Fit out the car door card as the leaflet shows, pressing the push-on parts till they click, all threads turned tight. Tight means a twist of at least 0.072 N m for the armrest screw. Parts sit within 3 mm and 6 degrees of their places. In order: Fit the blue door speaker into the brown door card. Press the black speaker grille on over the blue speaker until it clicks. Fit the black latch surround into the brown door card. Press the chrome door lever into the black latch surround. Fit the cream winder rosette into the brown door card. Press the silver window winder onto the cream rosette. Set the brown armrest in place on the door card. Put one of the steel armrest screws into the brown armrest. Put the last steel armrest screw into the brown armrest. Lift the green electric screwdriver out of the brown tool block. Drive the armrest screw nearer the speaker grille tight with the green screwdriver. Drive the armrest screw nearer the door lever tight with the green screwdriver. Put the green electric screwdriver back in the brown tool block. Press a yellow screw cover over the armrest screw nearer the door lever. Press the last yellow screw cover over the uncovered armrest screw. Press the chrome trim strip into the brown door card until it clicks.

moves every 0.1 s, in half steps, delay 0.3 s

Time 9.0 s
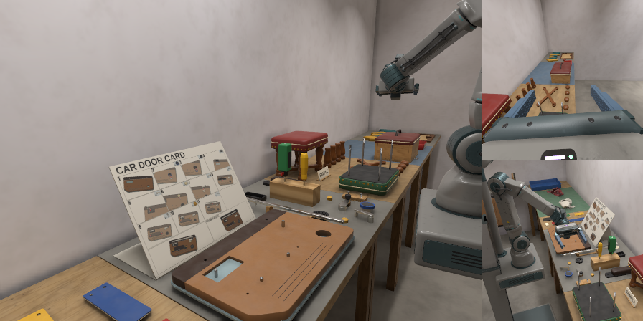C514 R653512553549525584587497450110e664451440

hold
B496500495
B486500482
B471501463
R507498498 B458502445
B449503434
R504500499 B444504430
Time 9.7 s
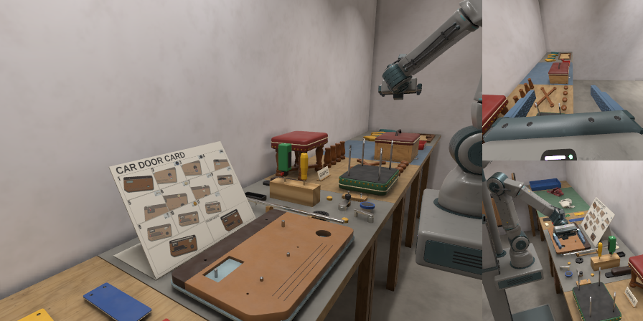C514 R659512551551525582585497448110e666451439

B444504430
B449503437
B459502449
B471501465
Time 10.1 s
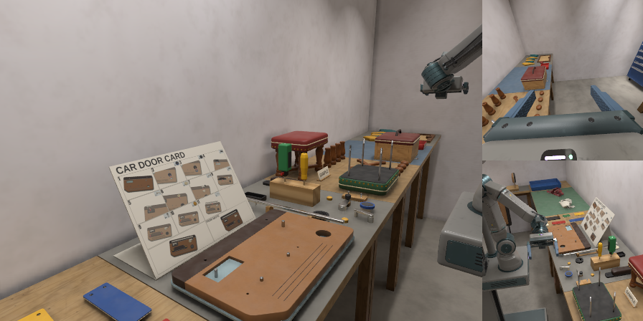C514 R698512538565525571574497433110e683451427

R495500503 B486501482
R493500502 B495500503
B498500521
R498500501 B494500538
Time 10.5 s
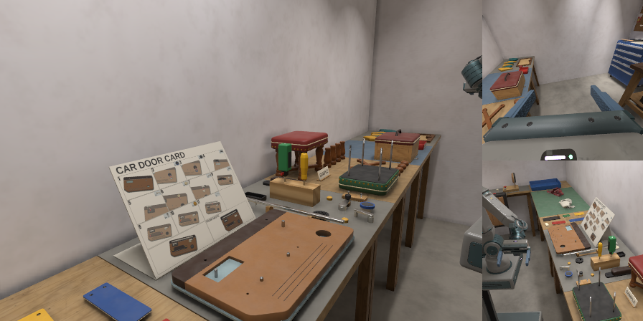C514 R725512522574525562565497424110e696451414

B490500552
R500500500 B486500564
R498500499 B484499573
B483499578
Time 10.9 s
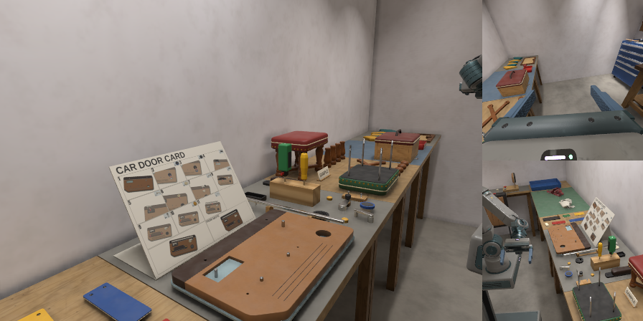C514 R718512523570525567569497428110e697451413

B484499579
B485499575
B486499568
B488500557
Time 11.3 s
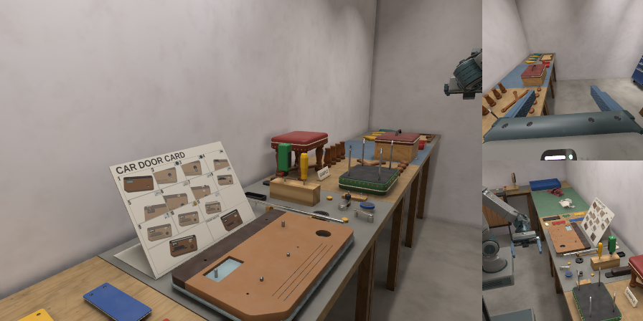C514 R698512521556525579582497443110e700451409

B491500543
R499500502 B495500526
R499500502 B500500511
R502500501 B510500507
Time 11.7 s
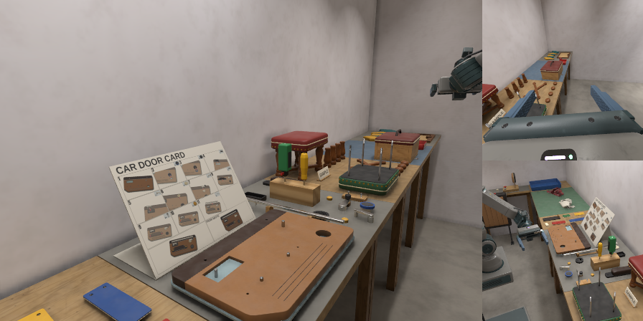C514 R681512517540525588591497459110e703451406

B525500514
B542501525
B554502533
B560502537
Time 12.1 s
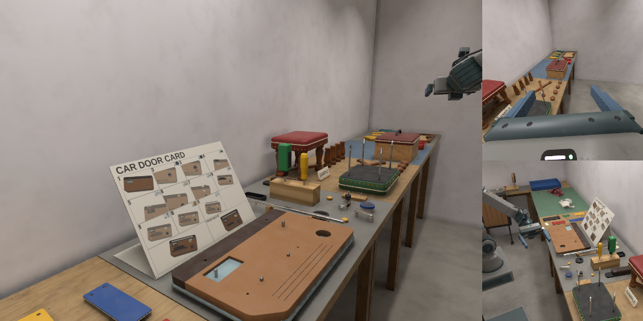C514 R676512516536525590593497463110e703451406

R498500499 B559502536
B553502532
B542501526
B528501517
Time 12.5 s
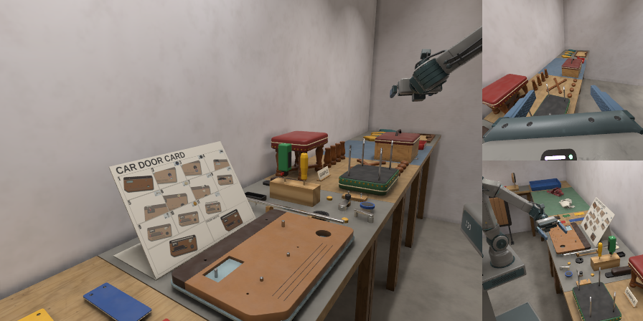C514 R644512521528525593596497472110e684451413

R506498500
hold
hold
hold
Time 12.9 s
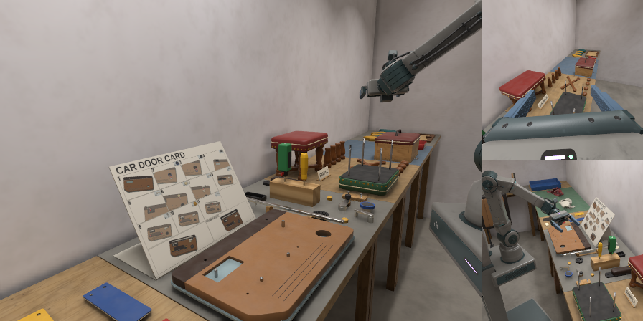C514 R621512523522525594598497478110e666451419

hold
hold
hold
hold
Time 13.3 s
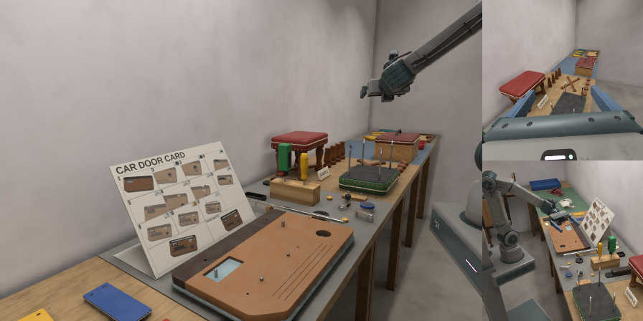C514 R622512523522525594598497478110e666451419

R491516504496500501497
R483534508491500504491
R469558512484498504500
R462576516478498504493
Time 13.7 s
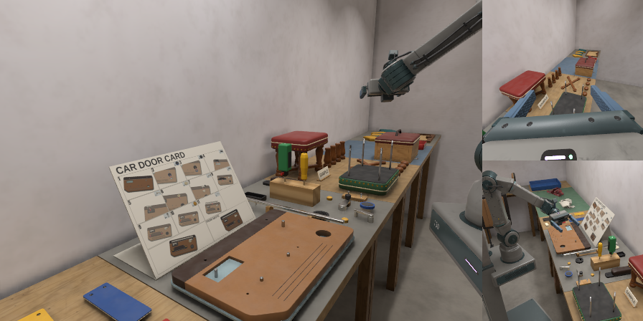C514 R622512523522525594598497478110e666451419

R455592518474498505500
R453600520471498506492
R454606514471496508500
R458608507471496508493
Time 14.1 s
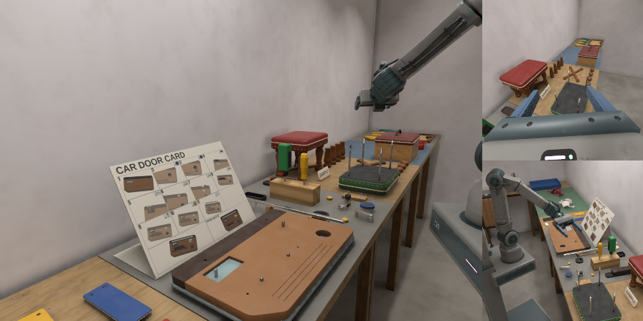C514 R616525525520537591598497480094e655450420

R466612496469498508500
R472614488469498506493
R484612477469496506500
R495612465469496506500
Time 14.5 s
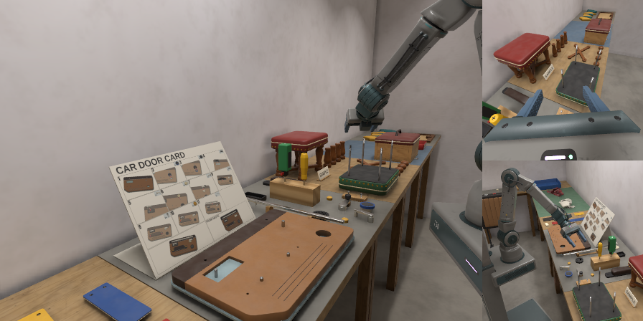C514 R606546528516556582598498482079e633453425

R505608456469496506500
R511606449471498506500
R516602444471498506500
R521598443471498506497
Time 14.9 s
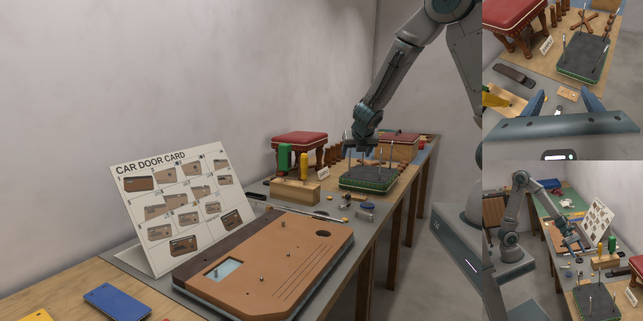C514 R604569523512572568599499484072e618458430

R517590449472496504497
R514578458476498503500
R510558474482498503500
R506538487
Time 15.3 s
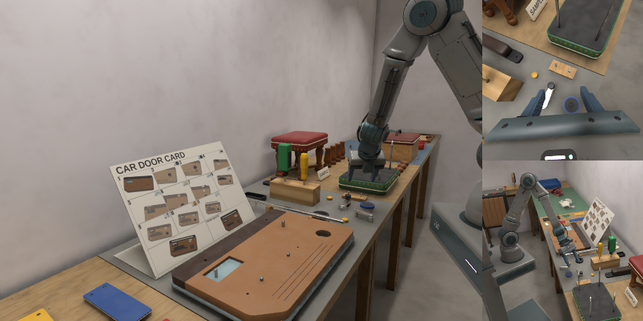C514 R607589512508585553599499486069e610463436

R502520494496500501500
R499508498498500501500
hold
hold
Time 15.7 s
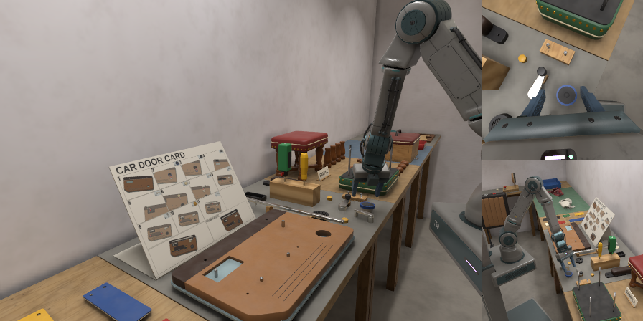C514 R608600507506590544599500487069e611466448

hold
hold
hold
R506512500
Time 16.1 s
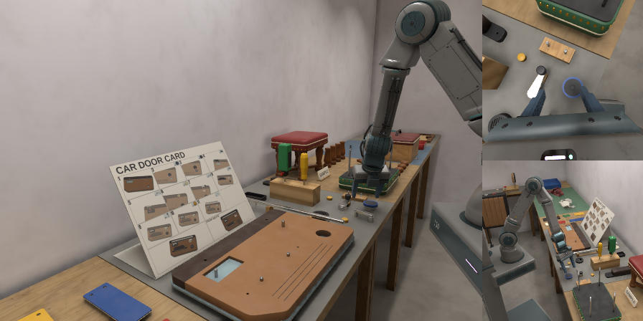C514 R608600507505590543599500487069e612466449

R511524499
R513536498
R509538498
R503526497
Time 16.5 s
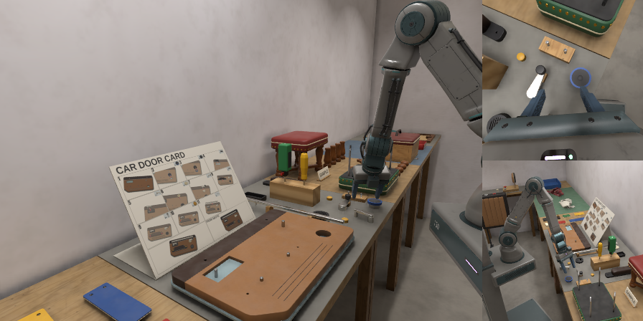C514 R609602507506590543599500487069e612467451

R500512500
hold
R500500500
hold
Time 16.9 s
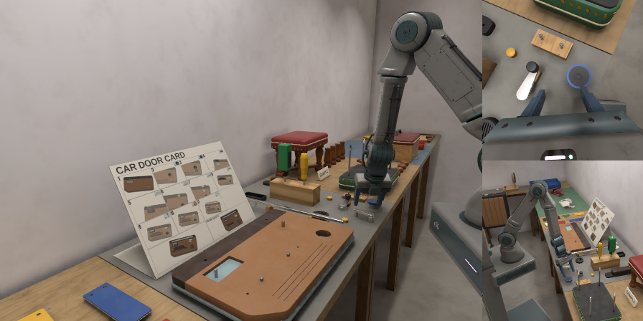C514 R610608506506590543599500487069e614471460

hold
R500488500
R499472502
R500460500
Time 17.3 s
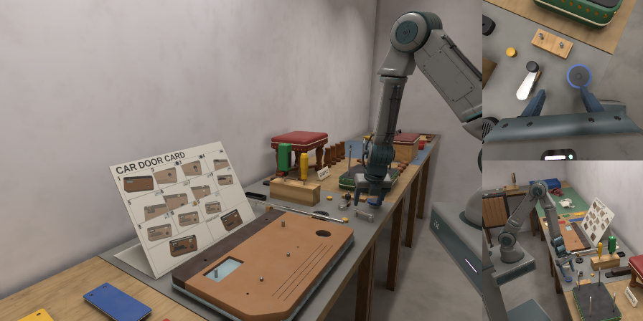C514 R610608506506590543599500487069e614471460

R500458500
R500470500
hold
hold
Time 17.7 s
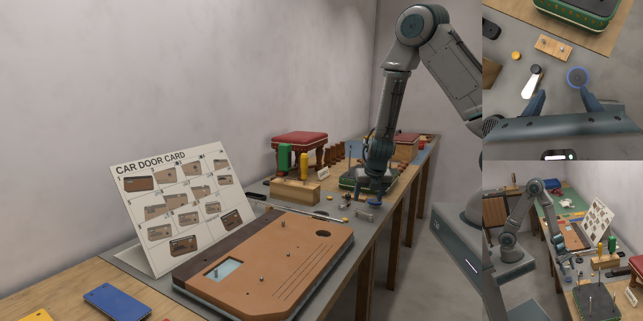C514 R610602506505590543599500487069e614467455

hold
R516494511
R531490523
R544486536
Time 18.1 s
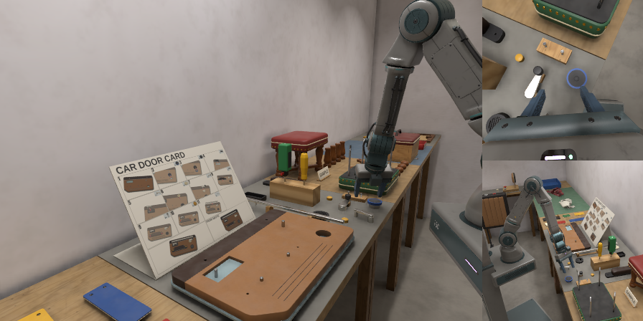C514 R610600507505590543599500487069e614465450

R544490536
R532502526
R519514514
R507514506
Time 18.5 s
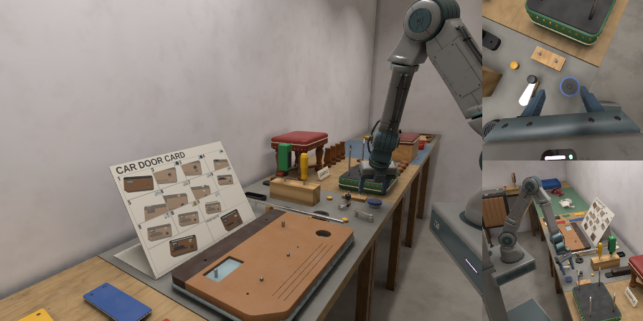C514 R617598511506590543599500487069e618464452

hold
hold
hold
R502508501
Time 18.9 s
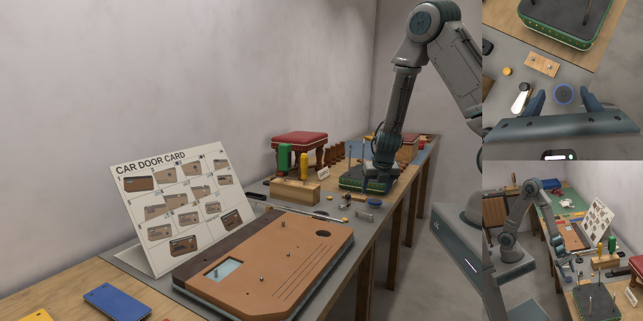C514 R620600514506590543599500487069e622465457

R504516501
R504530501
R501536502
R500536500
R498528499
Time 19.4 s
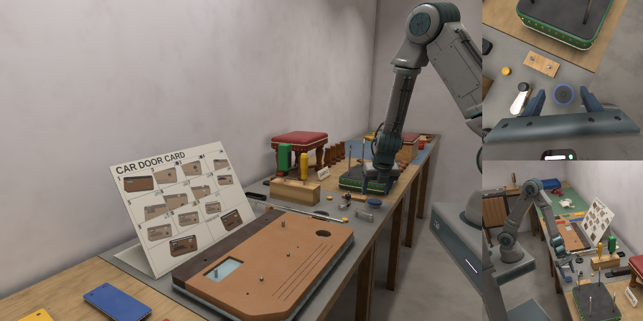C514 R620601514506590543599500487069e623466459

R500516500
R500506500
R500502500
hold
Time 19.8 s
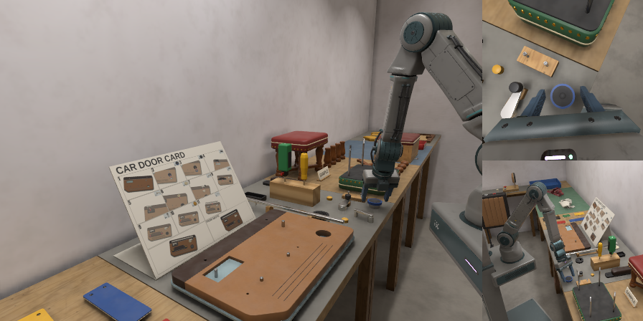C514 R621608514506590543599500487069e624471467

hold
hold
R500500500500500500460
R500500500500500500460
R500500500500500500460
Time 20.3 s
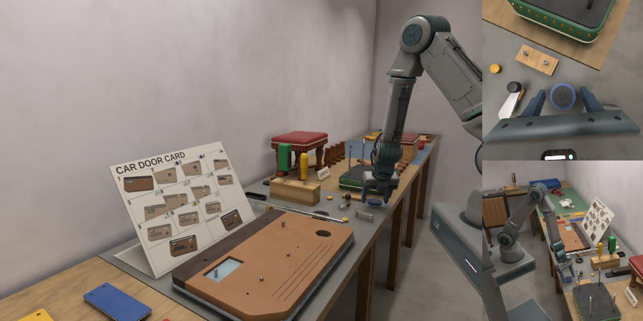C514 R620609515506590543599500487069e624471468

R500500500500500500490
R500500500500500500490
R500500500500500500490
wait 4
R498482499500498500500
R494462498500496500500
R476448491502490501500
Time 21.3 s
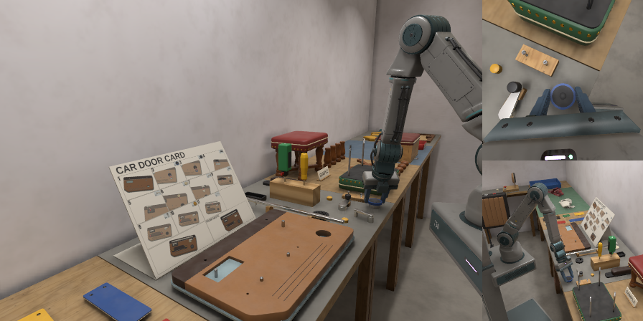C514 R620609515506590543599500487048e624471468

R454448480500486500500
R425454470500480500500e454476416
R404460464500478500500e439484409
R399470460501476498500
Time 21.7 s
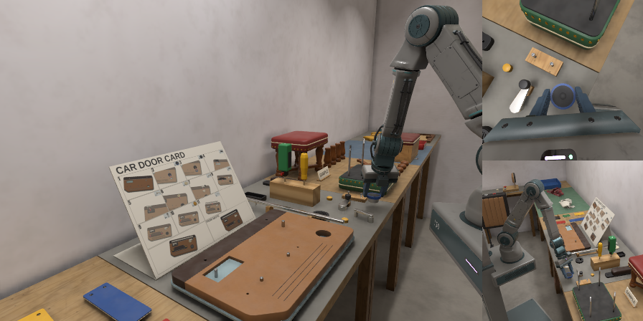C514 R617601513503590544600500492048e624467461

R405478462501478498500
R408482459500478500500
R406484450500478500500
R407484440502476501500
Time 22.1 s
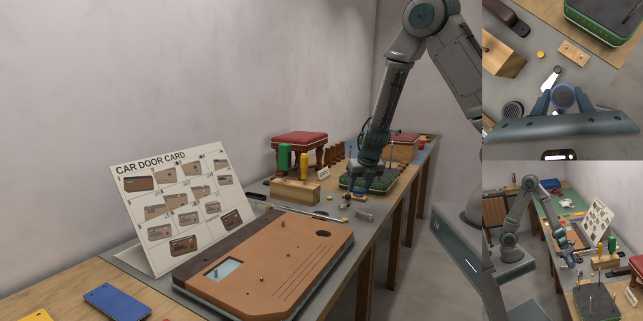C514 R599594506497590544600500507048e613463444

R407484427502476501500
R414486417500476500500
R419488406500474500500
R429492398500474500500
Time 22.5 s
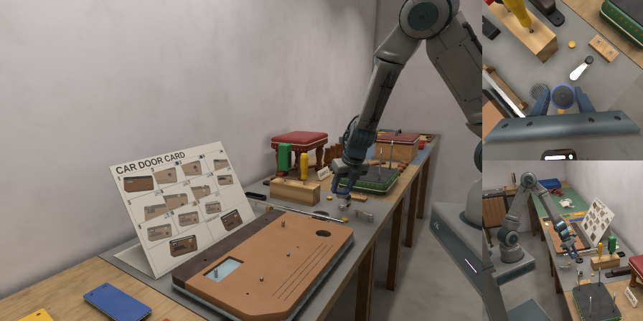C514 R580591496490590543597500523048e601466425

R441496395500474500500
R448498391500474500500
R453502389500474500500
R462508393500476500500
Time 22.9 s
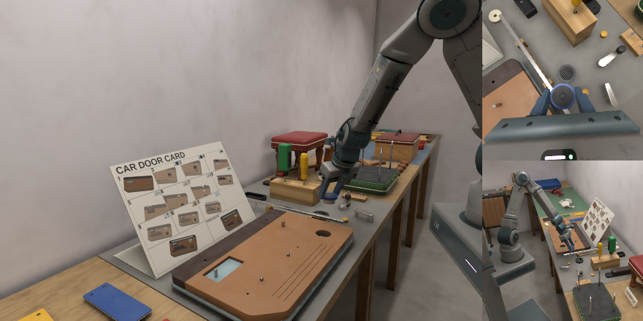C514 R565589477483590541592500539048e598468405

R469518406500478500500
R476524426498482499500
R484528456498488499500
R491524481498492499500
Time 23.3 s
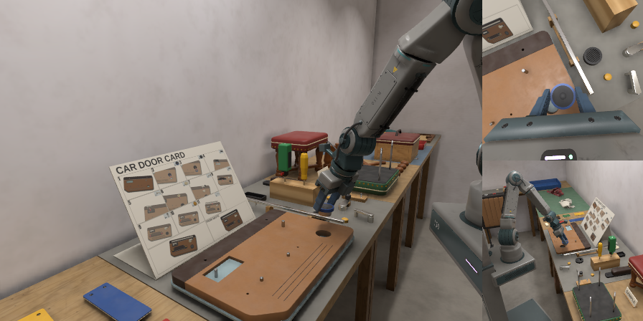C514 R556590455476590538584499555048e601469389

R497516495
R501508498
hold
hold
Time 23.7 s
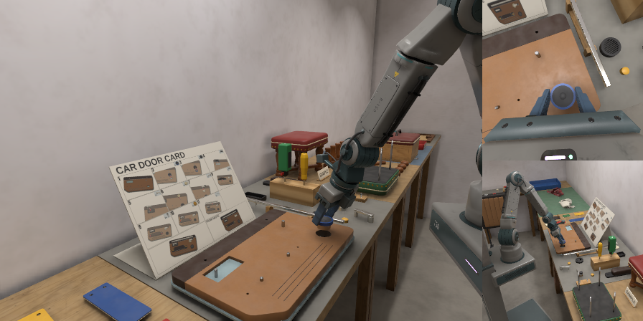C514 R553595447474590535579499561048e601469391

hold
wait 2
R500506500
R498512499
R498520501
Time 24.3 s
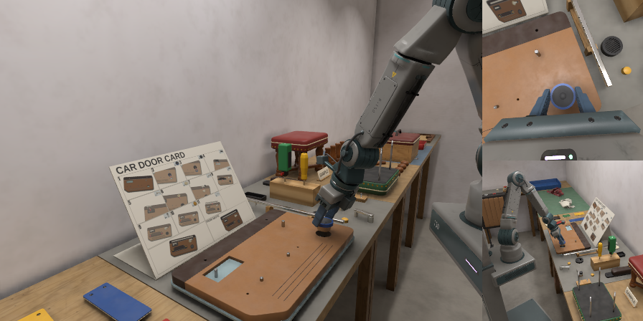C514 R553596446474590535579499561048e601468394

R500522500
R500516500
hold
hold
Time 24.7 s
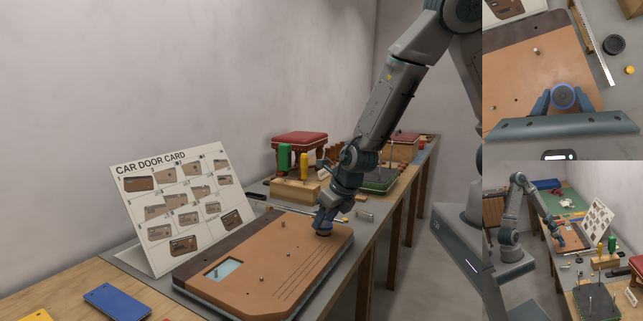C514 R553599446474590535579499561048e599468398

hold
hold
R502506501
R502512501
R501518502
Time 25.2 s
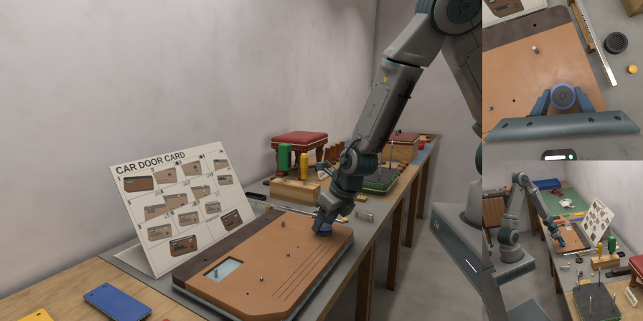C514 R553600446474590535579499561048e598468402

R500518500
hold
hold
hold
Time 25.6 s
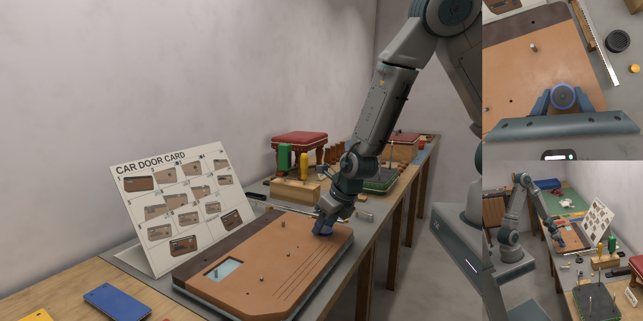C514 R553603447473590535579499561048e595469407

R500500500500500500500
hold
hold
hold
R500500500500500500512
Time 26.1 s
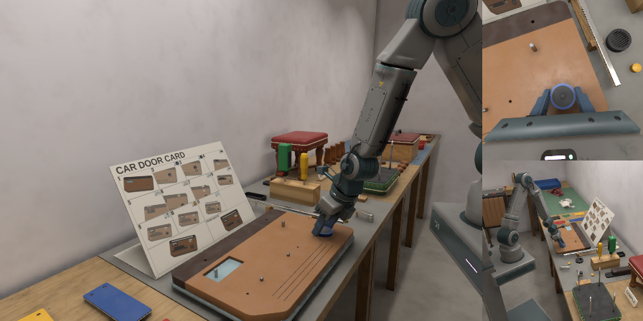C514 R553603446473590535579500561048e596469408

hold
hold
hold
hold
hold
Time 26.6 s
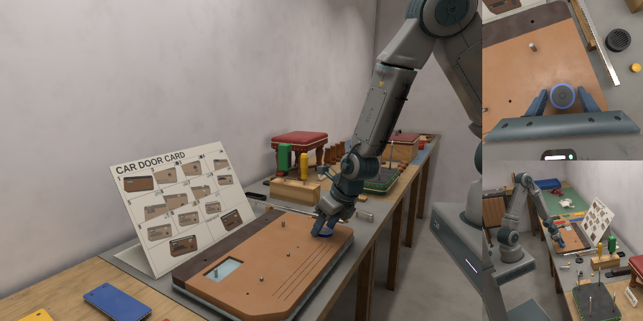C514 R553603446473590535579500561060e596469408

R500486500501500498500
R499466502501498498503
R501442511500486500500
R506426529498476499503
R512420558497468497500
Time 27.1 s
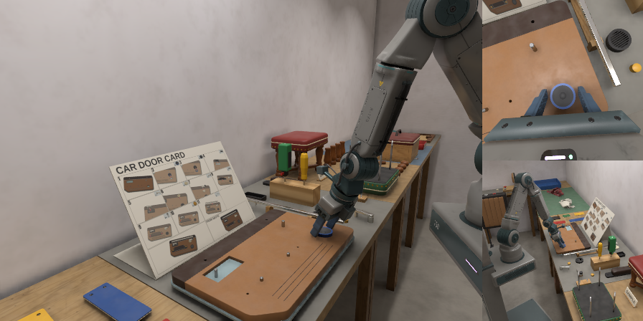C514 R553602447473590535579500561060e596469406

R513422570497464495504
R516436588497462495500
R519452599495462494504
R522478602497462497500
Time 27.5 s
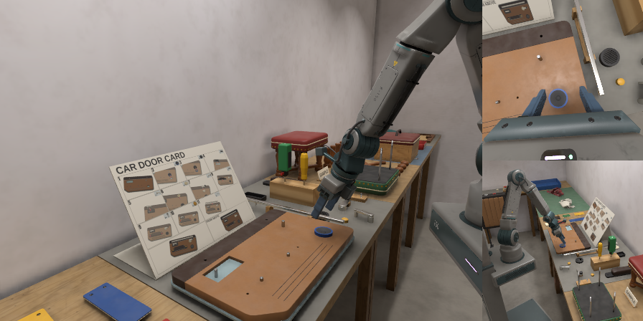C514 R554589452469591530569500572066e607462402

R521504600497464497500
R522532598497464495500e464524588
R521552593497462495500e446538586
R518564576499464496500e448544587
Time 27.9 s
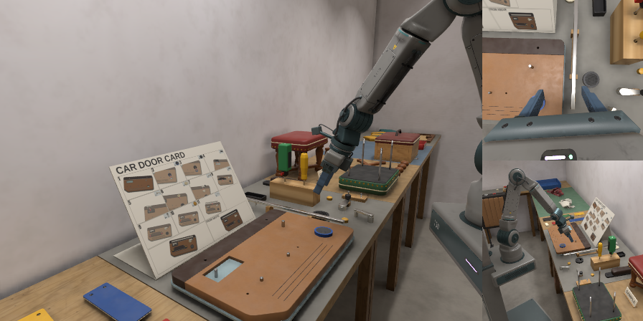C514 R558579471466592519548500588074e615457417

R514564560499470498500e456544579
R508552536501478498500
R504540516501486498500
R501522502
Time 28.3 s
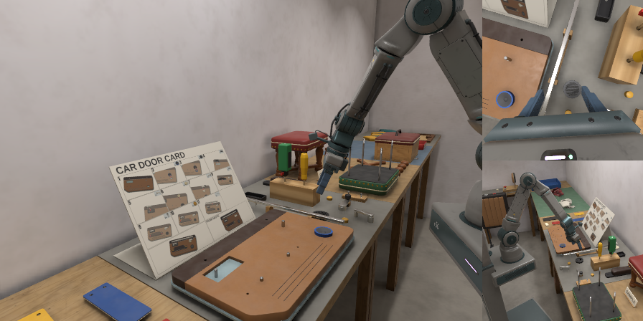C514 R562587489465593508524500597074e607464435

R500510500500498500500
hold
hold
R502506501
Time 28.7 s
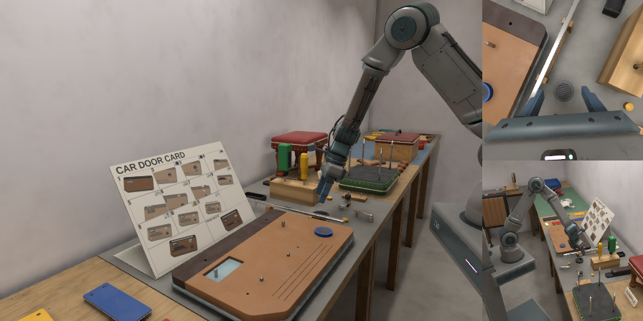C514 R563596494466594505513500599074e602470444

R502518499
R502532499
R502542501
R502550501
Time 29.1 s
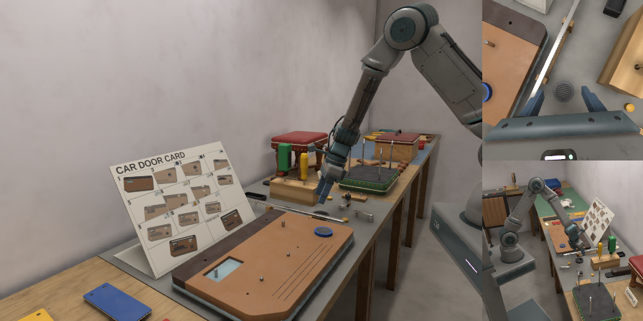C514 R563597494466594504513500599074e602470444

R500552500
R500546500
R501534498
R500518500
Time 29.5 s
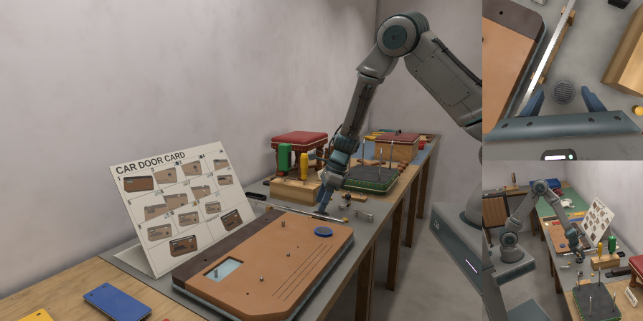C514 R564604494466594504513500599074e599474449

R500508500
hold
hold
hold
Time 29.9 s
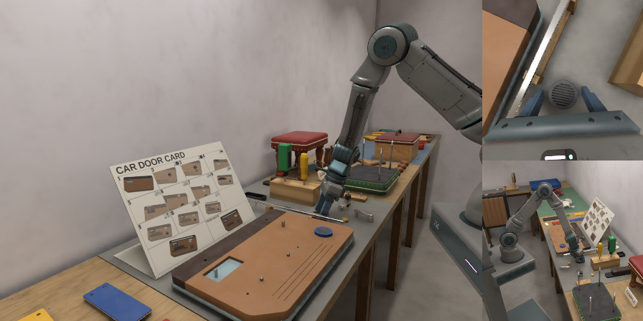C514 R564612494466594505513500599074e596479454

R500500500500500500460
R500500500500500500460
R500500500500500500460
R500500500500500500490
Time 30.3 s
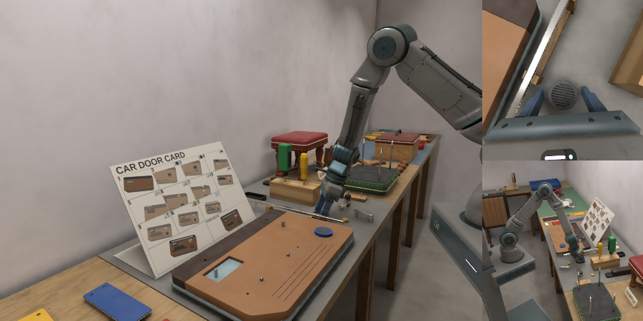C514 R563612494466594505513500599073e596479454

R500500500500500500490
R500500500500500500490
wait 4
R500482500
R501462498
R498438491500504500500
R495424482500506500500
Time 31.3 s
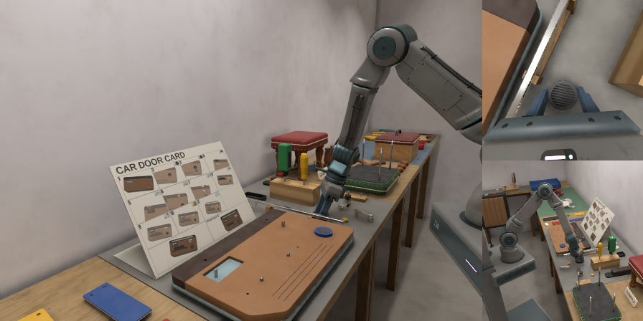C514 R563612494466594505513500599058e596479454

R490412464501508498500
R486410446501510498500
R483412430500510500500
R482420424500512500500
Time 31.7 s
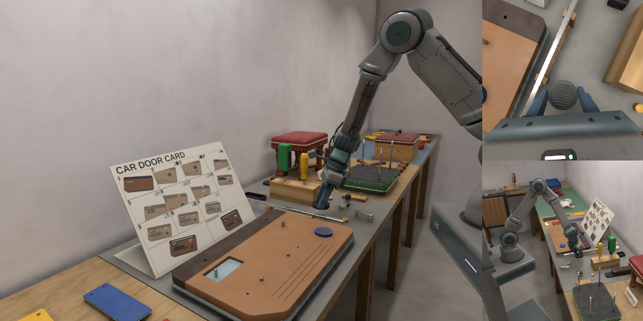C514 R563599492466594506515500599058e601472447

R480436417500510500500
R480456411500510500500
R481488409500510500500
R481514409500512500500
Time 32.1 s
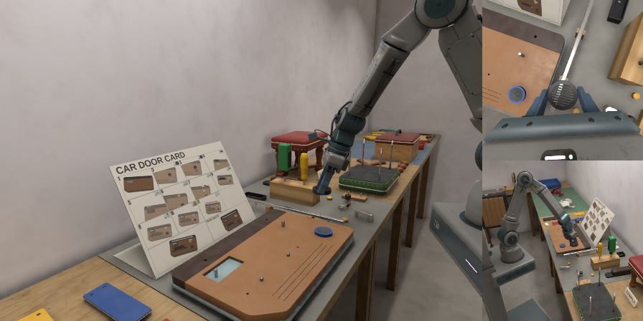C514 R560582477467594508523499597058e610461429

R480542411500510500500
R483558416498510499500
R488564432498510499500
R491560452500508500500
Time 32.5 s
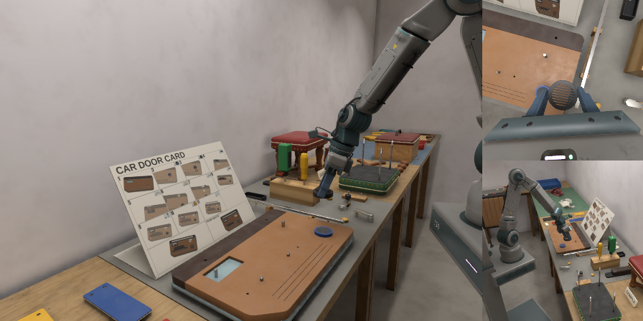C514 R555582457467594511530499595058e615458415

R496548472500506500500
R499532487e490510570
R501518496e500506565
R500508500e505504549
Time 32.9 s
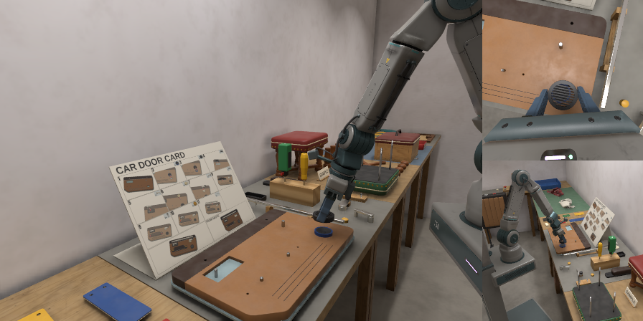C514 R553593446468594513535499594058e609461416

R499504498e503502524
Re502502509
hold
hold
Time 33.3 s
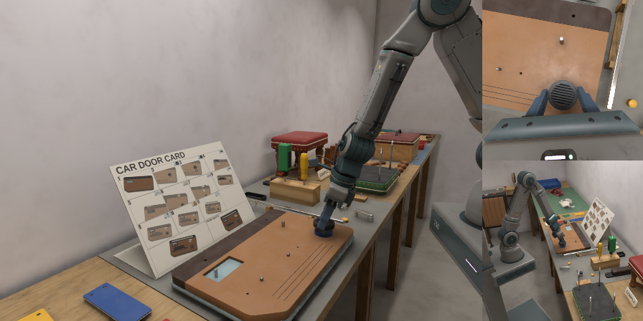C514 R553597446468594513536499593058e607462428

hold
R500506500
R498512499
R500520500
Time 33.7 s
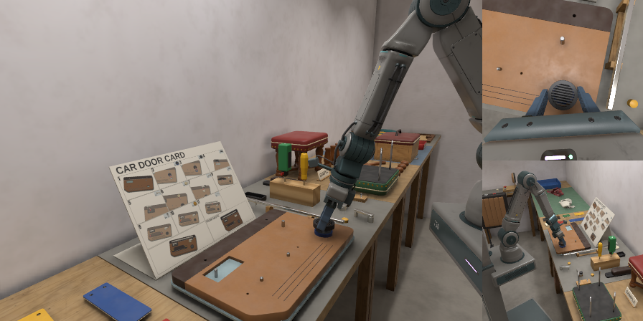C514 R553597445468594513536500593058e608462429

R498522499
R498514499
R498506499
hold
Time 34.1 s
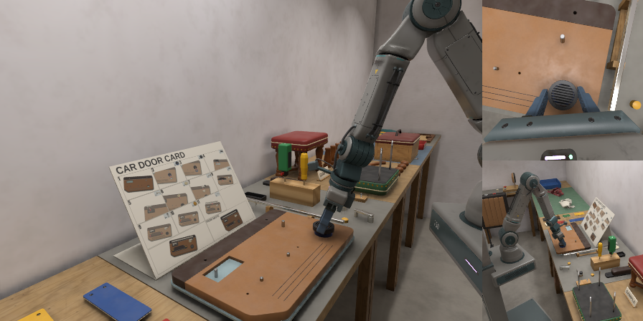C514 R553600445468594513536499593058e607464434

hold
hold
R500502500
R500508500
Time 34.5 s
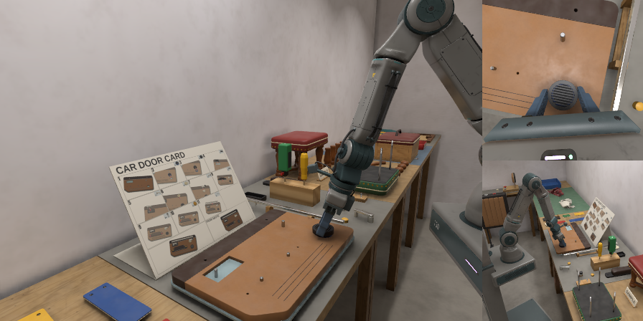C514 R552601445468594513536499593058e606465438

R500514500
R500516500
R499516498
R499520498
hold
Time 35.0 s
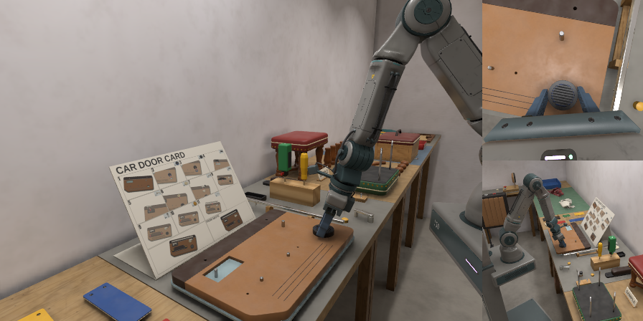C514 R553602446468594513536499593058e605466439

hold
R499510498
R499504498
R499500498
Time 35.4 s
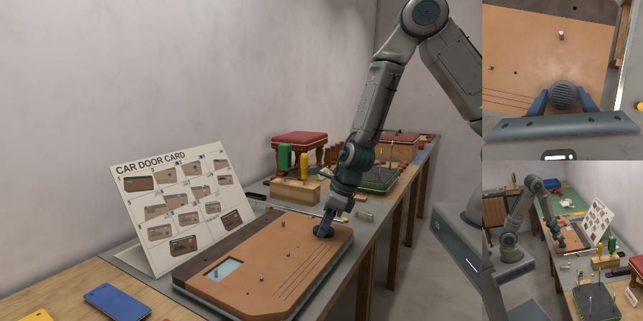C514 R553602446467594514537499593058e605467441

R497498497498498499512
hold
hold
hold
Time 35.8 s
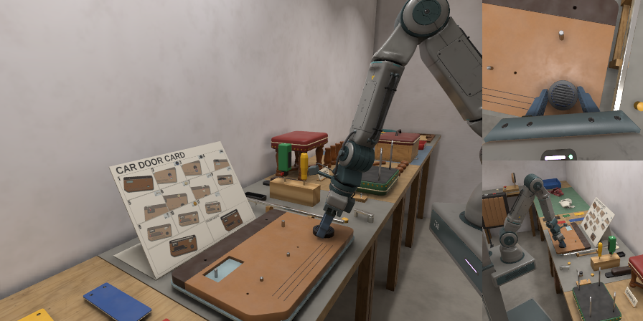C514 R553602446468594513537499593058e605467440

hold
hold
R501482502501500498500
R503468503
R499468504501500498500e503478409
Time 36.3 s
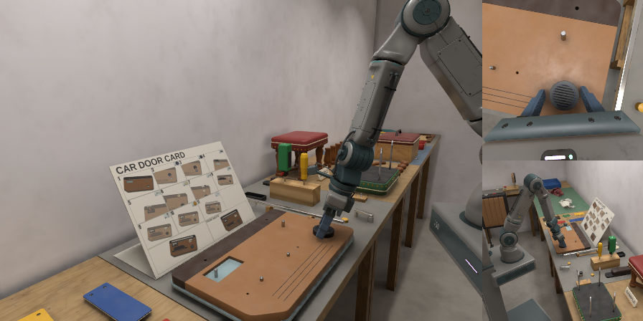C514 R552602445468594512536500593070e605466440

R497478510502502499500e490490405
R489480516502502501500e490498414
R492480514502502501500e496500436
R493480517e498500456
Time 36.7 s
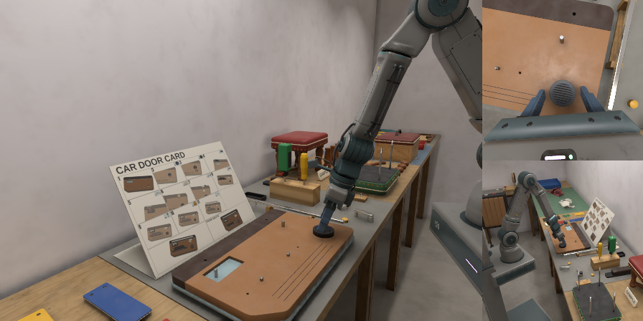C514 R552597446469594512536500593070e606463429

R493482517e499500468
R493484519502502499497
R481474544502504499500
R468464576502506499500
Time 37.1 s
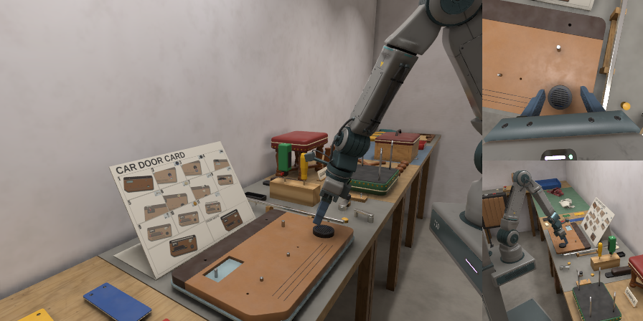C514 R551593449469594513537499593070e605462415

R457460600503506497500
R454466608503506497500
R452470607505508497500
R454474608504508499497
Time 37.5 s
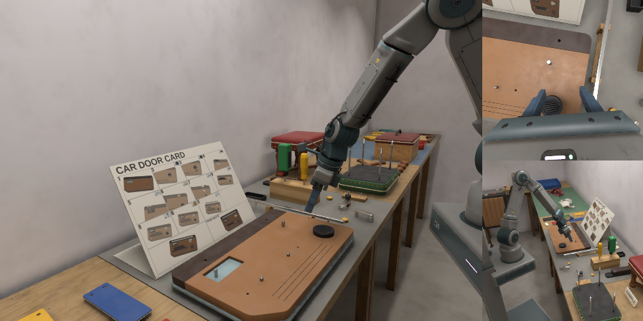C514 R546587460470594515540498592067e603464410

R452474607504506499500
R452476609502506499500
R452478609503508497500
R452480609503508497500
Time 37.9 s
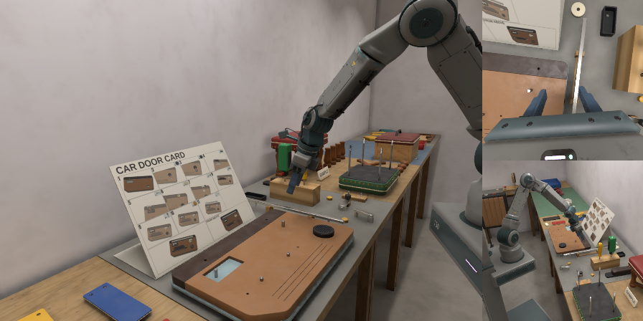C514 R537581481473594519544494590064e593470412

R452480609504506499500
R452482609504506499497
R452484609502508499500
R450486606502508499500
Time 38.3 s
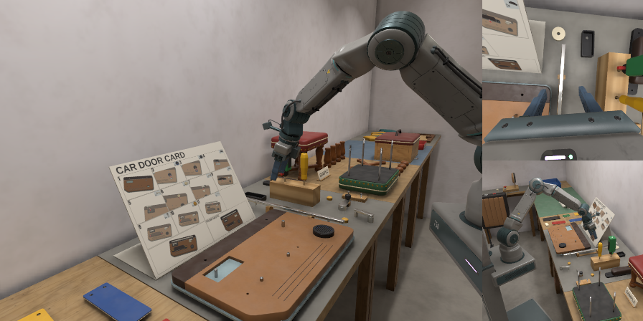C514 R527576504476595522548491587064e582481421

R450488608502506499500
R452492607504506499500
R458504594504506499500
R466514575502504499500
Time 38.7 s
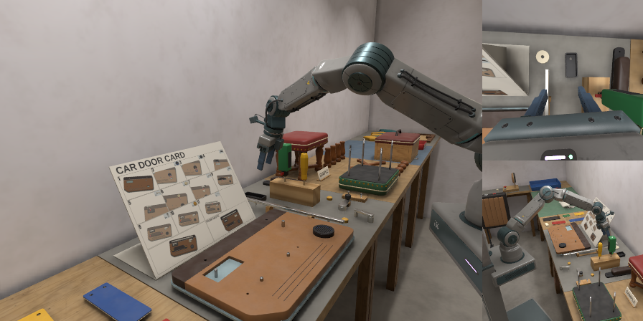C514 R518573526479595525553489584061e574494436

R477522545502502501500
R487526523
R494516505
R498508499
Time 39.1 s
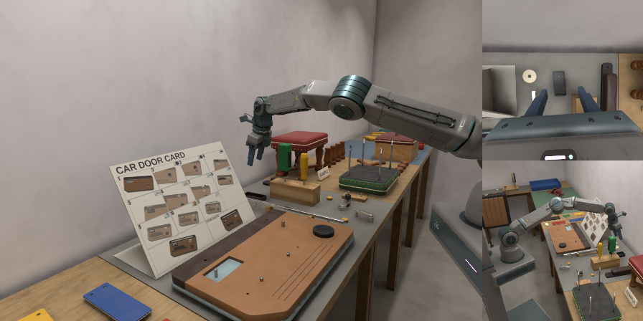C514 R510574543482595528555486582061e572511454

hold
hold
hold
R498510499501502498500
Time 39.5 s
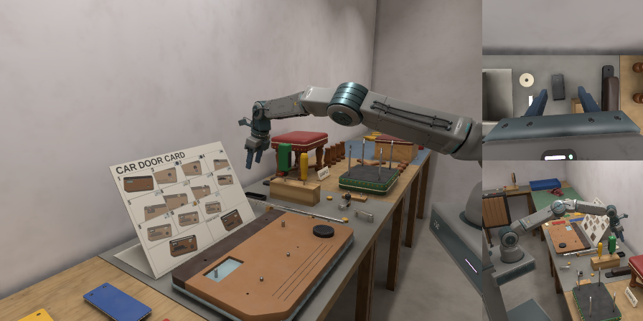C514 R509578545482594528556486582061e572516458

R498526499
R499548498
R501564498
R501578498
R500584500
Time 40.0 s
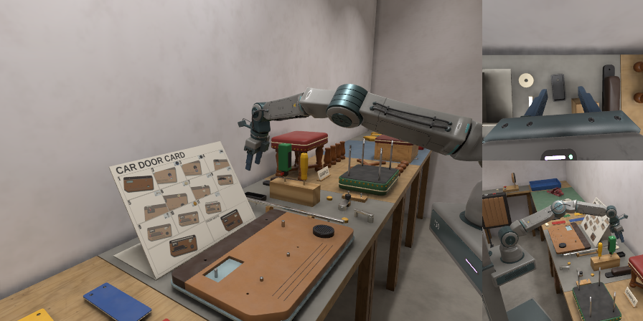C514 R509580545483594529556486582061e571517458

R500586500
R502580501
R502566501
R502550501
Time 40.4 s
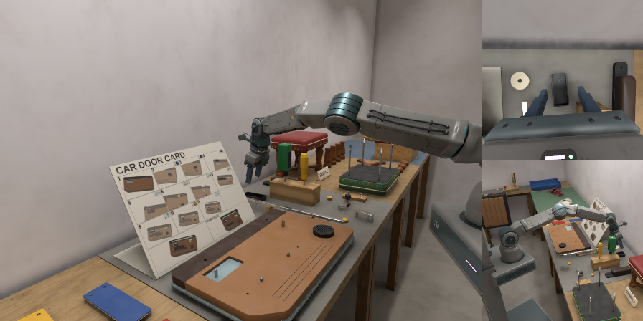C514 R509594544483594528556486582061e569524457

R500528500
hold
hold
hold
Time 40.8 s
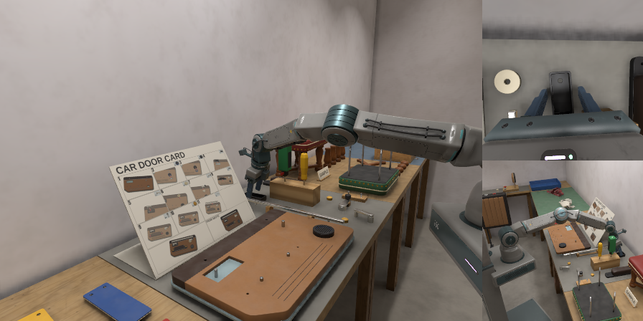C514 R509608545483594528556486582061e568531458

hold
R500500500500500500460
R500500500500500500460
R500500500500500500460
R500500500500500500490
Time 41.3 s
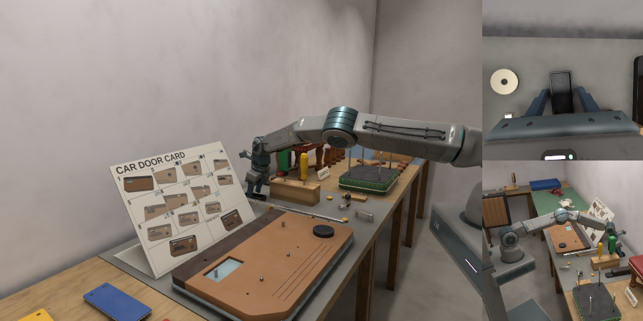C514 R509610545483594528556486582061e568532459

R500500500500500500490
R500500500500500500490
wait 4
R500482500
R500460500
R500432500
R500418500
R499414498500498500500
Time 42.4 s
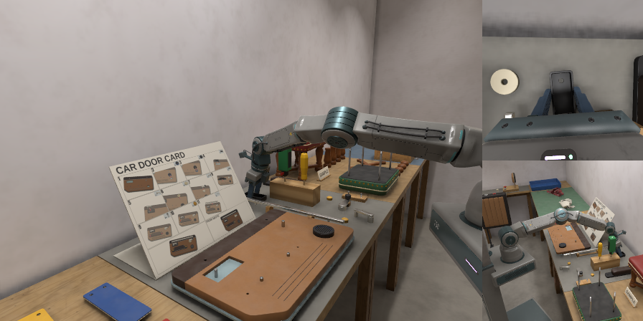C514 R509609545483594528556486582045e568531458

R500420492500494500500
R501432473500486500500e507438475
R506446450500480500500e506424456
R509460419500474500500
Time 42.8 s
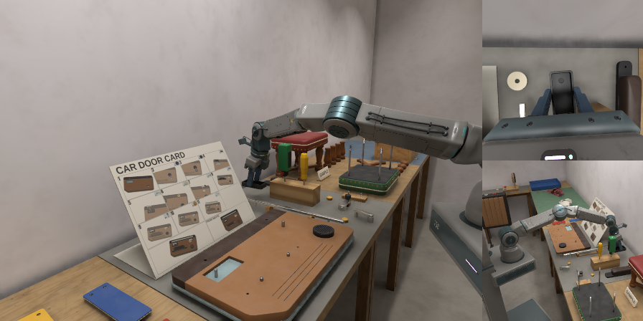C514 R509594544482594528556486582045e569523457

R512470399498470499500
R512478387498468499500
R512484385498466499500
R509488382501466498500
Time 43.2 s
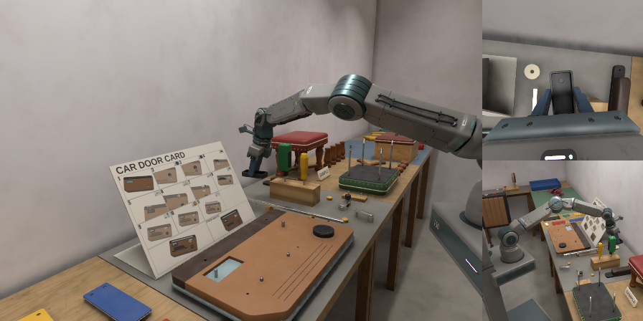C514 R510583535478594526545486588045e571509449

R507490383501466498500
R503492382498466499500
R498494383498466499500
R495496382498466499500
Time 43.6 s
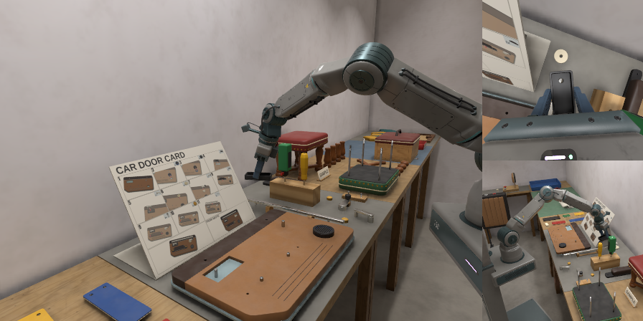C514 R512579512473594520523486596045e575492433

R491498381499466498500
R486500382498466499500
R481500384500466500500
R478504383500466500500
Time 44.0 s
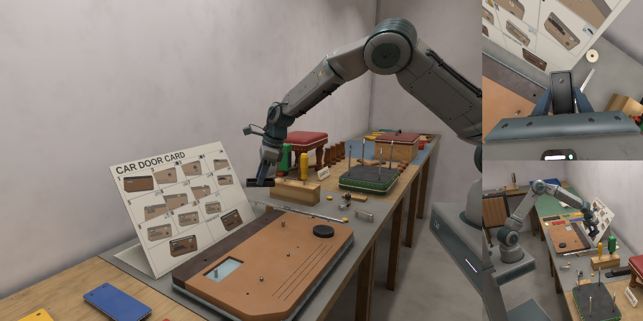C514 R512578488469594513499486599045e581482422

R473506384498466499500
R469508385498466499500
R466508388498466499500
R464512388500466500500
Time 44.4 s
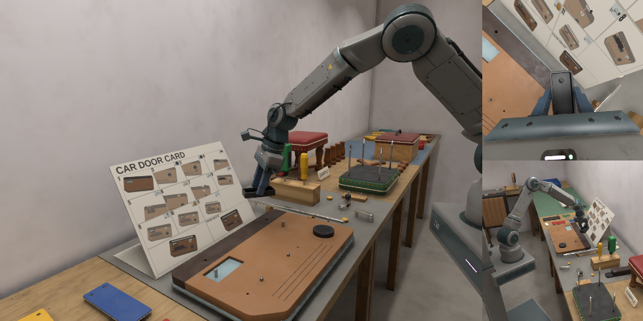C514 R508578461467594504473487595045e586477412

R459514390500466500500
R456514394500466500500
R453516395498466499500
R453520395498466499500
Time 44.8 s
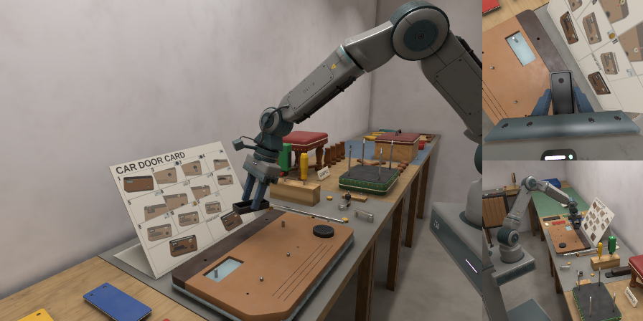C514 R500580438468595496451487586045e584479406

R454526399498468499500
R460530414499472502500
R468534432499476502500
R479532458499482502500
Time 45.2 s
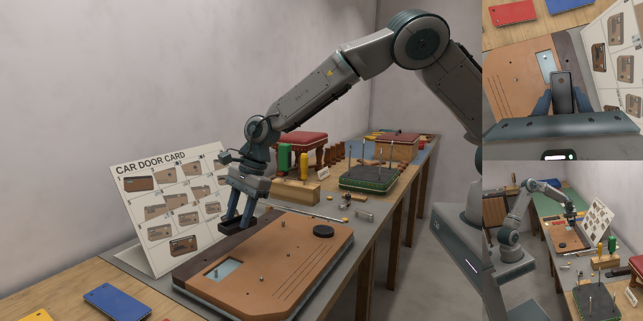C514 R492583420470595489434488574045e581483402

R489528480498488499500
R497518495
R501510498
hold
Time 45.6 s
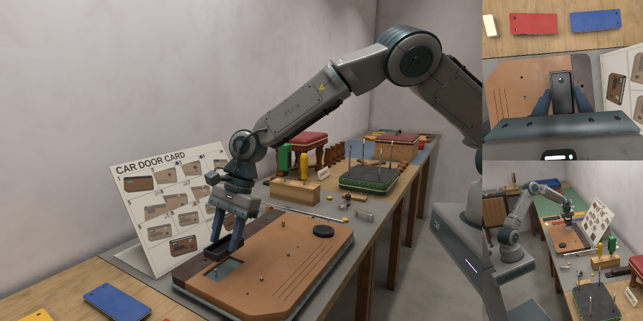C514 R485590405472595484422488561045e576491399

hold
R501500502
hold
hold
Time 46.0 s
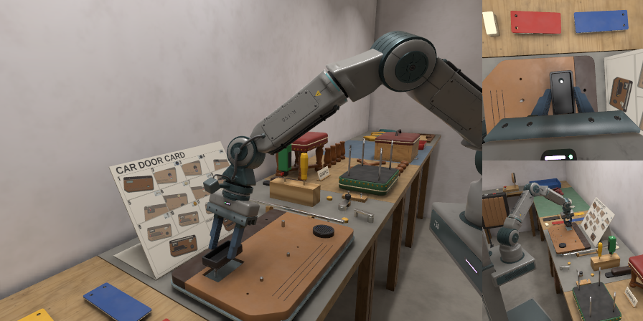C514 R485593404473595483421488560045e574492399

hold
R501506504
R500512506500502500500
R500518506
R501522502
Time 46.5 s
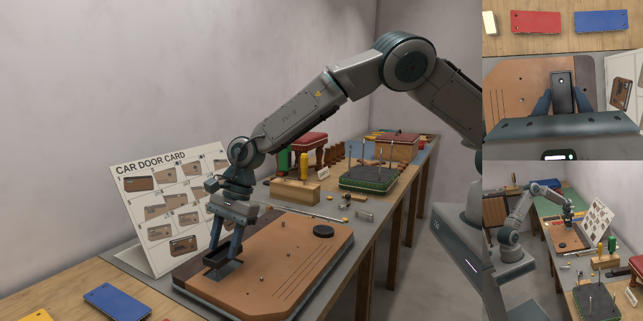C514 R485593405473595483421488560045e574492399

R502524501
R502524501
R500522500
R500520500
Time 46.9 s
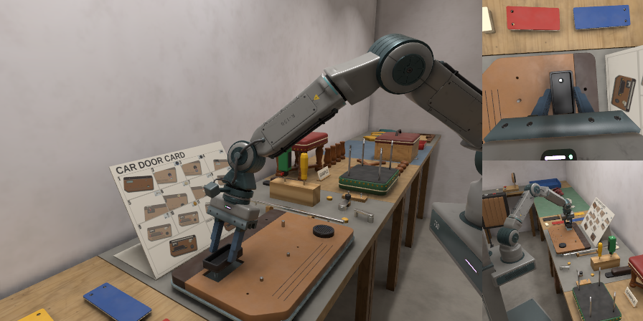C514 R485596405473595483421488560045e573494400

R500514500
hold
hold
hold
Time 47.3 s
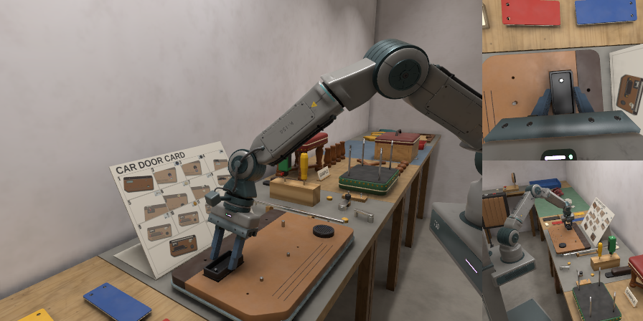C514 R485600405472595483421488560045e572496400

R502506501
R502510501
R502512501
hold
R500506500502500499500
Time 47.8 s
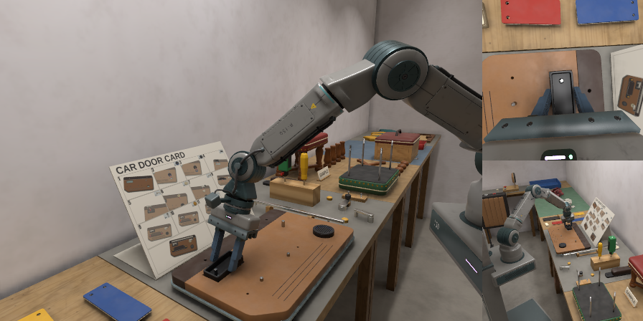C514 R485601405472595483421488560044e572496400

hold
hold
R500500500500500500500
hold
hold
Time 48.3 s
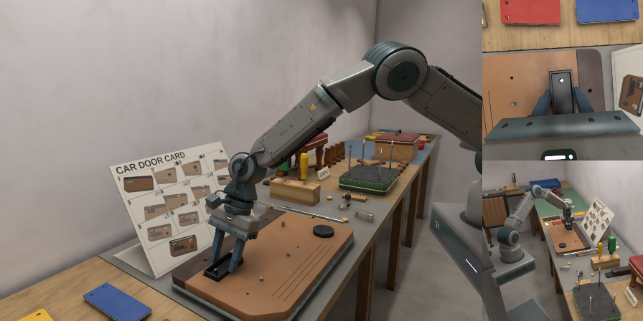C514 R485602405472594482421488561045e571496400

hold
R500500500500500500511
hold
hold
hold
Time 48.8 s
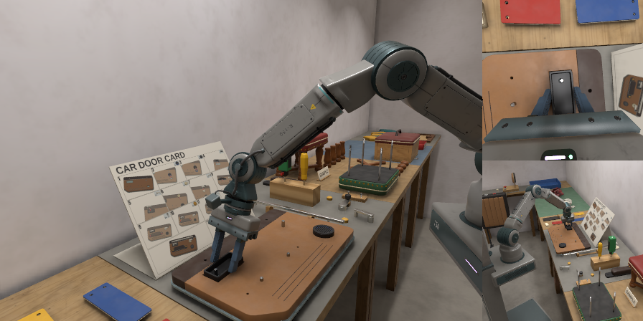C514 R485602405472594482421488561045e571496400

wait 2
R500486500502500501500
R503468503502504499500
R515450513502512499500
R535444525501522496497
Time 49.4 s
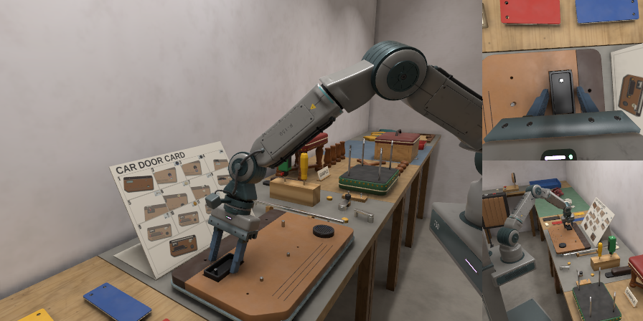C514 R485602405472594482421488561056e571496401

R559444542501532496500
R578450554502536494500
R592460562502540494500
R596468565502540494496
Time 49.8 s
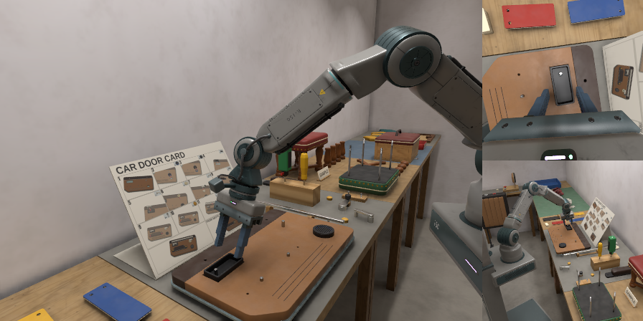C514 R491591410472595487430489571053e579487398

R598474566502540492500
R599476568502542492500
R599480568500542492500
R601484569500540494496
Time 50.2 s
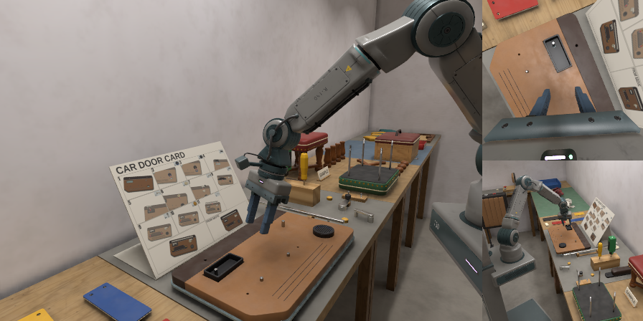C514 R508584421473596495449490586049e588477397

R601488569500540494500
R601492567500540494500
R601496567500542494500
R601500567498542493496
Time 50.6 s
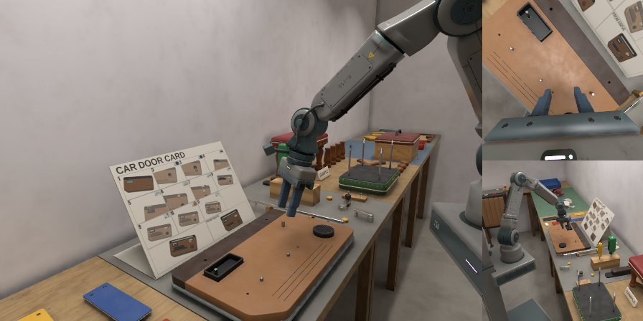C514 R528581434476597502475492597045e598468398

R601504567498540493500
R601508567498540493500
R601510567498540493500
R601514567497542495500
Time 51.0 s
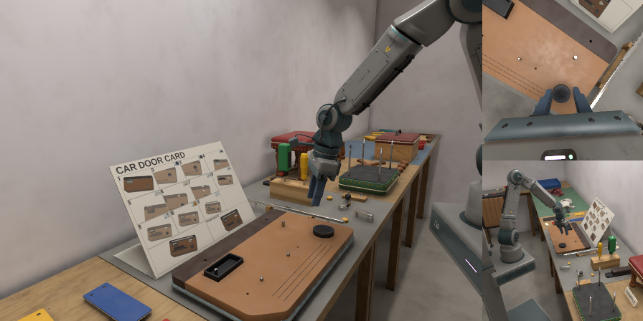C514 R549580447481598506504494600041e607463401

R600518566495542494500
R600522564495540494500
R598526564495540494500
R598528564497542497500
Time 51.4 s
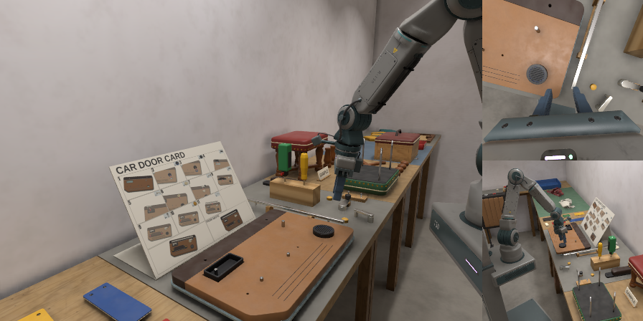C514 R569583461487599508532496595041e611460406

R596534563495540496500
R595538561495540496500
R583544553495536496500
R567546540497532497500
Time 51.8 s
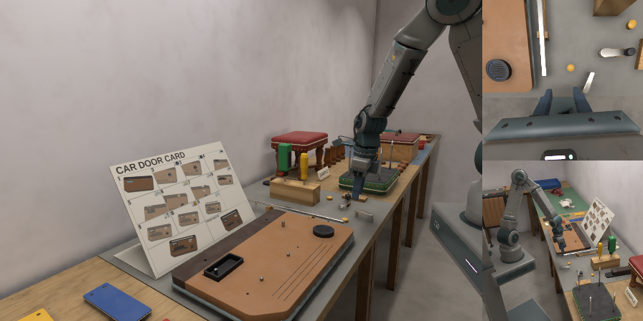C514 R592589475492599507560499580041e608461418

R541542524498522499500
R519534512498514499500
R505520504
hold
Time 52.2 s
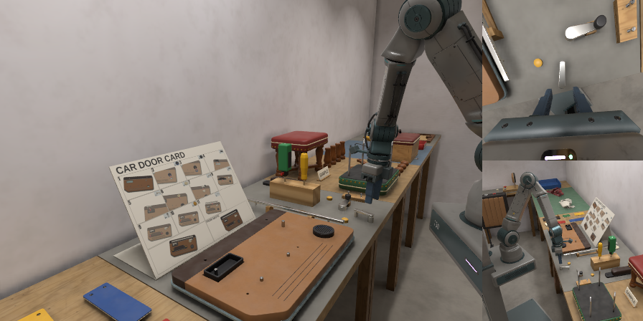C514 R605597483495600506575500566041e603465429

R500502500
R500500500
hold
hold
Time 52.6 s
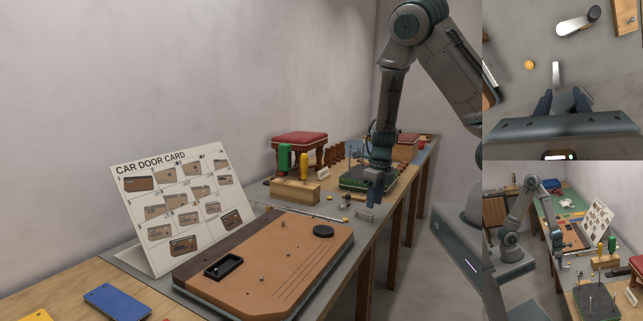C514 R606600484496600505578500563041e601467435

hold
R493502496500504500500
R488504492500506500500
R484508489502508501500
R488512492502506501500
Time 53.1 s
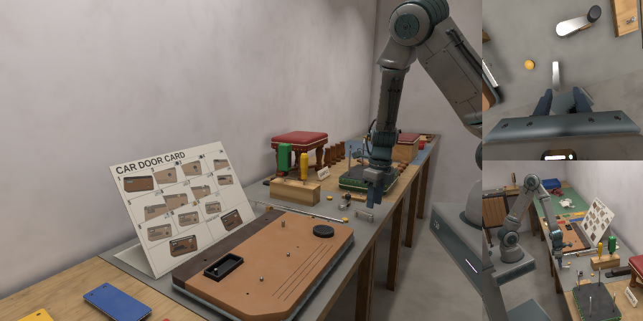C514 R606600484496600505578500563041e601468435

R493524496500504500500
R498534499
R502534501
R502526501
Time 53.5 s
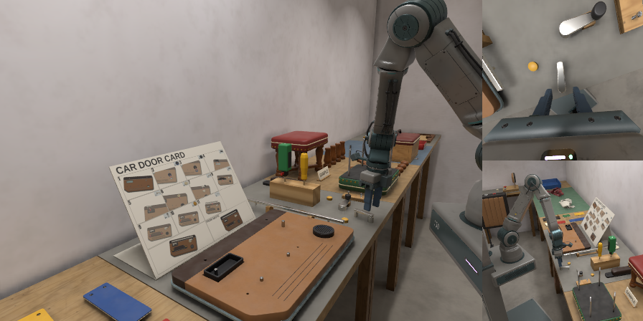C514 R603603482496600506581500559041e598469435

R501514498
R500506500
R500502500
hold
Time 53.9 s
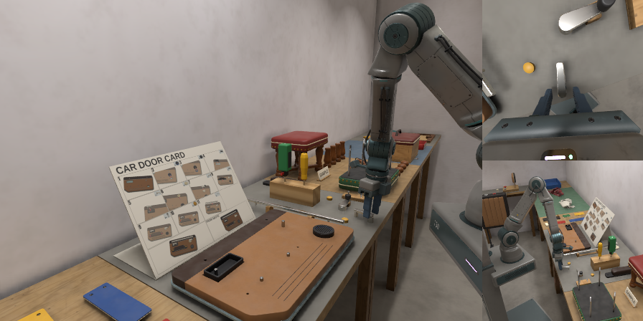C514 R603609482496600506581500559041e597472440

hold
hold
R500500500500500500460
hold
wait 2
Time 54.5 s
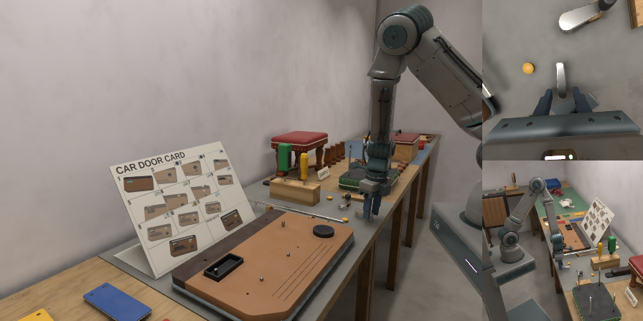C514 R603609482496600506581500559041e597472440

hold
hold
R500482500500502500500
R494464498500504500500
R477448493500510500500
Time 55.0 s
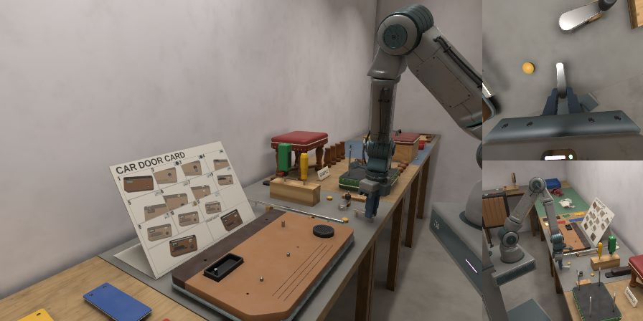C514 R603609482496600506581500559017e597472440

R456442487500516500500
R431444480501522498500
R412448474502524501500
R399456469502526501500
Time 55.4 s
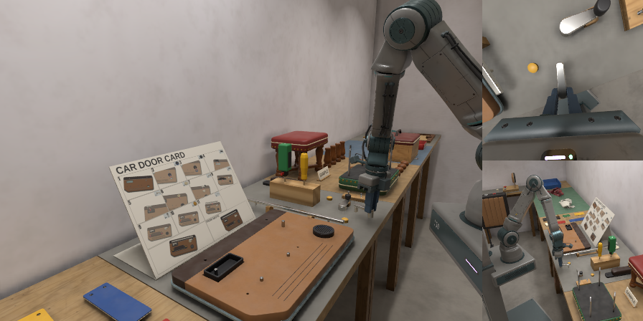C514 R602603482496600506583500556017e598469434

R395462468500526500500
R395466466500526500500
R397470462500528500500
R396472457499528502500
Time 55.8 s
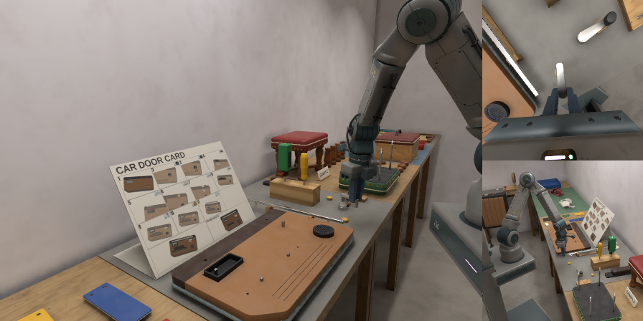C514 R585592477497600507591500542017e595469414

R396474455499526502500
R397476454499526502500
R400480448500526500500
R402484444500528500500
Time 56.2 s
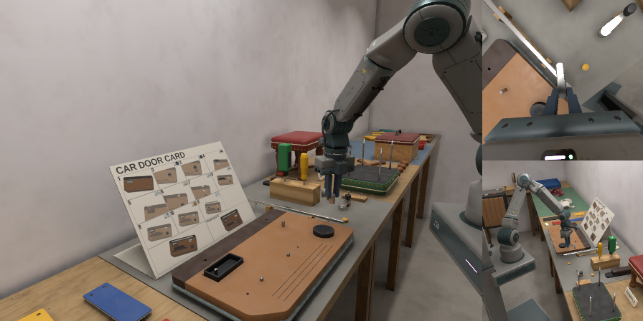C514 R564586469499600507597499525017e590475399

R402486443500526500500
R405488441499526502500
R406490435499526502500
R409494432499528502500
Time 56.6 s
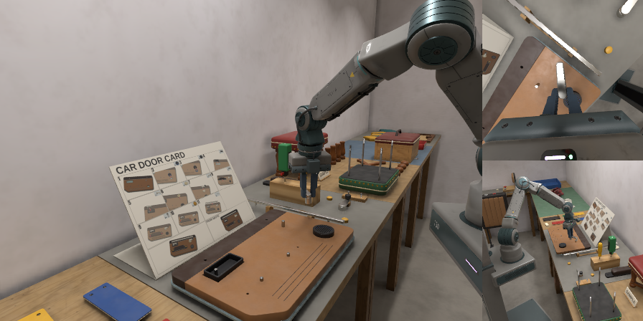C514 R544581459500600508600499506017e585483388

R410496430500526500500
R413500427500526500500
R414504423499526502500
R419508420499526502500
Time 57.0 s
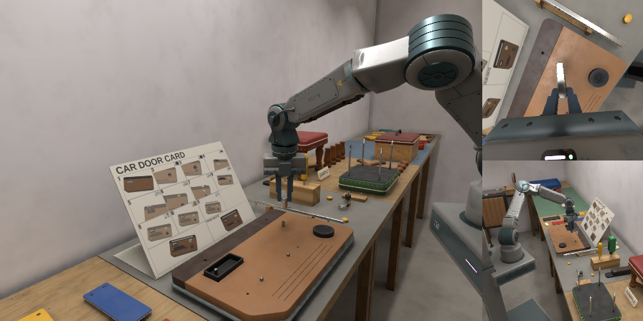C514 R525579446501600508599500488017e580492381

R421508419499526502500
R424512418500526500500
R424514416500528500500
R427520414499528502500
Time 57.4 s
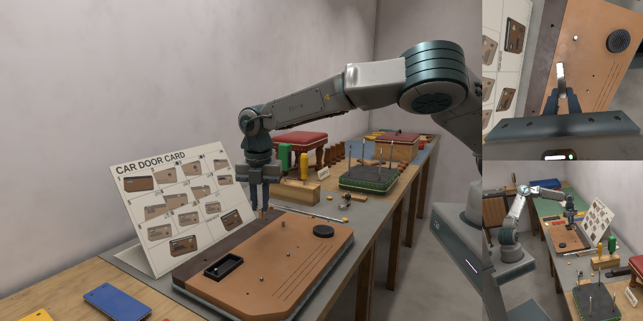C514 R505580429503600507595500468017e574505376

R432524418499526502500
R442530427498522501500
R454534443498520499500
R470534466498514499500
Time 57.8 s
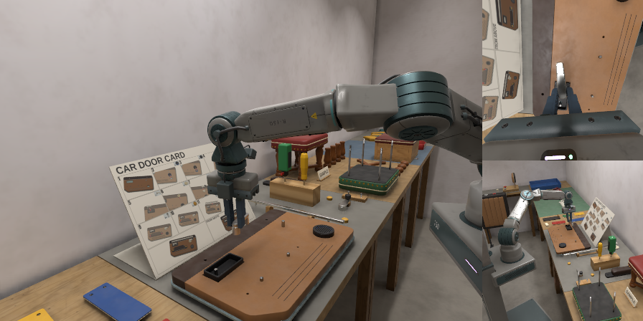C514 R492582414504600507588500452017e570514377

R486528483499508502500
R495518494499504502500
R500508500
R499504502
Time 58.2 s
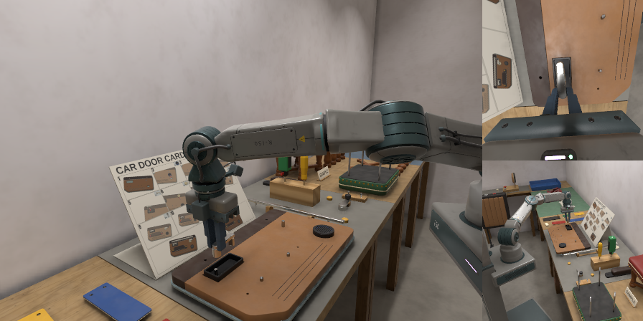C514 R482589402505600506581499441017e565525381

hold
hold
hold
hold
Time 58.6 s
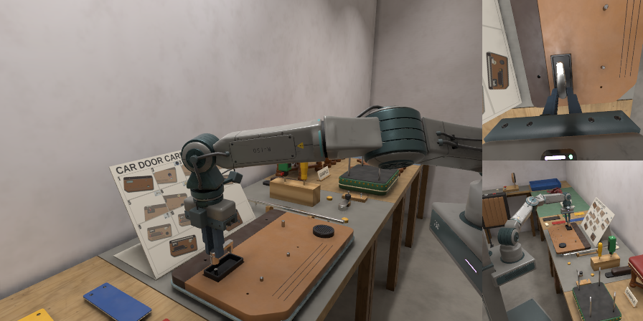C514 R481591401505600506579500439017e565526381

R501504498
R499512496500498500500
R501520496
R501520498
R500514500
hold
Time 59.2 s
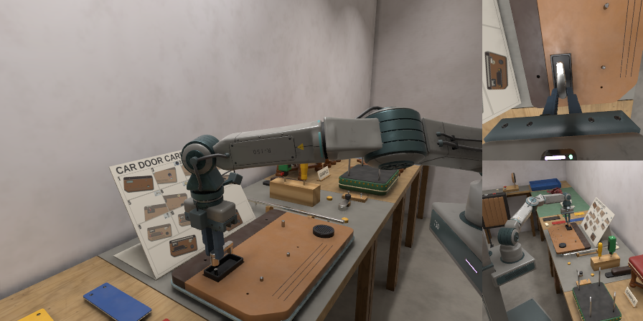C514 R481592401505600506580500440017e565527381

hold
R500508500
R500516500
R500524500
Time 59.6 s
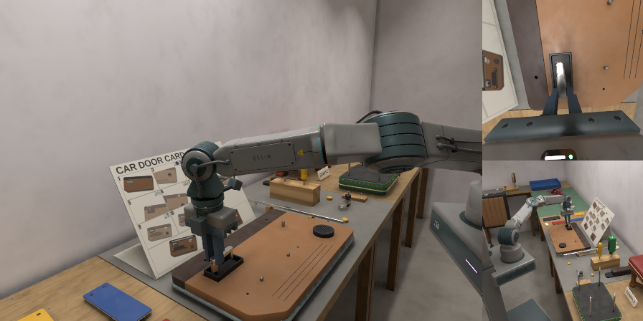C514 R481595401505600506580500440017e564528381

R498524499
R498522499
R498524499
R498530499
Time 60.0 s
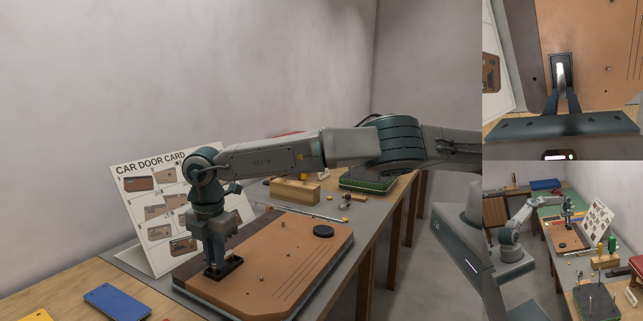C514 R481599401505600506580500440017e564530380

R498534499
hold
hold
R498520499
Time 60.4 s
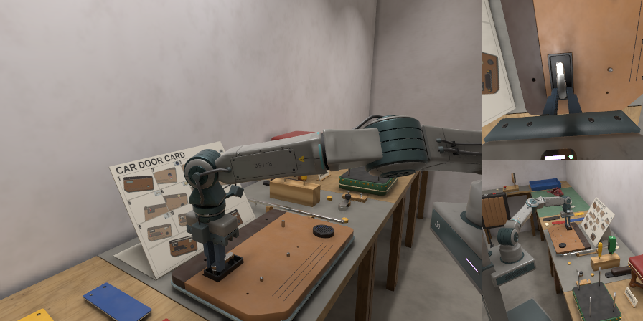C514 R482600401504600506580501440017e564530380

R498508499
R496502499
R496500499501500498512
hold
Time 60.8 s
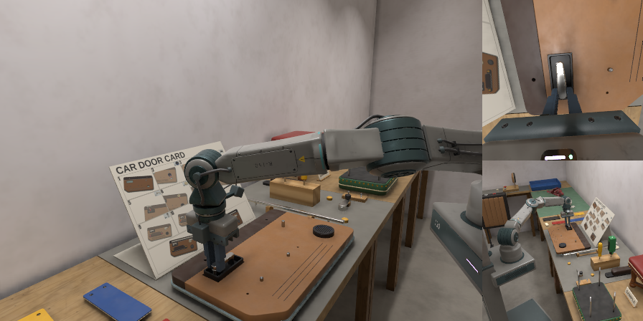C514 R482600401504600506580501440017e564530380

hold
hold
hold
hold
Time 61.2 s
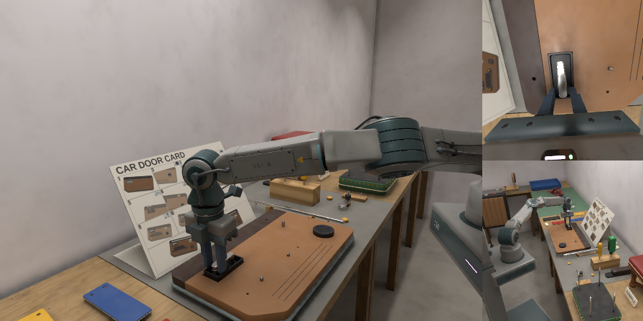C514 R481600401505600507580500440029e564530380

R502482501500498500500
R503460503500496500503
R513442514502486499500
R527440531505474497504
R542442550507466496500
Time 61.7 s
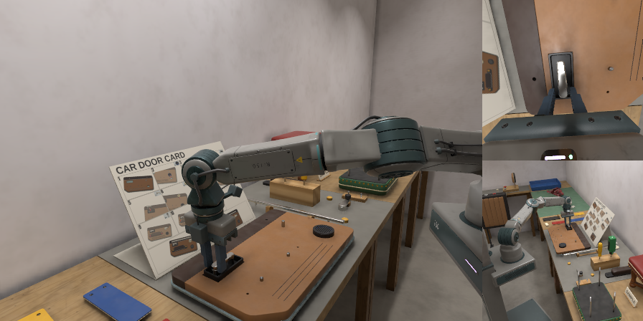C514 R481599401505600507580500440029e564530380

R552446565510462495503
R560454574510460495500
R561460578509460496504
R560462580511460497500
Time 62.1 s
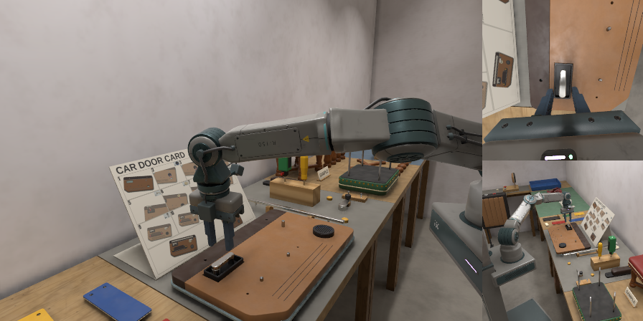C514 R486587406505599510588501453036e568521377

R558462581511460497503
R553464584511460499500
R548464587511460499504
R543466589513460499500
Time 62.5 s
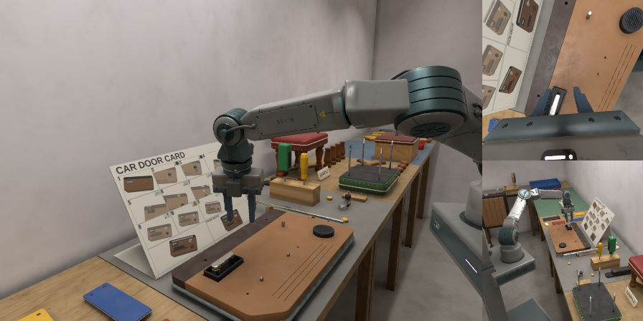C514 R498579422503598518598500480043e574509373

R536466592512460501503
R531466594510460501500
R524466597510460501504
R517468599510460503500
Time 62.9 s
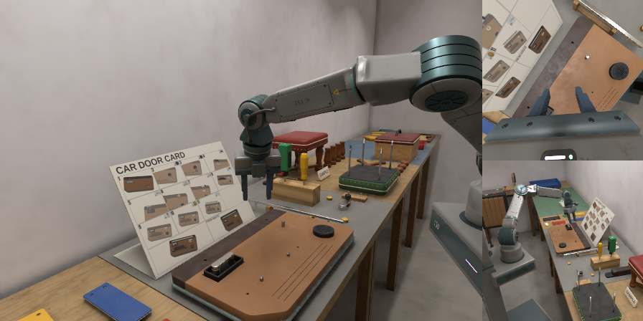C514 R509571441497596526599500511053e581496375

R509470598511460505504
R500470600511460505500
R492474600509460505503
R484474599508460507500
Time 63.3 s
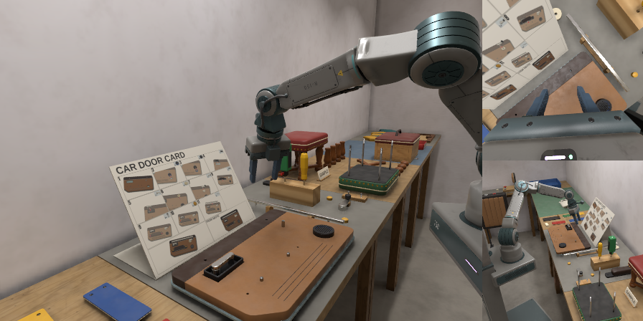C514 R513565458489595530594500535057e582489382

R477476600508460507500
R470478596508460507500
R463482593506460508500
R455484591505460510500
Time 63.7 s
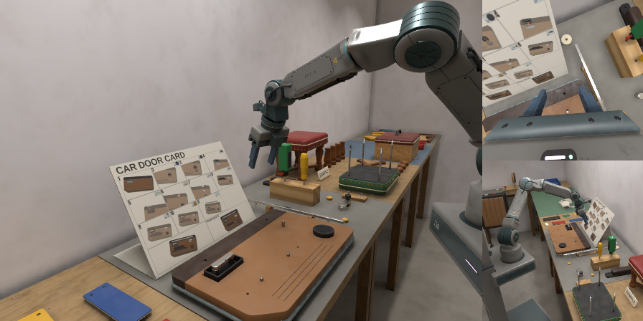C514 R513560478477592531580500560064e583482397

R451486590505460510500
R444488586505460510500
R441490583504460509500
R439494582503460511500
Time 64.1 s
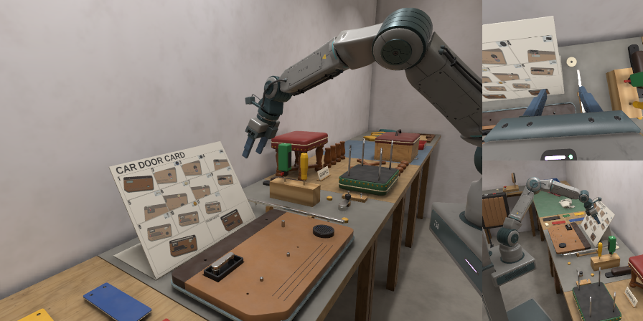C514 R506555498464589528560500580064e581481416

R440500578503460511500
R447508568503464511500
R455518554502470509500
R472526533500478506500
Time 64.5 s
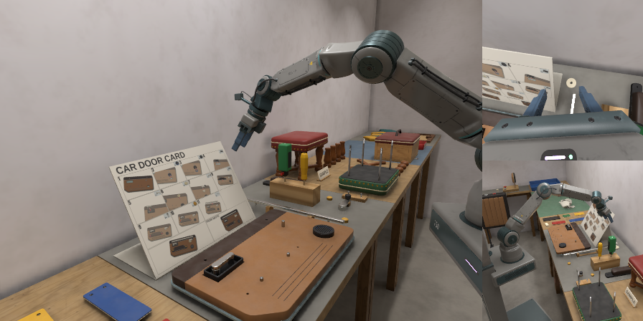C514 R493553517450585517533500594064e578492443

R485526515499486504500
R495518503
hold
hold
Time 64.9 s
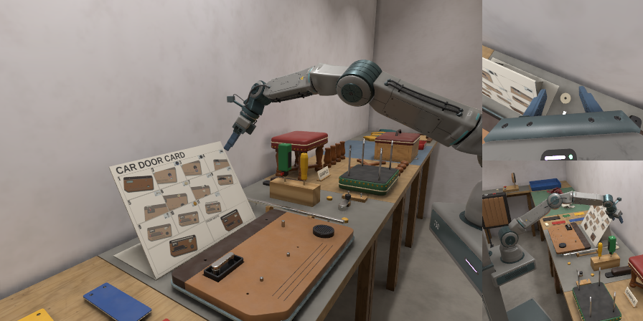C514 R485556527444583509515500599064e577503456

hold
hold
R498514499
R498530499
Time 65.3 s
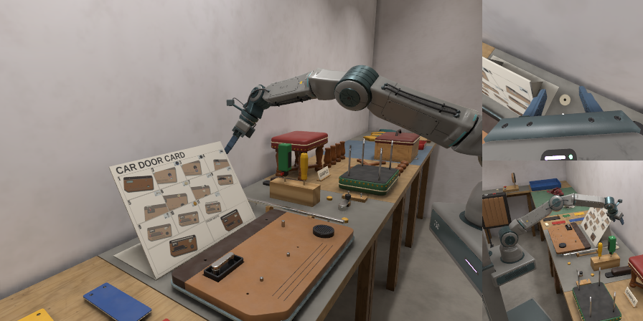C514 R485558527443582507513500599064e577505458

R498552499
R500566500
R502584501
R500592500
R502596501
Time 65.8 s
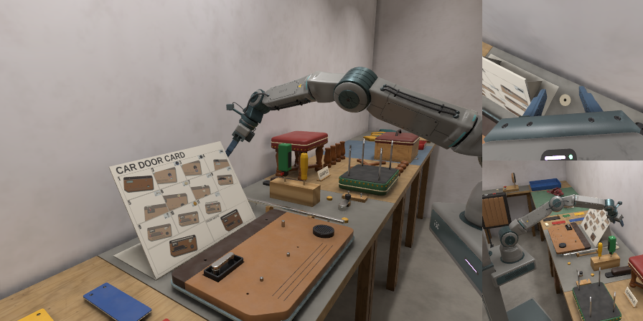C514 R484564527443582507513500599064e576507458

R500594500
R502596501
R500596500
R502592501
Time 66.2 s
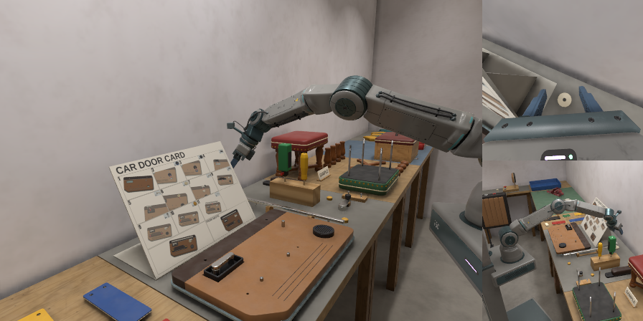C514 R484581527443582507513500599064e574512459

R500584500
R501570498
R501552498
R502530501
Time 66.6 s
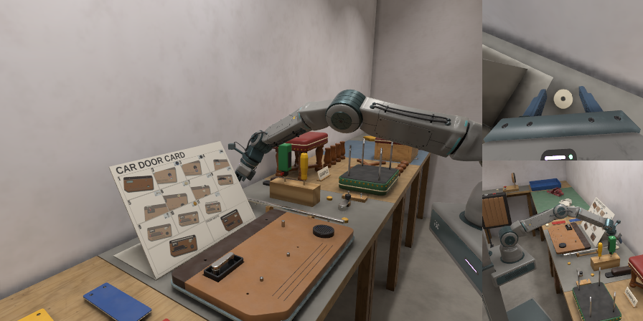C514 R484601527443582507513500599064e572522461

hold
R500504500500500500500
hold
hold
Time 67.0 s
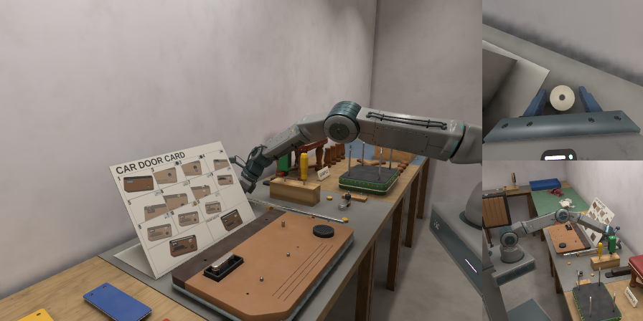C514 R484612527443582507513500599064e571528463

R501502498
R501500496500500500460
R501498496500500500460
R501498498498500499460
R500498500498500499490
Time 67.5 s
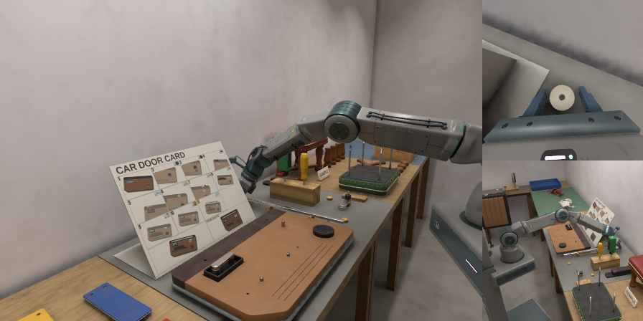C514 R484612527443582508513499599064e571528462

R502500501500500500490
R500500500500500500490
hold
hold
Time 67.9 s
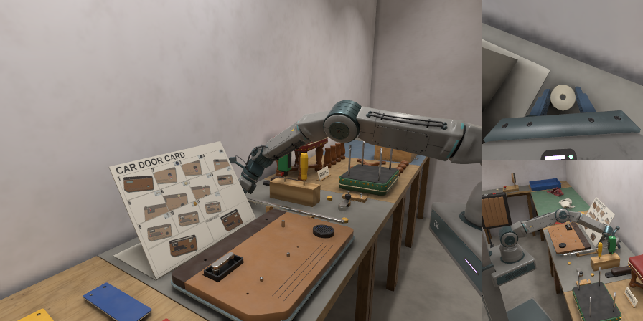C514 R485612527443582507513500599049e571528462

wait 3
R500478500
R500454500
R500430500
R501420498
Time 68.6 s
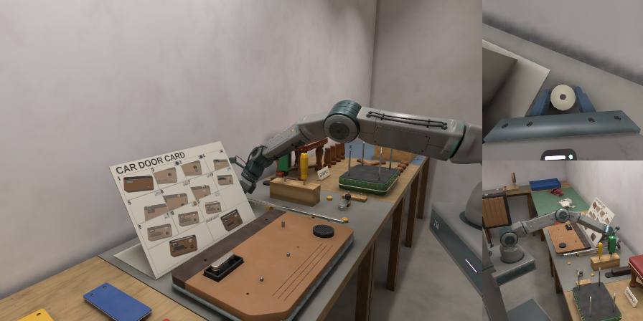C514 R485612527443582507513500599049e571528462

R500404500
R500394500
R500396500e515450492
R501406498
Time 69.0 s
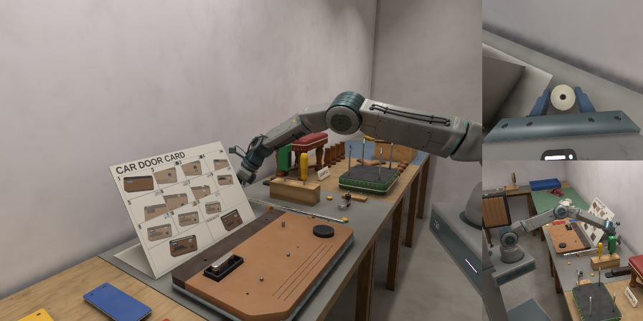C514 R485598527443582507513500599049e572518459

R507424496
R520442489
R542464477
R563480462
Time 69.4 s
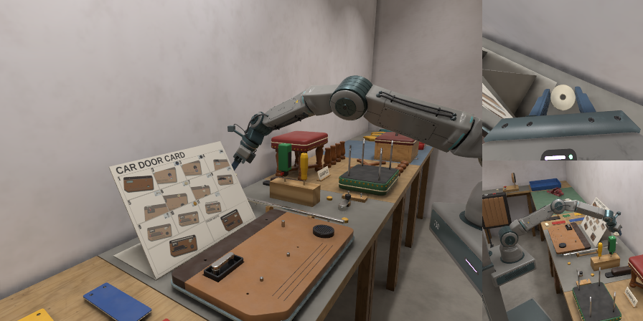C514 R485579526443582507513500599049e574510458

R583496449
R594508442
R594516435
R591520431
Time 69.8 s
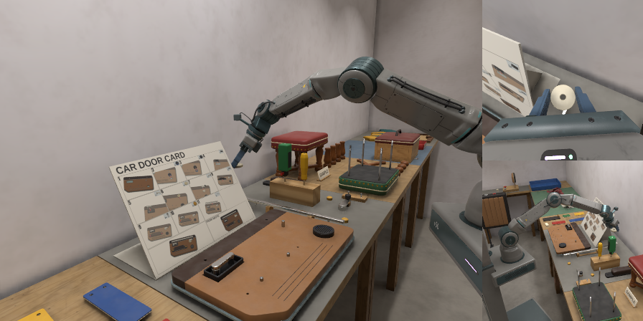C514 R492571522443582507513500599049e579497452

R580524419
R569528412501500498500
R553528403
R542530398
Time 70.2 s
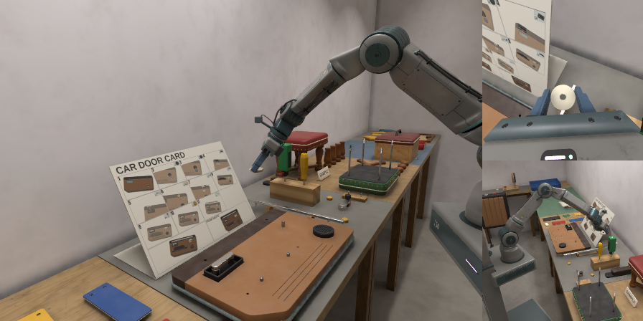C514 R511573509443582507513500599049e589480444

R529530392
R517530390
R509532390
R505536395
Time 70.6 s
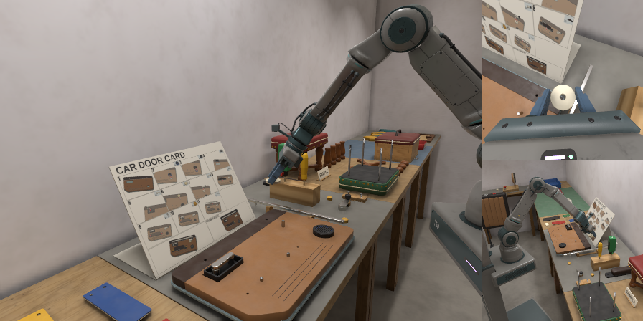C514 R522579490443582508513500599049e597471438

R503540409
R502542430
R502538457
R502530480
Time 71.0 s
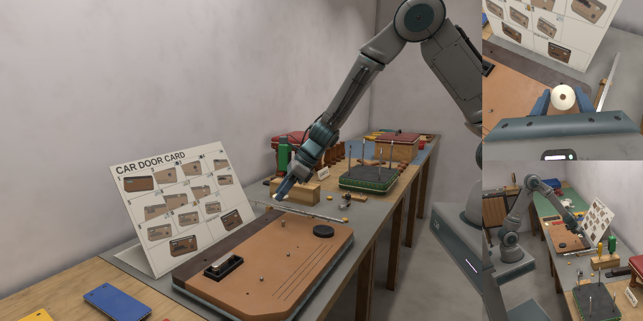C514 R525585468443582508513500599049e599468431

R502520494
R500510500
hold
hold
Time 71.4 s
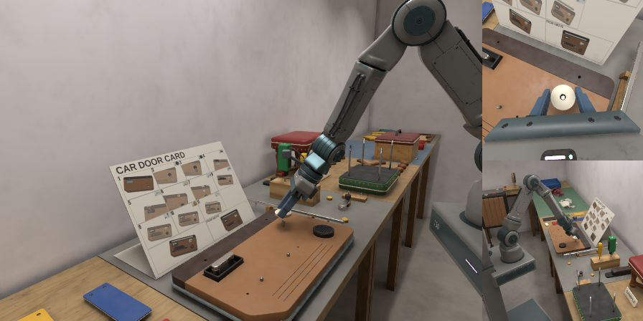C514 R525593458443582507513500599049e594471424

R498500499
hold
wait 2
R499506502
R499512502
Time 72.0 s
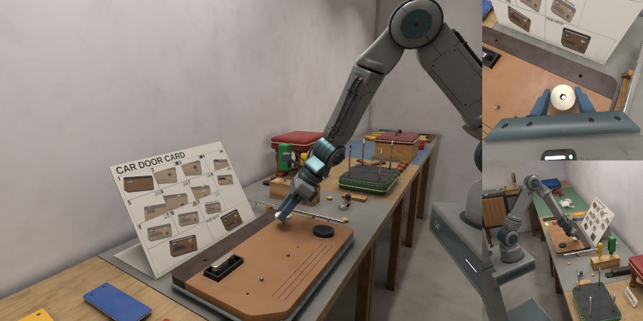C514 R525594458443582507513500599049e592472424

R498520501
R500522500
R502516501
hold
hold
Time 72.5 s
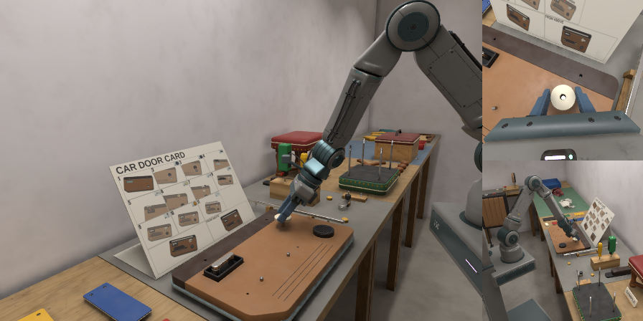C514 R524597458443582507513500599049e590473423

hold
R500506500
R500514500
R500522500
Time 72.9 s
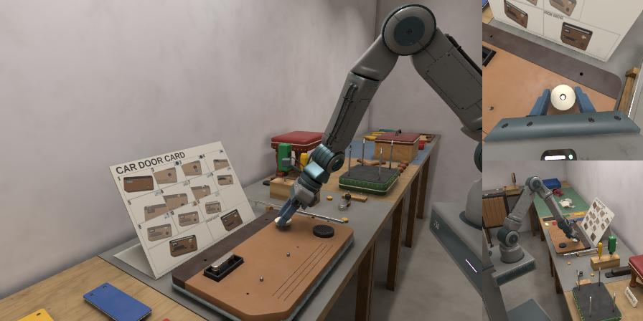C514 R525599458443582507513500599049e589475423

R500522500
hold
R500506500
hold
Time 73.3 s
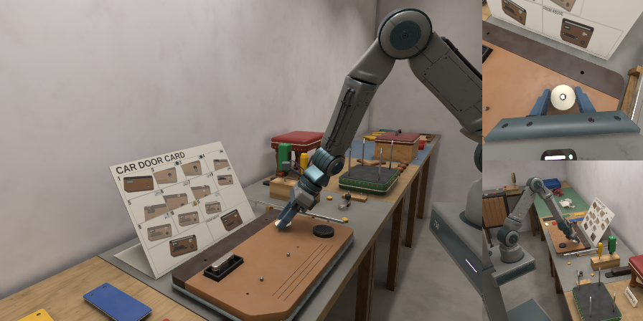C514 R525602458443582507513500599049e587476423

hold
R500500500500500500500
hold
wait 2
R500500500500500500511
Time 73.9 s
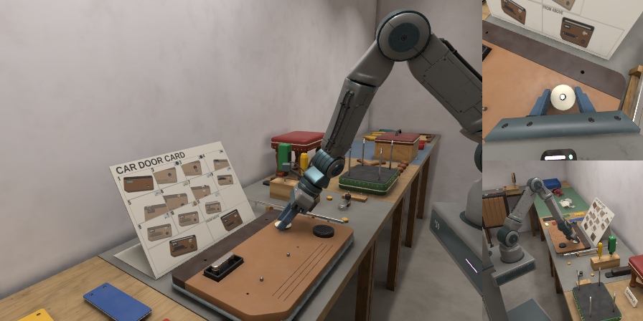C514 R525602458442581508513500599048e586477422

hold
hold
hold
hold
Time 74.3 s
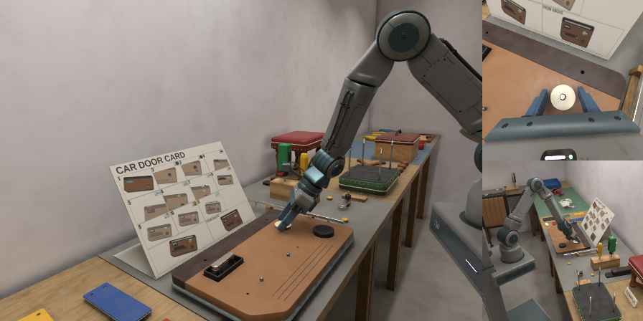C514 R524602458442581508513500599060e586477422

hold
R500484500501500498500
R501468502499498498497
R513454512499488496500
R531454523500480494500
R552458542500472494500
R569468555498466491497
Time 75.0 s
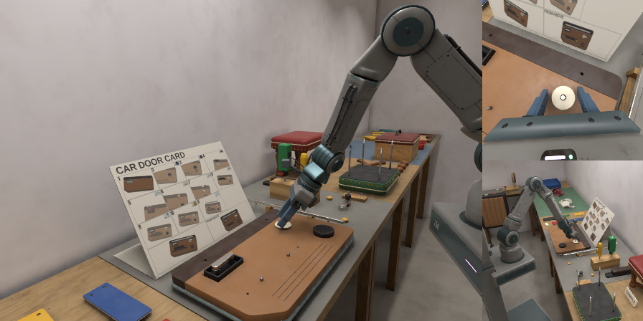C514 R525598458443582507512500599056e588475423

R582480568499462489500
R590490572501460488500
R594496571503460488500
R592498572503460488496
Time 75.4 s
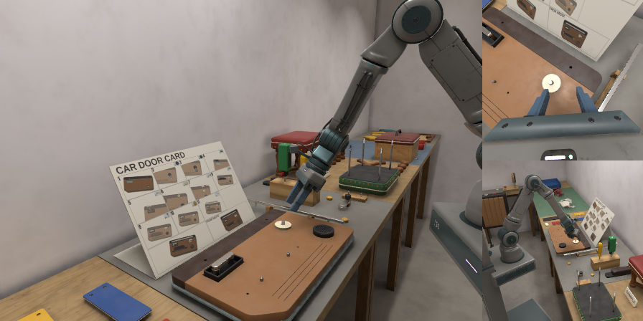C514 R536590467447585495491500600053e600468434

R592500572503460488500e502512538
R591504574503460488500
R591506574505460489500
R591508574505460489500
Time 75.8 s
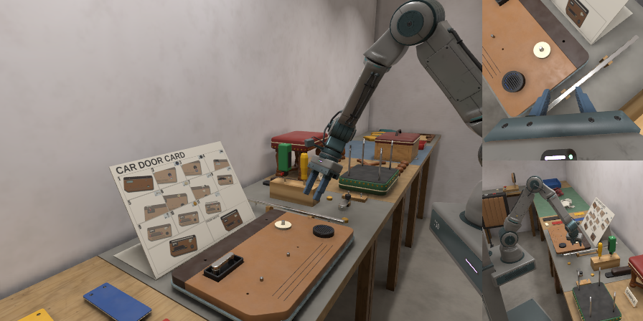C514 R557589484459589483461500592049e604468444

R589510574507460492500
R587516573507462492500
R577524564507466492500
R562532551506470493500
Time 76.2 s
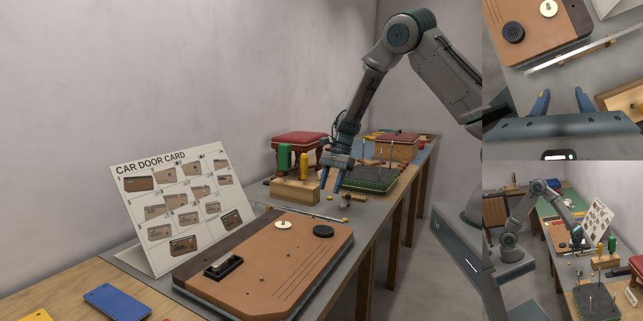C514 R574590497470592477440500580049e605471451

R539534532506478495500
R518530516505488497500
R505520504502494499500
hold
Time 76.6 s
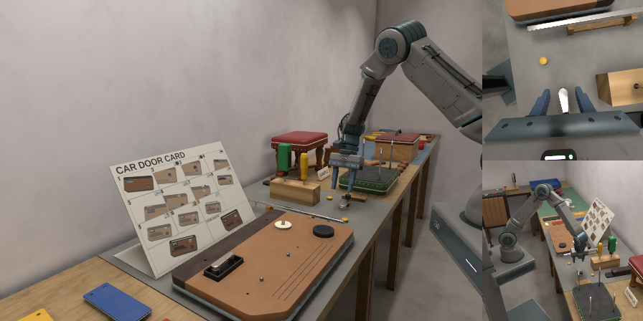C514 R588596509480595475423500564049e605476461

hold
hold
hold
R498510499500502500500
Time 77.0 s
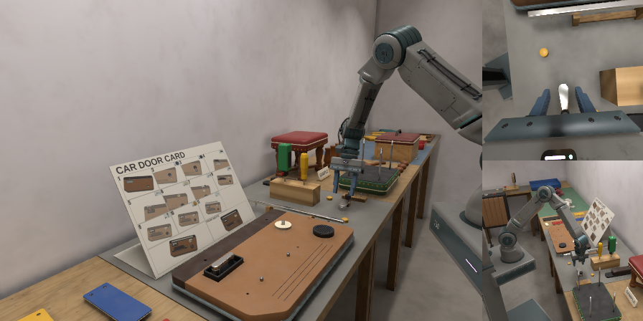C514 R590599510482595476420500560049e605479464

R497522497
R495540496
R495550496
R499550498
R500540500
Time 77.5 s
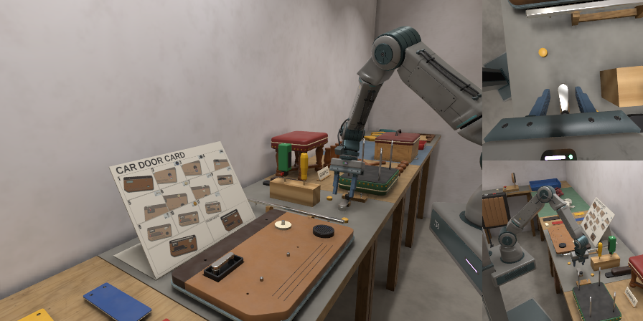C514 R589601510482595476421500561049e604480465

R500522500
R500510500
hold
hold
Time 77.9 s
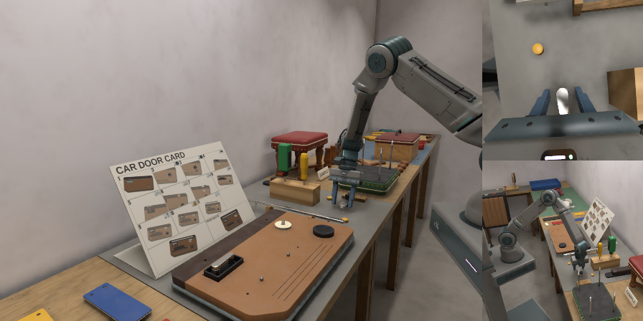C514 R589610509481595476421500561049e602486469

hold
R500500500500500500460
R500500500500500500460
R500500500500500500460
hold
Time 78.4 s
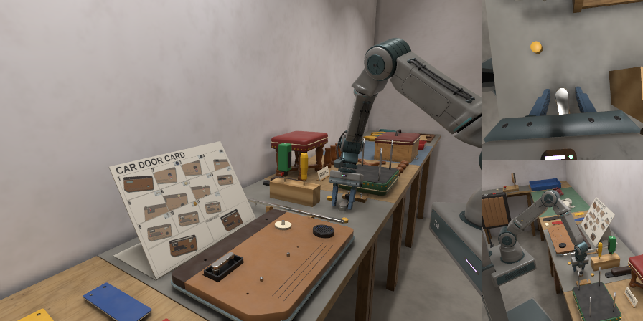C514 R589612509481595476421500561049e601486470

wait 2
R500482500
R497464497
R484450485
R467450472
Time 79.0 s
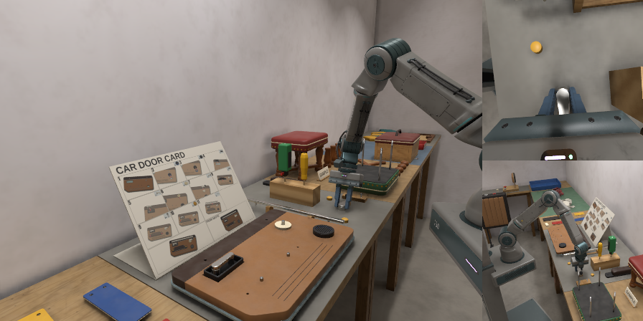C514 R589612509482595476421500561027e601486470

R444454455
R428460440
R418468431
R415474427
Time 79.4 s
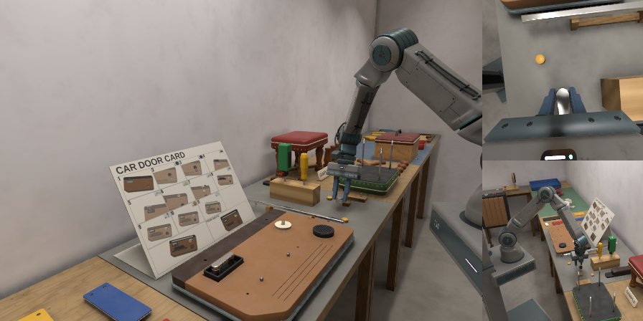C514 R584602506481595476421500561027e602481464

R415478427
R414480429
R414480429
R413480427
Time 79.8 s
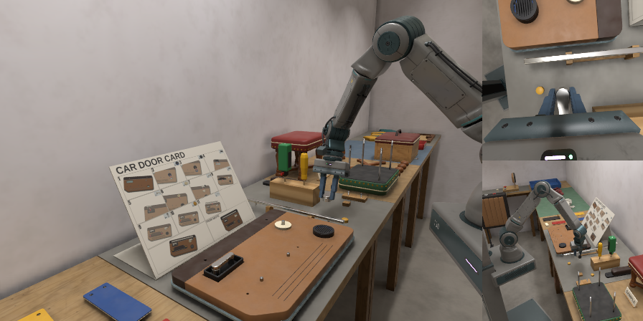C514 R568596492482595476421500561027e599475452

R413478427e478498446
R415478427e478502448
R415482427
R418488431
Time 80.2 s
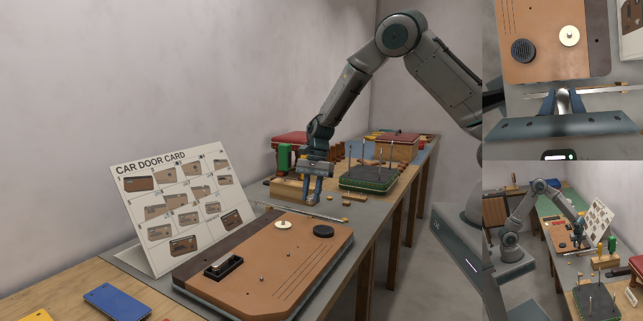C514 R550592477482595476421500561027e595474442

R428498440
R444508450
R463518469
R482520484
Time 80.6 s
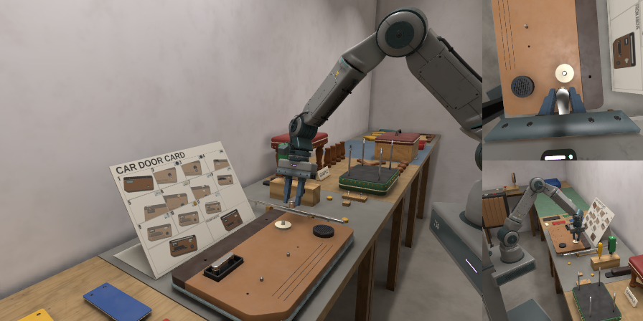C514 R533589463482595476421500561027e591474432

R495518496
R500510500
hold
R500502500
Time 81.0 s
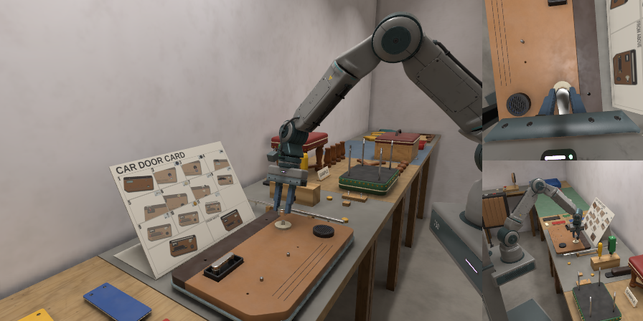C514 R526592457482595476421500561027e586478428

hold
hold
hold
R504504501500498500500
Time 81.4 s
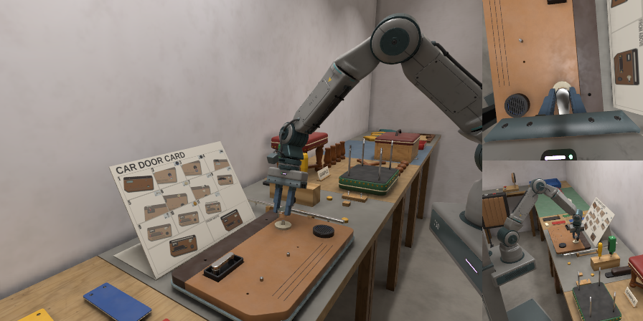C514 R526593457481595476421500561027e586478429

R506512502500496500500
R506520502
R502522501
R502516501
hold
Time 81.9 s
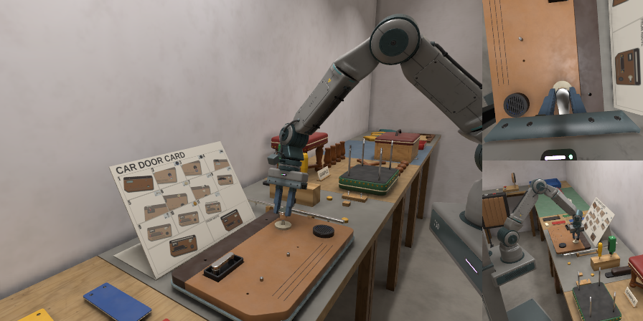C514 R527594457482595475420500560027e585479429

hold
R499508502
R499514502
R499520502
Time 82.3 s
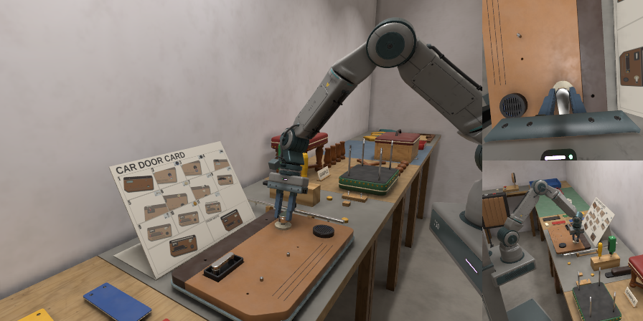C514 R527597457482595475420500560027e584480430

R499518502
R499518502
R499524502
hold
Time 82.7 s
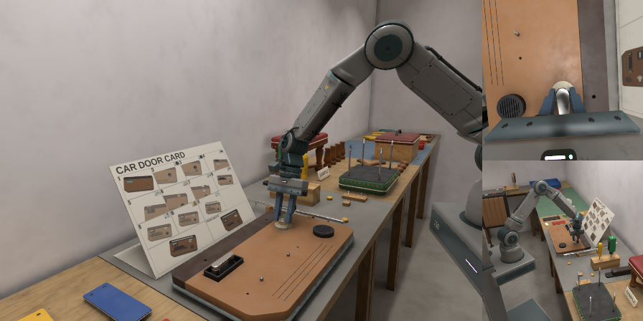C514 R527599457482595475420500560027e583481431

hold
hold
R499512502
R499502502
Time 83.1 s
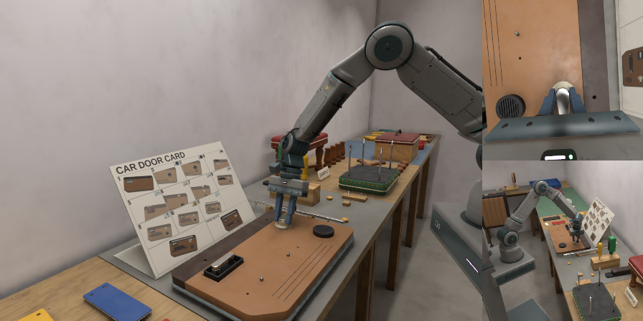C514 R527600457481595475420500560027e583482431

R501498502
R501498502501500498511
hold
R500498500
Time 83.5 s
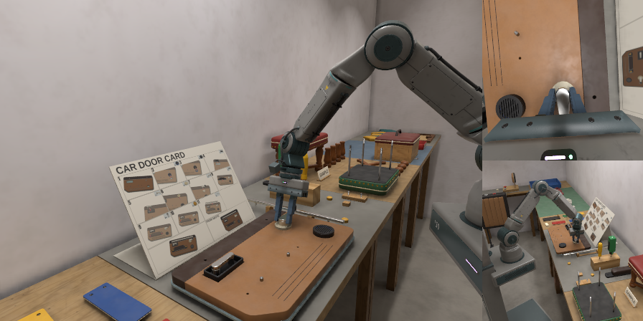C514 R527600457481595475420500560027e583481431

hold
hold
hold
R498480499
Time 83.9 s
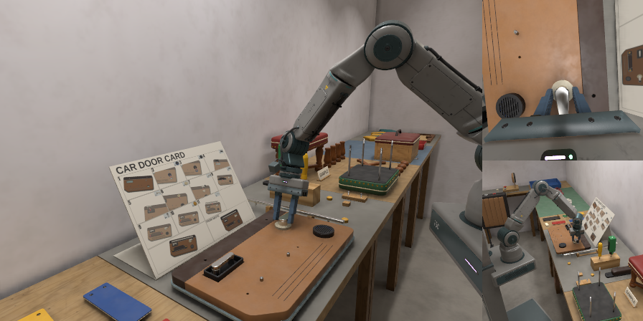C514 R527599458482595475420500560038e583481431

R500460500
R502438501499502502500
R508430507499506502503
R527428516499514502500
R550436529498522501506
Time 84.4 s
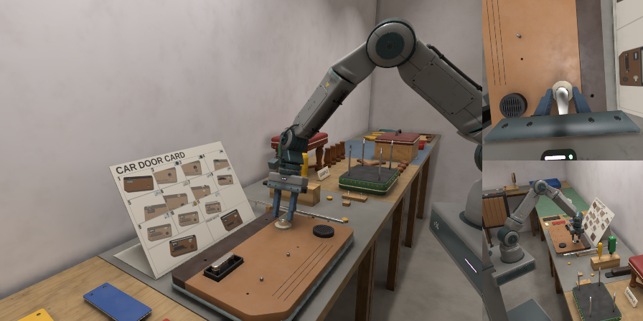C514 R527596457482595475420500560038e585479430

R576446541498528501500
R589456551498532501500
R597462555498532501500
R597466559497534503505
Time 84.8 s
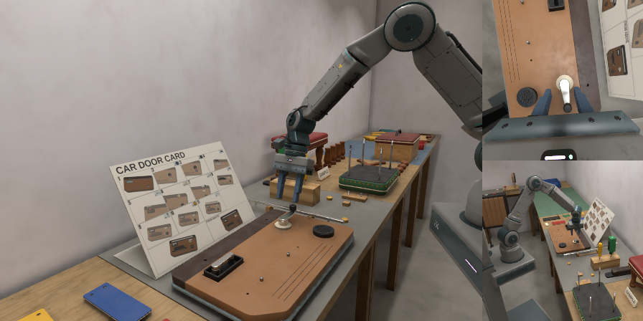C514 R532582460478595476425500567044e594471428

R596470563497534503500
R595472567497532503503
R589476574498532501500
R584478583499532502503
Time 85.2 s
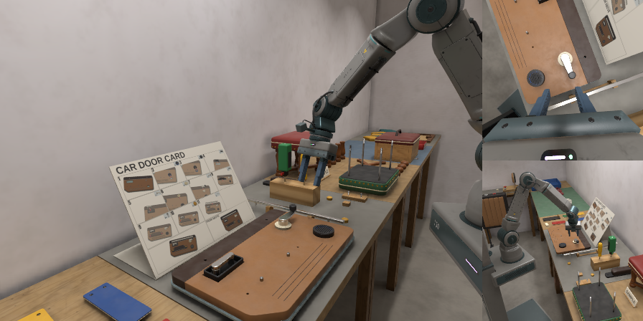C514 R553573472470593481445500584049e612460430

R576480591499532504500
R568484597499532504500
R552492607499534504500
R538498613499534504505e469526549
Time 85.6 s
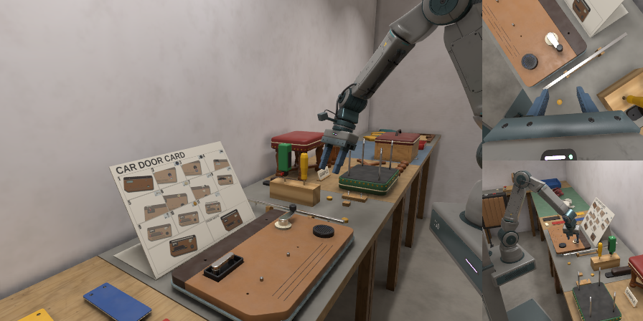C514 R571568488464593487465500594055e620458434

R519506620499534504500
R500512621501532504503
R482520620501532502500
R469522616501532504500
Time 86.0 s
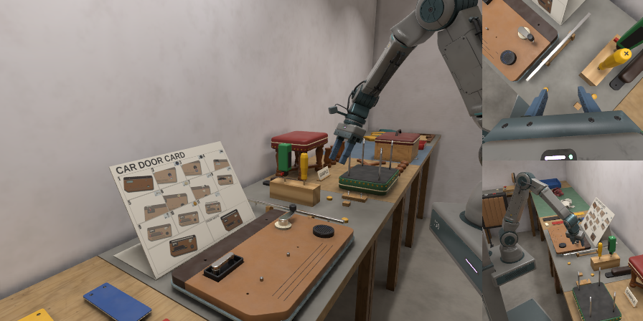C514 R581566506460591494485500599060e617460441

R454528609501534504500
R446530607503534505500
R436534600503534505500
R429536596503532505500
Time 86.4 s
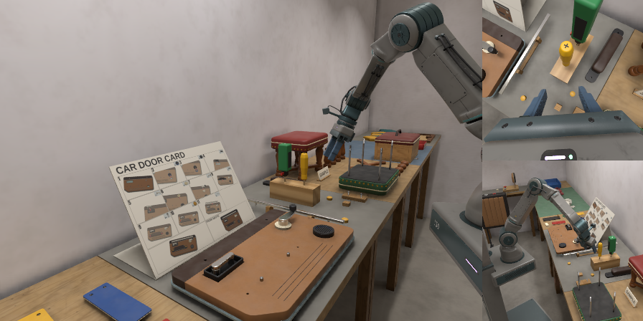C514 R579569530457590503508501600063e608471454

R423536592503534505500
R422536590503534505500
R421540585503534505500
R422544582503532503500
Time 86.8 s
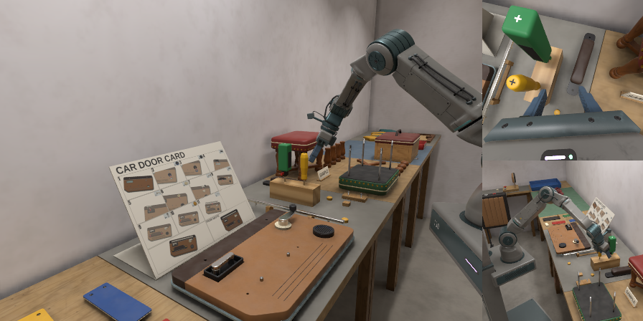C514 R567576551457589513531501595063e599484465

R429548571503530503500
R442550558505526504500
R464544538505520504500
R480534517503512503500
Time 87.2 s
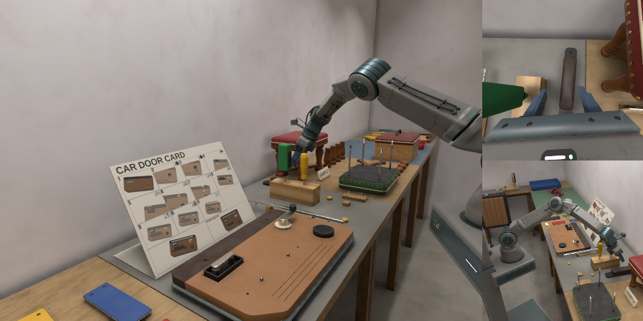C514 R552584569459588524552501586063e591502474

R493518504
R498508501
hold
hold
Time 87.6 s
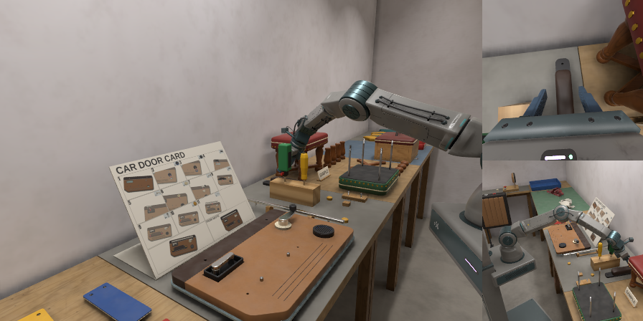C514 R544593578461587531563500578063e587515478

R499500498
hold
hold
hold
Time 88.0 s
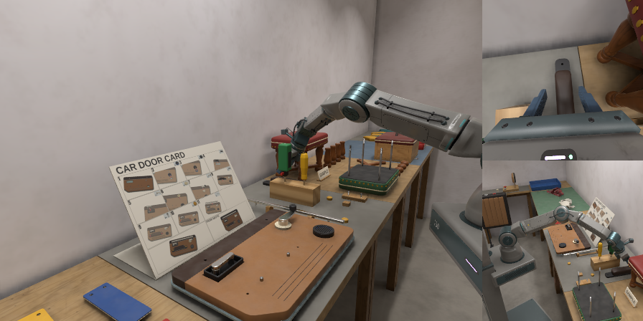C514 R544594578461587532563500577063e587516478

R504506501
R508516500
R508528500
R502536499
R500542500
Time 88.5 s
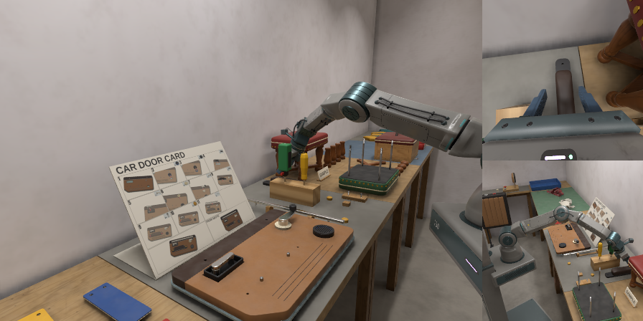C514 R544594578461586532563500577063e587516478

R500544500
R500540500
R498530499
R501516498
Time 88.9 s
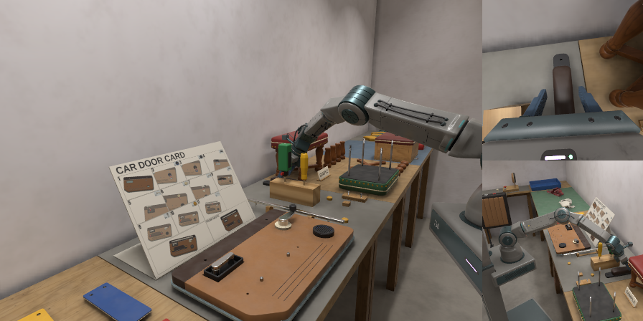C514 R545601578461587532563500577063e587519480

R501508498
hold
R500500500
hold
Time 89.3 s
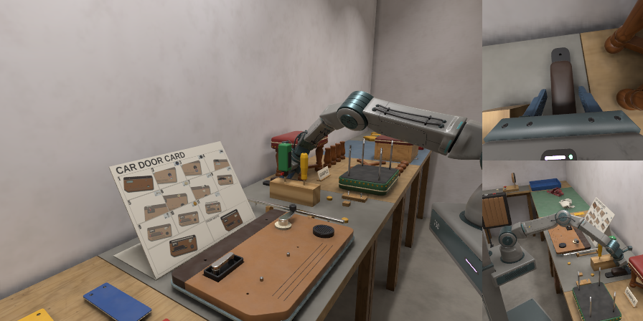C514 R545608578461587532563500577063e587522481

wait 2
R500500500500502500460
R500500500500502500460
R500500500500500500460
R500500500500500500490
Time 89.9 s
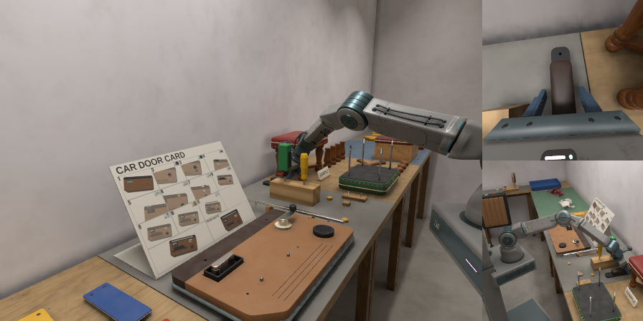C514 R545608578461587532563500577063e587522481

R500500500500500500490
R500500500500500500490
hold
hold
hold
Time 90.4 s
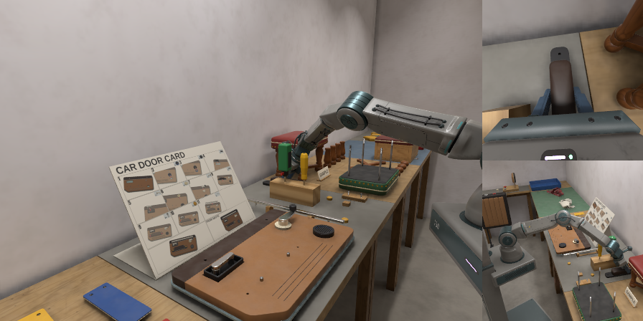C514 R545608578461586532564500577043e587522481

hold
R498476499500496500500
R498452499500494500500
R498424499500490500500
R499414498500486500500
R498398499500482500500
R498388499500478500500
R498380499500476500500
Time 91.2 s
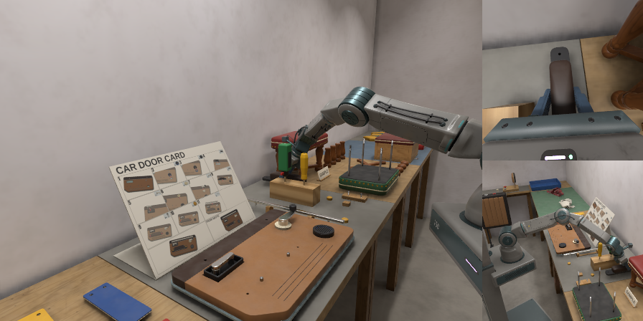C514 R545600578460586530561500579043e588518480

R499380498498478499500
R498382493498478499500
R496384486500476500500
R492392469499476502500
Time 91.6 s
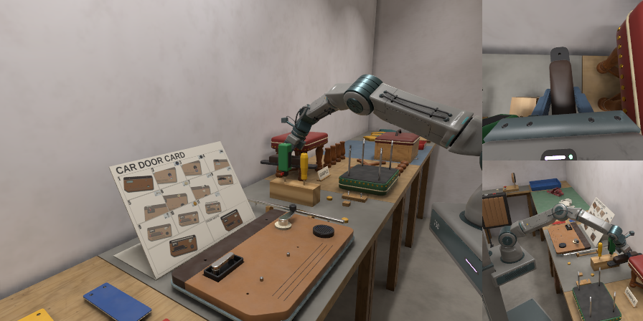C514 R544578577456587525549500587043e592510480

R488404447499478502500
R482428420500478500500
R479448400500478500500
R478470388500478500500
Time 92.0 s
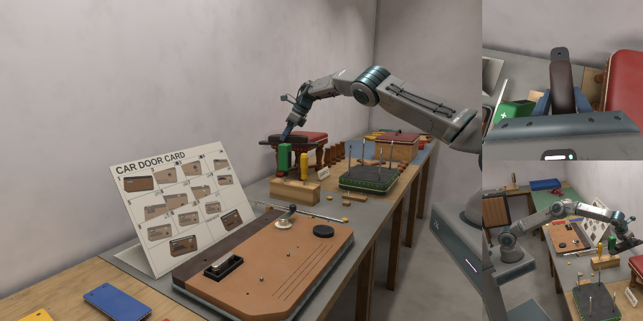C514 R544555574453587517534500594043e597503480

R478484381500478500500
R477494379499476498500
R477498379499476498500
R479502379498476499500
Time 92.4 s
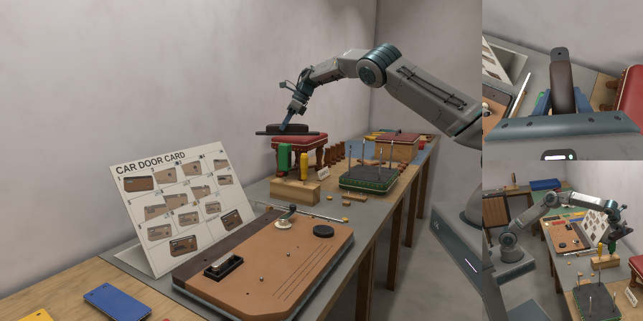C514 R540544556450586510519500598043e596488467

R479504379500478500500
R479508379500478500500
R478510381500476500500
R480514382499476498500
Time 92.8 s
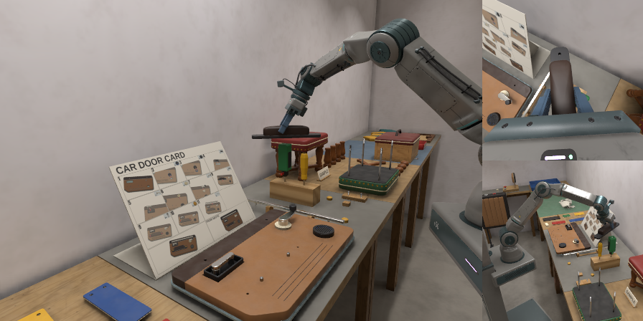C514 R535543532450587501503500600043e596477450

R480516382499478498500
R478520381500478500500
R480524382500476500500
R481526384500476500500
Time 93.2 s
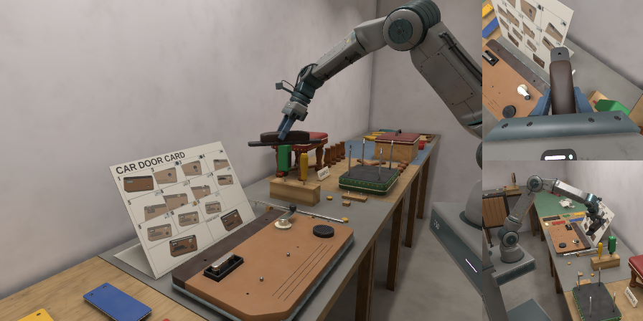C514 R530546504451587492485500599043e601468435

R479528384498476499500
R479532386500478500500
R481534386500478500500
R483536387500478500500
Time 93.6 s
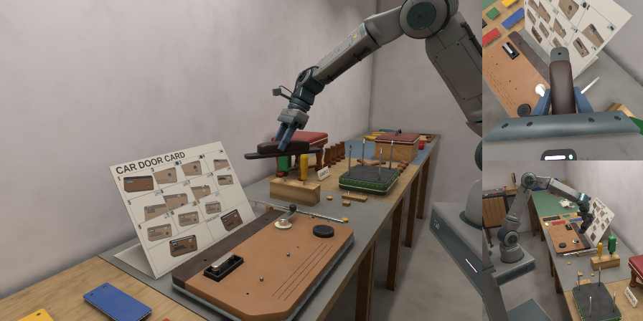C514 R526551484452587486471500596043e603464429

R483538387498476499500
R480542388498476499500
R482544391500476500500
R482546391500478500500
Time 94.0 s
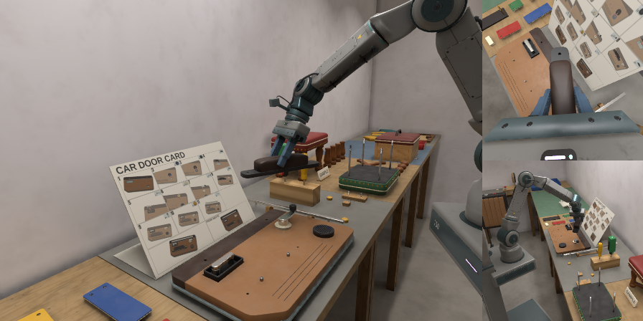C514 R522558460455587478457500590043e605463422

R484548391500478500500
R483550393500478500500
R484552396500476500500
R484556396500476500500e464528467
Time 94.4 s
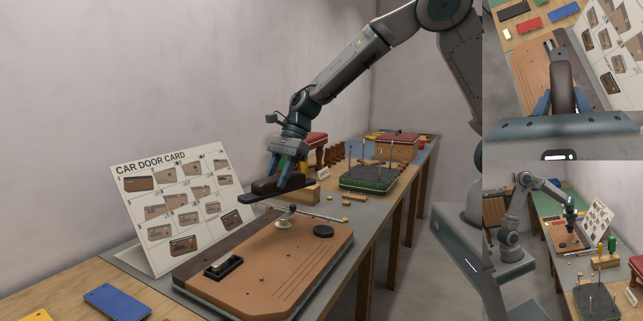C514 R518567438460587471442500582043e602464417

R485558400500478500500
R488560413500480500500
R490556433500482500500
R495546459498488499500
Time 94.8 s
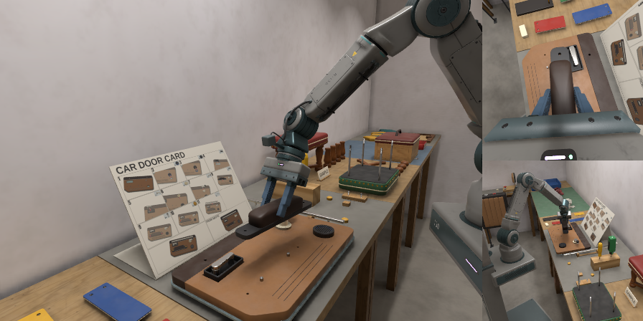C514 R514578416465587465430500571043e595469412

R498534479498492499500
R500520494
R499510502
hold
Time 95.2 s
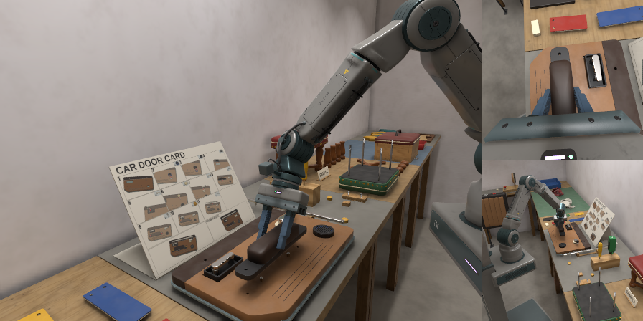C514 R512589402470587461421501562043e588475408

hold
R500500500
hold
hold
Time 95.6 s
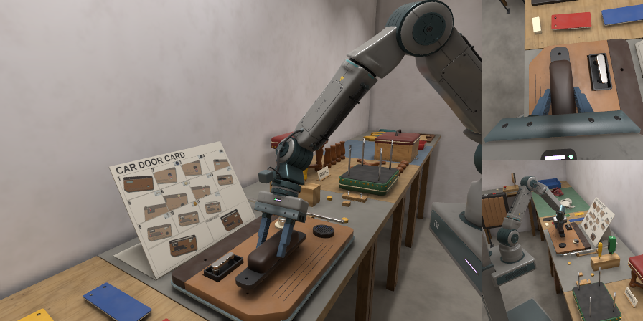C514 R512592401470587460420501561043e586477408

hold
R502504501
R504510499500502500500
R504514499
R502514499
R502514501
R500514500
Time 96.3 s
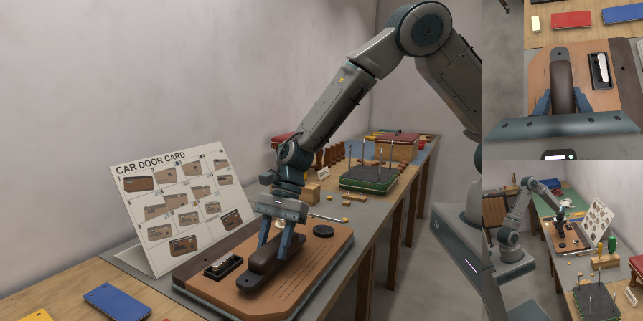C514 R512594401470587460421501561043e586477408

hold
R500502500
hold
hold
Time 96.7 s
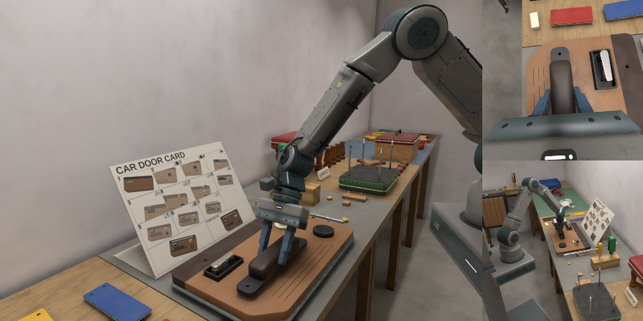C514 R512597401470587460421501561043e584479409

R500506500
R500512500
R502512501
hold
R502504501
hold
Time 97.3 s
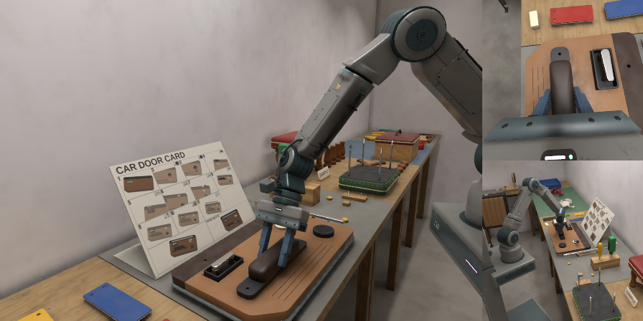C514 R512598401470587460421501561043e583480409

hold
R500500500500500500500
hold
hold
hold
R500500500500500500511
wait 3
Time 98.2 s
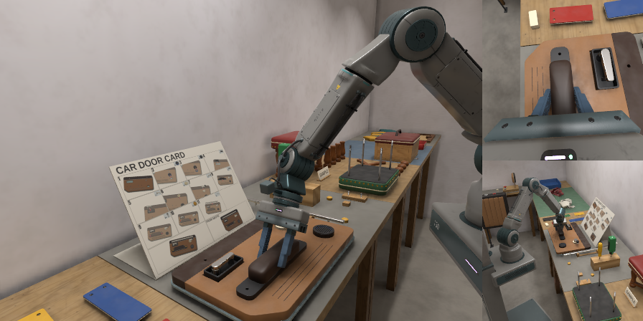C514 R512598401469587460421500561043e583480409

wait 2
R502484501
R502466501
R501446502500502500500
R502438509501506498497
R510440530501512498500
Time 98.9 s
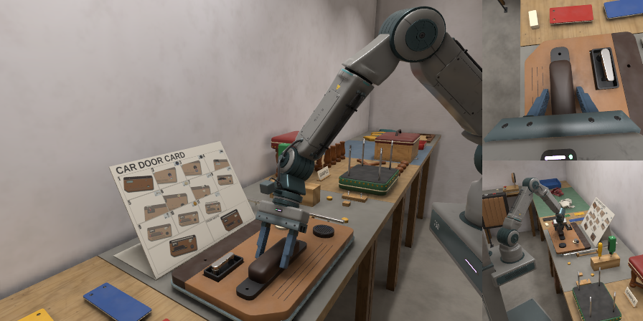C514 R512597401470587460421500561054e584479409

R520450552500518500500
R532462578500524500500
R539474597501528498495
R544482606501530498500
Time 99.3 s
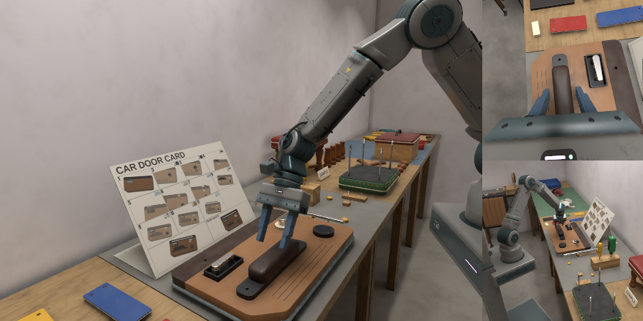C514 R513586403469587462424501565051e591473408

R546486607502530499500
R549490606502528499500
R550492606502528499495
R552494607501530498500
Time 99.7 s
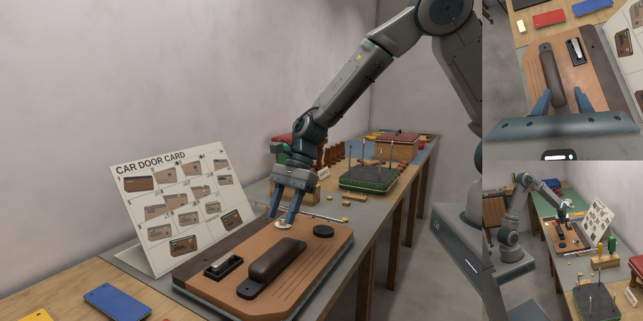C514 R522580424462587469439501579046e600465415

R555496605501530498500
R560498603501530498500
R560500601501530498495e517492521
R565502598501530498500e515494521
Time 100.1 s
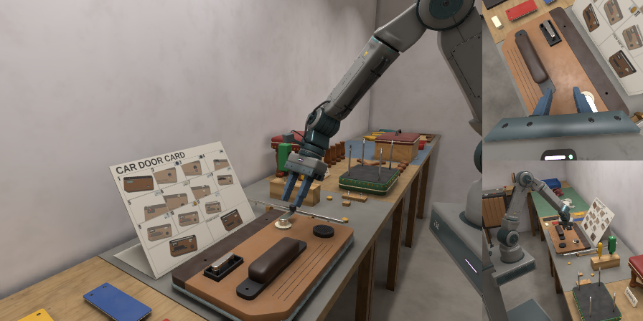C514 R531578442457588477454501589041e604463420

R566502596502530499500e514496525
R570504597502530499500e513496529
R572506596501530498495e510500530
R574510590501530498500e508502531
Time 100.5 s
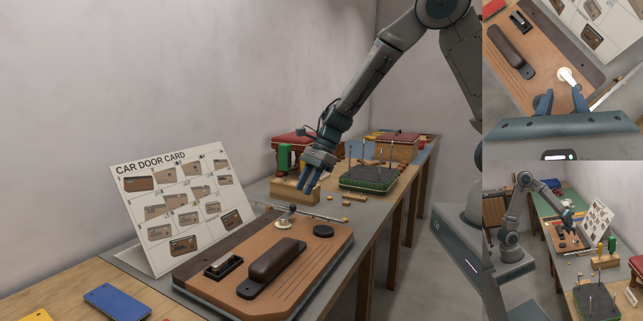C514 R543578463455588487474501596036e608462425

R576510589501530498500e505504533
R579510587501530498500e503506534
R581512586501530498500
R584516585501530498500
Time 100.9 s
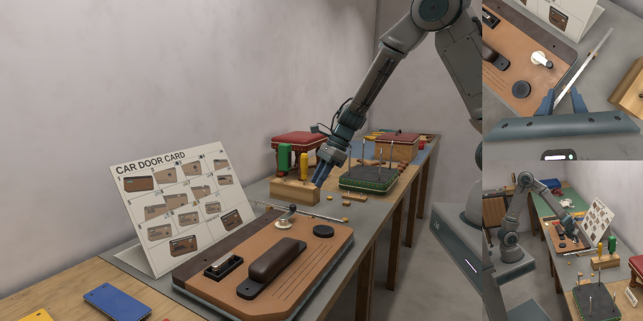C514 R558579482453588497495501600031e610461431

R585516581501530498497
R585518579501530498500
R588520577501530498500
R591522574501530498500
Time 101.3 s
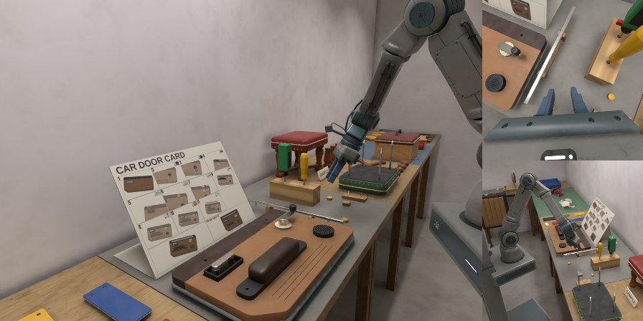C514 R574582499455589507516501599031e611463439

R592522572501530498500
R590524570500530500500
R589530567500528500500e495534559
R579538558501526498500
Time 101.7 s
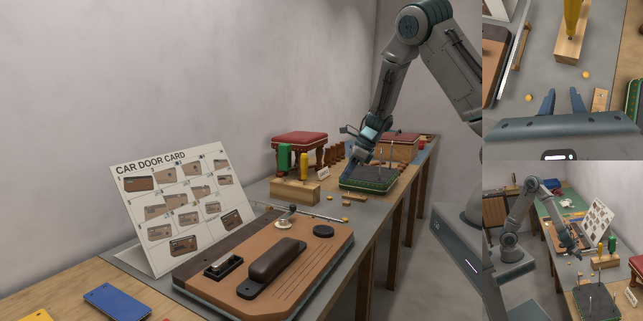C514 R592586515458589516536500593028e611466449

R561540547501522498500
R538538528501516498500
R519532514500510500500
R505520504500506500500
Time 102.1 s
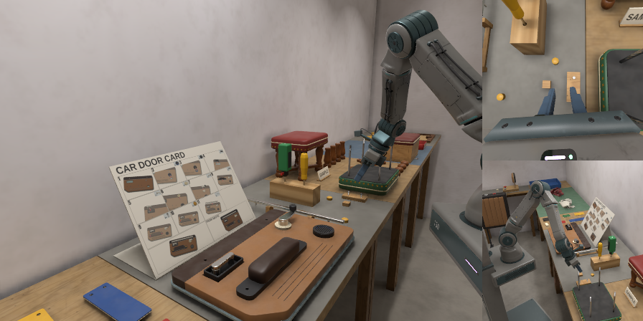C514 R612593529463590524555500583028e610475463

hold
hold
hold
R496508501
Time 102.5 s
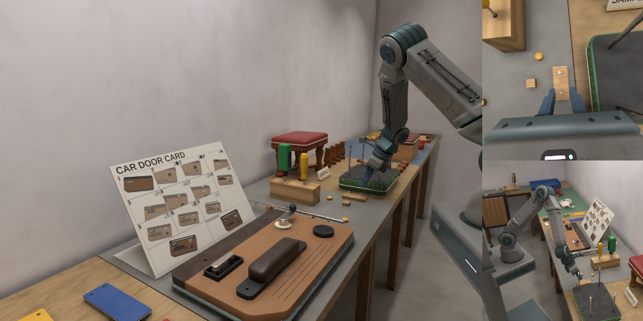C514 R615598532465590527561500580028e610478467

R492516500
R492528500
R494534500
R498534501
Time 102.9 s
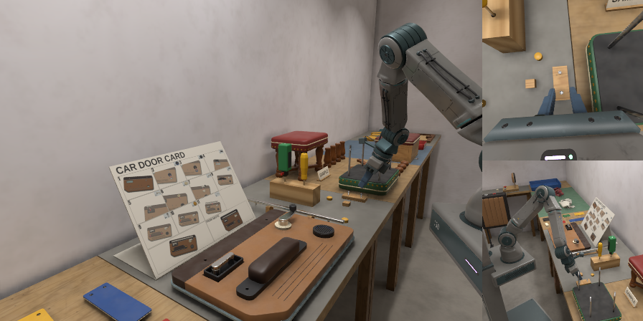C514 R615599532465590527561500579028e609478467

R498528499
R498516499
hold
R500500500
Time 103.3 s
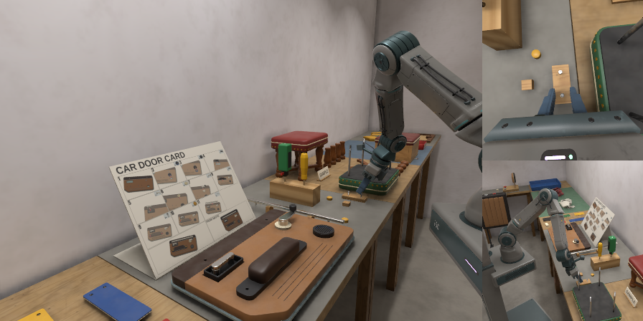C514 R614606532465590527561500579028e607482471

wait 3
R501500498
R502500499501500498472
hold
R501500498500500500500
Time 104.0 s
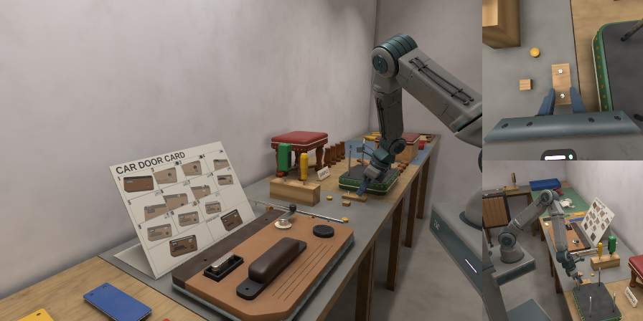C514 R614607532465590527561500579028e607484472

hold
hold
hold
R500480500
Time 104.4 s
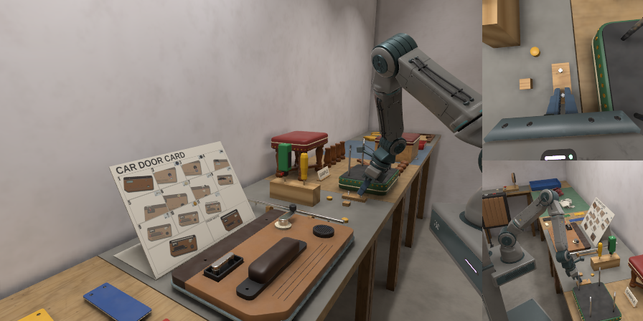C514 R614607532465590527561500579008e607484472

R498462499
R492444493500498500500
R480442484
R458446467500498500500
R438452449500496500500
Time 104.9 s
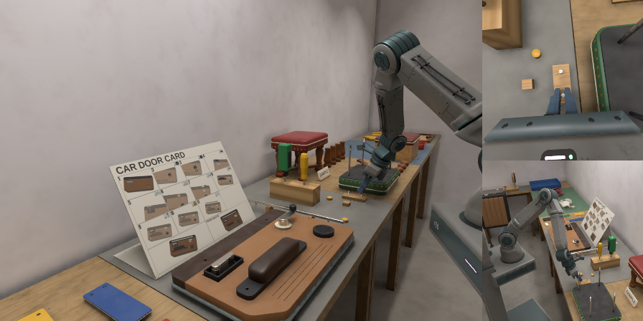C514 R614603532465590527561500579008e608481469

R421462435
R416470430500496500500
R413476427500494500500e494470427
R411478426
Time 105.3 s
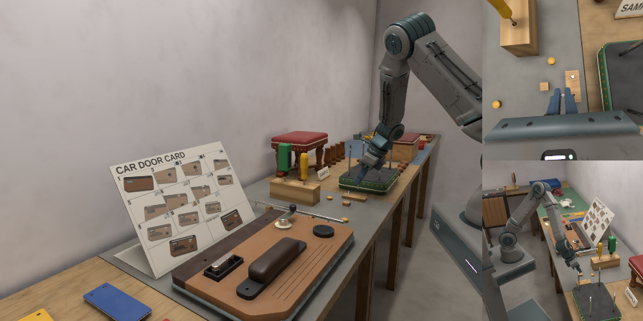C514 R606593526465590526559500580008e609472458

R413480425498496499500
R414480423500496500500
R417480420500494500500
R418482418500494500500
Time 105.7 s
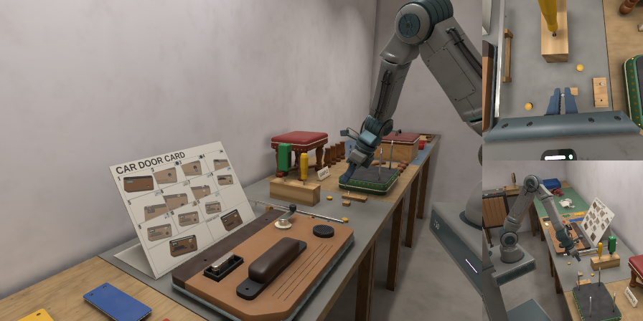C514 R589587511464590525557500582008e609465443

R419484418
R420484417500496500500
R421484415500494500500
R423484413
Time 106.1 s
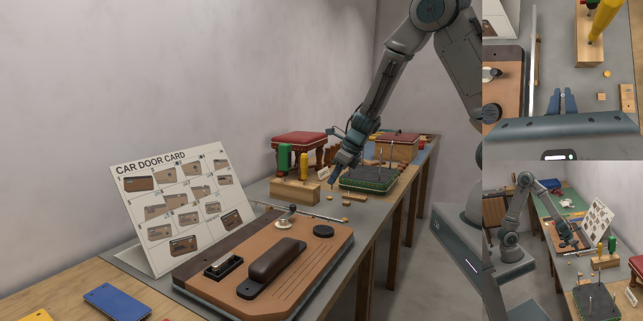C514 R572583495463590524554500584008e611461431

R426486412499496502500
R426488410499496502500
R429490409500496500500
R429490409500496500500
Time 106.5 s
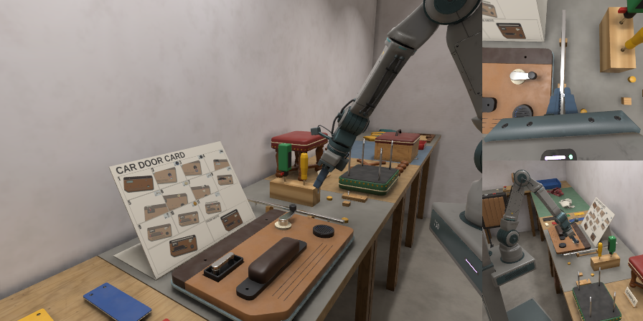C514 R556580478463590523551500586008e610460420

R432492405500496500500
R434492406500496500500
R434492404500494500500
R435494402
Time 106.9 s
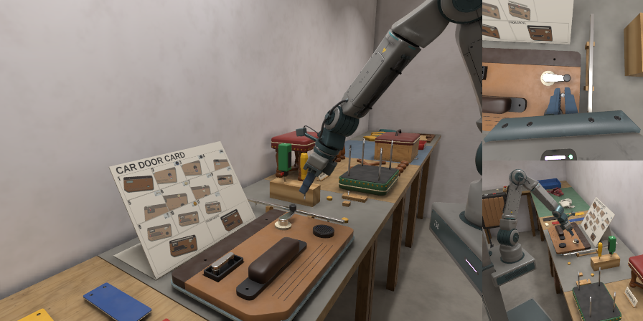C514 R541578460462590522549500587008e607462405

R439496401499496502500
R442498400499496502500
R442498398500494500500
R443500396
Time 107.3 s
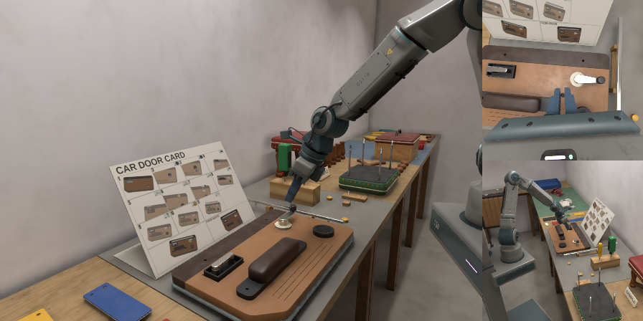C514 R527576440462590520546500589008e604468387

R445502397500496500500
R447502395499496502500
R449504396499494502500
R451510396
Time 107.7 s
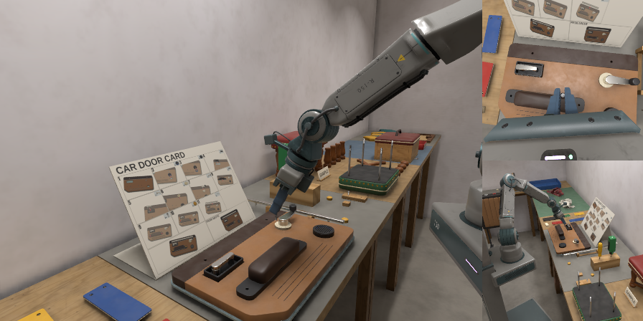C514 R515576420461590519543499590008e603476372

R456524402500496500500
R461538412500496500500
R469552435500496500500
R479558457498496501500
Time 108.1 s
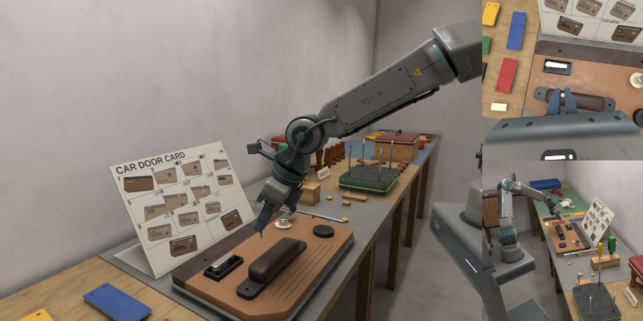C514 R505577399460590518541500591008e602486359

R489550480
R498534493500498500500
R500520500
R501512498
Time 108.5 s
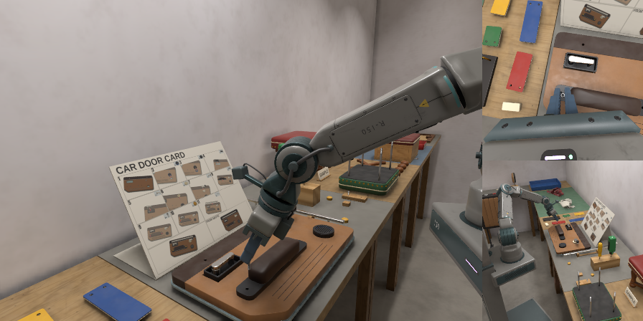C514 R498588383460590517538500592008e598498352

hold
hold
hold
hold
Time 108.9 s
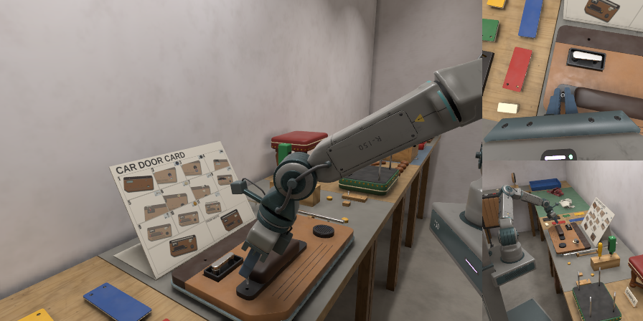C514 R498592383460590517537499593008e597499352

hold
R499506502
R499512504
R499514504
R499512502
R500512500
R500512500
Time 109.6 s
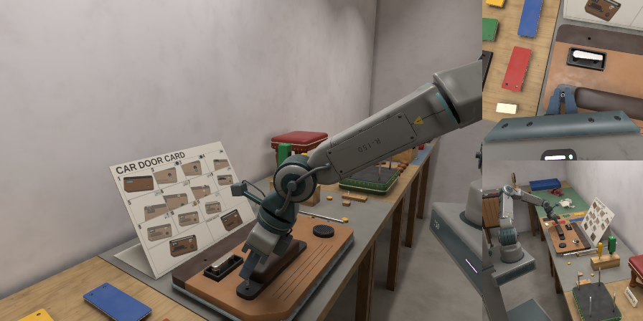C514 R497593383460590517537499593008e596500352

hold
hold
hold
R499504502
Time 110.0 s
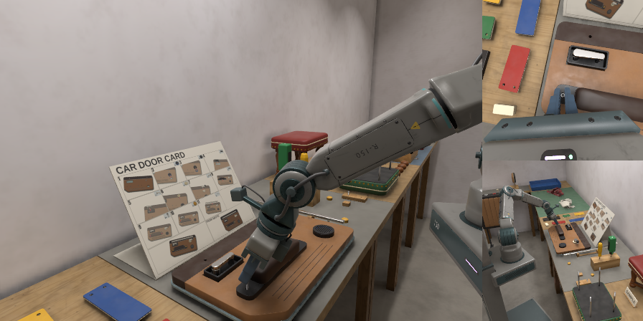C514 R497596383460590517537499593008e595501352

R500510500
R500514500
R500514500
hold
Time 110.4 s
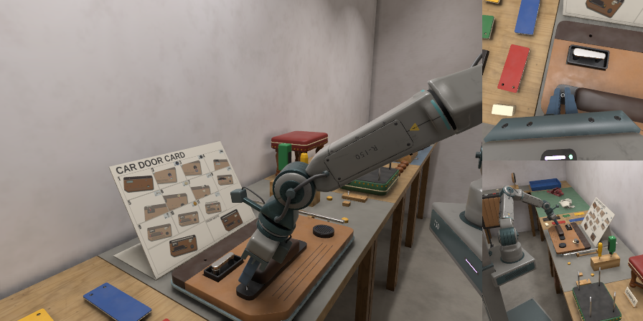C514 R497596384460590517537499593008e595501352

hold
hold
R500504500
R500506500500500500511
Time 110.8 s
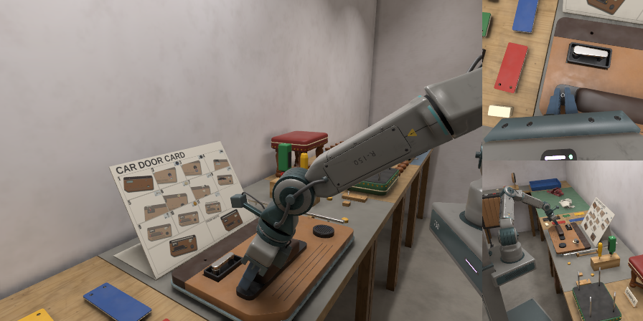C514 R497599384460590517537499593008e594503352

hold
R502502501
hold
hold
hold
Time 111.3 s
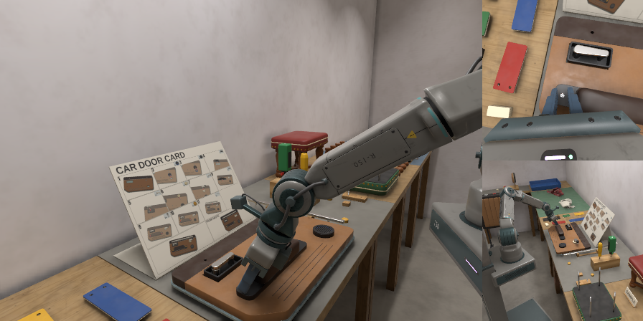C514 R497599383460590517538499593019e594503352

R500480500
R501460502
R504434509500504500500
R507422521500506500500
R512420539499508502500
R521428558499508502503
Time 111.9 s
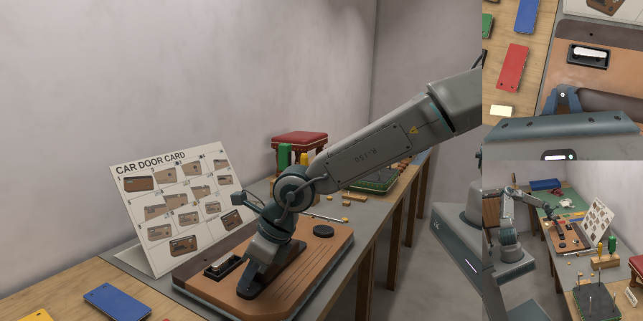C514 R497596383460590517537499593019e595501352

R531448582500508500500
R537466596502508501500
R540484607502508501500
R542492608500508500500
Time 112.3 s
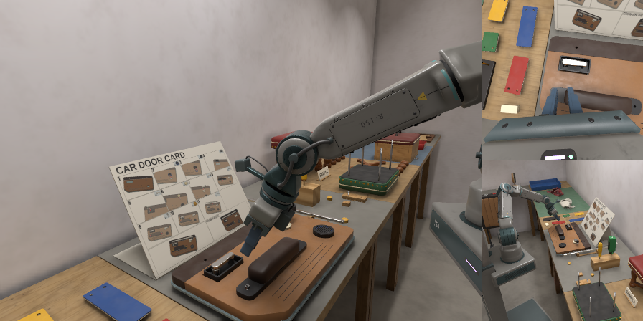C514 R500581391460590519542500591022e600493354

R544498606500508500500
R546500607502510501503
R549500606502510501500
R549502606502508501500
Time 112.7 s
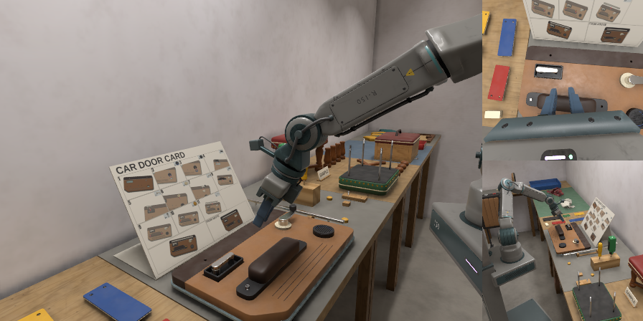C514 R508576411461589521547500588022e601484363

R551502604499508502500
R554504603499508502500
R556502602500510500500
R556504602502508501500
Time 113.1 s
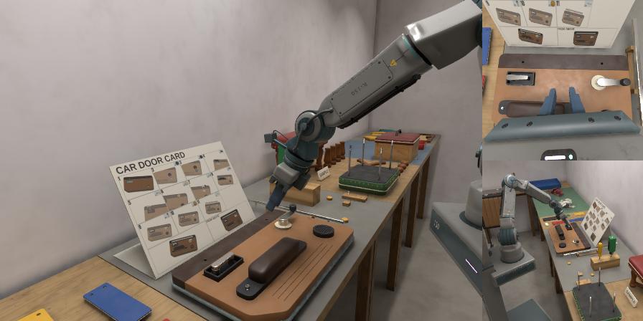C514 R518576432461589524552499585025e600476375

R558506600502508501500
R561508599500508500503
R563508597500510500500
R564508596500510500500
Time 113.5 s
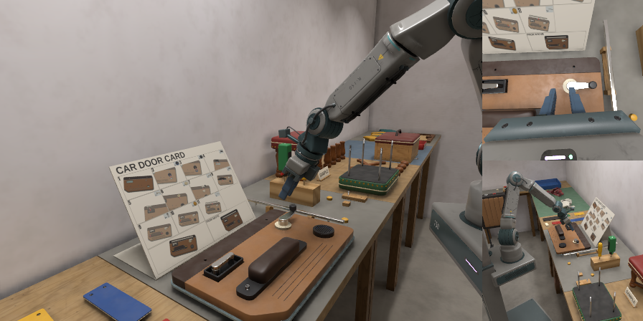C514 R529577453462589526557500582025e600469390

R566510594502508501500
R568512595502508501500
R569512591499508502500
R572512590499508502500
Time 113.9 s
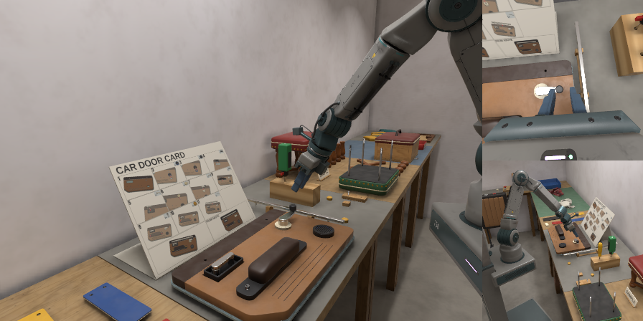C514 R541579473463588529562500578028e602465408

R574514590500508500500
R574514588500510500500
R575516586500508500500
R577516585502508501500
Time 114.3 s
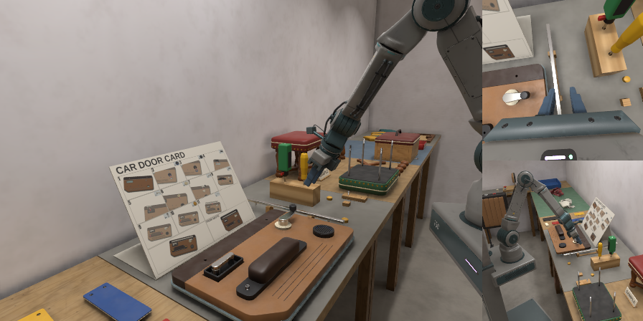C514 R555581491464588531566500575028e607462425

R579516585502508501500
R580518583502510501500
R581518582500508500500
R581520580500508500500
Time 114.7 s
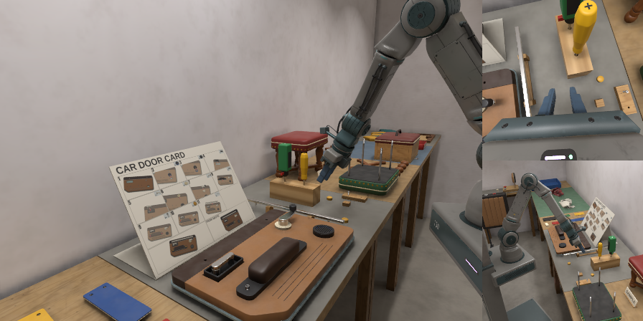C514 R571584509466588534570500571028e608464437

R584522578502508501500
R581526573502510501500
R571532564502508501500
R556538552501506502500
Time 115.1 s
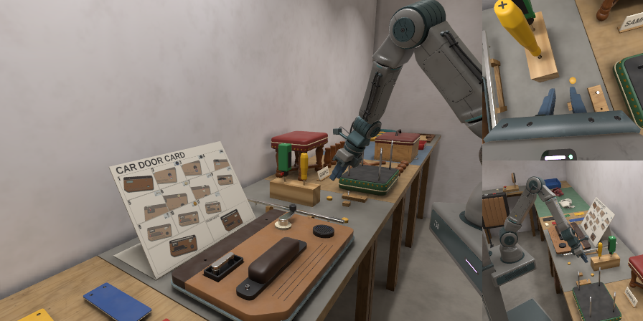C514 R587588525468587536575500567028e607469449

R535536531499504502500
R516530515500504500500
R505518504
hold
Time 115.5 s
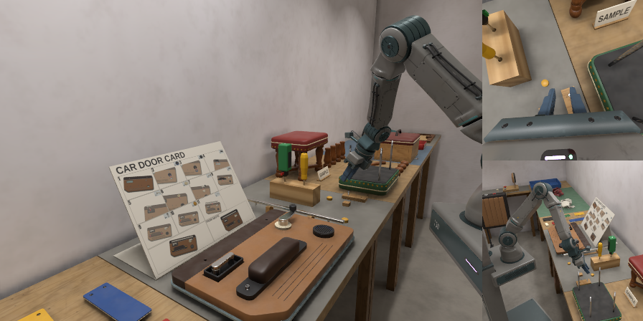C514 R602594539469587539578500563028e607476462

R500502500
hold
hold
hold
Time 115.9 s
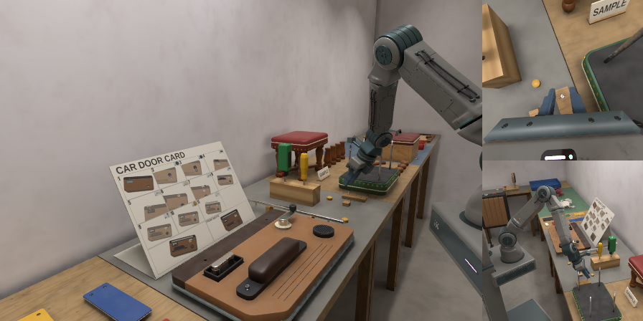C514 R604599541469587539579500561028e606479465

hold
R499506498
R497512495
R497524495
R499530498
R500532500
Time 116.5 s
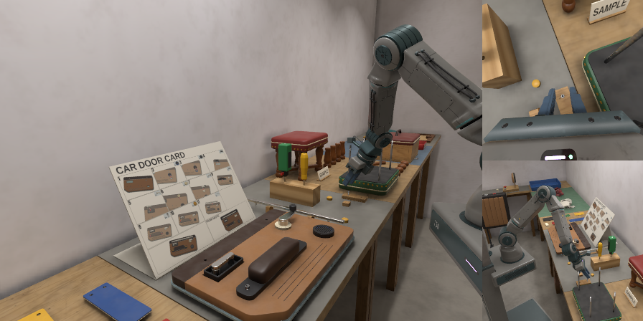C514 R604599541469587539579500561028e605480466

R500524500
R502516501
hold
R500502500
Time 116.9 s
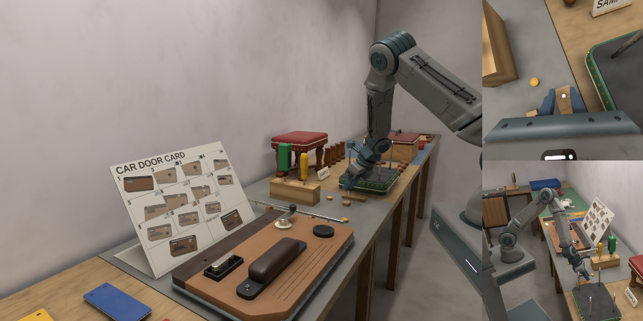C514 R603605540469587539579500561028e603483468

hold
hold
hold
R500500500500500500472
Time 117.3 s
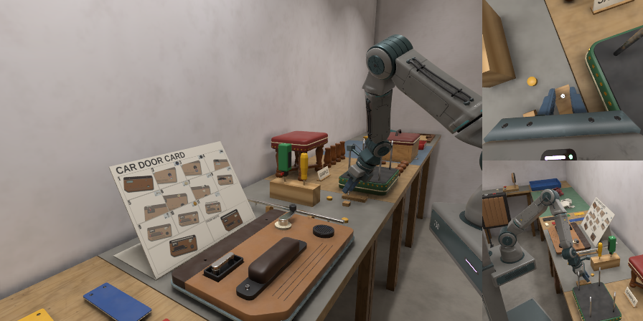C514 R604607540469587539579500561028e602485469

hold
hold
hold
hold
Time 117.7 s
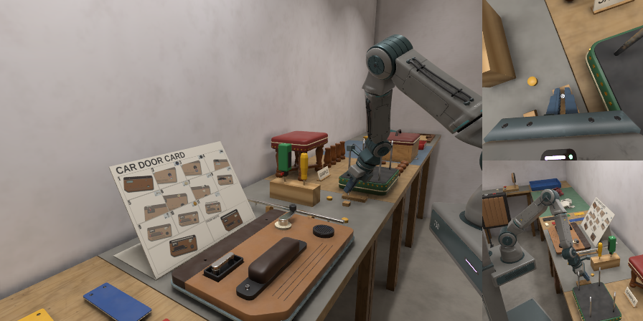C514 R604607540469587539579500561008e602485469

hold
R500482500
R500462500500498500500
R494446492500494500500
R487440480500488500500
R470440458500480500500
R458444436500476500500
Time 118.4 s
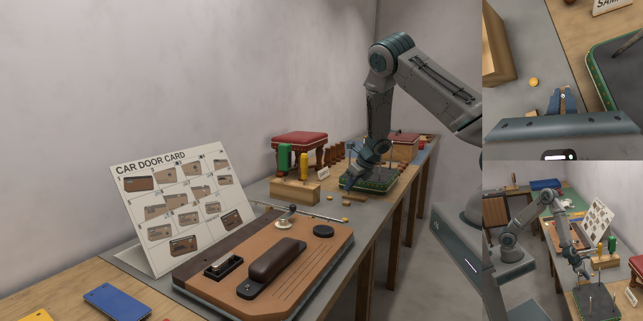C514 R603603540469587539579500562008e604482467

R446452420500472500500
R442458412500470500500
R441466408500468500500
R440470406498470499500
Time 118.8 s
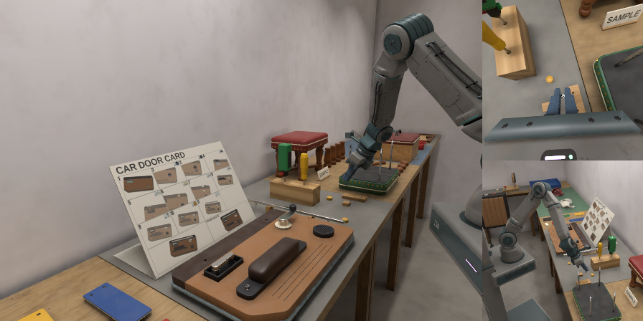C514 R598592532465587535571500571008e609472458

R438474405498470499500
R438476405499470502500
R438480405499468502500
R438482405500470500500
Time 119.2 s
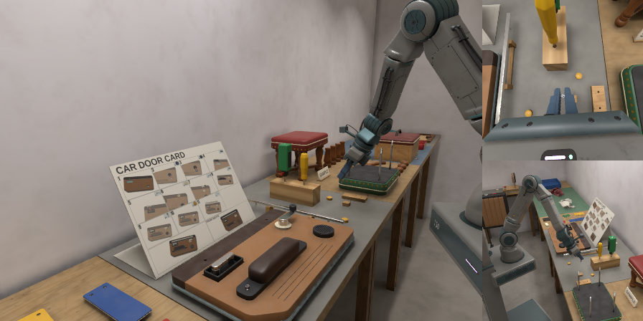C514 R587584514458587527554500584008e614463445

R437486403498470499500
R438488403498470499500
R438492403500468500500
R438496403500470500500
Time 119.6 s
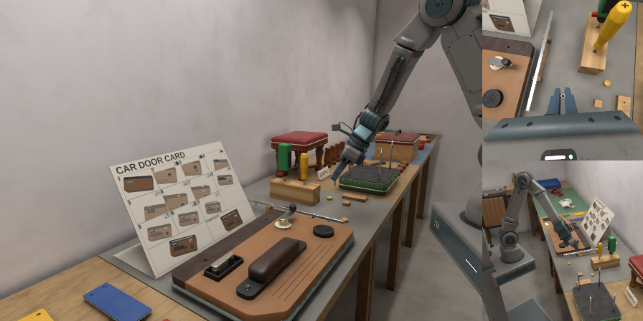C514 R574580495453587518535500594008e619458435

R439500401500470500500
R439502401498470501500
R438506403499470502500
R438510403500470500500e470508475
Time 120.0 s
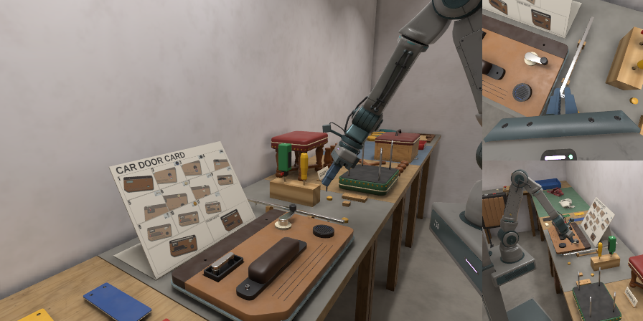C514 R561578475451587508515500599008e621457429

R439514401500468500500e464512473
R439518401498470499500
R440522406498470499500
R443526409500470500500
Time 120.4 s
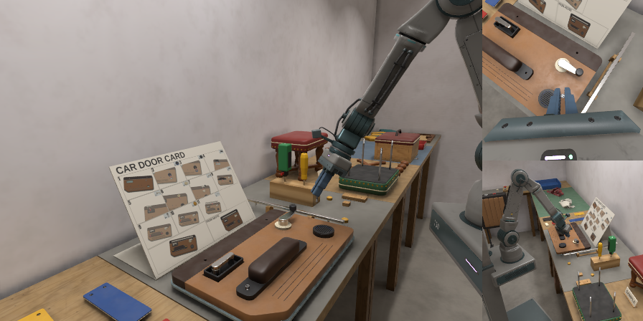C514 R547580453451587496491500600008e615458422

R452532422499474502500
R464534438499478502500
R478532462499484502500
R489526480500490500500
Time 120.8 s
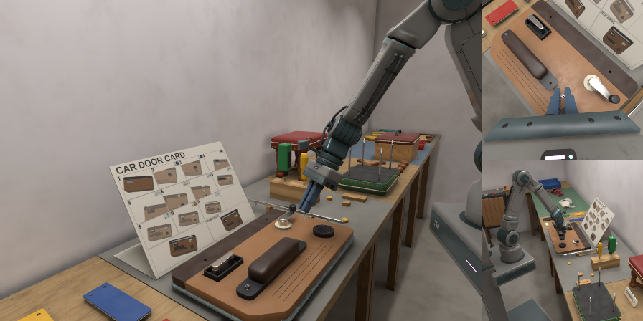C514 R536584436453587487473500596008e608461420

R497518495
R500510500
hold
hold
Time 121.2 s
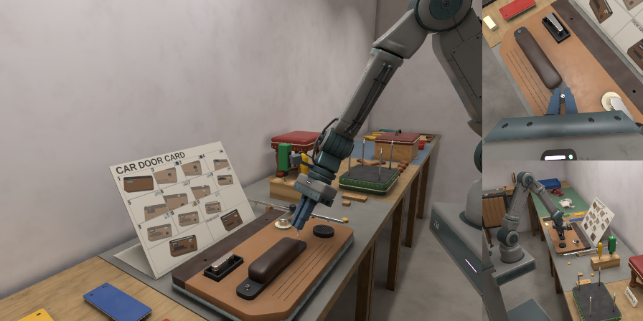C514 R531590427454587481461500592008e601465419

hold
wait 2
R500506500
R500512500
R500516500
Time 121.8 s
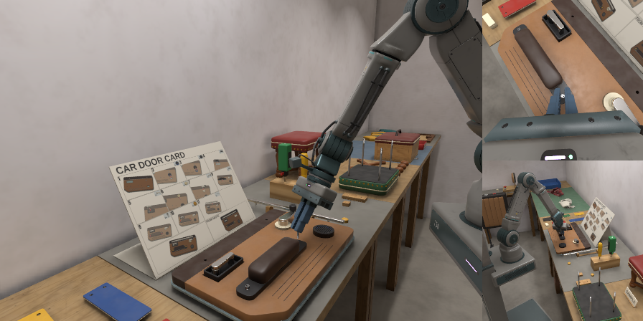C514 R531591427454587481461500592008e599466419

R500514500
R500512500
R500512500
hold
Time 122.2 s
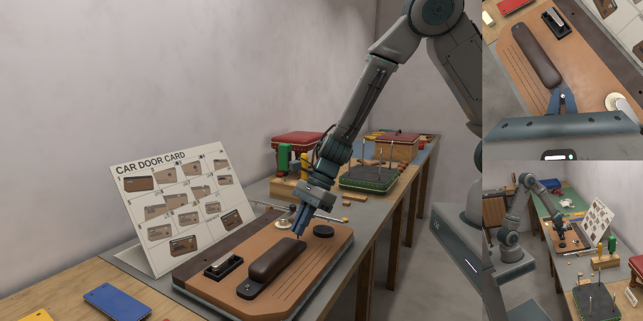C514 R531594427454587481461500592008e598467419

hold
hold
R500504500
R500510500
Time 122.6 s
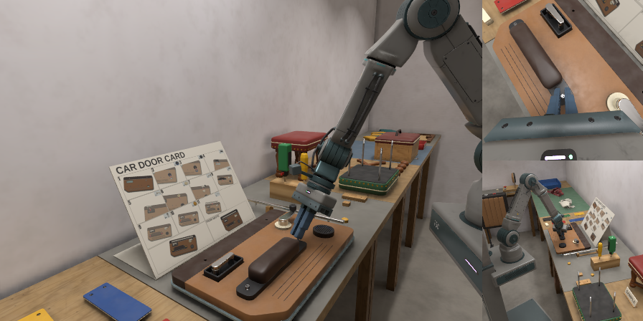C514 R531596427454587481461500592008e596468419

R500514500
R500514500
hold
hold
hold
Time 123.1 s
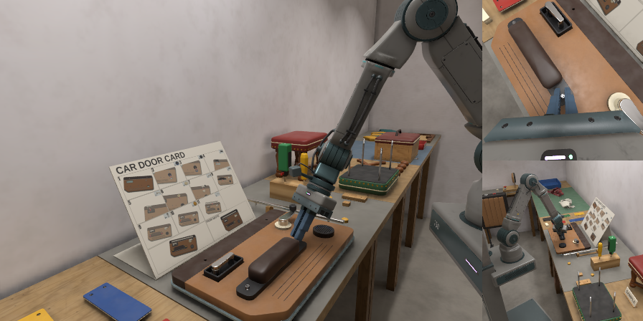C514 R531597427454587481461500592008e595469419

R502504501
R500506500500500500511
R500506500
hold
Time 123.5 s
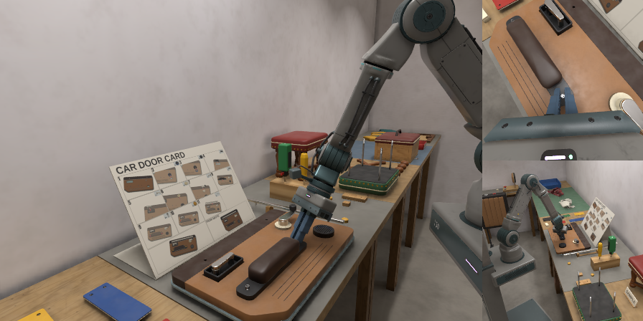C514 R531598427454587481461500592008e594470419

hold
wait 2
R499482502
R500464506501504498506
R502444523501510496500
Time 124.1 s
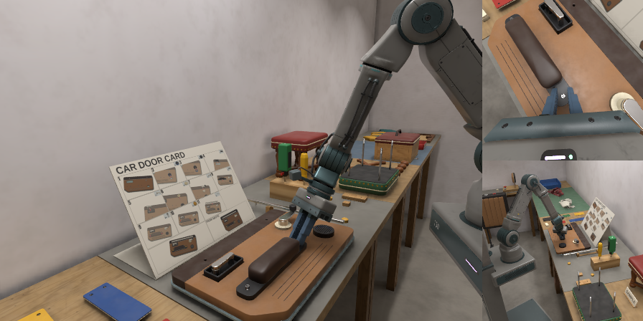C514 R531599427454587481461500592019e593471419

R502438542502516492506
R503436568503522490500
R503438584503524488507
R505444597504526487500
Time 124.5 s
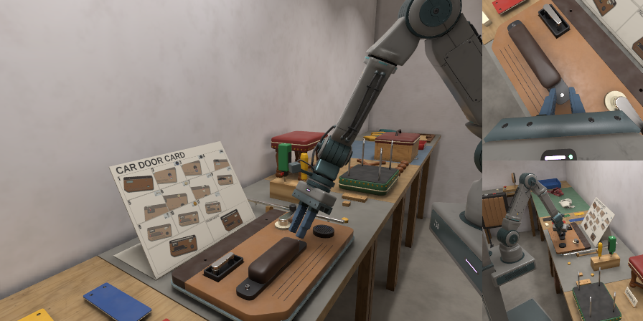C514 R531593428455587482464500593025e598467420

R505450604504526487506
R505454604504526487500
R505454604501526488506
R505456604501526488500
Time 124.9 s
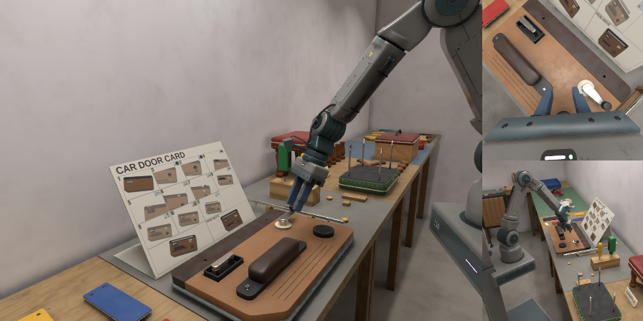C514 R532581444460591491479500598038e605462417

R507458606499526487507
R507458606499526487500
R507460606499526487506
R507462606499526487500
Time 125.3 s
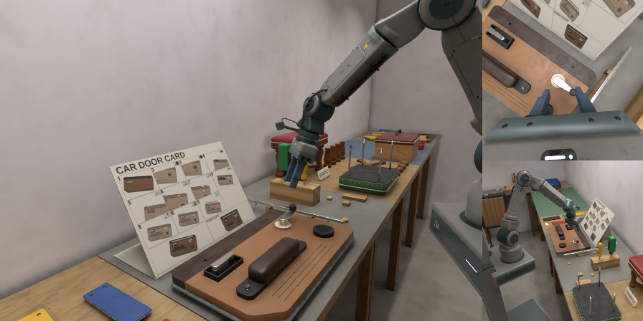C514 R533571465467594499497500600050e604463417

R507464606499526487505
R507464606498526487500
R507466606498526487500
R506468608497526489500
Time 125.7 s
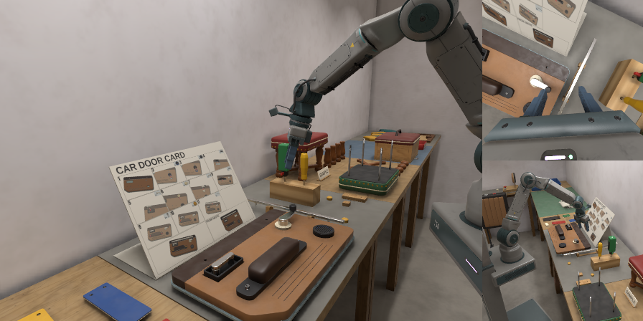C514 R535563487476597503515500599063e597468422

R508470609495526488500
R510472609495526488500
R508476609495524490500
R507480606495524490500
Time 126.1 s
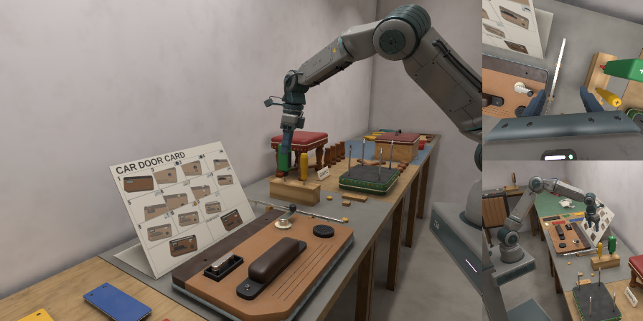C514 R537555511487599505536500593068e587479436

R506484602494524492500
R506498587496520493500
R506510566497516495500
R502518538497510497500
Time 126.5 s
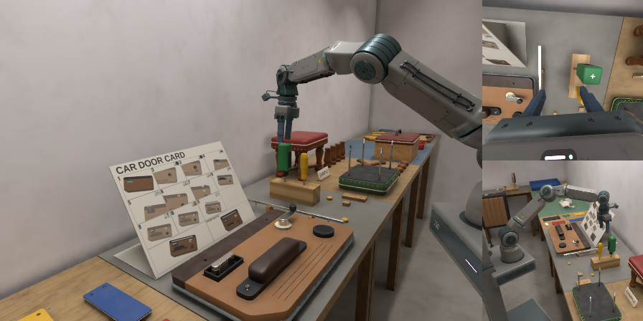C514 R539550530495600503550500587068e584490451

R501520517499506498500
R499514504
R498506499
hold
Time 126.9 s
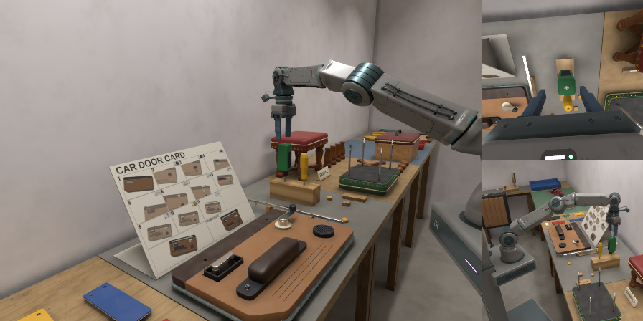C514 R540551544500600500560500580068e586504470

hold
hold
hold
R506508502
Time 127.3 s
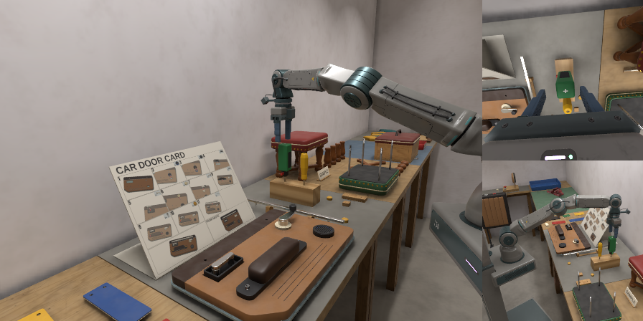C514 R540553545500600500561500580068e585506470

R510520503
R512534501
R508546500
R504554499
R502556501
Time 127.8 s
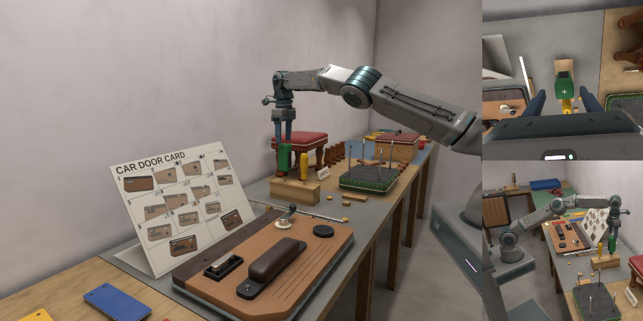C514 R541555545500600500561500580068e585505469

R500548500
R500538500
R500522500
R500510500
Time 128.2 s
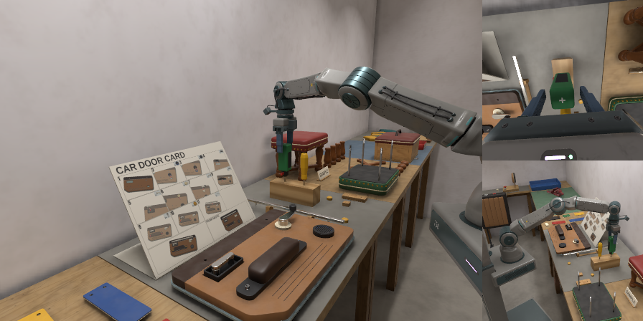C514 R542567545500600500560500580068e582507467

hold
hold
hold
R500500500500502500460
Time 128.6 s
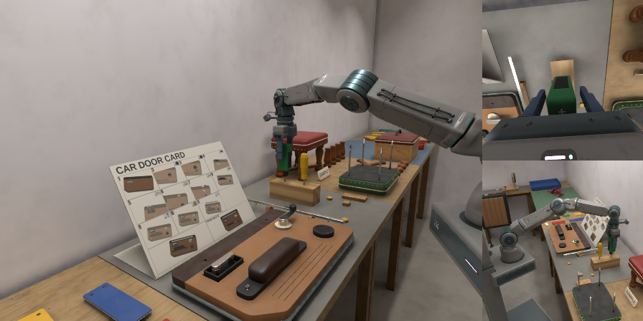C514 R542571545500600500560500580068e582507467

R500500500500502500460
R500500500500500500460
R500500500500500500490
R500500500500500500490
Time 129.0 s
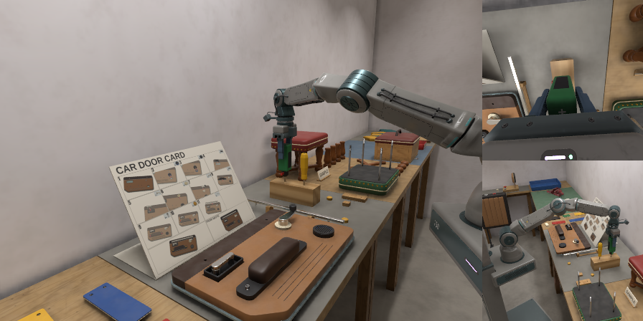C514 R542571545500600500561500579042e582507467

R500498500500500500490
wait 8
R501478498
R501456498
R500428500
R500414500499500502500
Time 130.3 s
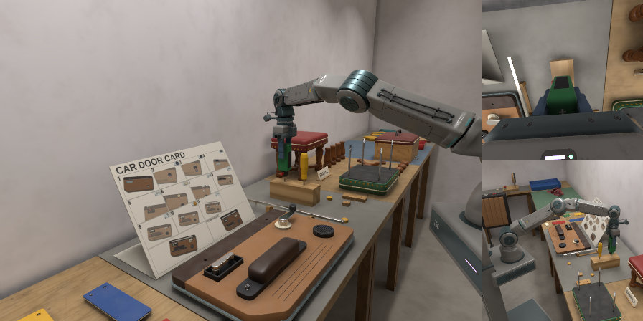C514 R542571545500600500561500579042e582508467

R499410498
R499416487
R498426464
R494434440
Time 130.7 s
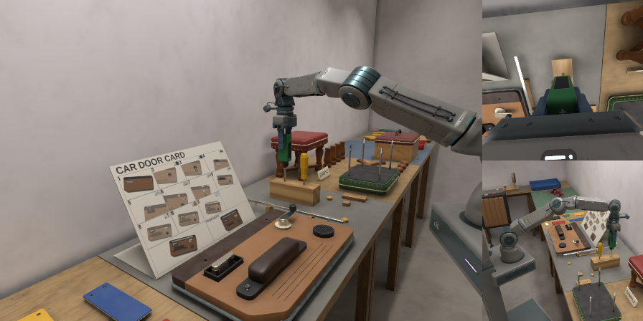C514 R542559545500600500561500579042e584505468

R492442412
R492452398
R492460391
R492464390
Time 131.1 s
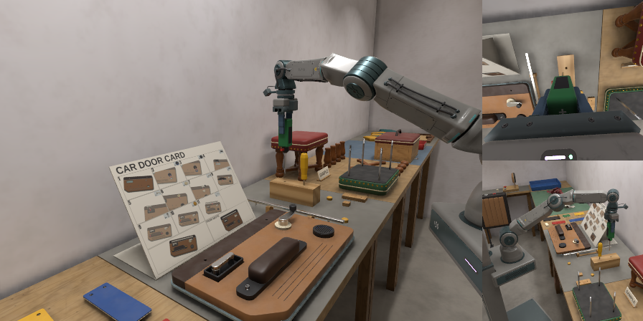C514 R541542537499600500561501579042e585494459

R491470387
R492474385
R492480383
R492486385501500498500
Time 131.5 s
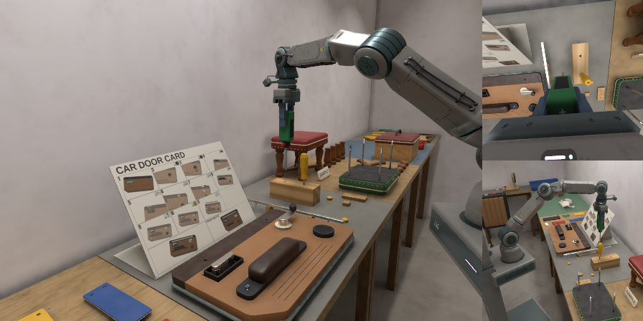C514 R539536518499600500561501579042e585483442

R490494385
R490500385
R492506385e525480420
R493510386e525486420
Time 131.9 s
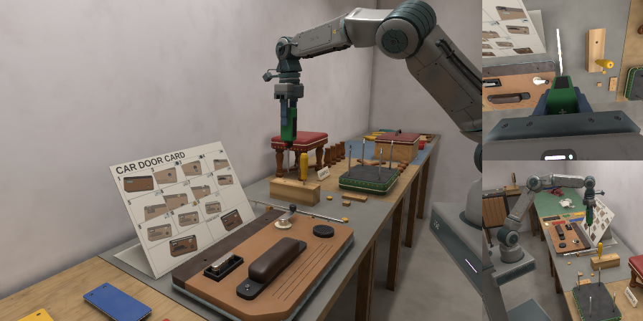C514 R538532494499600500561500579042e590474423

R492516385
R492522385
R492528390
R492532390
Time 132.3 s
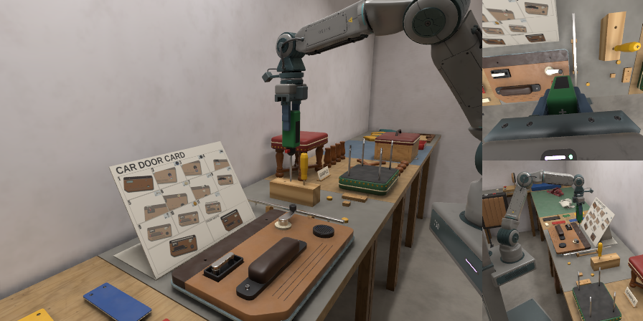C514 R536534471500600500561500579042e596469407

R494538392
R495542396
R494546413
R495546432
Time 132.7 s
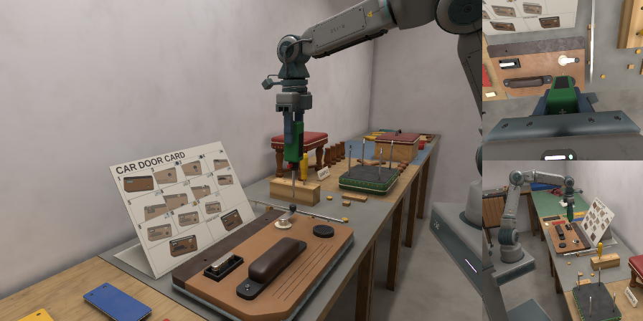C514 R534540448500600500561500579042e602467395

R498538458
R500528479
R501516496
R500510500
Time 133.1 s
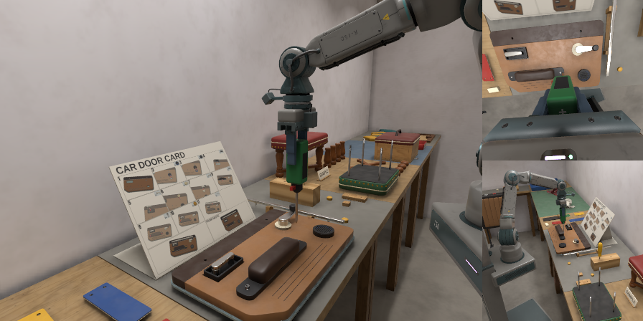C514 R532549430500600500561500579042e605468386

hold
hold
hold
hold
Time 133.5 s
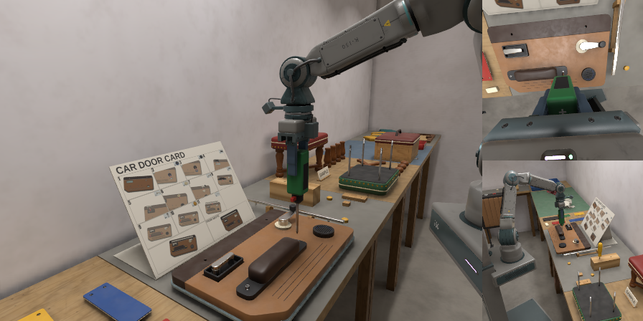C514 R532554428500600500561500579042e604469385

hold
R504504501
R505512504
R503518503
R502518501
R500518500
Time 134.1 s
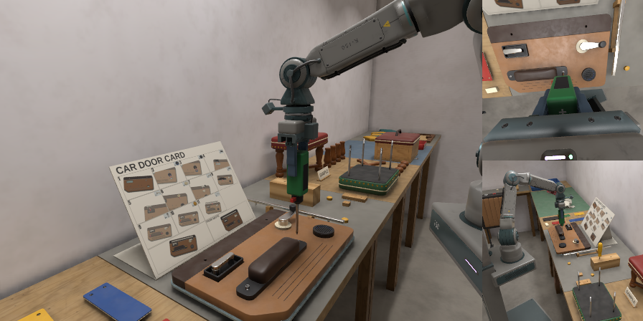C514 R532554428500600500561500579042e604469385

R502516501
R502514501
R499514502
R500516500
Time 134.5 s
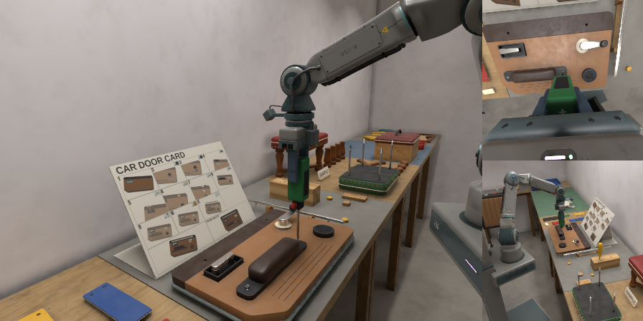C514 R533558428500600500561500579042e603470384

hold
R500516500
hold
hold
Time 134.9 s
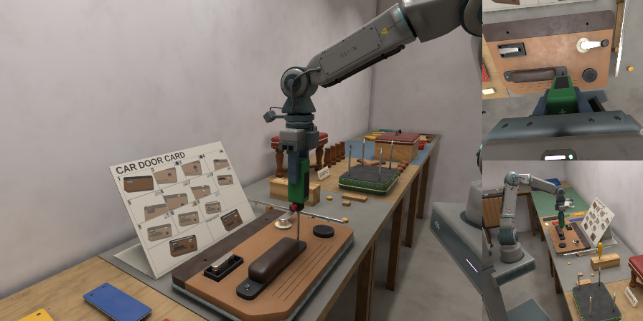C514 R533559428500600499561501579042e602470385

hold
R500516500
hold
hold
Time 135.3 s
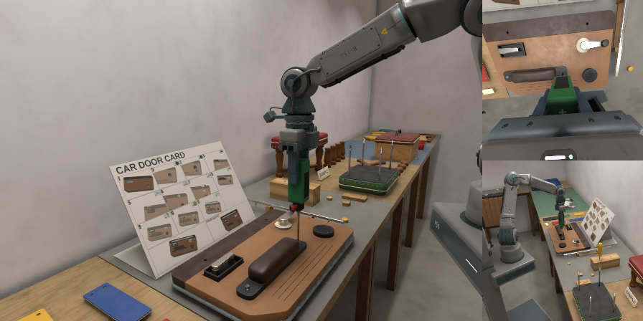C514 R533559428500600499561501579042e602470385

R498516499
hold
hold
R500516500
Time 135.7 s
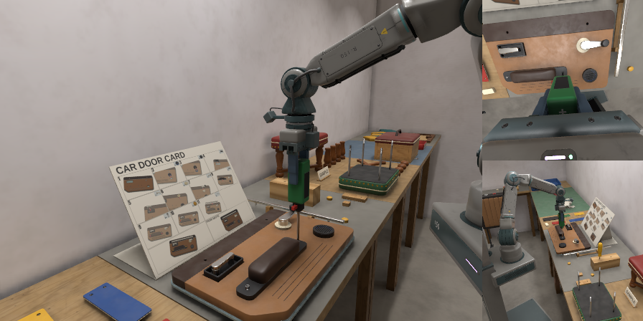C514 R533559428500600499561501579042e602470385

hold
hold
hold
hold
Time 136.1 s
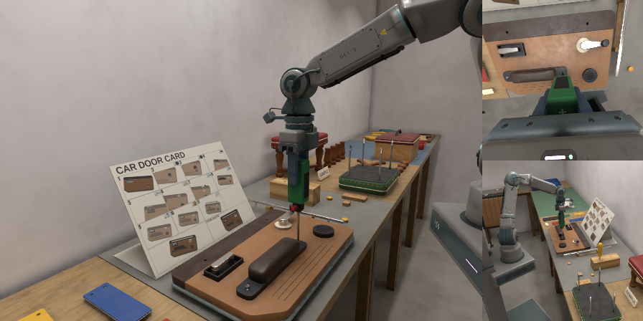C514 R533559428500600499561501579042e602470385

hold
hold
R500516500
hold
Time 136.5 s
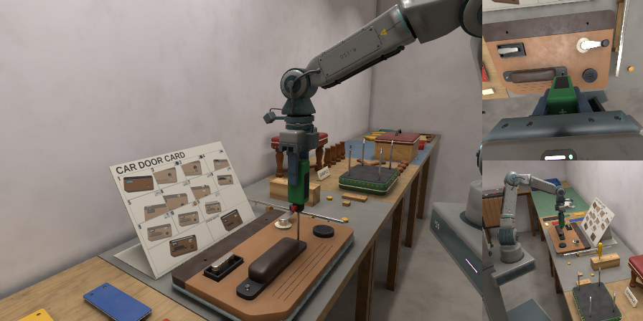C514 R533560428500600499561501579042e602470385

hold
hold
hold
hold
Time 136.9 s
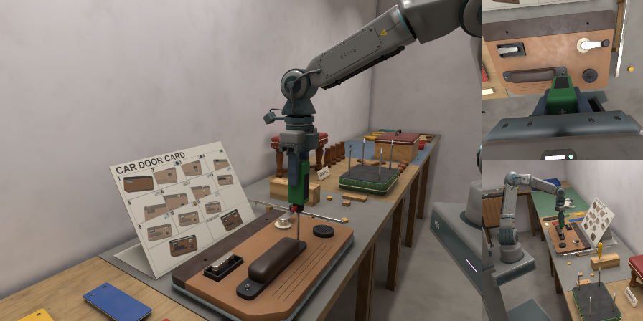C514 R533560428500600499561501580042e602470385

hold
hold
hold
hold
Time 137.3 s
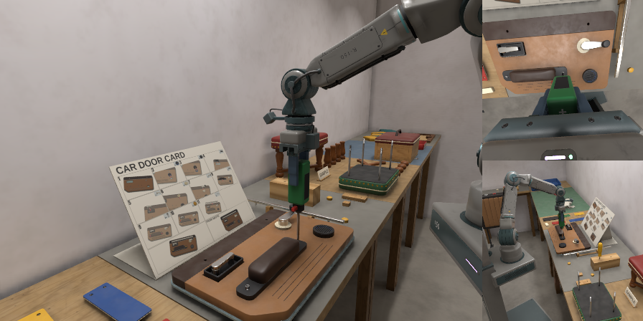C514 R533560428500600499560501580042e602470385

R498496501
R496474499
R490442491502500501500
R483408479500498500500
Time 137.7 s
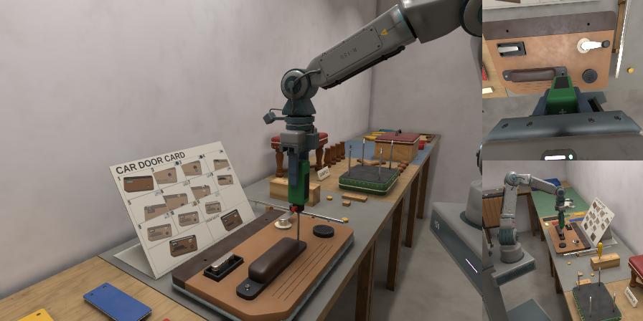C514 R533560428500600499559501580042e602470385

R472386459499494502500
R460410445500490500500
R447422431500488500500
R444430426500488500500
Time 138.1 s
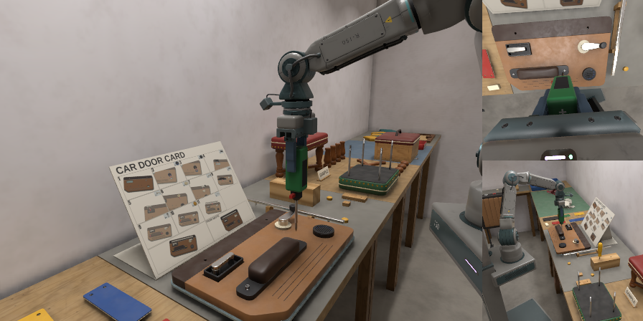C514 R531548425500600500559500581042e605468385

R441450423498488499500
R438476420498488499500
R437508417500488500500
R440534420499490502500
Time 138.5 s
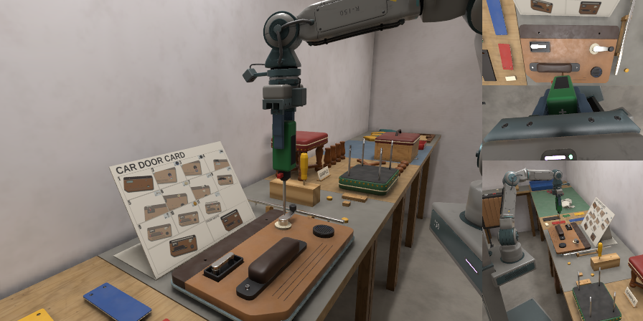C514 R520532411500600500552500585042e604470383

R443558423499490502500
R447570431500488500500
R458572444500490500500
R469566458498492499500
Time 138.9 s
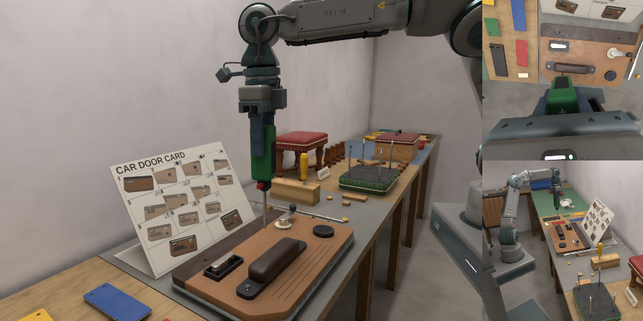C514 R507535395500600500545500589042e595478379

R482550474498494501500
R491534489499496502500
R499518498
R502508501
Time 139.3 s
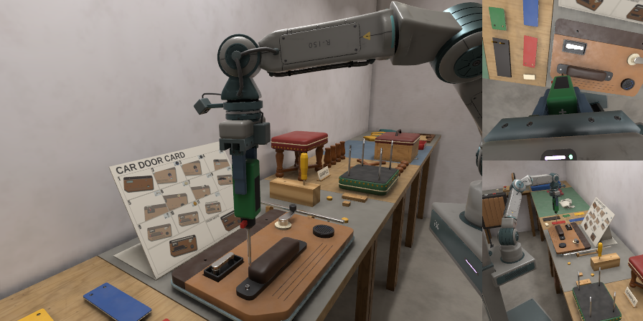C514 R499549384501600500539500592042e587488375

R502502501
hold
hold
hold
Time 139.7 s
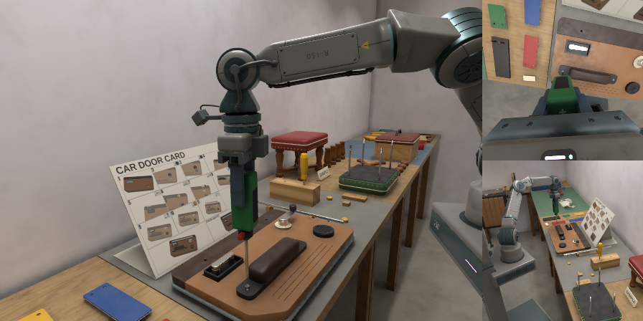C514 R499553383500600500538500593042e586490374

hold
R499504502
R499512502
R499518502
R499518502
R500518500
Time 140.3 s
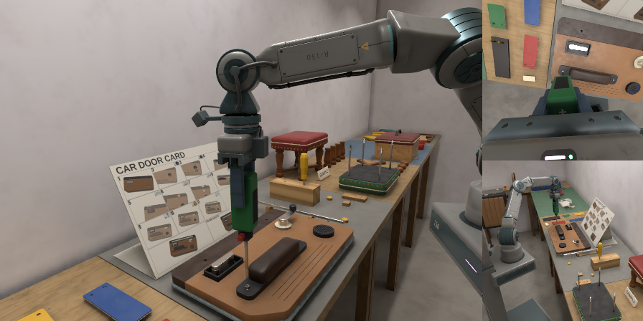C514 R498554383500600500538500593042e586490374

R500518500
R500516500
R499516502
R499518502
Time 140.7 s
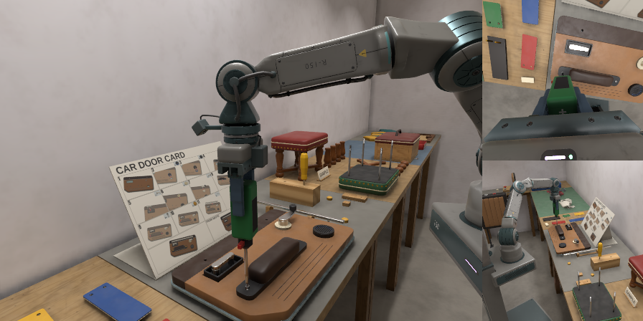C514 R498558383500600500538500593042e585492373

hold
R498518499
hold
hold
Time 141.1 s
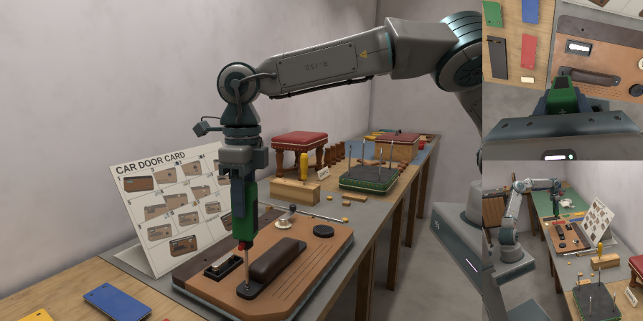C514 R498559383500600499538501593042e585492373

hold
hold
R500518500
hold
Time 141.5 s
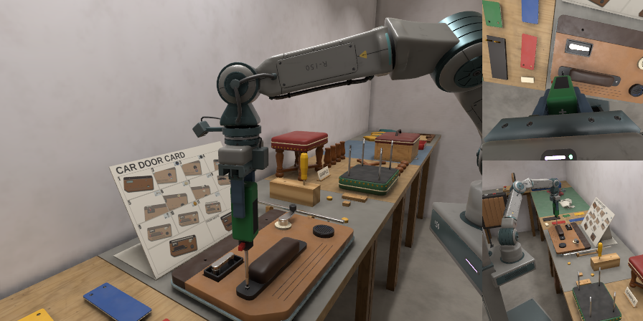C514 R498559383500600499538500593042e585492373

R498518499
hold
hold
hold
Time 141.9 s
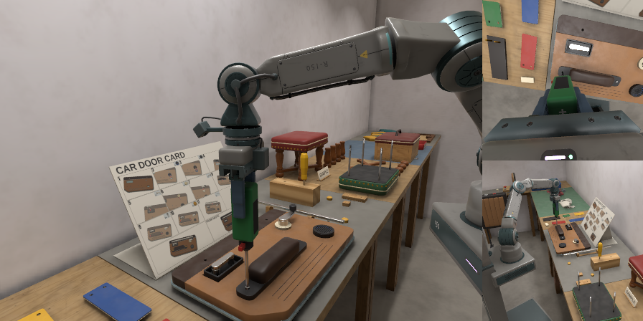C514 R499559383500600499538501593042e585492373

hold
hold
R500518500
hold
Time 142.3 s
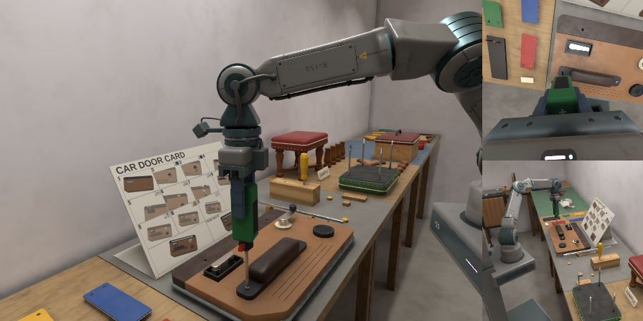C514 R498559383500600500538500593042e585492373

hold
hold
hold
hold
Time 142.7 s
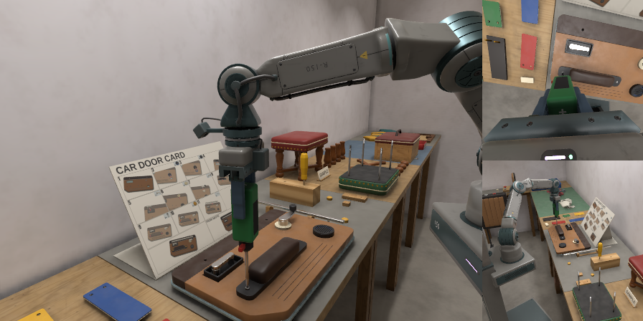C514 R499559383500600500538501593042e585492373

hold
R498518501
hold
hold
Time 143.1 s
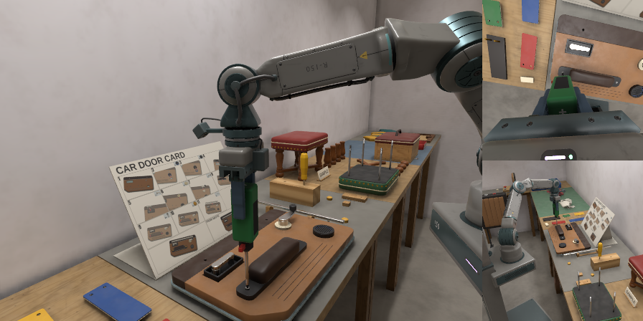C514 R499559383500600500537500593042e585492373

hold
R498518499
hold
hold
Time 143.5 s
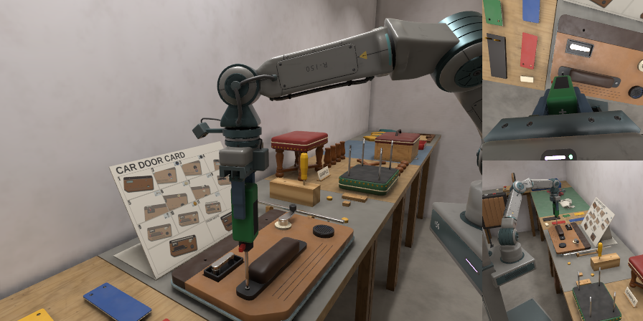C514 R499559383500600499536501593042e585492373

R498500499
R499480502
R501456511
R507432525500506500500
R515410556499508502500
R526390589501508502500
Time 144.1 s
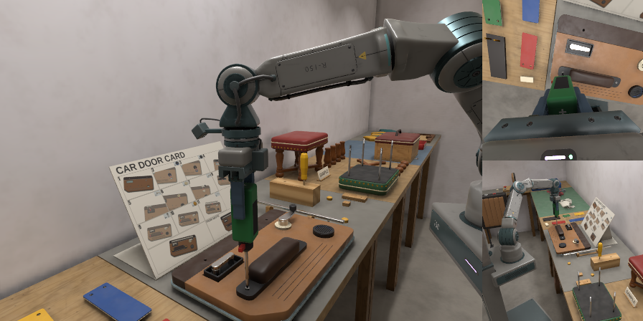C514 R498559383501600500536500593042e585492373

R509524484500496500500
hold
R488576434
R503492497
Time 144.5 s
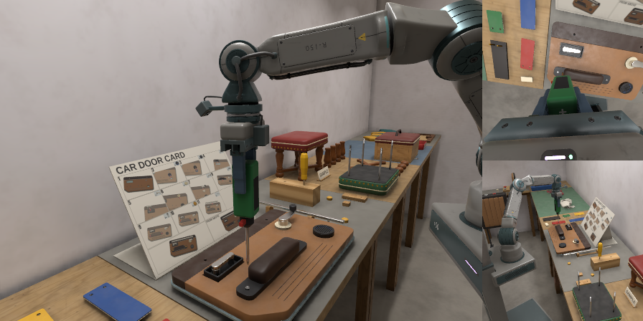C514 R501546392499600499540501592042e587486378

R507494510
R504490516
R499474502
R500454485
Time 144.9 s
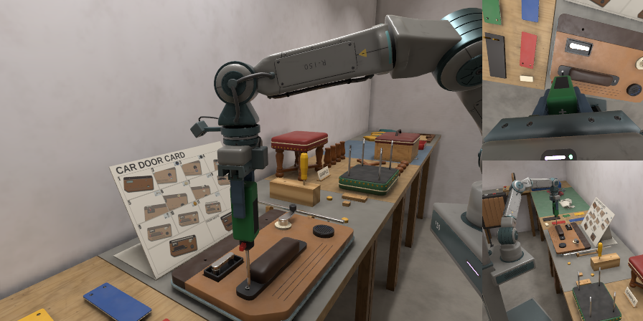C514 R499558382501600500536500593042e586490374

R502434499
R505428520498502499500
R508440529
R514460554500504500500
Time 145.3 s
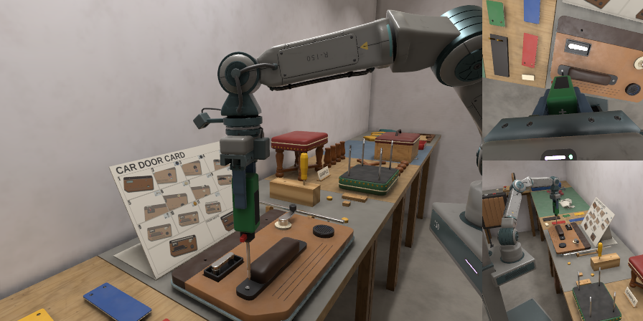C514 R499553384501600499536501593042e586489375

R522474583500504500500
R528486606500506500500
R530496613500506500500
R532502613500506500500
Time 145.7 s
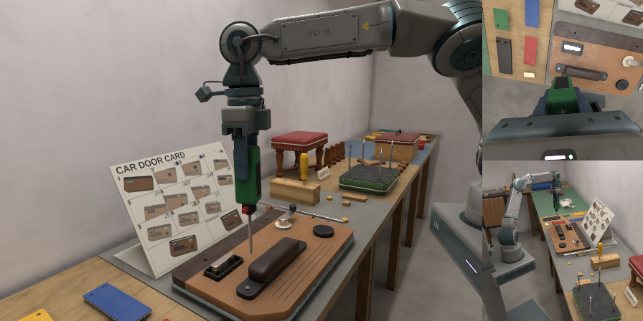C514 R501542390501600498537501593042e588485379

R531506615500506500500
R529506615
R530506613500504500500
R530504613500506500500
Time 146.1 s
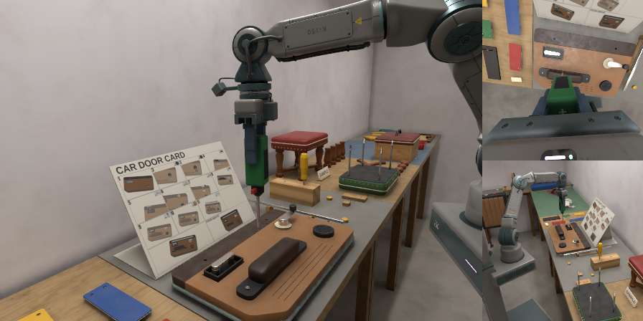C514 R507541412500600498541502591042e590479386

R529506615500506500500
R529506615500506500500
R531506615499506502500
R531504615499506502500
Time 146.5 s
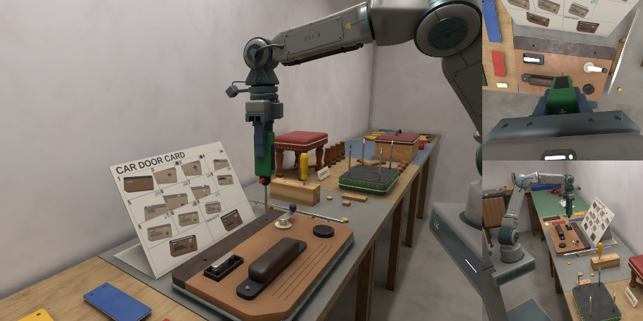C514 R513542435500600497544502590042e590476394

R531506615500506500500
R529506615500506500500
R530506613500506500500
R530504613
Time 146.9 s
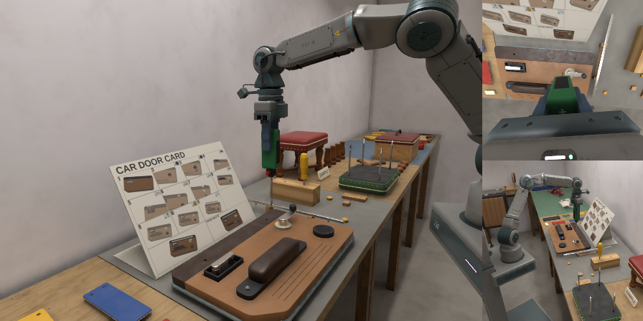C514 R519544458499600497548503588042e587476405

R530506613500504500500
R529508615500506500500
R529506617500506500500
R529506615499506502500
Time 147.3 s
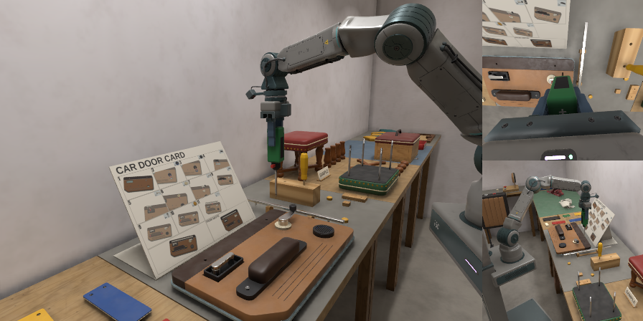C514 R525545481500600497551503586042e584479418

R529506615499506502500
R529506615500506500500
R529506615500506500500
R530510613499506502500
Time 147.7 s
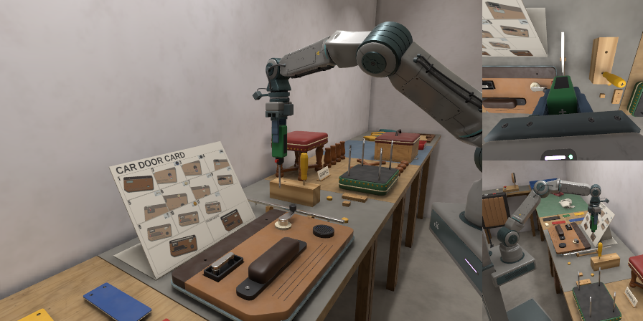C514 R531547504499600496555503584042e581485434

R530512613499506502500
R526518603
R523526588502504501500
R514530560
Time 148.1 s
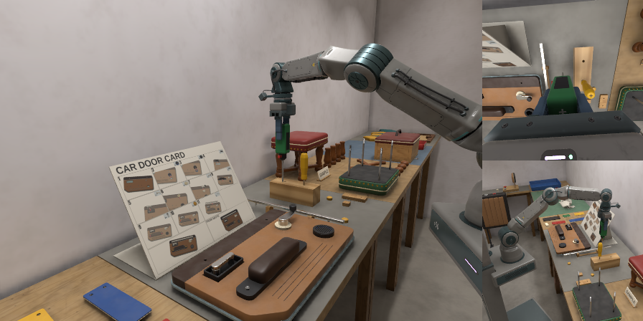C514 R537549527499600496558504581042e582494454

R508528531502504501500
R503522511500502500500
hold
R500500500
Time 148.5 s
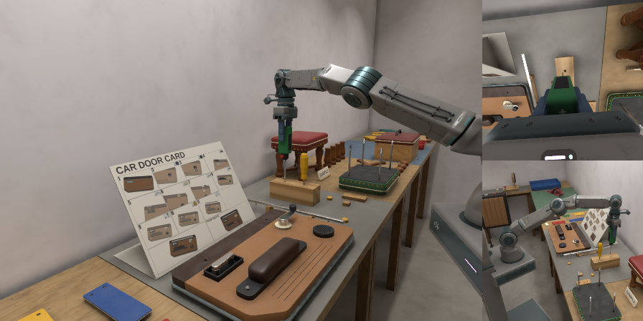C514 R542554545499600496560504580042e586506472

hold
R501498498
hold
hold
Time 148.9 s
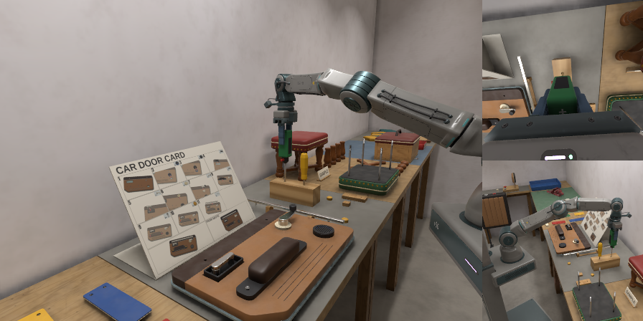C514 R542557547499600496561504579042e586508473

R500478500
R502458501
R504450501
R502456501
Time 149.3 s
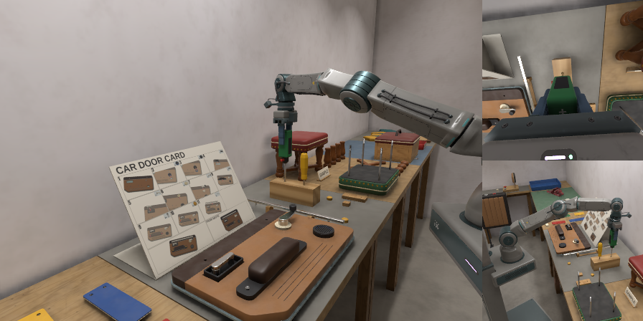C514 R542557547499600496561504579042e586508473

R500458500
R498458501499500502500e532528540
R502460499e542544558
R505476497e528528541
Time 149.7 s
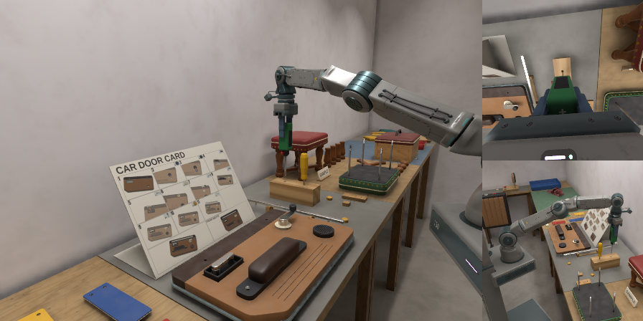C514 R543549547499600496561504579042e589508476

R505488497
hold
hold
R500498500
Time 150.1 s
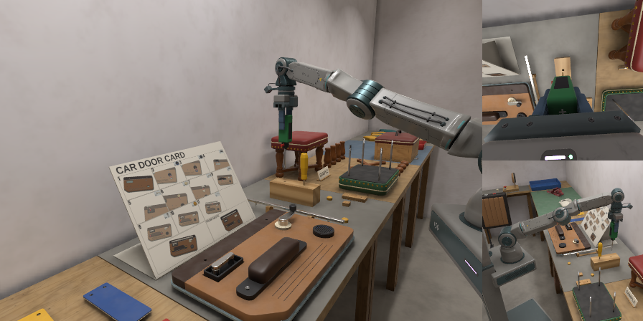C514 R543542547498600496561504579042e596515485

hold
hold
hold
hold
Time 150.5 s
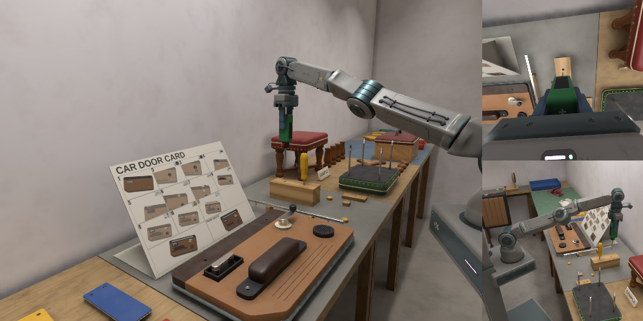C514 R543542547498600496561504579042e596514485

R501498498e503506505
R501500498e502504507
Re501502504
hold
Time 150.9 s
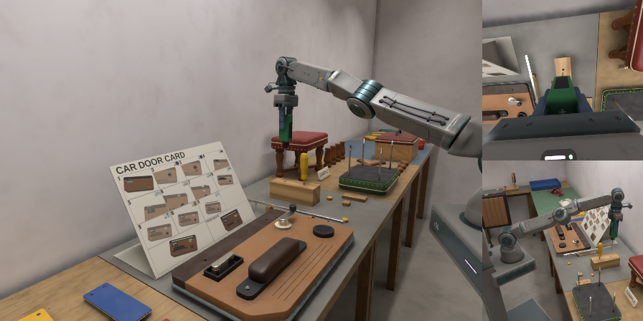C514 R543542547498600496561504579042e596514485

hold
hold
R502498501 B502500496
B506500483
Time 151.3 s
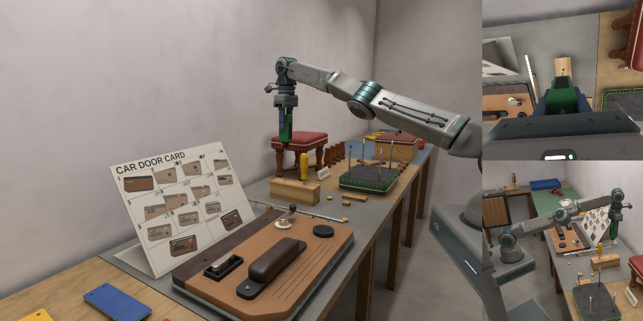C514 R543542547498600496561504579042e596515485

B511500468
R501498502 B512499459
B509500467
R504496499
R500496494
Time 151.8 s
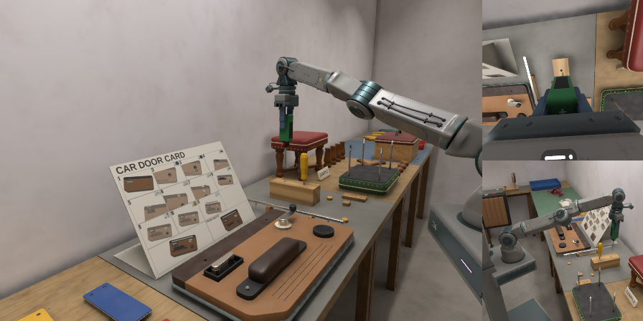C514 R546542553498600497564504576042e597515490

hold
hold
R502498501
hold
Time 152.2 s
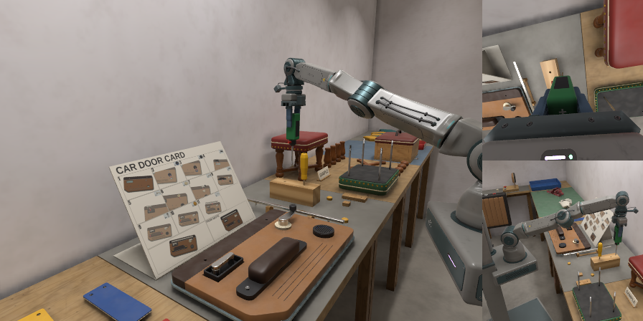C514 R552542559498600496568504573042e599515493

hold
hold
hold
R505484491e472456459
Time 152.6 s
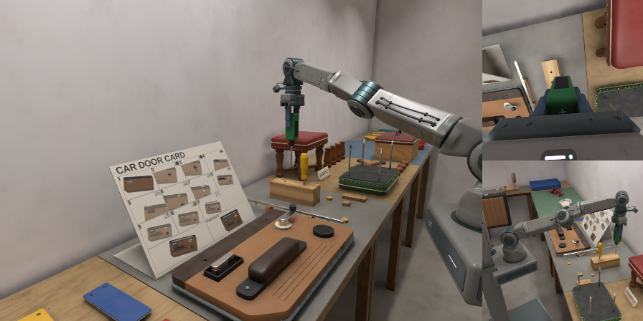C514 R551542558498600496568504574042e599515492

R509472482
R512460472
R515462477
R517460476
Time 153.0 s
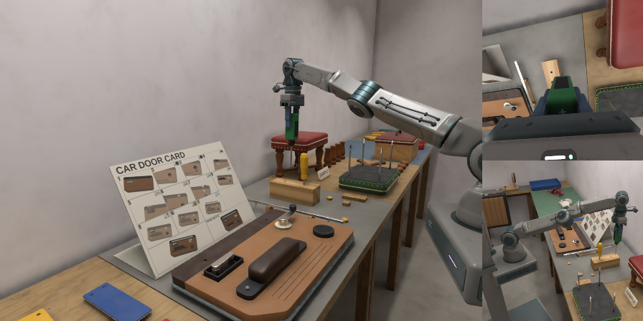C514 R551542558498600496568504574042e597512490

R521444462
R527424451501498498500
R530416446
R531418449
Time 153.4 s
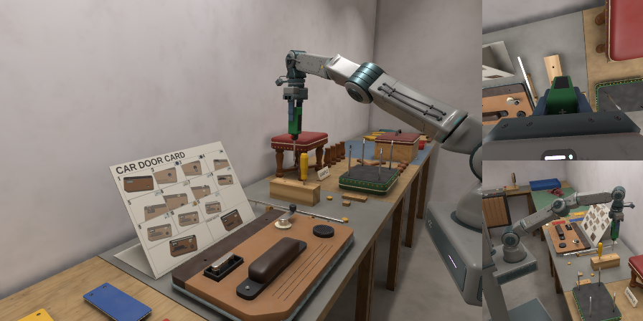C514 R554535553497600496568505574042e592501479

R530420446
R521434456
R489482482501498498500
R454532509501496498500
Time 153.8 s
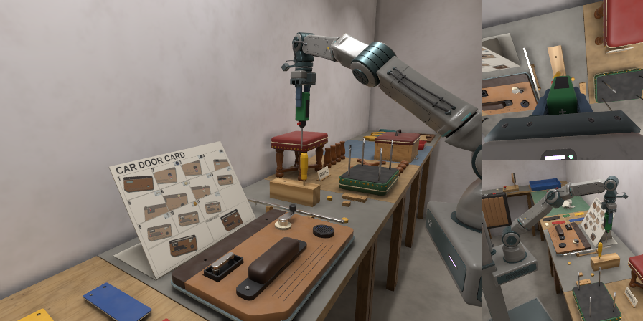C514 R559519543498600496567504574042e592488468

R430564526501496498500
R428568527502496499500
R437568523502496501500
R449574519502494501500
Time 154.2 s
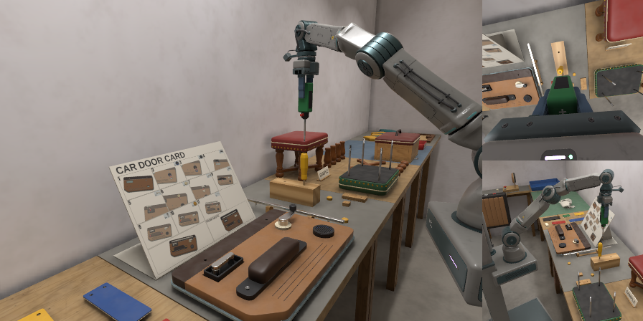C514 R558514539499600497566503575042e592486465

R465586513502494501500
R477590506
R487584502502496499500
R495568503502496499500
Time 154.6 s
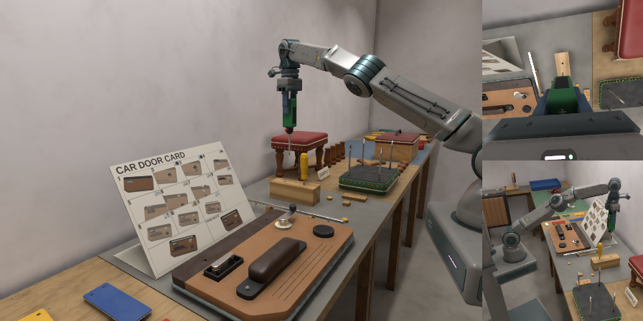C514 R545529544500600498564502577042e588498473

R500550500
R502532499
R500516500
hold
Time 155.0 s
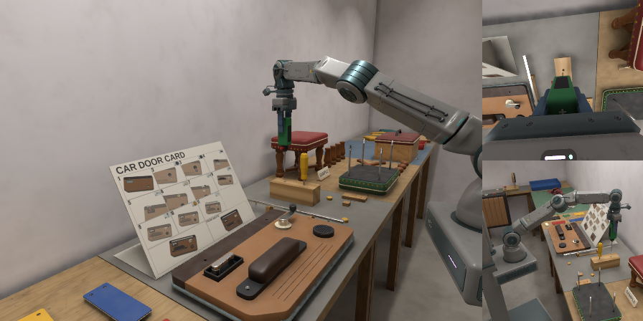C514 R541546545500600499561500579042e581501468

hold
hold
hold
R502504501
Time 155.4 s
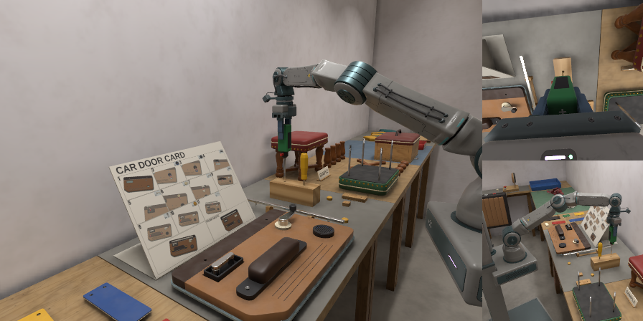C514 R541551545500600499561500579042e580502467

R502510501
R502518501
R502524501
R502534501
R501540498
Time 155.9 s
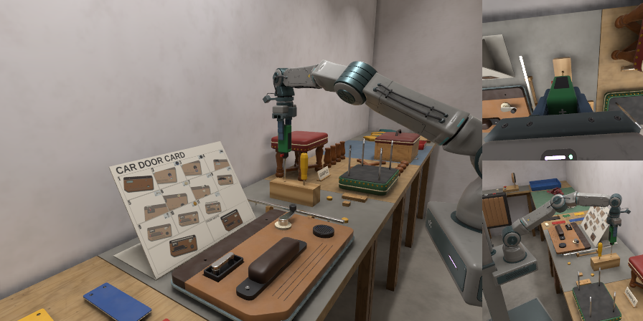C514 R542552545500600500561500579042e580502467

R501546498
R501546498
R500542500
R500534500
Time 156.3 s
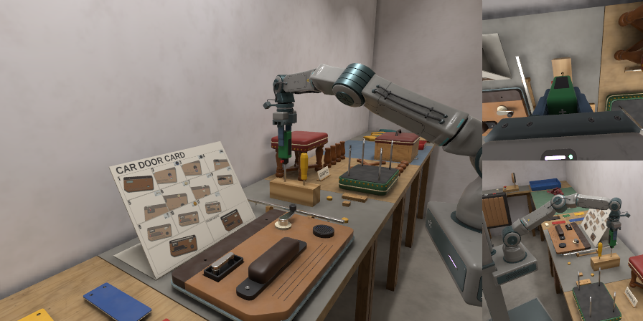C514 R542559546500600499561500579042e578503466

R500522500
R500514500
hold
hold
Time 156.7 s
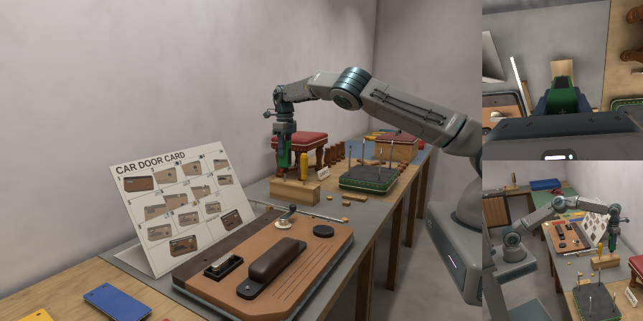C514 R542568545500600499561500579042e576506465

hold
R501498498500500500520
hold
R500500500
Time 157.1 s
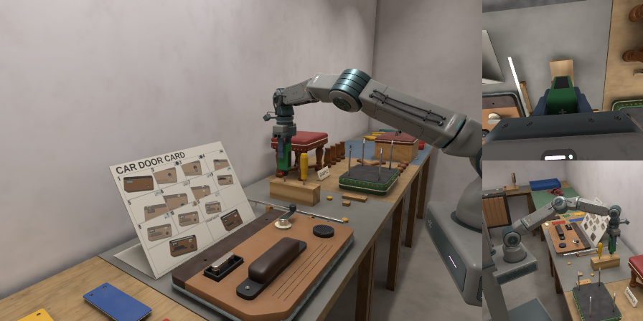C514 R542570545500600499561500579042e576507465

hold
hold
hold
R501482498
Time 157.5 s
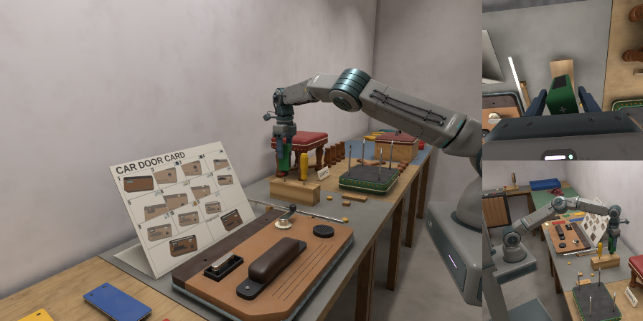C514 R542570545500600499561500579062e576507465

R500462500
R500436500
R502426501
R506428500501500502500
R515442498505500506496
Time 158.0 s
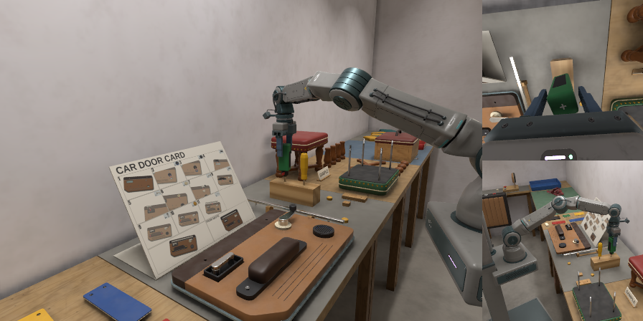C514 R542565545500600499561500579062e577505465

R531462494506500508500
R551482488508500509497
R573504484509500511500
R589518480511500513496
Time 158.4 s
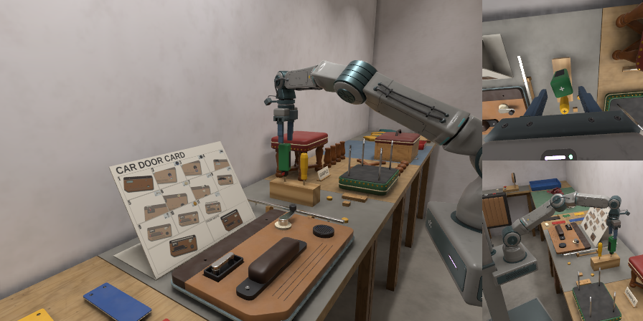C514 R543553545499600501561500579058e579500465

R598528476511500513500e540426447
R602532478511500513496e548430458
R600534479511500513500
R591538481511500513497
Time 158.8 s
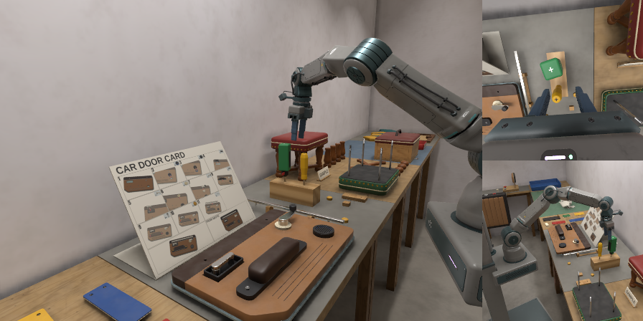C514 R556553542490599507561500579051e583487453

R573556484511500513500
R558574488511500513500
R538594492511500513500
R522604496511500513500
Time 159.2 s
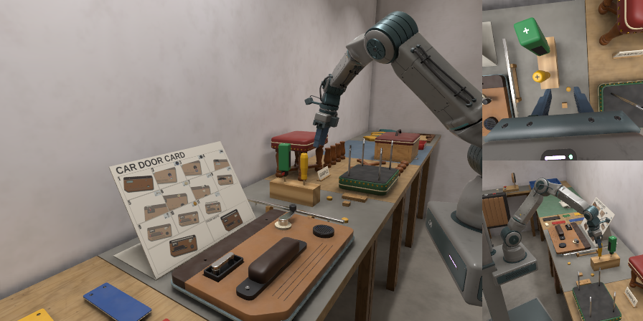C514 R576560538480597514561500580044e593474447

R508610500511500513500
R501608502513500514500e502530559
R499596502511500513500
R500580500509500511500
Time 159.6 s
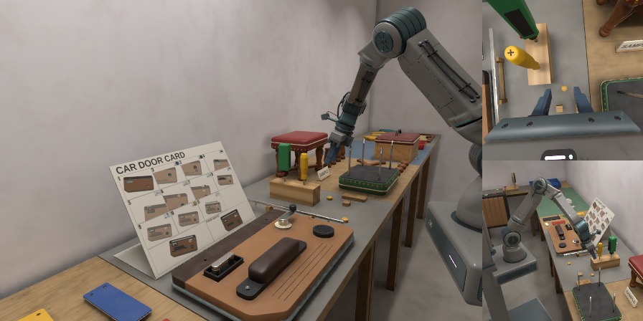C514 R584578536471593522560500580044e598473452

R498558501506500508500
R498542499505500506500
R498520501
R500508500
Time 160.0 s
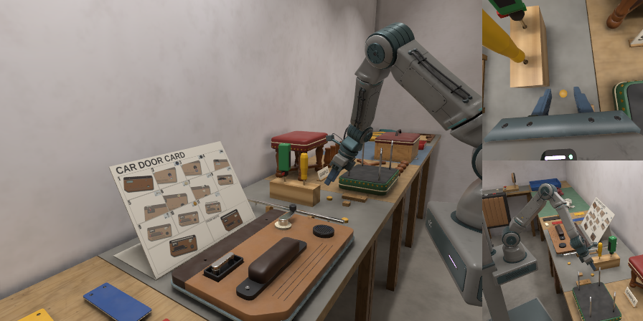C514 R584597536463588528560500580044e598479463

hold
hold
hold
R498506501
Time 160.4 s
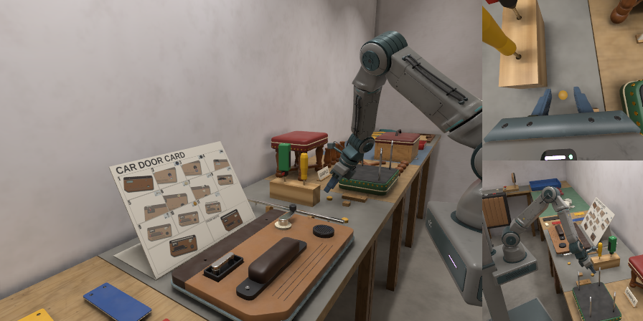C514 R584603537460587530560500580044e597483466

R498514501
R498528501
R500534500
R500532500
R502526501
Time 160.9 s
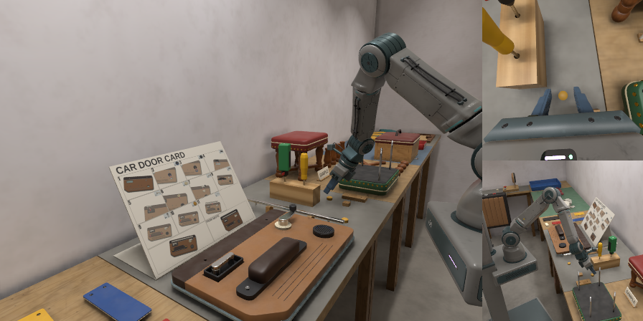C514 R584605537460587530560500580044e596484467

R500516500
hold
hold
hold
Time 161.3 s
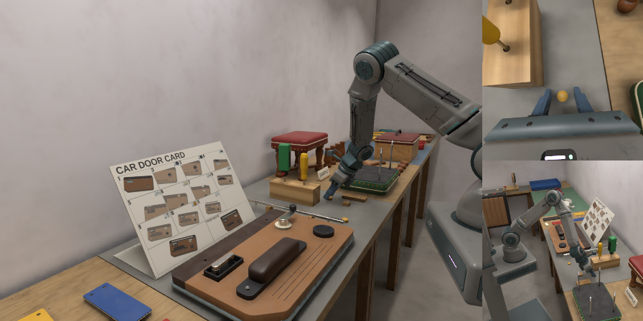C514 R584611537460587530560500580044e594488470

R500500500499500502460
R500500500499500502460
R502500501500500500474
hold
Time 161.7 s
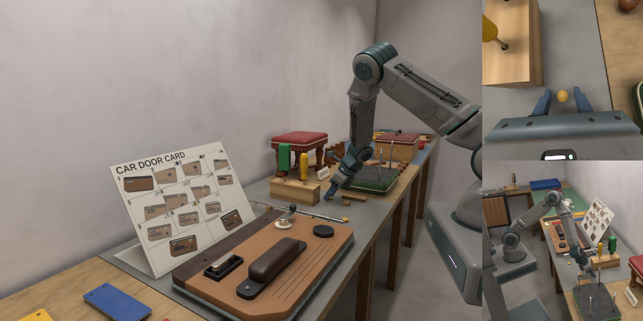C514 R583612537460587530560500580041e593489470

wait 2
R499482498500498500500
R498460493500496500500
R493438475500488500500
R485428452500478500500
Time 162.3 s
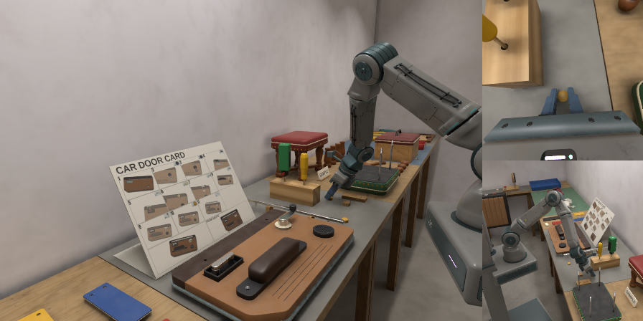C514 R584612537460587530560500580021e594489471

R478426425500472500500
R474430409500470500500
R471436398500468500500
R468440395498468499500
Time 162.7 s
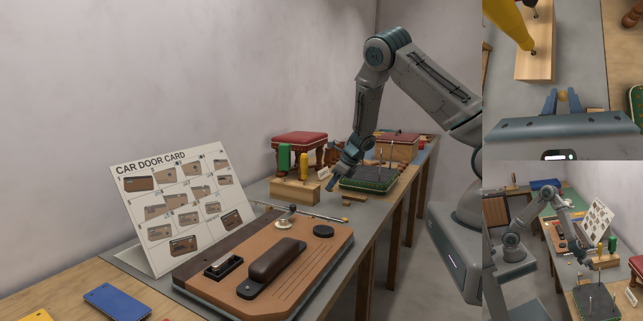C514 R581599530457586526551500586021e598480464

R467446392498468499500
R465448392500468500500
R463452391500470500500
R461454391498470499500
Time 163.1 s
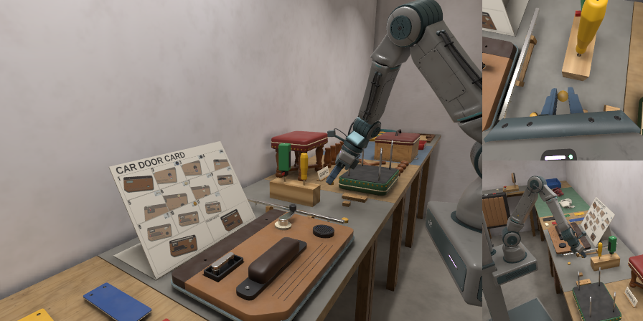C514 R576586510453587516532500595021e606467449

R459460390498468499500
R456464392499468502500
R453468391499468502500
R451470390498470499500
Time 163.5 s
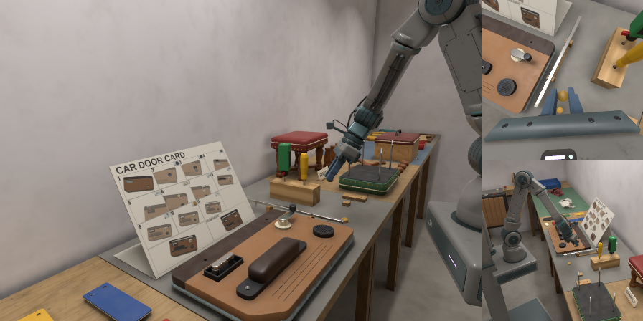C514 R568577488450587506511500599021e617458436

R449476389498470499500
R446482391500468500500
R444488392500468500500
R441492393500470500500
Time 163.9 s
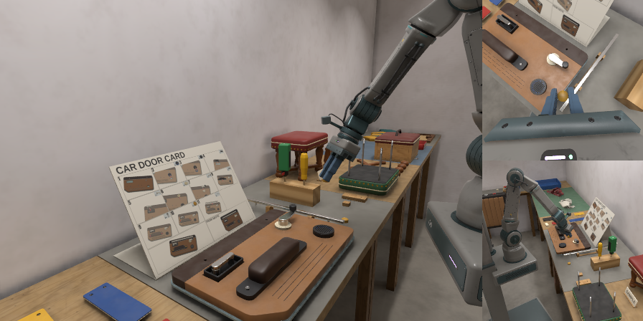C514 R558570466450587495489500599021e626454427

R439496393499474502500
R437500394499480502500
R434508398498488499500
R431512401e453514468
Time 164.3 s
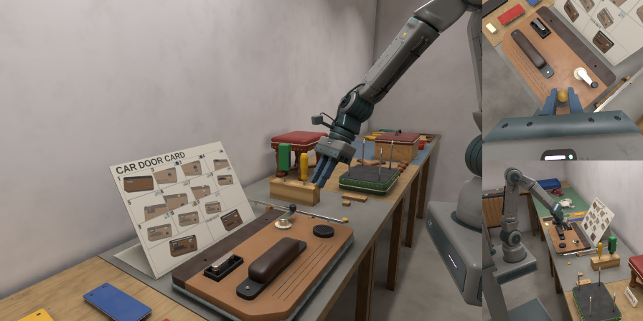C514 R545568441453587484466499594021e626454422

R430518405e448518462
R429522407e445520461
R429526409
R426532412
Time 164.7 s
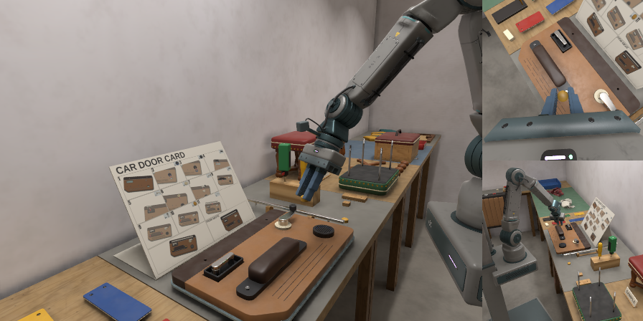C514 R531570421454587481461500592021e617456416

R425536414
R424540416
R426544418
R429548423
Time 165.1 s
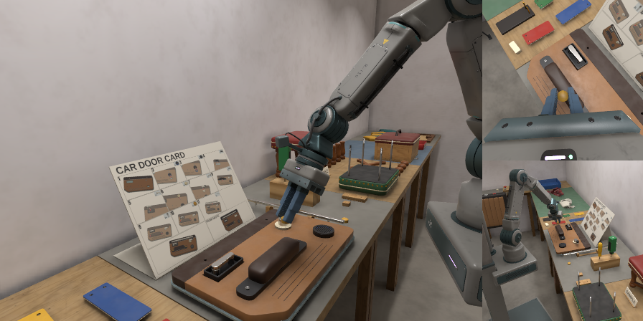C514 R518576405454587481461500592021e607461410

R438552434
R449552448
R468544468
R484532483
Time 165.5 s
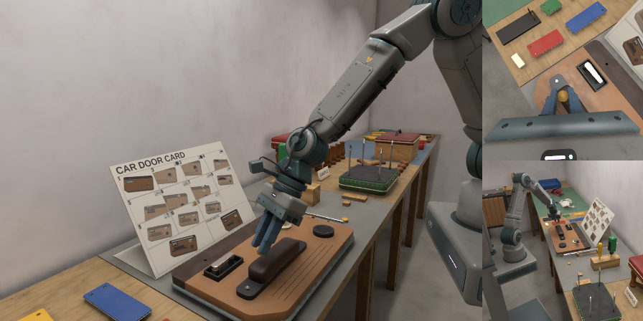C514 R503585389454587481461500592021e593470399

R495518496
R498510499
R499504502
hold
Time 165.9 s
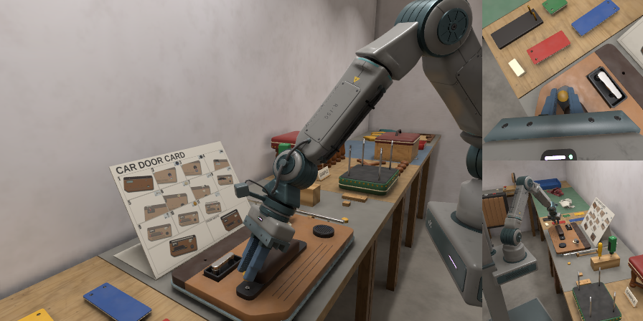C514 R497593382454587481461500592021e585479395

hold
R500500500
hold
hold
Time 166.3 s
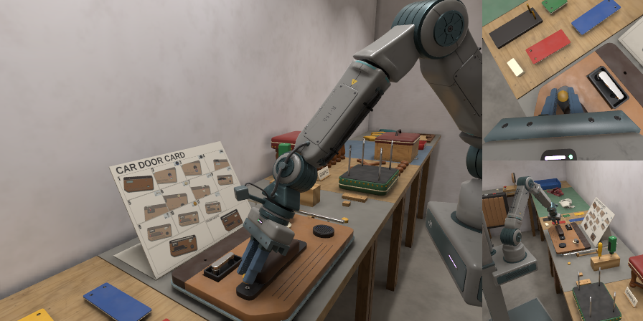C514 R497594382454587481461500592021e584479395

R500506500
R500512500
R500520500
R500522500
R500524500
R500522500
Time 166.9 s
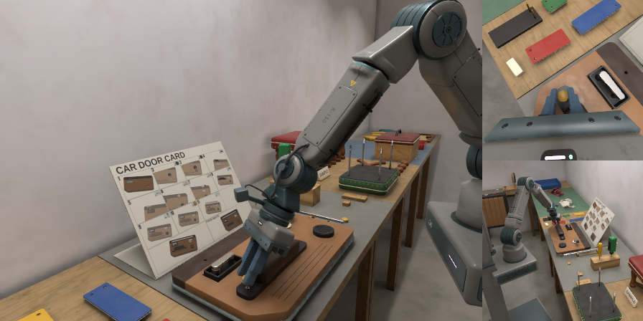C514 R497596382454587481461500592021e582480396

R502522501
R502526501
R502528501
hold
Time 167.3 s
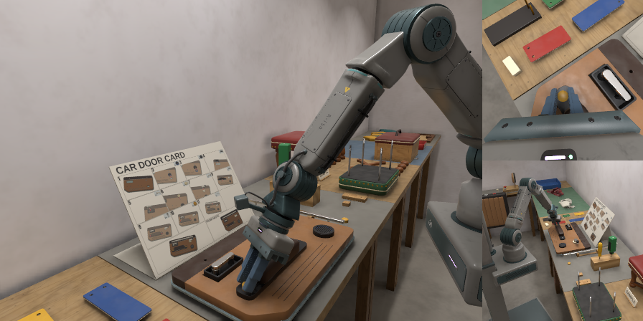C514 R497599382453586480461500592021e580482399

hold
R502516501
R502504501
R502500501
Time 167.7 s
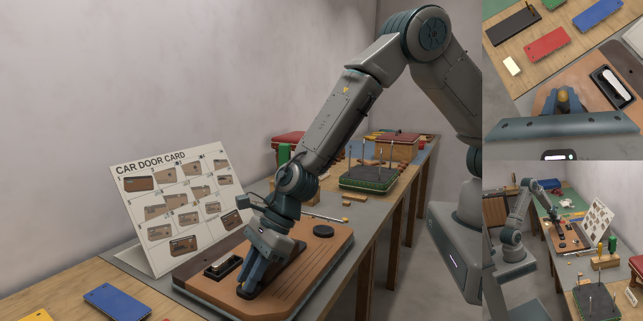C514 R497599382452586480461500592021e580482401

R502498501501500498512
hold
hold
hold
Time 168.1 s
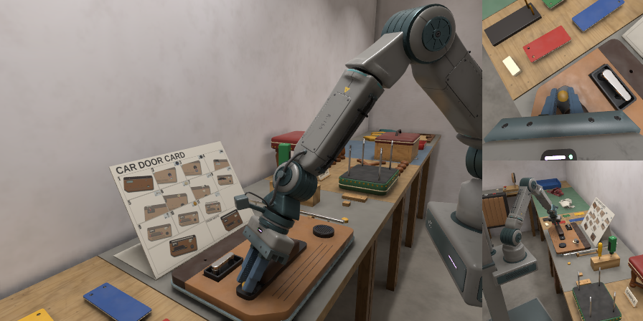C514 R497599382454586481461500592021e581482398

hold
hold
hold
hold
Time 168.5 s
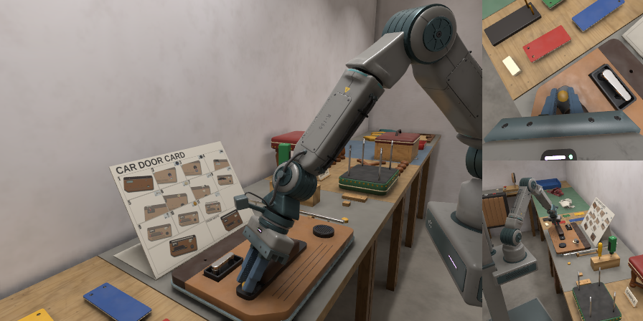C514 R497599382454587481461500592029e581482398

R500480500
R500460500
R503442505
R506440514
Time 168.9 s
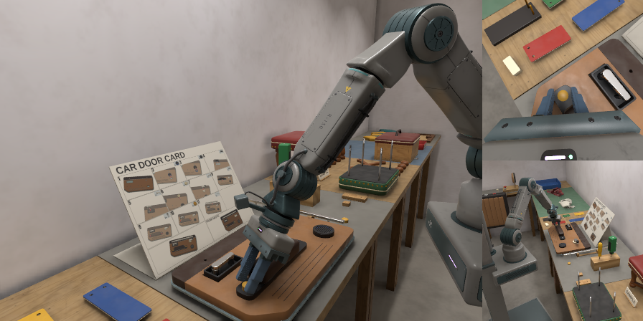C514 R497598382454587481461500592033e582481397

R514442539
R525450565502500501503
R534462591501500498500
R539472603501500498500
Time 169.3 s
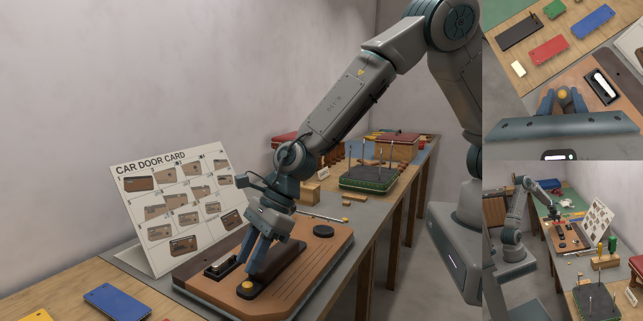C514 R498587384454587480461500592033e587477394

R542480608501500498500
R546486607
R550490606501500498500
R555494605501500498503
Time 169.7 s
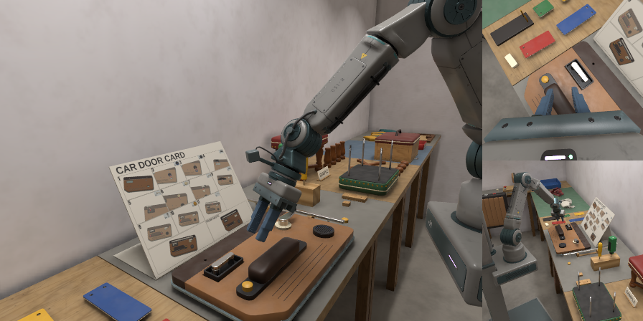C514 R505580402454587481461500592036e594469402

R560496603501500496500
R565500600
R568506597
R570510595501500498500
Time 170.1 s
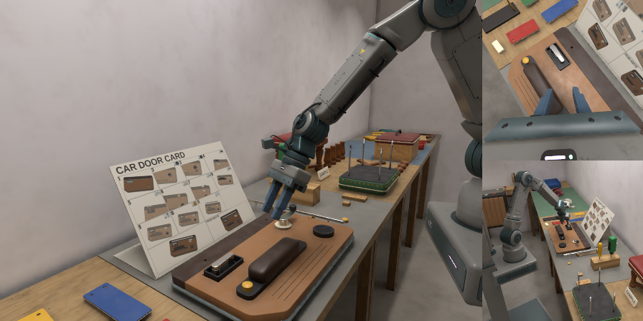C514 R515578424455587481461500592039e599464414

R575514593
R579516587501500498504
R584520585e511498532
R585524579501500498500e507500533
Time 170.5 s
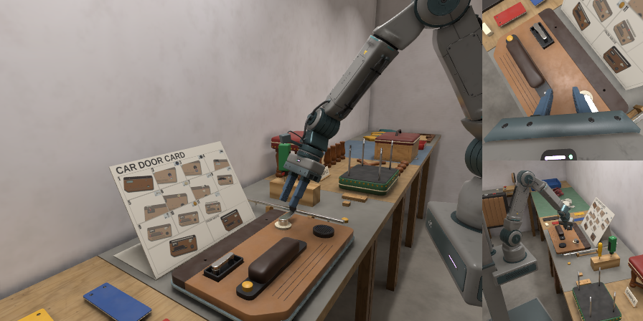C514 R529579443456588482461500592039e604462423

R587528575
R589530574501500496500
R593534568
R592536562
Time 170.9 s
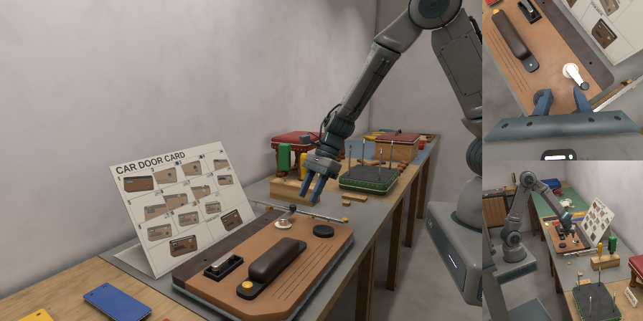C514 R546583460457588482461500592043e607461431

R593540560501500498500
R592544558
R579550550
R561550541501500498500
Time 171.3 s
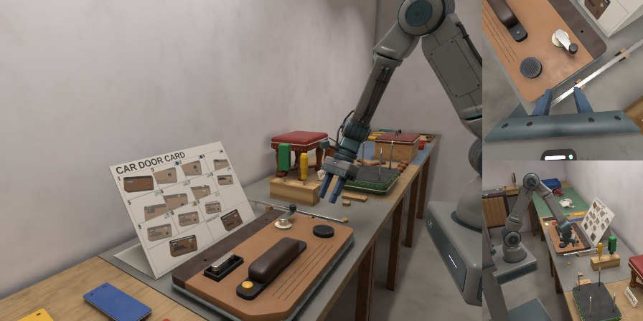C514 R565590473458589482461500592043e608463440

R539544524
R519536512
R505522504
hold
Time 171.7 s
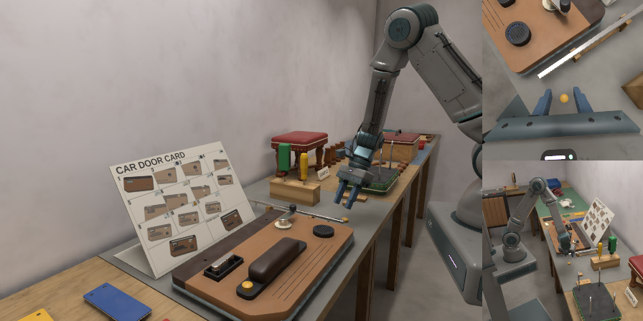C514 R580600483459590483461500592043e606468452

R500500500
hold
hold
hold
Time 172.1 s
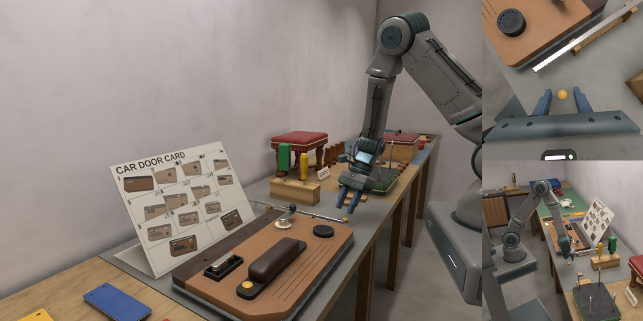C514 R581604483459590483461500592043e604472457

R501506498
R503516497
R503528497501500498500
R501534498
R500532500
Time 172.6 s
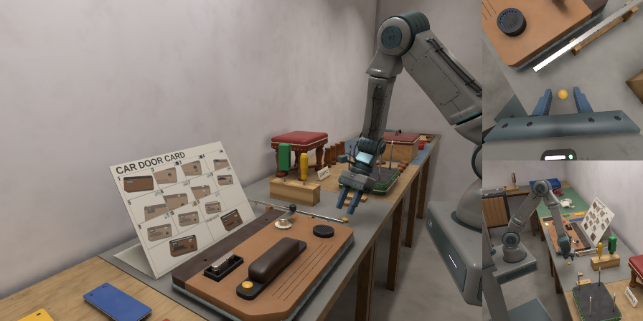C514 R581604483459590483461500592043e604472457

R500526500
R500516500
hold
hold
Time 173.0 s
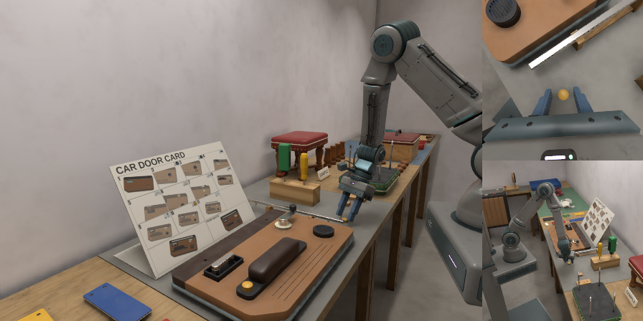C514 R582611483460590483461500592043e601476461

hold
R500500500500500500460
R500500500500500500460
R500500500500500500469
hold
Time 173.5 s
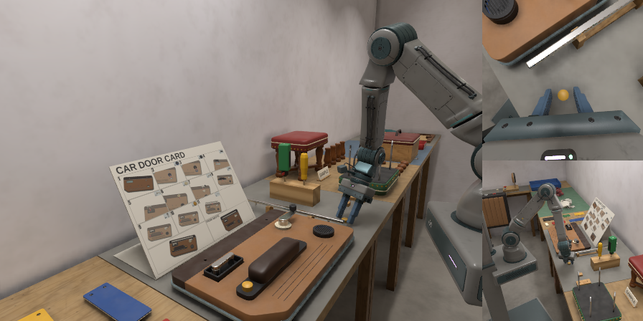C514 R582612483460590483461500592043e600477462

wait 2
R500482500
R497460497
R485438485
R472426469
R457418454
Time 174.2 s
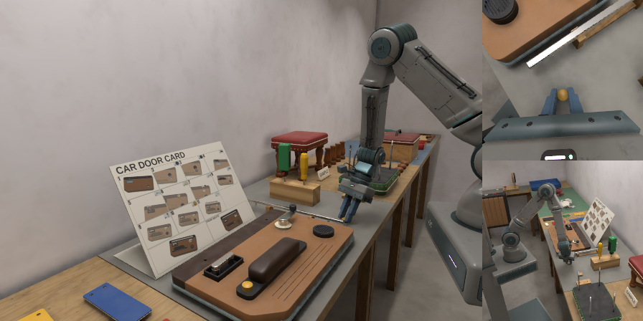C514 R581611483460590483461500592021e601477462

R448418443
R442422435
R437428430
R432438426
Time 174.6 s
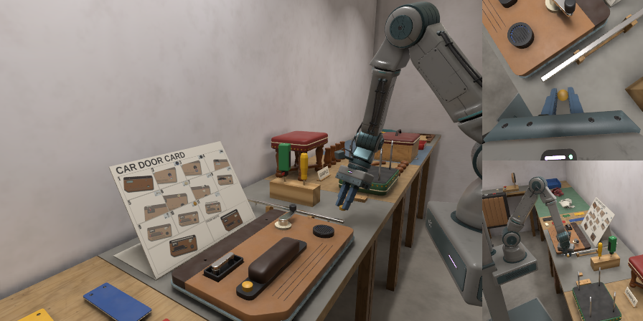C514 R576597478460590483461500592021e607466449

R429448423
R426466418
R423482415
R423504413
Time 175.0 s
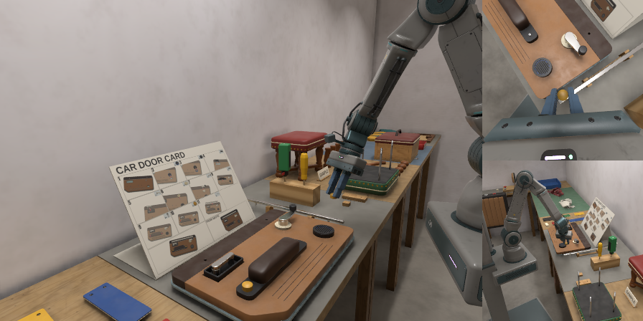C514 R564582464460590483461500592021e616458433

R424522416
R430538419e441522475
R435548423
R444554434
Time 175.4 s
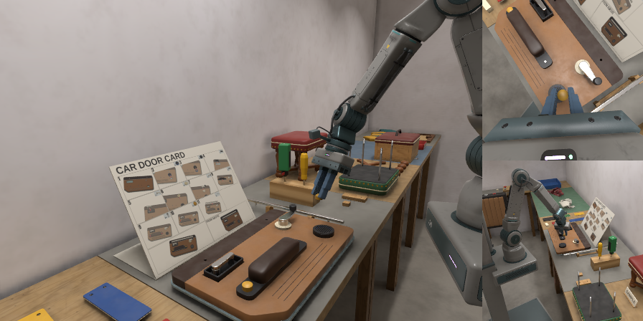C514 R548578447460590483461500592021e616457426

R456554450
R473544471
R487532486
R497518497
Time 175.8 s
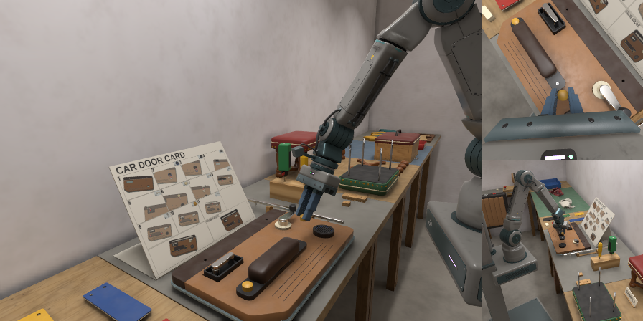C514 R535587431460590483461500592021e603462421

R498510499
R500504500
hold
hold
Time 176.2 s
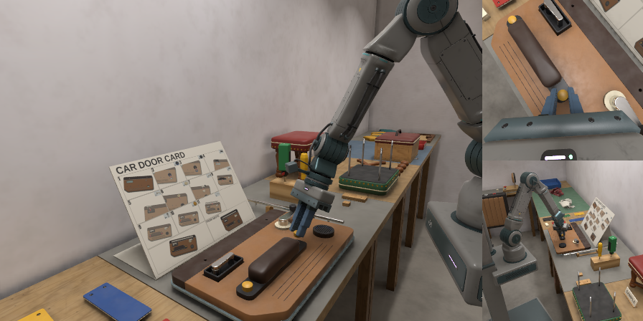C514 R531595427460590483461500592021e596466422

hold
hold
R501506498
R501514498
R502520499
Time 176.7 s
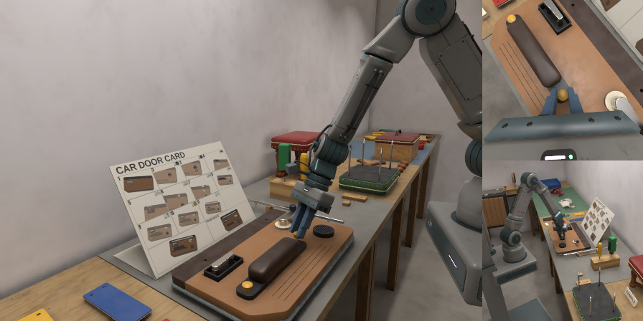C514 R531595427460590483461500592021e596467422

R502522501
R500520500
R500520500
R500522500
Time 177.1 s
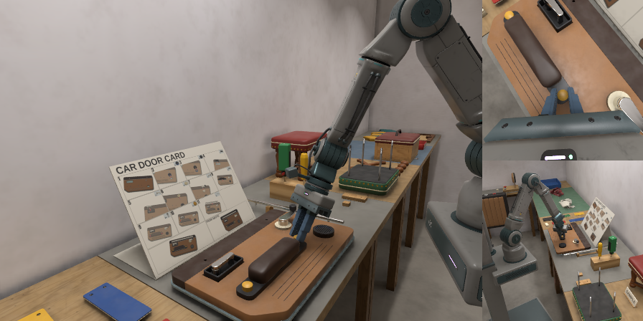C514 R531598427460590483461500592021e594468423

R500524500
R500524500
R500524500
hold
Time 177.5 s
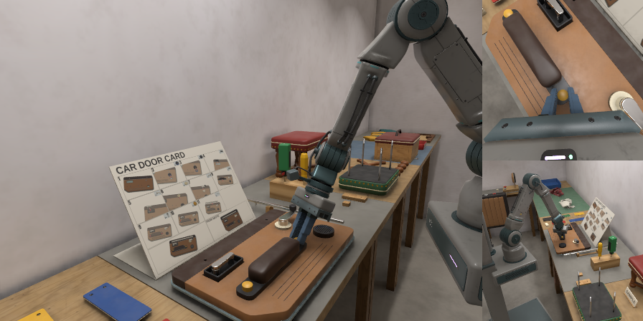C514 R531599427459589482461500592021e592469423

hold
R500514500
R500506500
R500502500
R500500500501500498511
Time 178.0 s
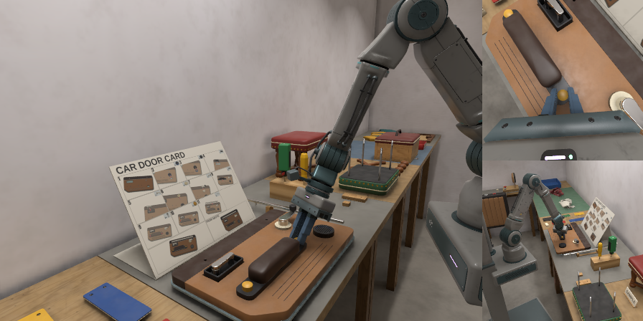C514 R531599427458589482461500592021e592469423

hold
hold
hold
hold
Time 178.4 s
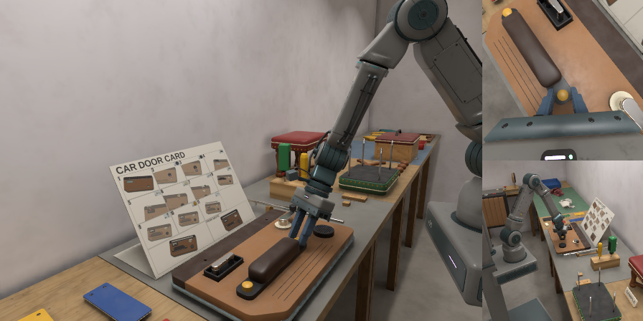C514 R531599427460590483461500592032e593469423

hold
R500482500
R501462502500502500500
R501442511499510502500
R500436521499518502500
R501436546499526502500
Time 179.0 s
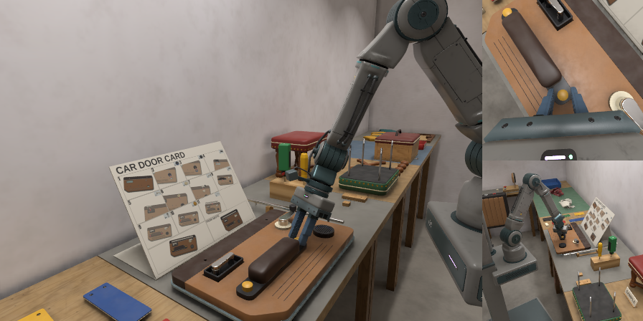C514 R531598427460590483461500592032e594468423

R502442571501534502500
R504452593501538502500
R505462599499540502503
R505474606499540502500
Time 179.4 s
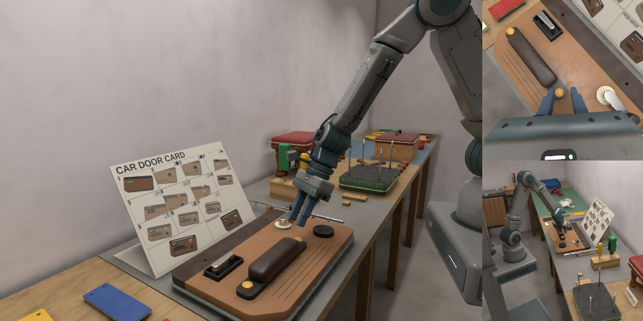C514 R531586431457589487471500596032e603462421

R506484608501540502500
R508498609501540502500
R506508608501540502500
R507522606501540502500
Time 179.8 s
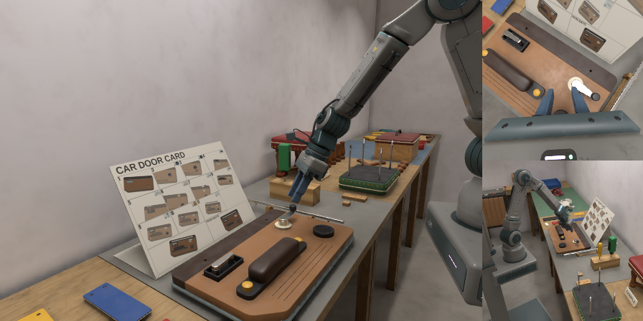C514 R533578451454589499498500600035e609460422

R507532604501542502500
R507542600501540502500
R506548593501540502500
R506552581503536503500
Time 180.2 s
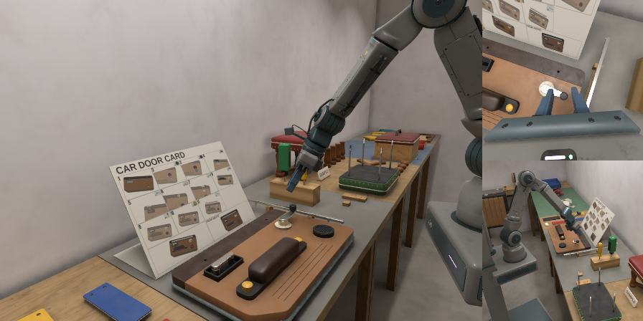C514 R534579473454588512526500597035e604462426

R505550562501530502500e459536534
R504544537502522501500e463532514
R501532517502512501500e467524499
R501518504502506501500
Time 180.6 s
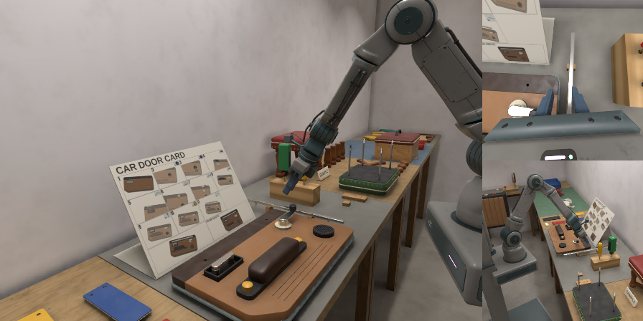C514 R535588492458587525551500586035e596469436

hold
hold
hold
hold
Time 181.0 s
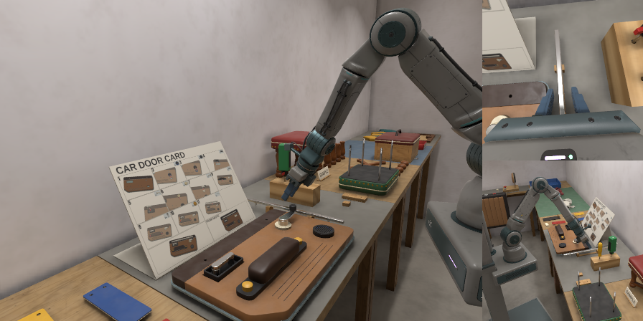C514 R536595497460586531560500580035e589474437

R496506499
R492516498
R490528497
R492534498
R496532499
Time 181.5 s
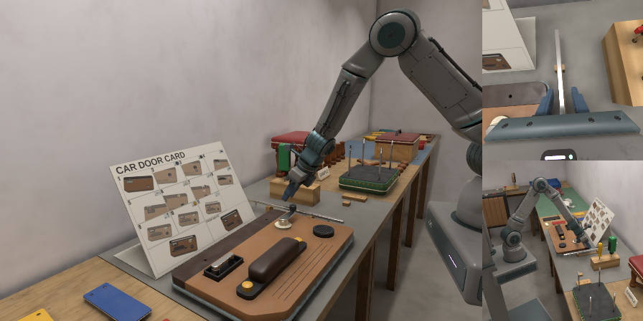C514 R536596497460586531561500580035e589474437

R501528498
R502516501
R500508500
hold
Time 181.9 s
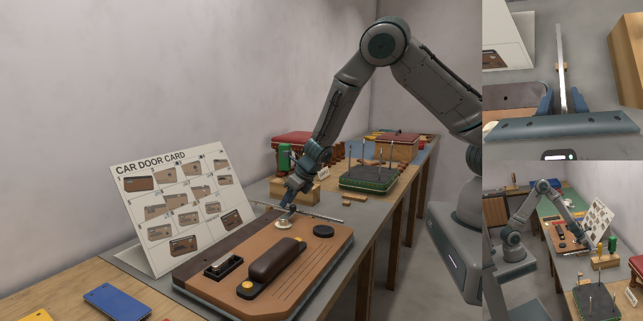C514 R534602496460586531561500580035e582479434

hold
hold
R500500500498500499465
hold
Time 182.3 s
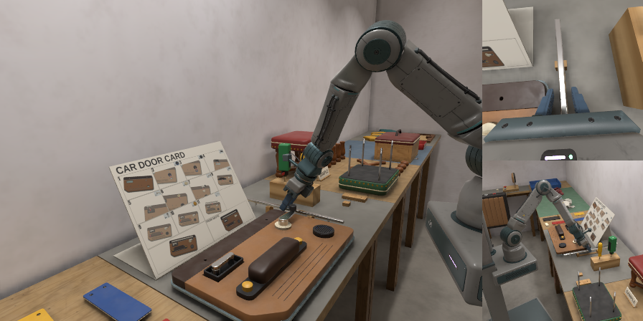C514 R534604496460586531560500580035e580482433

hold
hold
hold
hold
R500480500
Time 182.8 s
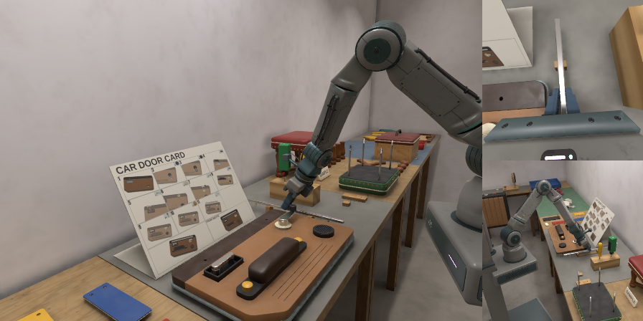C514 R534604496460587530561500580013e580481434

R501462498
R502450499
R503452497
R501450496
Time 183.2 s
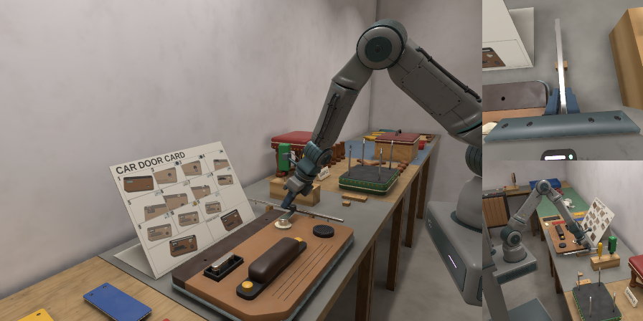C514 R534602496460587530560500580013e581480435

R503442490e548462491
R507426475e532464434
R513424448e524464395
R519434426502500501500e536464396
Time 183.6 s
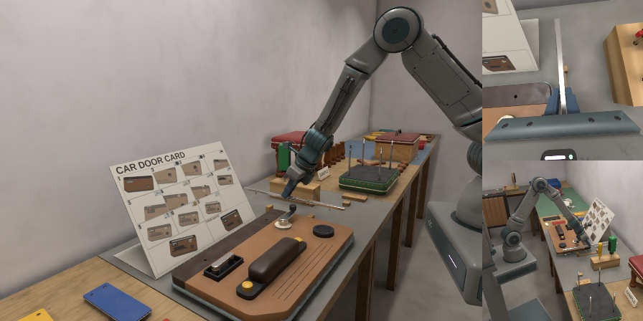C514 R535592496460587530561500580013e593472439

R527456412e546466413
R529478400500498500500e551470431
R524492397500492500500e552474457
R516500407501478498500e552476494
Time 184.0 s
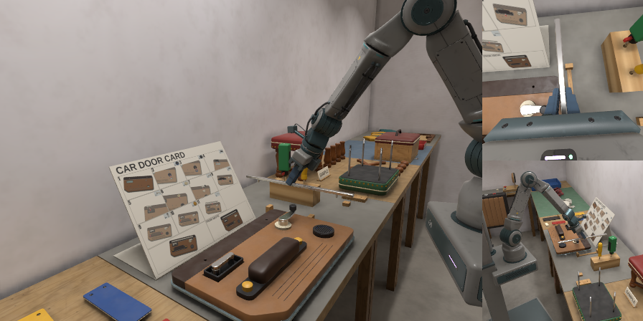C514 R538578484460586530560500580013e600464424

R505502418499466498500e549480525
R496500426498460499500e540484534
R486500427498460499500e528490533
R474498430500460500500e512496524
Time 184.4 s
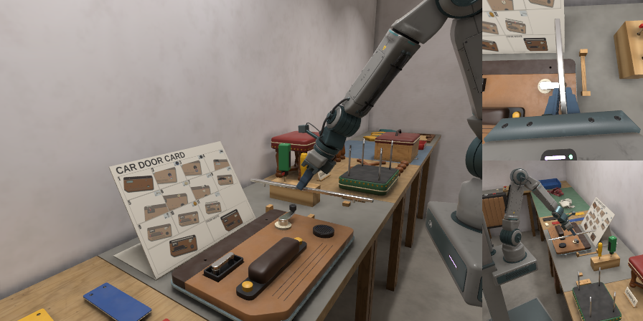C514 R542576464457586527552499585013e610459415

R461500439500460500500e496502515
R451500446498460501500e481508509
R442498456498460501500
R437498467498460501500
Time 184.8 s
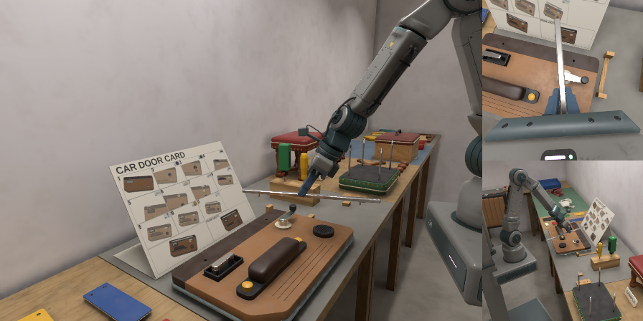C514 R538576450452587514527499596013e616456421

R432498476500460500500
R431500486500460500500
R430500490499460502500
R430500496499460502500
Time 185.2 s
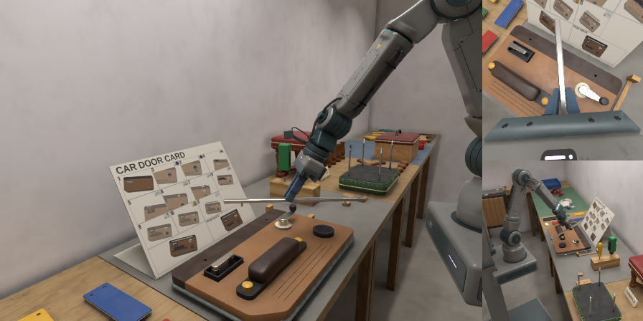C514 R526576442450587499499500600013e611459422

R432502499499462502500
R431506501500462500500
R433514501500460500500
R437522501498460501500
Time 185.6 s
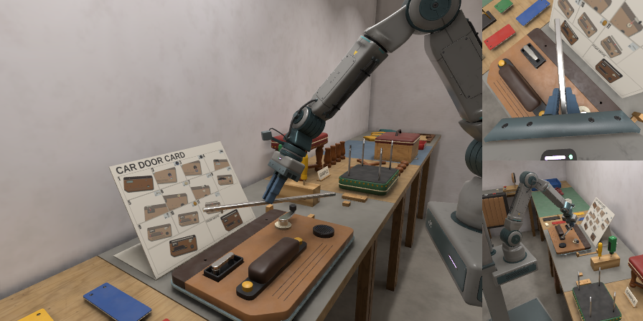C514 R512576440452586485471500596013e600464425

R444532498498462501500
R454544501499462502500
R465552498499462502500
R480554498499466502500
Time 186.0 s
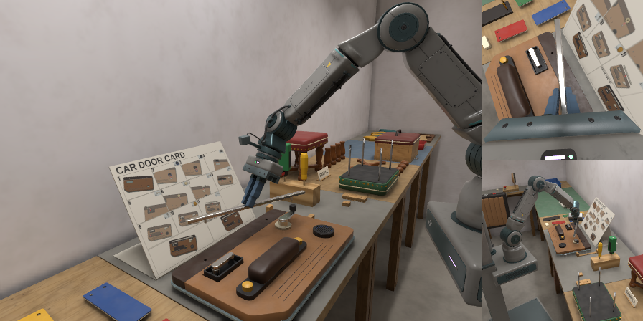C514 R499580441458586472445500584013e588473429

R490546499500472500500
R496536499500478500500
R498528499500486500500
R500518500
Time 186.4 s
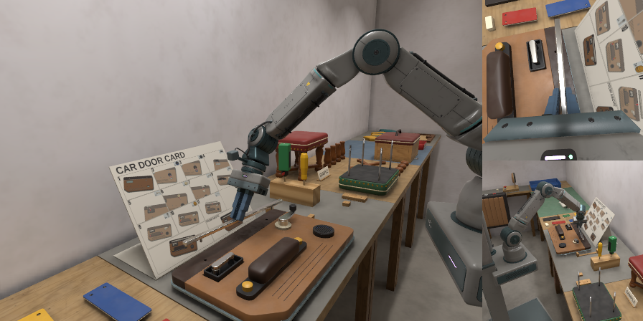C514 R493590440466586462426500567013e578485436

R502508499
hold
R500500500
hold
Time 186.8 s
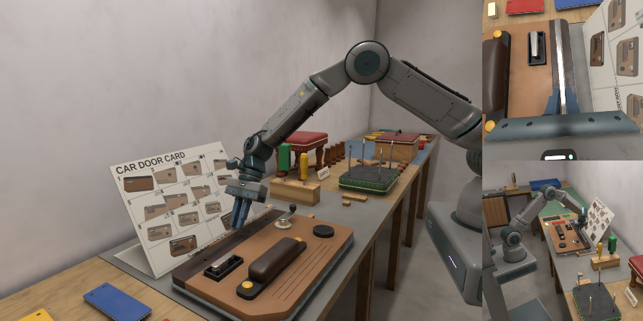C514 R492595440469586460421500561013e574490438

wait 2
R501506502500498500500
R501512502500496500500
R501520502
R502522501
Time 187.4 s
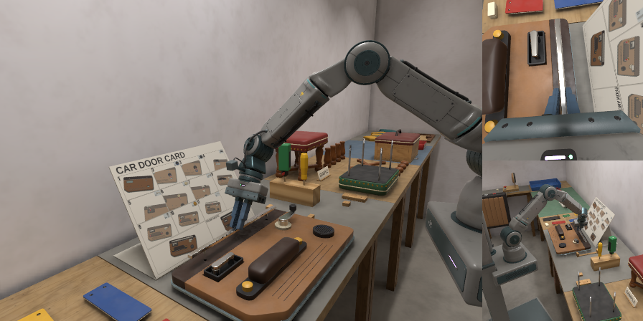C514 R492595440469586460421500561013e574490438

R502516501
hold
hold
R498506499
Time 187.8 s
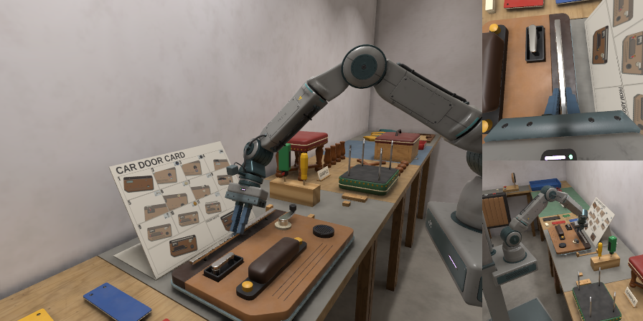C514 R493599441470586459420500560013e573492439

R497506497
R499504496
R501504496
R505504497
R506504502
R505504504
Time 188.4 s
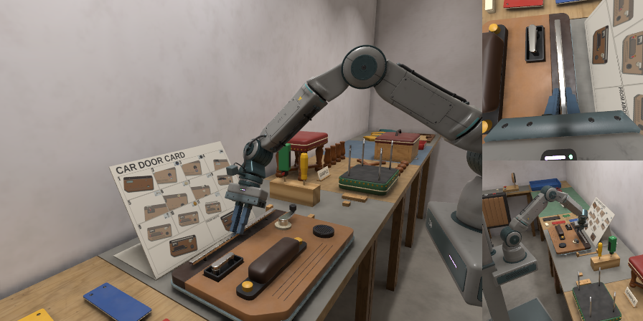C514 R493599441470586460420500560013e573492439

R505504506
R502504507
R500504506
R498504506
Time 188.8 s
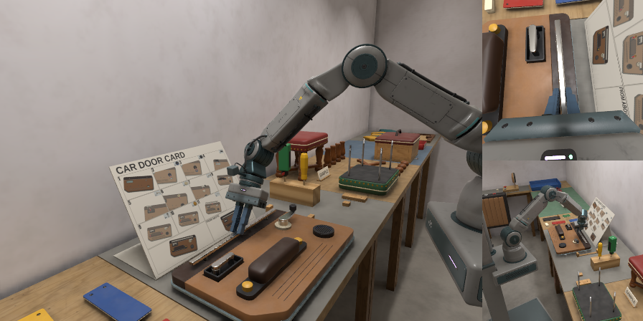C514 R493599440469586460420500560013e573492439

R496504505
R495504503
R496504499
R500504500
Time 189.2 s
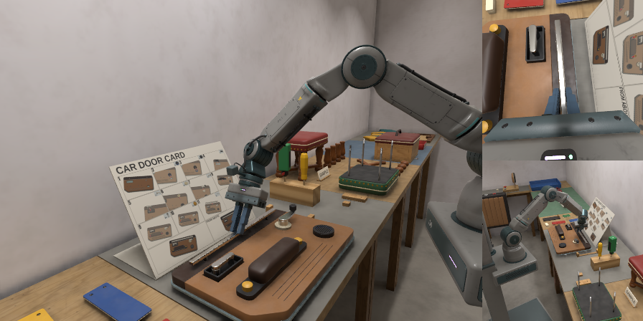C514 R493599440470586459420500559013e572493440

R502504501
R504504501
hold
hold
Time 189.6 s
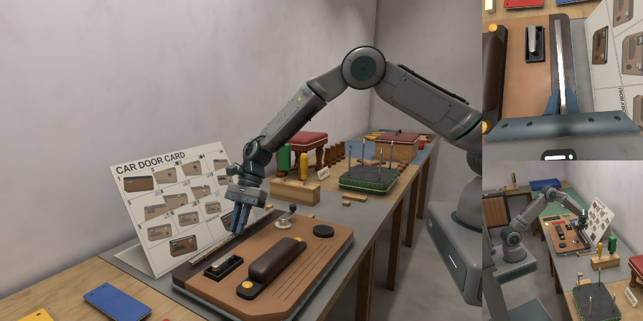C514 R492599441470586459420500559013e572493439

hold
hold
R502502501
R502504501
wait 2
R500506500
R502506501
hold
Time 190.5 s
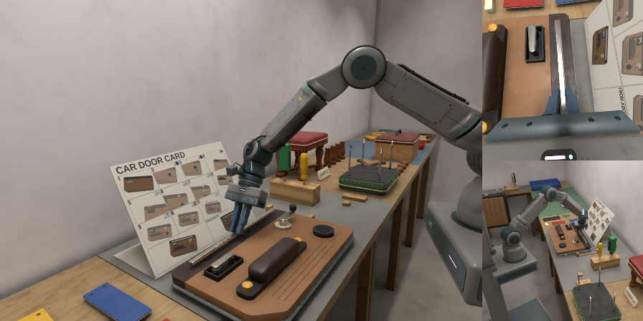C514 R492599441470586459420500559013e572493439

hold
R502504499
R501504498
R500504500
hold
R498504501
R499504504
R501504504
R500504506
hold
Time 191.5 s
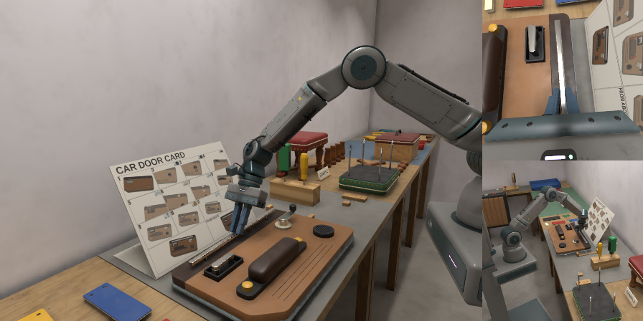C514 R492599440470586459420500560013e572493439

R505504506
hold
hold
R505504506
R507506504
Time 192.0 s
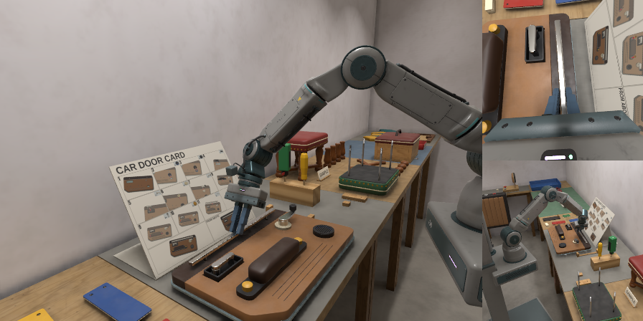C514 R492599440470586459420500559013e572493439

R506504502
R504506501
hold
R502504501
R500504500
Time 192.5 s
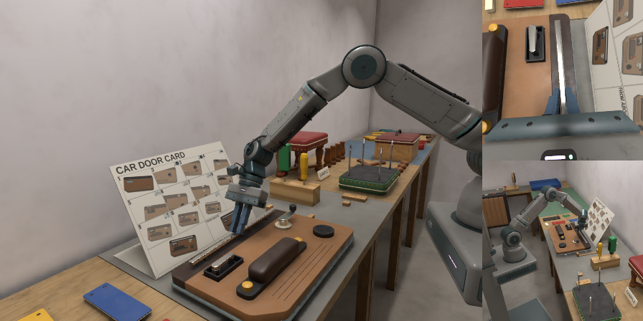C514 R492599441469586459420500559013e573492440

R498506499
R496506501
R496504501
R498504499
R500500500499502502500
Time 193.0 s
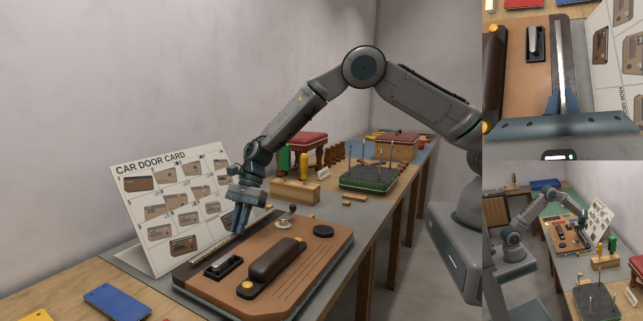C514 R492599440470586459420500560013e572493439

R500502500
R499502502498502499500
R499504502
R500504500
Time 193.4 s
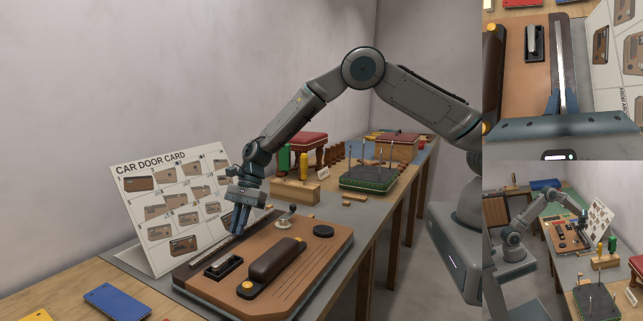C514 R492600440470587460420500560013e572493439

R500504500498500499500
R500504500
R500506500499500498500
hold
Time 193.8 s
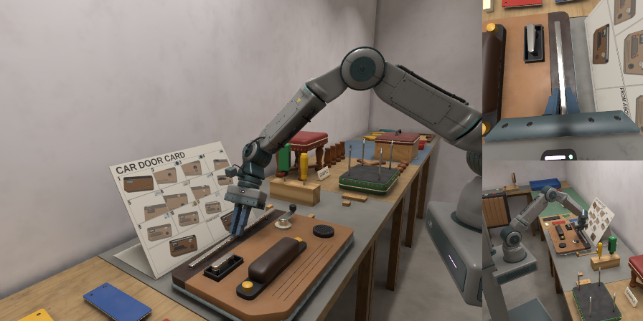C514 R492600440471587460420501560013e572493439

R502508501
hold
R502506501499500498500
hold
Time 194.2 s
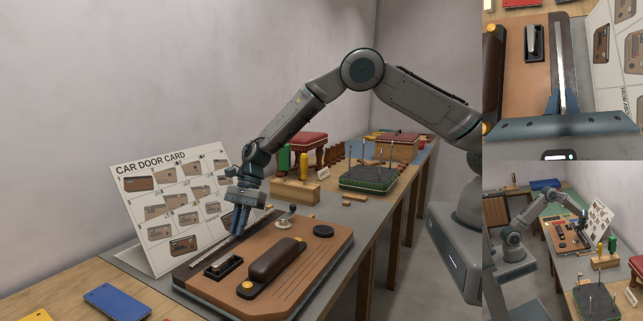C514 R492600440472587459420502560013e571494439

hold
hold
R504504499
R502506499
R503506497
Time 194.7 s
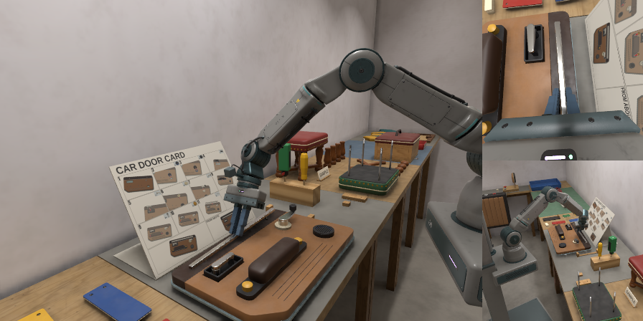C514 R492600440472587459420503560013e571494439

R501506498
hold
R500506500
hold
R499506502
hold
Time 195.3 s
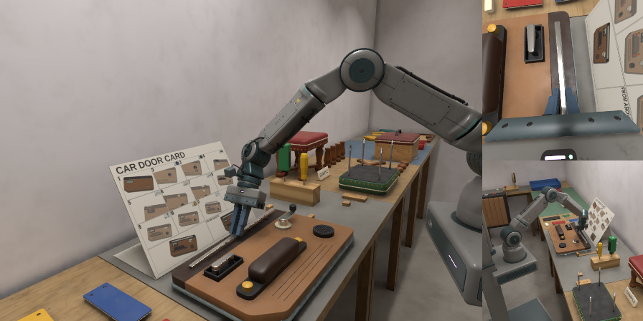C514 R492600440472587459420503560013e571494439

R501506502
R503504503
R504506501
hold
R506506500
hold
R507504498
R505506497
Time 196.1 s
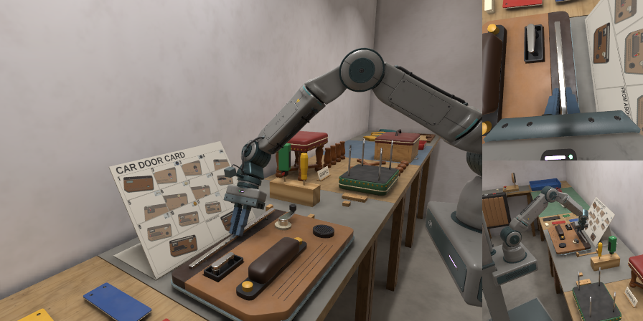C514 R492600440472587459420503560013e571494439

R503504497498500499500
R502502501499502498500
R502502501499504498500
R502504501
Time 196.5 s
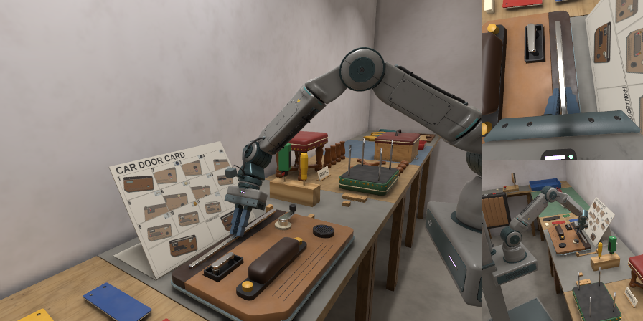C514 R493601440472586459420503560013e572494439

R500504500499502502500
R500506500
R500504500498500501500
R500504500
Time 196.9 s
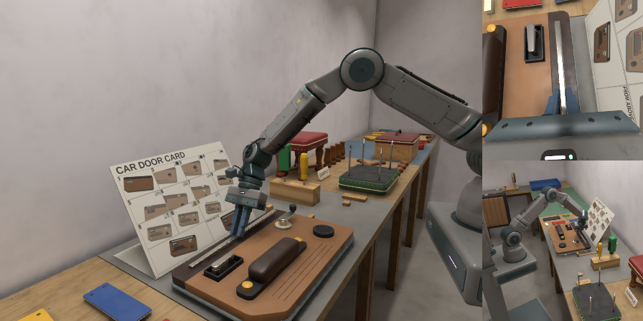C514 R493601440471586458421503561013e572494439

R500504500498500501500
hold
R501506498
hold
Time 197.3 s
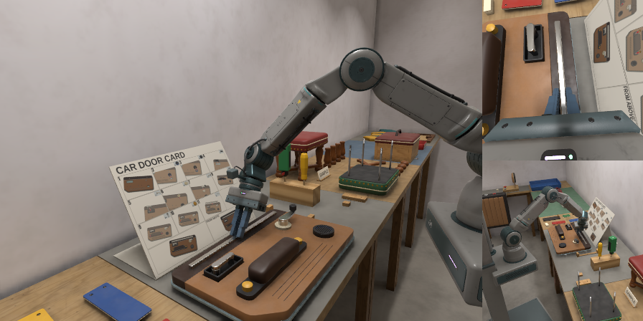C514 R492601440469585458421502561013e572494441

hold
hold
R500504500500500500500
R500500500
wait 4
R500510500502498499500
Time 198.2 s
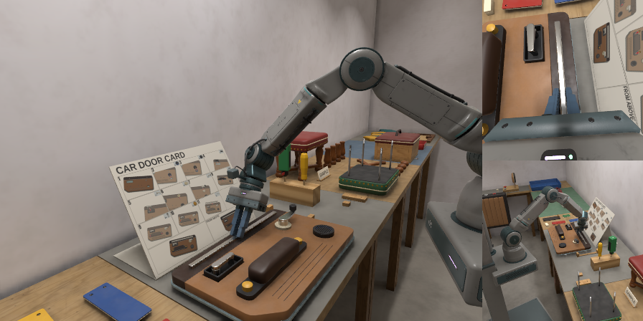C514 R492601440469585458421501561013e572494441

R500518500504498499500
R500526500504498499500
R500530500
R500530500
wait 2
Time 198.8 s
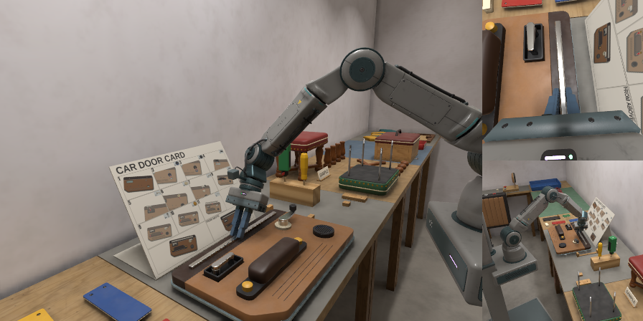C514 R492602440469585459420500560013e572494440

R500518500
R499508502
R499502502
R499500502503498497511
hold
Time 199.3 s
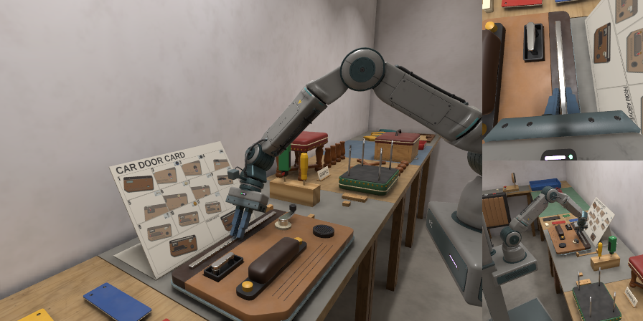C514 R492602440469585459420500560013e572494440

R500500500
hold
hold
hold
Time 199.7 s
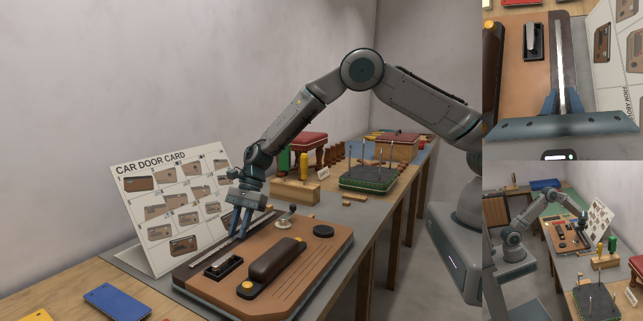C514 R492602440470586459420500560024e572494440

R500482500
R500462500500500500503
R506438495
R513426491500500500509
R526418481
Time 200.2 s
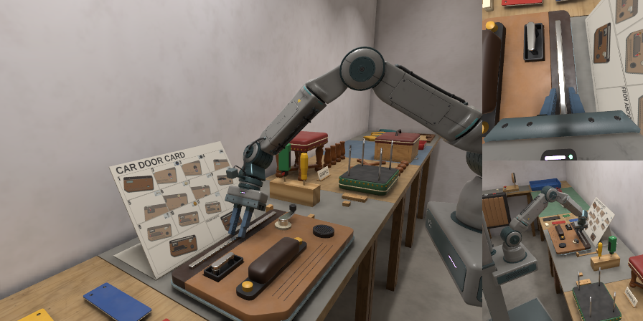C514 R492598440470586460420500560027e573492439

R540418470500500500514
R556428456
R564440450500500500511
R564452452
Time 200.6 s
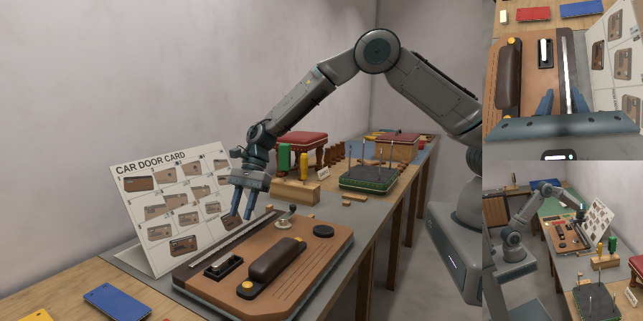C514 R496585438470586460420500560049e578484436

R558460457498500499505
R545470465
R532478474
R517488486
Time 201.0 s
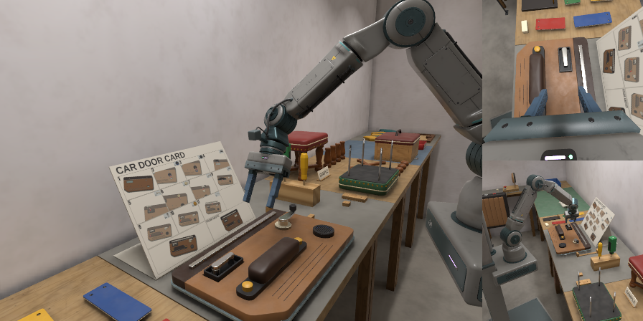C514 R508573428469586460420500560066e591471429

hold
hold
hold
hold
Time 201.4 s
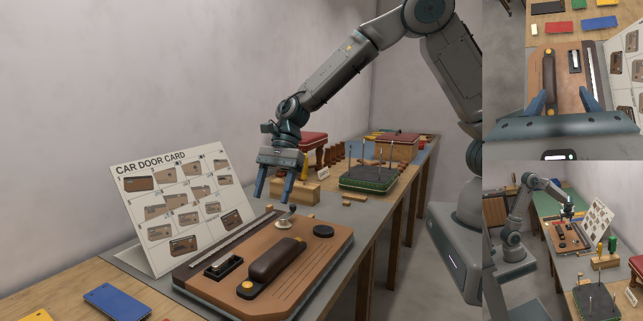C514 R514569423469586459420500560066e598466427

hold
hold
R499500502
hold
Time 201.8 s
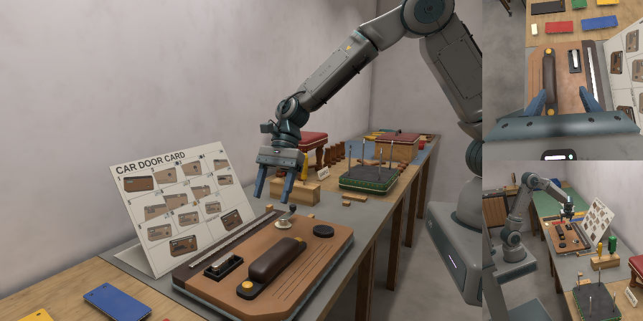C514 R514569423470586459420500560066e598466427

hold
hold
hold
hold
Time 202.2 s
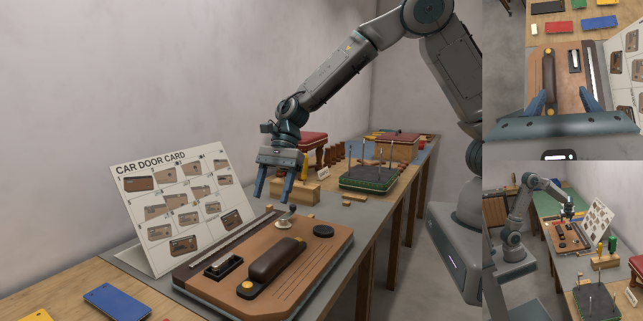C514 R514569424470586459420500560066e598466427

done
